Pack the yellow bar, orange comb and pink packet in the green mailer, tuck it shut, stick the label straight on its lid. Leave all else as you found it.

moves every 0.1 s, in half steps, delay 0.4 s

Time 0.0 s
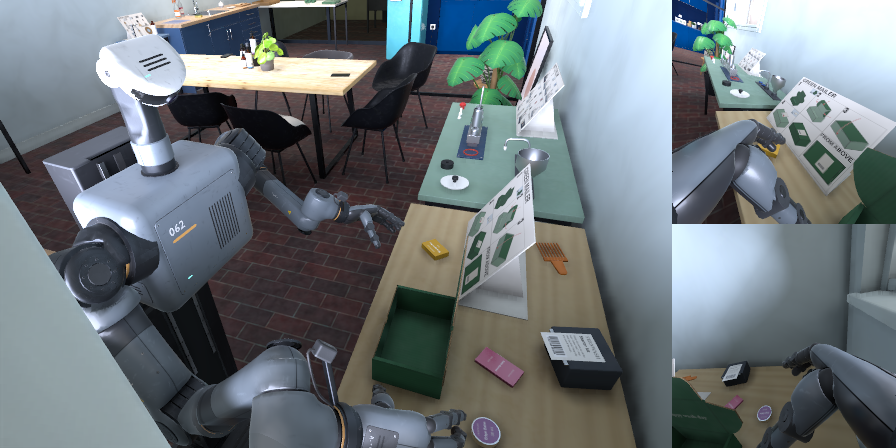C536 R524643319536567565588499453096t517487622i529606624m506607625r482607621e426669335 L529674463564557448439497421096t517513622i529394623m506393625r482393621e413631520

hold
Lm500502500
Lm500519499r501511502
Lm500544486r504542495
Li500501500m500556464r505563468
Lm500543457r504553450
Lm500519468r501525456
Lm500505486
Lm500501494r500501493
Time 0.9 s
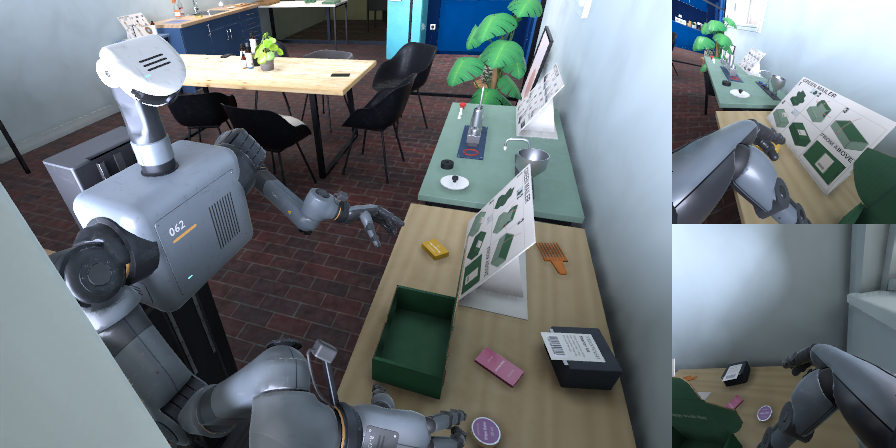C536 R524643319536567565588499453096t517487622i529606624m506607625r482607621e426669335 L529674463564557448439497421081t517513622i529394624m506437611r486435615e413631520

Li500501501m500500495r500499495
L509506509502502501500t500494502i499510502e504502500
L523514522505506504500t500489502m500500498r500499497e505508498
L539526539507510508500t500488501i499507500e513512500
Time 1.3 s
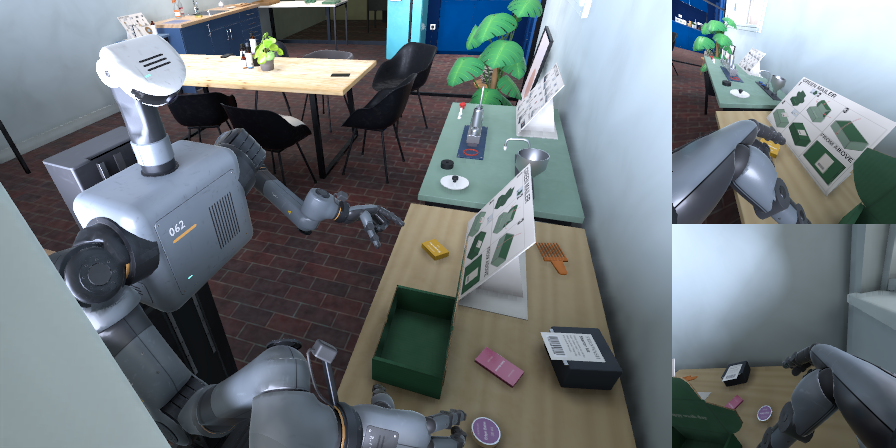C536 R524643319536567565588499453096t517487622i529606624m506607625r482607621e426669335 L529674463564557448439497421071t517513622i529395624m506456579r487461571e413631520

L553538555510514512500t500494500i500503499e525514503
L562542564512516512500t500497500i500503500e546498516
L566542566514516513500t500497500i500504500
L568542567514518512500t500489501i499511501m500500498r500500498
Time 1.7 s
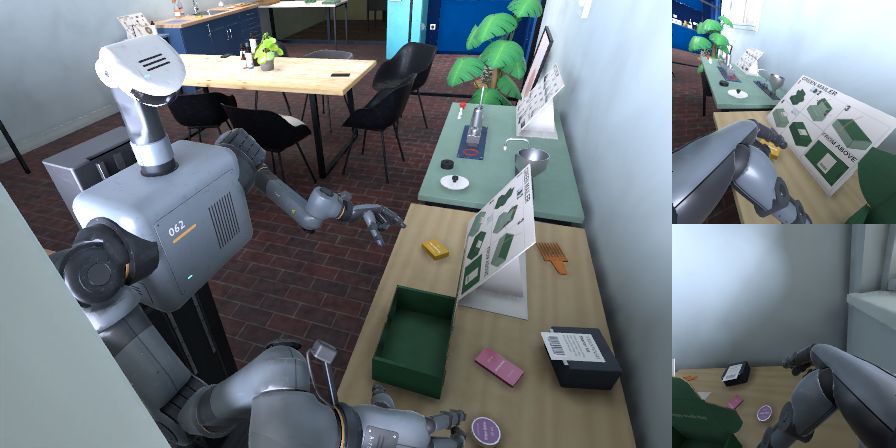C536 R523643318536567565588499453096t517487622i529606624m506607625r482607621e426669335 L534677467560560447435497424056t517503624i528405625m506456575r487460567e415632519

L568542567514518512500t500497500i500503500m500501500r500500499
L568544567514516513500t500501500i500499500m500500501r500500501
L568544565514516513500m500500501r500500501e598452515
L567542564514516513500e598454506
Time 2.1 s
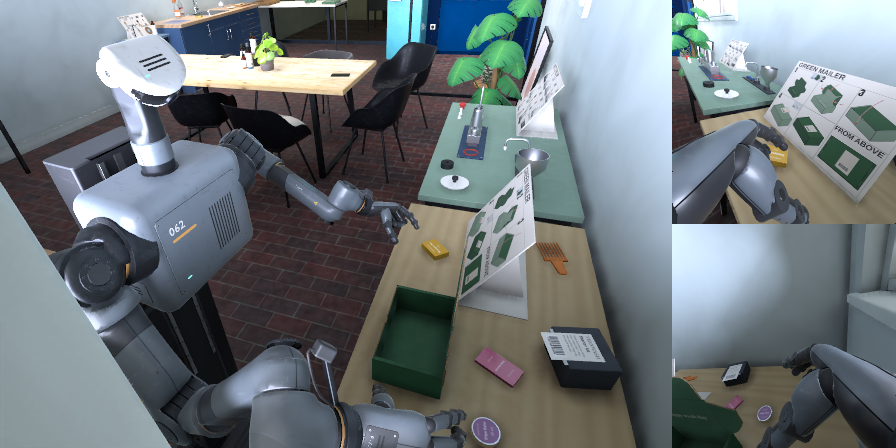C536 R524643319536567565588499453096t517487622i529606624m506607625r482607621e426669335 L547687481547570446426497433048t517498624i527410625m506456574r487460567e428629524

L563540562514516512500i500499500e596460496
L554532553511514510500
L541522540510510507500
L523512525
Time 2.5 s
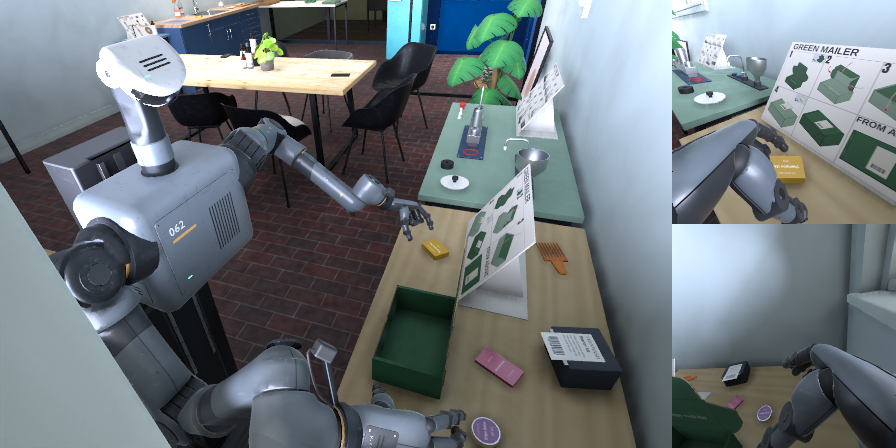C536 R524643319536567565588499453096t517487622i529606624m506607625r482607621e426669335 L561697495532579448418495443049t517498624i528410625m506456575r487460567e448620527

L508506511
L499502502502500501500
hold
hold
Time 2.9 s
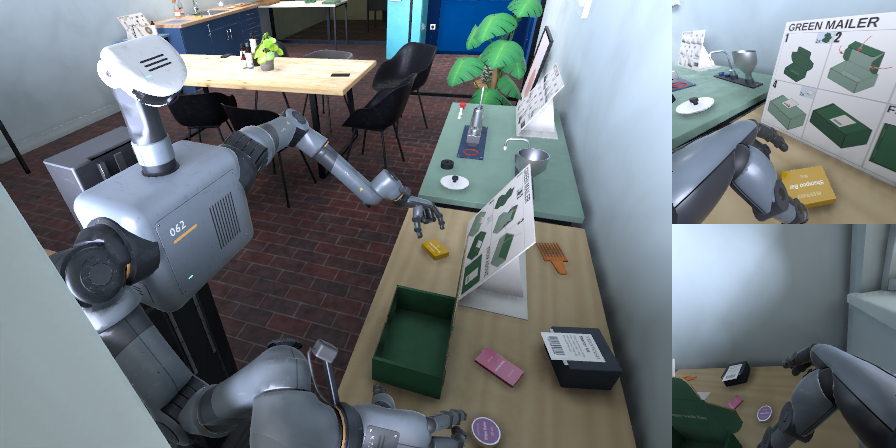C536 R524643319536567565588499453096t517487622i529606624m506607625r482607621e426669335 L570703504524584451414494449049t517498624i528409625m506456575r487460567e462616525

L501508494
L504522482500502500500
L508534475
L512542470500504500500
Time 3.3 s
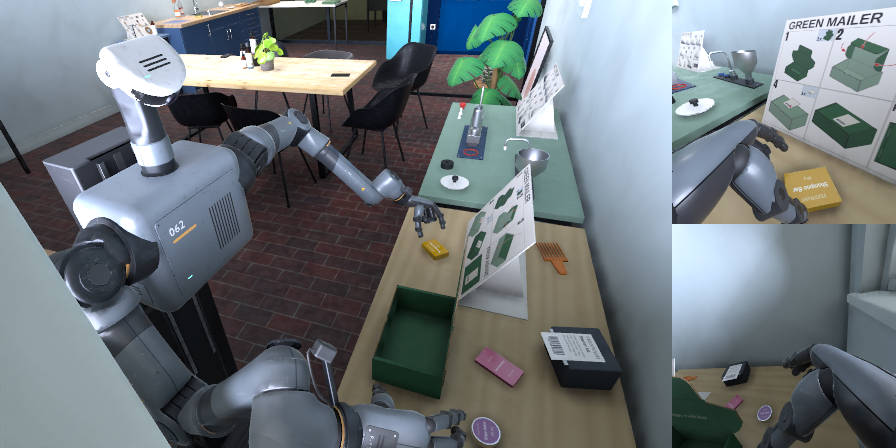C536 R524643319536567565588499453096t517487622i529606624m506607625r482607621e426669335 L570703504524584451414495449049t517498624i528409625m506456575r487460567e462616525

L509542473
L505536480
L502528492
L501520498
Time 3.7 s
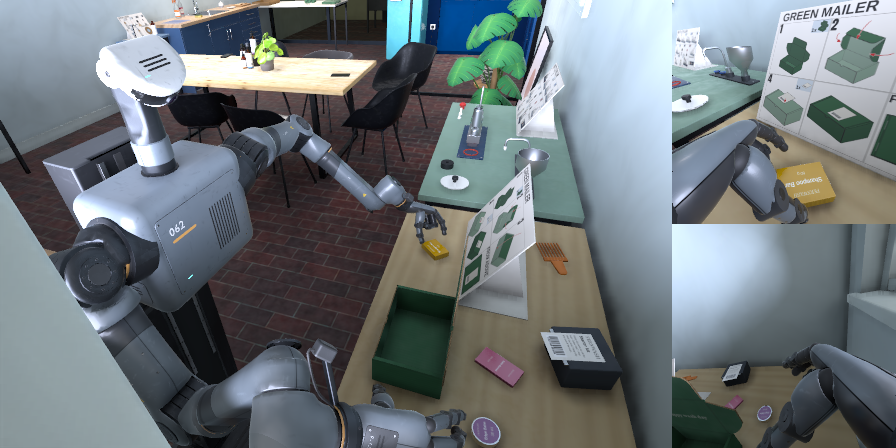C536 R524643319536567565588499453096t517487622i529606624m506607625r482607621e426669335 L572710499523584451413494451049t517498624i528409625m506456575r487460567e464622523

L500512500
hold
hold
Lt500501500
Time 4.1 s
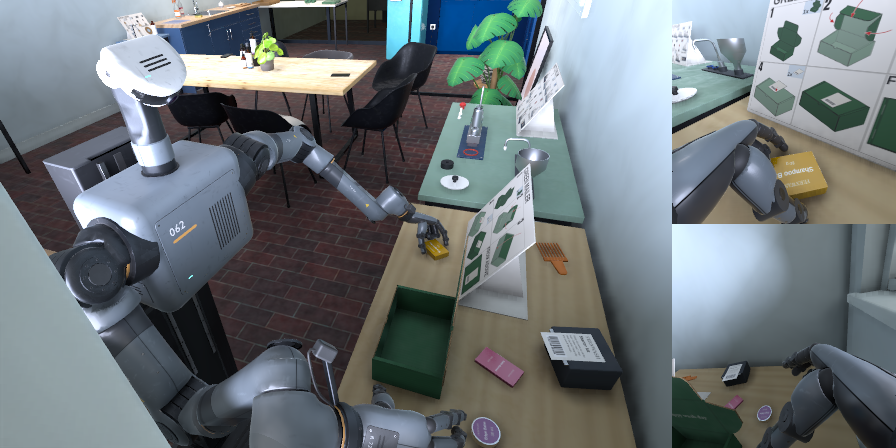C536 R524643319536567565588499453096t517487622i529606624m506607625r482607621e426669335 L572716497522584450413494451049t517498624i528409625m506456575r487460567e465629521

Lt500497500i500504500
hold
Li500504500
Lt500497500i500504500
Lt500497500i500504500
Li500504500
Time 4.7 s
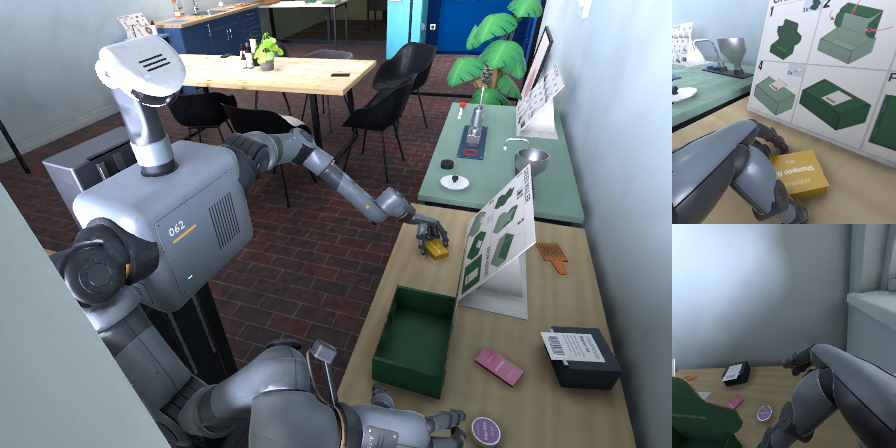C536 R523643319536567565588499453096t517487622i529606624m506607625r482607621e426669335 L573717497523584451413495451045t517496624i527413625m506456575r487460567e465629521

Lt500497500i500504500
Li500505500
Li500505500
Lt500498500i500505500
Lt499498500i499505500
Lt499497500i500501500
hold
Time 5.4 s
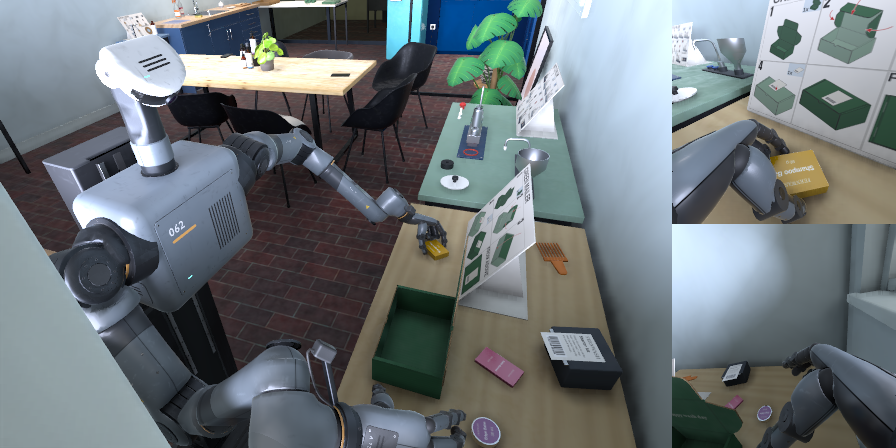C536 R523643319536567565588499453096t517487622i529606624m506607625r482607621e426669335 L573717497523584451413495451038t517492624i527420625m506456575r487460567e465629521

Lt500498500i500504499
Lt500494500i499510499m500500498r500500498
Lt500488499i499514497m500500497r500500497
Lt500487499i499514498m500500497
Lt501486499m500500497r500500497
L498498499m500500497r500500497
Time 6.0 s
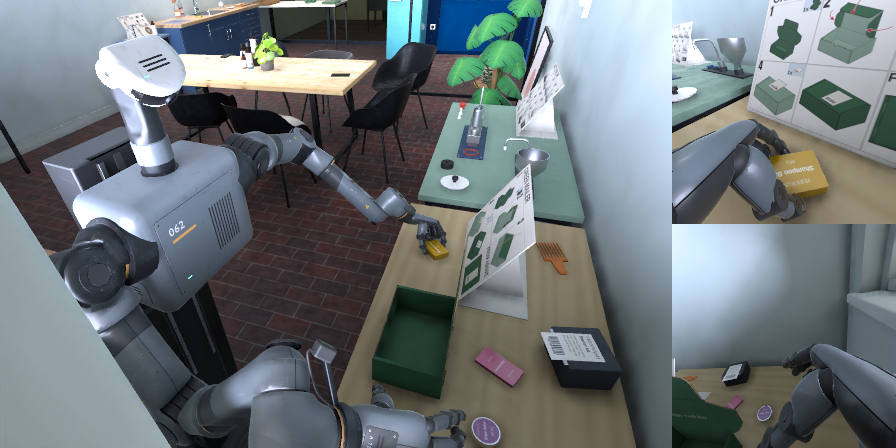C536 R523643319536567565588499453096t517487622i529606624m506607625r482607621e426669335 L573717497523584451413495451035t517491624i526423625m506456574r487460567e465629521

L498490499m500500497
L499470502i499513497m500500497r500500497
L499450506
L497436510m500500497r500500497
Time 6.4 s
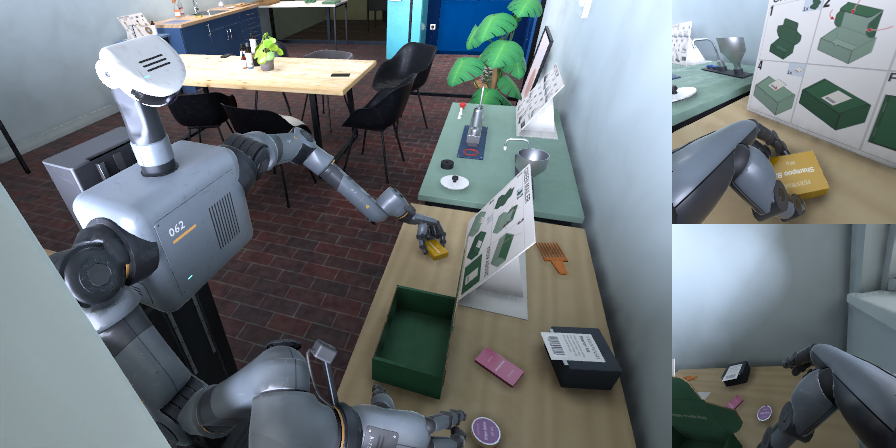C536 R523643318536567565588499453096t517487622i529606624m506607625r482607621e426669335 L572716497522584451413494451034t517491624i526425625m506456570r487459562e465629521

L495426511
L494424513
L495424511m500500497r500499498
L496434509
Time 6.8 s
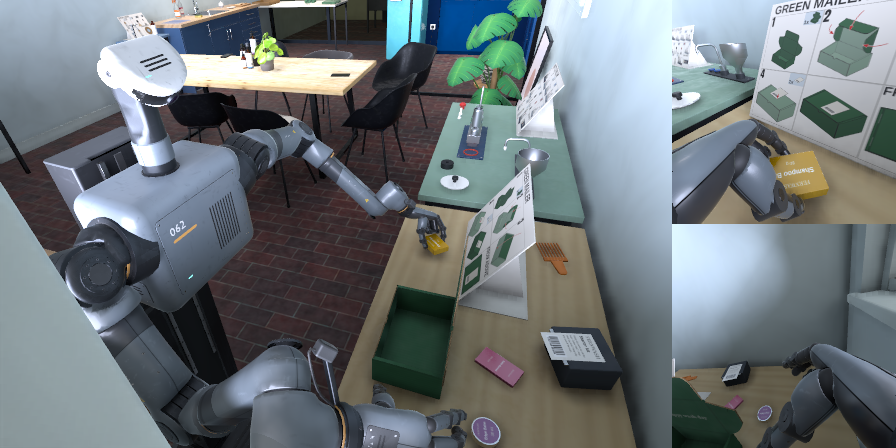C536 R524643319536567565588499453096t517487622i529606624m506607625r482607621e426669335 L572708498523584451413495451034t516491624i526425625m506456567r487459559e464620523

L497450505
L498470504t503486499m500499499r500498499
L499486502
hold
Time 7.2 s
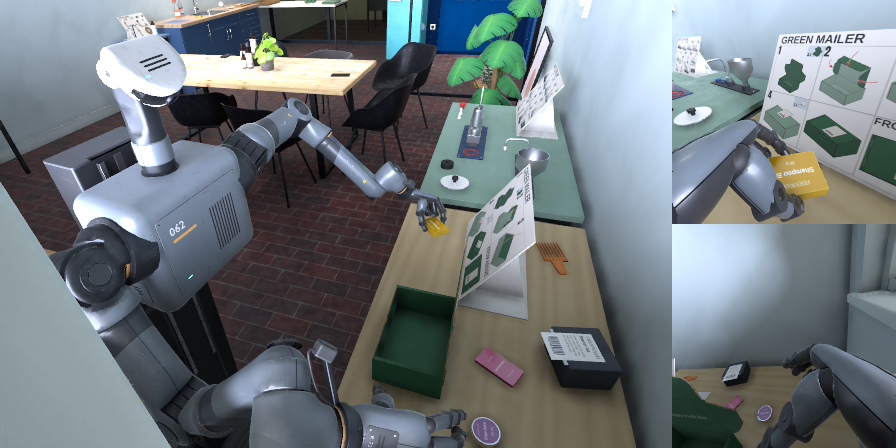C536 R524643319536567565588499453096t517487622i529606624m506607625r482607621e426669335 L571692501523584451413495451034t516491624i526425625m506456564r487459557e463605525

hold
L499500497
L492500476500506500500
L484498450500512500500
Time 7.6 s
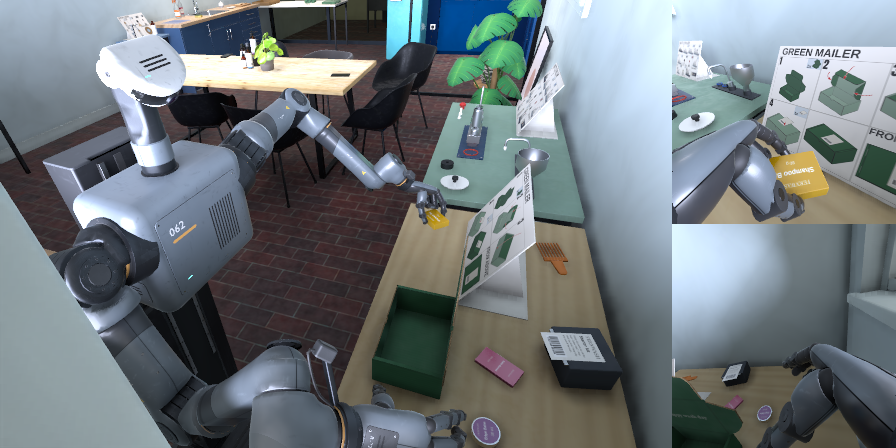C536 R524643319536567565588499453096t517487622i529606624m506607625r482607621e426669335 L571688501522584451413494451034t517491624i526425625m506455563r486457556e463600525

L475498423500516500500
L468496402500520500500
L464498393500522500500e503496499
L464498391500524500500e513494495
L466498392499524502500
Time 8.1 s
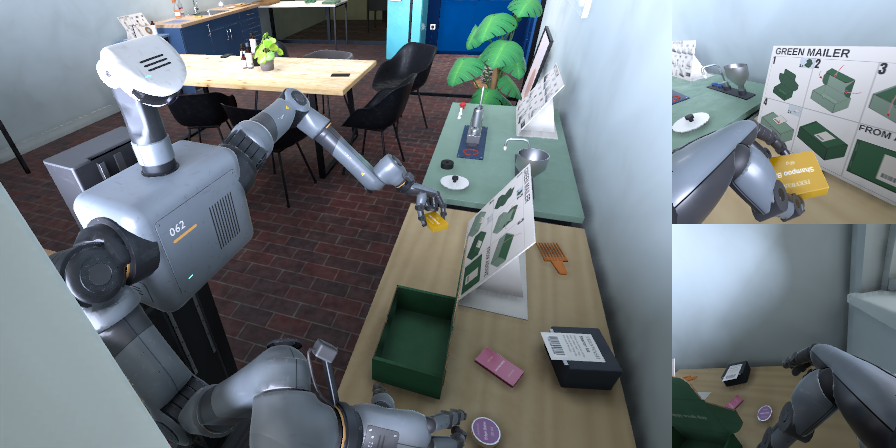C536 R524643319536567565588499453096t517487622i529606624m506607625r482607621e426669335 L568688494520584450410494456034t517491624i526425625m506455563r486457556e462601525

L466496392497524501500
L466496392500522500500
L466496392500522500500
L466496392500524500500
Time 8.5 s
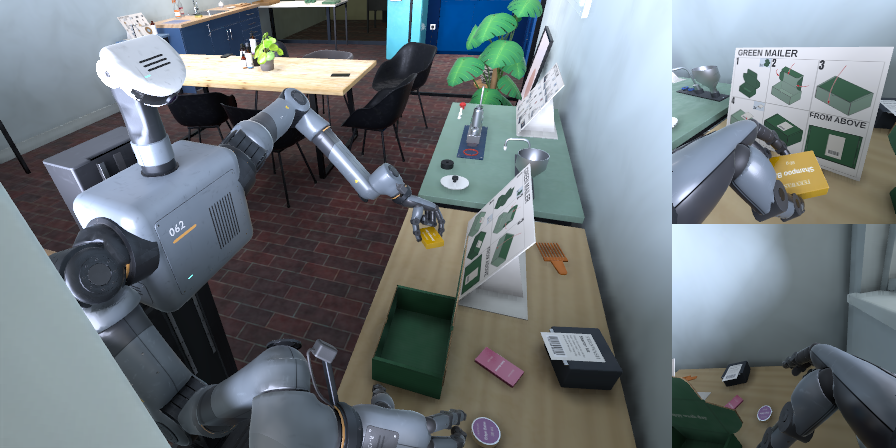C536 R524642319536567565588499453096t517487622i529606624m506607625r482607621e426669335 L561687471511584447404495471034t517491624i526425625m506455563r486457556e464600525

L466496392500524500500
L466496392500522500500
L466498392497522501500
L466498392497520501500e537546480
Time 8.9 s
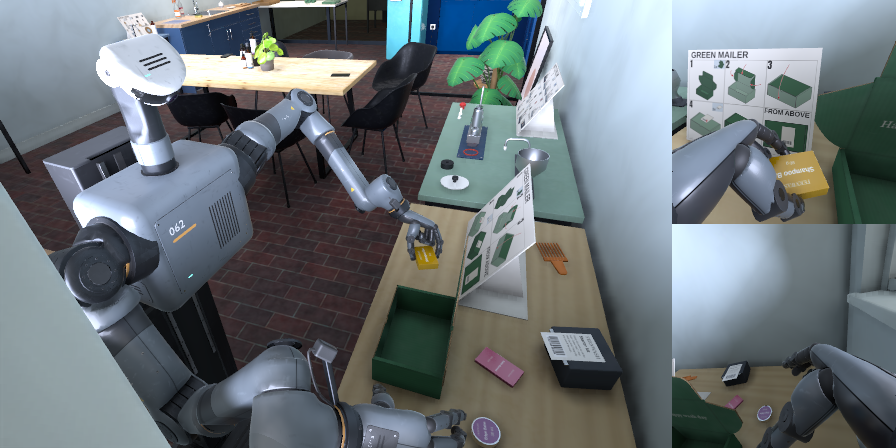C536 R524643319536567565588499453096t517487622i529606624m506607625r482607621e426669335 L553687448502584446401494488034t517491624i526425625m506455563r486457556e470602522

L469500391500518500500
L474506389500514500500
L477510393500508500500
L482510413
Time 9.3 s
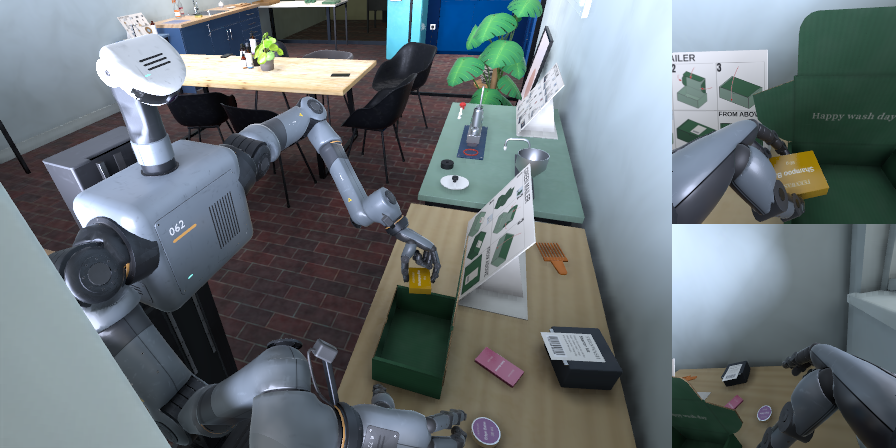C536 R524643319536567565588499453096t517487622i529606624m506607625r482607621e426669335 L545687425493584446400494504034t517491624i526425625m506455563r486457556e478610519

L490508439
L495504469
hold
hold
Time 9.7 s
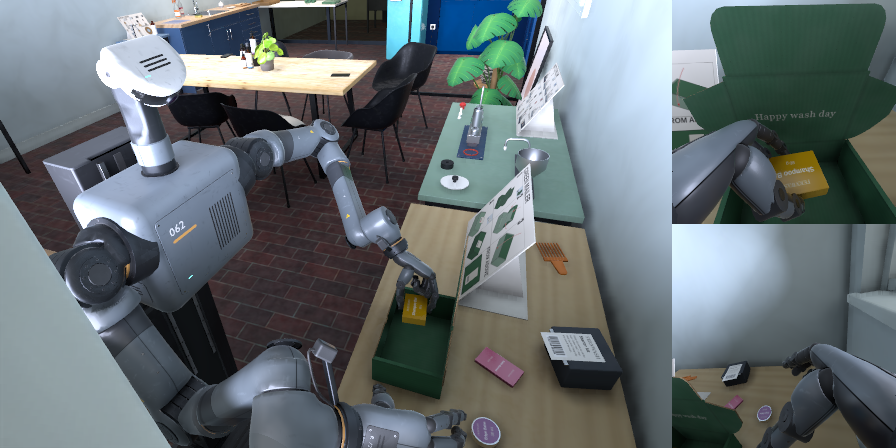C536 R524643319536567565588499453096t517487622i529606624m506607625r482607621e426669335 L539688402488584447401494513034t517491624i526425625m506455563r486457556e485627510

hold
hold
L500518500
L500540500
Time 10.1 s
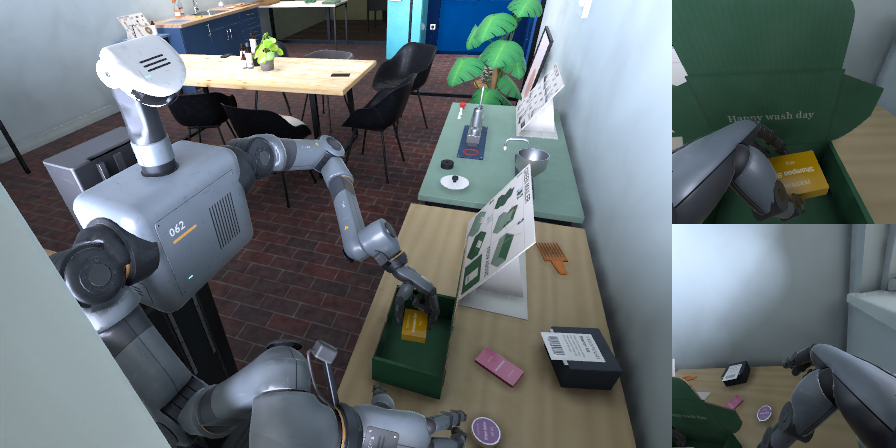C536 R524643318536567565588499453096t517487622i529606624m506607625r482607621e426669335 L539689396489584447401494513034t517491624i526425625m506455563r486457556e487631508

L500558500e493532488
L502568501
L502574501
L499572502500502500500
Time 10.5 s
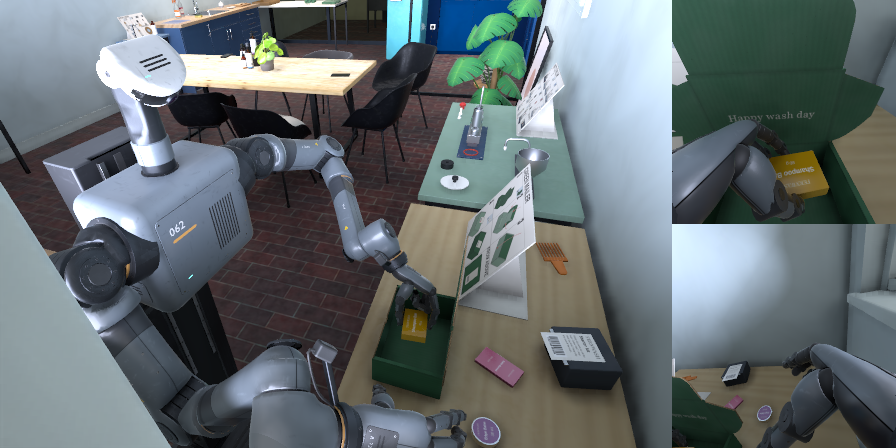C536 R524643318536567565588499453096t517487622i529606624m506607625r482607621e426669335 L539692396488584447401494513034t517491624i526425625m506455563r486457556e486634507

L500556500
L500540500
L499528502
L497520501
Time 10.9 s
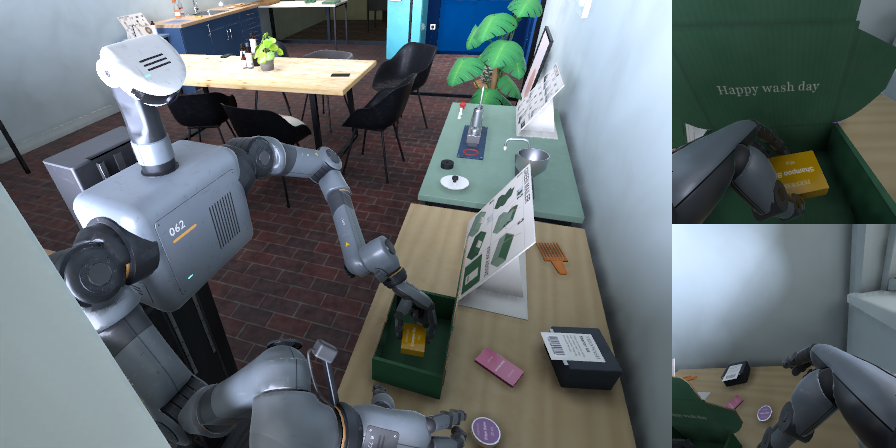C536 R524643319536567565588499453096t517487622i529606624m506607625r482607621e426669335 L539706396488584447401494513034t517491624i526425625m506455563r486457556e483642504

L498510499
L500502500
hold
hold
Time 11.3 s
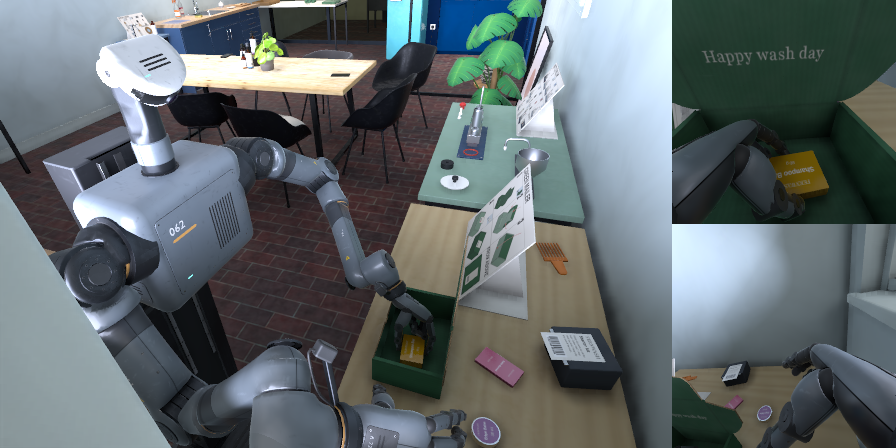C536 R524643319536567565588499453096t517487622i529606624m506607625r482607621e426669335 L539715396488584447401494514034t517491624i526425625m506455563r486457556e481647502

R500492504500502500500e497500492 Lt501493500i499507499
R498482508e496498485 Lt500499500i500500501
R498474513499504502500e494494477 L500498500t500501500i500499500
R498466517499508502500e493492470 L500492500t500502500i500499500
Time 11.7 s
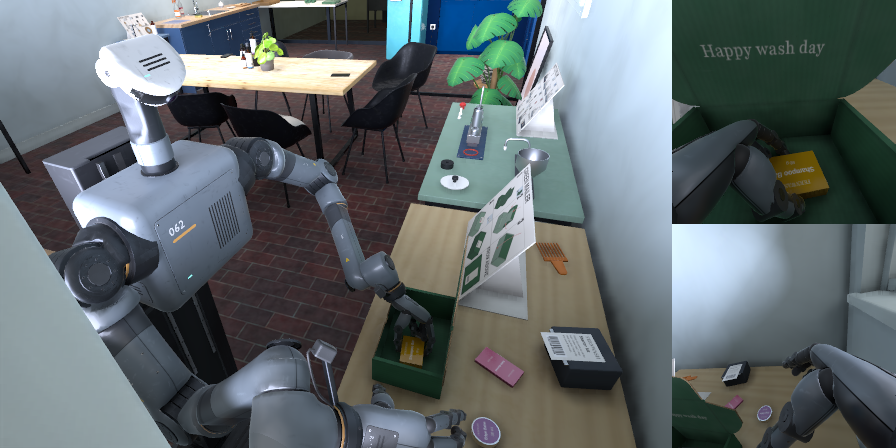C536 R524643319536567565588499453096t517487622i529606624m506607625r482607621e426669335 L539715396488584447401495514034t517491624i526425625m506455563r486457556e481647502

R498458521499510502500e496488467 L500474500t500502500i500498499
R497452523499510502500e507486472 L497452501t500503500i500498500e515468514
R498448526497508501500e513482473 L496424503t500507500i501489500m500501504r500502504e520448523
R497448528497508501500e513478469 L494402508t500508500i501487500m500502507r500501505e519432529
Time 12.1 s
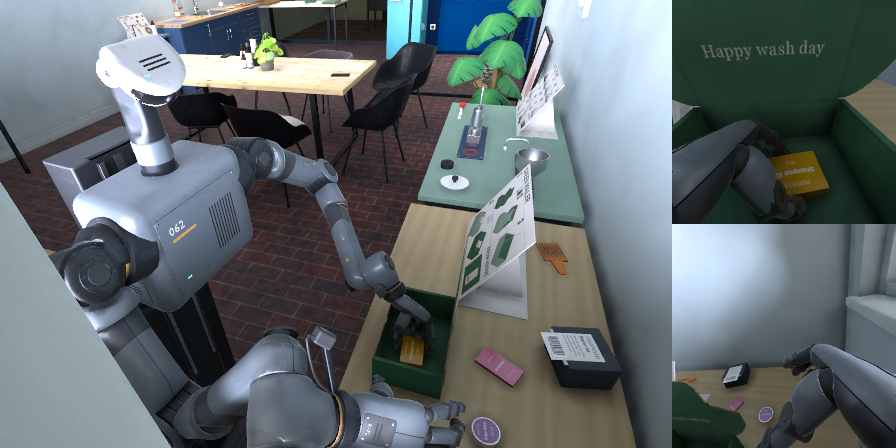C536 R523637321537568563587499450096t517487622i529606624m506607625r482607621e425668330 L539715396488584447401494513037t517493624i526423625m506455563r486457556e481646502

R498448526499510502500e519478476 L489394528t500504500m500501508r500501505e507414541
R497452525499510502500 L484400550500500500500t500500499m500500507r500501506e490398551
R496456522499508502500 L479420574t500498500m500499505r500501505e474374557
R497462519499506502500 L477438587r500501504
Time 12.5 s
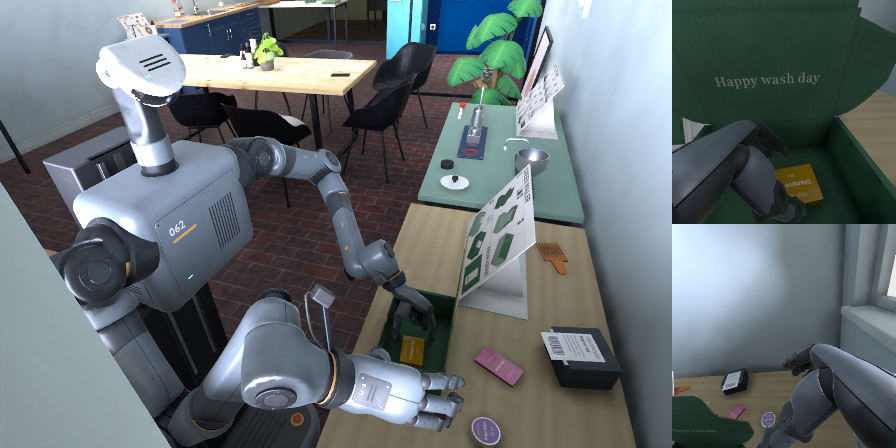C536 R523627326541569560583499444096t517487622i529606624m506607625r482607621e427664324 L538700397488584447401495513047t517499624i527414625m506456566r487458559e484636507

R500474513499504502500 L481456575m500500502r500501502
R500484509499504502500 L485472553
L492486525r500500501
R500498500
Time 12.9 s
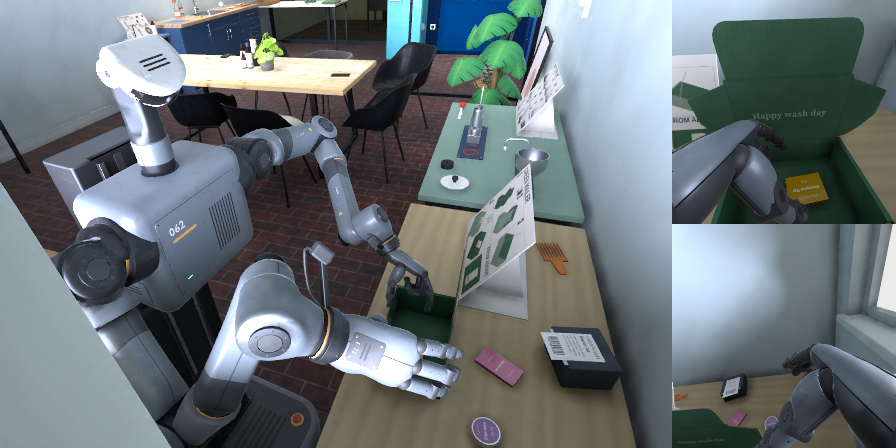C536 R523617331544570556579500439096t517487622i529606624m506607625r482607621e432660322 L534682412489584447401495513050t517499624i528409625m506456574r487459565e479611518

hold
hold
L499500502
L500498500501504498500
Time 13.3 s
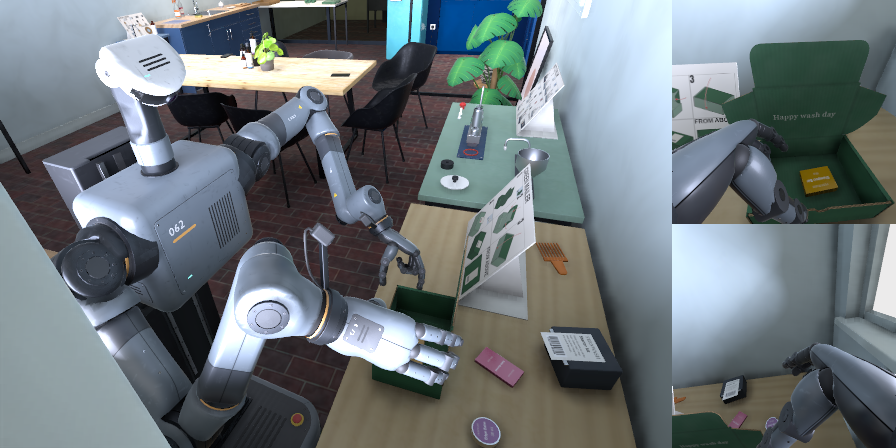C536 R523615332544571555578500437096t517487622i529606624m506607625r482607621e434659322 L532678419488584447401494513049t517498624i528409625m506456575r487460567e476598519

L502494496504510493500
R501500498 L506488492505520485500
L508482488509530478500
L509476487512542470500
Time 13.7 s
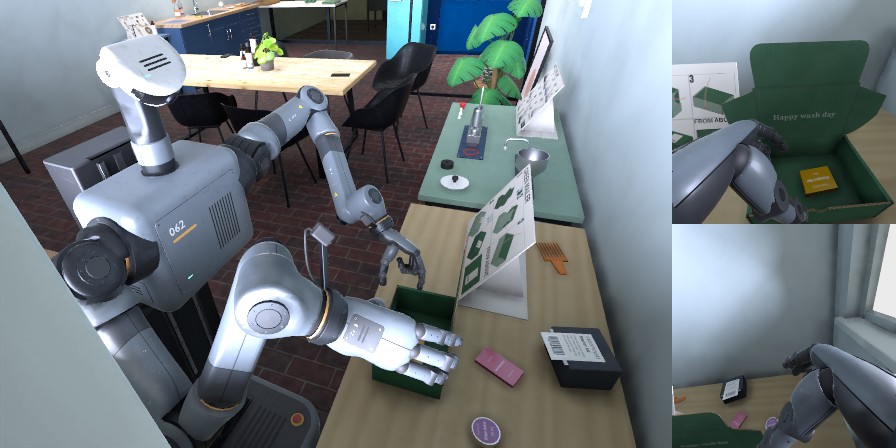C536 R523615332544571555578500437096t517487622i529606624m506607625r482607621e434659322 L532678419488584447401495514049t517498624i528409625m506456575r487460567e476597519

L511470487516552463500
L512466488519560456500
L513464491525568450500
L516462499528574443500
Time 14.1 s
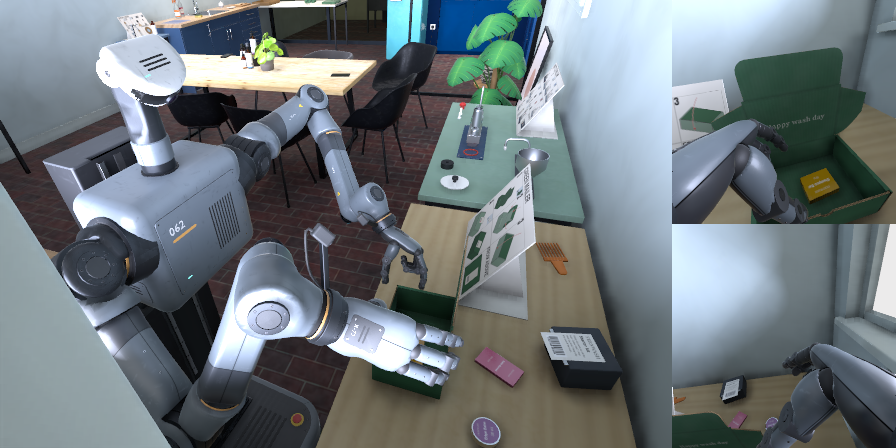C536 R523615332544571555578500437096t517487622i529606623m506607625r482607621e434659322 L534675417491589455407509535049t517498624i528409625m506456575r487460567e477596518

L518460509531580437500
L520460519535586433500
L521458530542588429500
L524458543544590428500
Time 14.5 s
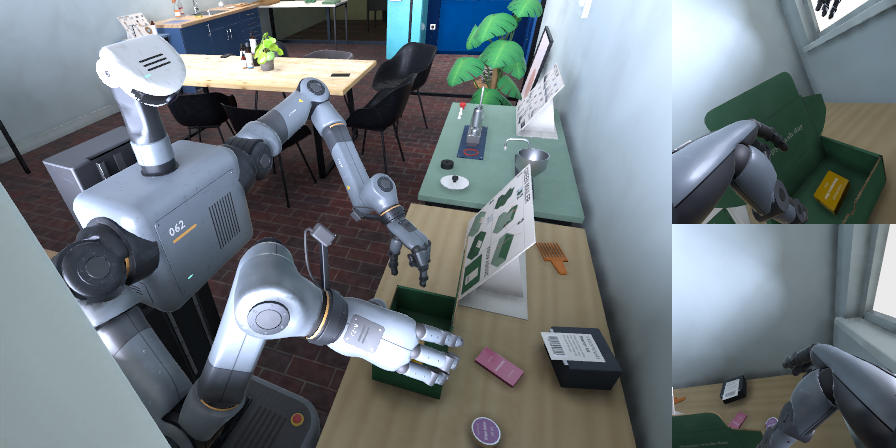C536 R523615332544571555578500437096t517487622i529606623m506607625r482607621e434659322 L538667416508596472443528577049t517498624i528409625m506456575r487460567e479590516

L525454554545592431500e481466497
L525452566548590434500e477472502
L530446584554596431500e470472503
L527448596552592439500e467476504
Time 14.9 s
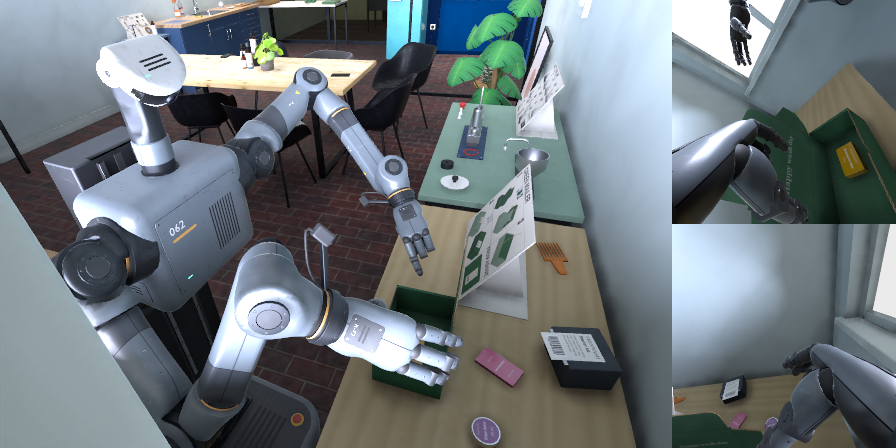C536 R523615332544571555578500437096t517487622i529606624m506607625r482607621e434659322 L544659422544588482515512598049t517498624i528409625m506456575r487460567e477582514

L519454598551584451500e468484506
L513452600548578461500e467488508
L506456601546572469500e467494508
L499458602543566476500e466500510
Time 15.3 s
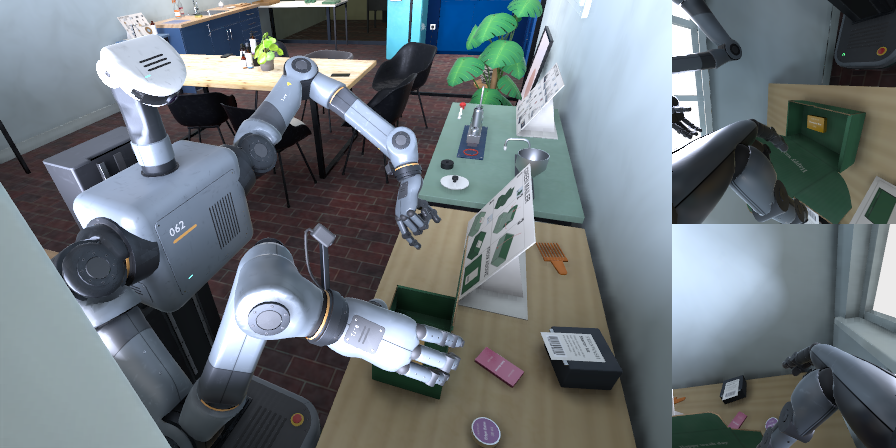C536 R523615332544571555578501437096t517487622i529606624m506607625r482607621e434659322 L550648438567568472567461564049t517498624i528409625m506456575r487460567e471576515

L493462601539560484500e468504511
L486468596534552490500e471506510
L480474586529546496500e472510511
L478478576524540501500e478512509
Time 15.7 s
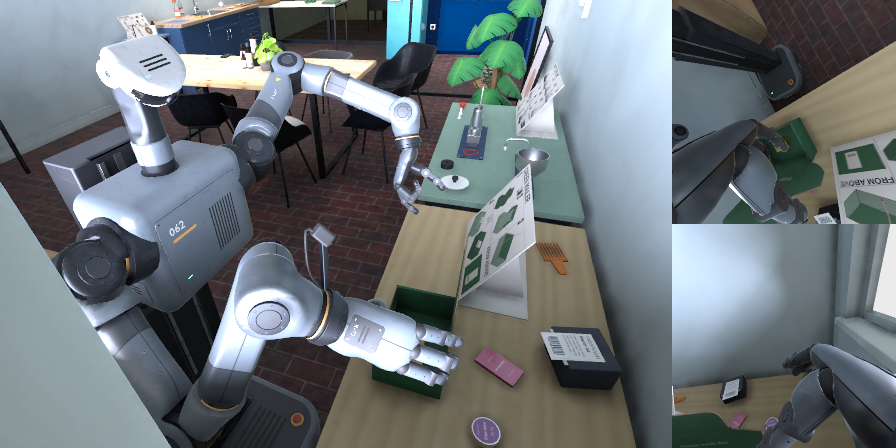C536 R523615332544571555578501437096t517487622i529606624m506607625r482607621e434659322 L551638459564563456572431505049t517498624i528409625m506456575r487460567e463574517

L479484565519532503500e483512507
L480488555513526504500e484508505
L482492540511520505500e488508505
L486496529507514504500e494508504
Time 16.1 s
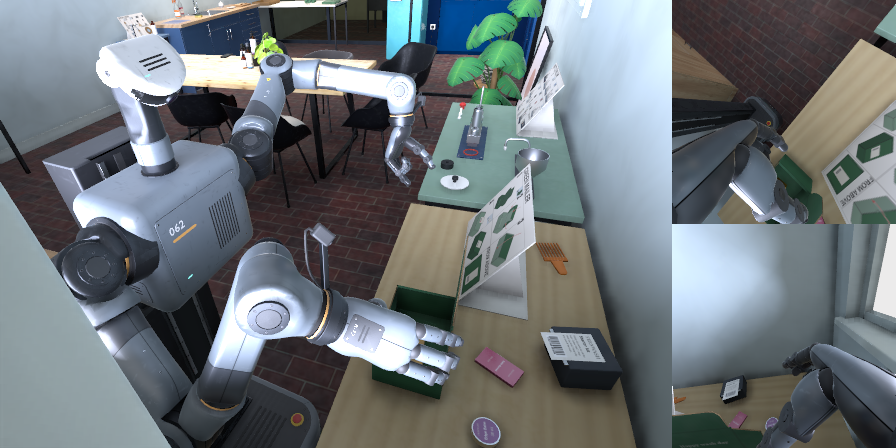C536 R523615332544571555578500437096t517487622i529606624m506607625r482607621e434659322 L547632477550570449563431466049t517498624i528409625m506456575r487460567e457576519

L492496516504508502500e495504502
Le497502501
hold
hold
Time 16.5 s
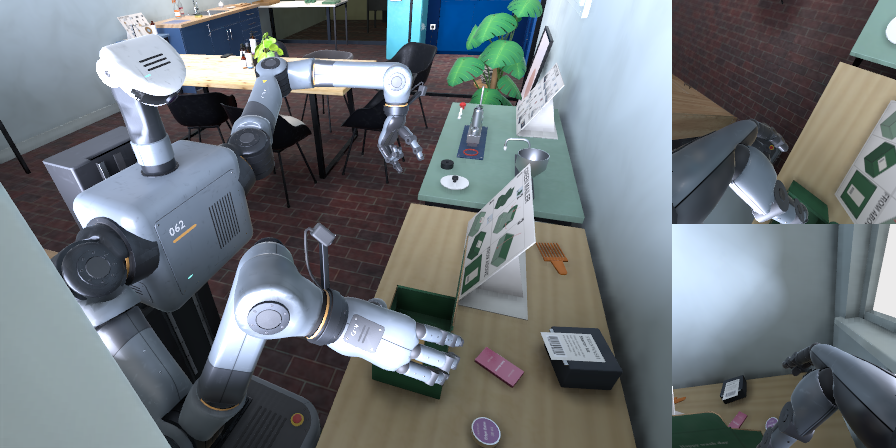C536 R523615332544571555578500437096t517487622i529606624m506607625r482607621e434659322 L543630487540575448558435451049t517498624i528409625m506456575r487460567e454578520

hold
hold
B500500503
B500500510
B500500519
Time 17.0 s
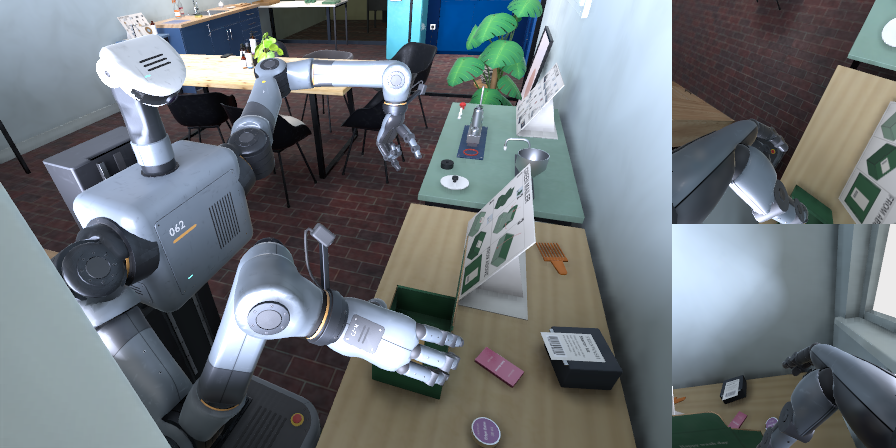C536 R523615332544571555578500437096t517487622i529606623m506607625r482607621e434659322 L543630487539576448558436450049t517498624i528409625m506456575r487460567e454578520

B500500527
R500500504 L498500504 B500500534
B500500541
B500500548
L499500502 B500500554
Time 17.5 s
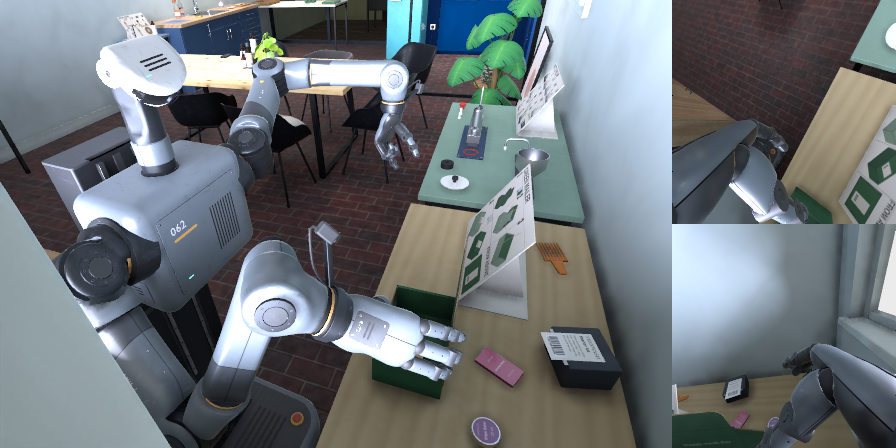C536 R526615336542571557580501440096t517487622i529606624m506607625r482607621e438659323 L540630492540576449560436452049t517498624i528409625m506456575r487460567e449578523

B500500560
R499498502 B500500565
L497500501 B500500570
B500500574
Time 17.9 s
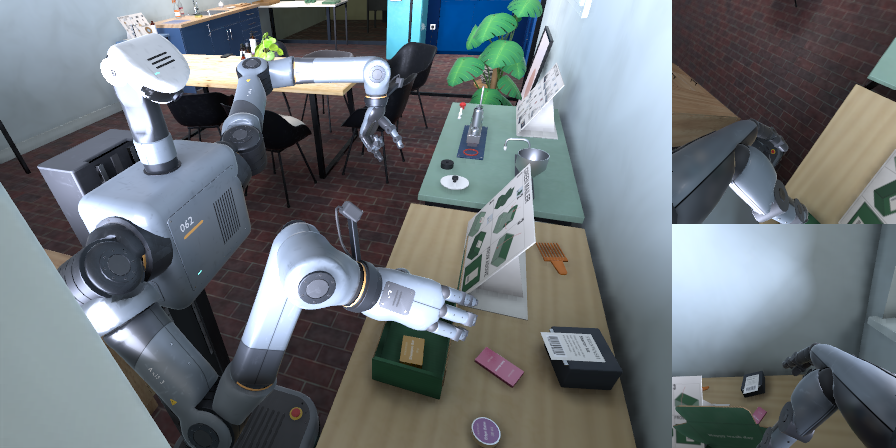C536 R534615353535571562587500451096t517487622i529606624m506607625r482607621e450659329 L529630509547576455565436460049t517498624i528409625m506456575r487460567e433578528

R500500500 B500500578
B500500581
R499500502 B500500583
B500500585
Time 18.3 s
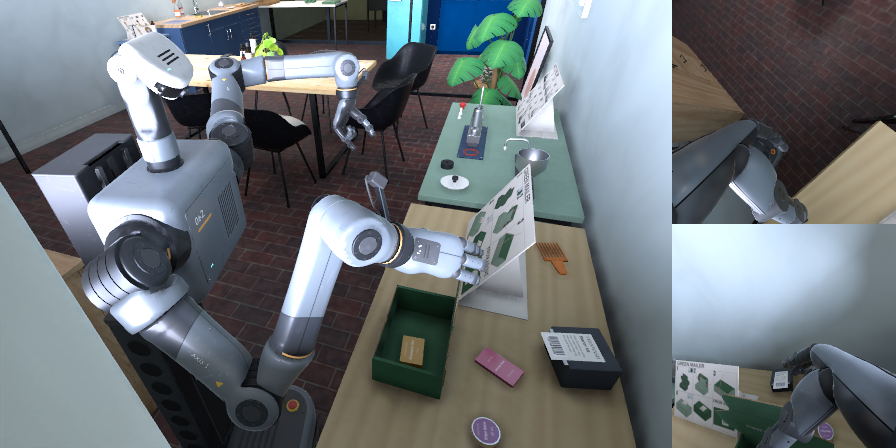C536 R544615380522571567595501469096t517487622i529606624m506607625r482607621e466659341 L507630532555576465572436473049t517498624i528409625m506456575r487460567e409578532

L497500501 B500500586
B500500586
R498498499501498498500 B500500585
B500500584
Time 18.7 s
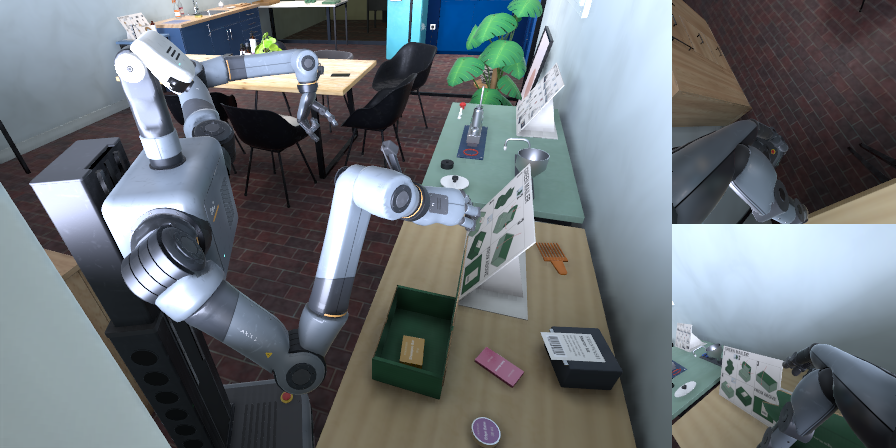C536 R547615415505571571600501492096t517487622i529606623m506607625r482607621e482659358 L476630554561576479576436491049t517498624i528409625m506456575r487460567e380578530

R501500498500500500500 B500500581
B500500579
B500500575
B500500571
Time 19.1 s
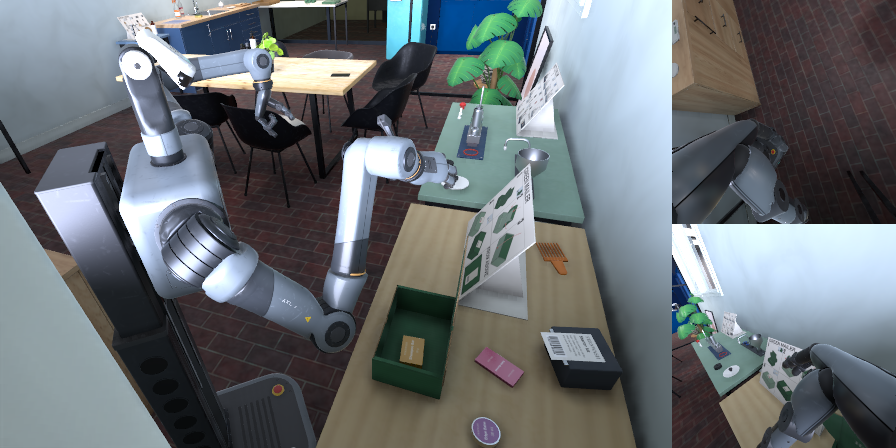C536 R542615451487570570598500518096t517487622i529606623m506607625r482607621e493659380 L438630568565576495576436511049t517498624i528409625m506456575r487460567e351578520

L503498499 B500500566
B500500560
B500500554
R502500496 B500500547
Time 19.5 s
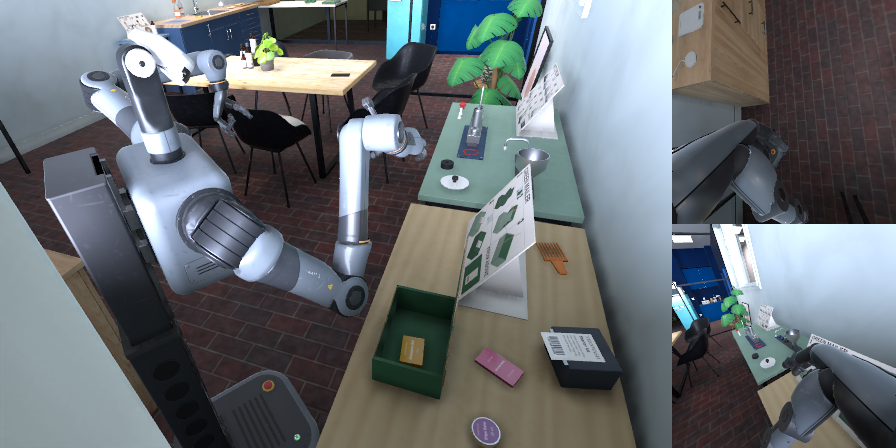C536 R530615482471571565592500540096t517487622i529606623m506607625r482607621e498659401 L401630572564576510571436528049t517498624i528409625m506456575r487460567e329578506

B500500540
L503500499 B500500534
R503500499 B500500527
B500500519
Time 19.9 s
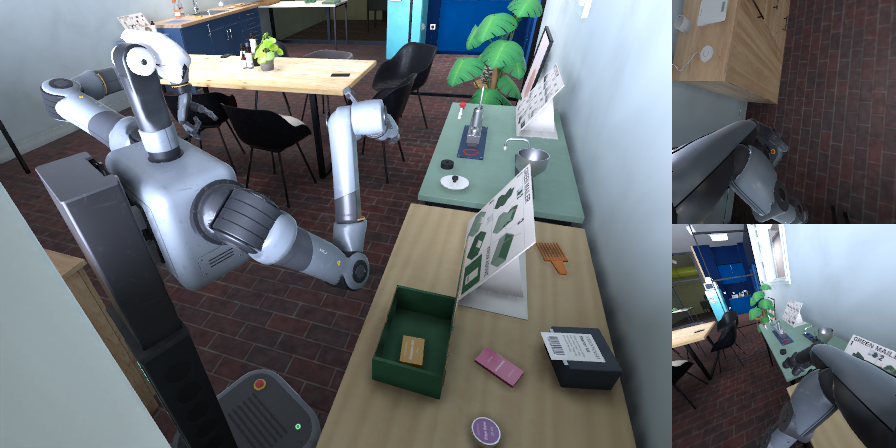C536 R516615503461571559583500556096t517487622i529606624m506607625r482607621e499659417 L374630569562576521566436540049t517498624i528409625m506456575r487460567e314578493

B500500510
R504500497 L504500500 B501500504
B507500500
B516500499
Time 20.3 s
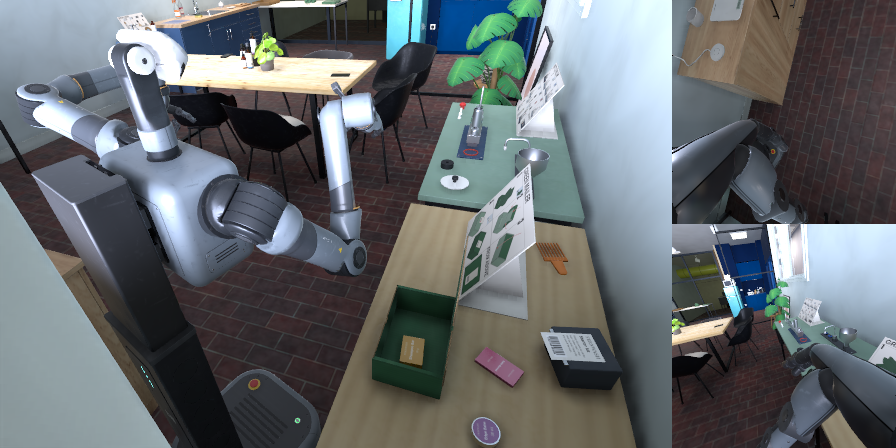C536 R507615513455571555578500563096t517487622i529606623m506607625r482607621e498659425 L359630566559576527561436546049t517498624i528409625m506456575r487460567e308578485

B527500499
L505502507499500502500 B537500499
L504502506 B546500499
B554500499
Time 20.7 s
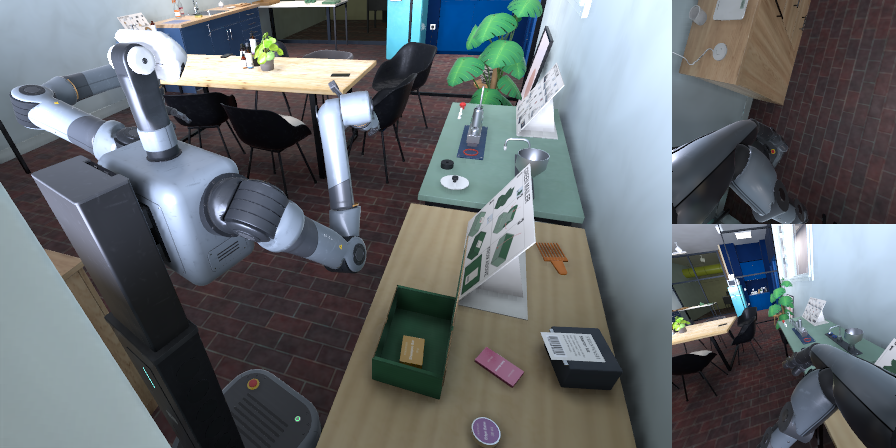C536 R507615515455570555577500564096t517487622i529606624m506607625r482607621e500659428 L358630566559576528561436546049t517498624i528409625m506456575r487460567e309578487

B560500499
B565500499
R501502503 B567500499
B568500499
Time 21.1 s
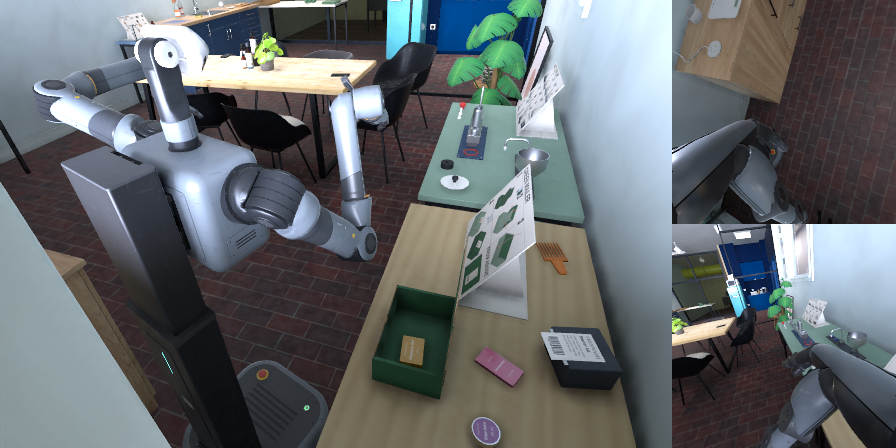C536 R517615529455571555577500564096t517487622i529606623m506607625r482607621e511659443 L369630580559576527561436546049t517498624i528409625m506456575r487460567e321578502

B568500499
B566500500
L500500500 B562500500
B557500500
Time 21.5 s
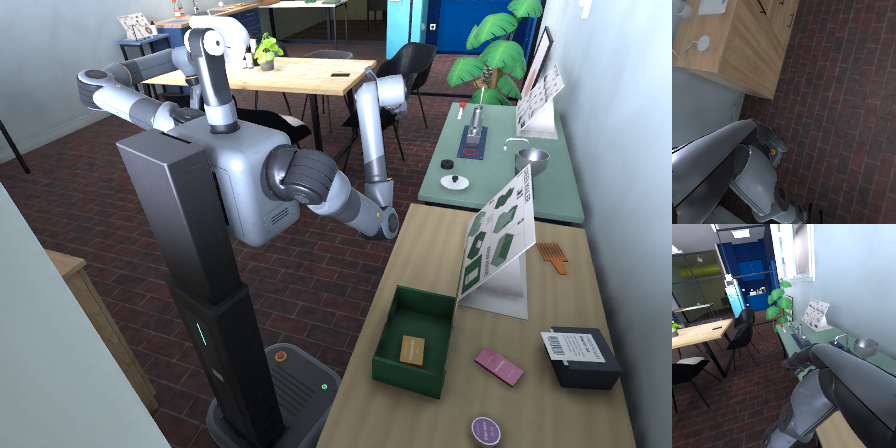C536 R535615551455571554577500564096t517487622i529606623m506607625r482607621e529659465 L386630602559576527561436546049t517498624i528409625m506456575r487460567e338578525

B550500499
B541500500
B532500500
B521500500
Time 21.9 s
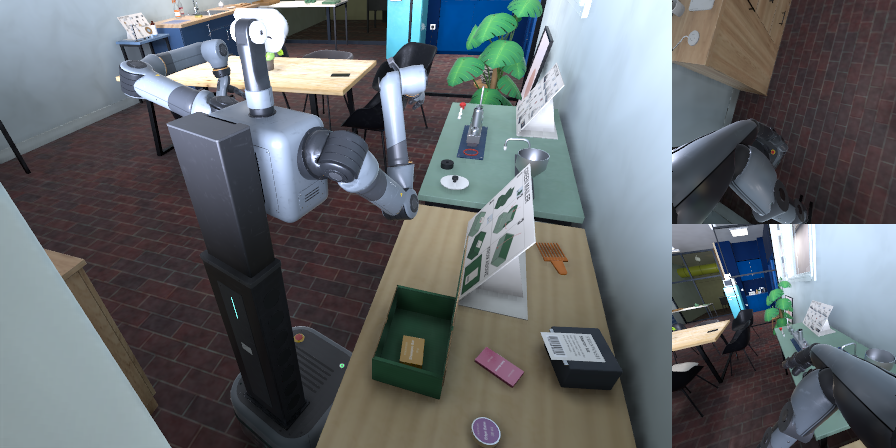C536 R552616573455571554577500564096t517487622i529606623m506607625r482607621e545659486 L404630625559576527562436546049t517498624i528409625m506456575r487460567e355578547

B511500500
B503500499
B500500496
B500500492
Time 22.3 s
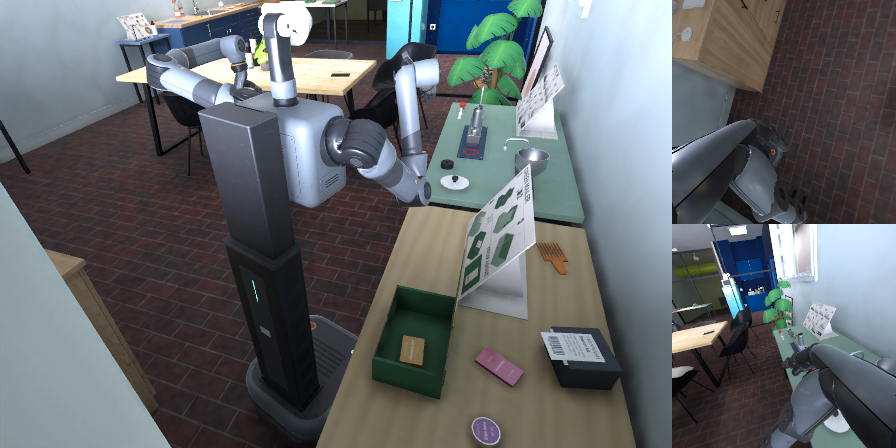C536 R562616586455571554577500564096t517487622i529606623m506607625r482607621e554659497 L414630638559576527562436546049t517498624i528409625m506456575r487460567e363578558

B500500487
B501500482
B501500477
R501500498500502500500 L503498499 B501500474
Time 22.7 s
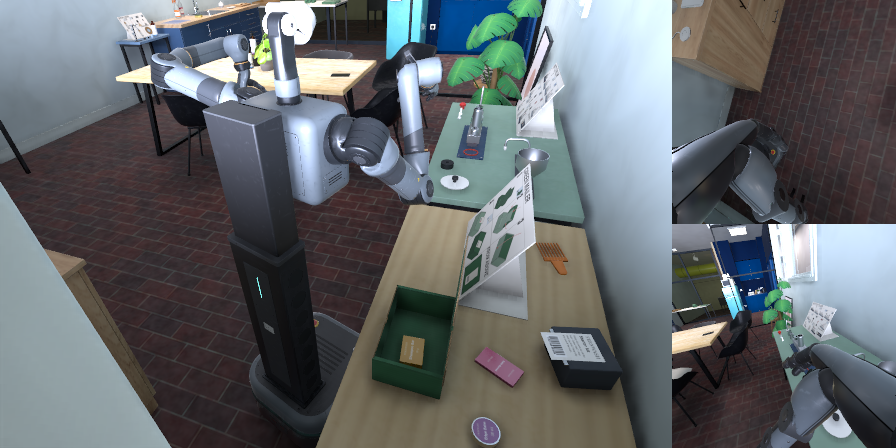C536 R563615586455571555577500563096t517487622i529606623m506607625r482607621e554659497 L415630639559576527562436546049t517498624i528409625m506456575r487460567e365578560

B501500471
B501500467
R503500499 B501500463
R503500499 B501500459
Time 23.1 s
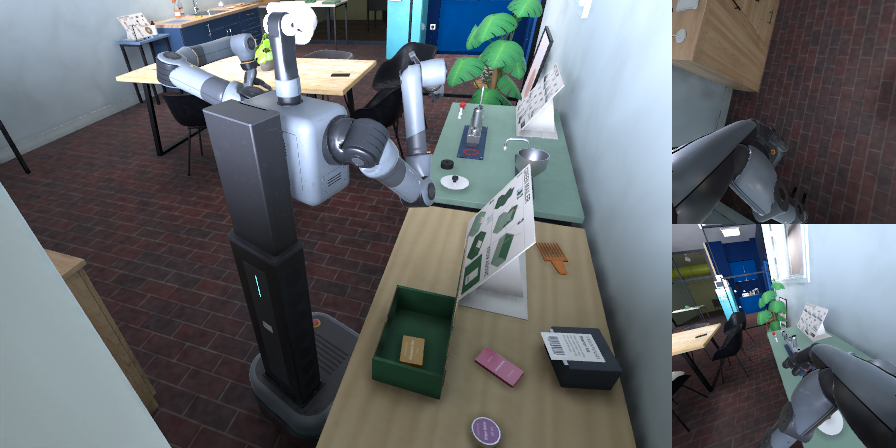C536 R569615581458571557581500559096t517487622i529606623m506607625r482607621e555659491 L424630642560576523564436542049t517498624i528409625m506456575r487460567e370578566

B502500455
B502500451
L503500499 B502500448
R501500498 B502500445
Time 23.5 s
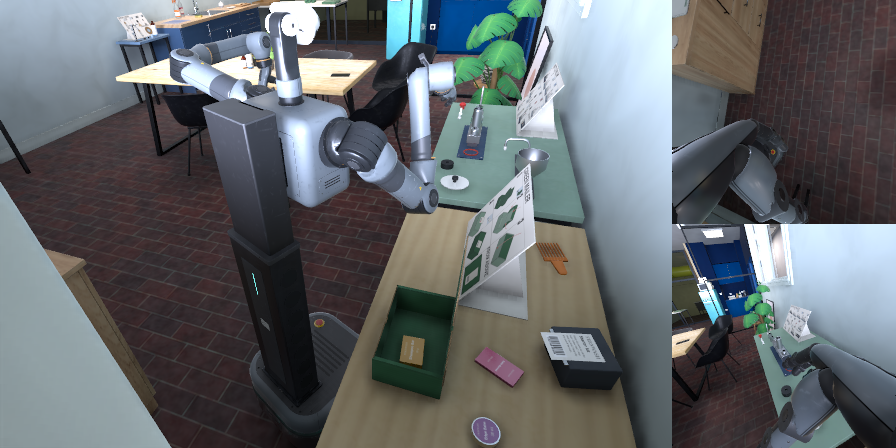C536 R578615569465571561587500550096t517487622i529606623m506607625r482607621e555659481 L441630645562576517568436536049t517498624i528409625m506456575r487460567e379578575

B502500442
B502500439
B503500435
B503500433
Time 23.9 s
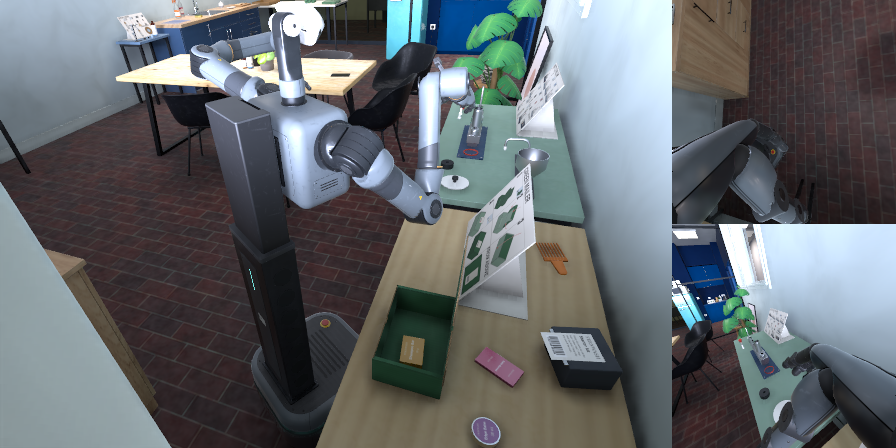C536 R590615551474571566593500536096t517487622i529606623m506607625r482607621e554659467 L465630646564576508573436525049t517498624i528409625m506456575r487460567e394578587

L500500500500502500500 B503500429
B503500427
L501500498 B503500424
B503500422
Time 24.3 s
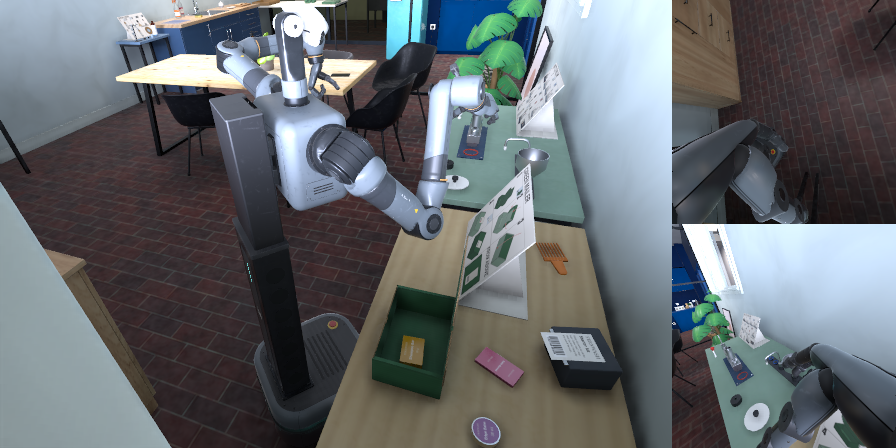C536 R600615526487571570598500518096t517487622i529606623m506607625r482607621e549659450 L495630643565576496576436511049t517498624i528409625m506456575r487460567e415578598

B503500420
R499500497 B503500418
B503500416
B503500415
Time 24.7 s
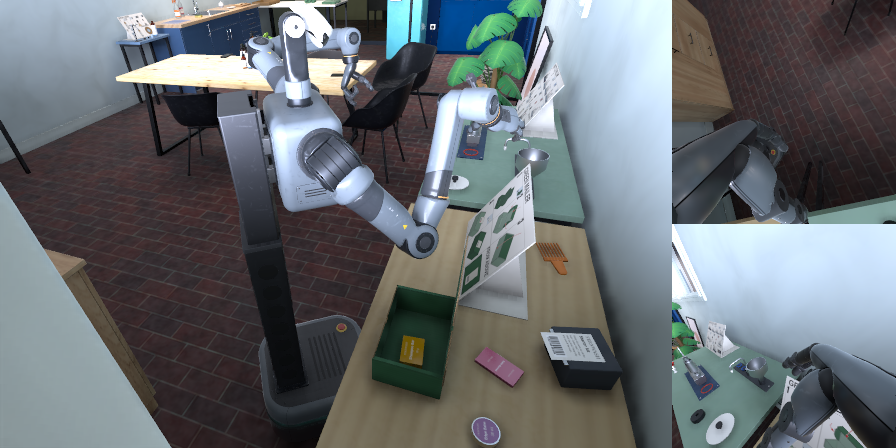C536 R607615496502571571600500497096t517487622i529606623m506607625r482607621e540659432 L529630632562576481577436494049t517498624i528409625m506456575r487460567e442578606

B503500413
B503500412
B503500411
B504500410
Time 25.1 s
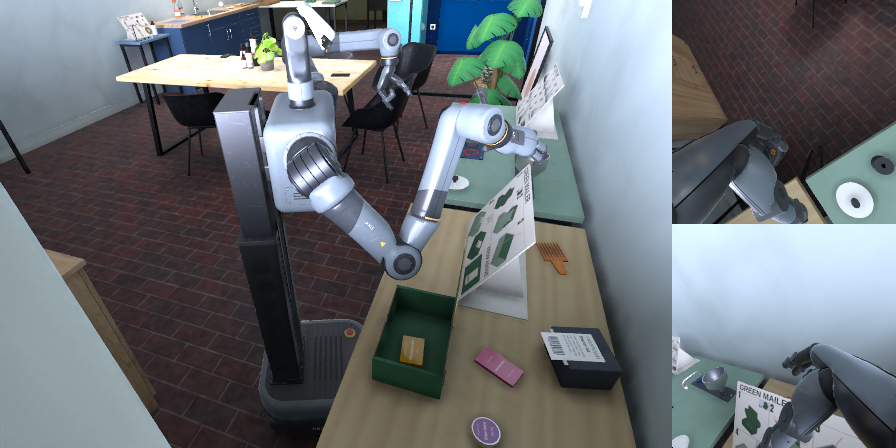C536 R605615460519571568596500473096t517487622i529606623m506607625r482607621e525659415 L563630611555576467573436476049t517498624i528409625m506456575r487460567e473578607

B504500409
B504500409
B503500409
R498498499 L498498499 B503500409
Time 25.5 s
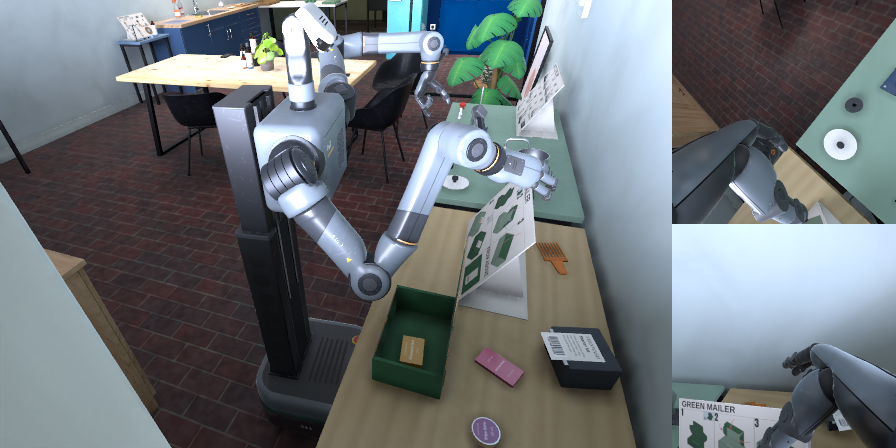C536 R595615425536571561586500449096t517487622i529606623m506607625r482607621e505659401 L593630581545576454564436458049t517498624i528409625m506456575r487460567e504578600

B503500410
B504500410
B504500411
B504500411
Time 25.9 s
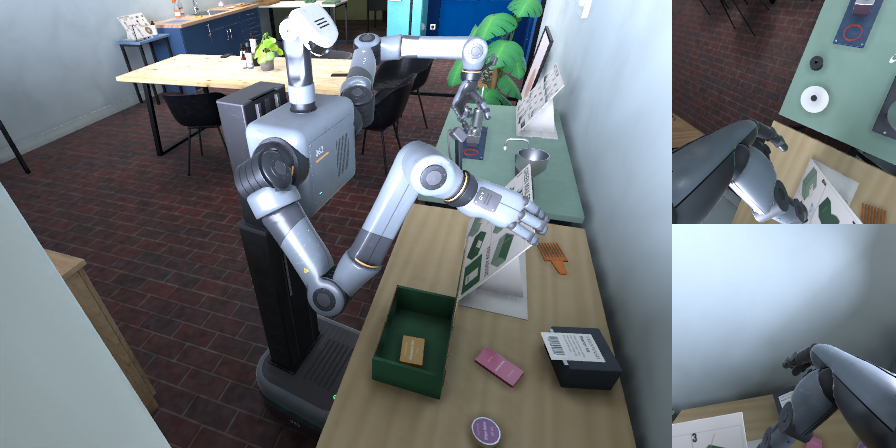C536 R575616392551571549569500428096t517487622i529606623m506607625r482607621e482659392 L615630543531576443551436442049t517498624i528409625m506456575r487460567e534578585

B503500413
B503500414
B503500416
B504500417
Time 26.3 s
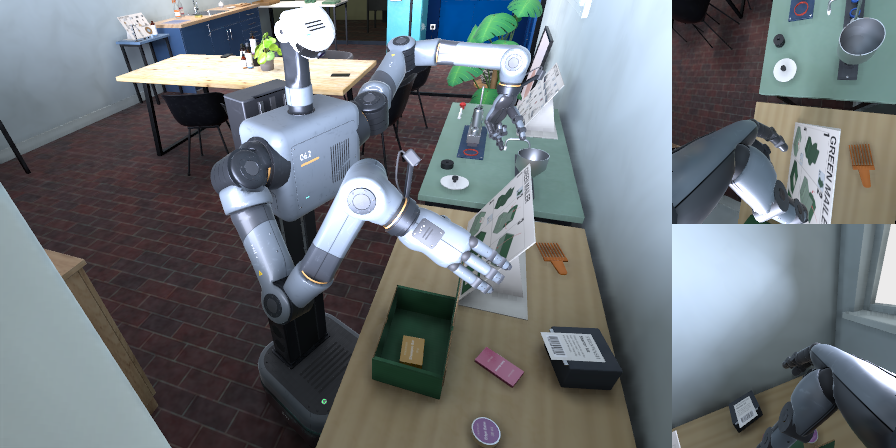C536 R547615365562571534548500412096t517487622i529606623m506607625r482607621e458659390 L625630501515576437534436431049t517498624i528409625m506456575r487460567e558578563

B504500419
B503500421
B503500423
B503500427
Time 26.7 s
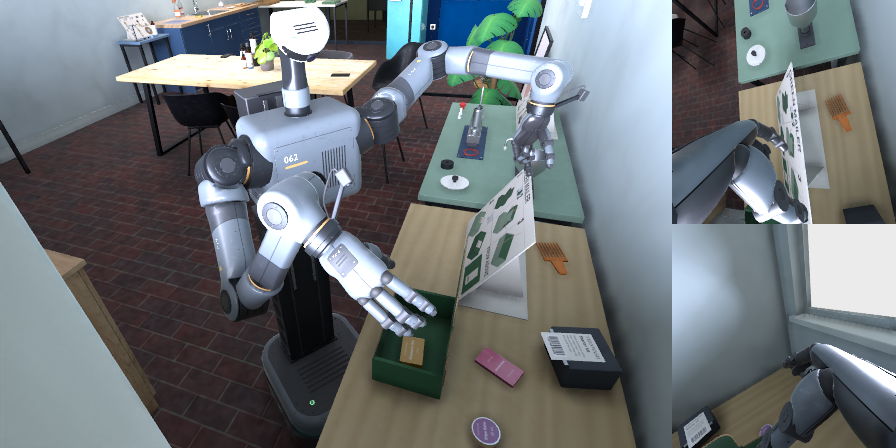C536 R515615348569571518525500403096t517487622i529606623m506607625r482607621e435659394 L624630461499576435516436425049t517498624i528409625m506456575r487460567e575578537

B503500429
R502500501 B503500432
L501500503 B503500434
B502500437
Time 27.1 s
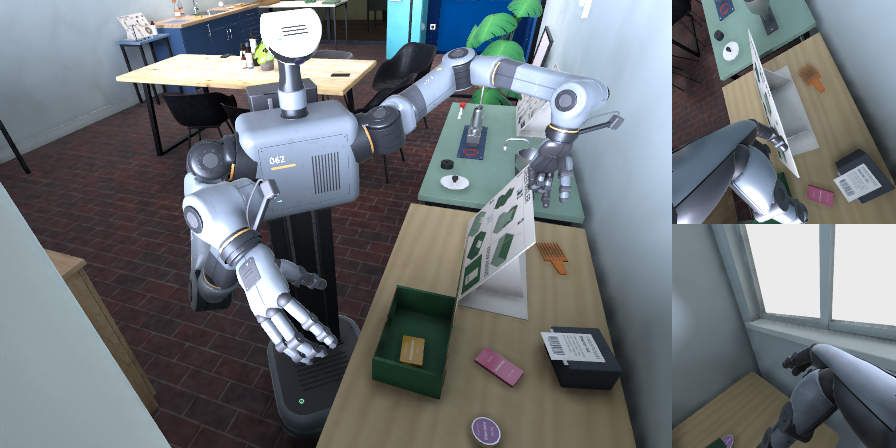C536 R482615340571571501502500400096t517487622i529606623m506607625r482607621e416659403 L615630424484576437498436423049t517498624i528409625m506456575r487460567e584578510

B502500441
B502500444
B502500448
B502500451
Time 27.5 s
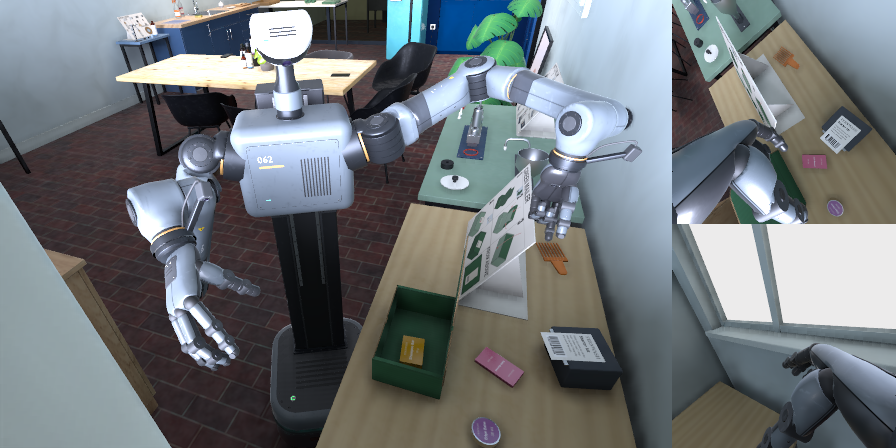C536 R454615339570571487482500402096t517487622i529606623m506607625r482607621e401659414 L600630395472576442483436425049t517498624i528409625m506456575r487460567e587578486

B502500456
R502500501 B502500459
B502500463
B502500466
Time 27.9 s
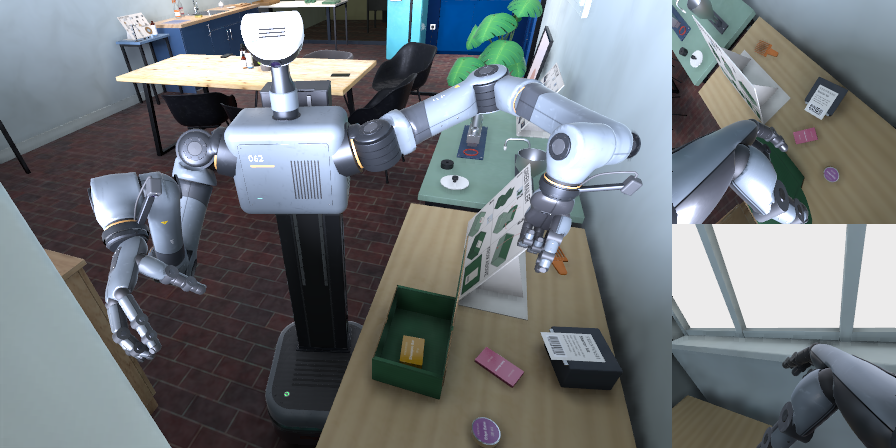C536 R430615342567571476466500406096t517487622i529606623m506607625r482607621e391659424 L584630374463576447471436429049t517498624i528409625m506456575r487460567e586578467

L502500501 B501500470
B501500474
B501500479
R502498501 B501500483
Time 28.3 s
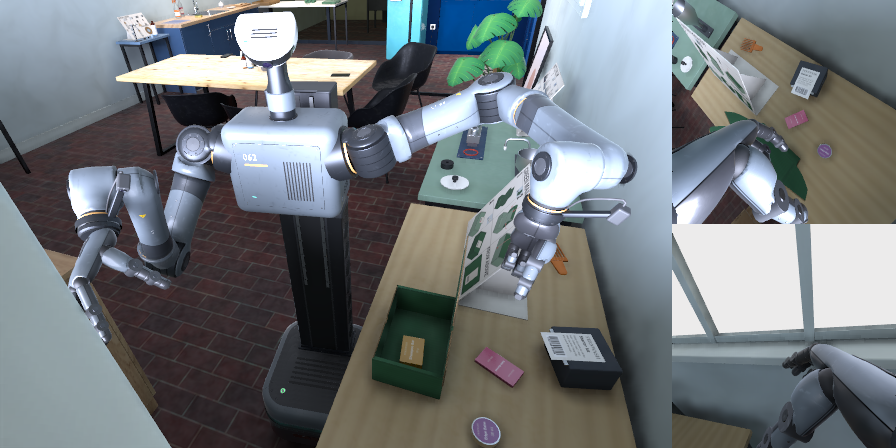C536 R414615347563571468455500411096t517487622i529606623m506607625r482607621e385659433 L570630360457576452462436433049t517498624i528409625m506456575r487460567e584578452

R503500499 L502500501500498500500 B501500487
B500500491
B500500495
R500498500
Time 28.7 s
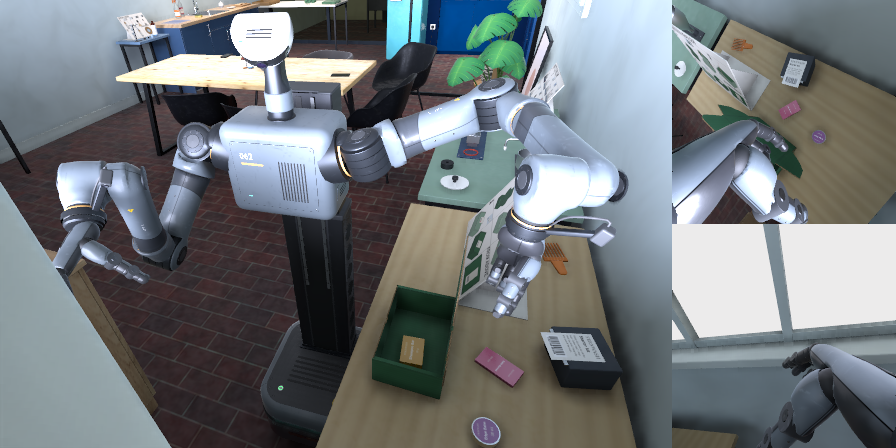C536 R404615351561571464449500414096t517487622i529606623m506607625r482607621e382659438 L561630353454576455457436436049t517498624i528409625m506456575r487460567e581578444

hold
hold
hold
L509516509505500498500
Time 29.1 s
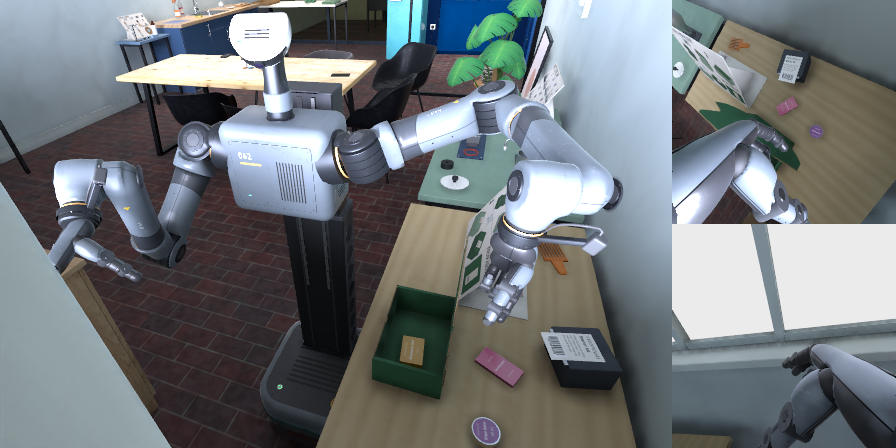C536 R401615352560571462446500416096t517487622i529606623m506607625r482607621e381659439 L558630350453576456456436436049t517498624i528409625m506456575r487460567e580578442

L521534521513500495500
L532554534521500493500
L538570541529500492500
L543578544531500491500
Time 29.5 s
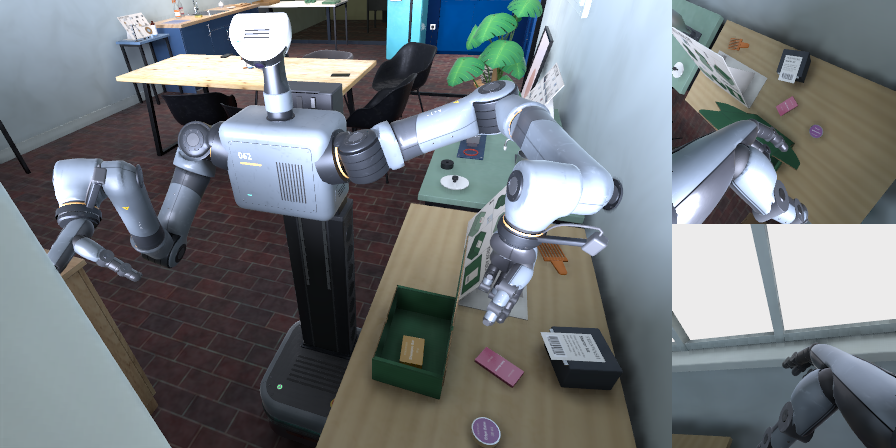C536 R401615352560571462446500416096t517487622i529606623m506607625r482607621e381659439 L559631351453577457456437436049t517498624i528409625m506456575r487460567e580578442

L545578544531500491500
L545578544529500490500
L544580546530500488500
R499500502 L543580544530500488500
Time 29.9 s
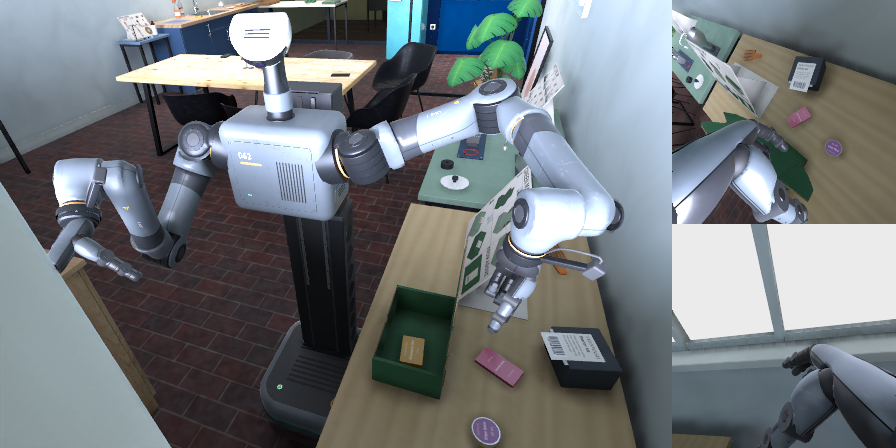C536 R401615352560571462447500415096t517487622i529606623m506607625r482607621e381659439 L567646360458586472453453425049t517498624i528409625m506456575r487460567e580577440

L543578544532500489500
L543580544532500489500
L543580544529498490500
L541582540527500491500
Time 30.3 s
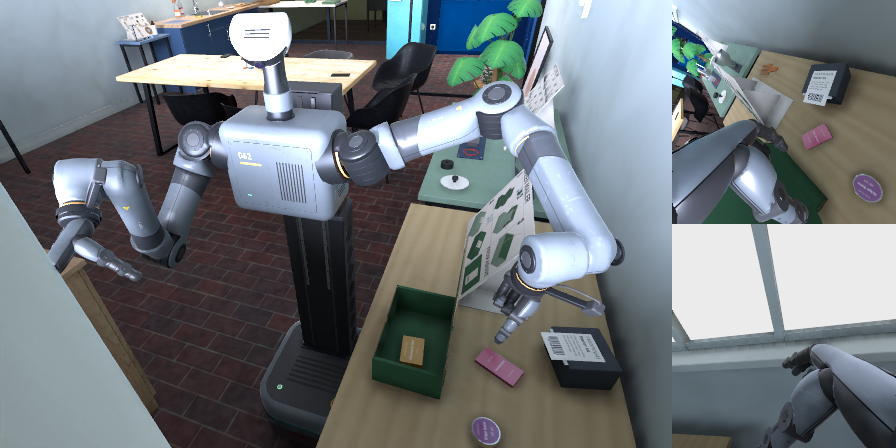C536 R401615352560571462447500415096t517487622i529606623m506607625r482607621e381659439 L577663370464593493450475417049t517498624i528409625m506456575r487460567e580577434

L536586536524500492500
L523592525517500493500
L514594513509500495500
L506576505504500497500
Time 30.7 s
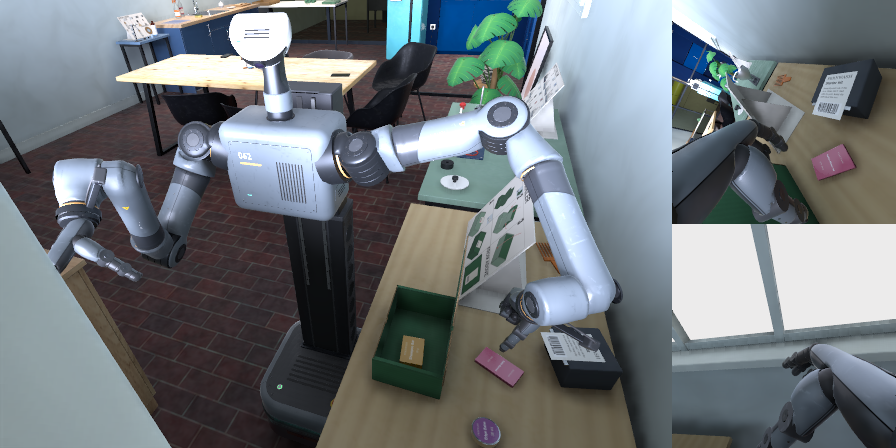C536 R401615352560571462447500415096t517487622i529606623m506607625r482607621e381659439 L586680380471595514450497414049t517498624i528409625m506456575r487460567e579583423

L501552503e490524471
L499526502
hold
hold
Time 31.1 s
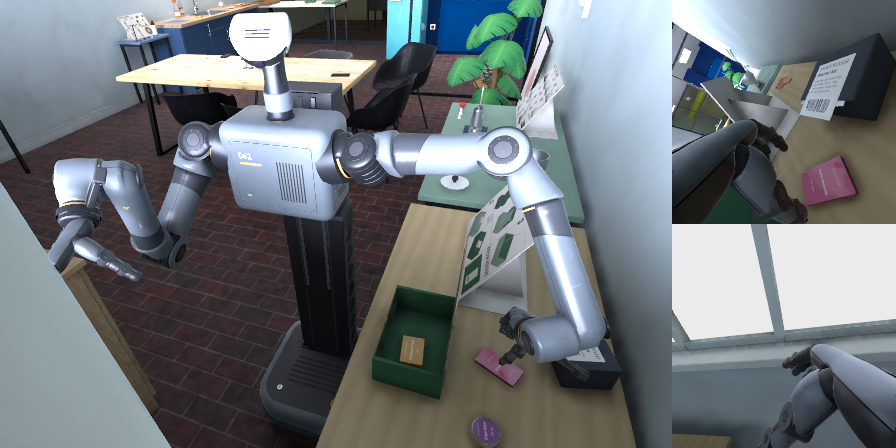C536 R401615352560571462447500416096t517487622i529606623m506607625r482607621e381659439 L590699384473594523450507414049t517498624i528409625m506456575r487460567e578593412

hold
L498516504
L497534510
L496546513
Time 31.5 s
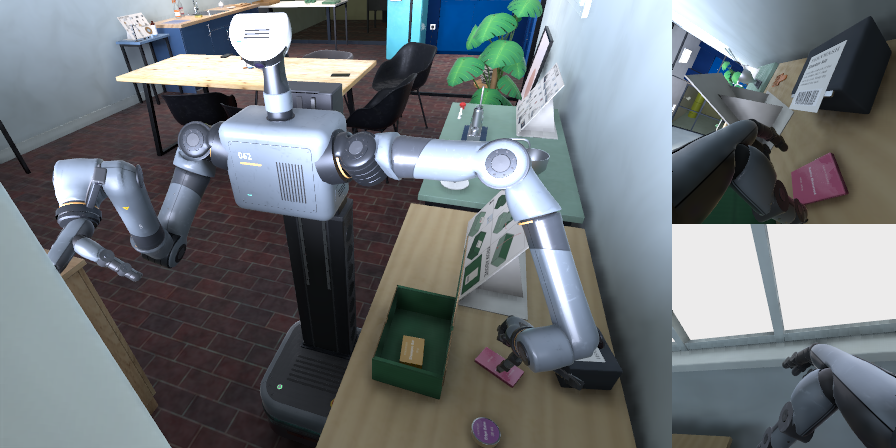C536 R401615352560571462447500415096t517487622i529606623m506607625r482607621e381659439 L590703385474594523450507414049t517498624i528409625m506456575r487460567e577594409

L492548512
L493542510
L496530505
L497522501
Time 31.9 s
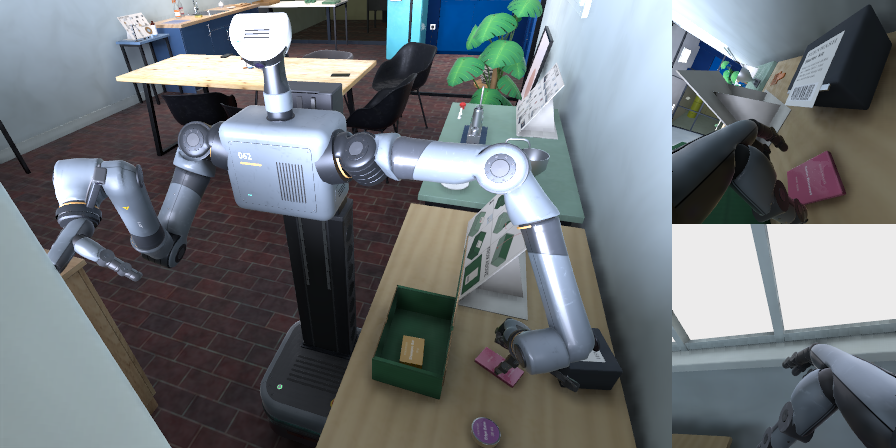C536 R401615352560571462447500415096t517487622i529606623m506607625r482607621e381659439 L589709386474594522450507414049t517498624i528409625m506456575r487460567e576597408

L500516500
L497514501
Lt502500500
Lt503500500
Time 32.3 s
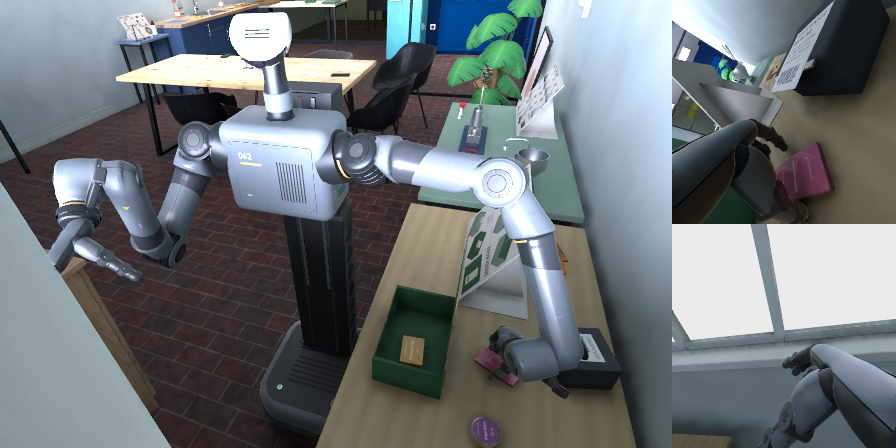C536 R401615352560571462447500415096t517487622i529606623m506607625r482607621e381659439 L588715387474594522450507413049t515498624i528409625m506456575r487460567e575601405

R502500496
L496512500t504500500
L496508500
L496504500
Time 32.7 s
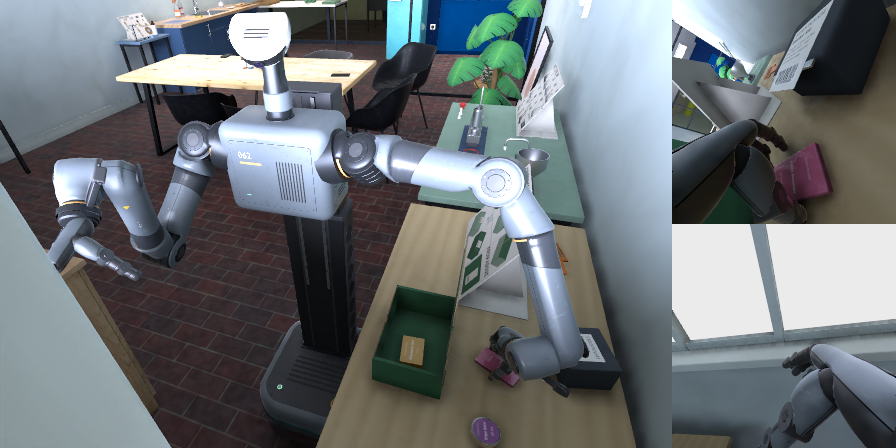C536 R401615353560570462447500415096t517487622i529606623m506607625r482607621e381659439 L589716387473594521451505413050t515499623i528409625m506456575r487460567e575601406

Lt504500501
Lt504500501
hold
hold
L500506500t502498500i500504500
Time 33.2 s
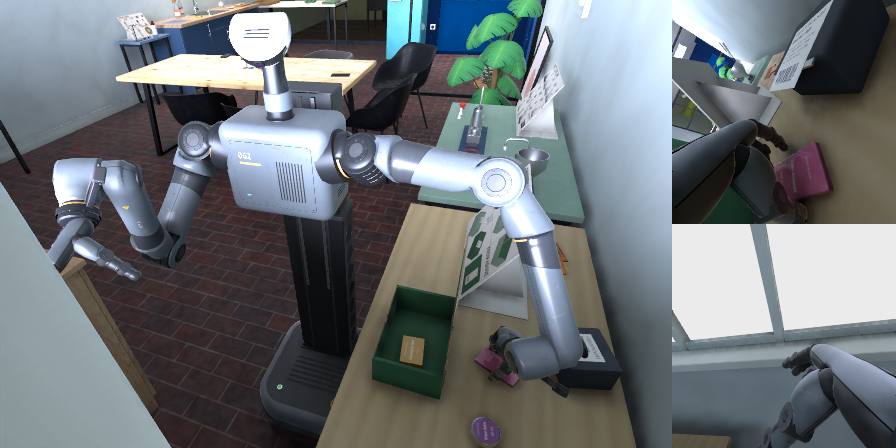C536 R401615353560571462447500415096t517487622i529606623m506607625r482607621e381659439 L588716387473594521450505413049t516498623i528409625m506456575r487460567e575601406

Lt500496500i499506500
Li499506500
R504500497 Lt500495500i499506500
R503500499 Li500506500
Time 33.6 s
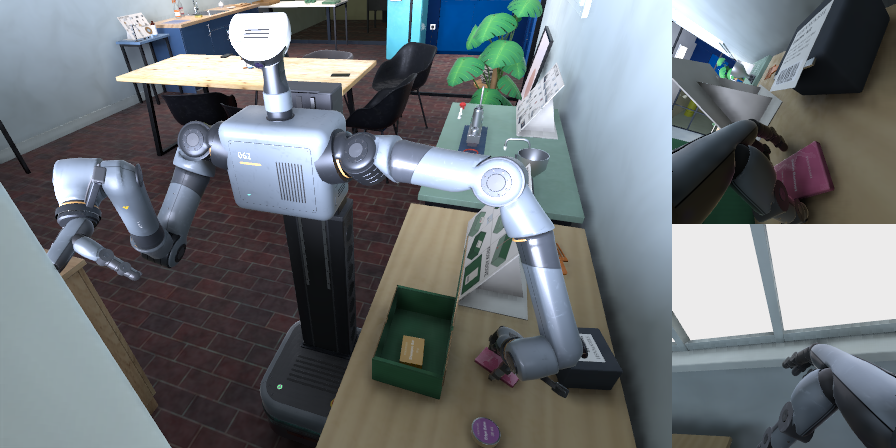C536 R401615353560571462447500415096t517487622i529606623m506607625r482607621e381659439 L588715387473594521450505413049t517498624i528410625m506456575r487460567e575601406

L500506504t501495500i499505500
Li499505500
Li499505500
Lt501494500
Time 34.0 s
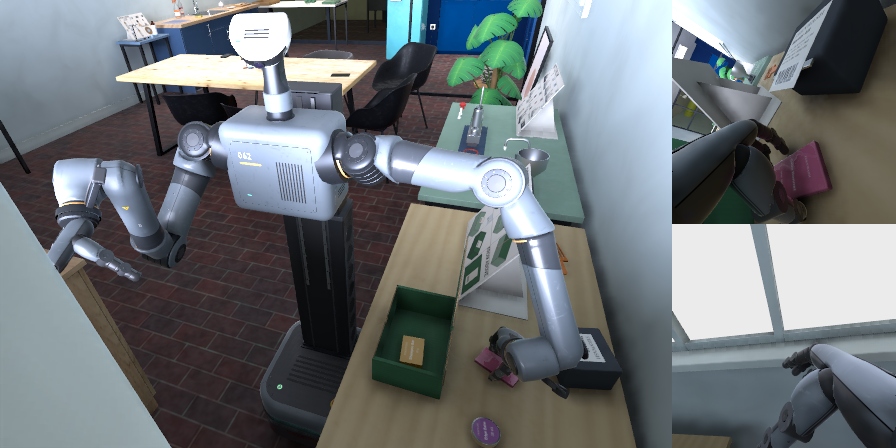C536 R401615352560571462447500416096t517487622i529606623m506607625r482607621e381659439 L588716387473594521450505413043t516497623i527418625m506456575r487460567e575601405

Li499505500
hold
Lt502494500i500505500
hold
R500500500 L498506499t502494501i500505500
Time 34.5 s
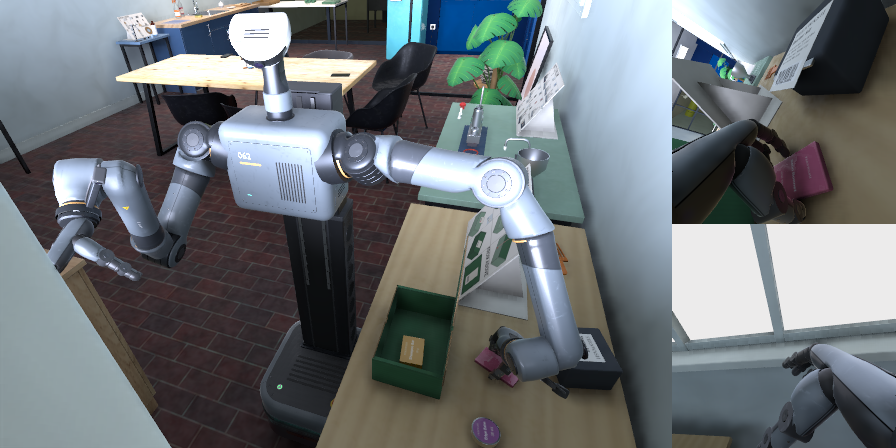C536 R401615352560571462447500416096t517487622i529606623m506607625r482607621e381659439 L588716387474594522450506413040t515495623i526422625m506456575r487460567e575601405

Lt502496501i500503500
Lt502492501i500507499m500500498r500500498
Lt502490500i499510498m500500497r500500497
hold
L499504502m500500497r500500497
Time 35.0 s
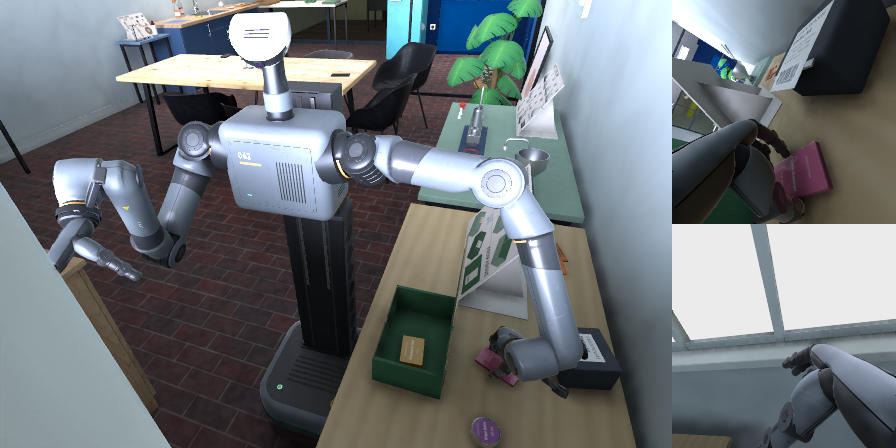C536 R401615353560571462447500415096t517487622i529606623m506607625r482607621e381659439 L588715387474594522450506413036t515492623i526423625m506456575r487460567e575601405

R501500498 L499498502t502490500i499509499m500500497r500500497
L499488502
L500470500m500500497r500500497
L501450498
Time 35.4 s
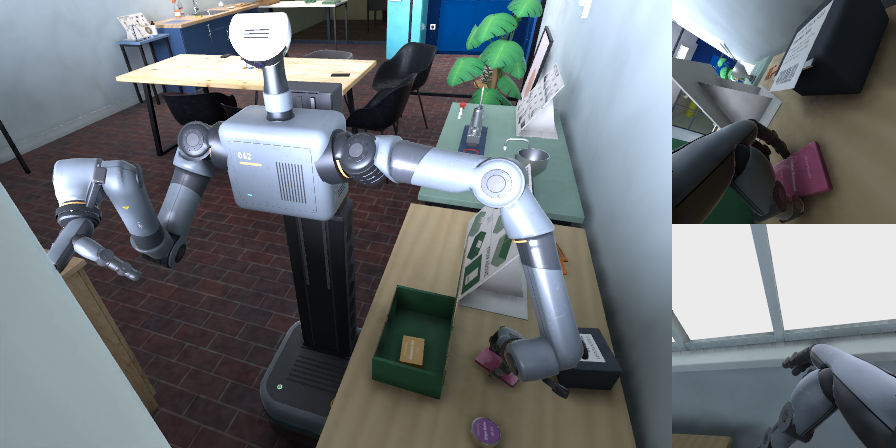C536 R401615353560571462447500415096t517487622i529606623m506607625r482607621e381659439 L588715387474594522450506413035t515491624i526425625m506456572r487460564e575601405

L504434497i499510498m500500497r500500497
L505424498
L506420496m500500497r500499498
L506422496
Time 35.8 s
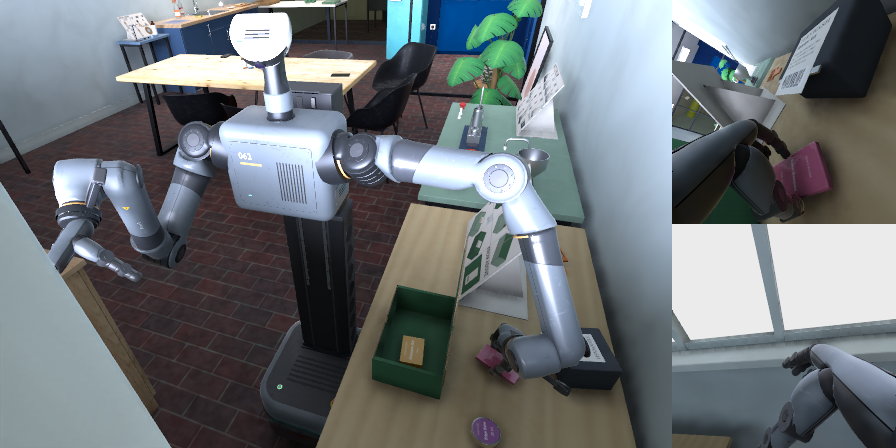C536 R401615352560571462447500415096t517487622i529606623m506607625r482607621e381659439 L588710387474594522450506414034t515491624i526424625m506456568r487460560e576597408

L505436498
R500500500 L505454498i499509499m500499498r500499499
L503476499
L499492497
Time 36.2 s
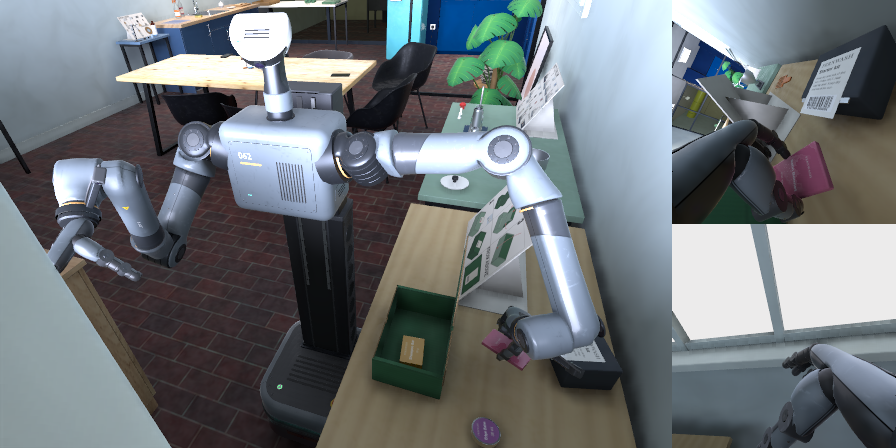C536 R401615352560571462447500415096t517487622i529606623m506607625r482607621e381659439 L590693386474594522450506414034t515491624i526425625m506456565r487459558e579588416

hold
hold
L489490481497506505500
L477480460494514513500
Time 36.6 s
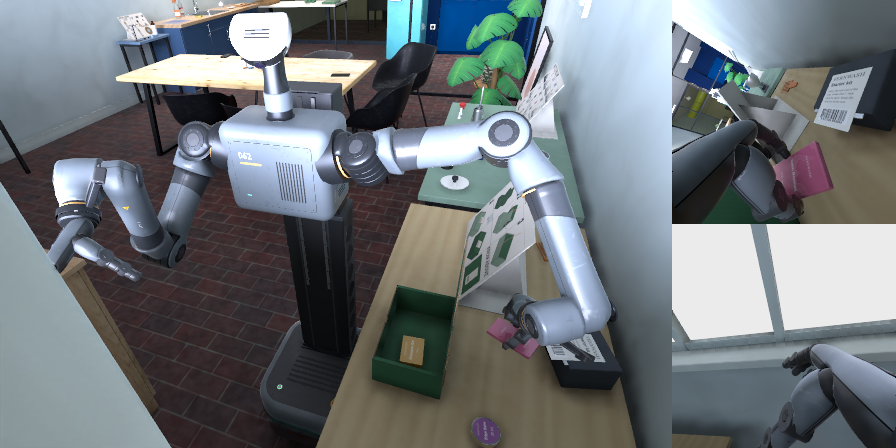C536 R401615352560571462447500415096t517487622i529606623m506607625r482607621e381659439 L590687386474594522450507414035t515491624i526424625m506455563r487458557e579586419

L465470436488524519500
L457462421487528522500
L451456414486528524500
L450454415483528525500
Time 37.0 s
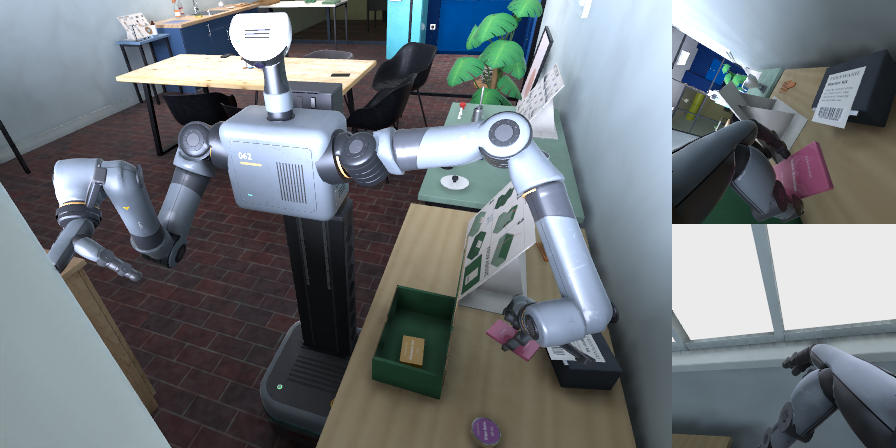C536 R401615352560571462447500415096t517487622i529606623m506607625r482607621e381659439 L588685382471593522446503416035t515491624i526424625m506455563r487458557e579586418

L448450419481524524500
L447446423481520524500
L444442428482516522500
L439440434483514521500
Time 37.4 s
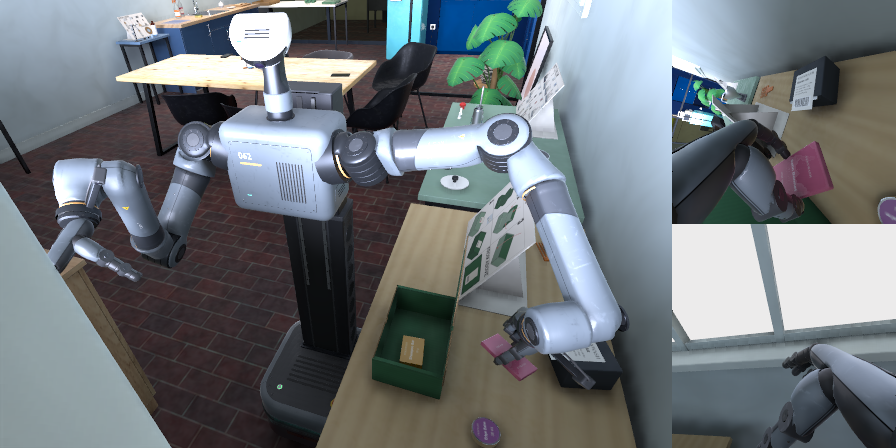C536 R401615352560571462447500416096t517487622i529606623m506607625r482607621e381659439 L578676364459589519431483430035t515491624i526424625m506455563r487458557e577586415

L432440444485510517500
L423440453485508513500
L411448472488512505500e490488488
L402460492492516498500t500490499r500499500e490486488
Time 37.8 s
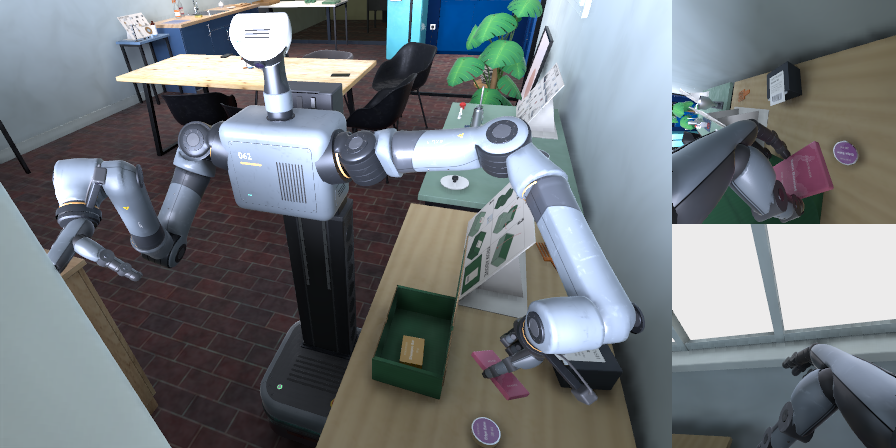C536 R401615352560571462447500416096t517487622i529606623m506607625r482607621e381659439 L565663348447584514427463443035t515491624i526424625m506455563r487458557e576586411

L395478513494522490500
L396500534497530483500
L412524552501536476500
L429540568503536472500
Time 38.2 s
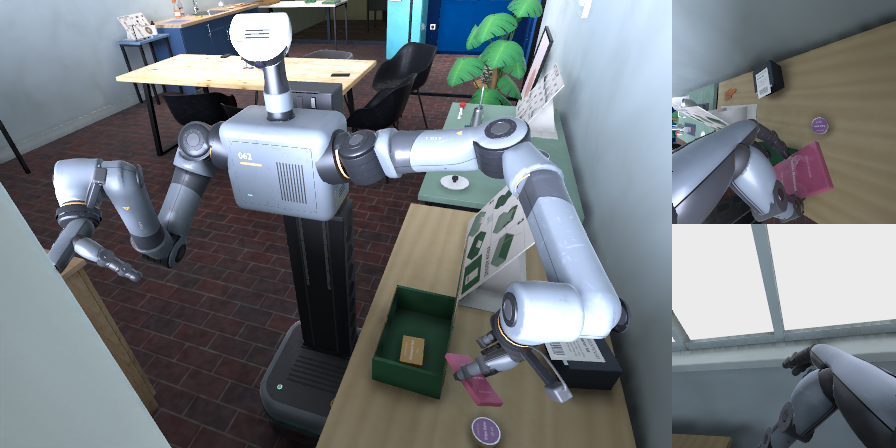C536 R401615352560571462447500415096t517487622i529606623m506607625r482607621e381659439 L547652341444582512424455453035t515491624i526424625m506455563r486458557e574584409

L450554578503534472500
L472560584504532473500
L493562588503528475500
L508564588503522477500
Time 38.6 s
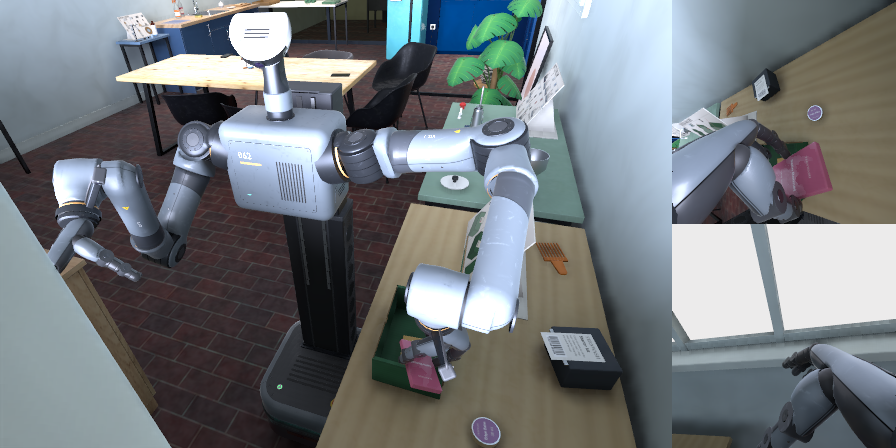C536 R401615352560571462447500415096t517487622i529606623m506607625r482607621e381659439 L528657352463590523408469474035t514491623i526424625m506455563r486457557e572584405

L519564588504518478500
L527562587504516478500t502491500
L532560585503512479500
L535556579504510482500e498508495
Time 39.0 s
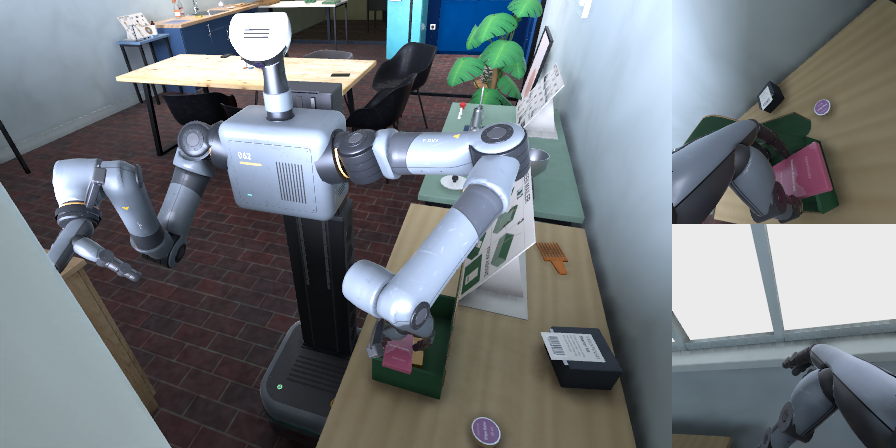C536 R401615352560571462447500415096t517487622i529606623m506607625r482607621e381659439 L526670371486595529401487494035t514491623i526424625m506455563r486457557e572586404

L531544564503508486500e496506494
L521530544501504489500e500510496
L511516523501502494500
hold
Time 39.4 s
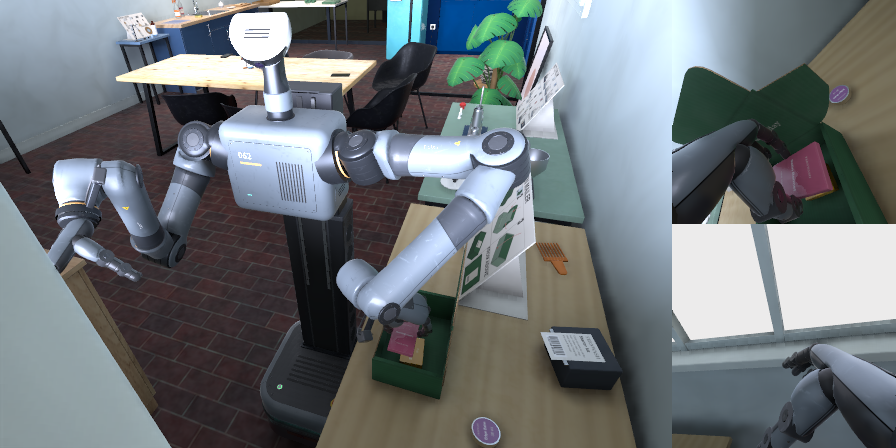C536 R401615352560571462447500415096t517487622i529606623m506607625r482607621e381659439 L534683389503594533400502504035t514491623i526424625m506455563r486457557e572588404

hold
L502522501
L506548501
L508568502
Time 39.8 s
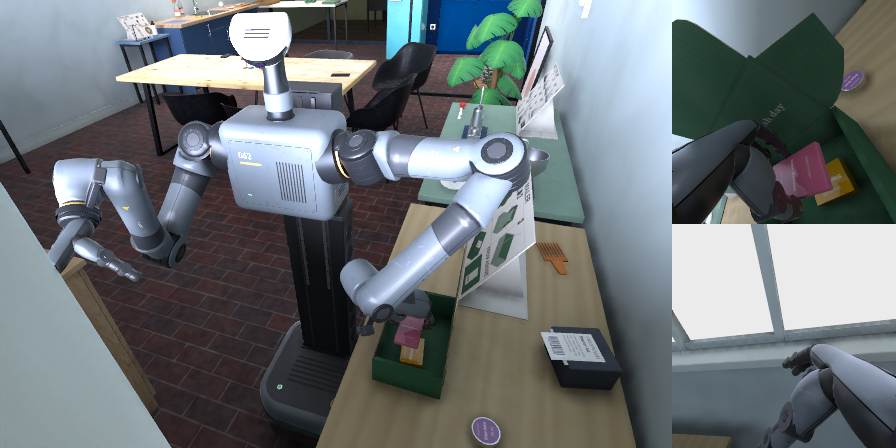C536 R401615352560571462447500415096t517487622i529606623m506607625r482607621e381659439 L537687395509594533400507507035t515491623i526424625m506455563r486457557e572590403

L509576500
L506568501500500500500
L504554502
L502538501
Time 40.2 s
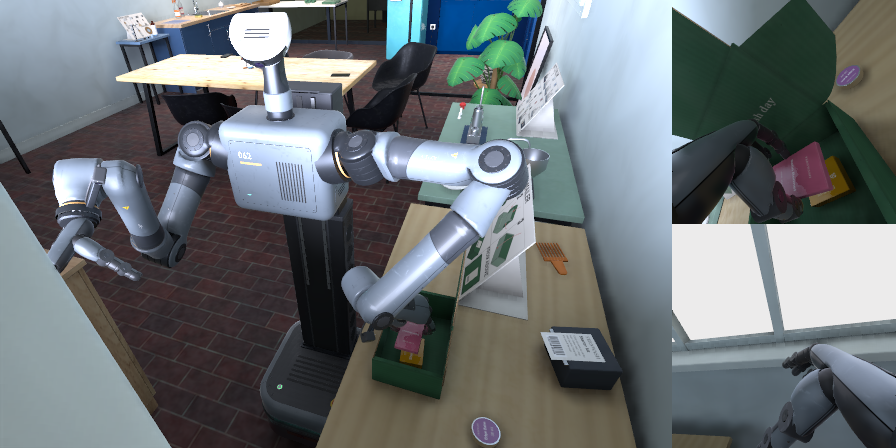C536 R401615352560571462447500415096t517487622i529606623m506607625r482607621e381659439 L538696395509594533400507507035t515491623i526424625m506455563r486457557e570594399

L502524501
L500512500
hold
hold
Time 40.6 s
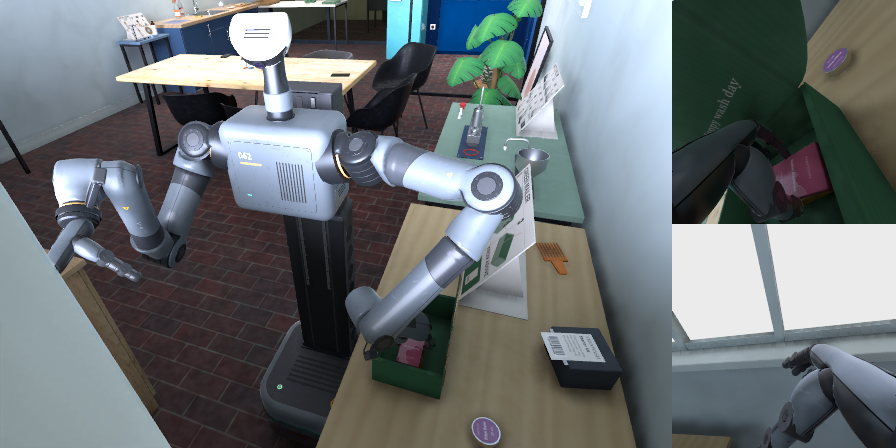C536 R401615352560571462447500416096t517487622i529606623m506607625r482607621e381659439 L538708396509594534400507506035t515491623i526424625m506455563r486457557e567601394

Lt502493500i499507499
Lt501498500i500502500
L500500500t500501500i500499500
Lt500501500i500499500
Lt500502500i500498500
Lt500502500i500498500
Lt501506500i501493500m500500502r500501501
Lt501510500i501487500m500500506r500501505
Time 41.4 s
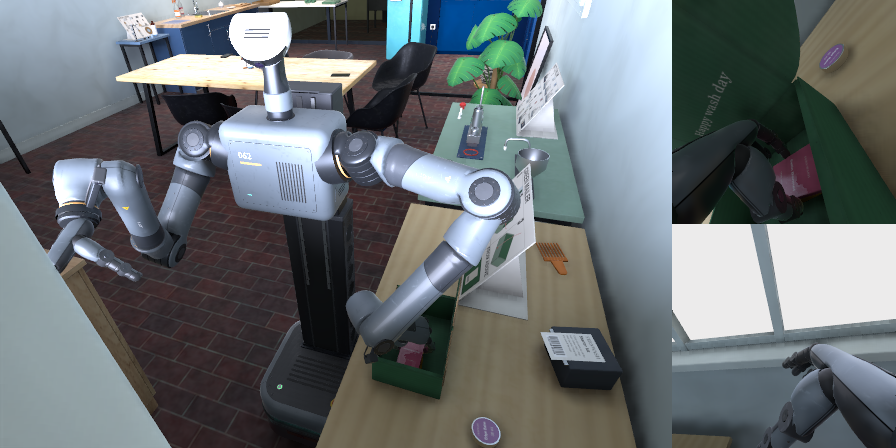C536 R401615352560571462447500415096t517487622i529606623m506607625r482607621e381659439 L539710395508594533400507506038t514493623i526422625m506455563r486457557e567602394

Lt502506500m500501508
Lt502502500m500501508r500501505
Lt501498500r500501505
L500496500t501498500m500500504
L500490500r500501503
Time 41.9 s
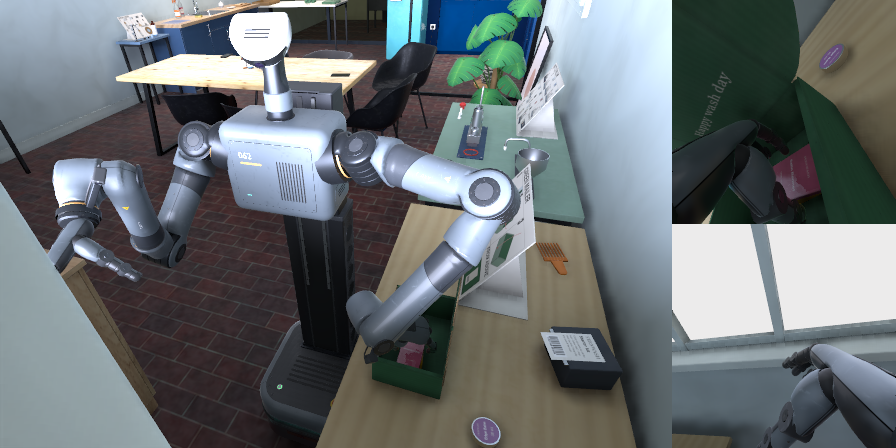C536 R401615352560571462447500415096t517487622i529606623m506607625r482607621e381659439 L539710396509594533400507506051t515501623i527411625m506456568r487458560e567602394

L499474502r500501502
L497456501
L495428502498496499500
L494408504495490496500
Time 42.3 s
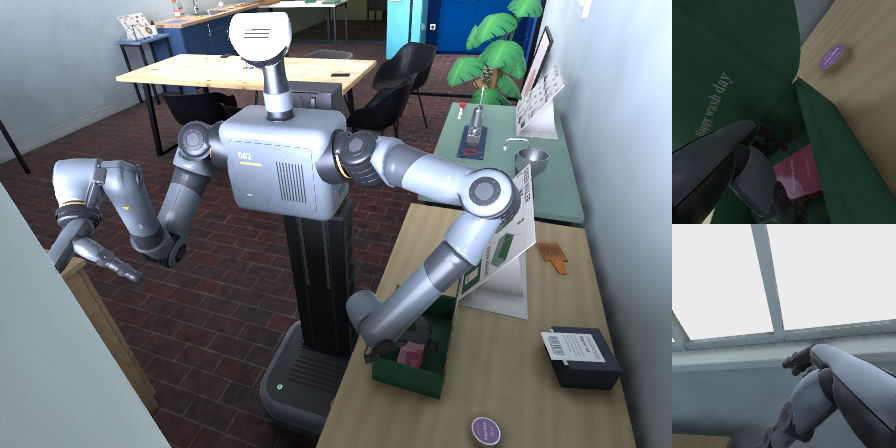C536 R401615352560571462447500415096t517487622i529606623m506607625r482607621e381659439 L539709395509594533400507506050t517499623i528409625m506456574r487459565e567602394

L492418503488476492500
L492444503481460488500
L492466498479454488500
L493480496478452485500
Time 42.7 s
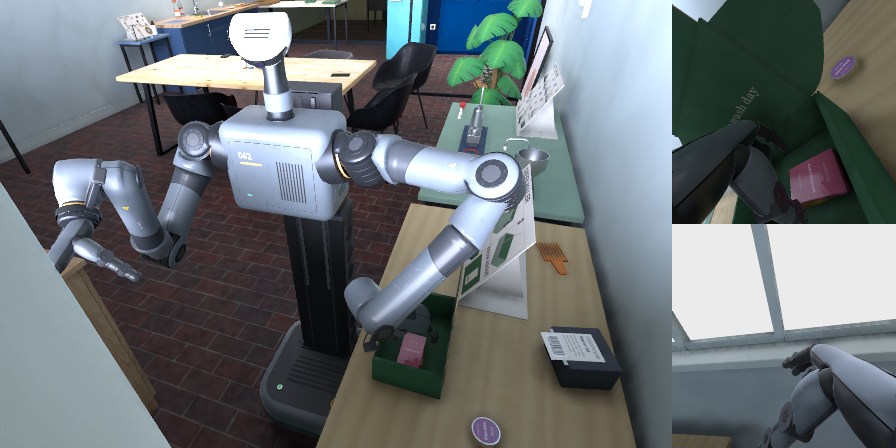C536 R401615352560571462447500415096t517487622i529606623m506607625r482607621e381659439 L538694396508595532400508503050t517499623i528409625m506456575r487460567e571594400

L495486497478452485500
L496486500478452487500
L494484499478454487500
L494484499478454487500e496492498
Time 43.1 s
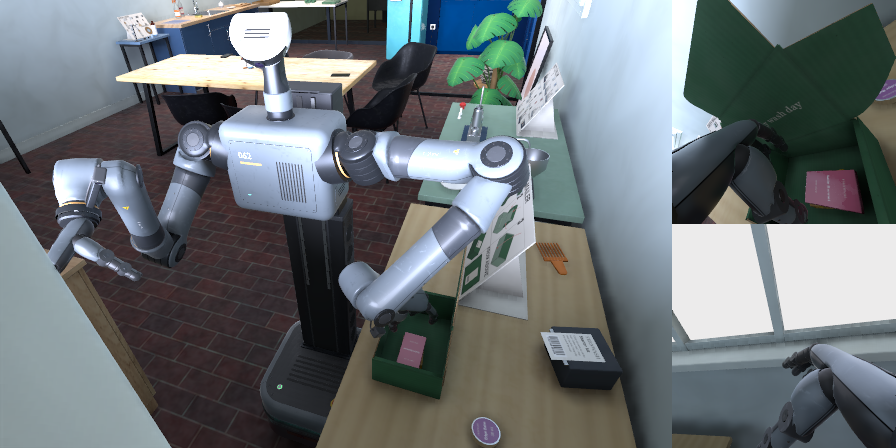C536 R401615352560571462447500415096t517487622i529606623m506607625r482607621e381659439 L536686395509598520406515471050t517499623i528409625m506456575r487460567e572591402

L495486497478454487500
L493486496478454487500
L492488498478454487500
L495486497478452487500
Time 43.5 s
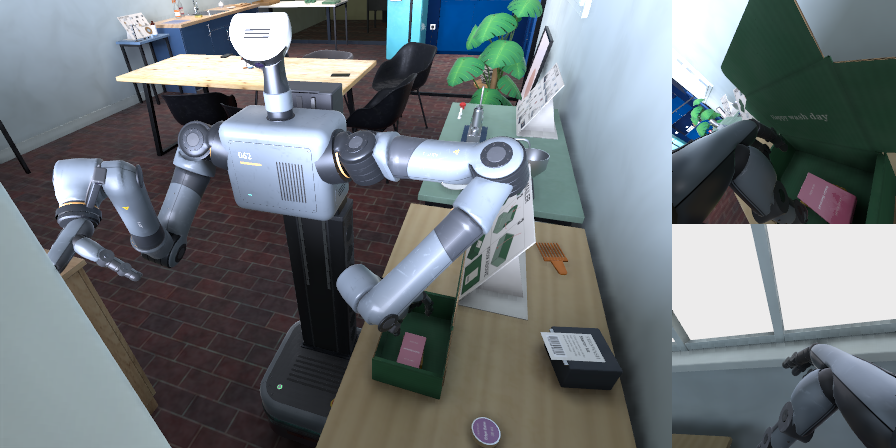C536 R401615352560571462447500415096t517487622i529606623m506607625r482607621e381659439 L535683395515599507424516438050t517499623i528409625m506456575r487460567e572591402

L495486497478454487500
L494488499479456488500
L494490499484464492500
L496492498487474494500
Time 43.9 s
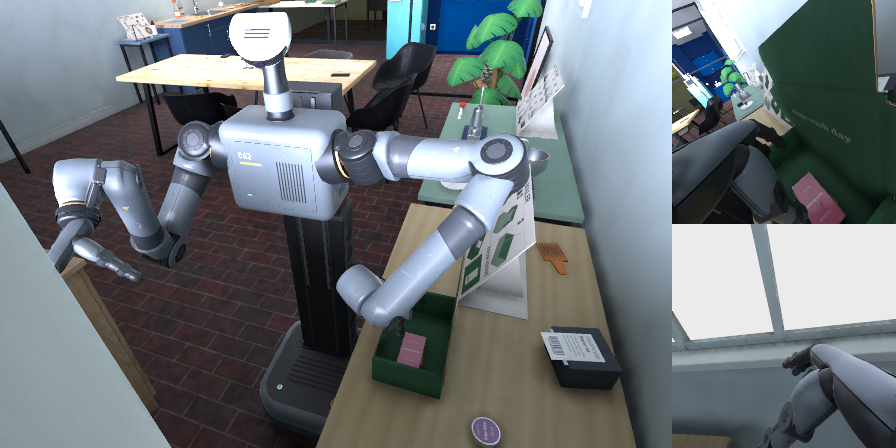C536 R401615352560571462447500415096t517487622i529606623m506607625r482607621e381659439 L534680393524597497451510413050t517499623i528409625m506456575r487460567e572590403

L498496499
L498500499498496499500
hold
L500500500
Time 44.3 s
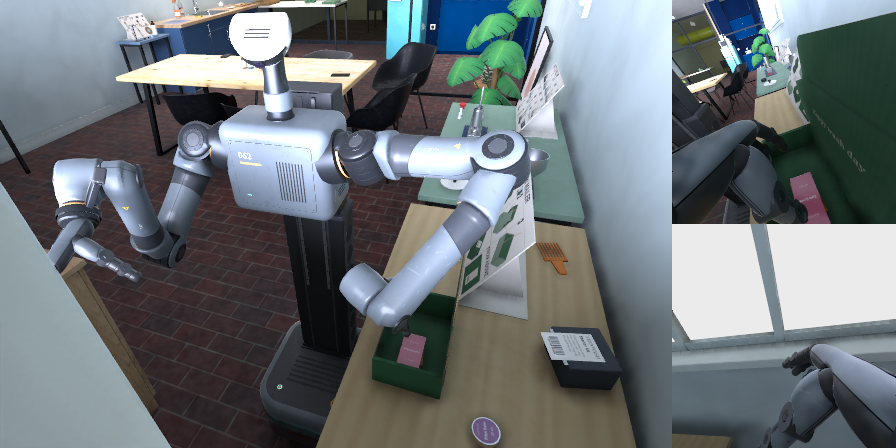C536 R401615352560571462447500415096t517487622i529606623m506607625r482607621e381659439 L533677393533594493477500403050t517499623i528409625m506456575r487460567e573589405

hold
Lt500501500i500498500
Lt500506500i501493500
Lt500511499i501489499
Lt500512499i501489499
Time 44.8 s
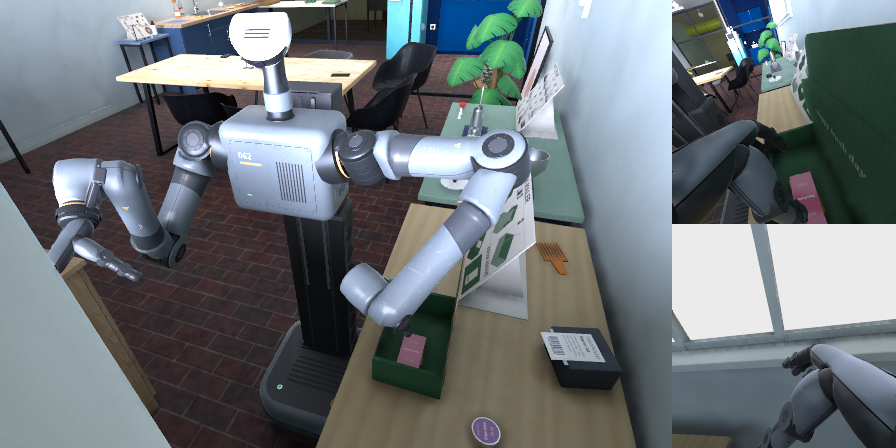C536 R401615352560571462447500415096t517487622i529606623m506607625r482607621e381659439 L533677393533594493479500402050t517499623i528409625m506456575r487460567e573589405

Li501493499
Lt500504499
hold
hold
hold
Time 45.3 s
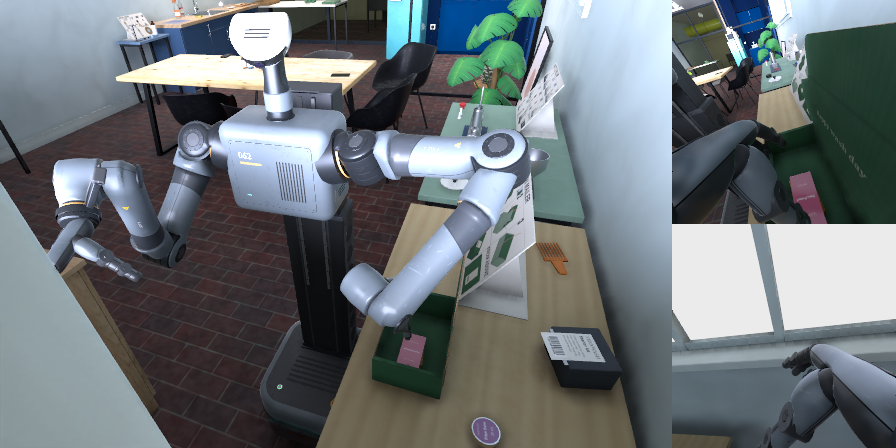C536 R401615352560571462447500415096t517487622i529606623m506607625r482607621e381659439 L533677393533594493479500402068t517510622i529396624m506456575r487460567e573589405

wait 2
B499500499
B495500499
B488500498
B480500497
B474500496
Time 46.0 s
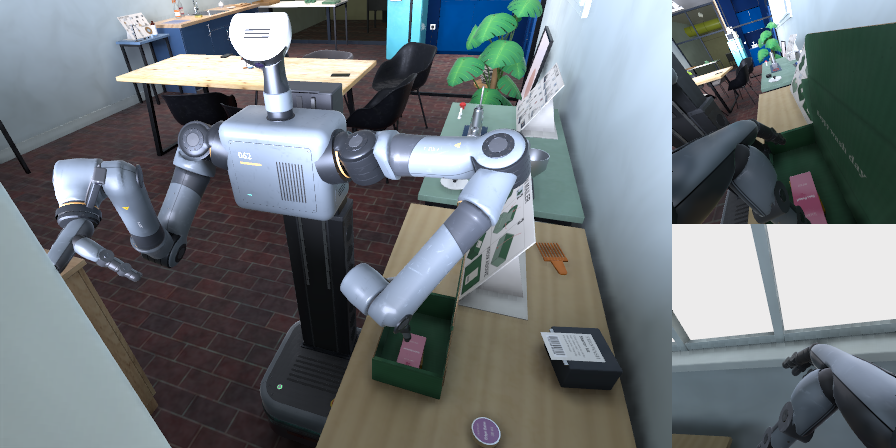C536 R401615352560571462447500416096t517487622i529606623m506607625r482607621e381659439 L533677393533594493479500402070t516512622i529395624m506456575r487460567e573589405

B468500495
B461500494
B455500493
B450500493
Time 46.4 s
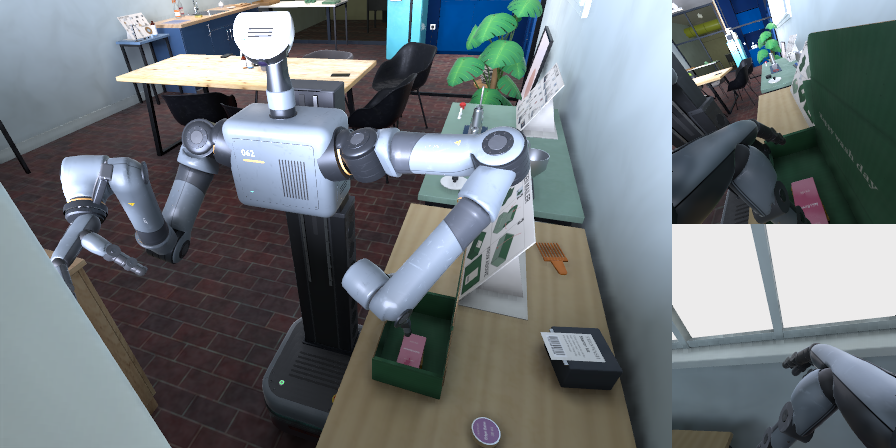C536 R403615360560571462446500416096t517487622i529606623m506607625r482607621e383659447 L535677399533594493478500402070t516512622i529395624m506456575r487460567e575589411

B445500492
R503498504 B441501492
B437501491
B433501491
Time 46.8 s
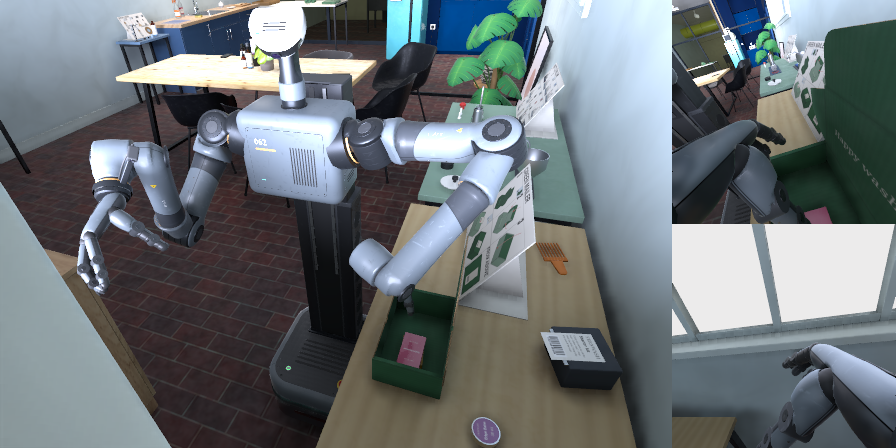C536 R407615378559571461444500417096t517487622i529606623m506607625r482607621e389659466 L539677416533594492476500403070t516512622i529395624m506456575r487460567e580589427

B431501492
B429501491
B427500492
B426500491
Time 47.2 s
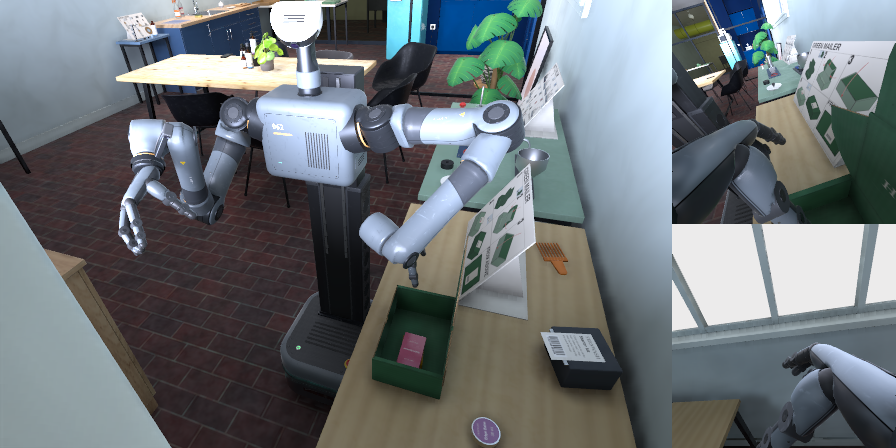C536 R413615405558571459442500418096t517487622i529606623m506607625r482607621e397659494 L547677439533594491474500404070t516512622i529395624m506456575r487460567e587589449

B426501490
B427501488
B428501491
L500500500 B430501492
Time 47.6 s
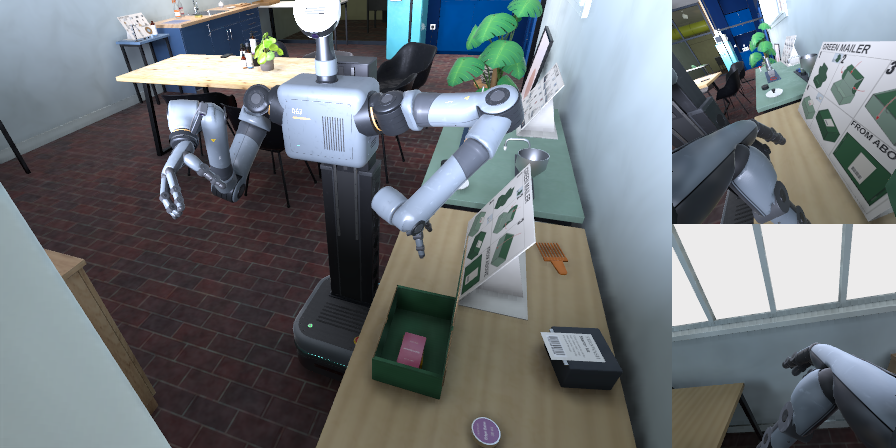C536 R422615436557571458440500420096t517487622i529606623m506607625r482607621e409659525 L556677467533594490471500404070t516512622i529395624m506456575r487460567e597589476

B432501491
B436500492
B439500493
B444500492
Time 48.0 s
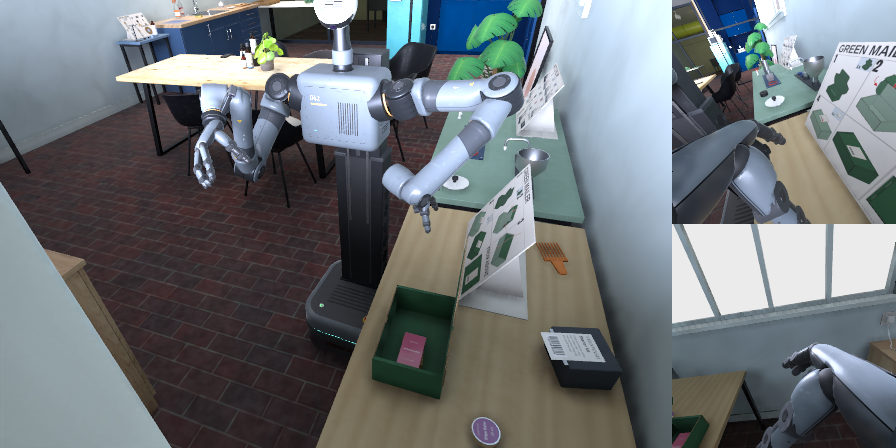C536 R431615467555571456438500422096t517487622i529606623m506607625r482607621e420659556 L566677493532594489468500405070t516512622i529395624m506456575r487460567e607589501

B448500492
B453500493
B459500494
B466500495
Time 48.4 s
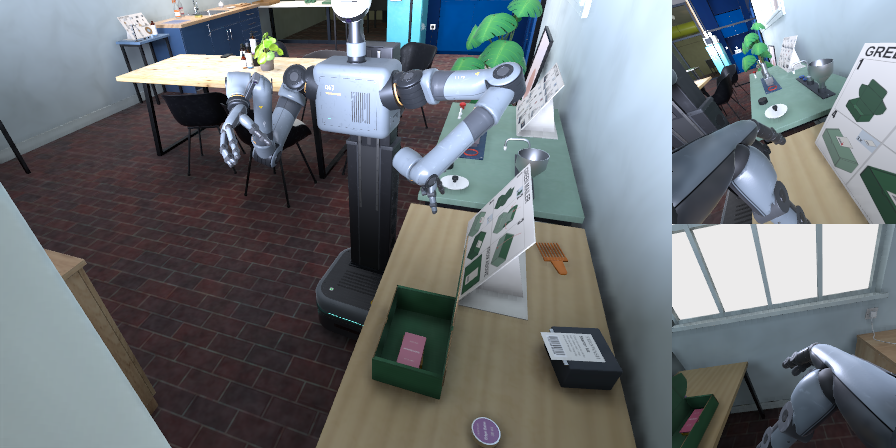C536 R440615493554571454436500423096t517487622i529606623m506607625r482607621e431659582 L576677516532594488466500406070t516512622i529395624m506456575r487460567e617589522

B472500496
B479500497
B485500497
B492500499
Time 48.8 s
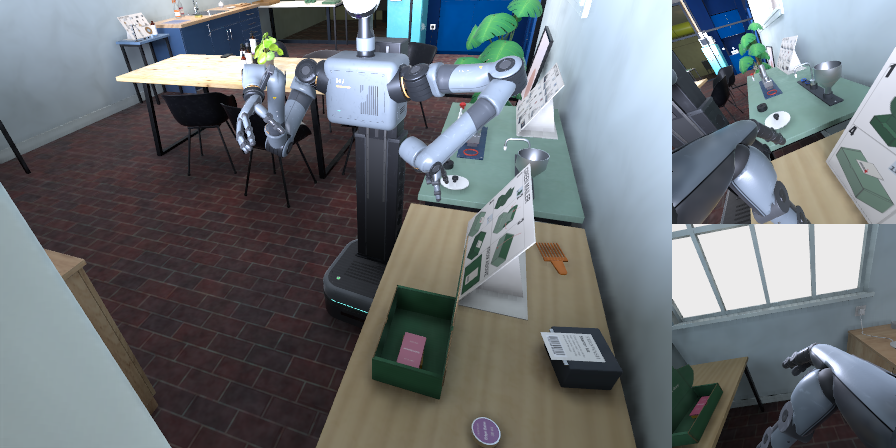C536 R446615511553571453435500424096t517487622i529606623m506607625r482607621e438659599 L582677531532594487464500407070t516512622i529395624m506456575r487460567e623589537

B493500502
B484500509
B471500517
B464499521
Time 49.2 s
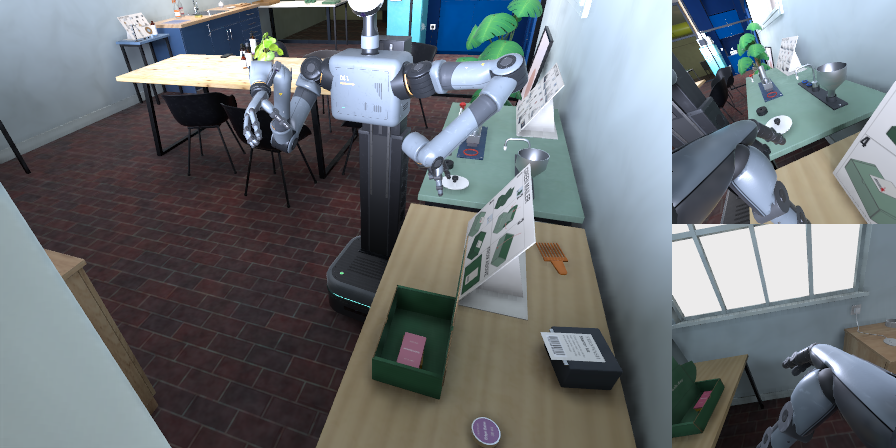C536 R448615517553571453434500425096t517487622i529606623m506607625r482607621e441659606 L584677537532594487464500407070t516512622i529395624m506456575r487460567e626589542

B469500518
B484500509
hold
hold
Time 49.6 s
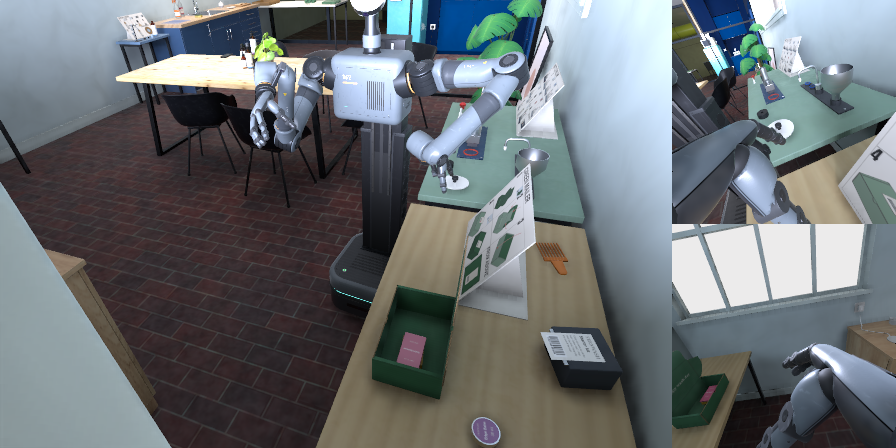C536 R457616522555571456437500422096t517487622i529606623m506607625r482607621e447659612 L592677547532594489467500405070t516512622i529395624m506456575r487460567e634589555

hold
hold
hold
hold
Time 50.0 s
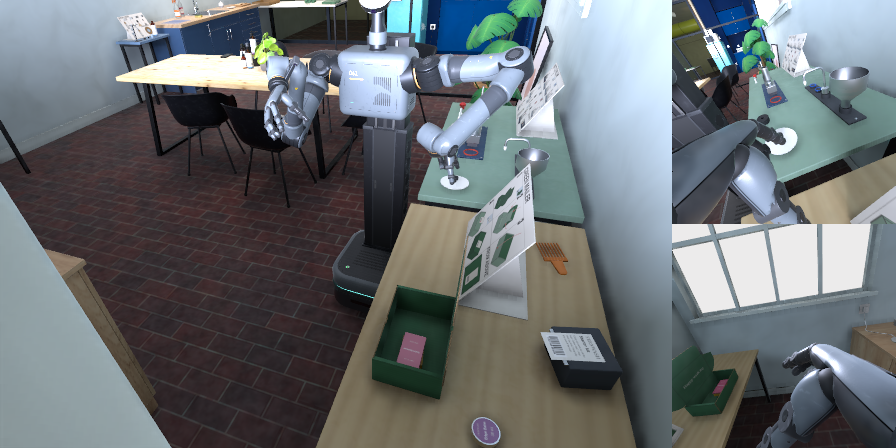C536 R461616525556571456438500421096t517487622i529606623m506607625r482607621e450659614 L596677552532594489469500405070t516512622i529395624m506456575r487460567e637589560

hold
hold
hold
hold
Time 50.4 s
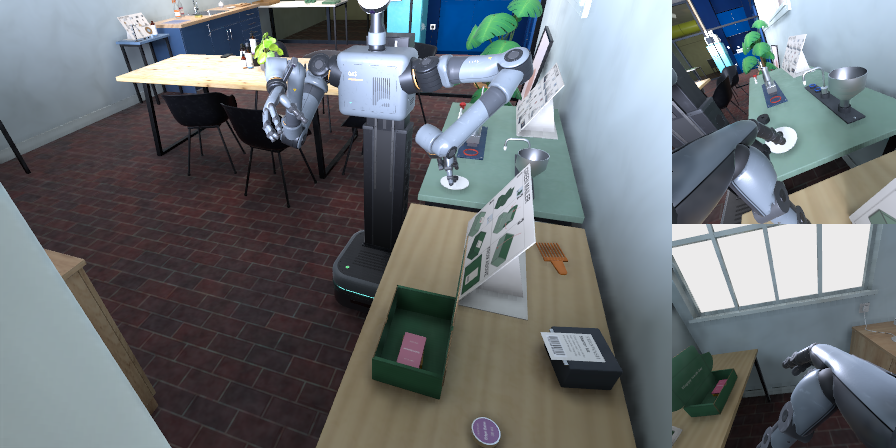C536 R461615526555571456438500421096t517487622i529606623m506607625r482607621e450659614 L596677553532594489469499405070t516512622i529395624m506456575r487460567e637589560

hold
hold
hold
hold
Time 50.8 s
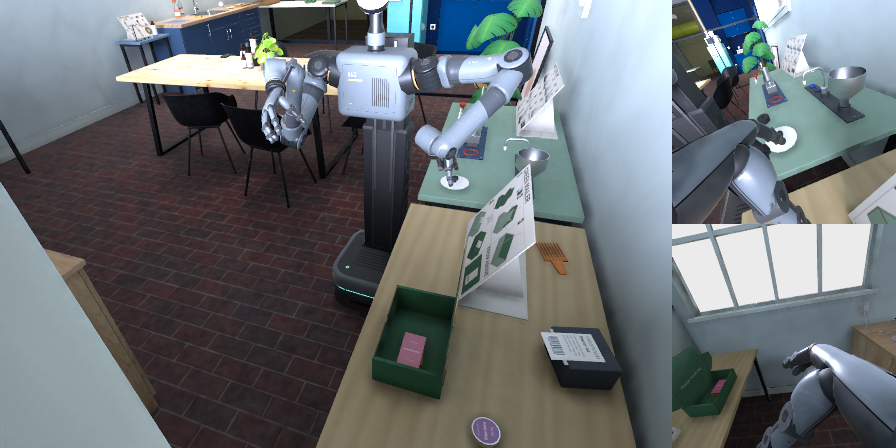C536 R461615525556571456438500421096t517487622i529606623m506607625r482607621e449659614 L596677552532594489469500405070t516512622i529395624m506456575r487460567e637589560

hold
hold
hold
hold
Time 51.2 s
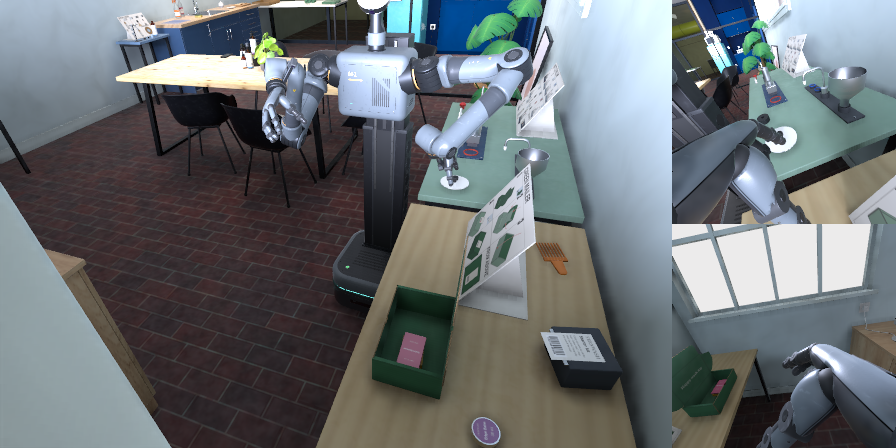C536 R461615525556571456438500421096t517487622i529606623m506607625r482607621e450659614 L596677552532594489469500405070t516512622i529395624m506456575r487460567e637589560

hold
hold
hold
hold
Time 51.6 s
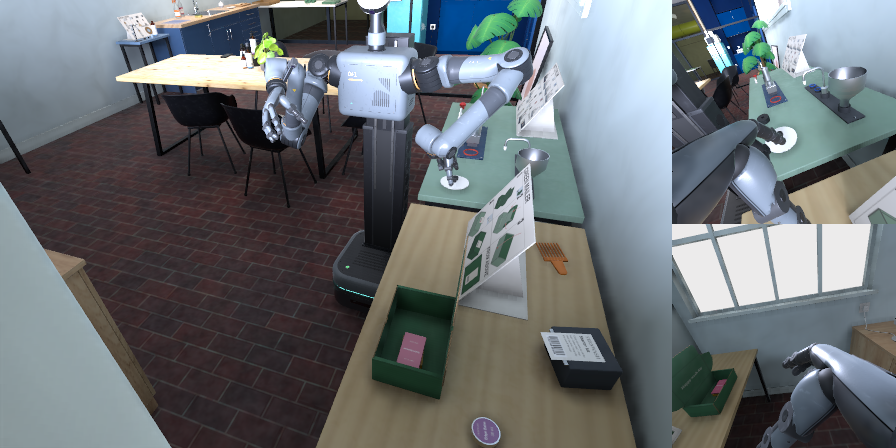C536 R461615525556571456438500421096t517487622i529606623m506607625r482607621e450659614 L596677552532594489469500405070t516512622i529395624m506456575r487460567e637589560

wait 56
L502498496500498500500t501498501i500502501
L513486482498490504500t500487502i499510501
L525472463496480509500t500483500i498515501
L540458442491470513500t500485497i499513499
L548448425489462517500t500489491i499510493
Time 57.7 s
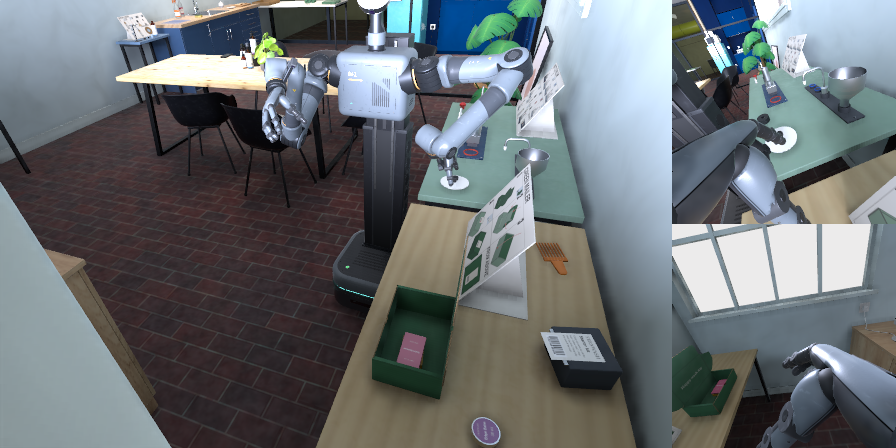C536 R461615525556571456438500421096t517487622i529606623m506607625r482607621e450659614 L596677552532594489469500405070t517512622i529395624m506456575r487460567e637589560

L550440417488456519500t500489485i499512485
L546438416488454521500t500492493i499507494
L542438414487454518500t500496500i500503500m500500498r500500498
L539438412487454518500t500499497i500501496m500500501r500499500
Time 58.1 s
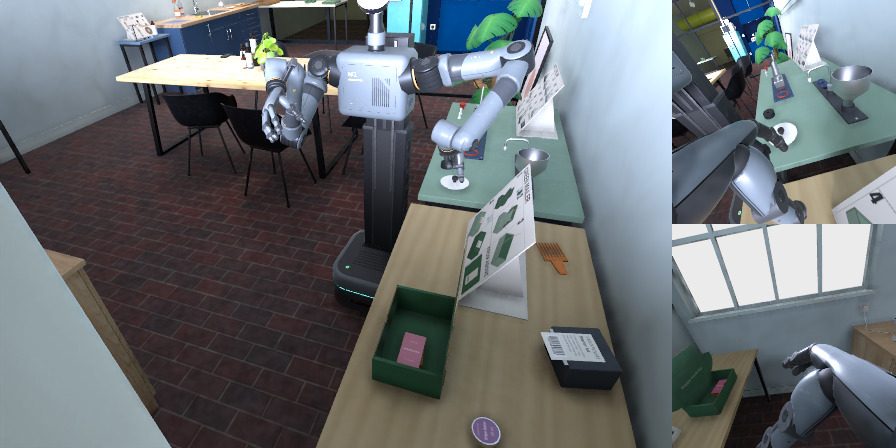C536 R461615525556571456438500421096t517487622i529606623m506607625r482607621e450659614 L603669540526596491490493401043t517493620i527413623m506456575r487460567e642584570

L534440412487454518500t500500499i500500498m500500501
L531440410485454517500t501498498i500502498m500500499r500500499
L531442410484454514500t500500497i500501496m500499500r500500501
L533446411484454514500t500500499i500501499m500500499r500501500
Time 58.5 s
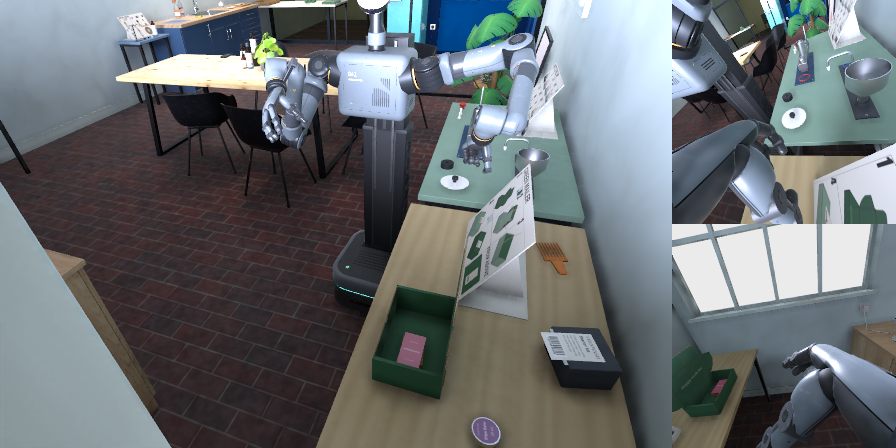C536 R461615525556571456438500421096t517487622i529606623m506607625r482607621e450659614 L612656522515598489526486405031t517486613i527421616m506456574r487460566e644581575

L538452409484456514500t500501498i500499498m500500501r500500501
L545456408484456514500t500499500i500499500
L553466410484454514500t500497499i500503498m500500499r500500499
L560474414483454512500t500501500i500499500m500500501r500500501
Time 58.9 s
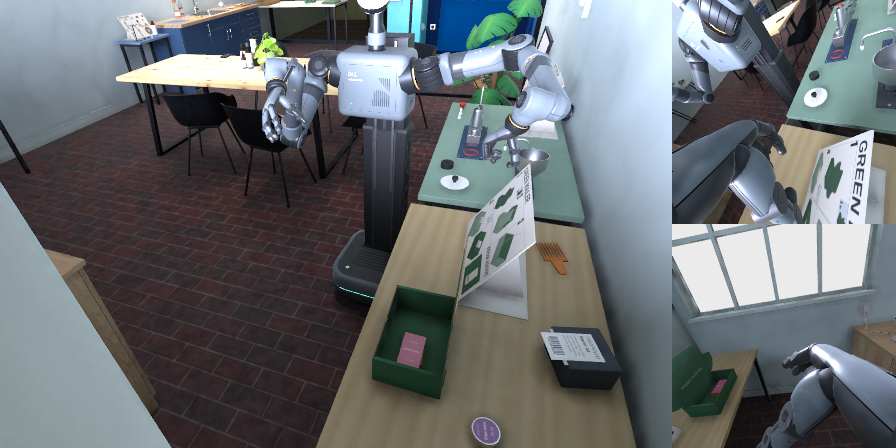C536 R461615525556571456438500421096t517487622i529606623m506607625r482607621e450659614 L619643502508598483559482421029t517485609i527422611m506456574r487460566e642582571

L568486420483452512500t500498500i500502500m500500499r500500499
L572500426482452514500t500501499i500500499m500500501r500500501
L575520439482452514500
L574536454482452514500e500528491
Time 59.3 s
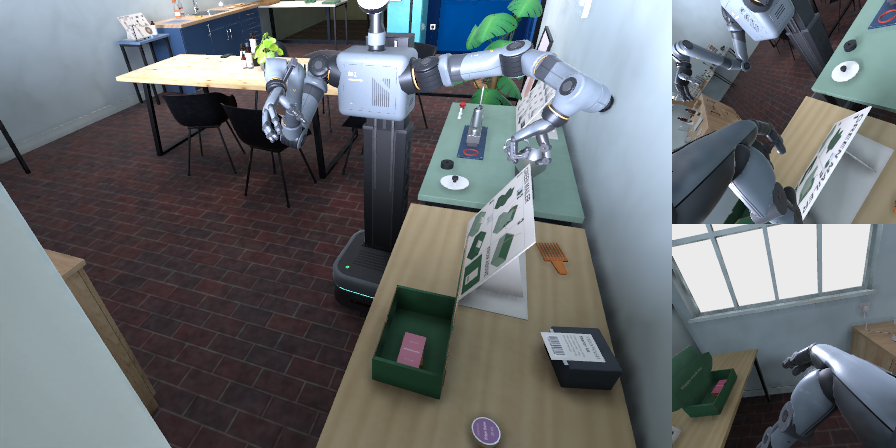C536 R461615525556571456438500421096t517487622i529606623m506607625r482607621e450659614 L630635482504597475583482447028t517484609i527423610m506456574r487460566e638585563

L570556470482450514500e518516518
L563570486482450514500
L556586503484452514500
L548596515484454514500
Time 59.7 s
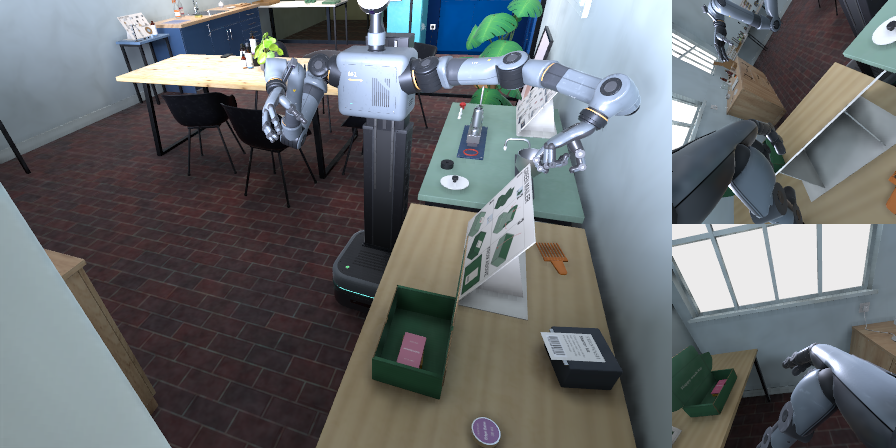C536 R461615525556571456438500421096t517487622i529606623m506607625r482607621e450659614 L645638468505594465598488482029t517484608i527423609m506456575r487460567e635592557

L541604525484456514500
L533604532485458513500
L525586530488466510500
L516564526494476508500
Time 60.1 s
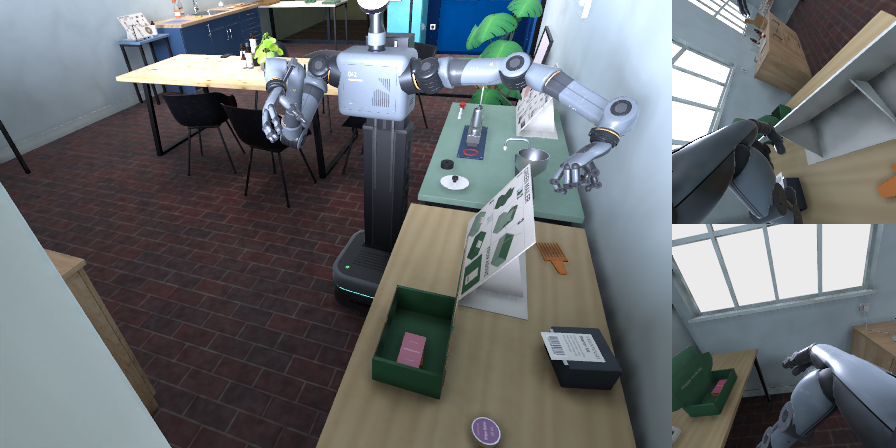C536 R461615525556571456438500421096t517487622i529606623m506607625r482607621e449659614 L658654467508590456598500518029t517485608i527423609m506456575r487460567e642592566

L506536514
L501516507500496500500
L499504502
hold
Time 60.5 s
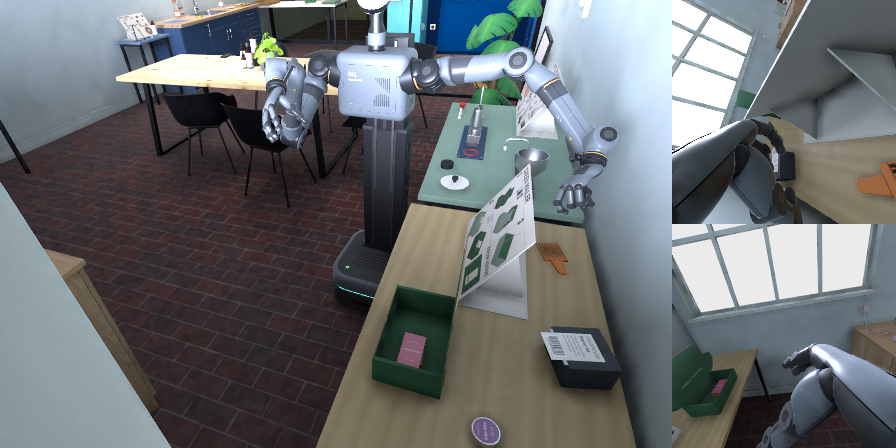C536 R461615525556571456438500421096t517487622i529606623m506607625r482607621e449659614 L664671473512587452590511542029t517485608i527423609m506456575r487460567e645590572

hold
hold
R500504500 L500504500
R500514500e500514500 L500512500e500512500
R500526500e500528500 L499526502e500526500
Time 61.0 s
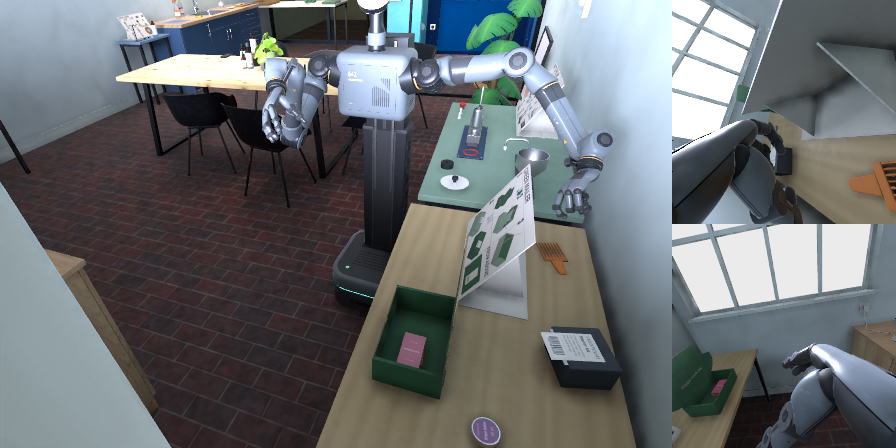C536 R461615525556571456438500421096t517487622i529606623m506607625r482607621e450659614 L664673474513587452589511543029t517485608i527423609m506456575r487460567e645590572

R500540500e500540500 L497540501e500538500
R500550500e502548505 L500552500e499546497
R500554500e503550508 L500554500e499550497
R500546500e501544503 L500546500e501544498
R500540500e500542500 L500540500e500542500
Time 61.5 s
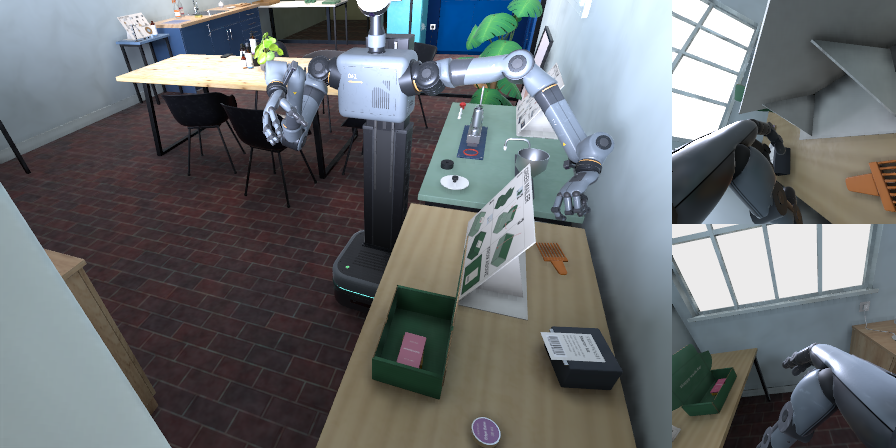C536 R461619525556571456438500421096t517487622i529606623m506607625r482607621e450664614 L664678474513587452590511543029t517485608i527423609m506456575r487460567e645595572

R499538502e499540497 L498538499e500540500
R499540502e499540497 L500540500e500540500
R500542500e500542500 L500542500e500542500
R500542500e500542500 L500542500e502542501
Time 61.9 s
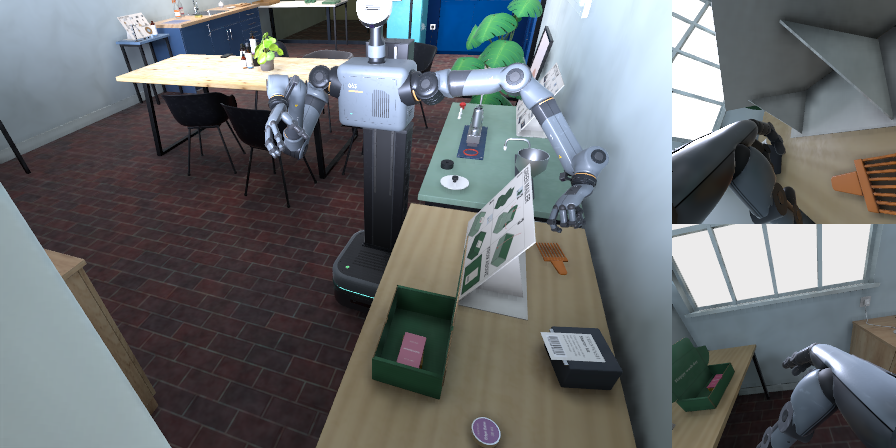C536 R461630525556571456438500421096t517487622i529606623m506607625r482607621e450674615 L664689474513587452590511543029t517485608i527423609m506456575r487460567e645605571

R500540500e500542500 L500540500e500542500
R500540500e499540497 L500538500e500540500
R500534500e498538495 L500534500e501538503
R500524500e497530492 L499524502e502530505
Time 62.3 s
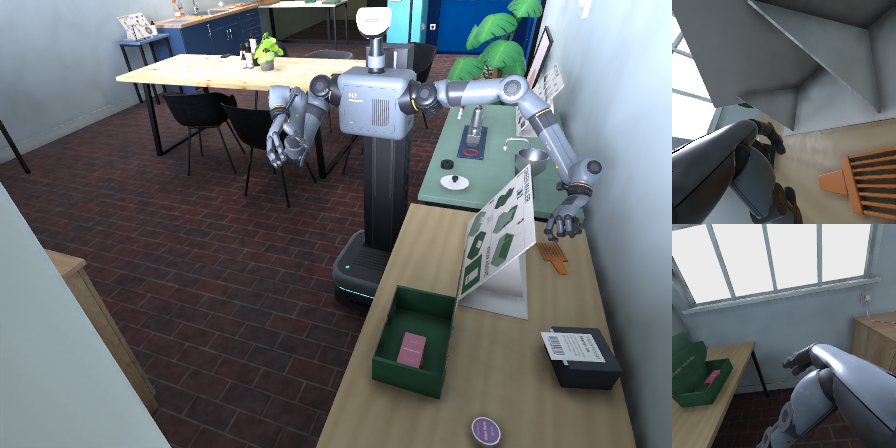C536 R461639525556571456438500421096t517487622i529606623m506607625r482607621e450683615 L664697474513587452590511543029t517485608i527423609m506456575r487460567e645614571

L499510502
R499502502 L500500500
hold
hold
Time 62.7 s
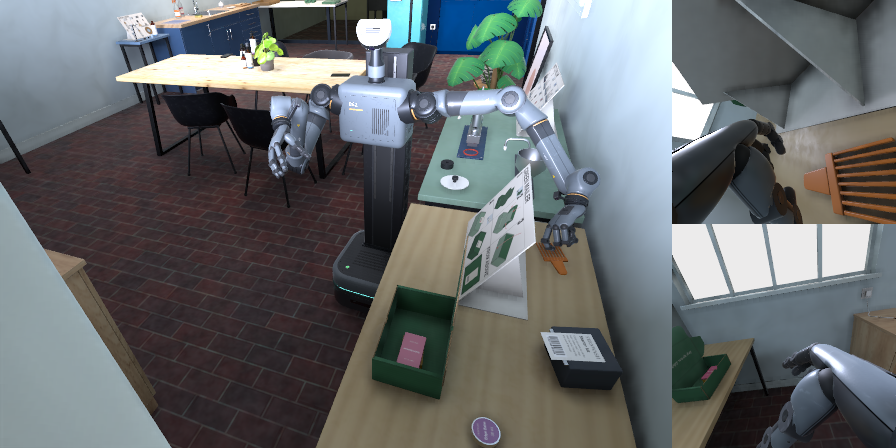C536 R461647525556571456438500421096t517487622i529606623m506607625r482607621e450691614 L664705473513587452589511543029t517485608i527423609m506456575r487460567e645622572

hold
L504518497500508500500
L507536495498516499500
L508550488500516500500
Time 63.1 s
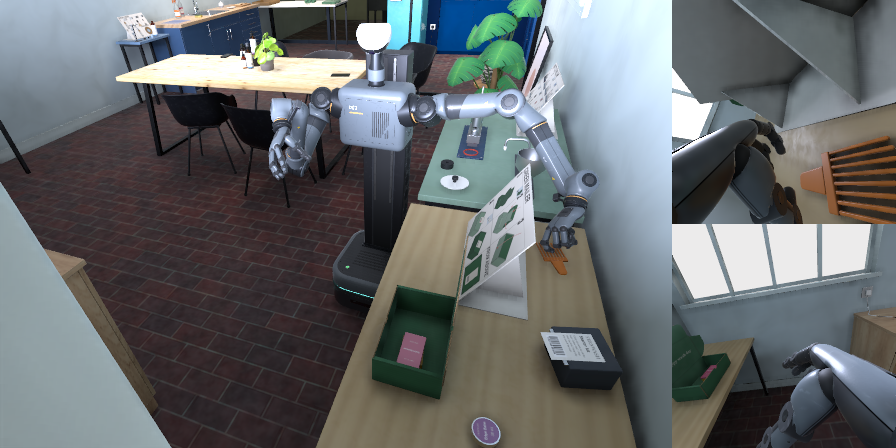C536 R461648525556571456438500421096t517487622i529606623m506607625r482607621e450691614 L664706474513587452590511543029t517485608i527423609m506456575r487460567e645622572

L508550484500512500500
L504542487
L501530494
L499520497
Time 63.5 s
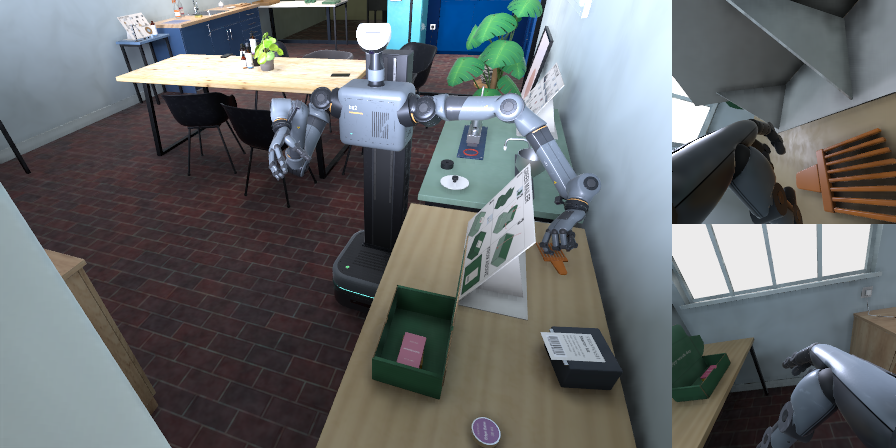C536 R461648526556571456438500421096t517487622i529606623m506607625r482607621e450691614 L665711473510586450592511537029t517485608i527423609m506456575r487460567e644631567

L501516498
L500512500500502500500
L500508500
hold
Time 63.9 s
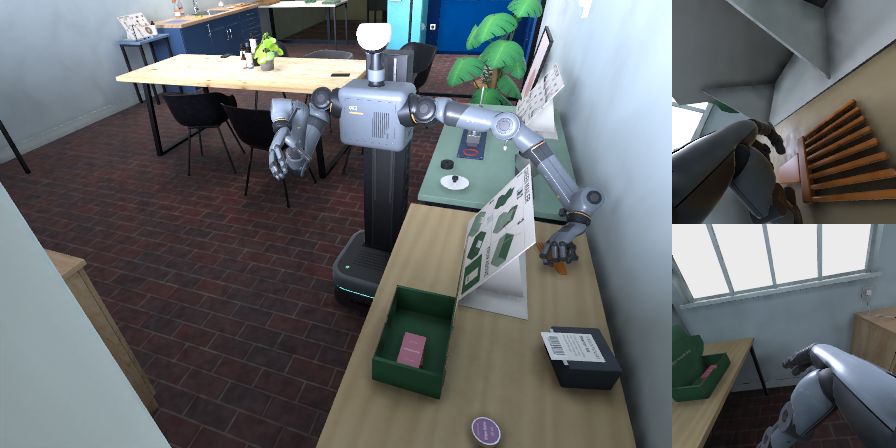C536 R461648525556571456438500421096t517487622i529606623m506607625r482607621e450691614 L666719470507586450594511533029t517485608i527423609m506456575r487460567e642640564

Lt501502501
L500508500500500500500t501498501i500503500
Lt501495500i500505499
Li500505500
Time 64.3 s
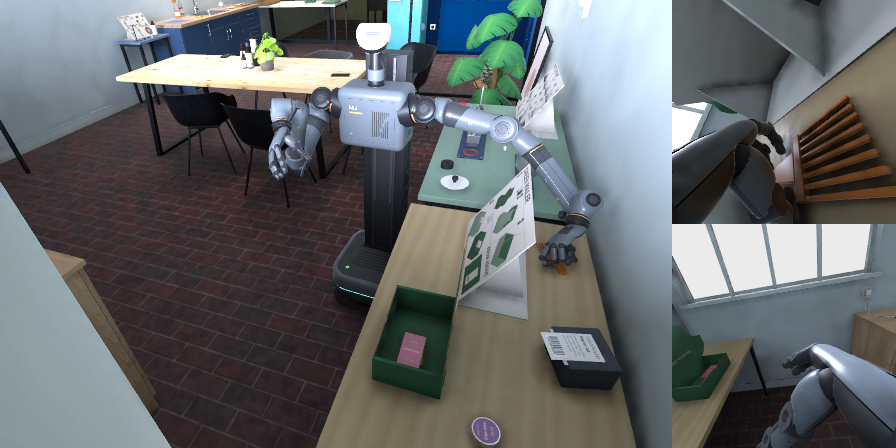C536 R461648526556571456438500421096t517487622i529606623m506607625r482607621e450691614 L666720470507586450594511532028t517484607i527423609m506456575r487460567e641642563

Li500505500
Li500505500
L498506499t501498500i500505500
Lt500497500i499505500
Li499505500
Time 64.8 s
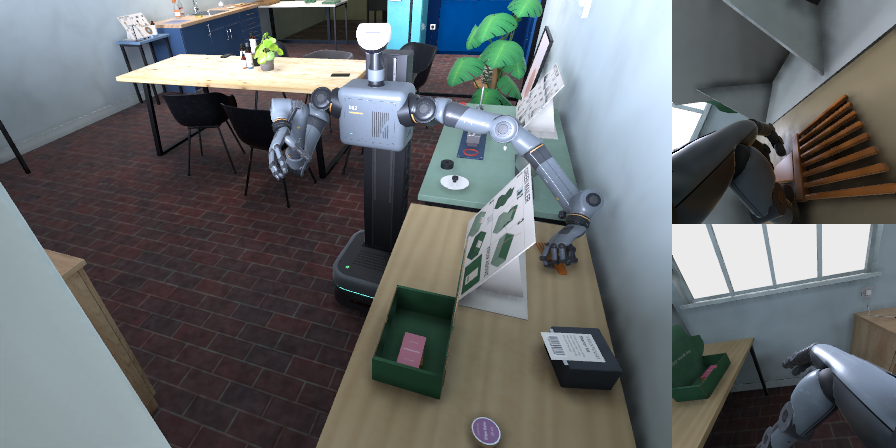C536 R461648526556571456438500421096t517487622i529606623m506607625r482607621e450691614 L666720470508586450594511532022t517480607i526427609m506456575r487460567e641641563

Lt501500500i500501500
Lt501497499i500504498m500500498r500500498
Lt501493498i499507497m500500497r500500497
Lt501492498i499508497
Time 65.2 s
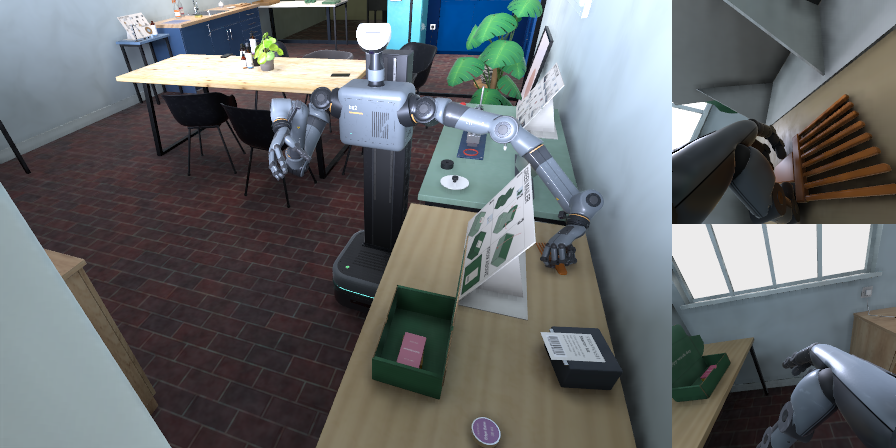C536 R461648526556571456438500421096t517487622i529606623m506607625r482607621e450691614 L666720470507586450594511532018t517478607i526432609m506456575r487460567e641642563

Lt501492499i499510497m500500497r500500497
Lt501492498m500500497r500500497
L500504500m500500497r500500497
L500498500m500500497r500500497
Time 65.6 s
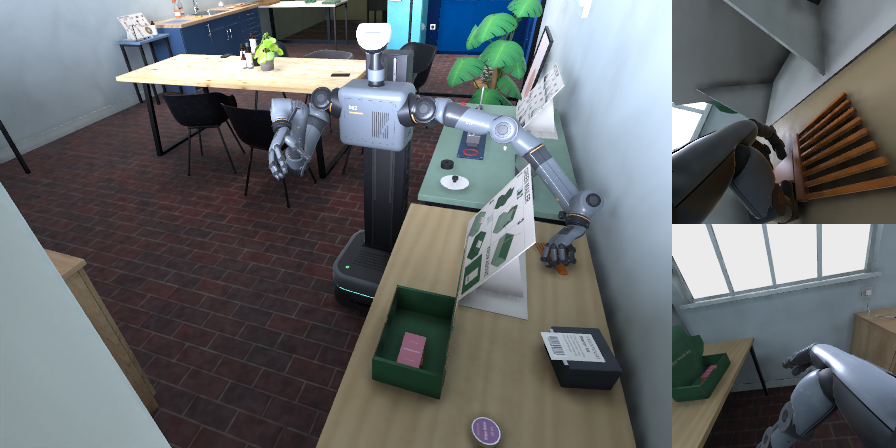C536 R461648526556571456438500421096t517487622i529606623m506607625r482607621e450691614 L666720470507586450594511532016t517476607i526433608m506456572r487460564e641642563

L500488500
L499470502t502493498m500500497r500500497
L499452506t502496499i500506498m500500497
L496434512t501497499i500504498m500500497r500499498
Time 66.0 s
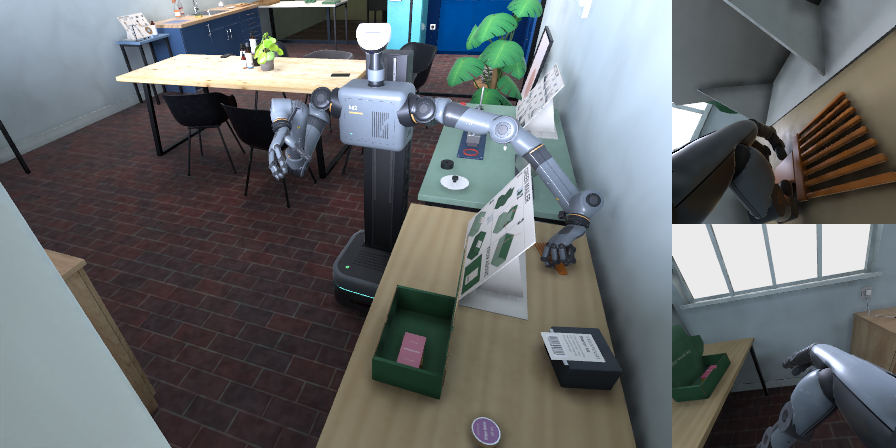C536 R461648525556571456438500421096t517487622i529606623m506607625r482607621e450691614 L666720470507586450594511532015t516476607i526433609m506456569r487460561e641641563

L497422514
L497418514m500499498r500499499
L497422514t501495498i500505498r500499499
L496436512t501497498r500499499
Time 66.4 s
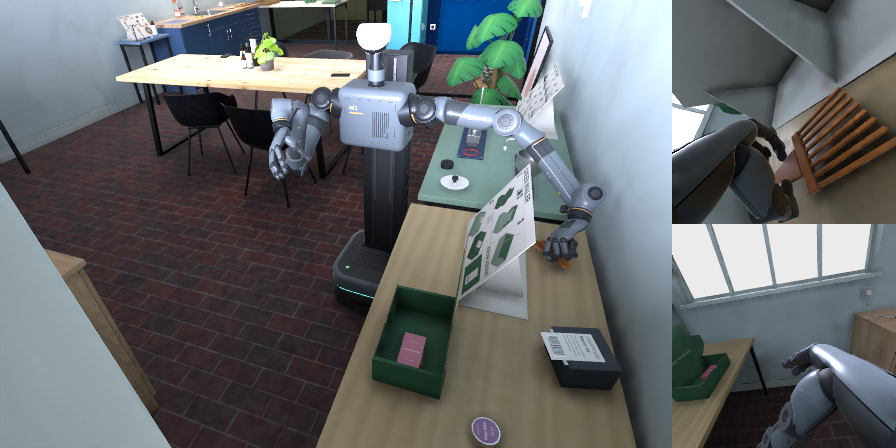C536 R461648525556571456438500421096t517487622i529606623m506607625r482607621e450691614 L665711471508586450594511532014t517475608i526435609m506456565r487459558e643632566

L498452508i500504499
L498474504
Lt500497498m500500501
hold
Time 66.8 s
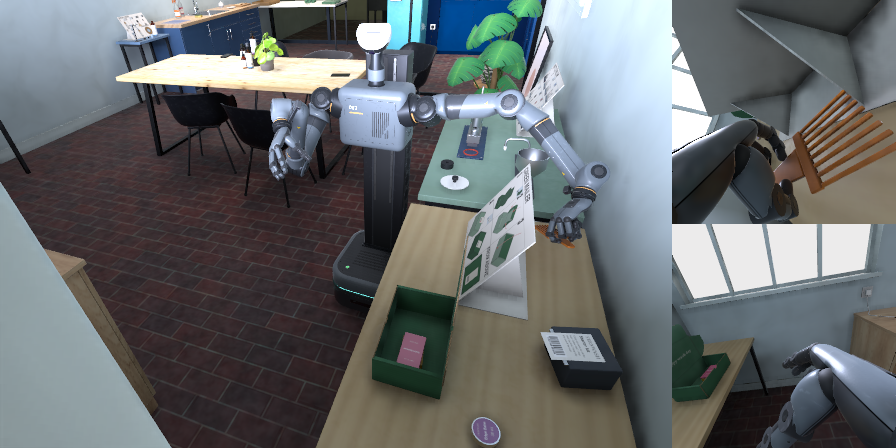C536 R461648525556571456438500421096t517487622i529606623m506607625r482607621e450691614 L665695474508586450594510532014t517475608i526435609m506455564r487458557e645621573

hold
L499480488500502496500
L499456475497506492500
L495432460495510487500
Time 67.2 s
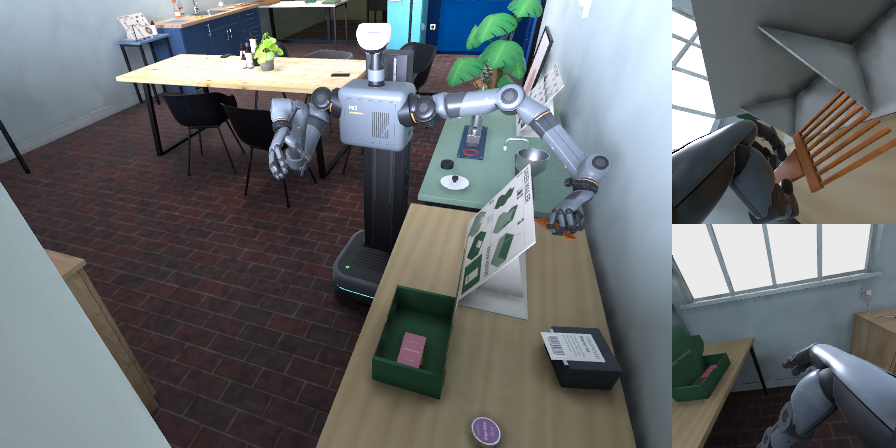C536 R461648525556571456438500421096t517487622i529606623m506607625r482607621e450691614 L665691474507586450594511532014t517475608i526434609m506455564r486458557e645619574

L491416451495512482500
L484406450496514480500
L477404455497516479500t501497498i500505498
L468402464500518478500t501496498i500506498m500500499
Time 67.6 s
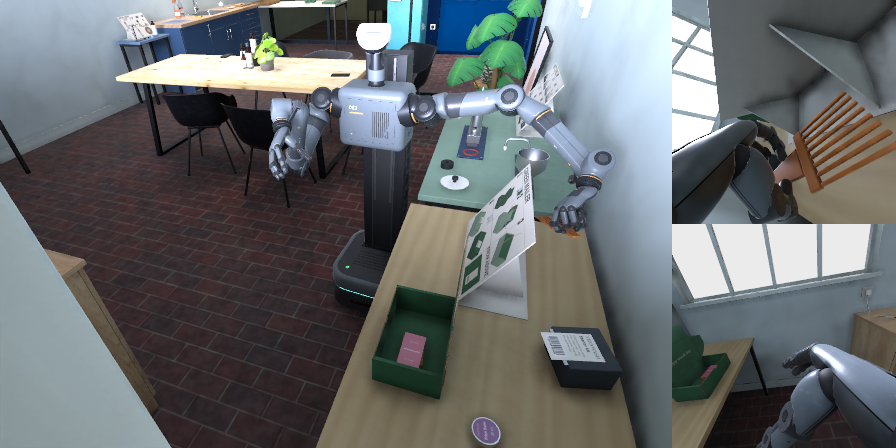C536 R461648525556571456438500421096t517487622i529606623m506607625r482607621e450691614 L664683469510585448596506528014t517475608i526434609m506455564r486458557e644620572

L460404473500520478500t501495497i500507497
L450408489503524477500t501494497i500508497r500499500
L443410503504526478500t501493496i499509496
L435420524506532478500t501492496
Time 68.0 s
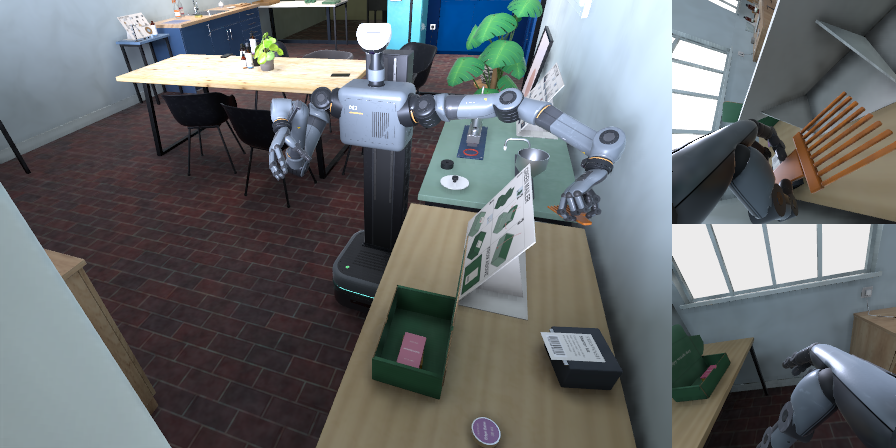C536 R461648525556571456438500422096t517487622i529606623m506607625r482607621e450691614 L660662459517581444598491516014t517475608i526435609m506455564r486458557e641622565

L428434543508536479500
L428450560509538482500
L429464572509540487500
L431480582509540491500
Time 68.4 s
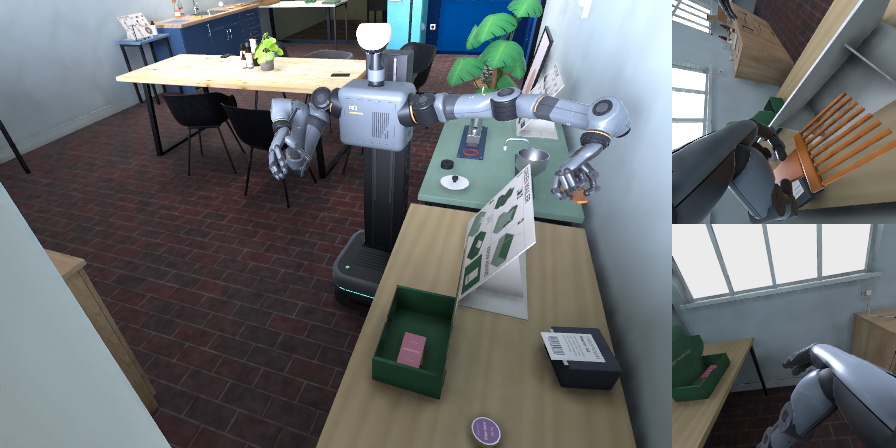C536 R461648525556571456438500421096t517487622i529606623m506607625r482607621e450691614 L648643459519580442596474496014t517475608i526435609m506455563r486457557e637617562

L433494585511540492500
L436506589512542495500
L438514590510542498500e520498550
L442522592509542500500
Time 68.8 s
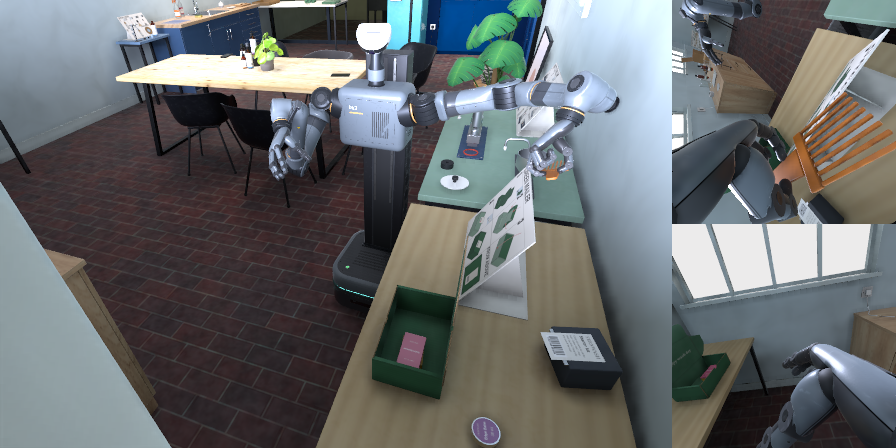C536 R461648525556571456438500421096t517487622i529606623m506607625r482607621e450691614 L632635473512581442588464468014t516475608i526435609m506455563r486457557e641612571

L442526590509542500500
L443534588511542501500
L442538585510542503500
L442542583507542504500
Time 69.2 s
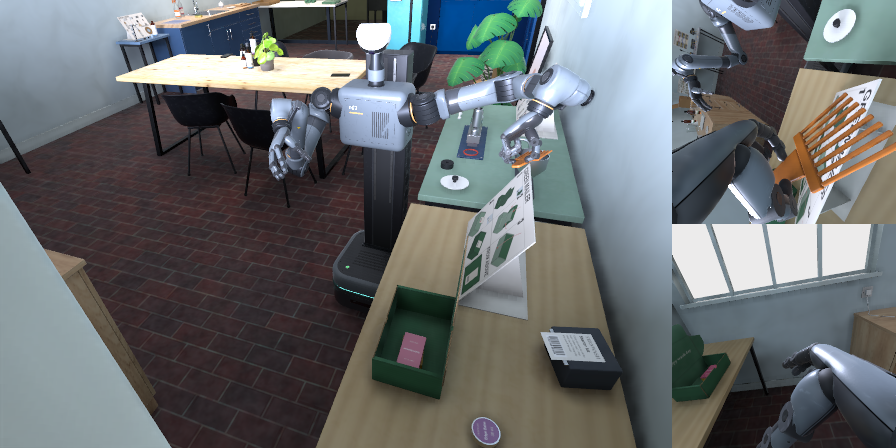C536 R461648525556571456438500421096t517487622i529606623m506607625r482607621e450691614 L619637492498584445572463442014t516475608i526434609m506455563r486457557e646611583

L441546580506542505500
L437548578505544507500
L434550575505544507500e505508518
L432552569505546507500
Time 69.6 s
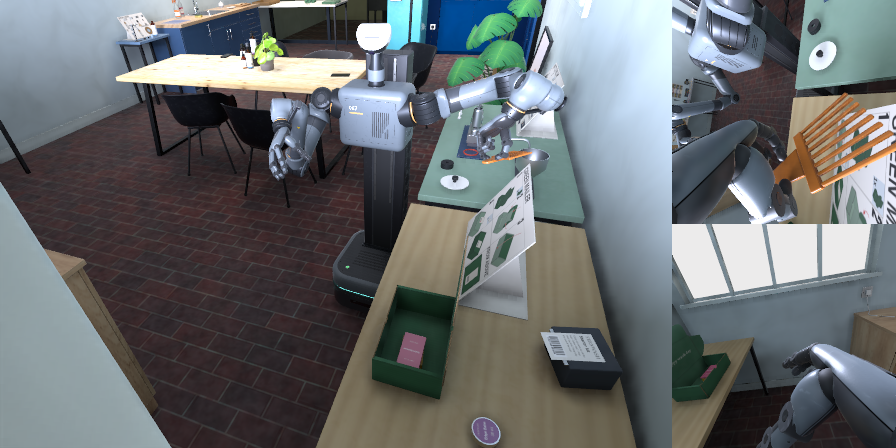C536 R461648525556571456438500421096t517487622i529606623m506607625r482607621e450691614 L606644511482586452551467421014t516475608i526434609m506455563r486457557e648610593

R496500498 L429554563505548509500
R484500488505494507500 L424556559503550508500
R469498478512488512500 L421552552501550507500
R455498469514484516500 L416550543499552506500
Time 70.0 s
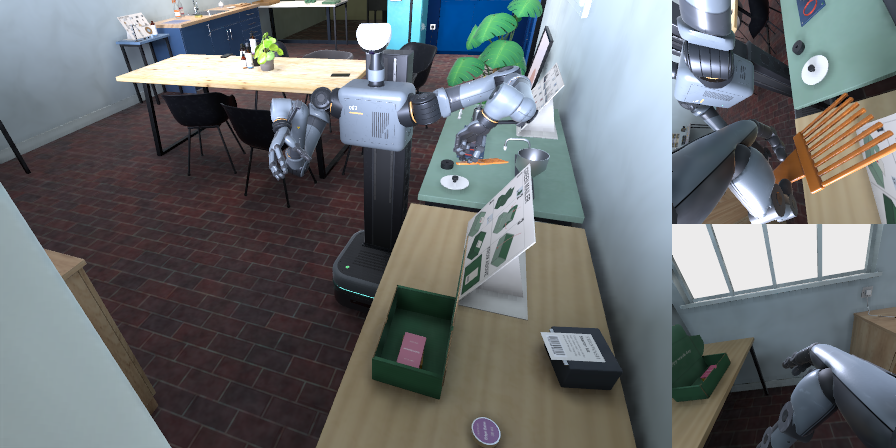C536 R461648525556571456438500421096t517487622i529606623m506607625r482607621e450691614 L592654527465586463524470408014t516475608i526434609m506455563r486457557e649611598

R448498465517482520500 L415548536497554505500
R446496465519480520500 L415542527494556504500
R446496465517480520500 L417534519493556501500
R447496463517482520500 L420524514492556498500
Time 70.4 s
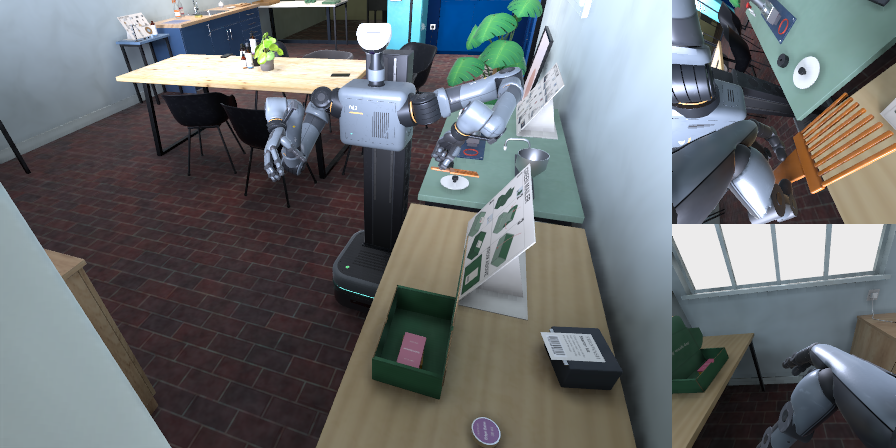C536 R455648522553578466444501417096t517487622i529606623m506607625r482607621e445685610 L575665539450584479490471405014t516475608i526434609m506455563r486457557e648611591

R447498463517482520500 L421518510490554497500
R449498464516482521500 L426514506489554495500
R450498466516482521500 L431510504490554493500t502495497i500506497e429504409
R455498469515484519500 L438510503489552490500t502498498i500504499
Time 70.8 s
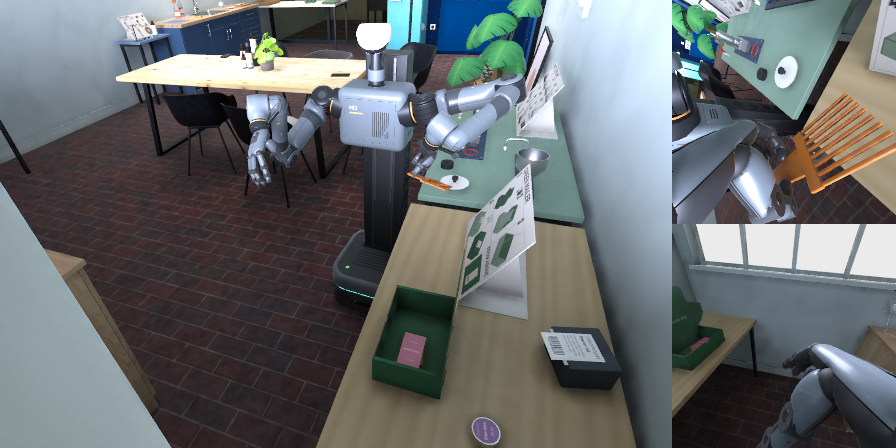C536 R443648514544588485457506410096t517487622i529606623m506607625r482607621e438671604 L557673545445583498453467419014t516475608i526434609m506455563r486457557e642613571

R465498476511488514500 L444510501487552489500
R481500488505494507500 L448512501486552487500t501498498
R493498496501498503500 L450514502487552485500t500497498i500505498
L454516504487552485500t500496498i500506498
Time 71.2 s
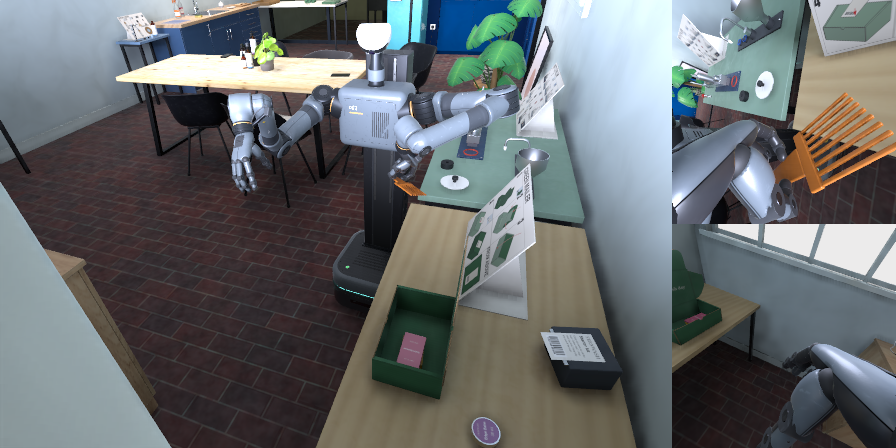C536 R432648507532595502468513406096t517487622i529606623m506607625r482607621e435657598 L543676546451586513423465447014t517474608i526434609m506455563r486457557e627614551

L456518503487552485500t500497498i500505498
R502500501 L461518503486552484500t501498498e413492473
L463518502486552482500t501497498e414488480
L463514502488552483500t501496498i500506497e413476491
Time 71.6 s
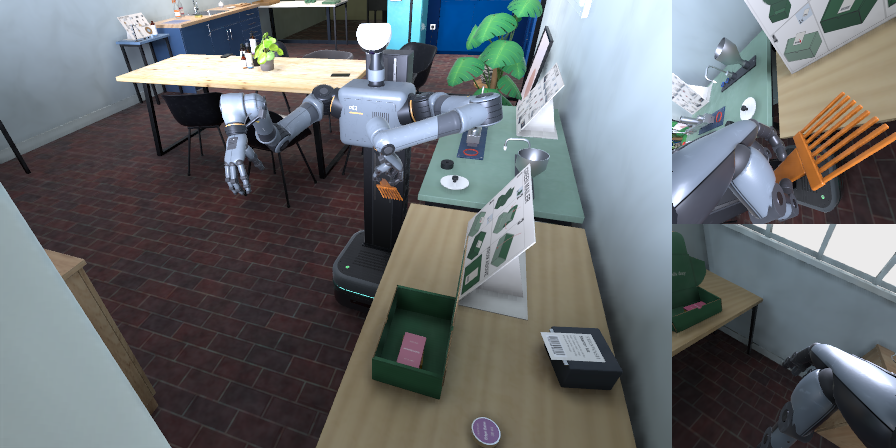C536 R429648506529596505471514405096t517487622i529606623m506607625r482607621e435653597 L533679547468592522406471484014t517474608i526434609m506455563r486457557e608615539

L463510502491550482500t501495498i500507497e415460501
L464508500491550482500t501494497i500508496e414450511
L467506499493550483500t501493497i499509496e420450518
L474504498493540488500t501494497i500508497e437458520
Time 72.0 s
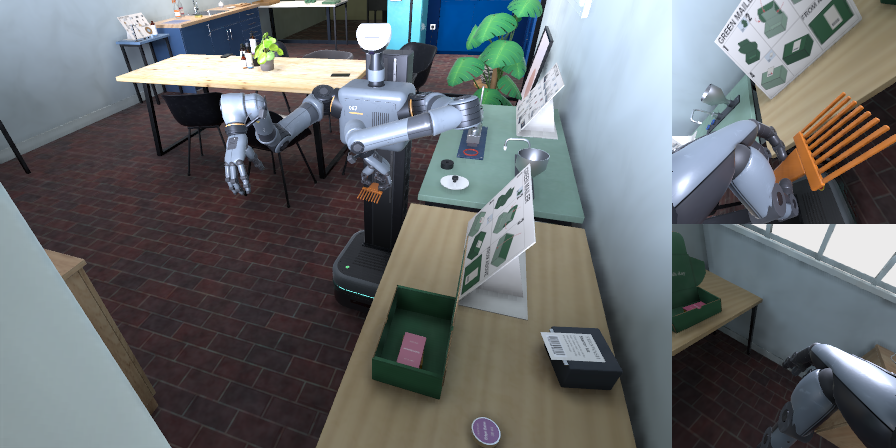C536 R429648506529596505470514406096t517487622i529606623m506607625r482607621e435653597 L525683547488597522404483524014t517474608i526434609m506455563r486457557e590613535

L483502498495528491500t501493497i499509497e457466519
L492502498497514496500t501494497i499508497e476480513
Lt501497498i500505498e493494505
Lt501498498i500504498
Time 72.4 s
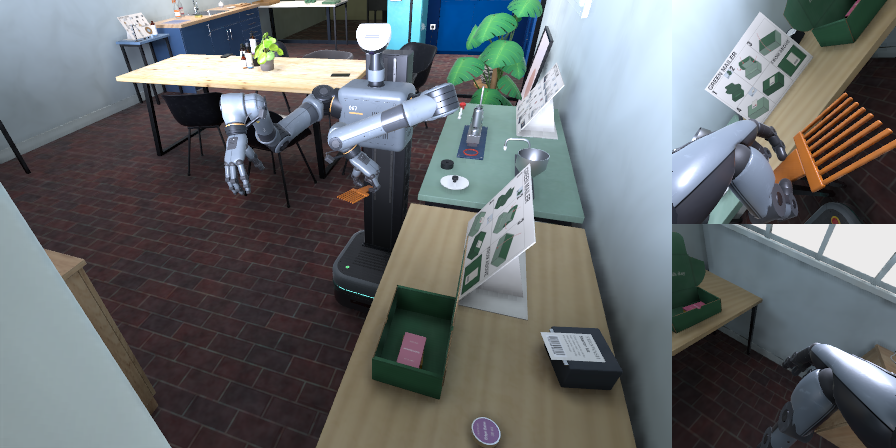C536 R429648506529596505470514406096t517487622i529606623m506607625r482607621e434653597 L519685546508598518417497556014t517474608i526434609m506455563r486457557e573603538

L502498501500500500500
B501500499
Lm500500501 B506500489
B516500471
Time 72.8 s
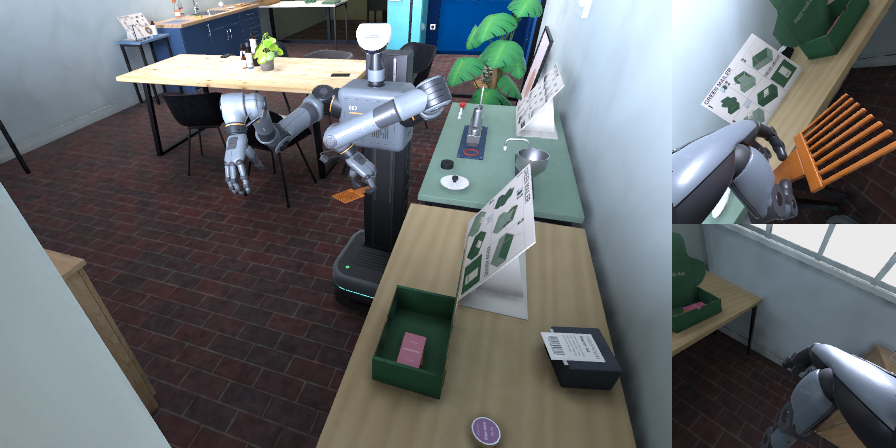C536 R429648506529596505470514406096t517487622i529606623m506607625r482607621e435653597 L518685546511598516421499561014t517474608i526434609m506455563r486457557e570600539

R495504497 L496502498 B526499452
R488506496 L491504496 B531498440
B531498440
R497500505 B527498451
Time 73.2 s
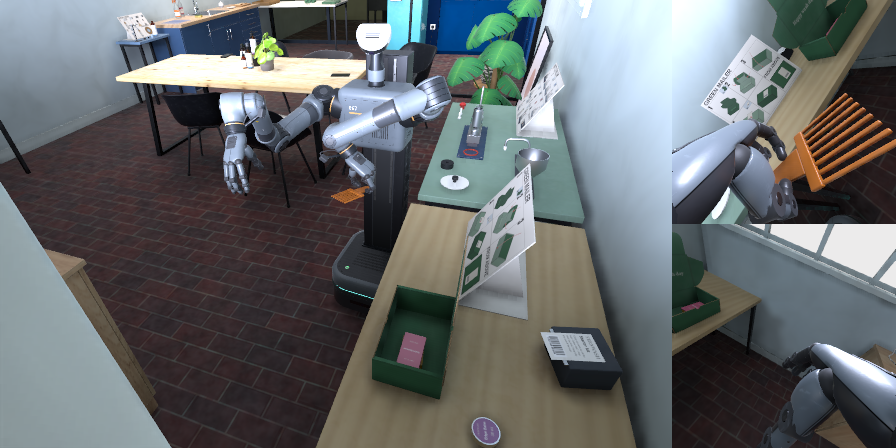C536 R425647507528596504468513406096t517487622i529606623m506607625r482607621e432653597 L515685545511598515423499564014t517474608i526434609m506455564r486457557e566600536

B517499469
R511494501 B508499488
R512494499 L508496502 B509499499
B518500500
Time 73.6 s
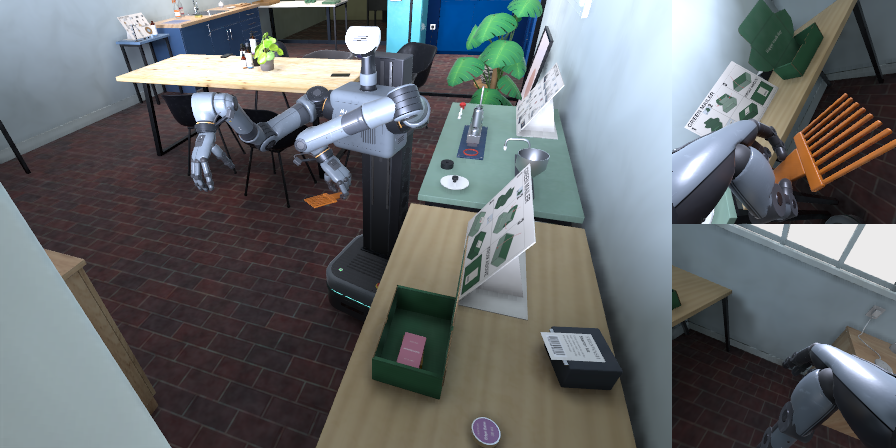C536 R395648516530595500453514413096t517487622i529606623m506607625r482607621e419653604 L491686538514598514434499575014t517474608i526434609m506455564r486457557e542600522

B529499495
B540499490
B549499487
B555499488
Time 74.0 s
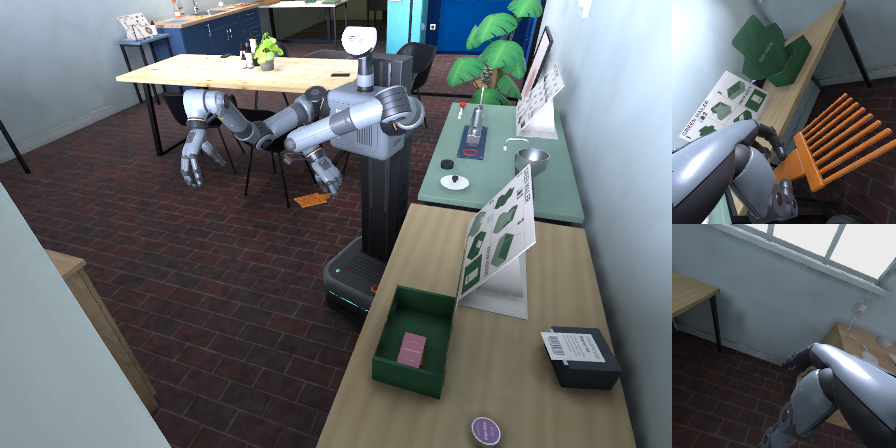C536 R392646516529596498451513414096t517487622i529606623m506607625r482607621e415653603 L487685536514598513436499577014t517474608i526434609m506455564r486457557e536600518

B559499486
B563499485
B564499485
B563499485
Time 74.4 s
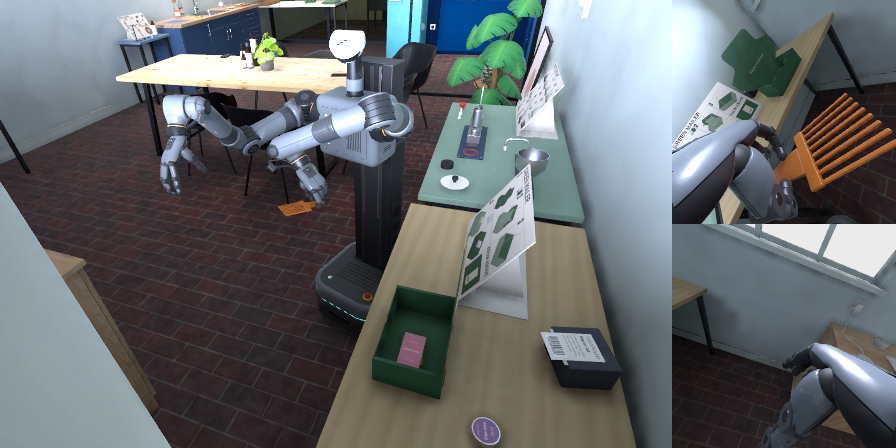C536 R375648505529596498448514416096t517487622i529606623m506607625r482607621e402653591 L471685521514598513439499579014t517474608i526434609m506455564r486457557e520600502

B560499486
B555499487
B548499489
B539499492
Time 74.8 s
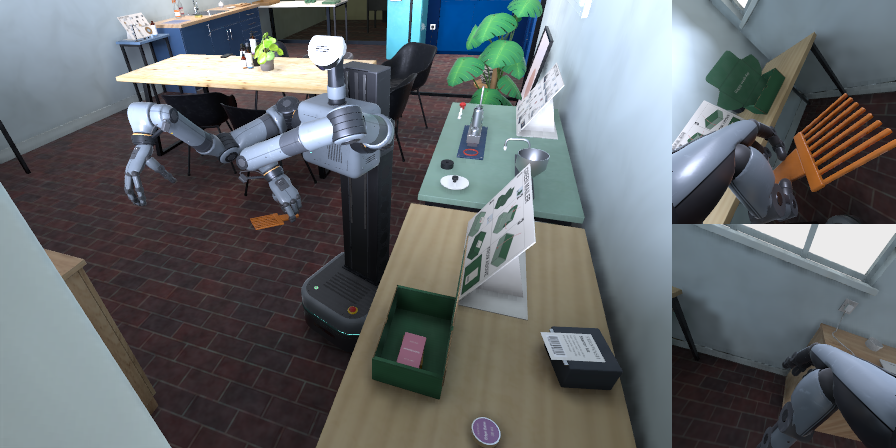C536 R352648490529596497444514418096t517487622i529606623m506607625r482607621e384653576 L449685503515598512442499582014t517474608i526434609m506455564r486457557e497600481

B529499495
B519499497
hold
L505498503 B502500505
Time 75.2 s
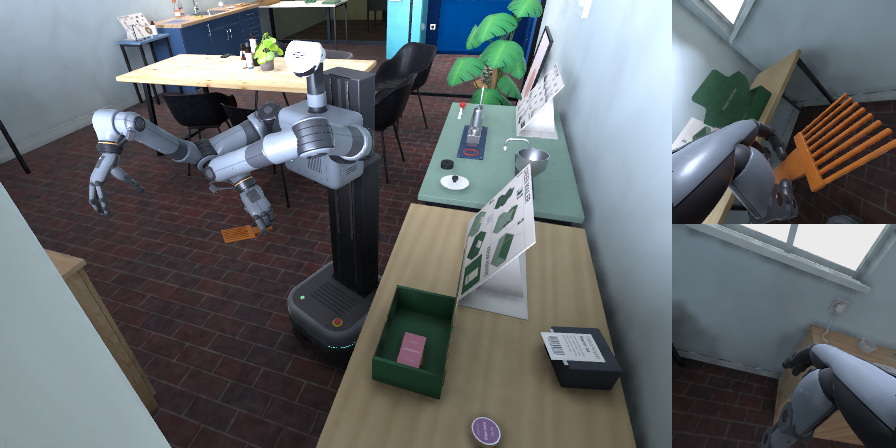C536 R334648480529596496441514420096t517487622i529606623m506607625r482607621e369653565 L432685489516598512445499584014t517474608i526434609m506455564r486457557e479600466

B503500511
B506500520
R498504495 B508500529
R499504493 B510500538
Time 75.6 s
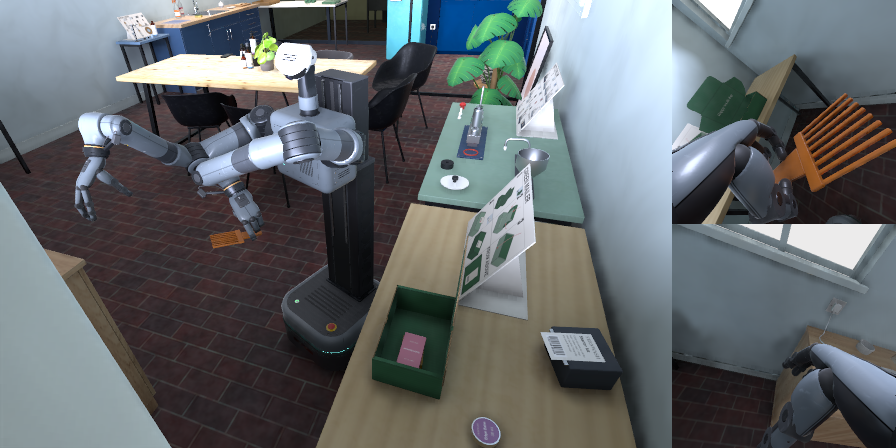C536 R331648477529596495441514420096t517487622i529606623m506607625r482607621e366653561 L428685486516598512445499584014t517474608i526434609m506455564r486457557e476600462

B513500545
L504498500 B515500553
B517501560
R502500496 B518501567
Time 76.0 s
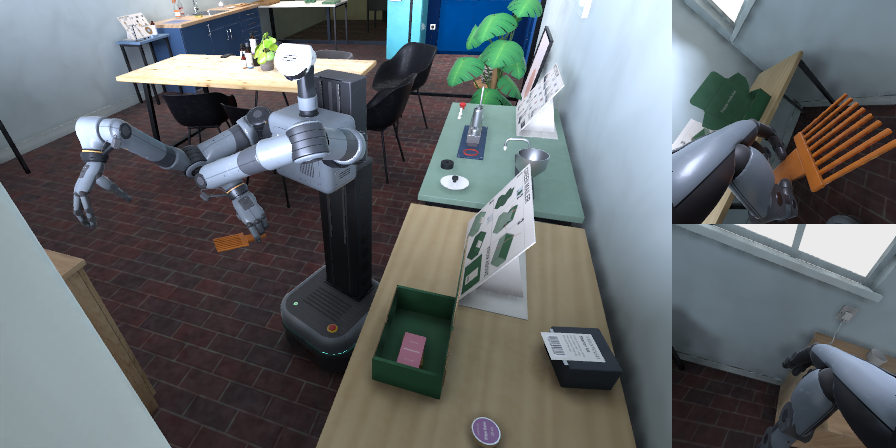C536 R337648463529596498448514416096t517487622i529606623m506607625r482607621e365653549 L433685479515598513439499579014t517474608i526434609m506455564r486457557e482600460

B520501572
B522501577
B523502582
R501500498 B523502586
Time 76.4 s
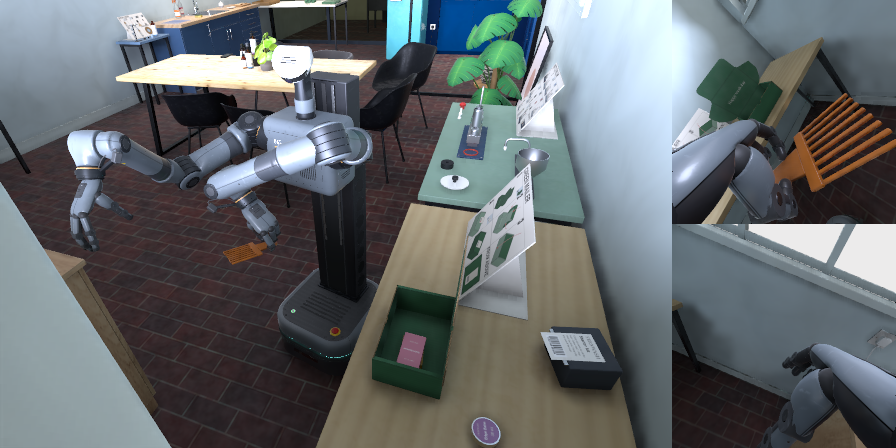C536 R353648435529596502462514408096t517487622i529606623m506607625r482607621e366653525 L445685467512598515427499568014t517474608i526434609m506455564r486457557e497600456

L503500499 B524502587
B525502587
B525502587
B524502587
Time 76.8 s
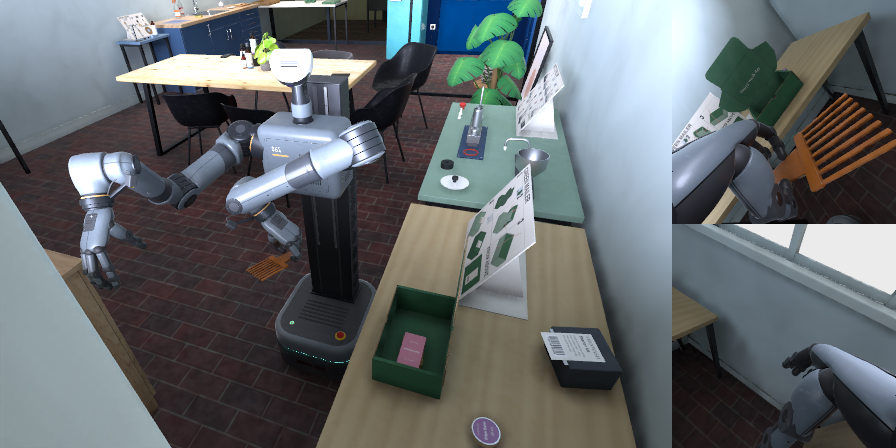C536 R382648402528596509484514402096t517487622i529606623m506607625r482607621e375653492 L465685454509598517413499550014t517474608i526434609m506455564r486457557e517600455

B524502585
B523502583
B522502579
B521502575
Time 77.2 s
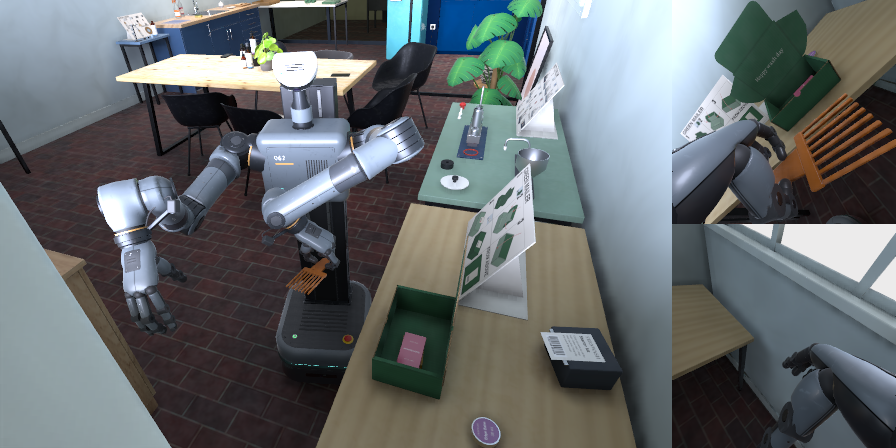C536 R422648374525596516509514401096t517487622i529606623m506607625r482607621e392653460 L489685445504598519404499526014t517474608i526434609m506455564r486457557e540600459

B520502569
R499500502 B519502563
B517502556
R497498501 B514501549
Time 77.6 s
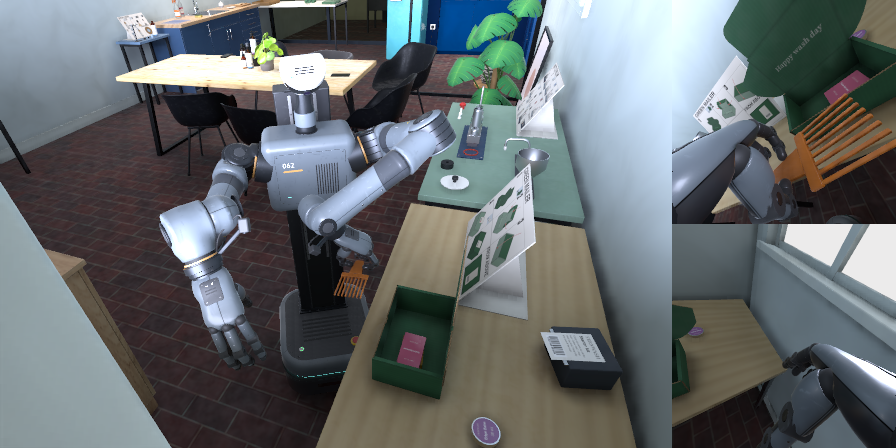C536 R465648358520596521532514406096t517487622i529606623m506607625r482607621e415653435 L513685443499598519400499503014t517474608i526434609m506455564r486457557e559600468

R496498503 L497500501 B512501541
B510501534
R496500500 B508501527
R496500498 B505501518
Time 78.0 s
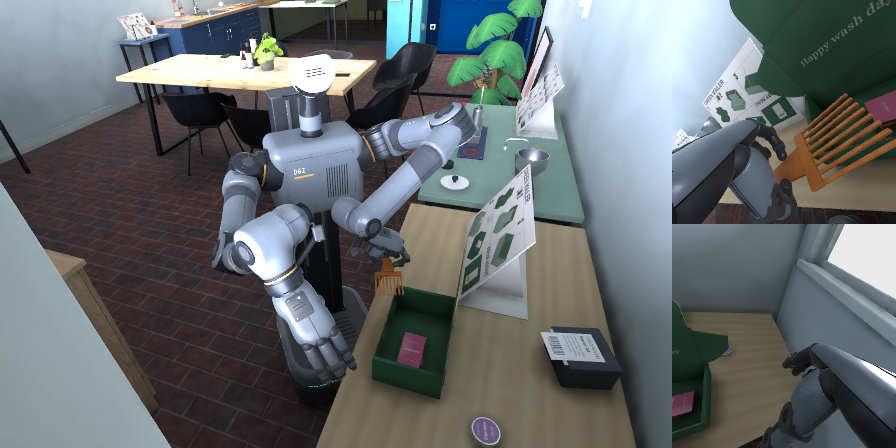C536 R498648352516596524547514413096t517487622i529606623m506607625r482607621e436653419 L531685445496598519401499486014t517474608i526434609m506455564r486457557e572600478

R496498500 L498498499 B503501509
hold
hold
hold
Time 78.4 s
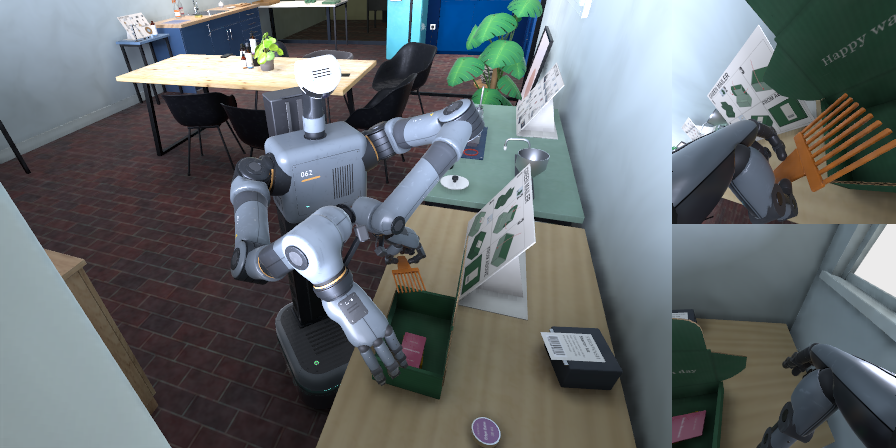C536 R514648352514596526555514417096t517487622i529606623m506607625r482607621e447653414 L539685447494598519403499477014t517474608i526434609m506455564r486457557e577600483

hold
hold
L503504475500508500500 B500500500
L508508448500516500500
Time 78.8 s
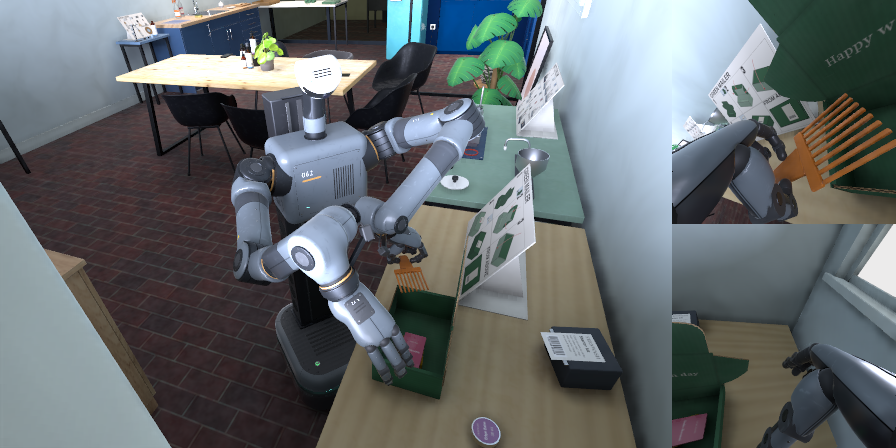C536 R514648352514596526555514418096t517487622i529606623m506607625r482607621e447653413 L539685447494598519403499477014t517474608i526434609m506455564r486457557e577600483

L511514419503524499500
L516520399503530499500t501497498i500505498
L516526390503532499500t501496498i500506498m500500499
L514534395503532499500t501495498i500507497
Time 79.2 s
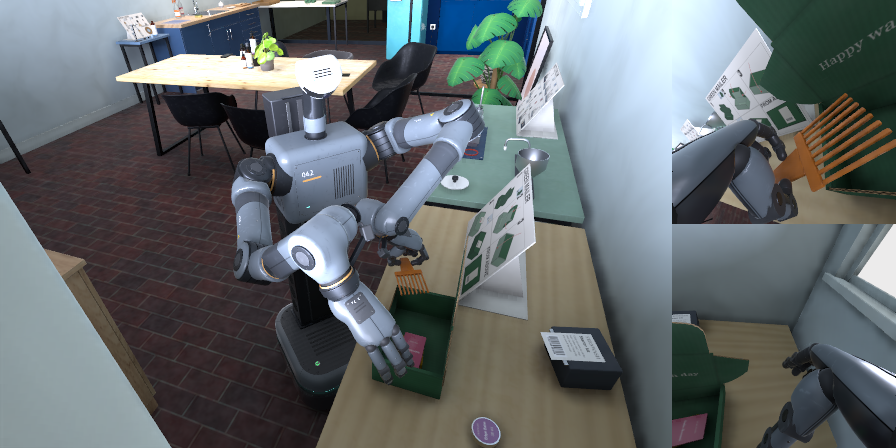C536 R514648352514596525555514418096t517487622i529606623m506607625r482607621e447653413 L540686441495598519402499483014t517474608i526434609m506455564r486457557e576601481

L507556412506528496500t501494498i499508497
L503576435509520495500t501493497i499509496
L500578464508512497500
L500568487t501492496
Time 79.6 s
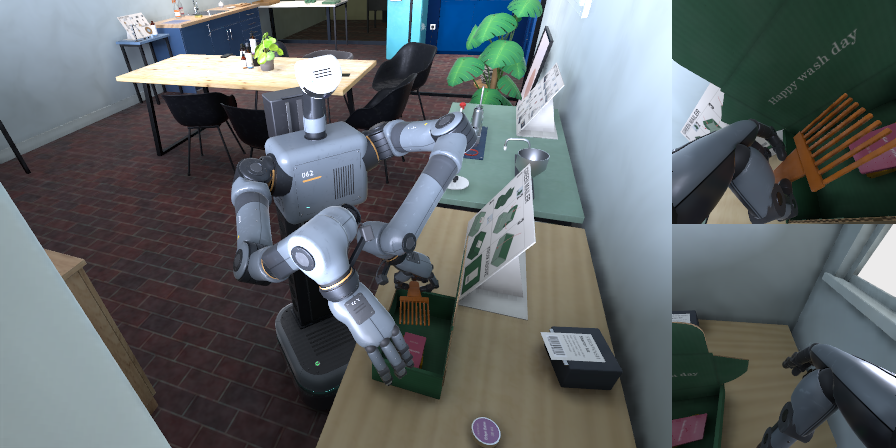C536 R514648352514596525555514418096t517487622i529606623m506607625r482607621e447653413 L543692419500597523400499505014t517474608i526434609m506455564r486457557e568607472

L500548500
L501530503498500499500t501494497i499508497
L502514501t502495497i500507497
Lt502498498i500504498
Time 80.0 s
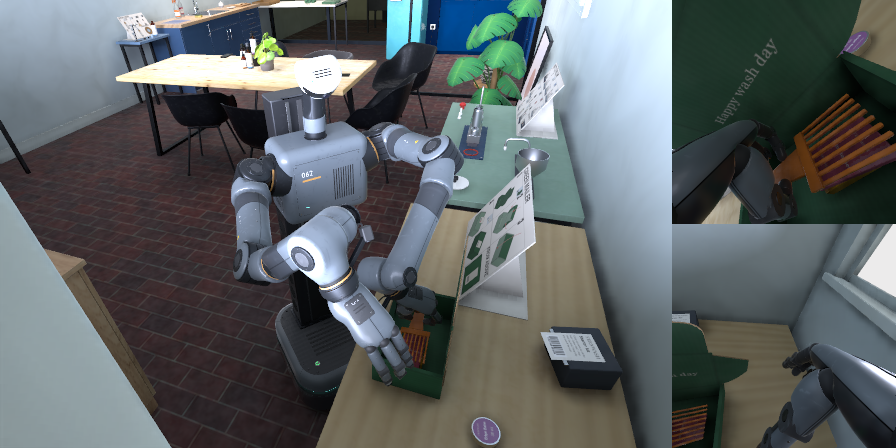C536 R514648352514596526555514418096t517487622i529606623m506607625r482607621e447653413 L544707410505595529401500515014t516474608i526434609m506455563r486457557e561619465

hold
Lt501498498
Lt501498499i500503499
Lt500499500i500501500
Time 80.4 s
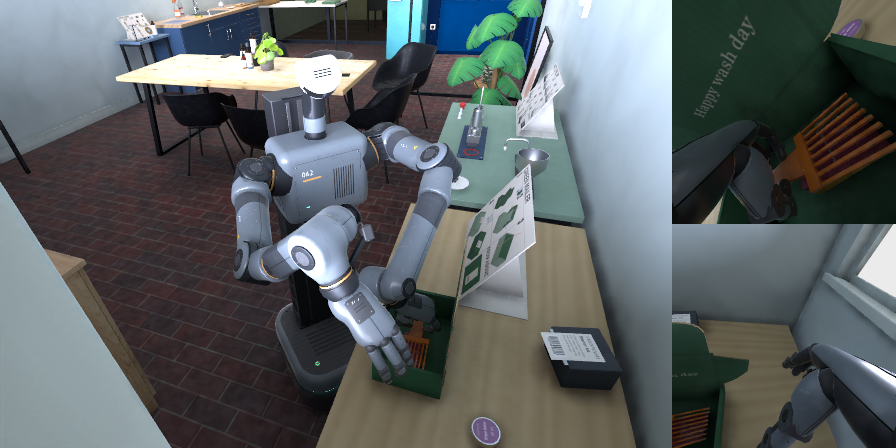C536 R514648352514596526555514418096t517487622i529606623m506607625r482607621e447653413 L544711410505596529401501515014t516474608i526434609m506455563r486457557e560621464

Lt500501500i500499500
Lt500502500
Lt500503500i500498500
Lt500503500i500497500
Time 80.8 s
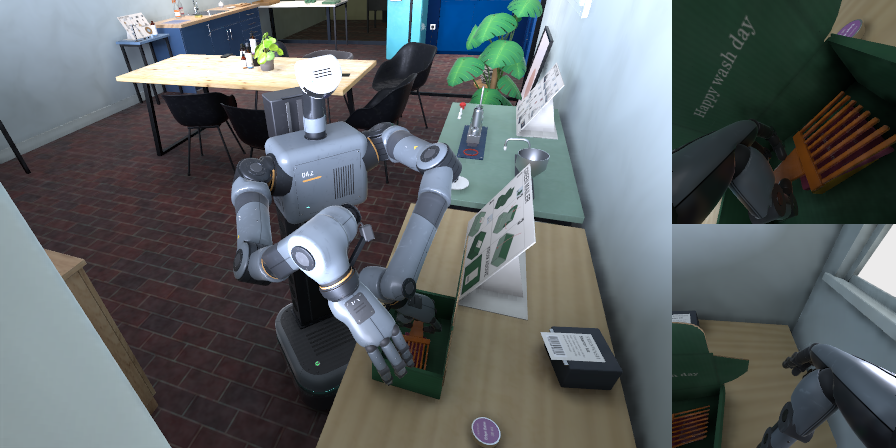C536 R514648352514596526555514418096t517487622i529606623m506607625r482607621e447653413 L544711410505596529401501515014t517474608i526434609m506455563r486457557e560621464

Lt500506500i501493500m500501504r500502504
Lt500507500i501492500m500500506r500503506
Lm500500506r500502507
Lm500500506r500501506
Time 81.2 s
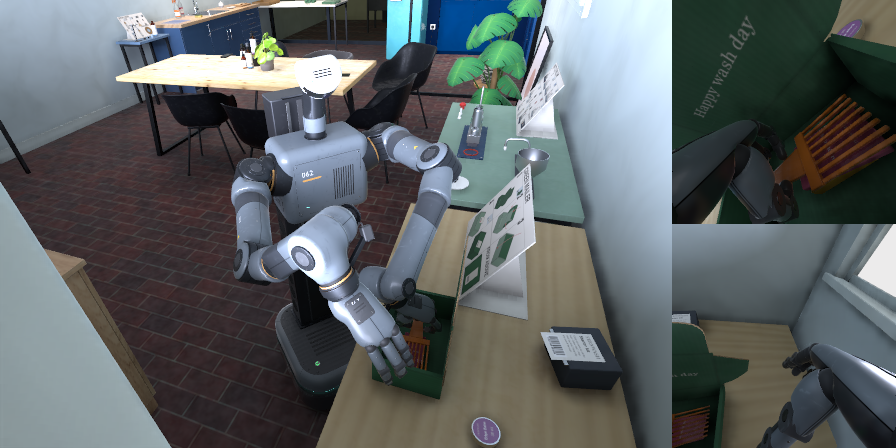C536 R514648352514596526555514418096t517487622i529606623m506607625r482607621e447653413 L544711410505596529401501515018t517477608i526432609m506455563r486457557e560621464

Lm500501505
L500496500m500501504
L500490500r500500501
L497476501m500500501r500500501
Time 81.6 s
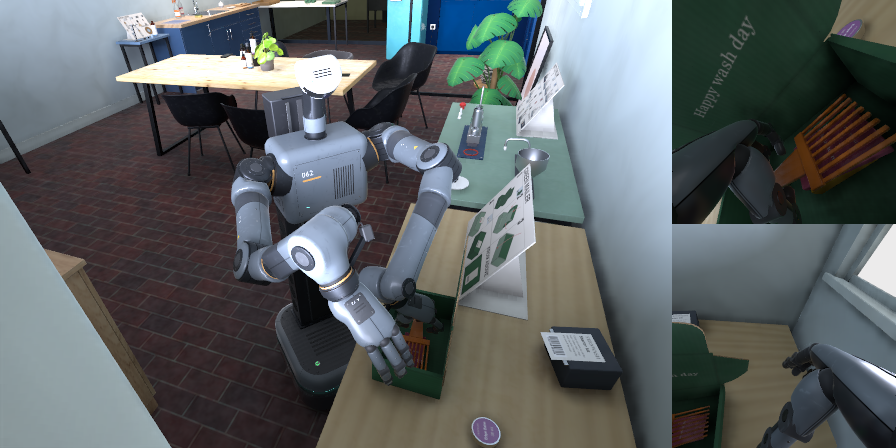C536 R514648352514596526555514418096t517487622i529606623m506607625r482607621e447653413 L544711410505596529401501515028t517484608i527424609m506455570r487460564e560621464

L496460503m500500501
L494432504
L488408505
L481394511
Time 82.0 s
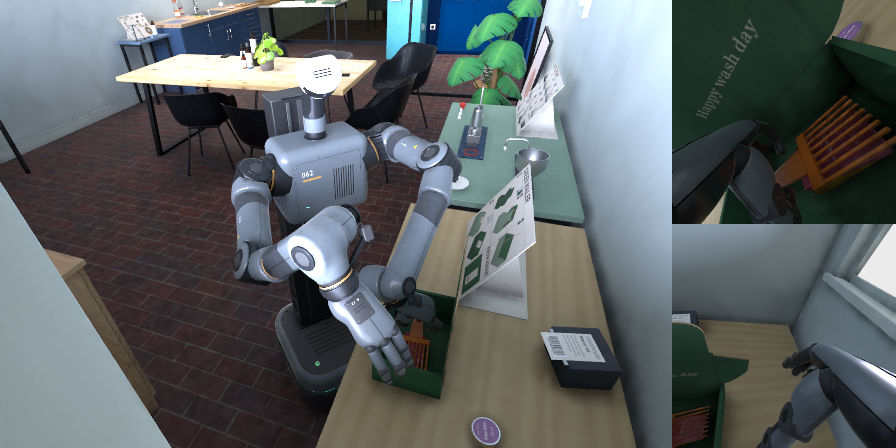C536 R514648352514596526555514418096t517487622i529606623m506607625r482607621e447653413 L544709410505596529401501515028t517484608i527424609m506456574r487460566e561620465

L476398517e497440521
L477418515
L483442512
L491470505
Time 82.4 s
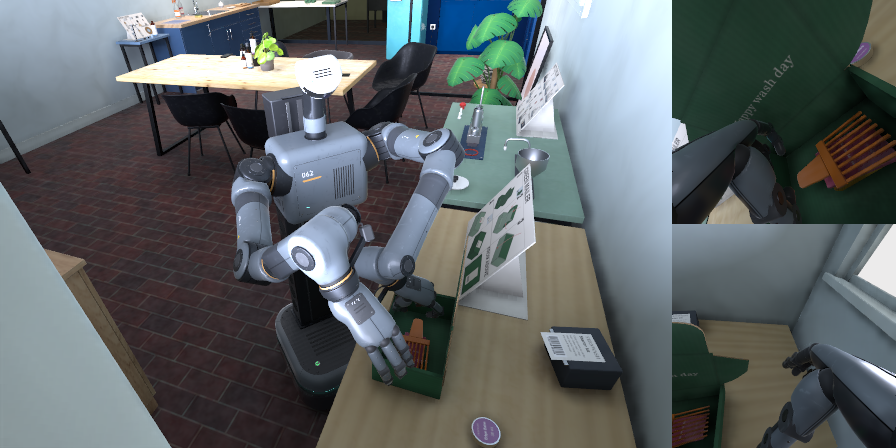C536 R514648352514596526555514418096t517487622i529606623m506607625r482607621e447653413 L541691412505596528401501515028t517484608i527424609m506456575r487460567e562610468

L497492501
hold
hold
hold
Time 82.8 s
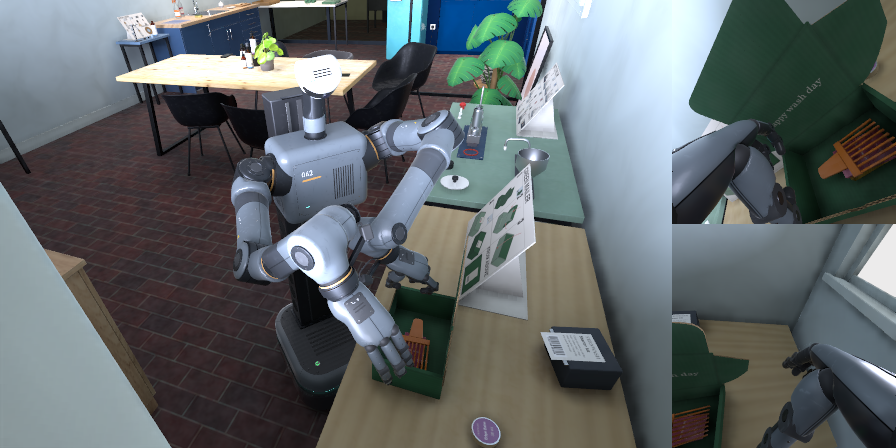C536 R514648352514596526555514418096t517487622i529606623m506607625r482607621e447653413 L538678414506596528401501515028t517484608i527424609m506456575r487460567e561602471

Lt500501503i500496505m500500504r500500501
Lt500508511i501487513m500497520r500502513
Lt500519515i502477514m500476541r500489539
Lt500526511i502476508m500445544r497453553
Lm500447529r495435540
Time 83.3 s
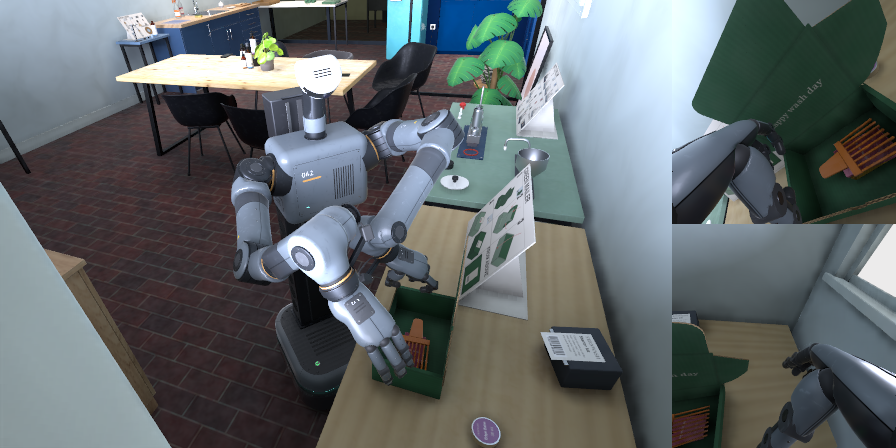C536 R514648352514596526555514418096t517487622i529606623m506607625r482607621e447653413 L538678414505596529401501515029t517484608i527423610m506457576r487460567e561602471

Lm500463508r496451517
Lt500504499m500481500r498477500
Lr499489497
Lr499492498
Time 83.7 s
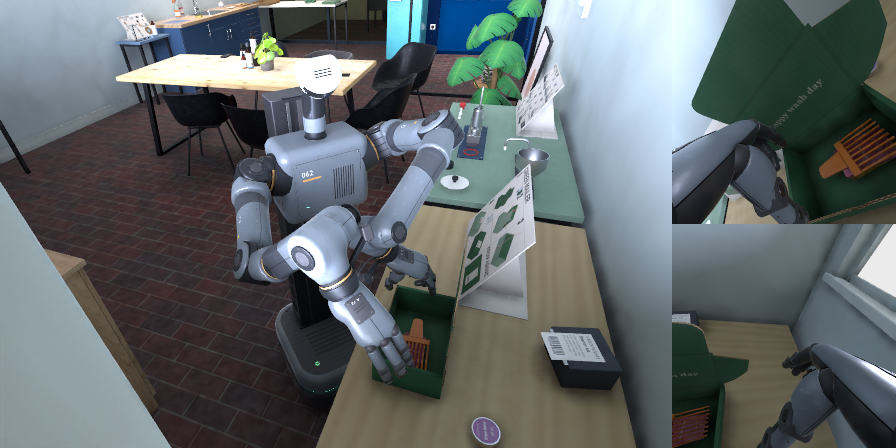C536 R514648352514596526555514418096t517487622i529606623m506607625r482607621e447653413 L538678414505596529401501515090t516509623i529395624m506412625r485422622e561602471

hold
Rt500502501i500498501m500497500r500497500 L499496502t500497501i500502501m500503500r500503500
Rt500508502i499492501m500492500r501492500 L498476499496502500500t500492502i499508501m500508499r501510500
Rt500511501i499489501m500488500r501488500 L496452498489506499500t500489502i499511501m500512500r501512500
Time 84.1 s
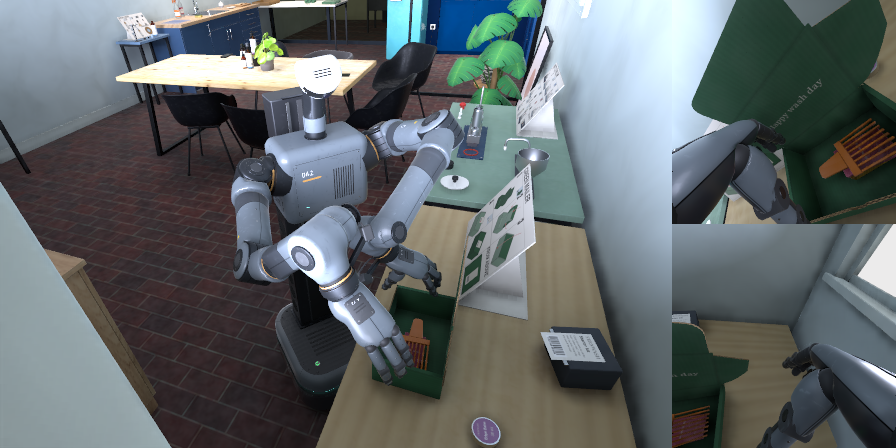C536 R514648352514596526555514418096t517487622i529606623m506607625r482607621e447653413 L538678414505596529401501515096t516513622i529394624m506393625r482395621e561602471

Rt500510501i499488500m500488500r501488500 L495422497484508497500t500489501i499512500m500511500r501511500
Rt500511500i499489500m500488500r501488500 L493404496480510495500t500488500i499511500m500512500r501512500
Rt500512500i499488500m500488500r501488500 L495394491476512495500t500490500i499512500m500512500r501512500
Rt500512500i499488500m500488500r501488500 L501394489476512495500t500489500i499512500m500512500r501511500
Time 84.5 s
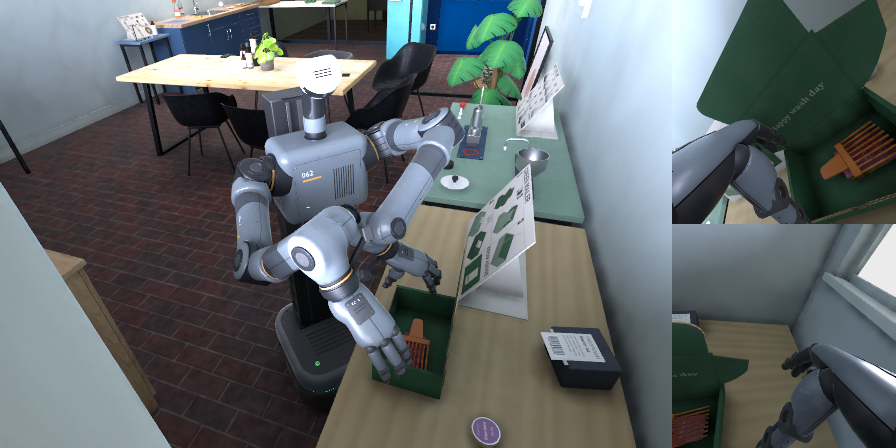C536 R514648352514596526555514418088t517494624i528598625m506600625r483599621e447653413 L537673413506597525401502517088t517506624i528402625m506400624r483403621e562599473

Rt500512500i499490500m500489500r501490500 L515398483474514494500t500489500i499510500m500511500r501506500
Rt500504500i500495500m500495500r500495500 L531404477471514495500t500491500i500505500m500505500r500505500
Rt500503500i500497500m500496500r500497500 L551418469470514494500t500498500i500503500m500504500r500504500
Rt500503500 L567432464468514493500t500498500
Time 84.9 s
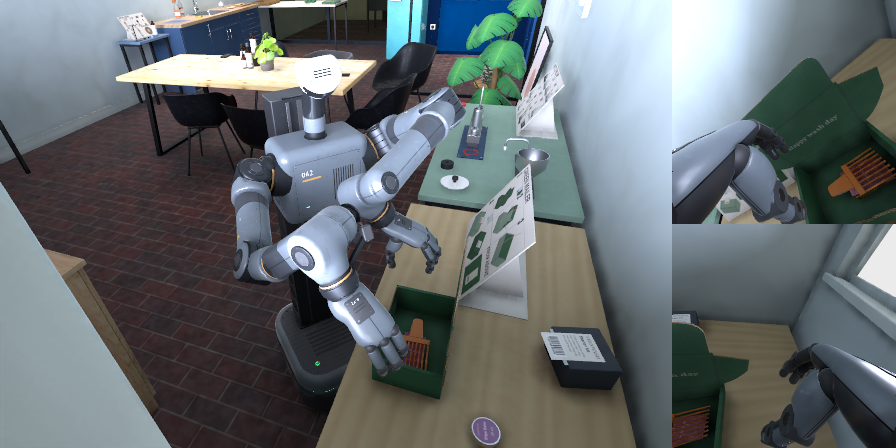C536 R514648352514596526555514418059t517508624i527583625m506584625r484584621e447653413 L537651411511599508403509524061t517493624i527417625m506415625r484417621e563589481

Rt500501500i500498500m500499500 L577448457470514492500i500502500e536490544
Rt500508499i500494499m500497499r500499500 L578462456474512494500t501493499i500505499m500503499e532498536
Rt500501500i500499500m500499500 L560486460484508497500t500499500i500501500m500501500
Ri500501500 L540506468t500499500i500499500
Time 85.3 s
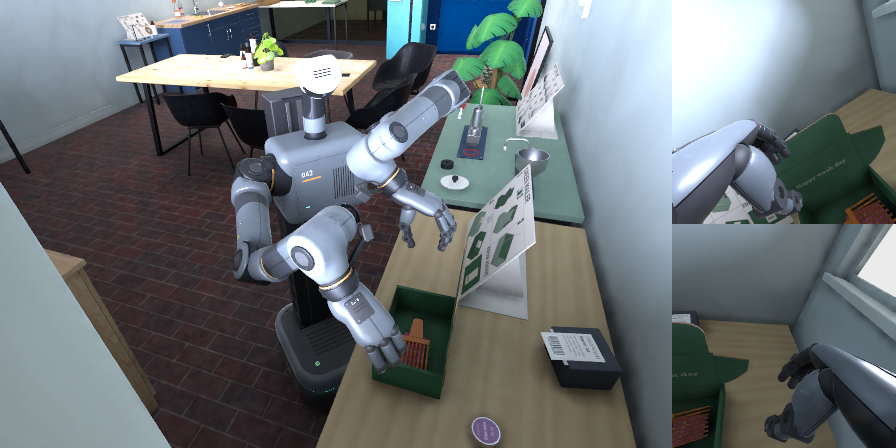C536 R514648352514596526555514418047t517514624i526578625m506578625r485578621e447653413 L547634404515598484407519531047t517486624i526423625m506422625r485422621e569583491

Rm500501500 L520510481t500502500
Rm500501500 L506506492
hold
hold
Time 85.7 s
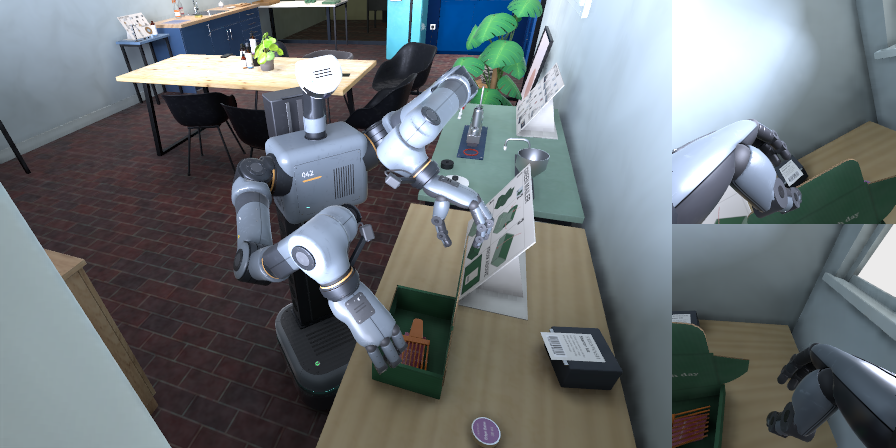C536 R514648352514596526555514418042t517517624i526575625m506576624r485577621e447653413 L559629395516595472410525534042t517483624i526425625m506423625r485423621e574584495

hold
hold
L499522502t500495500i500505500m500505500r500505500
L498542504
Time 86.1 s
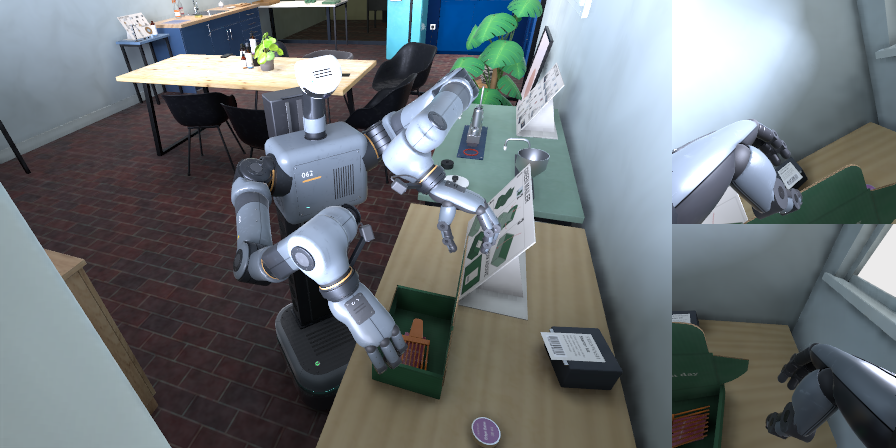C536 R514648352514596526555514418044t517516624i526576625m506577624r485577621e447653413 L560630394516595472410526534044t517484623i526424625m506423625r485423621e574584494

L498552504t500495500i500505500m500505500r500505500
L500550500t500496500i500505500m500505500r500505500
L500546500t500496500i500505500m500505500r500505500
L500538500t500496500i500505500m500505500r500506500
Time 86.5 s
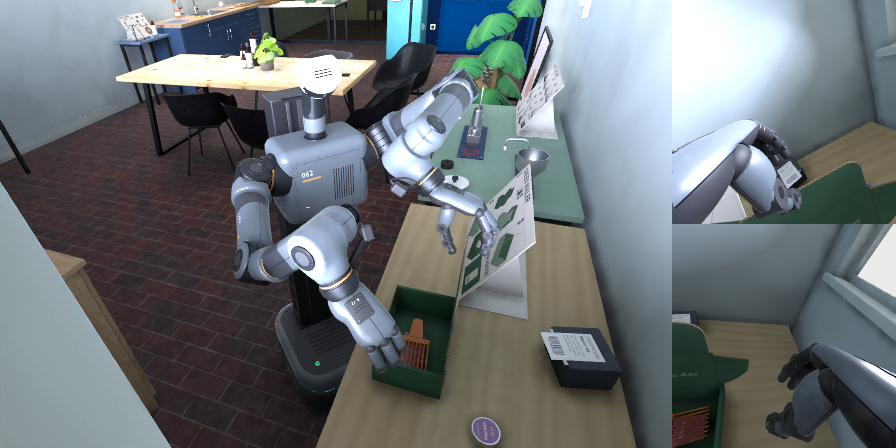C536 R514648352514596526555514418044t517516624i526577625m506577624r485577621e447653413 L560635394516595472410526534038t517481624i526427625m506427625r485426621e574585494

L500522500t500496500i500505500m500505500r501506500
Lt500496500i500505500m500505500r501506500
Lt500496500i500505500m500505500r501506500
L499500502t500496500i500505500m500506500r501506500
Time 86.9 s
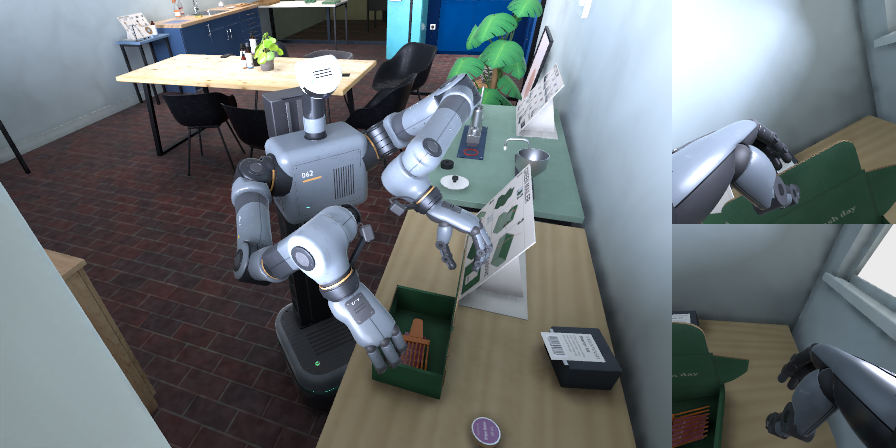C536 R514648352514596526555514418044t517516624i526577625m506577624r485577621e447653413 L560644394516595472410525534027t517476624i525433625m506433625r486432621e575588492

Lt500495500i500505500m500506500r501506500
Lt500495500i500505500m500506500r501506500
Lt500495500i499505500m500506500r501506500
Lt500495500i499506500m500506500r500505500
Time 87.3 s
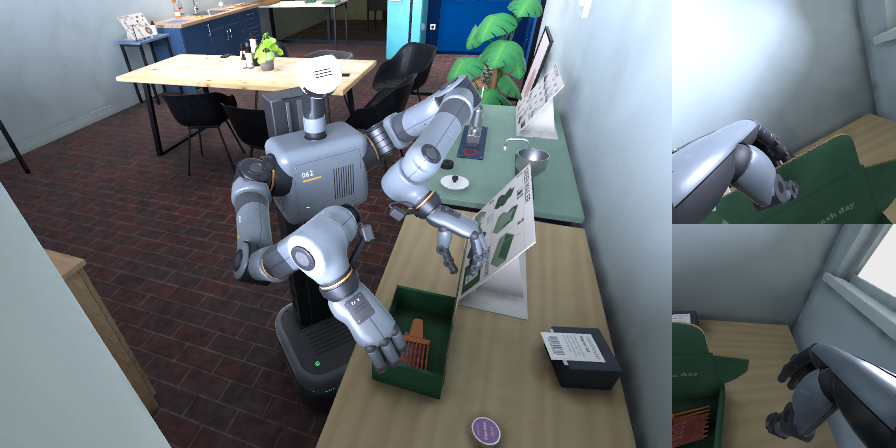C536 R514648352514596526555514418044t517516624i526577625m506577624r485577621e447653413 L560645394516595472410525534017t517472624i525439625m506439625r486440621e575588491

Lt500495500i499506500
Lt500495500
Lt500498499i500502499m500502499r500503499
Lt500493497i500504498m500503498r500505499
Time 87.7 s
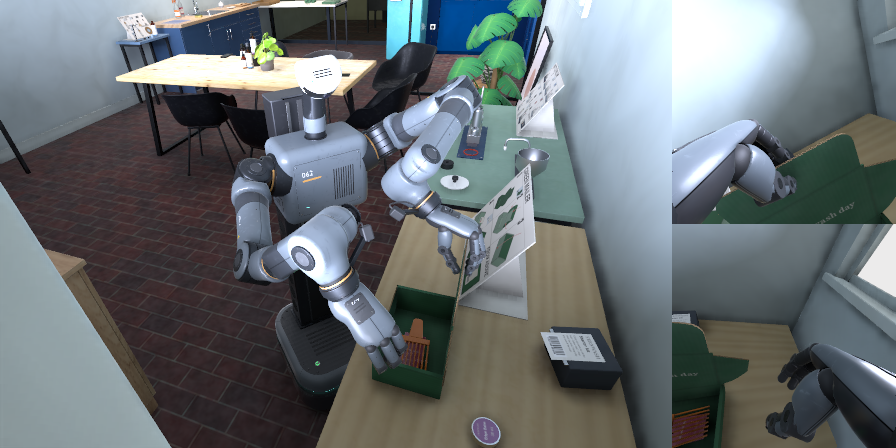C536 R514648352514596526555514418044t517516624i526577625m506577624r485577621e447653413 L560645394516595472410525534004t517466624i524445625m506446625r487447621e575588491

Lt501488496i499506497m500504498r500503499
L498498499499500497500t501486495i499507497m500504498
L495500502497500492500r500503499
L489500504494500486500
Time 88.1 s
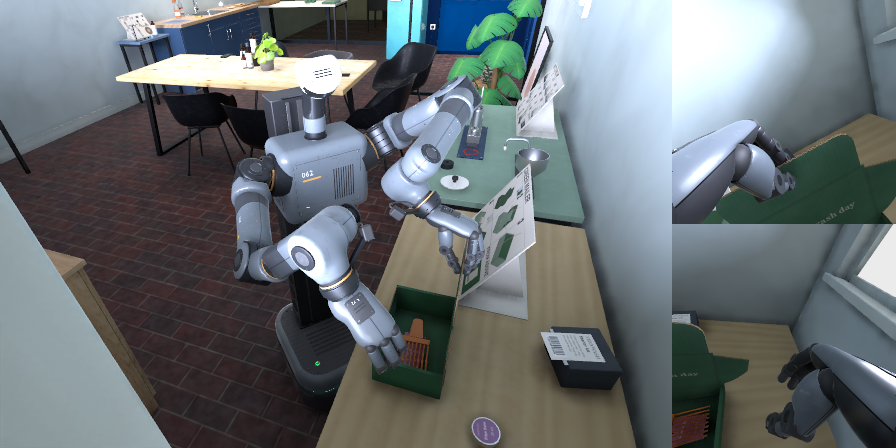C536 R514648352514596526555514418044t517516624i526577625m506577624r485577621e447653413 L560645394516595472410525534000t517465624i524448625m506448625r487449621e575588491

L483500507491500478500
L479502507487500471500
L476506508487500467500
L476510508487498467500
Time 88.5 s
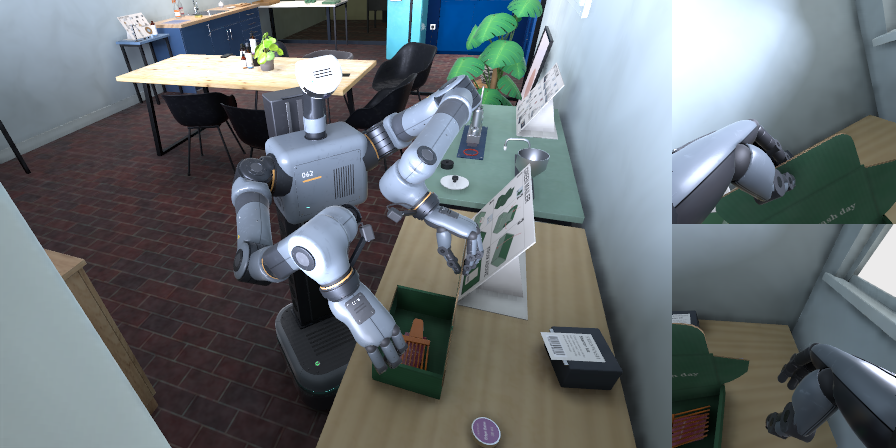C536 R514648352514596526555514418044t517516624i526577625m506577624r485577621e447653413 L559645395521593470411531534000t517464623i524448624m506449625r487449622e574587491

L475514510487498467500
L475518510488498465500
L476522508488498465500
L478528509489498468500
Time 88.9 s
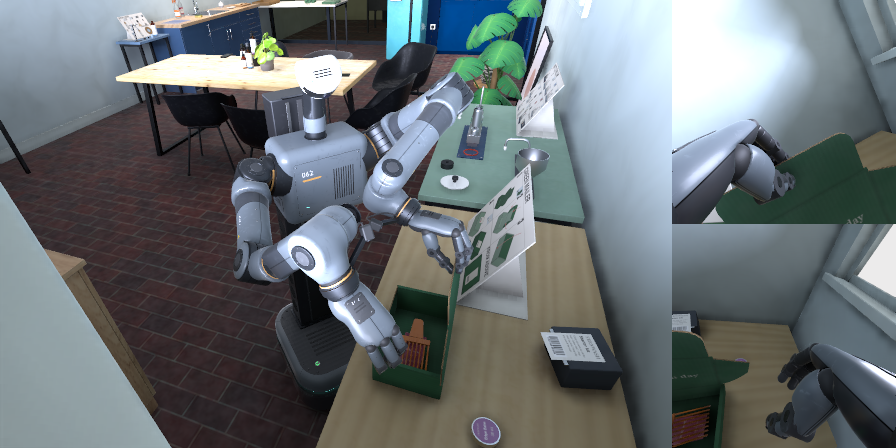C536 R514648352514596526555514418044t517516624i526577625m506577624r485577621e447653413 L555646396541583462421553530000t517463623i524447625m506449625r487449622e566585487

L478536509489500468500t502489497i499509497r500505498e428510460
L481544506490500466500e413514459
L484550505490498466500e411524459
L487552503490498471500t501492498i499511496m500507497r501507497e417534461
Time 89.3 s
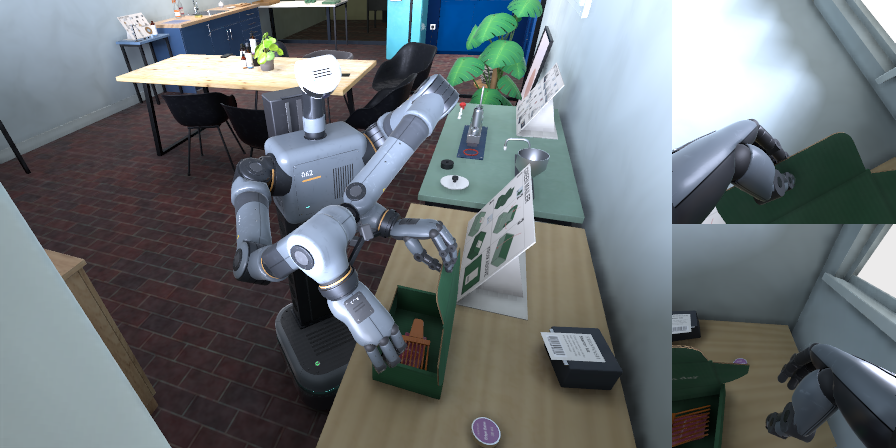C536 R514647352514596525555514418044t517516624i526577625m506577624r485577621e447653413 L550647398559566454436573524000t517462623i524446625m506448625r487448622e556585480

L496542500492498476500e439534470
L498528499493500483500t501490497i499507497m500506497
L500518500
hold
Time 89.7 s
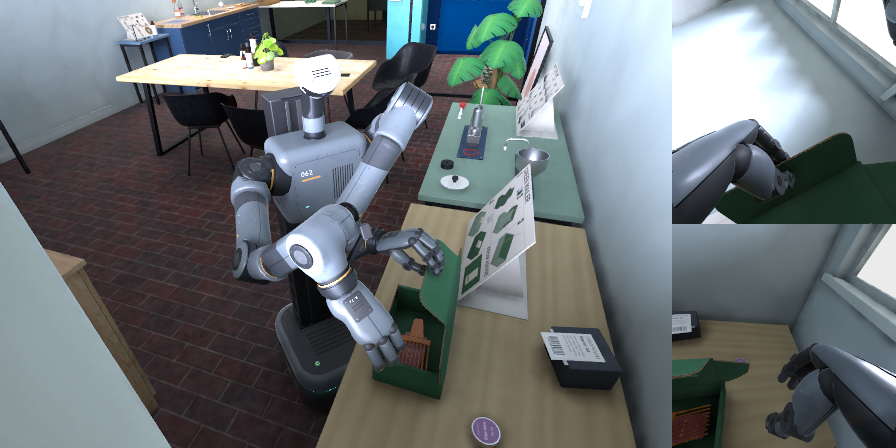C536 R514647352514596525555514417044t517516624i526577625m506577624r485577621e447653413 L546654400573546449456588517000t517462623i524448625m506447625r487447623e538588472

hold
L506500496505498509500t501494498i500503499m500503499r500504498
L509494495507498517500t500501500i500501500m500501500r500501500e511478514
L512484493510500525500i500499500m500499500r500499500
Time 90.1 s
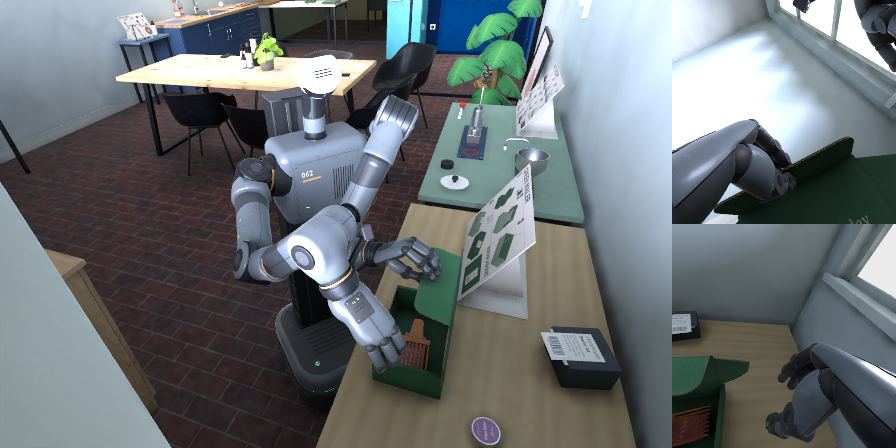C536 R514648352514596525555514418044t517516624i526577625m506577624r485577621e447653413 L546656400576538448464592514000t517463624i524449624m506448625r487448622e533592470

L515480492511500532500t500501500i500498500m500498500r500498500
L517478493512500535500t500502500i500497500m500497500r500497500
L518478491513500533500t500503500i500497500m500497500r500497500
L518476491513500533500t500508500i501487501m500488501r499489499
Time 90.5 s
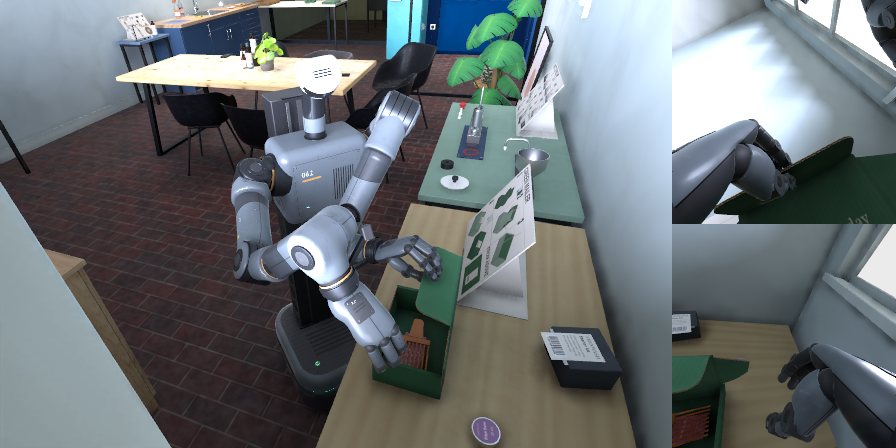C536 R514648352514596526555514418044t517516624i526577625m506577624r485577621e447653413 L547655399573547450455588518001t517465624i524448625m506447625r487447623e536587473

L516474495513500533500t500512500i502482499m500485499r499485499
L504462500510502529500t500516500i502483499m500482499r498482499
R502500501 L492452507508500524500i501487499m500487499r499490499
R513500504496496503500 L490444524507498521500t500506500r499492499
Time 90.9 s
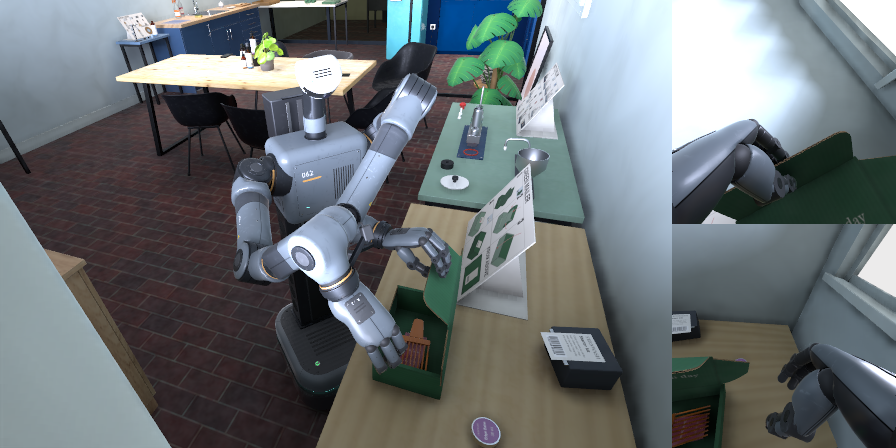C536 R514648352514596526555514418044t517516624i526577625m506577624r485577621e447653413 L550651398558568456435572525010t517468624i524443625m506442625r486442622e547581480

R528500507496490505500 L499448542508496524500t500502500i500497501
R548500510492482507500 L526464564510492529500
R566500515490478511500 L553484582510488534500
R579500516488476514500 L568494589510486538500
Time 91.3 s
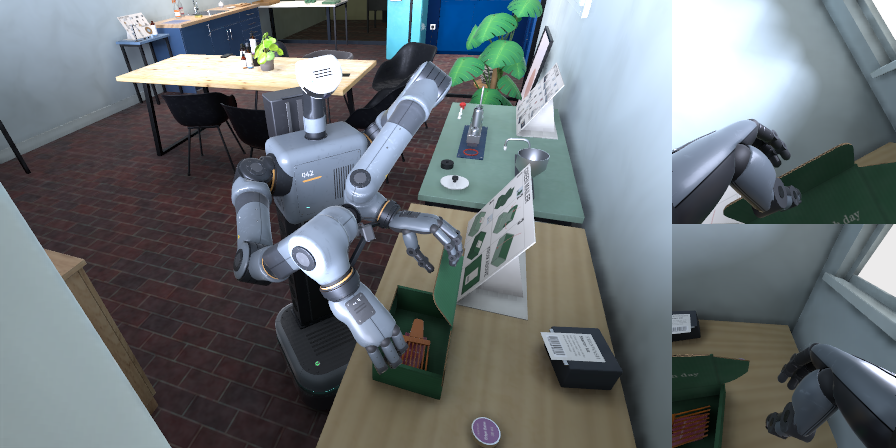C536 R515648352513596525556514418044t517516624i526577625m506577624r485577621e448653413 L549642400544581461423556529043t517483624i526424624m506424624r485426621e556577489

R581502517487474514500 L570502588512486539500
R579502516485472513500 L570516579515484543500e577530589
R576504517486474511500 L570532566516484546500
R570512517489478508500 L570552543516484546500
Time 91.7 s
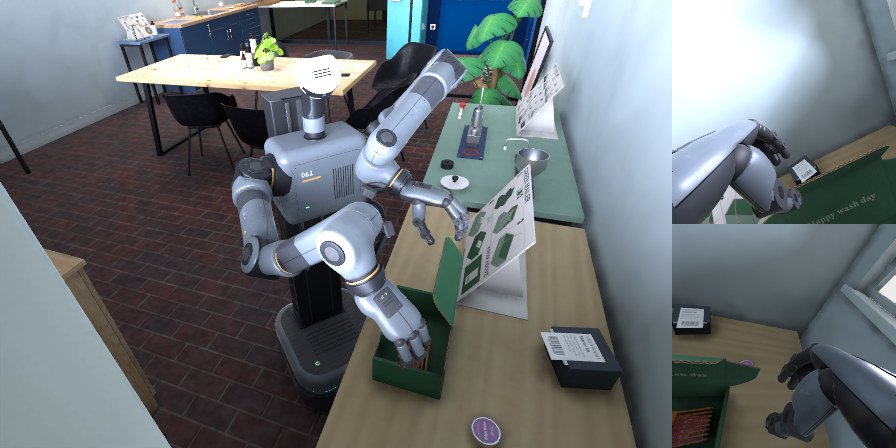C536 R527648354502598520566513427044t517516624i526577625m506577624r485577621e456647414 L557637416526592469410534525044t516484624i526423625m506423625r485423621e571575506

R559524516492484507500 L566570524513484542500
R537528511496492505500 L543566503510488529500
R517524506 L517550493506494514500
R503512504 L499526493
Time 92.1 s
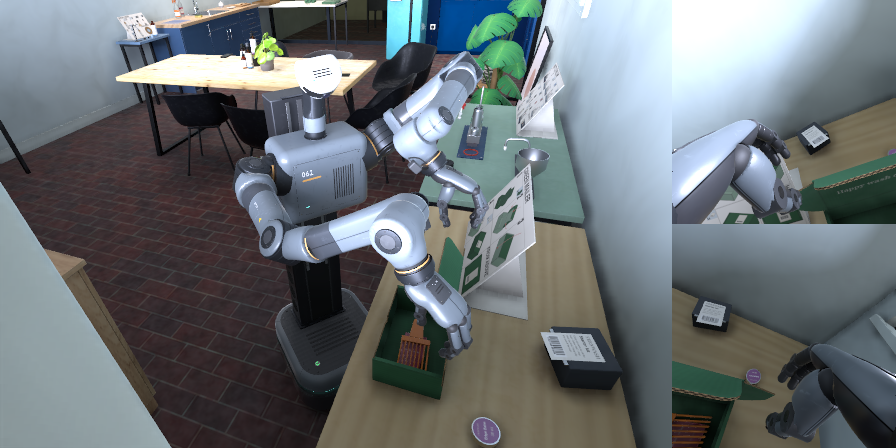C536 R543649358491599510578514439044t517516624i526577625m506577624r485577621e467639417 L570643430497598480401501517044t516484624i526423625m506423625r485423621e587584522

R499504502 L496508498500498500500
hold
hold
hold
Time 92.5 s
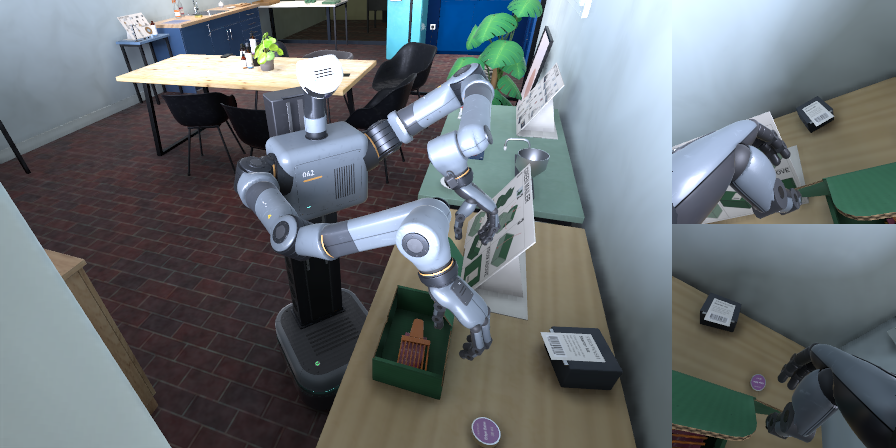C536 R549654360488599508580514442044t517516624i526577625m506577624r485577621e470640419 L575654430484598485402486511044t516484624i526423625m506423625r485422621e591589522

hold
R494512499499500497500t500505500i500495500m500495500r500495500 L496510500t500494500i499506500m500505500r500505500
R491524500 L493524501499502497500
R491532500499500497500t500505500m500495500r500495500 L494536499497502496500t500494500i499506500m500505500
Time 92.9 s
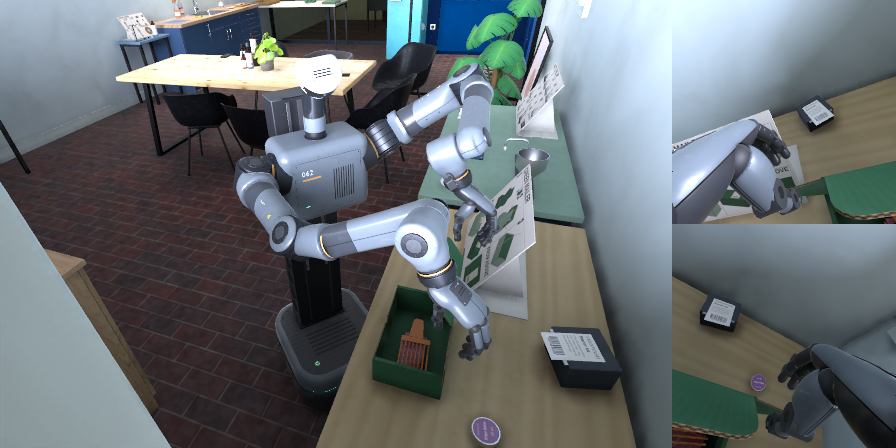C536 R549654360488599508580514442044t517516624i526577625m506577624r485577621e470640419 L575654430484598484401486510044t516484624i526423625m506423625r485422621e591589522

R494536499t500505500i500495500m500495500r500495500 L494540499499500497500t500495500i499507500m500505500r500504500e497498487
R494536499m500495500r500495500 L496538498499500497500t500495500i499506500m500505500r500504500
R497532501t500504500i500495500m500495500r500495500 L496534498t500495500i499507500m500505500r500504500
R499528502t500505500i500495500m500495500r500494500 L498528499t500495500i499507500m500505500r500504500
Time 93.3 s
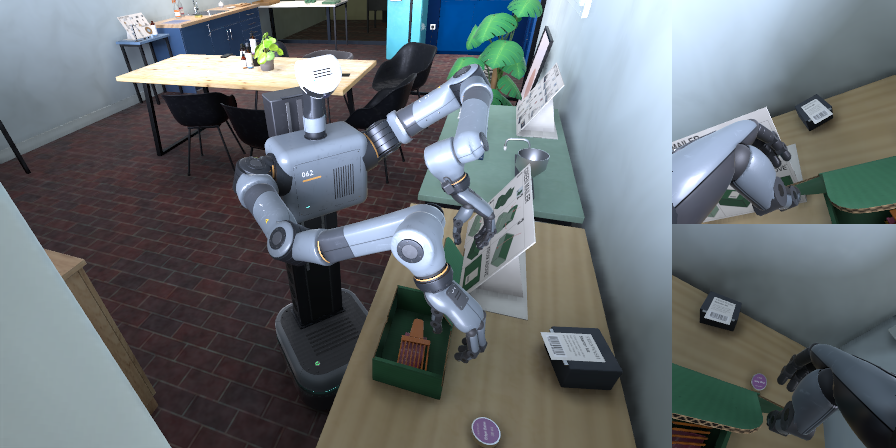C536 R548658360490599507580512442035t517521624i526572625m506572624r485573621e468645418 L574659430486598483401487511034t517478624i526429625m506427624r485427621e591590521

R499524502t500505500i500495500m500495500r500495500 L501524498t500496500i499507500m500505500r500504500
R500514500t500505500i500495500m500495500r500494500 L499514497t500495500i499507499m500505500r500504500
Rt500505500i500495500m500495500r501494500 L498504499t500495500i499507499m500505500r500504500
Rt500505500i500495500m500495500r500500499 Lt500495500i499506500m500505500r500504500
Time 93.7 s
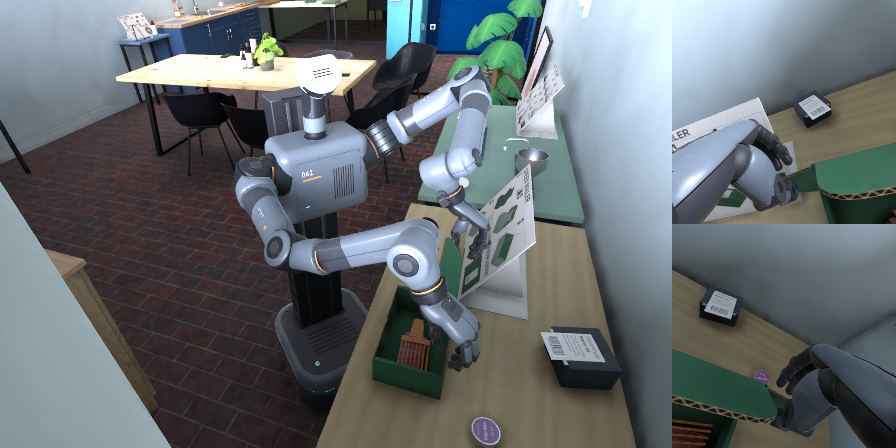C536 R547666360490599507580512442024t517525624i525567625m506566624r486566621e466650418 L574666430487598483401489511021t517473624i525437625m506433625r485432621e591590518

Rt500505500i500495500m500495500r500502500 Lt500495500i500505500m500505500r500504500
Rt500505500i500495500m500495500 Lt500500499m500505500r500504500
Rt499505500i500495500m500495500r500501500 Lm500505500r500504500
Rt499505500i499495500m500501500 Lm500505500r500499500
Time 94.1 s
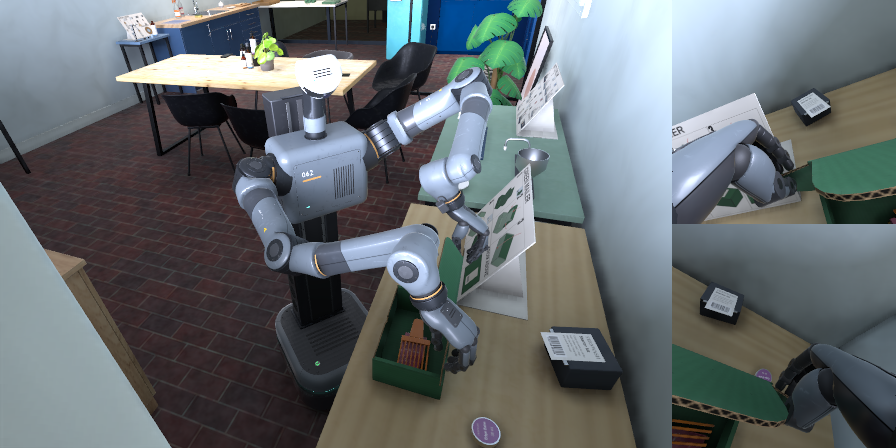C536 R547667360490599507580512442012t517531624i525560625m506560625r486561621e466651418 L574668430487598483401489511009t517467624i524445625m506440625r486437621e591590517

Ri500495500 Lt500498500m500500499r500501500
Rt501507497i500497498m500497498r500499500 Lt501490498i500504498m500501499
Rt502513494i500494496m500492497 Lt502483496i499508497m500503498
Rt503519492i499490495r500497499 Lt502480493i499510496m500505498r500503499
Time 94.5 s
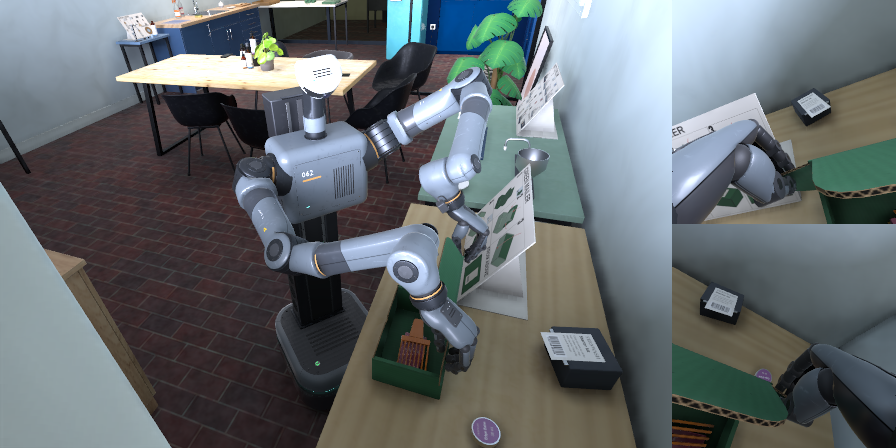C536 R547667360490599507580512442003t517536624i524555625m506557625r486563621e466651418 L574668430487598483401489511005t516468623i524448625m506445625r486440621e591590517

R499498502501502498500t503518493 L499500502500498500500t502483493m500506497r500504499
R497498501503510499500 L496500503499492502500t502483494i499511496m500507497
R493498501504518500500t503516494 L495500502500484504500
R492498503506526501500 L492500503499474506500
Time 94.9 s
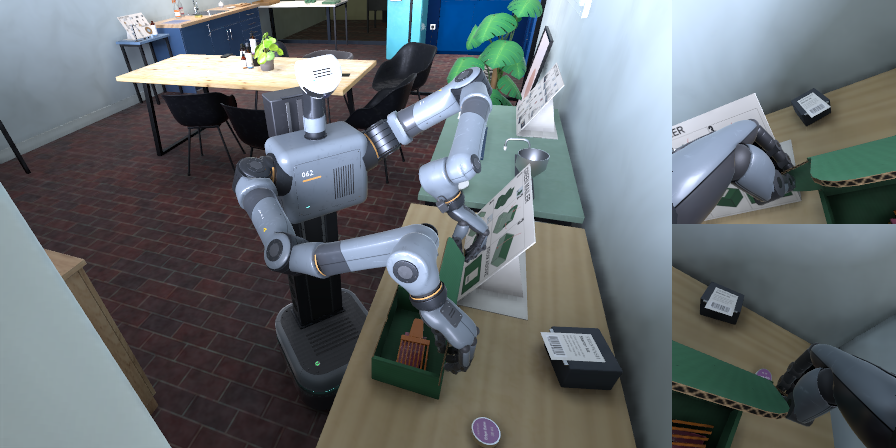C536 R547668360490599507580512442000t517539623i524553624m506556624r486562621e466651419 L574668430487598483401489511000t517463623i524450624m506445624r486440621e591590517

R489498504509532500500 L489500504497466505500
R488498505510536498500 L487502505497464505500
R490500506510538498500 L486502502496462507500
R490500506510538498500 L486502502496462507500t504481493i499508496m500505498e486494478
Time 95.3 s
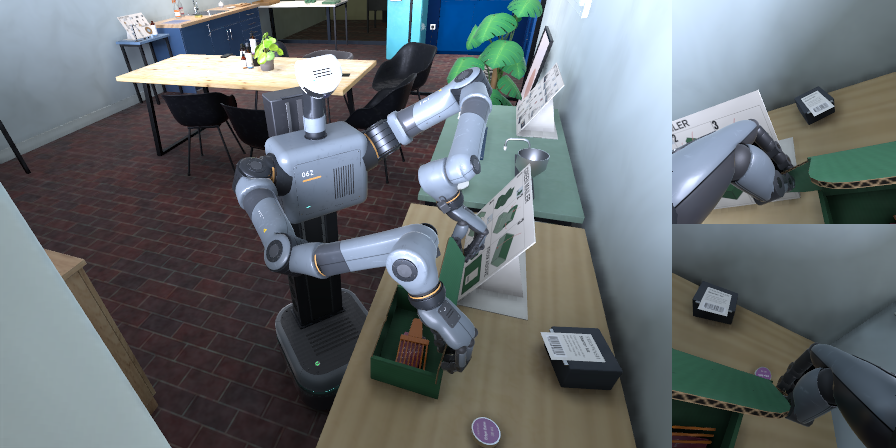C536 R546667360492599511573514433000t517539623i524552624m506557624r486561620e465652419 L573668430486597481401486500000t516464623i524452624m506446624r486441621e590590515

R492500507510538498500 L487502500496462507500e486492480
R491500509510540498500 L487502500495462506500
R493500510511538496500 L487502498495462506500
R492500512511538496500 L488502496495462506500
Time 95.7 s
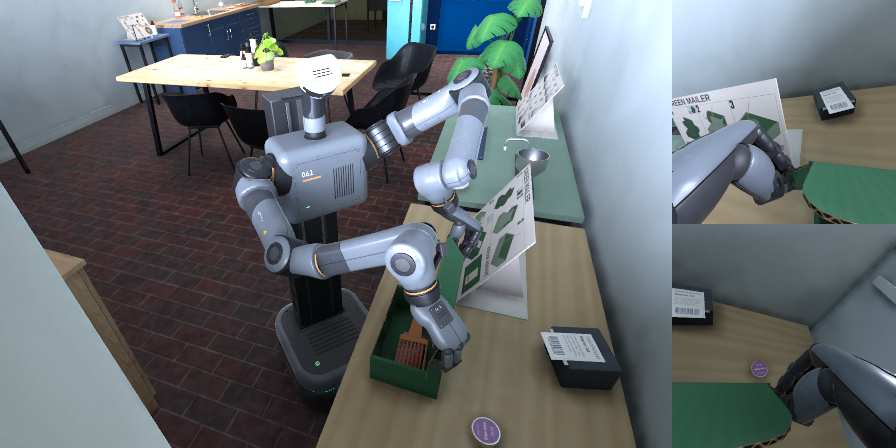C536 R544667361497598519553518417000t516539623i524552624m506556624r486561620e465654419 L570668431488596475405482473000t516465623i524452624m506446624r486441621e588589511

R492502512511538496500 L488502496492464507500
R495502511513536495500 L488502496492464507500
R496502512514536494500 L487502494489464508500
R496502513516536495500 L488502492487464509500
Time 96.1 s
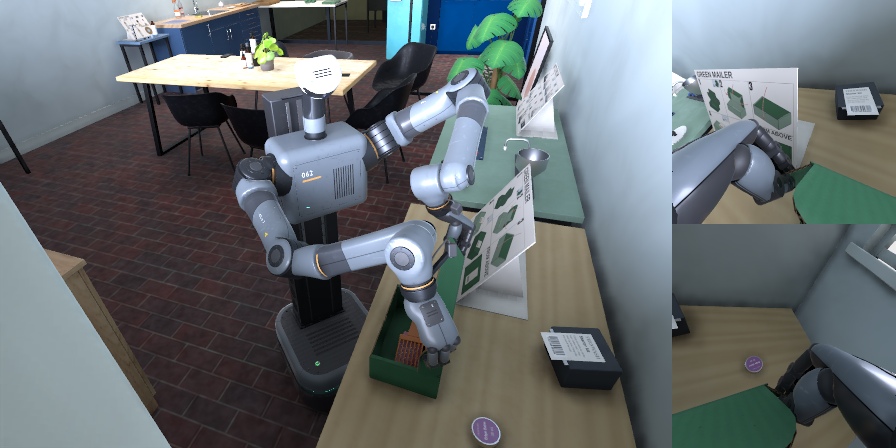C536 R542667363506597525527523407000t516539623i524552624m506556624r486561620e466657420 L567668430492595469417477449000t516465623i524452624m506446624r486441621e586589506

R496502513516536495500e505504504 L490502493486464511500
R497502514517534493500e495500497 L490502493484464510500
R497502514518534491500t504518493i499492496e491500496 L491502491485466508500
R497502514518534491500e496504500 L489502490483468507500
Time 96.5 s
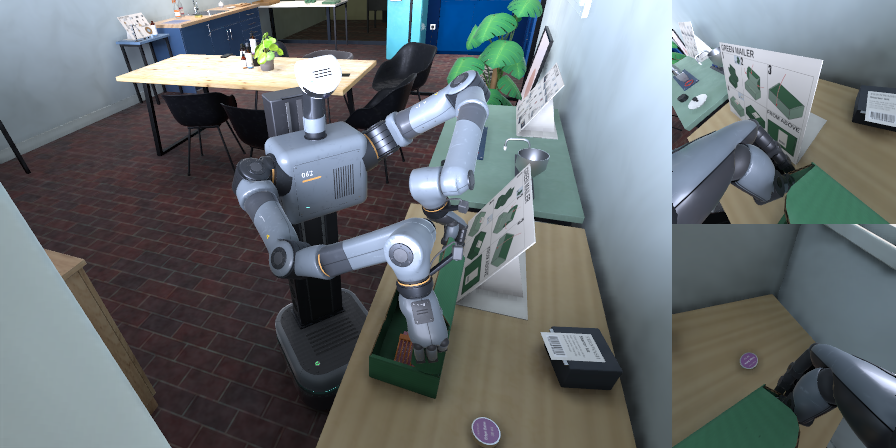C536 R541668366518593531503531405000t517538623i524552624m506556624r486561620e467659422 L565668429496592461434468431000t516465623i524451624m506446624r486442620e585590504

R498502513516532490500e497508501 L492502489483468507500
R500502513514532489500e496508498 L491502491482470505500
R497502514512530488500e490516502 L487504494482474500500
R487506514507520481500 L475508501483484489500
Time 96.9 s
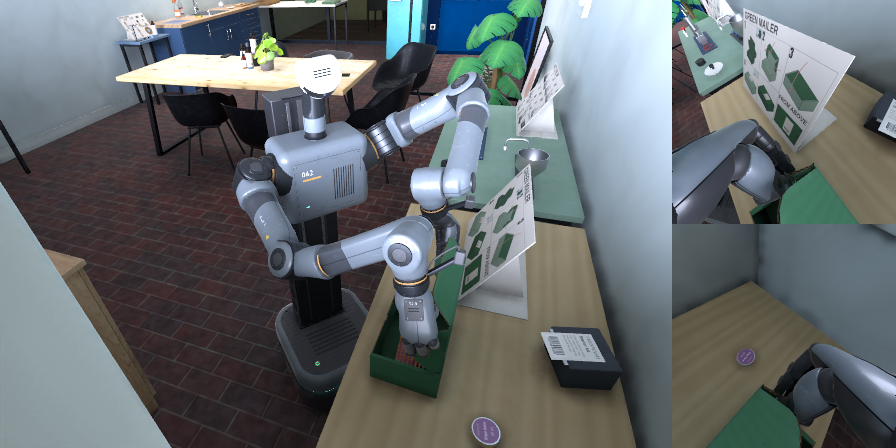C536 R541668369531588535481542411001t517538623i524553624m506557624r486561620e466659421 L563668427502588452455458421001t516466624i524451624m506445624r487443620e585590503

R473512514500508473500 L467512508484494479500
R464516514493502470500 L463516511485500472500
R463520513491500469500 L463518511485502471500e455476469
R467524513493498470500 L466522510486502473500e449478464
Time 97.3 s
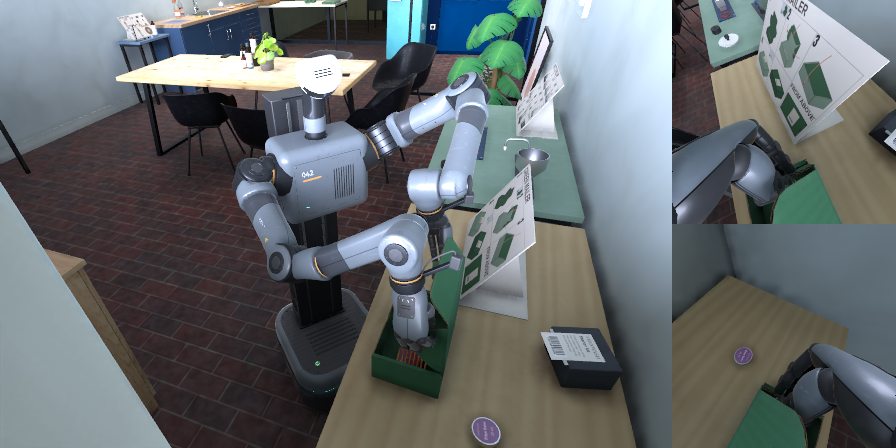C536 R541668372546583533468550419002t517537624i524554624m506557625r486561620e463664422 L561669426513582444469450419003t516467624i524451624m506445625r487443620e584589502

R469526514493498470500 L468524511486500473500
R470528512493498470500 L469524509486500473500
R471530510493498470500 L469526509487502471500
R474532512493498470500 L471528508487502471500t505478492r500501500
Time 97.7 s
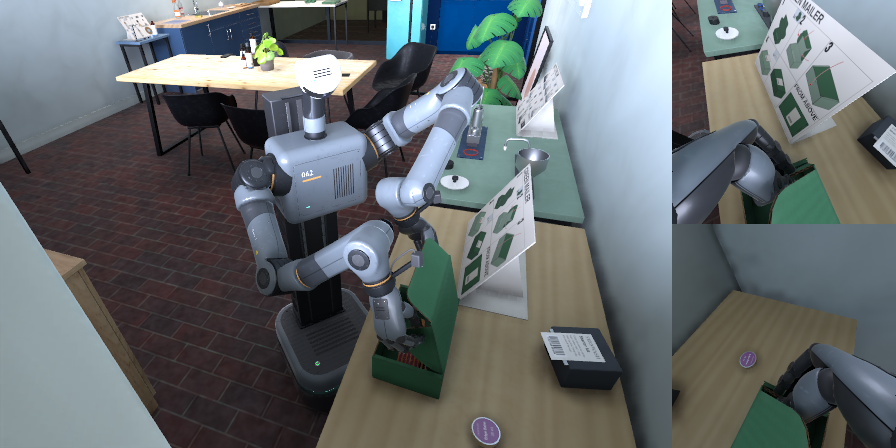C536 R534672374563573526478549416002t517537624i524554624m506557624r486561620e452680428 L554673428530572437459450424003t516467624i524451624m506445625r487443620e574584495

R477534511493498470500 L473532509485502471500
R478536509493498470500 L474532507485502472500
R478538509492498471500t503520492i499492497 L477532506486502473500
R482538509492498471500 L479534506488502474500
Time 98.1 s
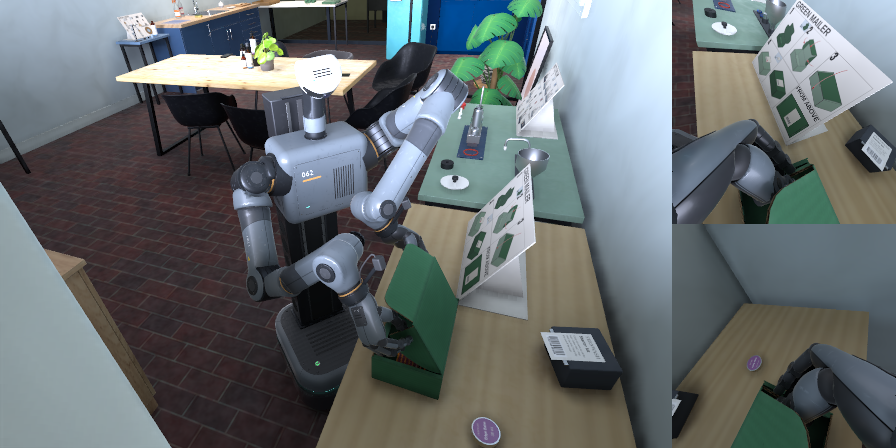C536 R528677376578559521489545412002t517536624i524553624m506557625r486561620e441694438 L548678431544559432449454427003t516466624i524451624m506444625r487443620e561583484

R486538506494498472500 L482534505488502474500
R490534506494498477500 L485528504490502479500
R494526504497498483500 L490520502494502486500
R498516504500496491500 L496510500495502493500
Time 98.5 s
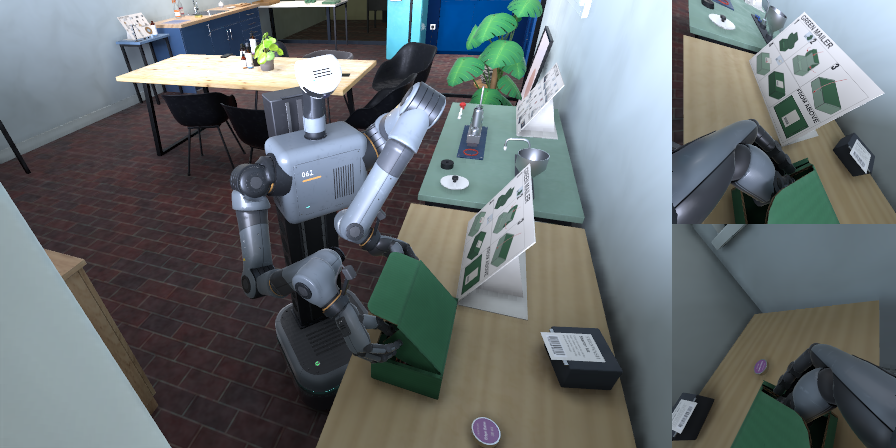C536 R523683378589543516498539408002t517537623i524554624m506558625r486561620e434703452 L544684432554542428439460431003t516466624i524451624m506444625r487444620e546589473

hold
R502506501503498499500 Lt506478492m500508496r500501500
hold
hold
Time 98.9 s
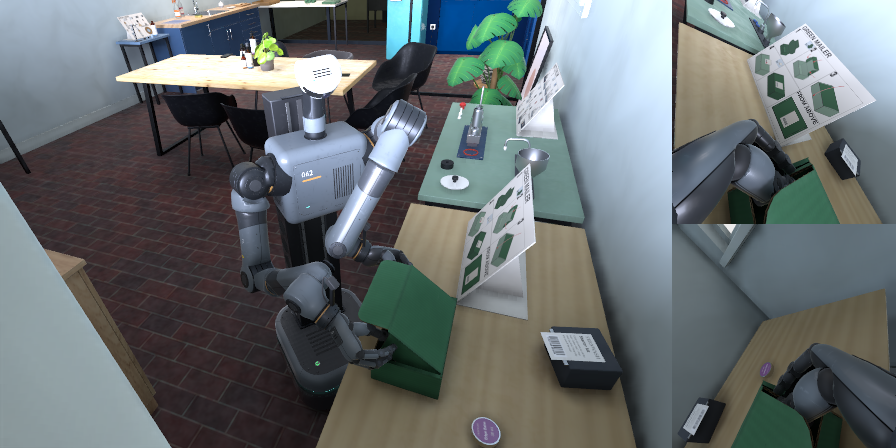C536 R521687379593533515502535406002t517537623i524554624m506558625r486561620e431707461 L542689433559532426435464433003t515466624i524451624m506444625r487444620e537595468

Rt502515495i499494498m500494498 Lt506480493i499507497m500507497
Rt501505498i500498499m500498499 Lt506484495i500505498m500506497
Rt500499500i500501500m500501500r500501500 Lt506487496i500504499m500505498
Rt500499500m500502500r500502500 Lt505489497i500503499m500504498
Rt500499500i500502500m500503500r500503500 Lt504490497
Rt500498500i500502500m500503500r500503500 Lt504491498i500502499r500499500
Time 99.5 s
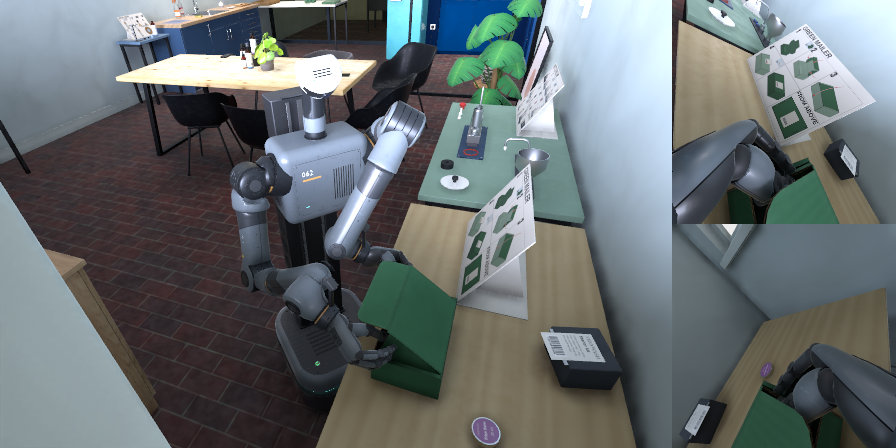C536 R521687379594532514502535406002t517537623i524554624m506558625r486561620e431707461 L542689433559532426435464433003t516467624i524451624m506444625r487444621e537595468

Rt500494500i501507500m500506500r499506500 Lt503492498
Rt500493500i501511500m500508500r499507501 Lm500503499
Rt500495500i501511500r500504501 Lt502492498i500501500
Ri501506501m500504500r500500501
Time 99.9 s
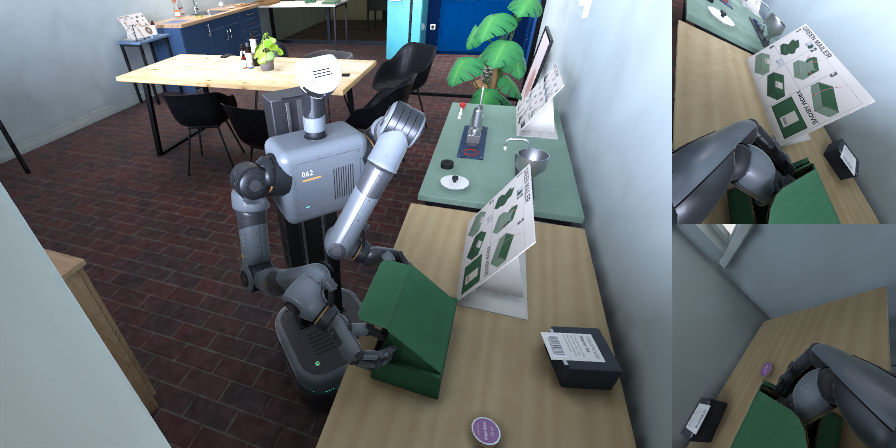C536 R521687379594532515503536407007t517534624i524556624m506560625r486563620e431707461 L542688433559531426435464433004t517467624i524450624m506444625r487444621e537595468

R498500499i500501501m500499500r500498500 Lt502493498
R487498498i500498500
R475494497i500498500r500498500
R455488491m500499500
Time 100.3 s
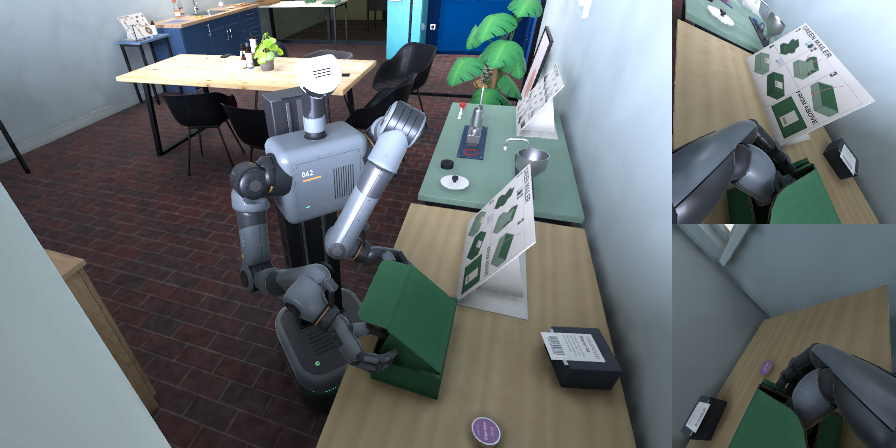C536 R522688379593532516503536407023t517528624i525567624m506568625r485569621e431707461 L542688433559531425435464433004t517468624i524450625m506444625r487443621e537595468

R441480484 Lt501493498
R433464469497496501500e460484469
R436452457496494503500
R460464467
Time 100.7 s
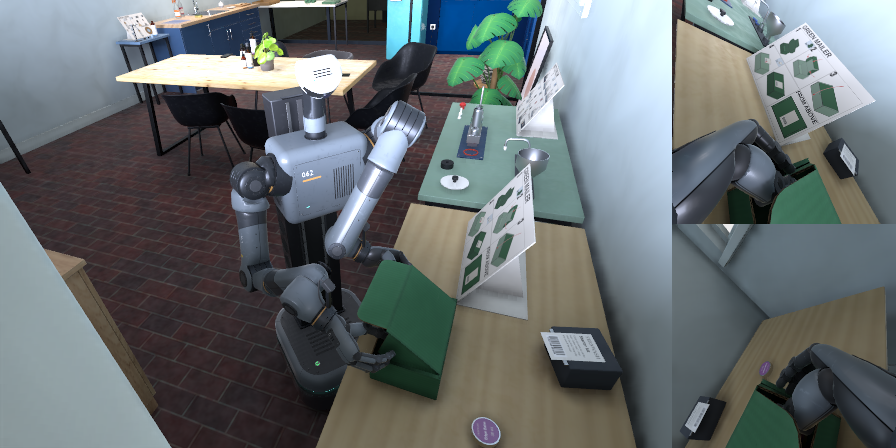C536 R518687378593532516503536407022t517528624i525566625m506567625r486567621e428707461 L542688433559532425435464434004t517468624i524450625m506445625r487443621e537595468

hold
hold
hold
hold
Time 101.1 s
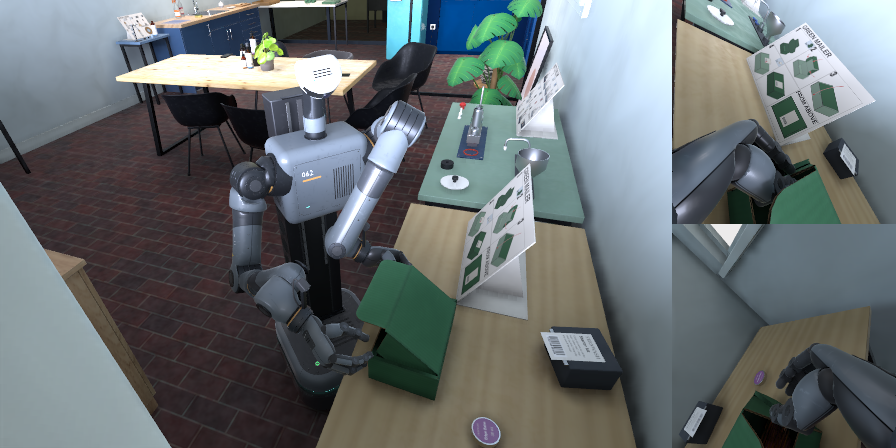C536 R505679371593533517505535406022t517528624i525566625m506566625r486566621e421703454 L542688433558532425435464434004t517468624i524450625m506445625r487443621e537595468

hold
R500502500
hold
hold
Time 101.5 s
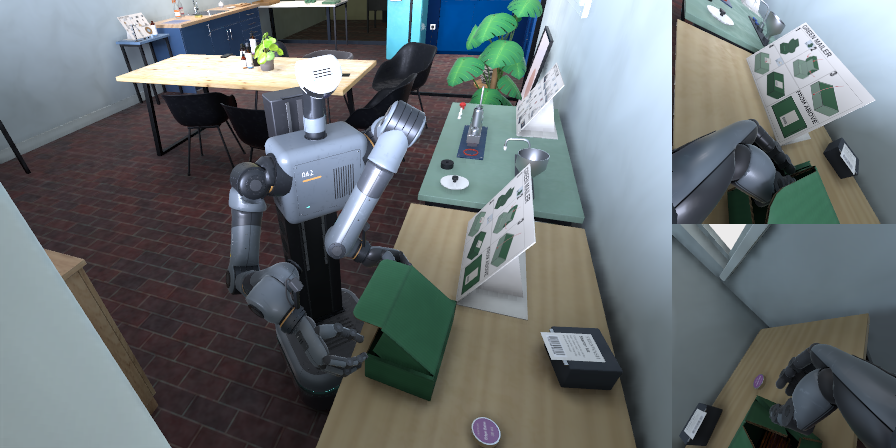C536 R504679371593533517505535406022t517528624i525566625m506566625r486566621e421703454 L542688433558532425435464434004t517468624i524450625m506445625r486443621e537595468

hold
R498468504487486509500t500494500i501505500m500505500r500505500
R499436511475470519500t500489500i501511500m500511500r499510500
R504424520471464523500t500484500i501516500m500514500r499514500
R511432528471464523500t500482500i502517500m500516500r499513501
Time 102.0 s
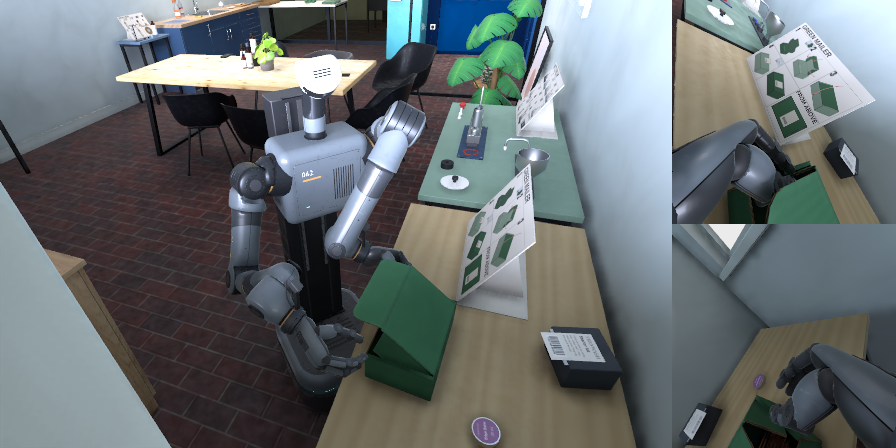C536 R504679371593533517505535406022t517528624i525566625m506566625r486566621e421703454 L542688433558532425435464434004t517468624i524450625m506445625r486443621e537595468

R518442536471464523500t500481500i502518500m500518500r499515501
R522450542471464523500t500483500i501515500m500519500r498518500
R524462550472464522500t500484499i502516499m500519499r498521499
R528472556472464522500t500486498i501511499m500514500r499514499
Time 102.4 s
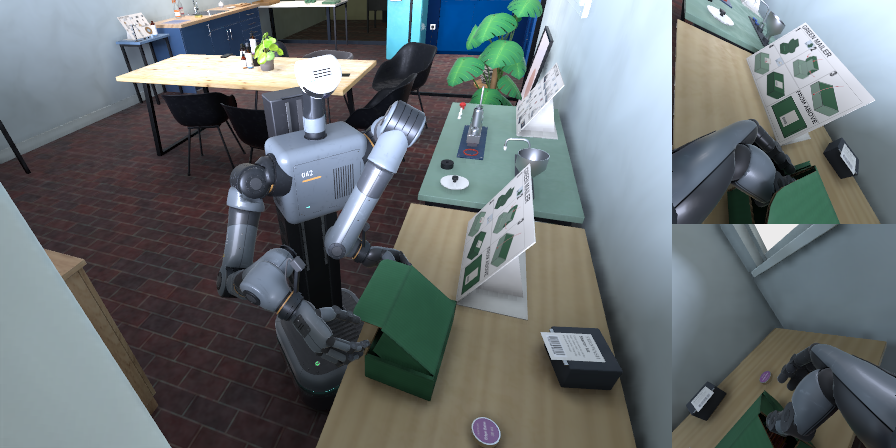C536 R505666375581551530524518405052t517513624i527582625m506581625r484580621e418695442 L542688433558532425435464434004t517468624i524450625m506445625r486443621e537595468

R534484563472464522500r499509499
R537492570472464522500i500504499r500505500
R541502576471464523500r500503500 Lt500493499
R543508577472466522500
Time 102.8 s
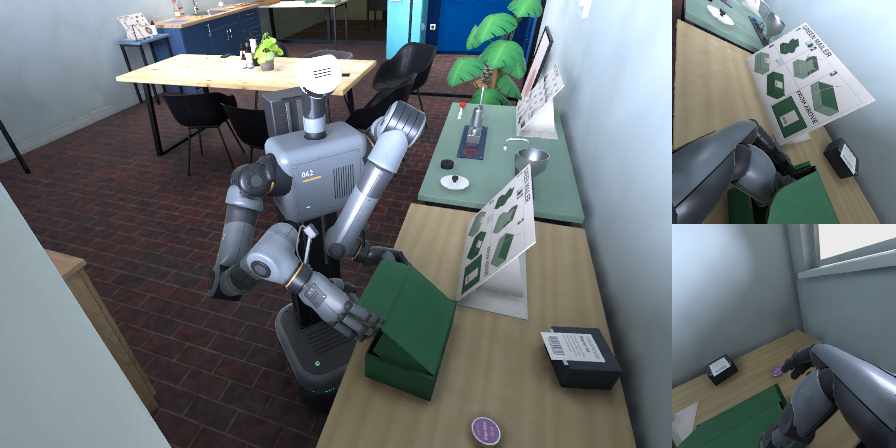C536 R509658386561571535547504412094t517492623i529602624m506604625r482602621e418687433 L542688433558532425435464434004t517468624i524450625m506445625r486443621e537595468

R540520569475470519500
R534532557480474514500
R524540537489484508500
R517544520496494503500
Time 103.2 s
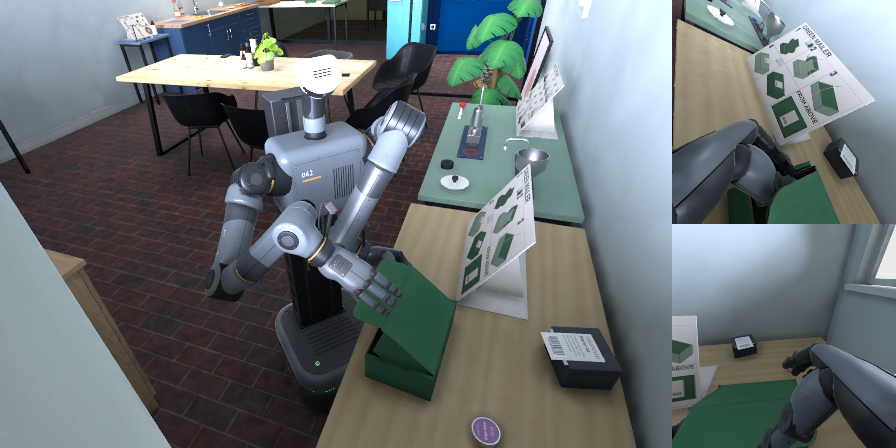C536 R517659401539587531568496427096t517487622i529606624m506607625r482607621e420681427 L542688433558532425435464434004t517468624i524450625m506445625r486443621e537595468

R511544510
R508538506
R505522503
hold
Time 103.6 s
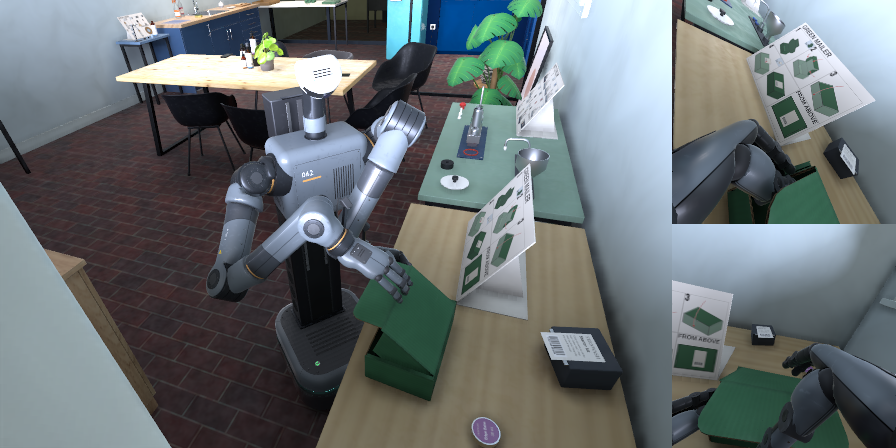C536 R522667410529592527577494437096t517487622i529606623m506607625r482607621e421682428 L542688433558532425435464434004t516468624i524450625m506445625r486442621e537595468

hold
hold
hold
hold
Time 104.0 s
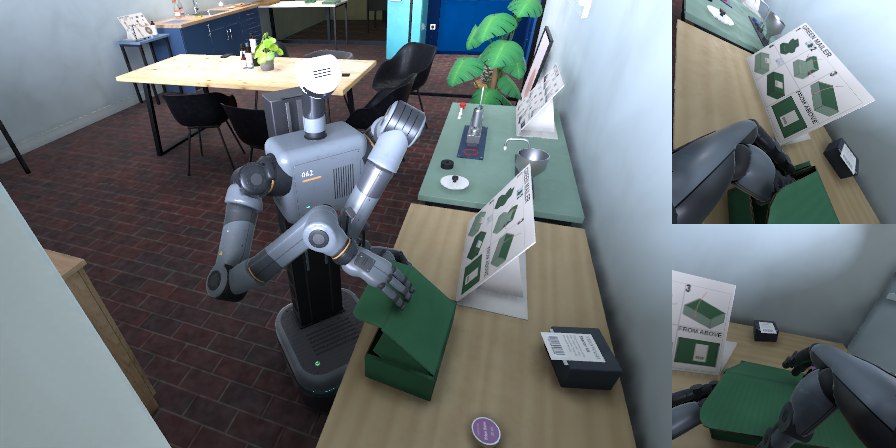C536 R523672411529592527577494437096t517487622i529606623m506607625r482607621e420684430 L542688433558532425435464434004t517468624i524450625m506445625r486442621e537595468

R501498498
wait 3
R496504503502506505500 Lt500497499m500501499r500499500
R494506504504514511500 L499500502t500501500i500501500m500501500r500501500
R495504502 L493498510i500499500m500499500r500499500
L483494521t500501500i500497500m500498500r500498500
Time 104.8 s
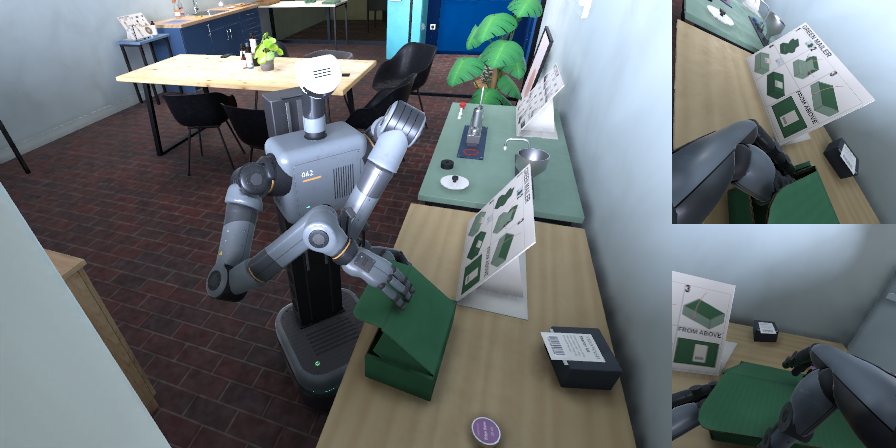C536 R523672410529592527577494437096t517487622i529606623m506607625r482607621e420684430 L542688433558532425435464434004t517468624i524450625m506445625r486442621e537595468

L473486542500500500500t500501500i501494501m500497500r500497500
L470478561t501502500i500497500m500496500r500497500
L490468575504506500500t501506499i501485500m500492500r499492500
Rr500499500 L519460574510514503500t501504499i501485501r499494500
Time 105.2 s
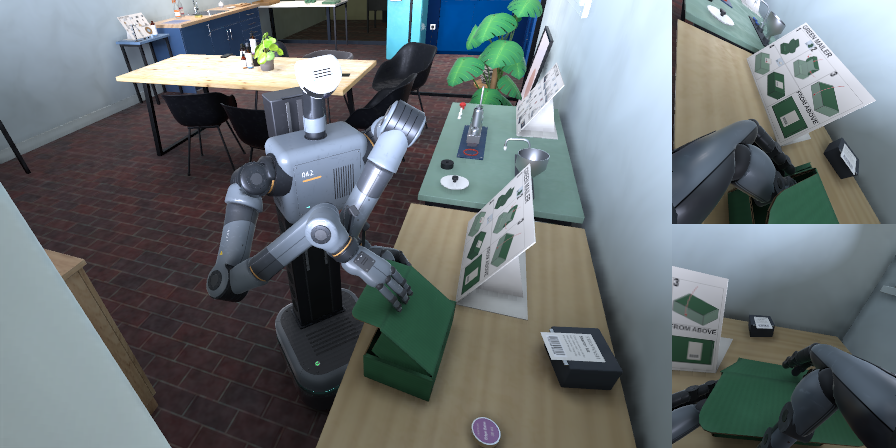C536 R523672411526593527573499432096t517487622i529606623m506607625r482607621e420683429 L541688434558532425435464434006t516470625i524451625m506444625r486442621e536594468

L549470537520524505500t500500499i501489499r500497500
L569488491530534508500t500497500i501494500
L578500456534540508500t500497500e590460566
L577504440534542508500i500498500e588470570
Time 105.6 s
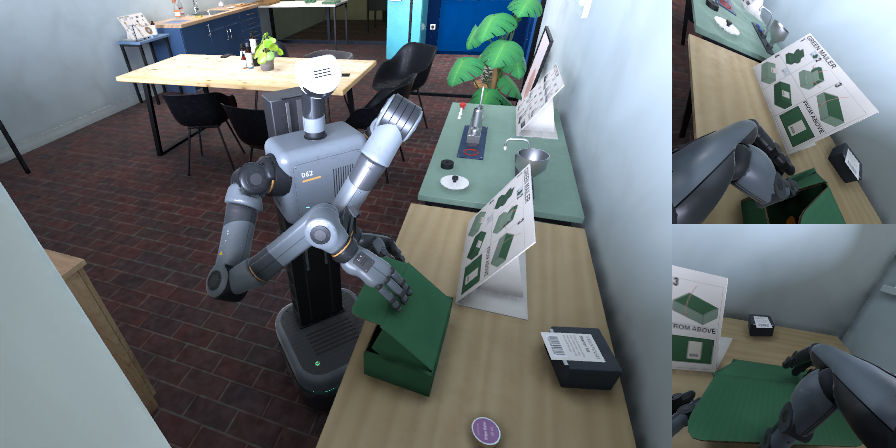C536 R522673411526593527573499432096t517486622i529606623m506607625r482608621e420683429 L537683447555534424432465435016t517474624i524445625m506438625r486436621e538587474

Rr500499500 L577504447534542508500e590480575
L578508458534540508500e590492580
L571512455533542510500e596514576
L563516440533542510500e597540561
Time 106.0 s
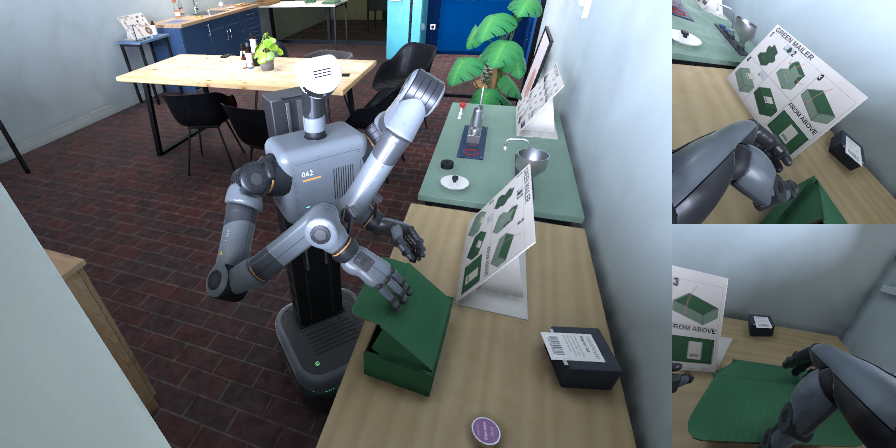C536 R522673411526593527573499432096t517486622i529606623m506607625r482607621e420683429 L551681444533553422419473448021t517472624i525436625m506435625r486434621e556578487

L556520418532542507500e590560535
L550522402532540507500e573574509
L546524393531540509500e550572484
Rr500499501 L539530394529536510500
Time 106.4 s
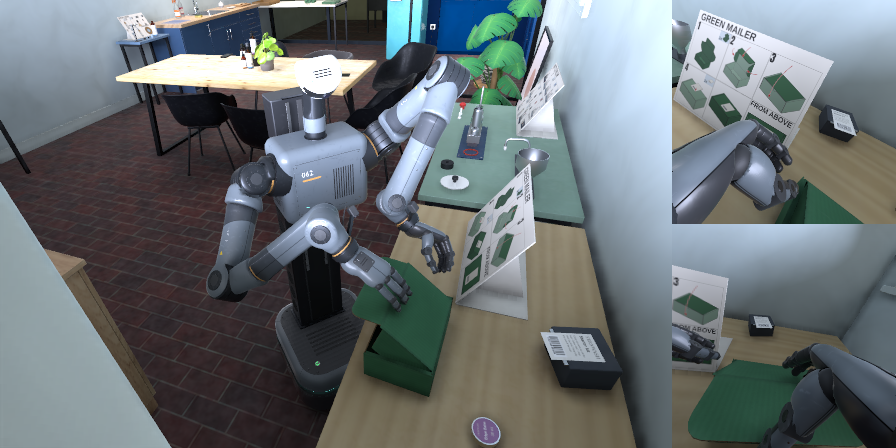C536 R522672411526593527573499432096t517486622i529606623m506607625r482607621e420683429 L564684434505573432408477469021t517472624i525435625m506435625r486434621e576581502

L516540403522528506500
L491550418512518504500
L474548440
Rt500501501 L467538464
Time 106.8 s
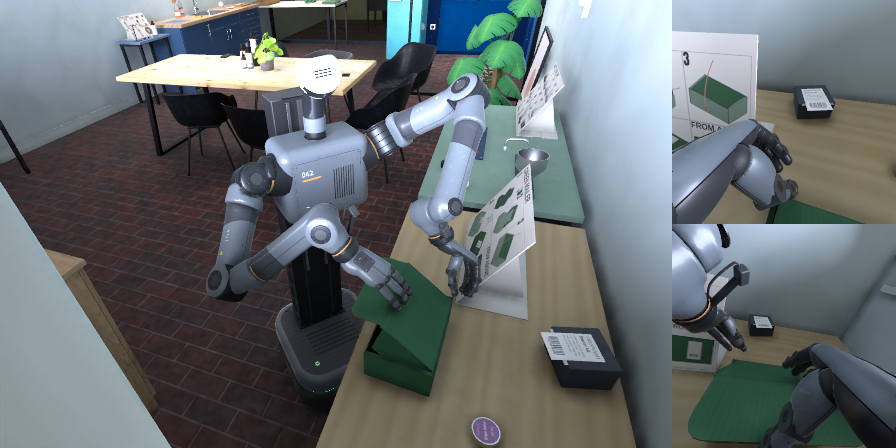C536 R522672411526593527573499432096t517486622i529606623m506607625r482607621e420683429 L573690414483587453403476492021t517472624i525435625m506435625r486434621e587595499

L466524483
L472512497
Rt501502501 L483504503
hold
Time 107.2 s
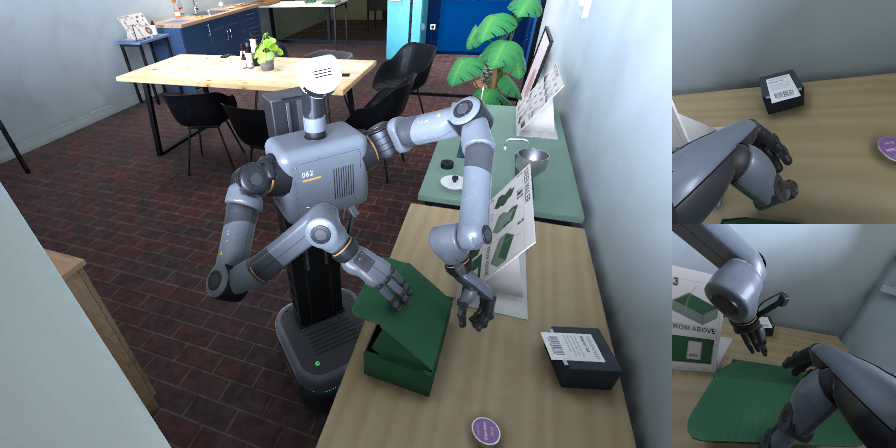C536 R522672411526593527573499432096t517486622i529606623m506607625r482607621e420683429 L572700400476590463403474500021t517472624i525435625m506435625r486434621e583604487

hold
R500502500r500498500
R499502502 L498500499
R498502508501500498500 L492500503
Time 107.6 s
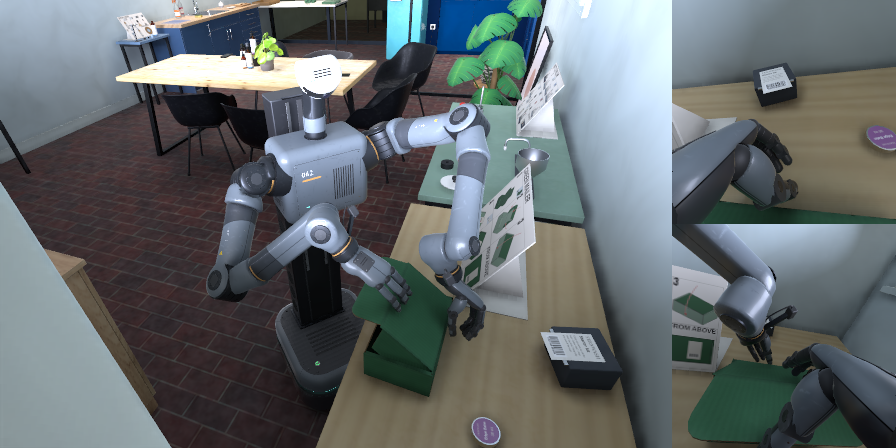C536 R522672411526593527574499432096t517487622i529606623m506607625r482607621e420683429 L567702399476589462403474500021t517472624i525435625m506435625r486434621e582604485

R495504515498498495500 L486500506
R496508513495498488500t500501500 L488500507
R499514506493500483500t499500500 L494498504
R503518499492500480500t499499500
R508522497491500478500
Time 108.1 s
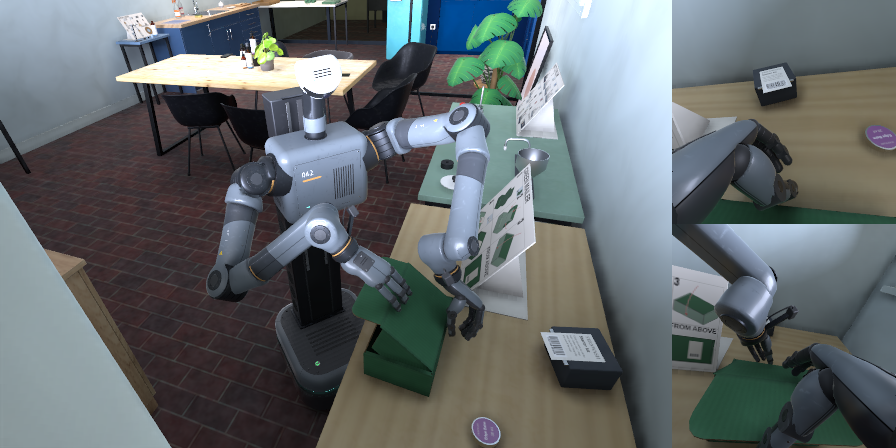C536 R522673412527592527574498432096t518488622i529606623m506607625r482607621e419684430 L566702399476589462403474500021t517472624i525435625m506435625r486434621e581604484

R512524495492500480500
R515526492495500484500
R518526491495500487500r500498501
R521528490494500486500t501506502
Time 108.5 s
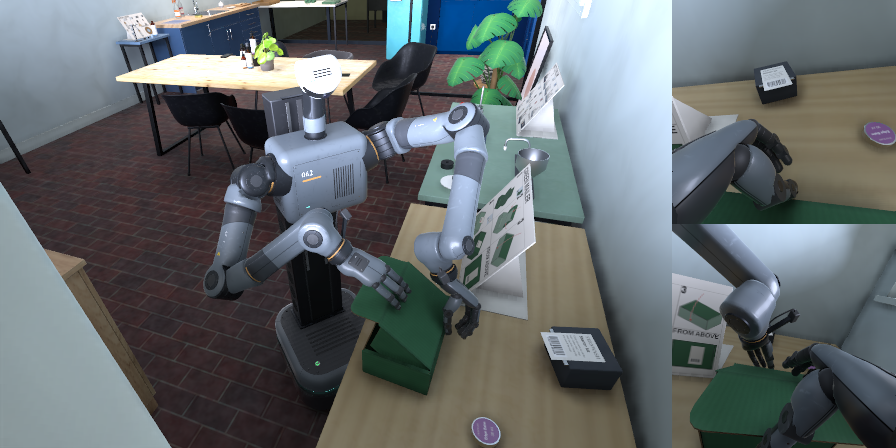C536 R522675413539590521573484434096t517486621i529606623m506607625r482607621e414690438 L564702400476589462403474500020t517471624i525435625m506435625r486434621e581604484

R521528488495502484500t501508503 Lt498502500
R521528488496502485500t501510504 Lt498503500
R521528488497500487500t501511504r500495502
R523526489496500489500t501512504 Lt497505501
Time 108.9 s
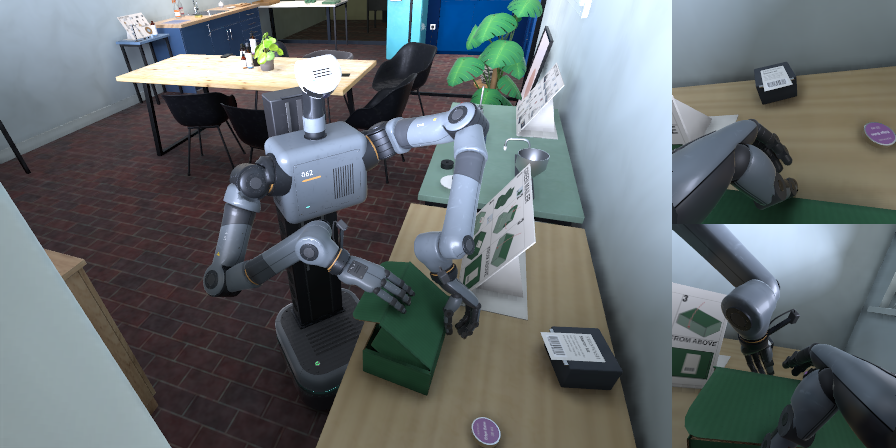C536 R525679412549585516571472435096t516481620i529606623m506607625r482608620e412695444 L565702400476589462403474500018t518470623i525435625m506435625r486434621e581604484

R523524489498502490500t501512504r501493502
R522522491500502491500t500513504 Lt497506501
R517520493r501495502 L498504499t496507501
Rt501514504 Lt496508501
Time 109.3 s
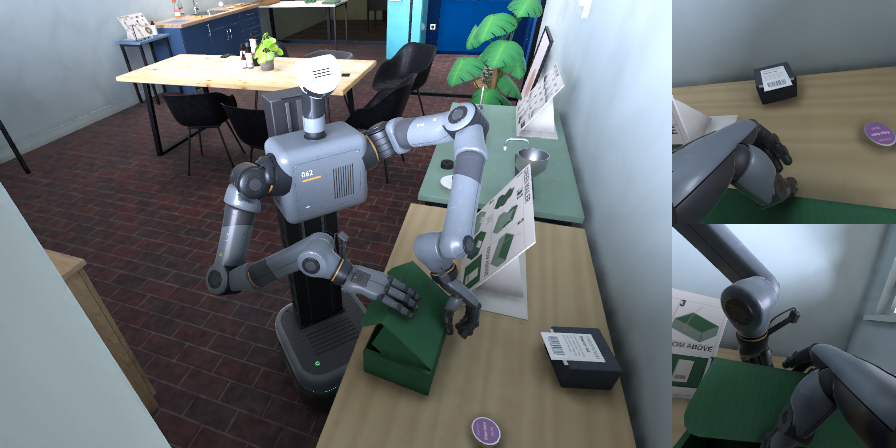C536 R530683410558580512567461437096t517483620i529606623m506607625r482610620e412698449 L565702400476589462403474500018t518469623i525435625m506435625r486434621e581604484

R507512495t502513504 Lt496508501
Rt502513504 Lt496509501
Rr500498500
Rt503512504r500499500 Lt495509501
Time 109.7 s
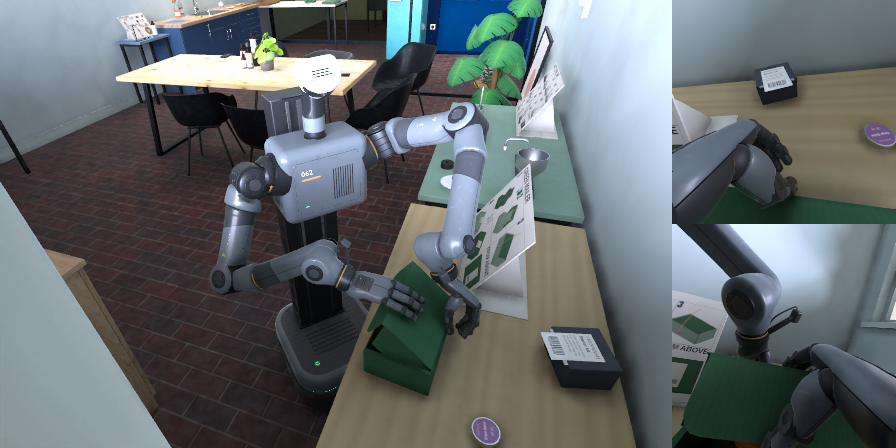C536 R532685408562578508565455438096t516485621i529606623m506607625r482605622e413700451 L565702400476589462403474500017t518468623i525435625m506435625r486434621e581604484

Lt495509501
Rr500500501 Lt495509501
Rr500501500 Lt495510501
hold
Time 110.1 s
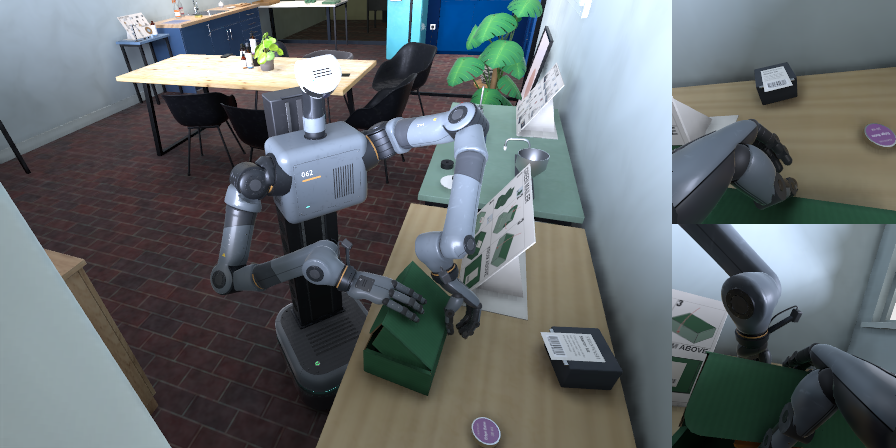C536 R532685408562578508565455438096t516487622i529606623m506607625r482605622e413700451 L565702400476589462403474500018t518470623i525435625m506435625r486434621e581604485

R508510497509500500500t502507502i499493501m500497499
R509514500513502506500t501503501i499491501m500495499r500500499 Lt495510500
R510520503515504514500t501501501m500496500
R512520504516506517500t502501500m500494500
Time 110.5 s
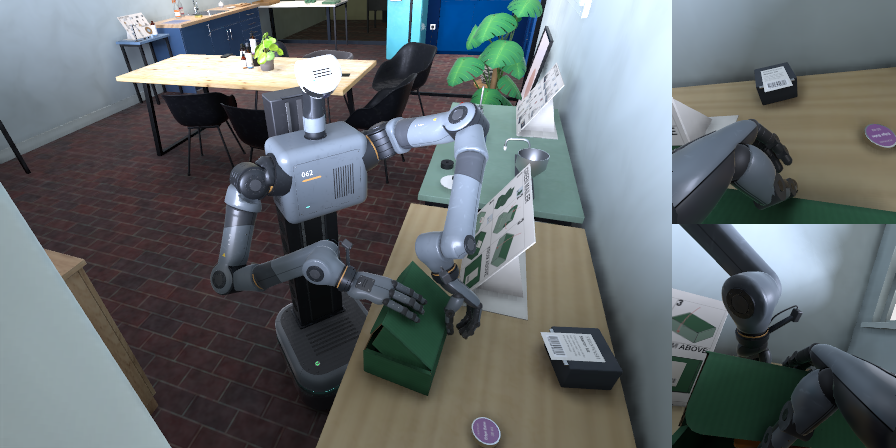C536 R532685408562578508565455438096t516488622i529606623m506607625r482607621e413699451 L565702399476589462403474500019t517470624i525435625m506435625r486434621e581604485

R509518504515506519500t503509503i500496501m500497501r500497501
R505518504514504520500t503522506i499490502m500495501r501494502
R503522504516500521500t502534507i499484502m500491501r501491503
R501522503516500521500t501527505i499487501r501489503 Lt497507501
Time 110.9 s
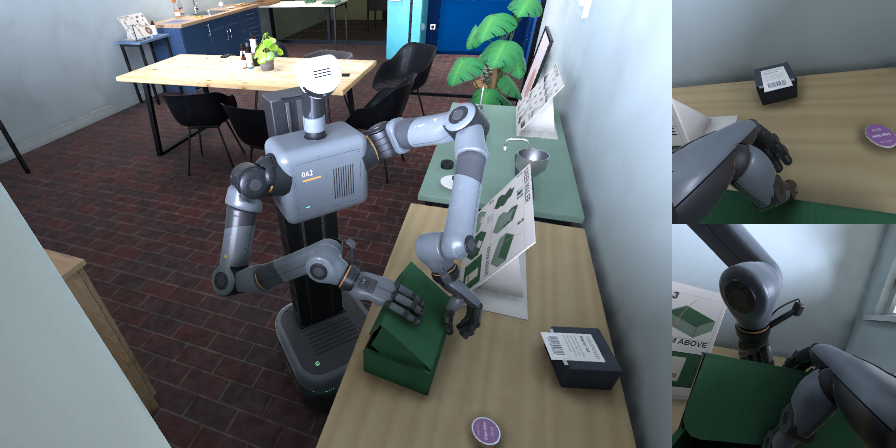C536 R533688409555583511566464434096t514484620i528597625m506601624r482609620e416699449 L565702399476589462403474500021t516472623i525435625m506435625r486434621e581604485

R500522504515500523500t500515502i500493499m500490500r501489503
R497526505517500524500t501502500i500500499m500491500 Lt498507501
R497526505518500522500t501495499i501507499m500493500r501491503 Lt498507501
R498524504514500516500t503495500m500497501r500496502
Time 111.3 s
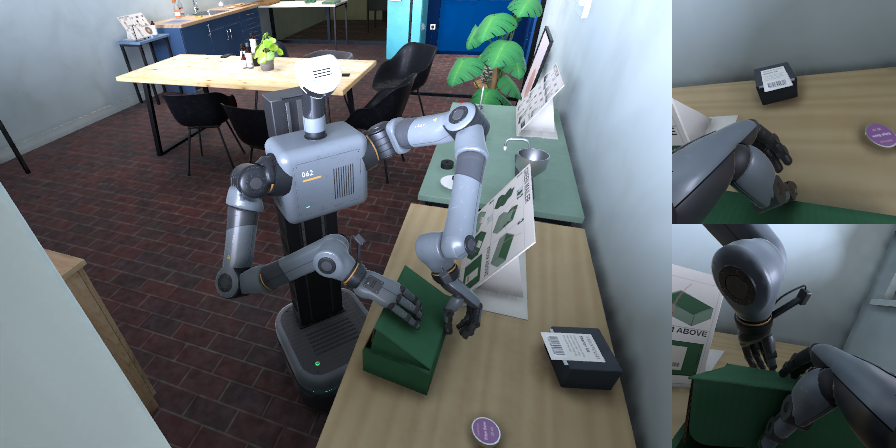C536 R533689409544588516569477431071t515504626i527585627m506599625r482609620e420697444 L565702399476589462403474500021t516473623i525435625m506435625r486434621e581604485

Rt504500501i501504500 Lt498506501
Rt504507502i500497500m500494500
Rt503509502 Lt499506501
R502512501 Lt499506501
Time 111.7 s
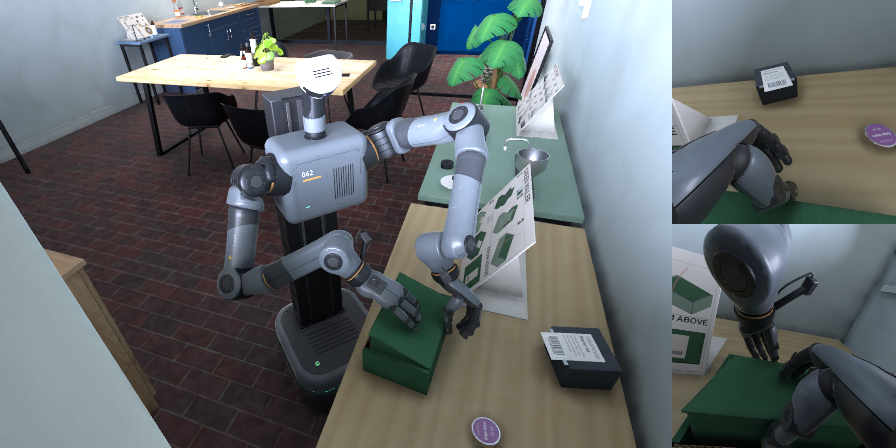C536 R532691410534592520571489430081t513496624i527588625m506599624r482609620e422694440 L565702400476589462403474500022t516473623i525435625m506435625r486434621e581604485

R496514503508500506500t503504501i500504500m500498500
R489518504509500509500t503497500i501513500m500504501r500495501
R484520505t502493498i502516499m500507500 Lt499505501
R483516507t501492498i501511499m500507500 Lt499503500
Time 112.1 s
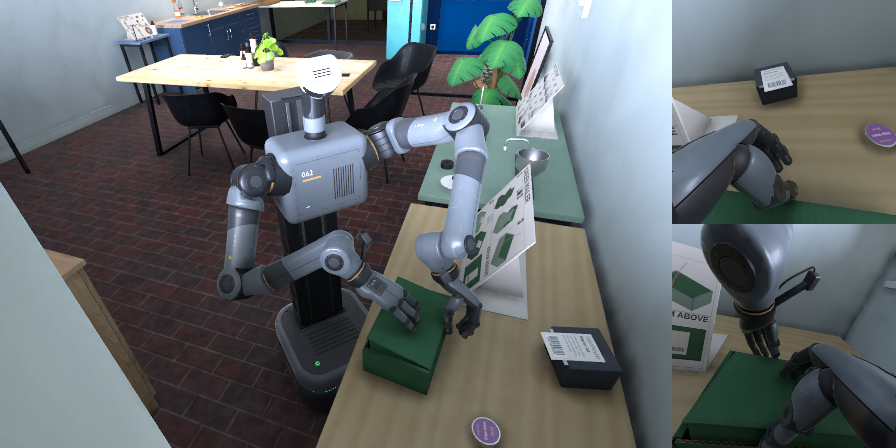C536 R532692410534592521571490430079t514496624i527586625m506598624r482610620e422694440 L565702400476589462403474500021t516472624i525435625m506435625r486434621e581604485

R483512507i501507499r501494502 Lt500498500
R487510505t500498499r501494502 Lt500497499
R492508503r501493502 Lt501496499
Rr501492502 Lt501496499
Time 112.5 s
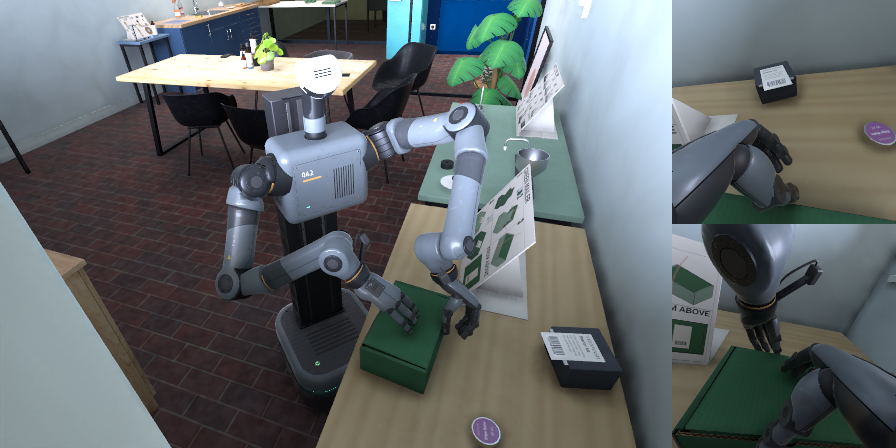C536 R529694411531592523571493430095t517491623i529601625m506604624r482609620e420695441 L565702400476589462403474500026t516477625i525435625m506435625r486434621e581604484

Rr501491503
Rr501490503
Rr501490503
Rr501489503
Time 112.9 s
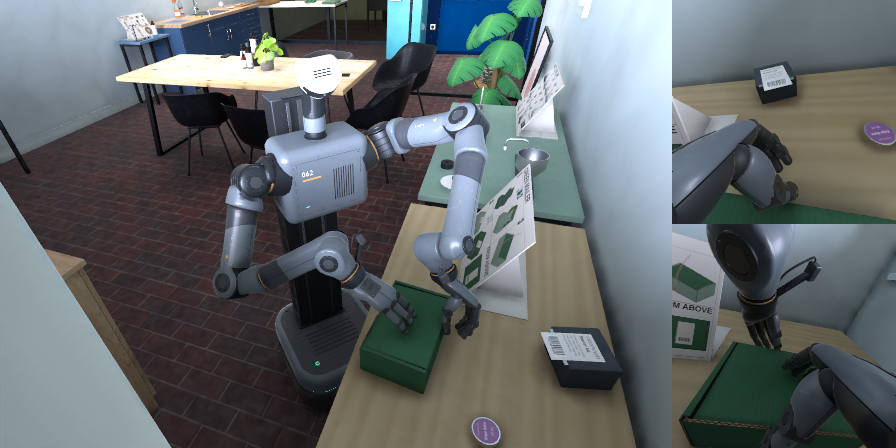C536 R527695412531592523571493430096t517489622i529603625m506605624r482609620e419695442 L565702400476589462403474500021t516473624i525435625m506435625r486434621e581604484

hold
Rt500506501i500499500m500498500r501491502
R499492502t500511502i500496500m500495500r501492501 L507494499
R500474500505500504500m500495500r501493501 L514488498
R506452478502498510500t500508501i500499499m500495500r500496500 L518474504
R515440456499494515500t500505500i500502498m500495500r500497499 L519462516
R522438437494490522500i500503498m500495500r500497499 L520454523
R525442426492488525500t500504500i500503498m500495500r500496500 L520450528
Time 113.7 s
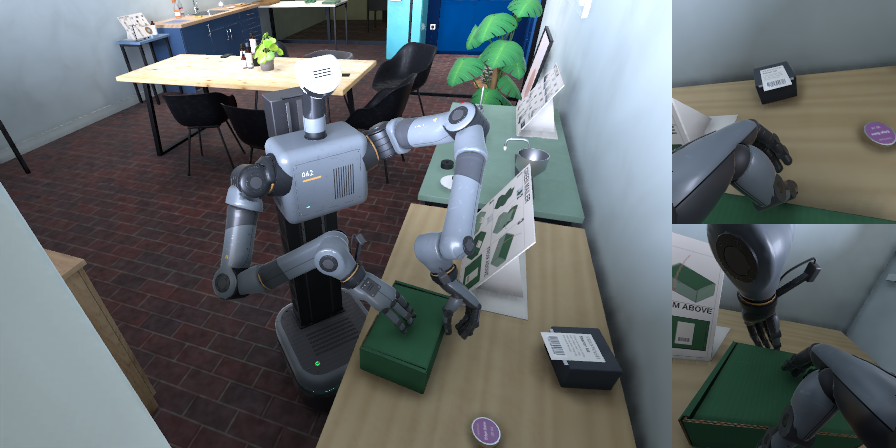C536 R527693412530592524571494430087t517496623i528597626m506601624r483601622e420694440 L565701399476589462403474500021t516472623i525435625m506435625r486434621e582603485

R525442421491488527500t500505500i500504498m500495500r501495500 L517450529502500501500
R525444423492488525500t500505500i500504498m500495500r501494500 L514456525e508476538
R520454436492490521500t500504500i501509498m500495500r500495500 L511466519
R513470455495494515500t500504500m500495500r500495500 L507476512
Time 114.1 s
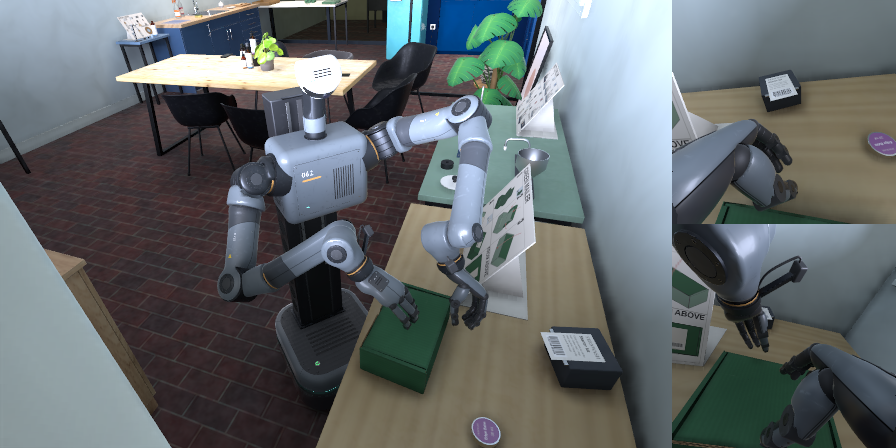C536 R530681402517596523575502434076t517502624i528594627m506595624r483597621e431681426 L569693403476589462403474500021t516472623i525435625m506435625r486434621e585599493

R507484477496496507500t500504500m500495500r500495500 L504486506
R502494492m500495500r500495500
Rt500503500m500495500r500495500
Rt500503500m500495500r500495500
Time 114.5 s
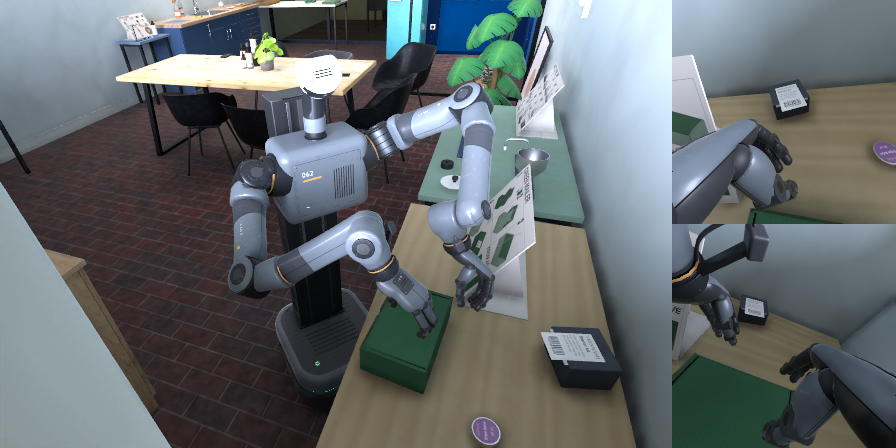C536 R534671387498598519579513440069t517507624i528597626m506589624r483591621e443666417 L573684408476589462403474500021t517472623i525435625m506435625r486434621e587595500

Rt500503500m500495500r500495500
Rt500503500m500495500r500495500
Rt500503500m500495500r500495500
Rm500495500r500495500
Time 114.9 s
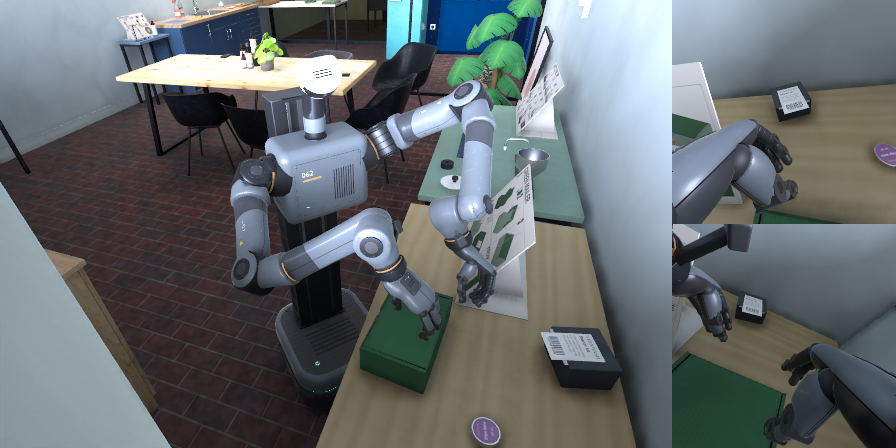C536 R535670385496598518580514441064t517511624i529601625m506583624r484585621e444665416 L573683408476590463403474500021t516472623i525435625m506435625r486434621e587595500

Rt500503500m500495500r500495500
Rm500495500r500495500
Rt500503500m500495500r500495500
Rt500503500m500495500r500495500
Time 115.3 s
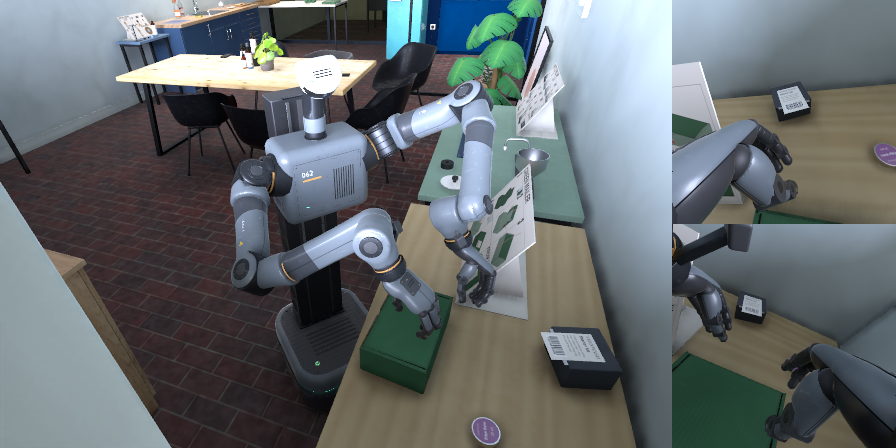C536 R535670385496598518580514441058t517515624i529601625m506577624r485579621e444665416 L573683408476590463403474500021t516472623i525435625m506435625r486434621e587595500

Rt500503500m500495500r500495500
Rt500503500m500495500r500495500
Rt500503500m500495500r500495500
Rt500503500m500495500r500495500
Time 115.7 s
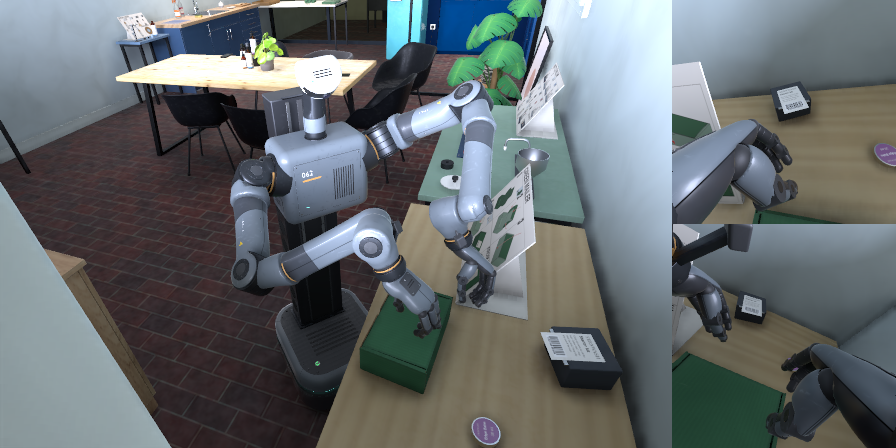C536 R535670385496598518580514441052t517517624i529601625m506571624r485573621e444665416 L573683408476590463403474500021t517472623i525435625m506435625r486434621e587595500

Rt500503500m500495500r500495500
Rt500503500m500495500r500495500
Rt500504500m500495500r500495500
Rt500504500m500495500r500495500
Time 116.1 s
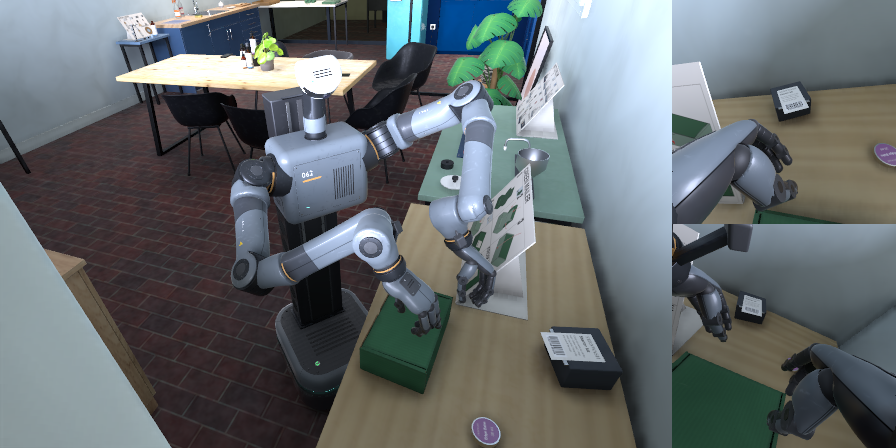C536 R535670385496598518580514441045t517521624i529601625m506565624r486567621e444665416 L573683408476590463403474500021t516472623i525435625m506435625r486434621e587595500

Rt500504500m500495500r500495500
Rt500504500m500495500r500495500
Rt499504500m500495500r500495500
Rt499504500m500496500r500495500
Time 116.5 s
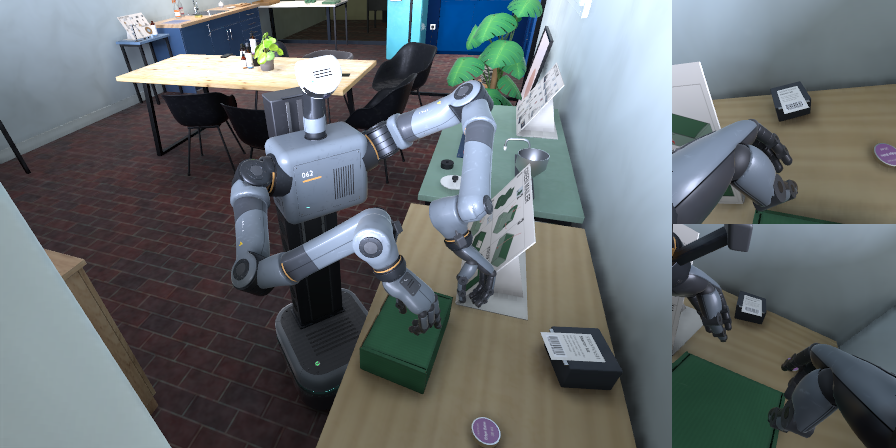C536 R535670385496598518580514441039t517524624i529601625m506559625r486561621e444665416 L573683408476590463403474500021t516472623i525435625m506435625r486434621e587595500

Rt500504500
Rt500505500
Rt500505500r500499500
Rt500505500
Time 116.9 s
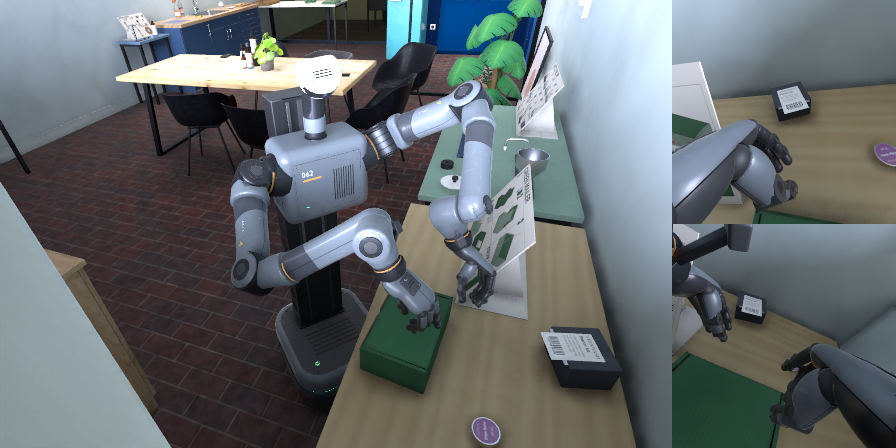C536 R535670385496598518580514441031t517529624i529601625m506553625r487555621e444665416 L573683408476590463403474500021t516472623i525435625m506435625r486434621e587595500

Rt500505500
Rt500505500
Rt500505500
Rt500501499i500501500r499510501
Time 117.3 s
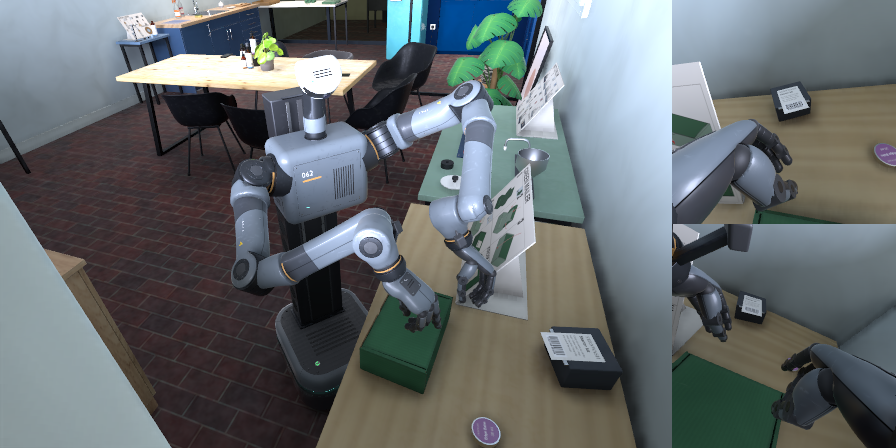C536 R535670385496598518580514441025t517535624i529601625m506551625r487552621e444665416 L573683408476590463403474500021t517472623i525435625m506435625r486434621e587595500

Rt501505498i500497501m500498499r498519500
Rt500502500i500498500m500500499r500501500
Ri500497500m500500499r501493499
Ri500499499m500500501r501494499
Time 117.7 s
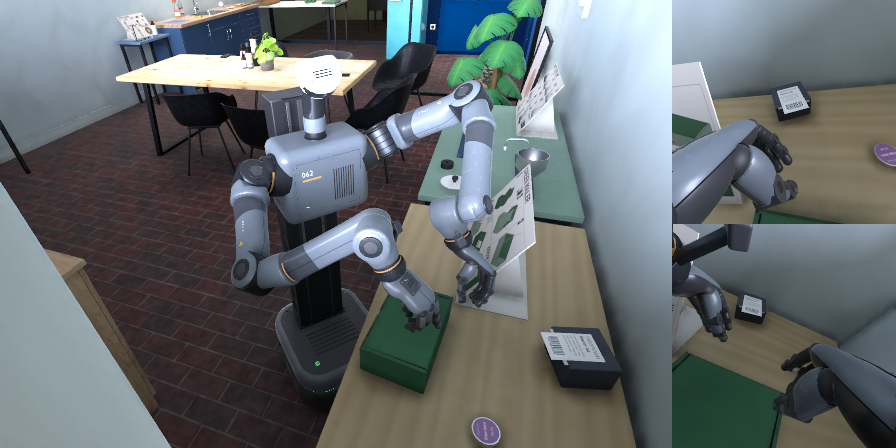C536 R535670385496598518580514441019t517540624i529601625m506551625r487552621e444665416 L573683408476590463403474500021t516472623i525435625m506435625r486434621e587595500

Ri500501499m500500501r501494499
Ri500503498m500499500r500496500
Ri500504498
Rt500503499i501507498r499513501
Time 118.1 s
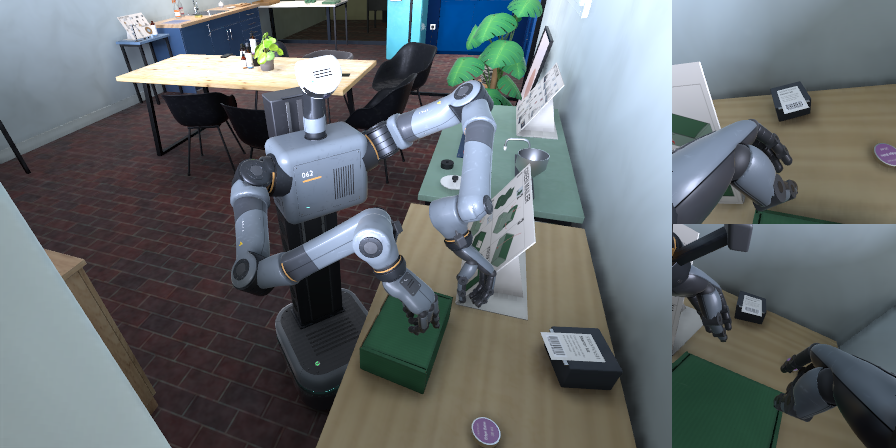C536 R535670385496598518580514441015t517541624i528595627m506552624r487556621e444665416 L573683408476590463403474500021t516472623i525435625m506435625r486434621e587595500

Rt500501500i501509498r499516500
Ri500504498r500497500
Ri500501499r501494499
Ri500500499r501494499
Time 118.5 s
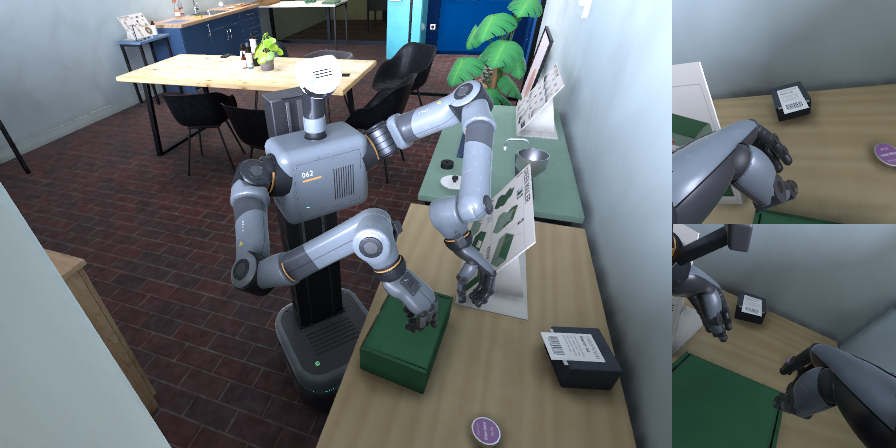C536 R535670385496598518580514441014t517542624i528594627m506551625r487552621e444665416 L573683408476590463403474500021t516472623i525435625m506435625r486434621e587595500

Ri500502498r500495499
hold
Rt500501499i500504498r500498501
Rt500506498i500503500m500498499r498517500
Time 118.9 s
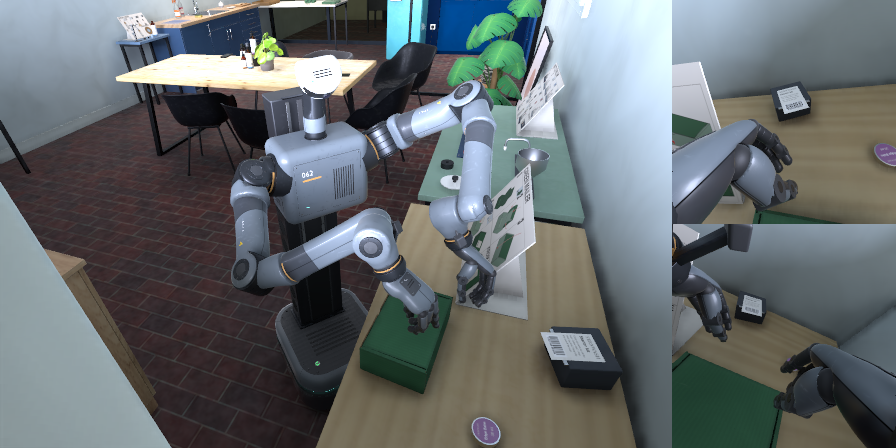C536 R535670385496598518580514441015t517542624i528594627m506552625r487556621e444665416 L573683408476590463403474500021t516472623i525435625m506435625r486434621e587595500

Rt500500499i500502500m500499500r499512501
Ri500496500r500495500
Rt500499500i500497499r501494500
Ri500497499r501493499
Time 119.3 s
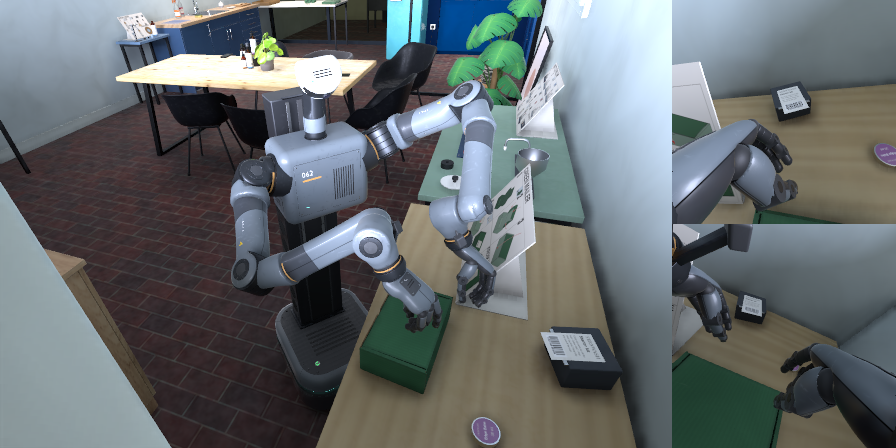C536 R535670385496598518580514441016t517542624i528598625m506552625r487554621e444665416 L573683408476590463403474500021t516472623i525435625m506435625r486434621e587595500

Ri500496499r500495499
Ri499494500
Ri499493500
Ri499493500r500498500
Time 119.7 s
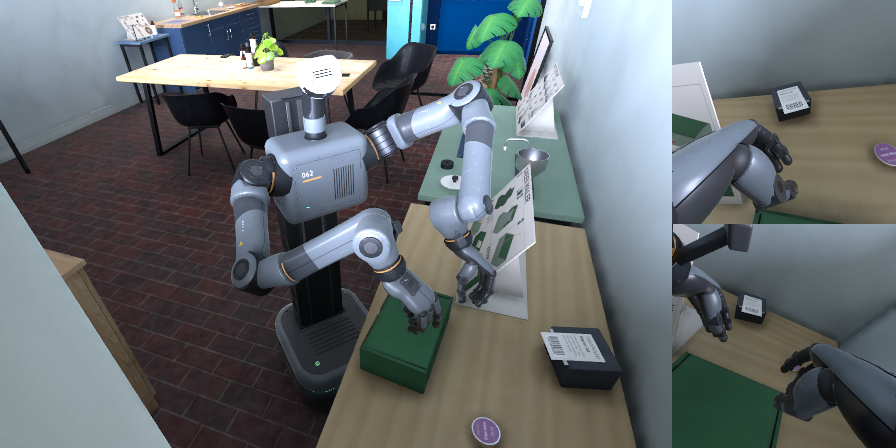C536 R535670385496598518580514441015t517542623i528596625m506551625r487557622e444665416 L573683408476590463403474500021t516472623i525435625m506435625r486434621e587595500

Ri499494500
Ri499494500
Ri499494500
Ri499494500
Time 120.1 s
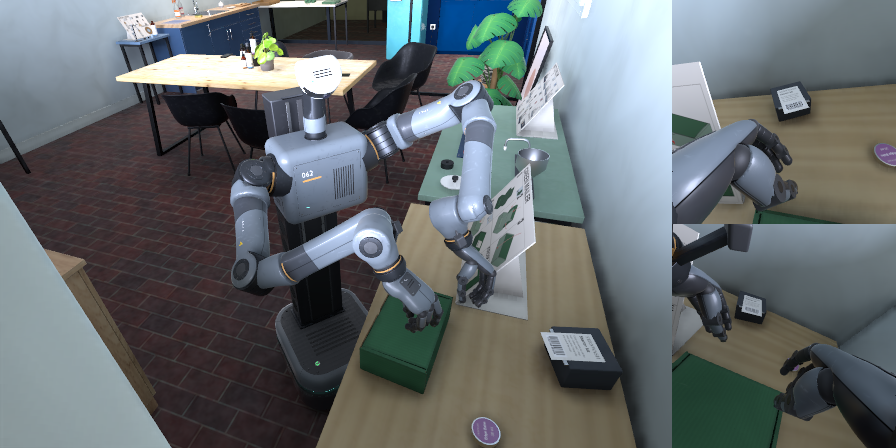C536 R535670385496598518580514441012t517542624i527589624m506551625r487552621e444665416 L573683408476590463403474500021t516472623i525435625m506435625r486434621e587595500

Ri499495500
Ri500495500
Ri500495500
Ri500496500
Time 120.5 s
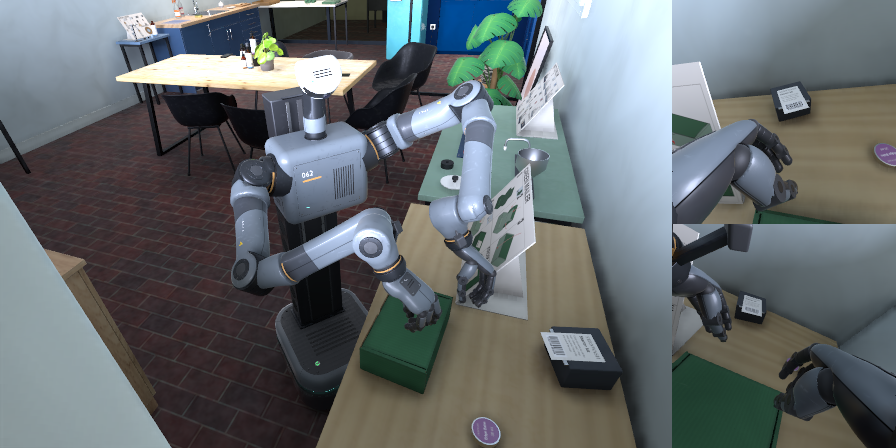C536 R535670385496598518580514441008t517542624i527581624m506551625r487551621e444665416 L573683408476590463403474500021t516472623i525435625m506435625r486434621e587595500

Ri500496500
Ri500496500 Lt500502501i500497501m500502499
Ri500496500 Lt500512502i501485503m500511490r501507497
Ri500496500 Lt500527502i502474502m500519474r501519482
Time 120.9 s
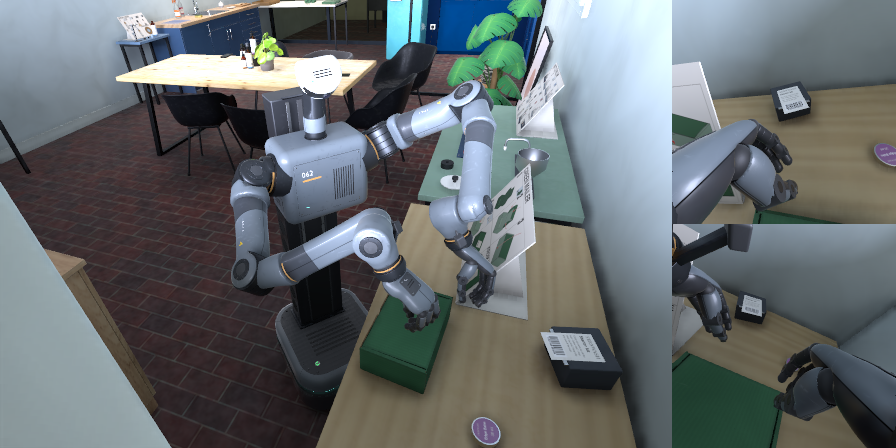C536 R535670385496598518580514441005t517542624i526575624m506551625r487551621e444665416 L573683408476590463403474500021t517472623i525435625m506435625r486434621e587595500

Ri500496500 Lt501532499i503470499m500520462r502526462
Ri500496500 Lt501530496i503474496m500508464r501517458
Ri500496500 Lm500502480r500505466
Ri500496500 Lm500501491r500500485
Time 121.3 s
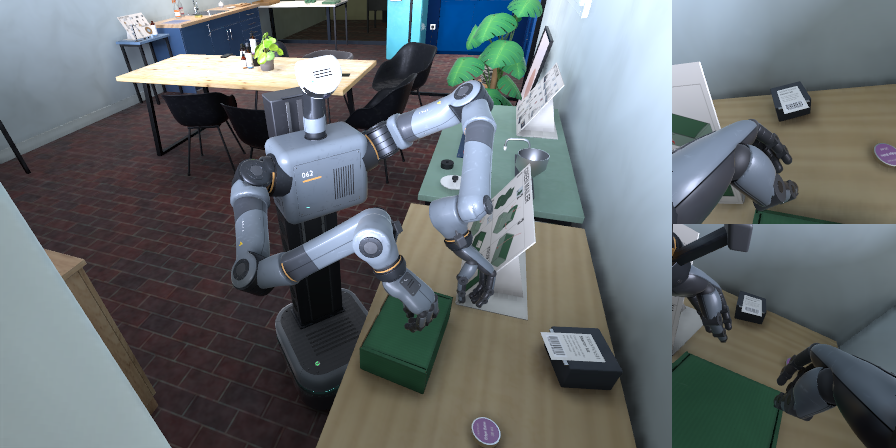C536 R535670385496598518580514441002t517542624i526570624m506551625r487551621e444665416 L573683408476590463403474500028t516478625i526426627m506442619r486439619e587595500

Ri500496500 Lm500501495r500501494
Ri500496500 Lt499500500i500503501m500500496r500500496
Ri500496500 L503502499494494504500t500494502i499511501
Ri500496500 L505502498486484506500t500489502i499515501r500499498
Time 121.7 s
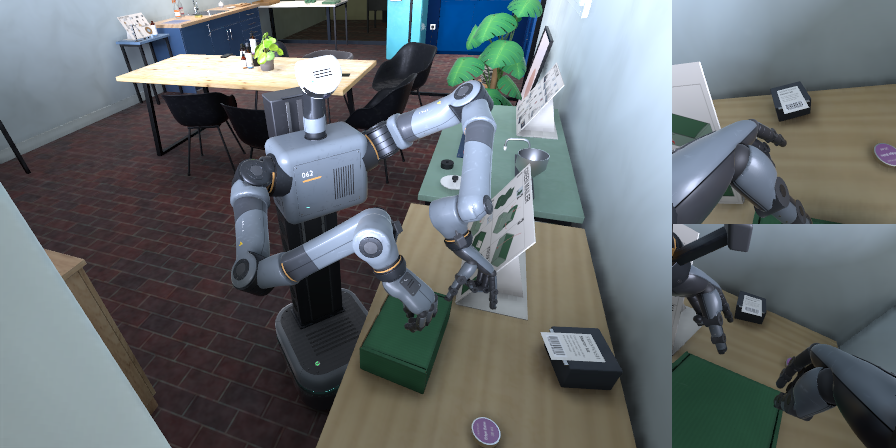C536 R535670385496598518580514441000t517542624i525565624m506551625r487551621e444665416 L573683408476590463403474500069t517511622i529396624m506456579r487460572e587595500

Ri500496500 L510504498478472514500t500489501i499512500
Ri500496500 L511506496471462519500t500488500i499510500
Ri500496500 L513508495467456522500t500490500i499512500
Ri500495500 L515506492464456523500t500489500i499512500
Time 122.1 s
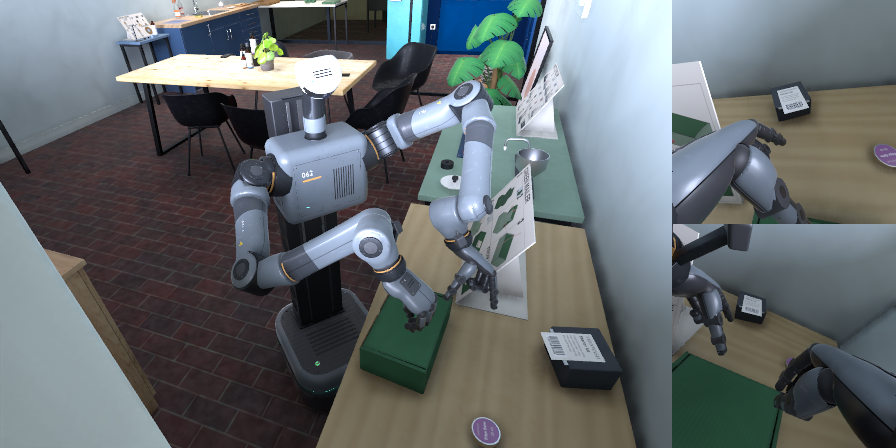C536 R535670385496598518580514441000t517542624i525561624m506551625r487551621e444665416 L573684408476588459404472498064t517510623i528403625m506456575r487460567e587595501

Ri500495500 L516506490464456523500t500488500i499511500
Rt500502499i500499499m500499499 L518508491465456525500t500490500i499512500
Rt500504499i500499499 L519508489465456525500t500491500i499512500
Rt500505499m500499499 L522510486465456525500t500492500i500506500e503512490
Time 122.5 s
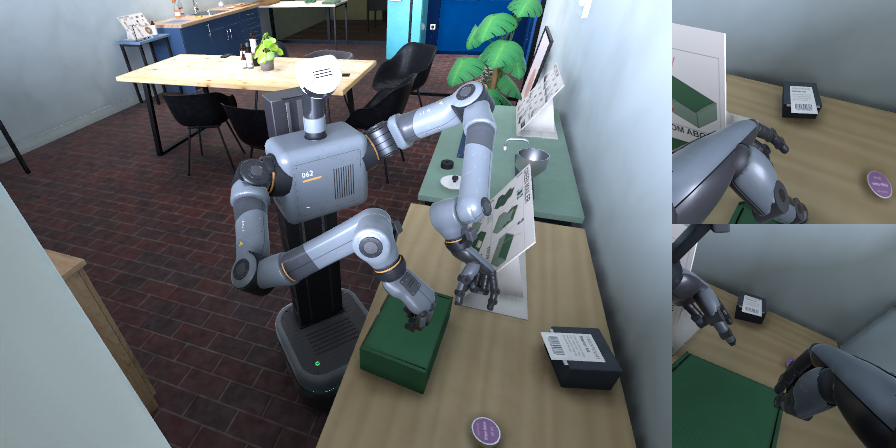C536 R535670385496598518580514441000t517542624i524556625m506551625r487551621e444665416 L576684406480573435412457479042t517495624i527418625m506456575r487460567e590597503

L524512483467456526500t500492500i500504500
L526510479467456526500t500490500
L524512478465456525500t500498499i500506499m500500499r500500499
L521512479465456525500t499500500i500501500m500500499r500501500
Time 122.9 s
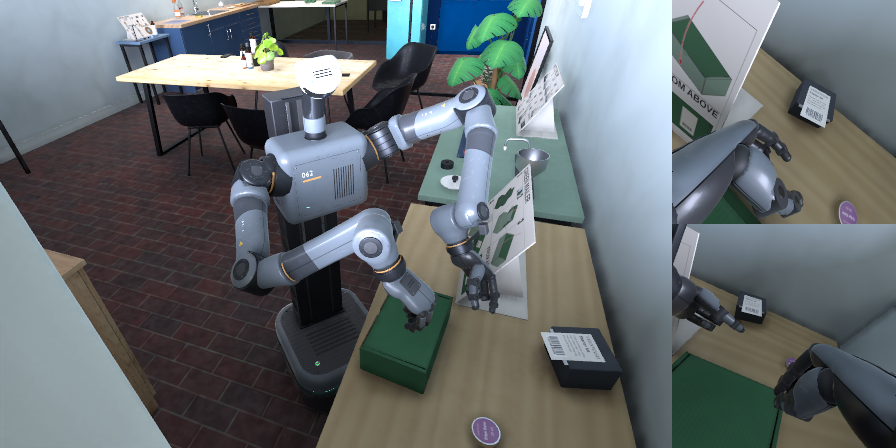C536 R535670385496598518580514441000t517542623i524555624m506551625r487551621e444665416 L580685402493551414431435467023t517483624i525432625m506456575r487460567e591599502

L517512484467454526500t500499500i500501500m500501500r500500501
L513510486468454524500t500494499i500503499m500500499r500500499
L511510487468454524500t500497500i500499500m500500501r500499500
L508510488467454526500t500498500e492524471
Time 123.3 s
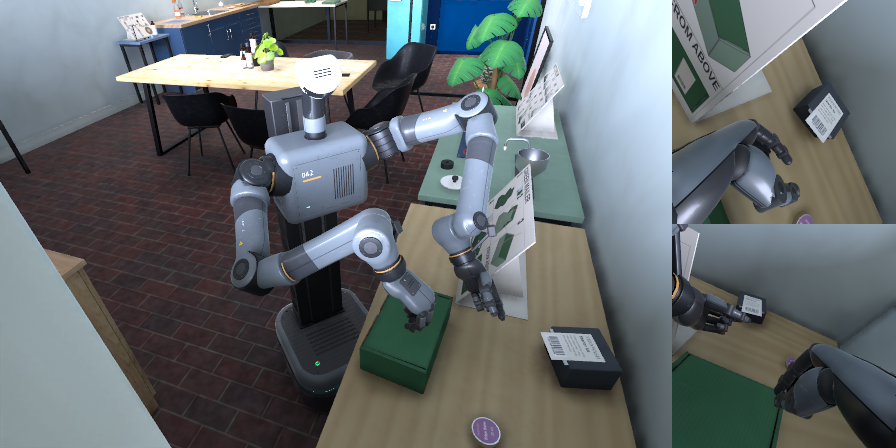C536 R535670385496598518580514441000t517543624i524555625m506552625r487551621e443665417 L586687398515529405457416468013t517476624i525436625m506456575r487460566e592605499

L505508489467454526500m500500501r500500501
L503508490468454524500
L503508490468454524500
L503508490468454524500
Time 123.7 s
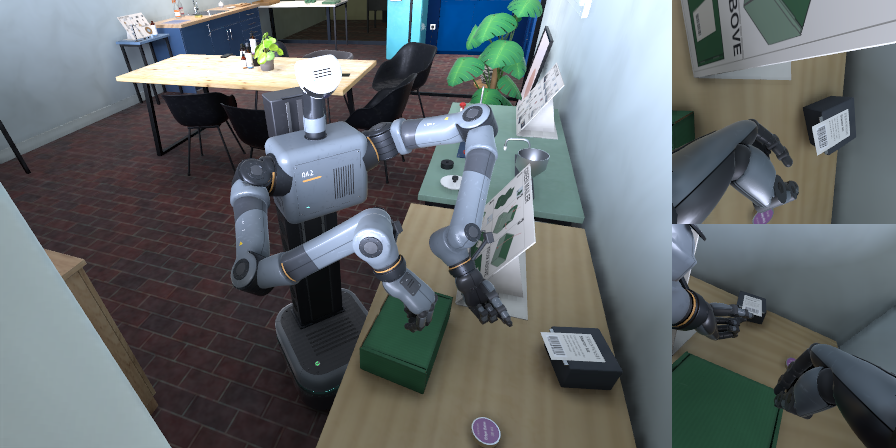C536 R535670385496598517580514441000t517543624i524555625m506552625r487551621e443665417 L590689394543512411483404479010t517473623i525437625m506456574r487460566e591610493

L503508490467454526500
L504508488469456527500
L504510487470456525500
L507510486470454525500e484526474
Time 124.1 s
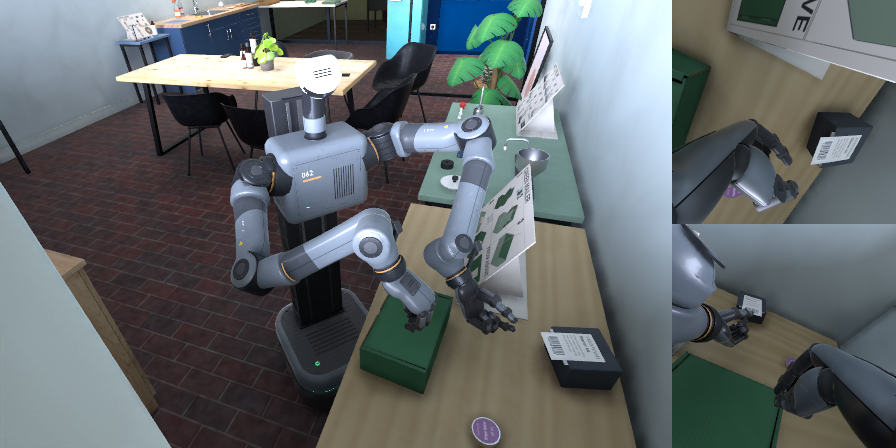C536 R535670385496598517580514441000t517543624i524555625m506552625r487551621e443665417 L592690393570503429505400501011t517473624i525435625m506456575r487460567e589617488

L508512484469454527500e483522476
L510514480470456525500
L509514482474464521500
L508510488481474515500
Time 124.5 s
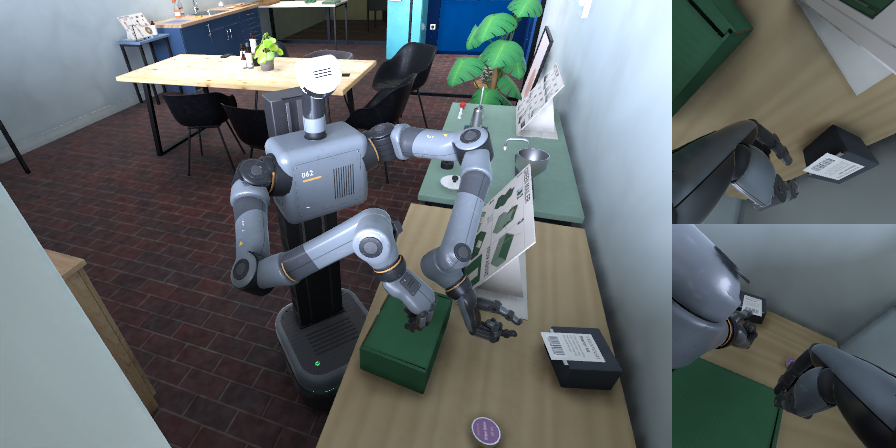C536 R535670385496598517580514441000t517543624i524555625m506552625r487551621e444665417 L594692391589505455519406528011t517473624i525435625m506456575r487460567e587623483

L505504494488484510500
hold
hold
hold
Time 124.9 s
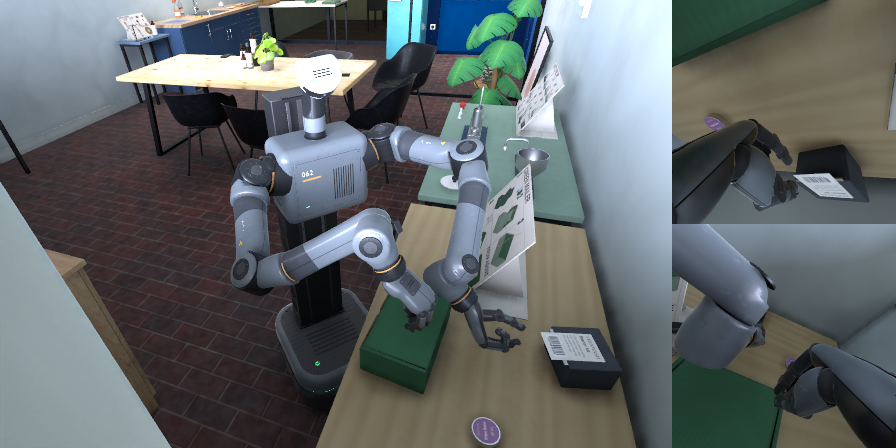C536 R535670385496598518580514441000t517543624i524555625m506552625r487551621e443665417 L596695388597515482522418552011t517473624i525435625m506456575r487460567e584628479

hold
L500500500
hold
hold
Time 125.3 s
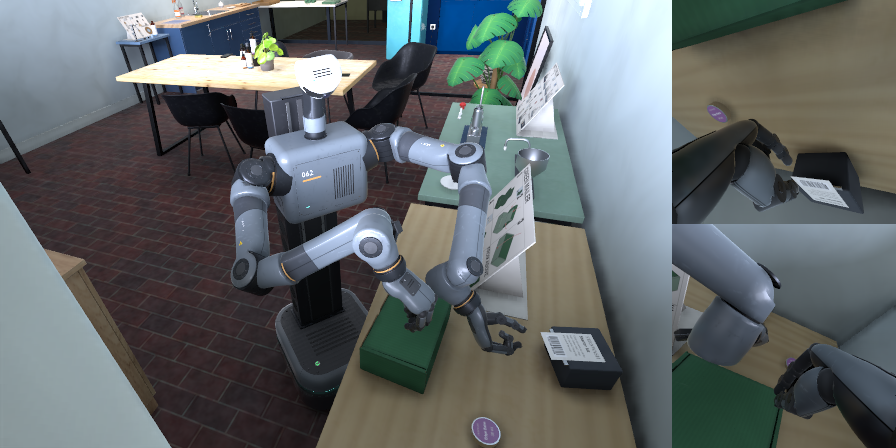C536 R535670385496598518580514441000t517543624i524555625m506552625r487551621e443665417 L596696387597517486522420556011t517473624i525435625m506456575r487460567e583628478

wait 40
L520508496
L538514494
L555520493500502500500
L560520492
L550514493
L536506495
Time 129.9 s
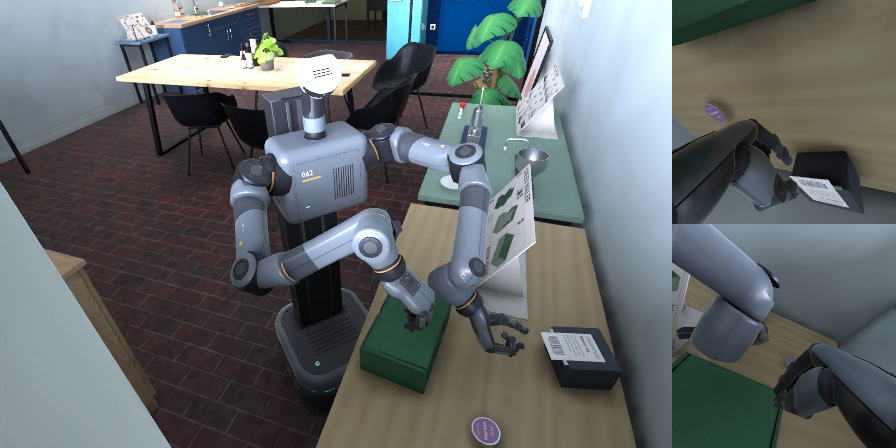C536 R535670385496598518580513441000t517543624i524555625m506552625r487551621e443665417 L600697387597517486522420556011t517473624i525435625m506456575r487460567e584629479

L526502497
L521502497
L513500500
L504500500
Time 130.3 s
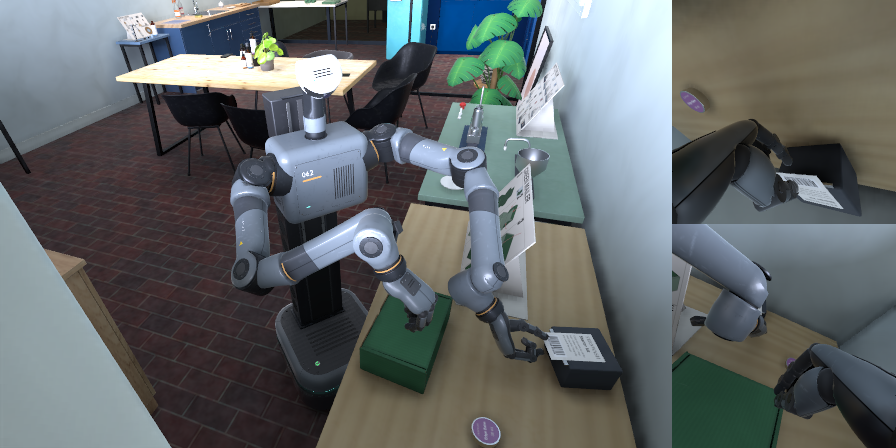C536 R535670385496598518580514441000t517543624i524555625m506552625r487551621e443665417 L611700385597517485523420555011t517473624i525435625m506456575r487460567e585632480

hold
hold
hold
hold
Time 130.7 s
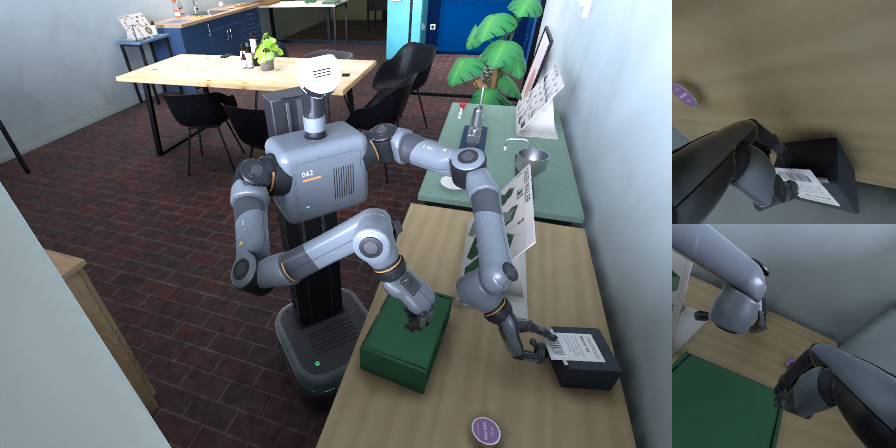C536 R535670385496598518580514441000t517543624i524555625m506552625r487551621e443665417 L614701385597517485523420556011t517473624i525435625m506456575r487460567e585633480

hold
Lt500495500i500505500
hold
Lt500495500i500505500
Lt500495500i500506500
Lt500496500i500505500
Rt500502499 Lt500496500i500506500
Lt500495500i500506500
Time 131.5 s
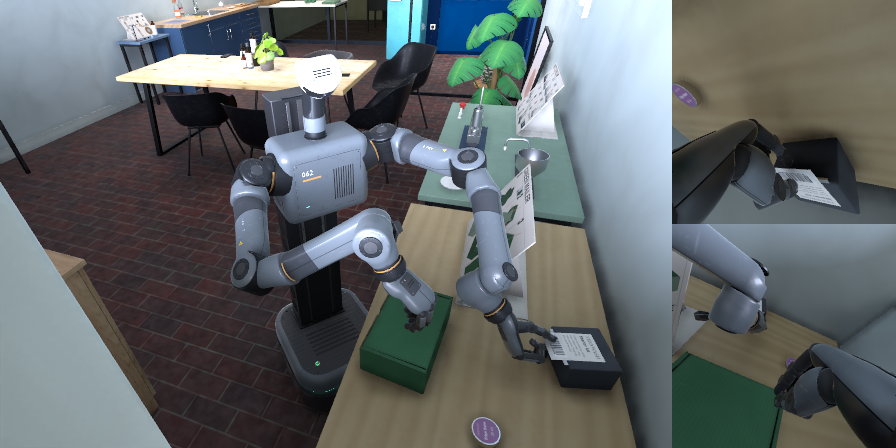C536 R535670385496598518580514441000t517543624i524555625m506552625r487551621e443665417 L614701385597517485523420556005t517469624i525439625m506456575r487460567e585633480

Ri500499500 Lt500495500i500505500
Rt500502500 Lt500495500
Rt500501500 Lt500499500i500504499
Lt500500499m500500499r500500499
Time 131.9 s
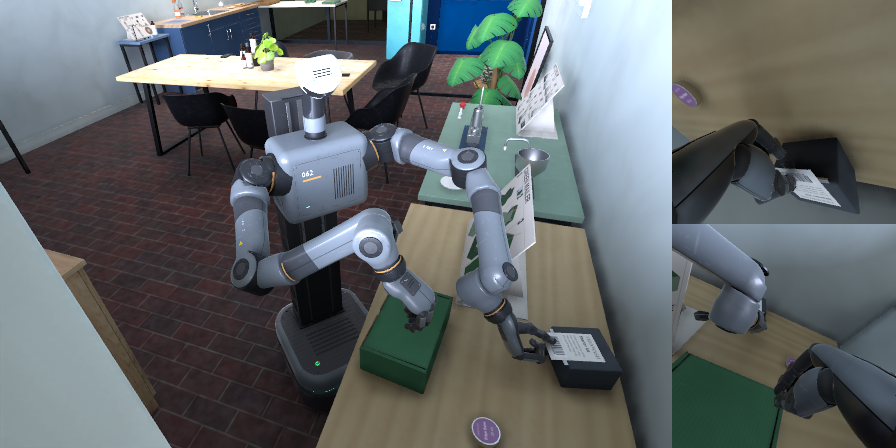C536 R535670385496598518580514441000t517543624i524555625m506551625r487551621e443665417 L614701385597517485523420556000t517464624i524445625m506456575r487460567e585633480

Rm500499500
Li500502499m500500498r500500498
hold
hold
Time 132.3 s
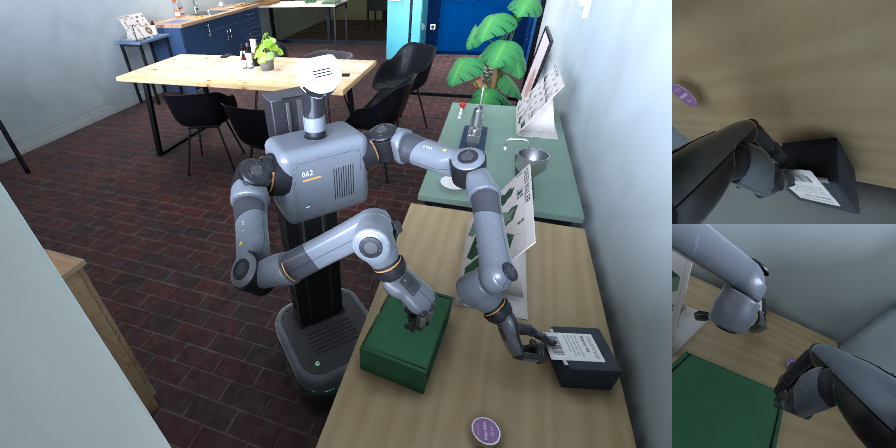C536 R535670385496598518580514441000t517542624i524555625m506551625r487551621e443665417 L614701385597517485523420556000t517461624i524448625m506456575r487460567e585633480

hold
hold
L499498502
L492496503
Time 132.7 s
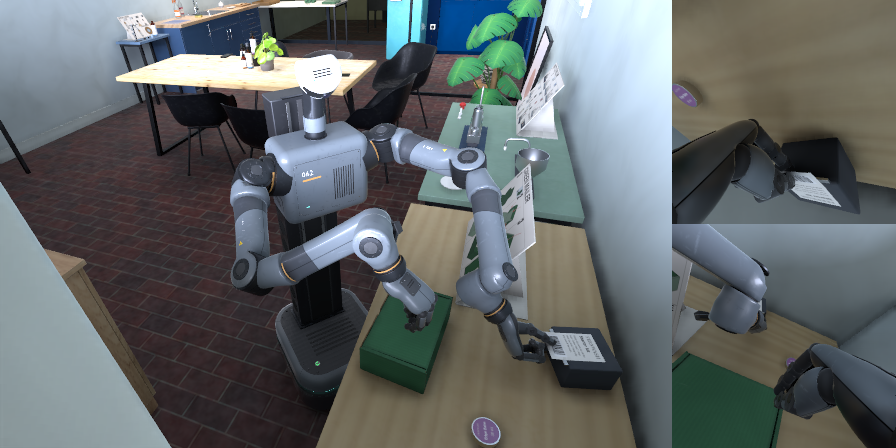C536 R535670385496598518580514441000t517542624i524555625m506551625r487551621e443665417 L614701384597517485523420556000t516463624i524451624m506456573r487460565e585633480

L483492503
L469484505
L460472505
L455464505
L453458506
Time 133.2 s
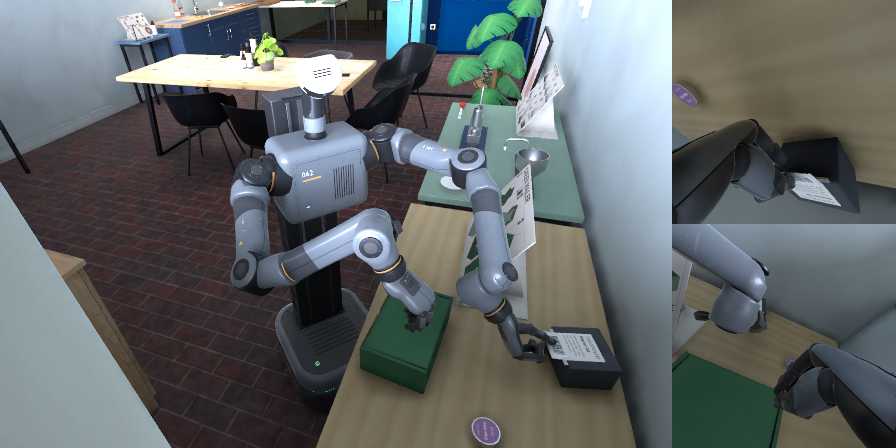C536 R535670385496598518580514441000t517542624i524555625m506551625r487551621e443665417 L613700385597517485523420555000t516463624i524452624m506456573r487460565e585632480

L458458504
L467462504e493472496
L483478503e495482497
hold
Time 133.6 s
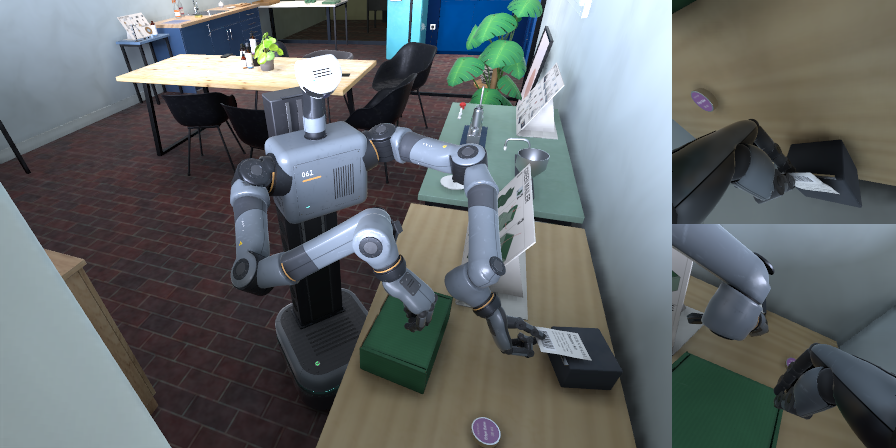C536 R535670385496598518580514441000t517542624i524555625m506551625r487551621e443665417 L605694386597517485523420555000t516464624i524452624m506456573r487460565e585628480

L500502500
hold
hold
hold
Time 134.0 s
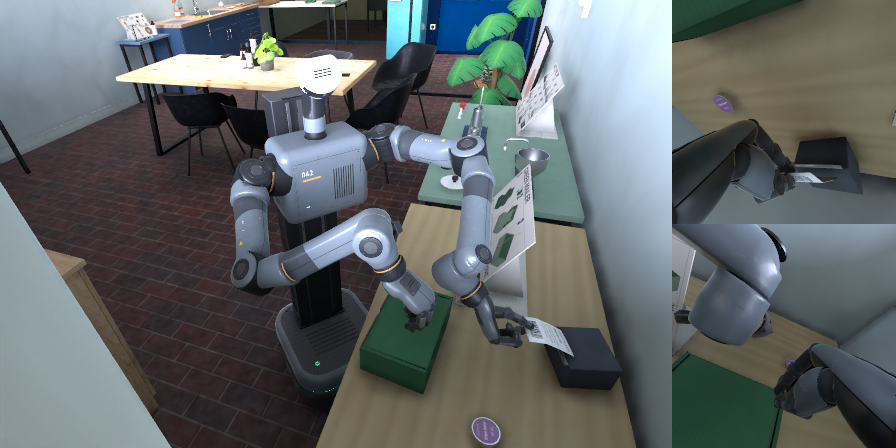C536 R535670385496598518580513441000t517542624i524555625m506551625r487551621e444665416 L599688386597517485523420556000t516464624i524452624m506456573r487460565e585624480

hold
hold
hold
hold
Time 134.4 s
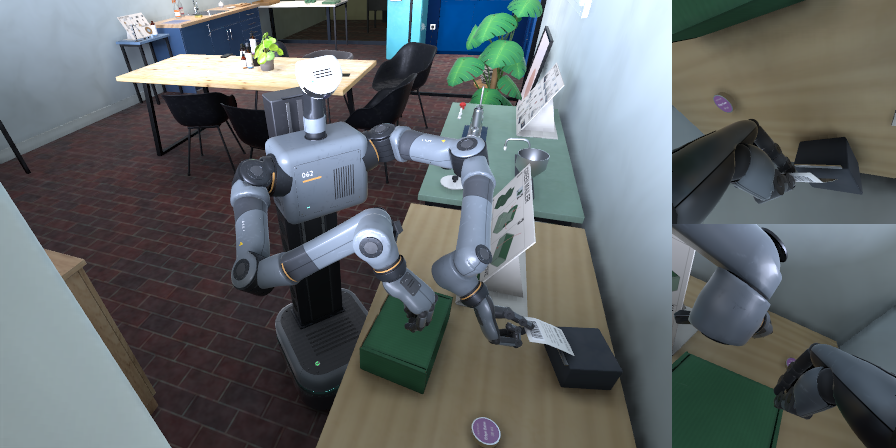C536 R535670385496598518580514441000t517542624i524555625m506551625r487551621e444665416 L599688386597517485523420556000t516464624i524452624m506456573r487460565e584625480

hold
hold
hold
hold
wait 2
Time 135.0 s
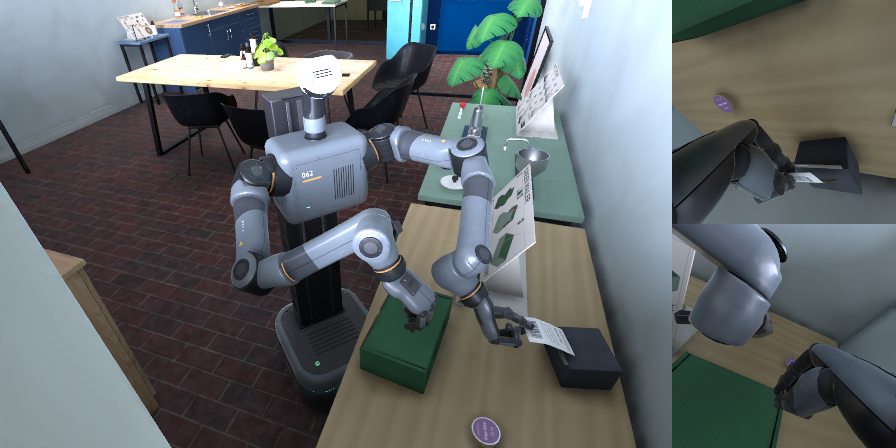C536 R535670385496598518580514441000t517542624i524555625m506551625r487551621e444665416 L599688386597517485523420555000t516464624i524452624m506456573r487460565e584625480

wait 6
L479496510500504500500
L456494521500506500500
L433492532501510503500
L416490539501512503500
L406488541501512503500
L405488543501512503500
L405490544501512503500e491480496
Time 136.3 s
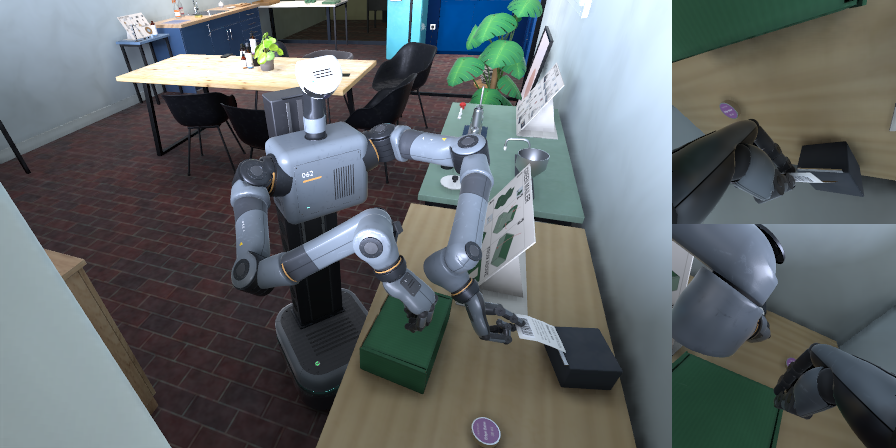C536 R535670385496598518580514441000t517542624i524555625m506551625r487551621e444665416 L591687390596518481526420554000t516464624i524452624m506456573r487460565e586622482

L405490544501512503500e487480491
L403490544501514503500e484484488
L403488544501514503500
L405490544501512503500
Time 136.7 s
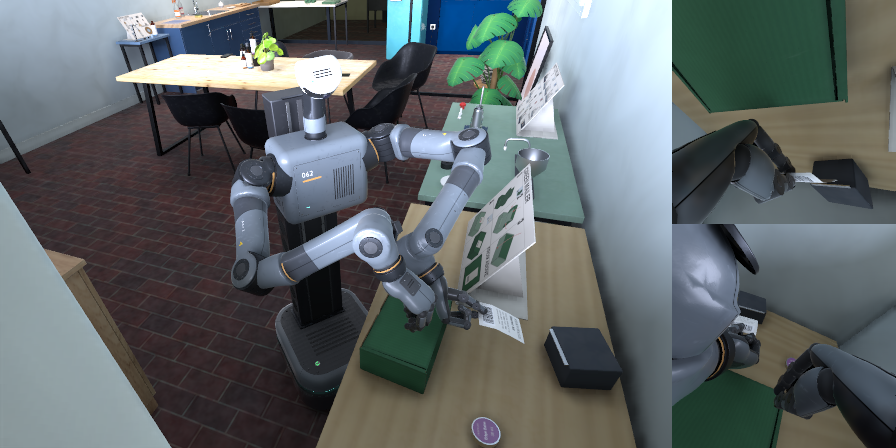C536 R535670385496598518580514441000t517542624i524555625m506551625r487551621e444665417 L570685399594520471533420551000t516464624i524452624m506456573r487460565e585618483

L405490543501512503500
L406490541502514501500
L407494535502512501500e461492470
L418506509501510503500e451504463
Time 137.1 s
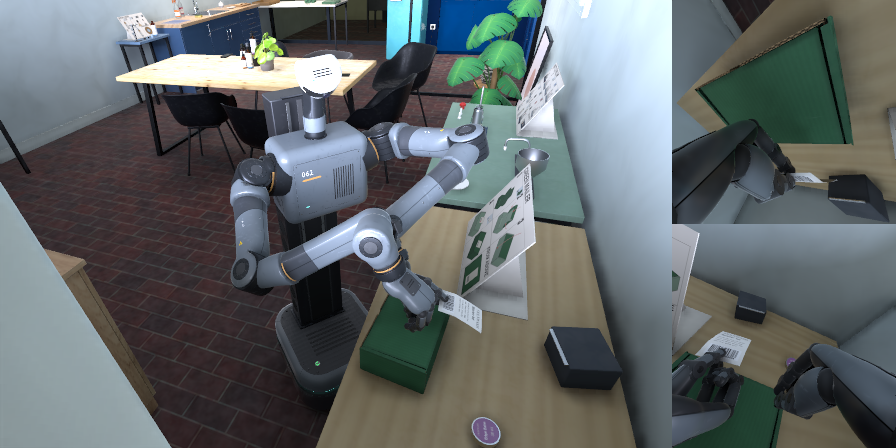C536 R535670385496598518580514441000t517542624i524555625m506551625r487551621e443665417 L550683409590522462539421547000t516464624i524452624m506456573r487460565e582616480

L433518478501506503500e448514461
L455528460500504500500e459526466
L474532458500502500500e466524474
L486530473e483522485
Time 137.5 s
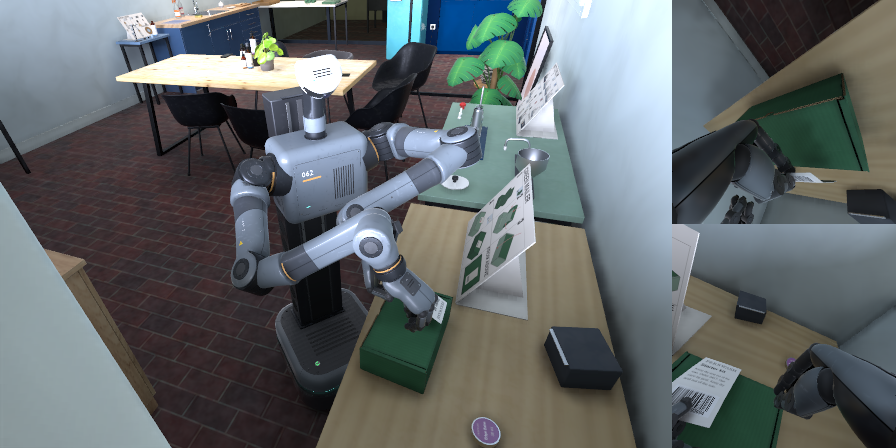C536 R535670385496598517580514441000t517542624i524555625m506551625r487551621e443665417 L530682415586523454544421543000t516464624i524452624m506456573r487460565e574615473

L493526492e493518492
L497524501e495512496
L499520502
L498510499
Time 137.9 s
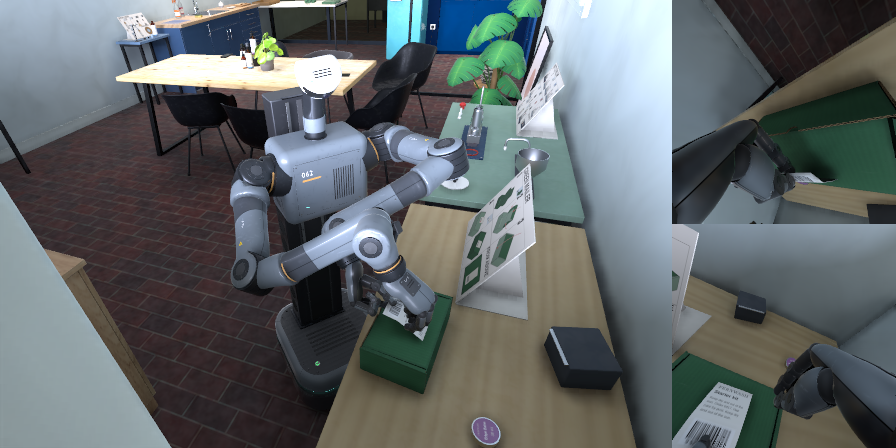C536 R535670385496598518580514441000t517542624i524555625m506551625r487551621e443665417 L523688407585524453545421542000t516464624i524452624m506456573r487460565e566620467

L500504500
hold
hold
hold
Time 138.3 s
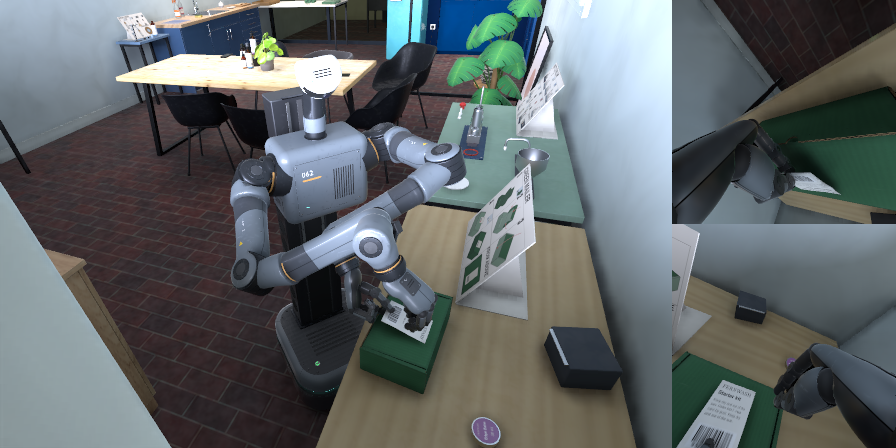C536 R535670385496598518580514441000t517542624i524555625m506551625r487551621e444665417 L523692407585524453545421542000t516464624i524452624m506456573r487460565e565622466

hold
hold
hold
hold
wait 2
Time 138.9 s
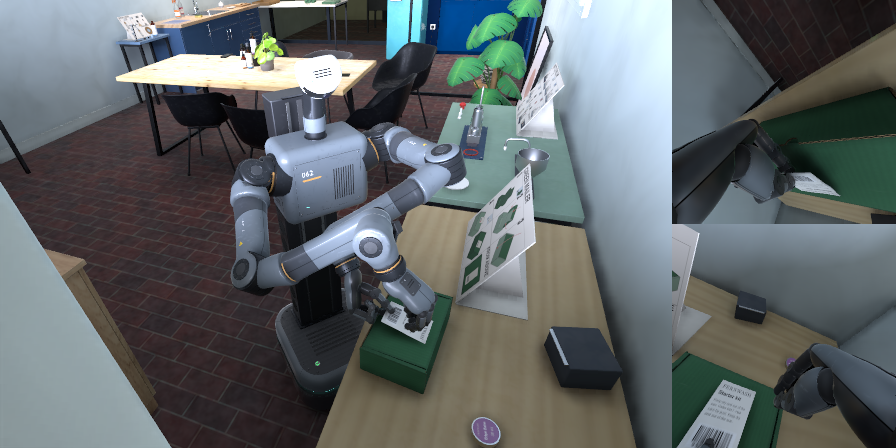C536 R535670385496598518580514441000t517542624i524555625m506551625r487551621e444665417 L523693407585524453545421542000t516464624i524452624m506456573r487460565e565622466

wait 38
Re490486493
R502500501499500502500e475464483
Re464446478
Re463442480
Re463442484
R504506506502500501500e481454488
R513520520507496508500e507474495
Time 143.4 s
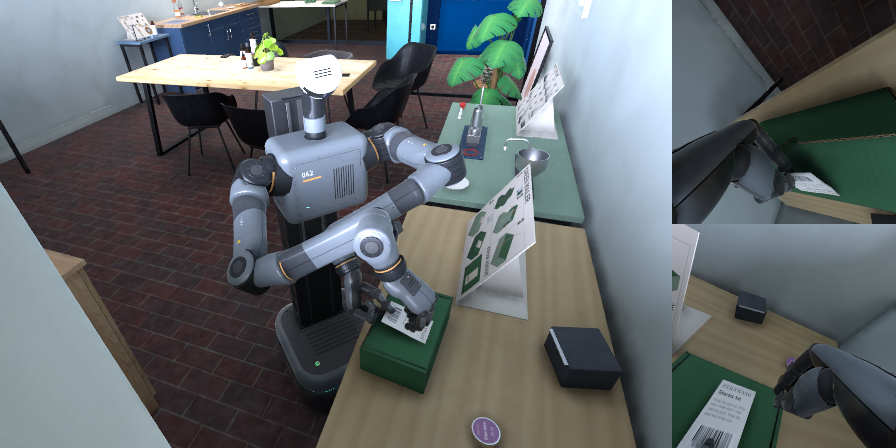C536 R535670385495598517580514441000t517542624i524555625m506551625r487551621e439658414 L523693407585524453545421542000t516464624i524452624m506456573r487460565e565622466

R524538537512492517500e536494500
R538556554517486524500
R540566560518486527500
R533570554517488524500
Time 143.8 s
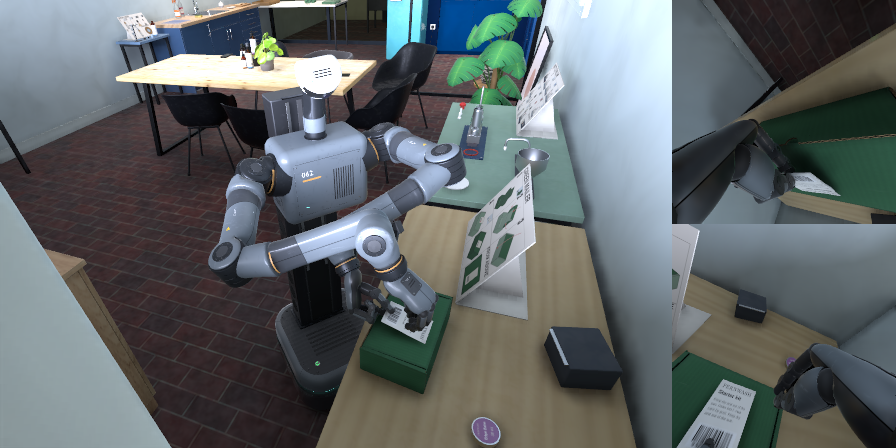C536 R535671386494598518579516441000t517542624i524555625m506551625r487551621e436649411 L523693407585524453545421542000t516464624i524452624m506456573r487460565e565622466

R523562540512490517500
R508550520e513498502
R500538504e493490496
R498530499
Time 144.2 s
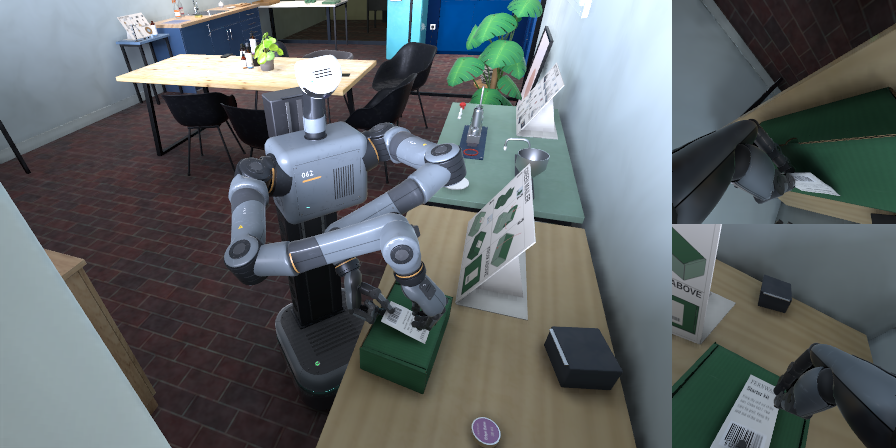C536 R542683397475593528580536452000t517542624i524555625m506551625r487551621e449650413 L523693407585524453545421542000t516464624i524452624m506456573r487460565e565622466

R500526500
R500522500
R499522502i500501500
R497520501
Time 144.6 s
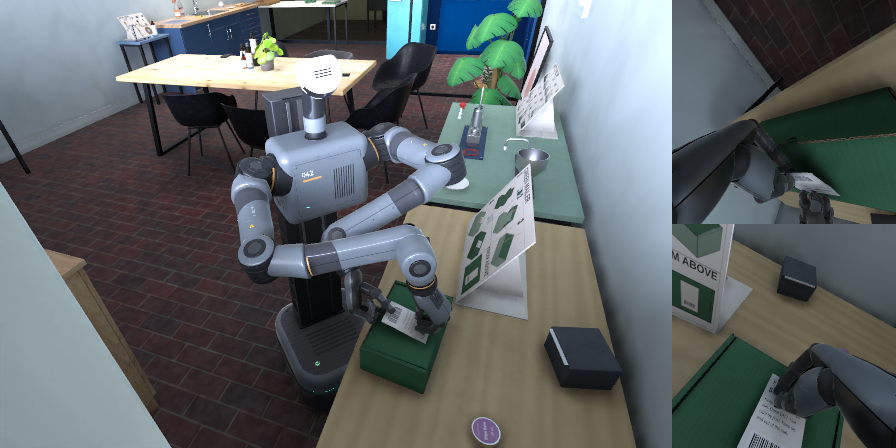C536 R544693401469590531579542456000t517542624i524555625m506551625r487551621e450650413 L523693407585524453545421542000t516464624i524452624m506456573r487460565e565622466

hold
hold
hold
hold
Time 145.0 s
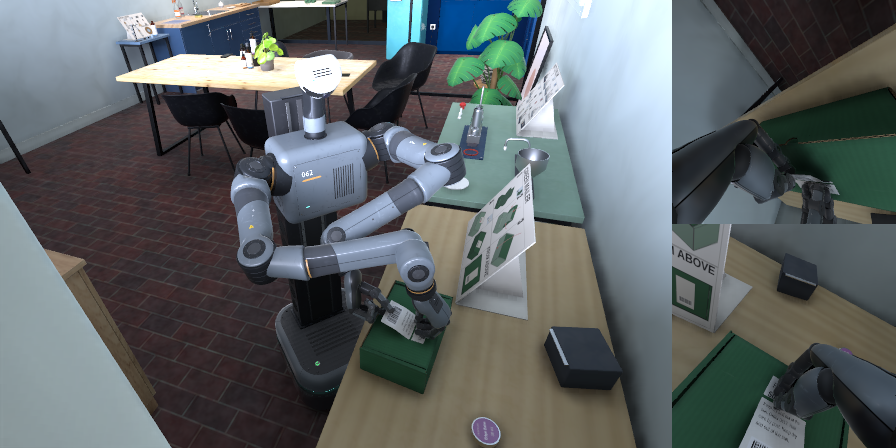C536 R544695401470591530580541455000t517540624i524551623m506548623r487551621e450651413 L523692407585524453545421542000t516464624i524452624m506456573r487460565e565622466

hold
hold
hold
hold
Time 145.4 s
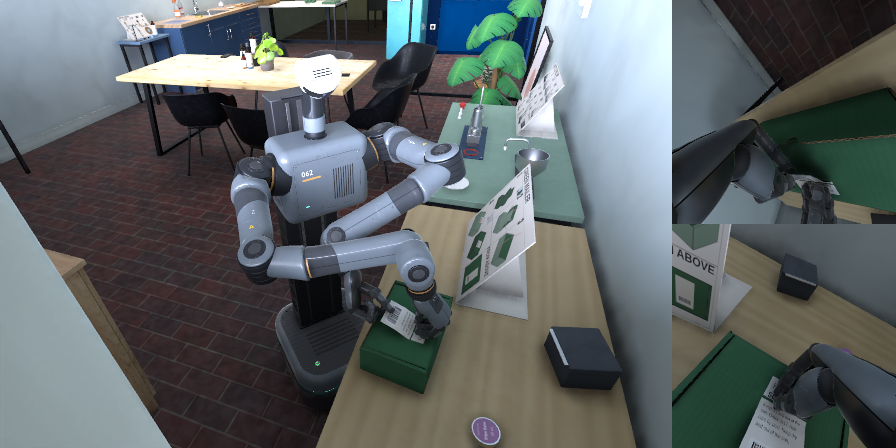C536 R544695401470591530580541455000t517540624i524551623m506548623r487550621e450651413 L523692407585524453545421542000t516464624i524452624m506456573r487460565e565622466

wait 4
Rt500503499
Rm500503502
hold
hold
Rt501506498i500502501m500503501 L504500497501506507500t500499500
L507496499505514518500t500501500i500499500
L511494501507520526500
L513494502506522528500t500502500i500497501
Ri500503501 L513496500506522528500t500502500i500496502
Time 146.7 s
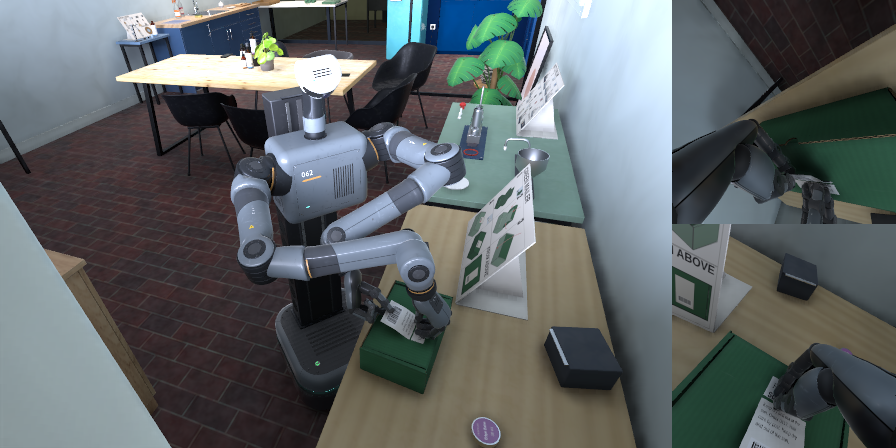C536 R544695401470591530580541456000t517540624i524551623m506548623r487550621e450651413 L523693407584526452547422541000t516464624i524452624m506456573r487460565e567622467

L513500500506520529500t501503500i501494502
L513500500502520532500t501509499i501486500m500500501r500500501
L512500499502520532500t502510500i502482500
Rt500505498 L513500497502520532500t501507500i502481499
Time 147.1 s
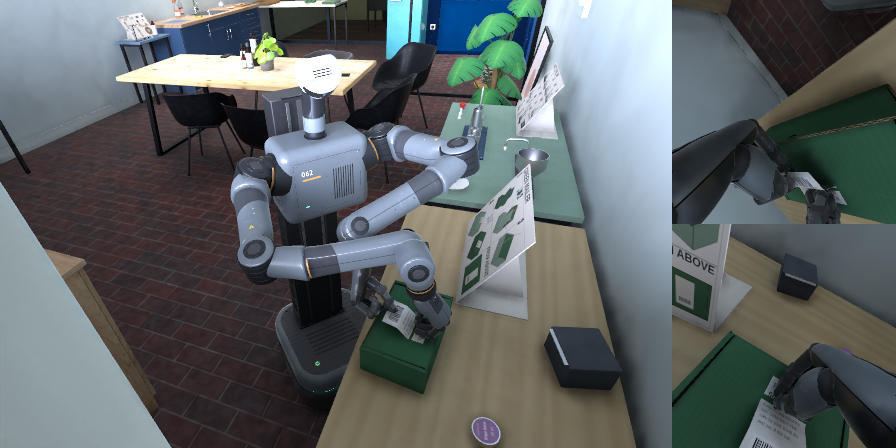C536 R544695401470591530580541455000t517540624i524551623m506548623r487550620e450651413 L524692407569543441567431528000t515466624i524451624m506456573r487460565e580622476

L511500496502520532500t501500500i501486498m500500501r500500501e541512553
L511502496500520531500t500496500i501492499e535516551
Rt500505498 L509504495498518532500t499495500i500497500e533526550
L507506499497516534500t499496500i500499501e528532547
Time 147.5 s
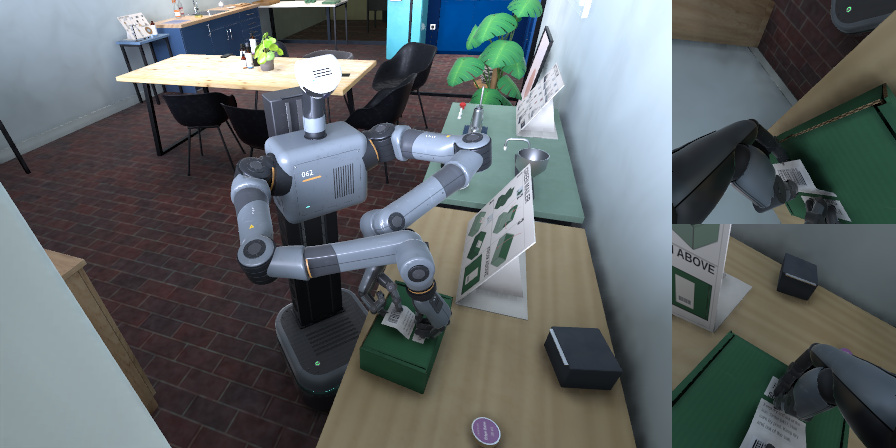C536 R544695401470591530580541455000t517540624i524551623m506548623r487550620e450651413 L525692408548558434584449516013t517475624i525436624m506456574r487460566e591625488

Rt500504499i500504502 L504506500496514536500i500501501
L504506500497514534500i500502501
L504506500496512531500i500503501
L498508504497510525500i499504501
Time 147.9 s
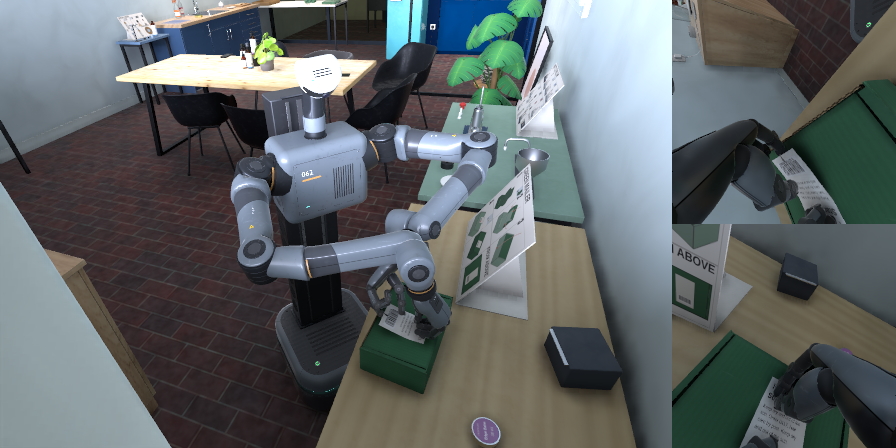C536 R544696401470591530580541456000t516540623i524551623m506548623r487550620e450651413 L526692408524566429595470505011t517471624i526431623m506456575r487460566e598629498

L490506506497506516500
L482504509497504510500i499504500
Rt500505498m500504502 L479504512499502506500i500503500
Ri500505501 L482502509500502504500t501497499i500503499
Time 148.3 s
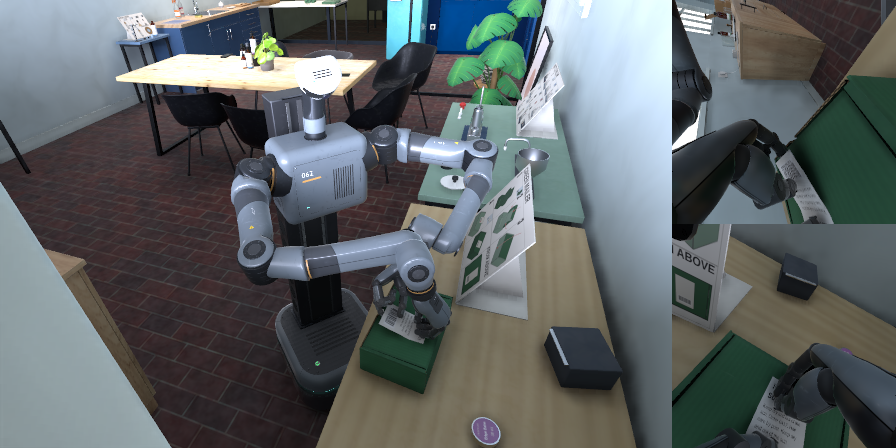C536 R544696401470591530580541455000t516540624i524550623m506548623r487550620e450652413 L525693408503567426600493497009t516470624i525433625m506456575r487460567e602641507

Lt501492498i499507498m500500498r500500498
Lt501500500i500499500m500500501r500500501
Rt500504499 L501502498t500502501m500500501r500500501
Lt499505501r500500501
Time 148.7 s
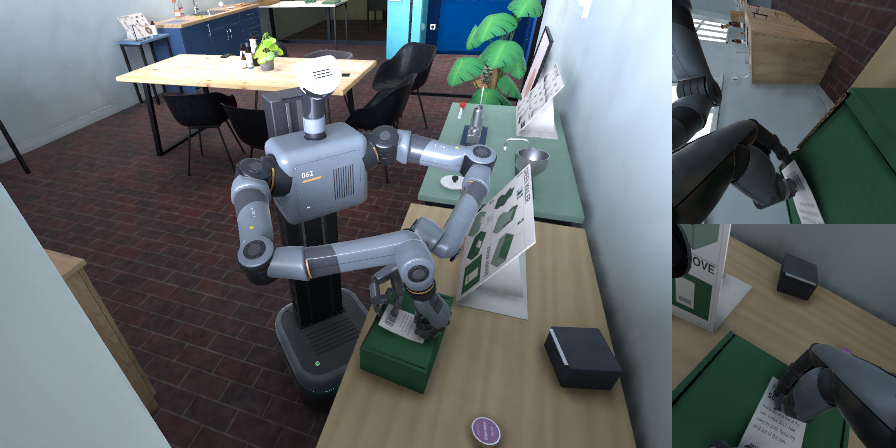C536 R544695401470591530580541455000t516540623i524551623m506548623r487550620e450652413 L522693410498566425600498496006t517469623i525438625m506456575r487460567e602644508

Ri500504502 L500496509t500508501i501492501
L500486527t500513500i501488500
R496506498 L505470545t500517500i501484500
R496488498 L514454558t500517500i502484500
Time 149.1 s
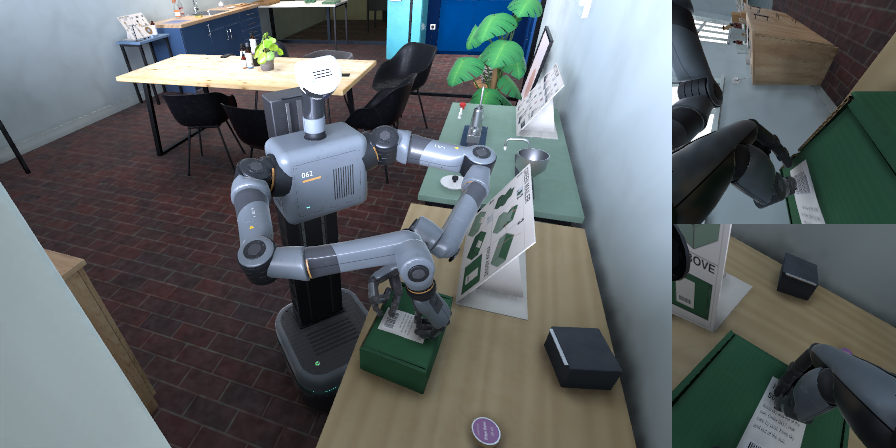C536 R544696401470591530580541456000t516540623i524551622m506548623r487550620e450652413 L521693410498566425600498495005t517469623i525438625m506456575r487460567e602645508

R486478497 L522444569
R471476504 L526440575
R461488512t500502499 L525438577
R458502517 L526438575
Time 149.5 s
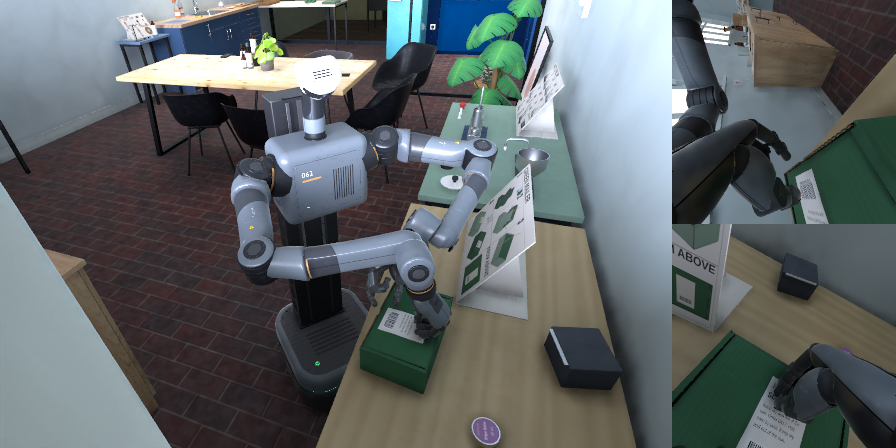C536 R544695401469590531579542456000t516541623i524554624m506550624r487551621e450651413 L523687419498566425600498495030t517485624i526422625m506456575r487460567e604639516

R470514512 L523448562
R487522505i500499500 L517464546
R500524500 L511480528
R501522498m500499500
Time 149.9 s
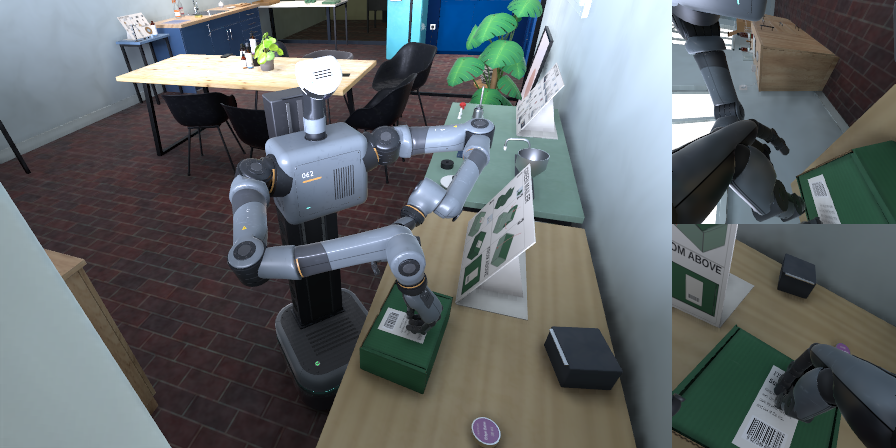C536 R536692403470590530579542456000t517542623i524555624m506551624r487551621e443651412 L528674435498566425600498495039t517491624i527416625m506456575r487460567e606629536

R499518502
R500516504t500503499
R501516507
R501514512 L501500498
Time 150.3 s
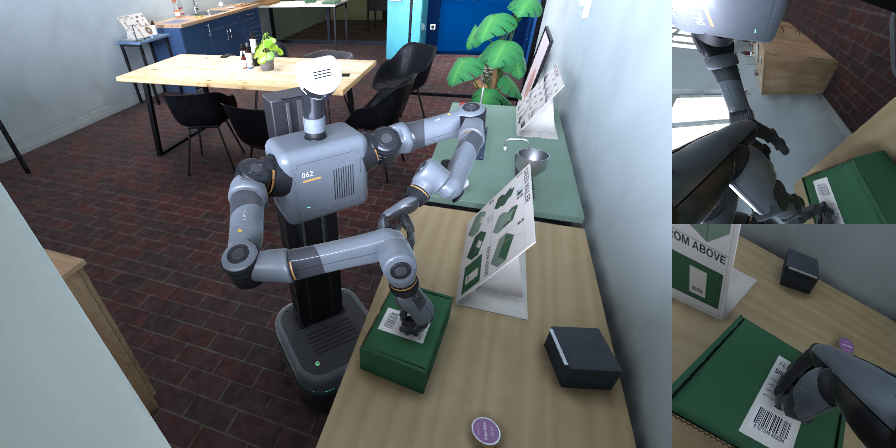C536 R535695403470590530580541456000t516541623i524553624m506550624r487551621e441653412 L531669442498566425600498495039t517491624i527416625m506456575r487460567e603624546

R502514514t500504499i500503501
R503514513
R504504511
R500490509e504486497
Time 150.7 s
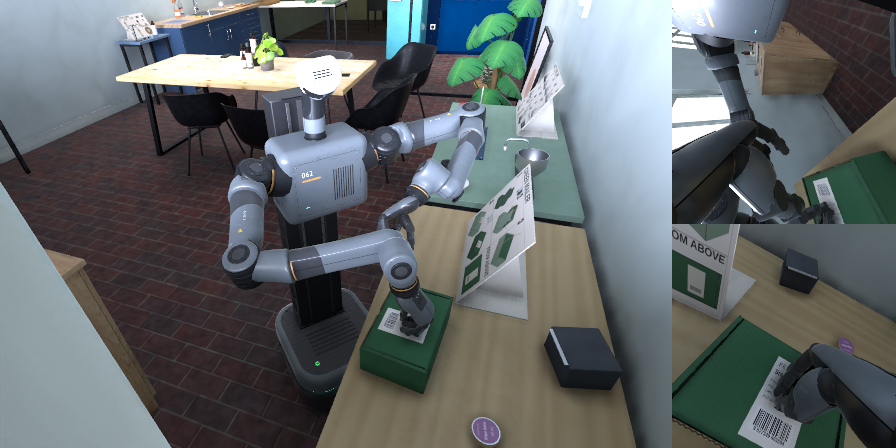C536 R536696404470591530579541455000t516541623i524551623m506549623r487551621e441653412 L530669442498566425600498495039t517491624i527416625m506456575r487460567e604624546

R490480511m500502501e490488497
R475478514e475492497
R463488517
R460500518i500499499
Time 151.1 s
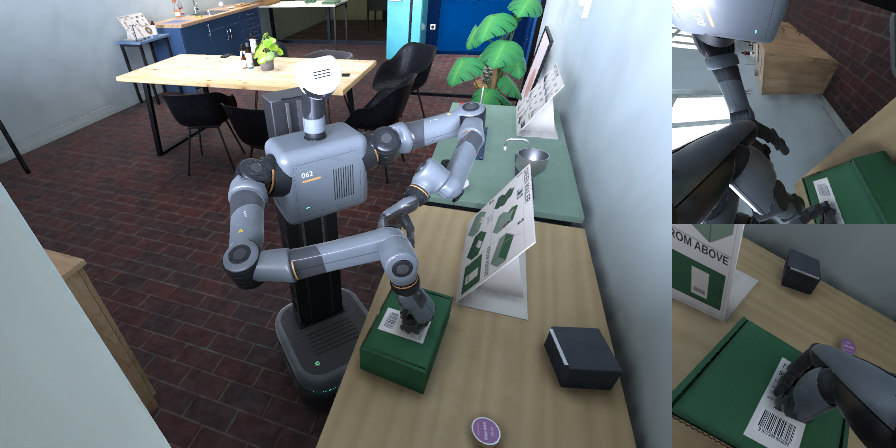C536 R536695406469590531579542456000t516542623i524554624m506550624r487551621e441653412 L531669442498566425600498495039t517491624i527416625m506456575r487460567e604624546

R471514515
R488524505
R499526502i500498500
R500520500m500499500
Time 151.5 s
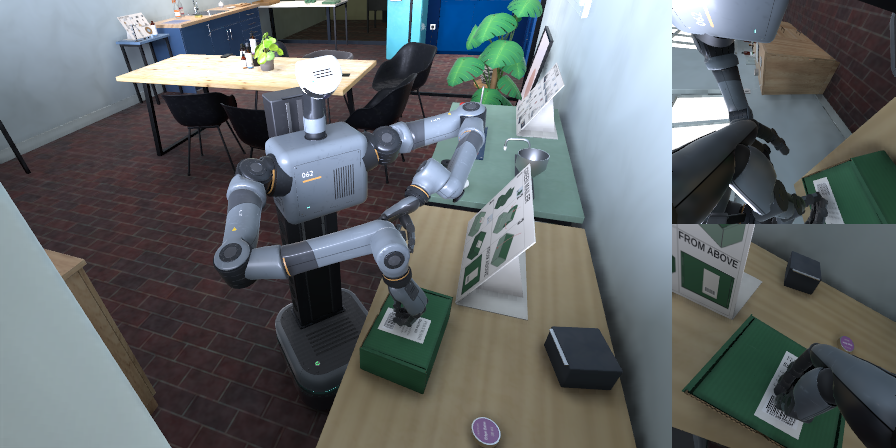C536 R529692409470590531579542456000t516542623i524555624m506551625r487551621e435652412 L531669442498566425600498495039t517491624i527416625m506456575r487460567e604624546

R498516499
R495516497m500501500
R494514495
R491514491m500502501
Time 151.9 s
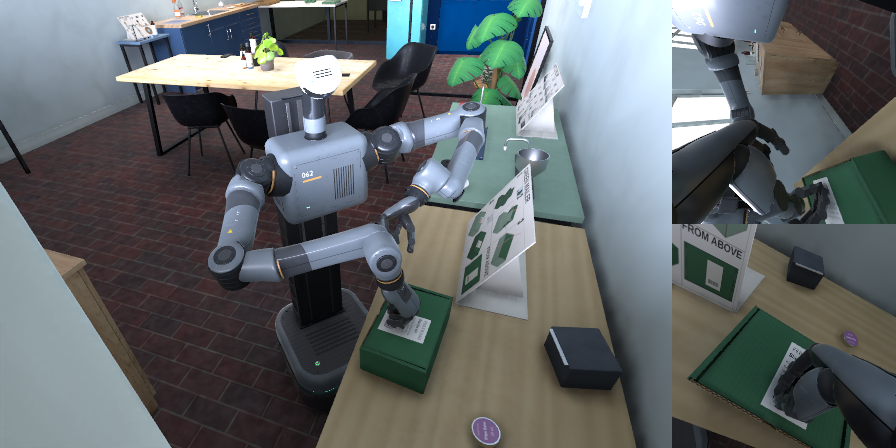C536 R528696410470590530580541456000t516541623i524552623m506549624r487551621e433654412 L531669442498566425600498495039t517491624i527416625m506456575r487460567e604624546

R490514488
R490514488i500502501
R492514489t500504499
R495514493501500503500
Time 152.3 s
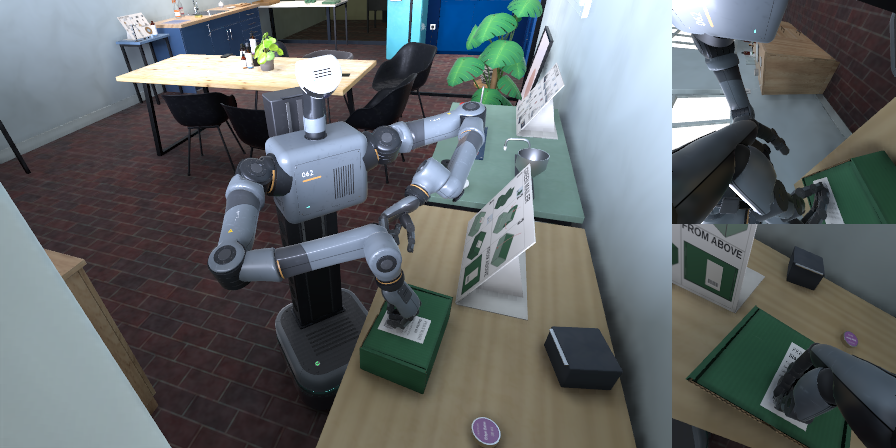C536 R528696409470591530580541456000t516541623i524551623m506549623r487550621e433654412 L531669442498566425600498495039t517491624i527416625m506456575r487460567e604624546

hold
Ri500503501
Rm500503501
hold
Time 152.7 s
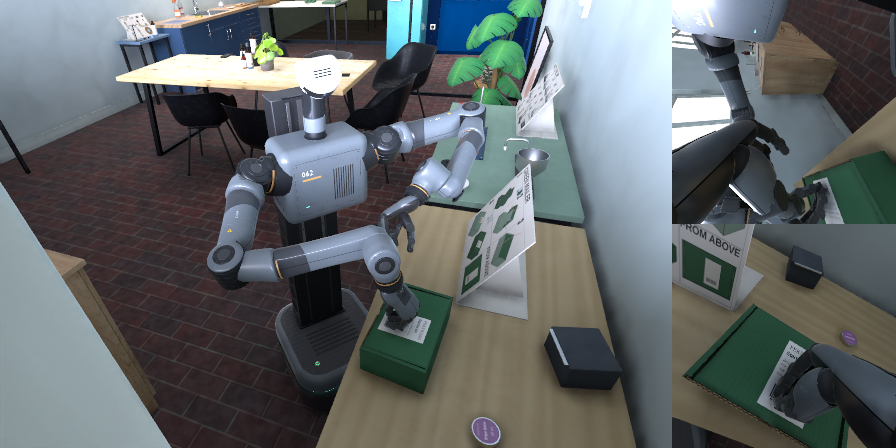C536 R527696408470590530580541456000t516540623i524551623m506548623r487550620e432654412 L531669442498566425600498495039t517491624i527416625m506456575r487460567e604624546

Rt500504499
L500500496
hold
L500502496
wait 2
R494494495t500503499i500504501m500503502
R495474493t499495500i501510502m500510503r500504500
R503452486499502497500t499483501i501516502m500514502r499514501
R507436477495504491500t499476501i502520501m500523501r498523500
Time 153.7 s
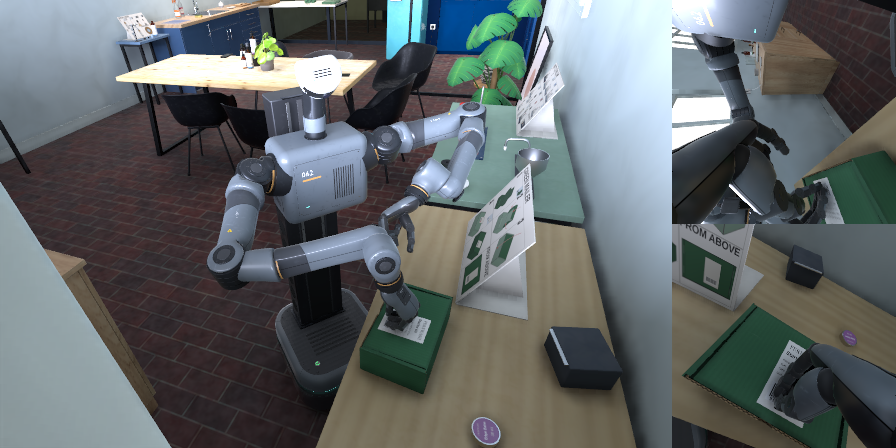C536 R527696408470590530580541456000t516540623i524551623m506549623r487550621e432654412 L531669442498566425600498495039t517491624i527416625m506456575r487460567e604624546

R512430457490508484500t500481500m500517500
R518434440486512480500i501508499m500512499
R521438430485512477500t501496499m500504499r500504500
R519444434484512479500t501499500
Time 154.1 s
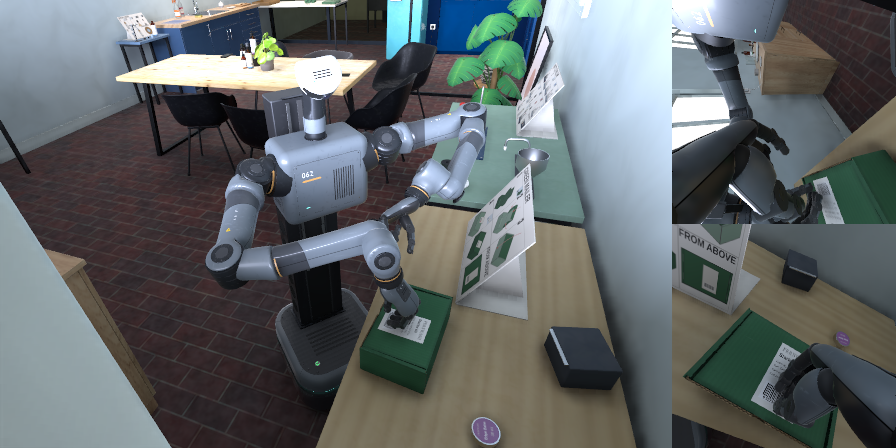C536 R527687405472591530580539454021t515528624i525567626m506564626r486563621e432650411 L531669441497566425600498495039t517491624i527416625m506456575r487460567e604624546

R514456449486510482500t501500500r500501500
R511468465491508487500
R504484482t501501500
R503494495
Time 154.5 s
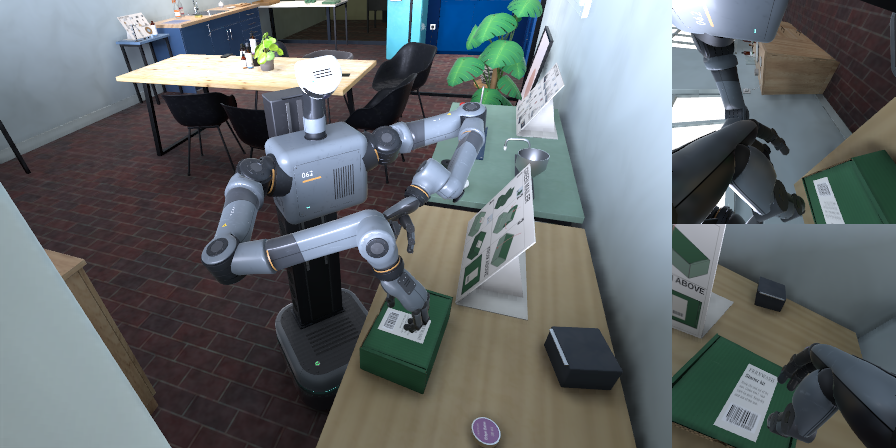C536 R532674391489597521580521444041t516517623i526575625m506575625r485575621e432647411 L531669441498566425600498495039t517491624i527416625m506456575r487460567e604624546

hold
hold
hold
hold
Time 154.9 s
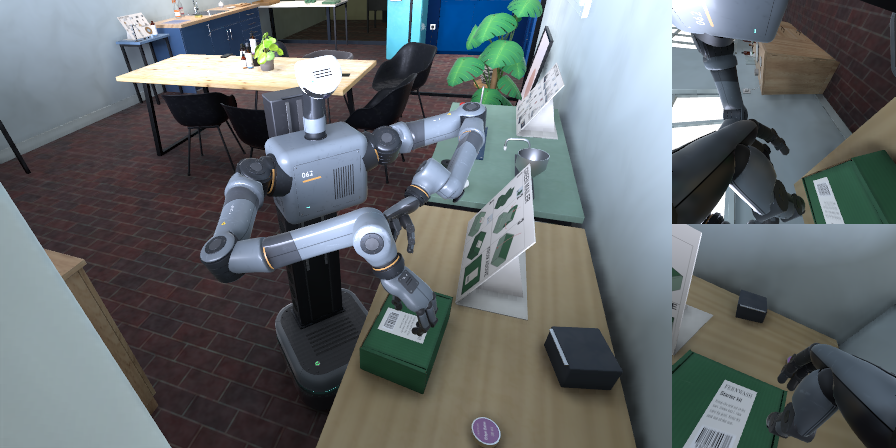C536 R534670386496598518579514441041t517518623i526575625m506575625r485575621e432646411 L531669441498566425600498495039t517491624i527416625m506456575r487460567e604624546

R497502501 L499500502
hold
R500502500 L499498502
hold
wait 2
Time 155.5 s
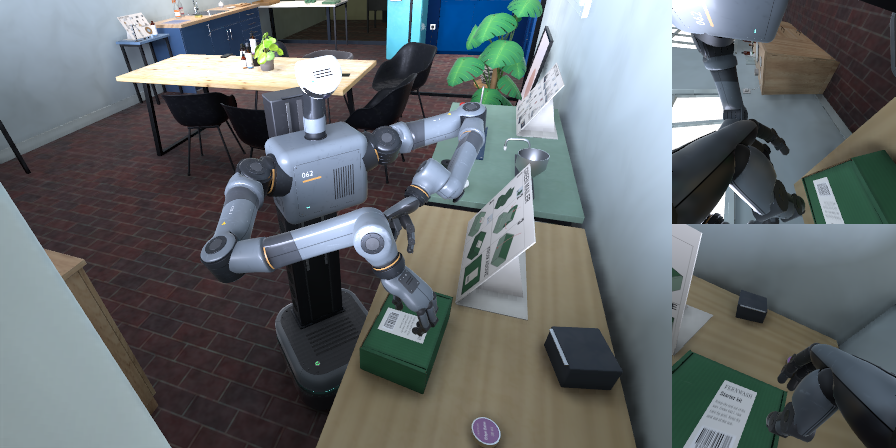C536 R534670386495598518579514441040t517518623i526575625m506575625r485575621e431646411 L531669442498566425600498495039t517491624i527416625m506456575r487460567e604624546

hold
hold
hold
hold
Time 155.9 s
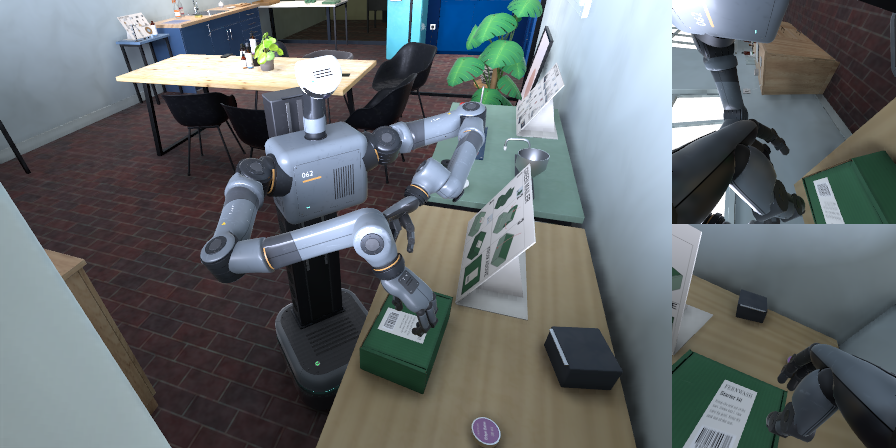C536 R534670386495598518579514441040t517518623i526575625m506575625r485575621e431646411 L530668442498566425600498495039t517491624i527416625m506456575r487460567e604624546

hold
hold
hold
hold
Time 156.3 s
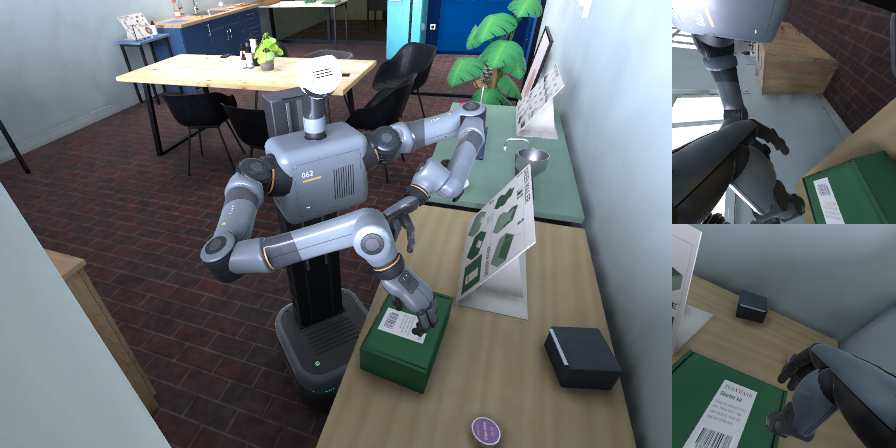C536 R534670386495598518579514441040t517518623i526575625m506575625r485575621e431646411 L530668442498566425600498495039t517491624i527416625m506456575r487460567e604624546

hold
hold
hold
hold
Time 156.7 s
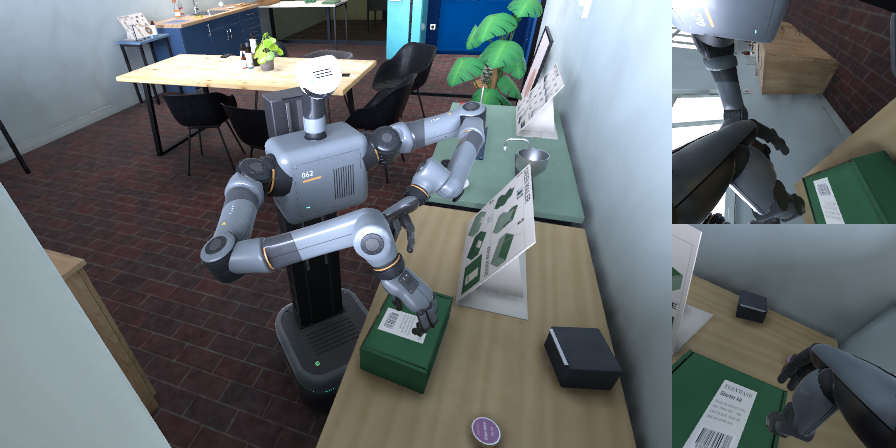C536 R534670386495598518579514441040t517518623i526575625m506575625r485575621e431646411 L530668442498566425600498495039t517491624i527416625m506456575r487460567e604624546

done
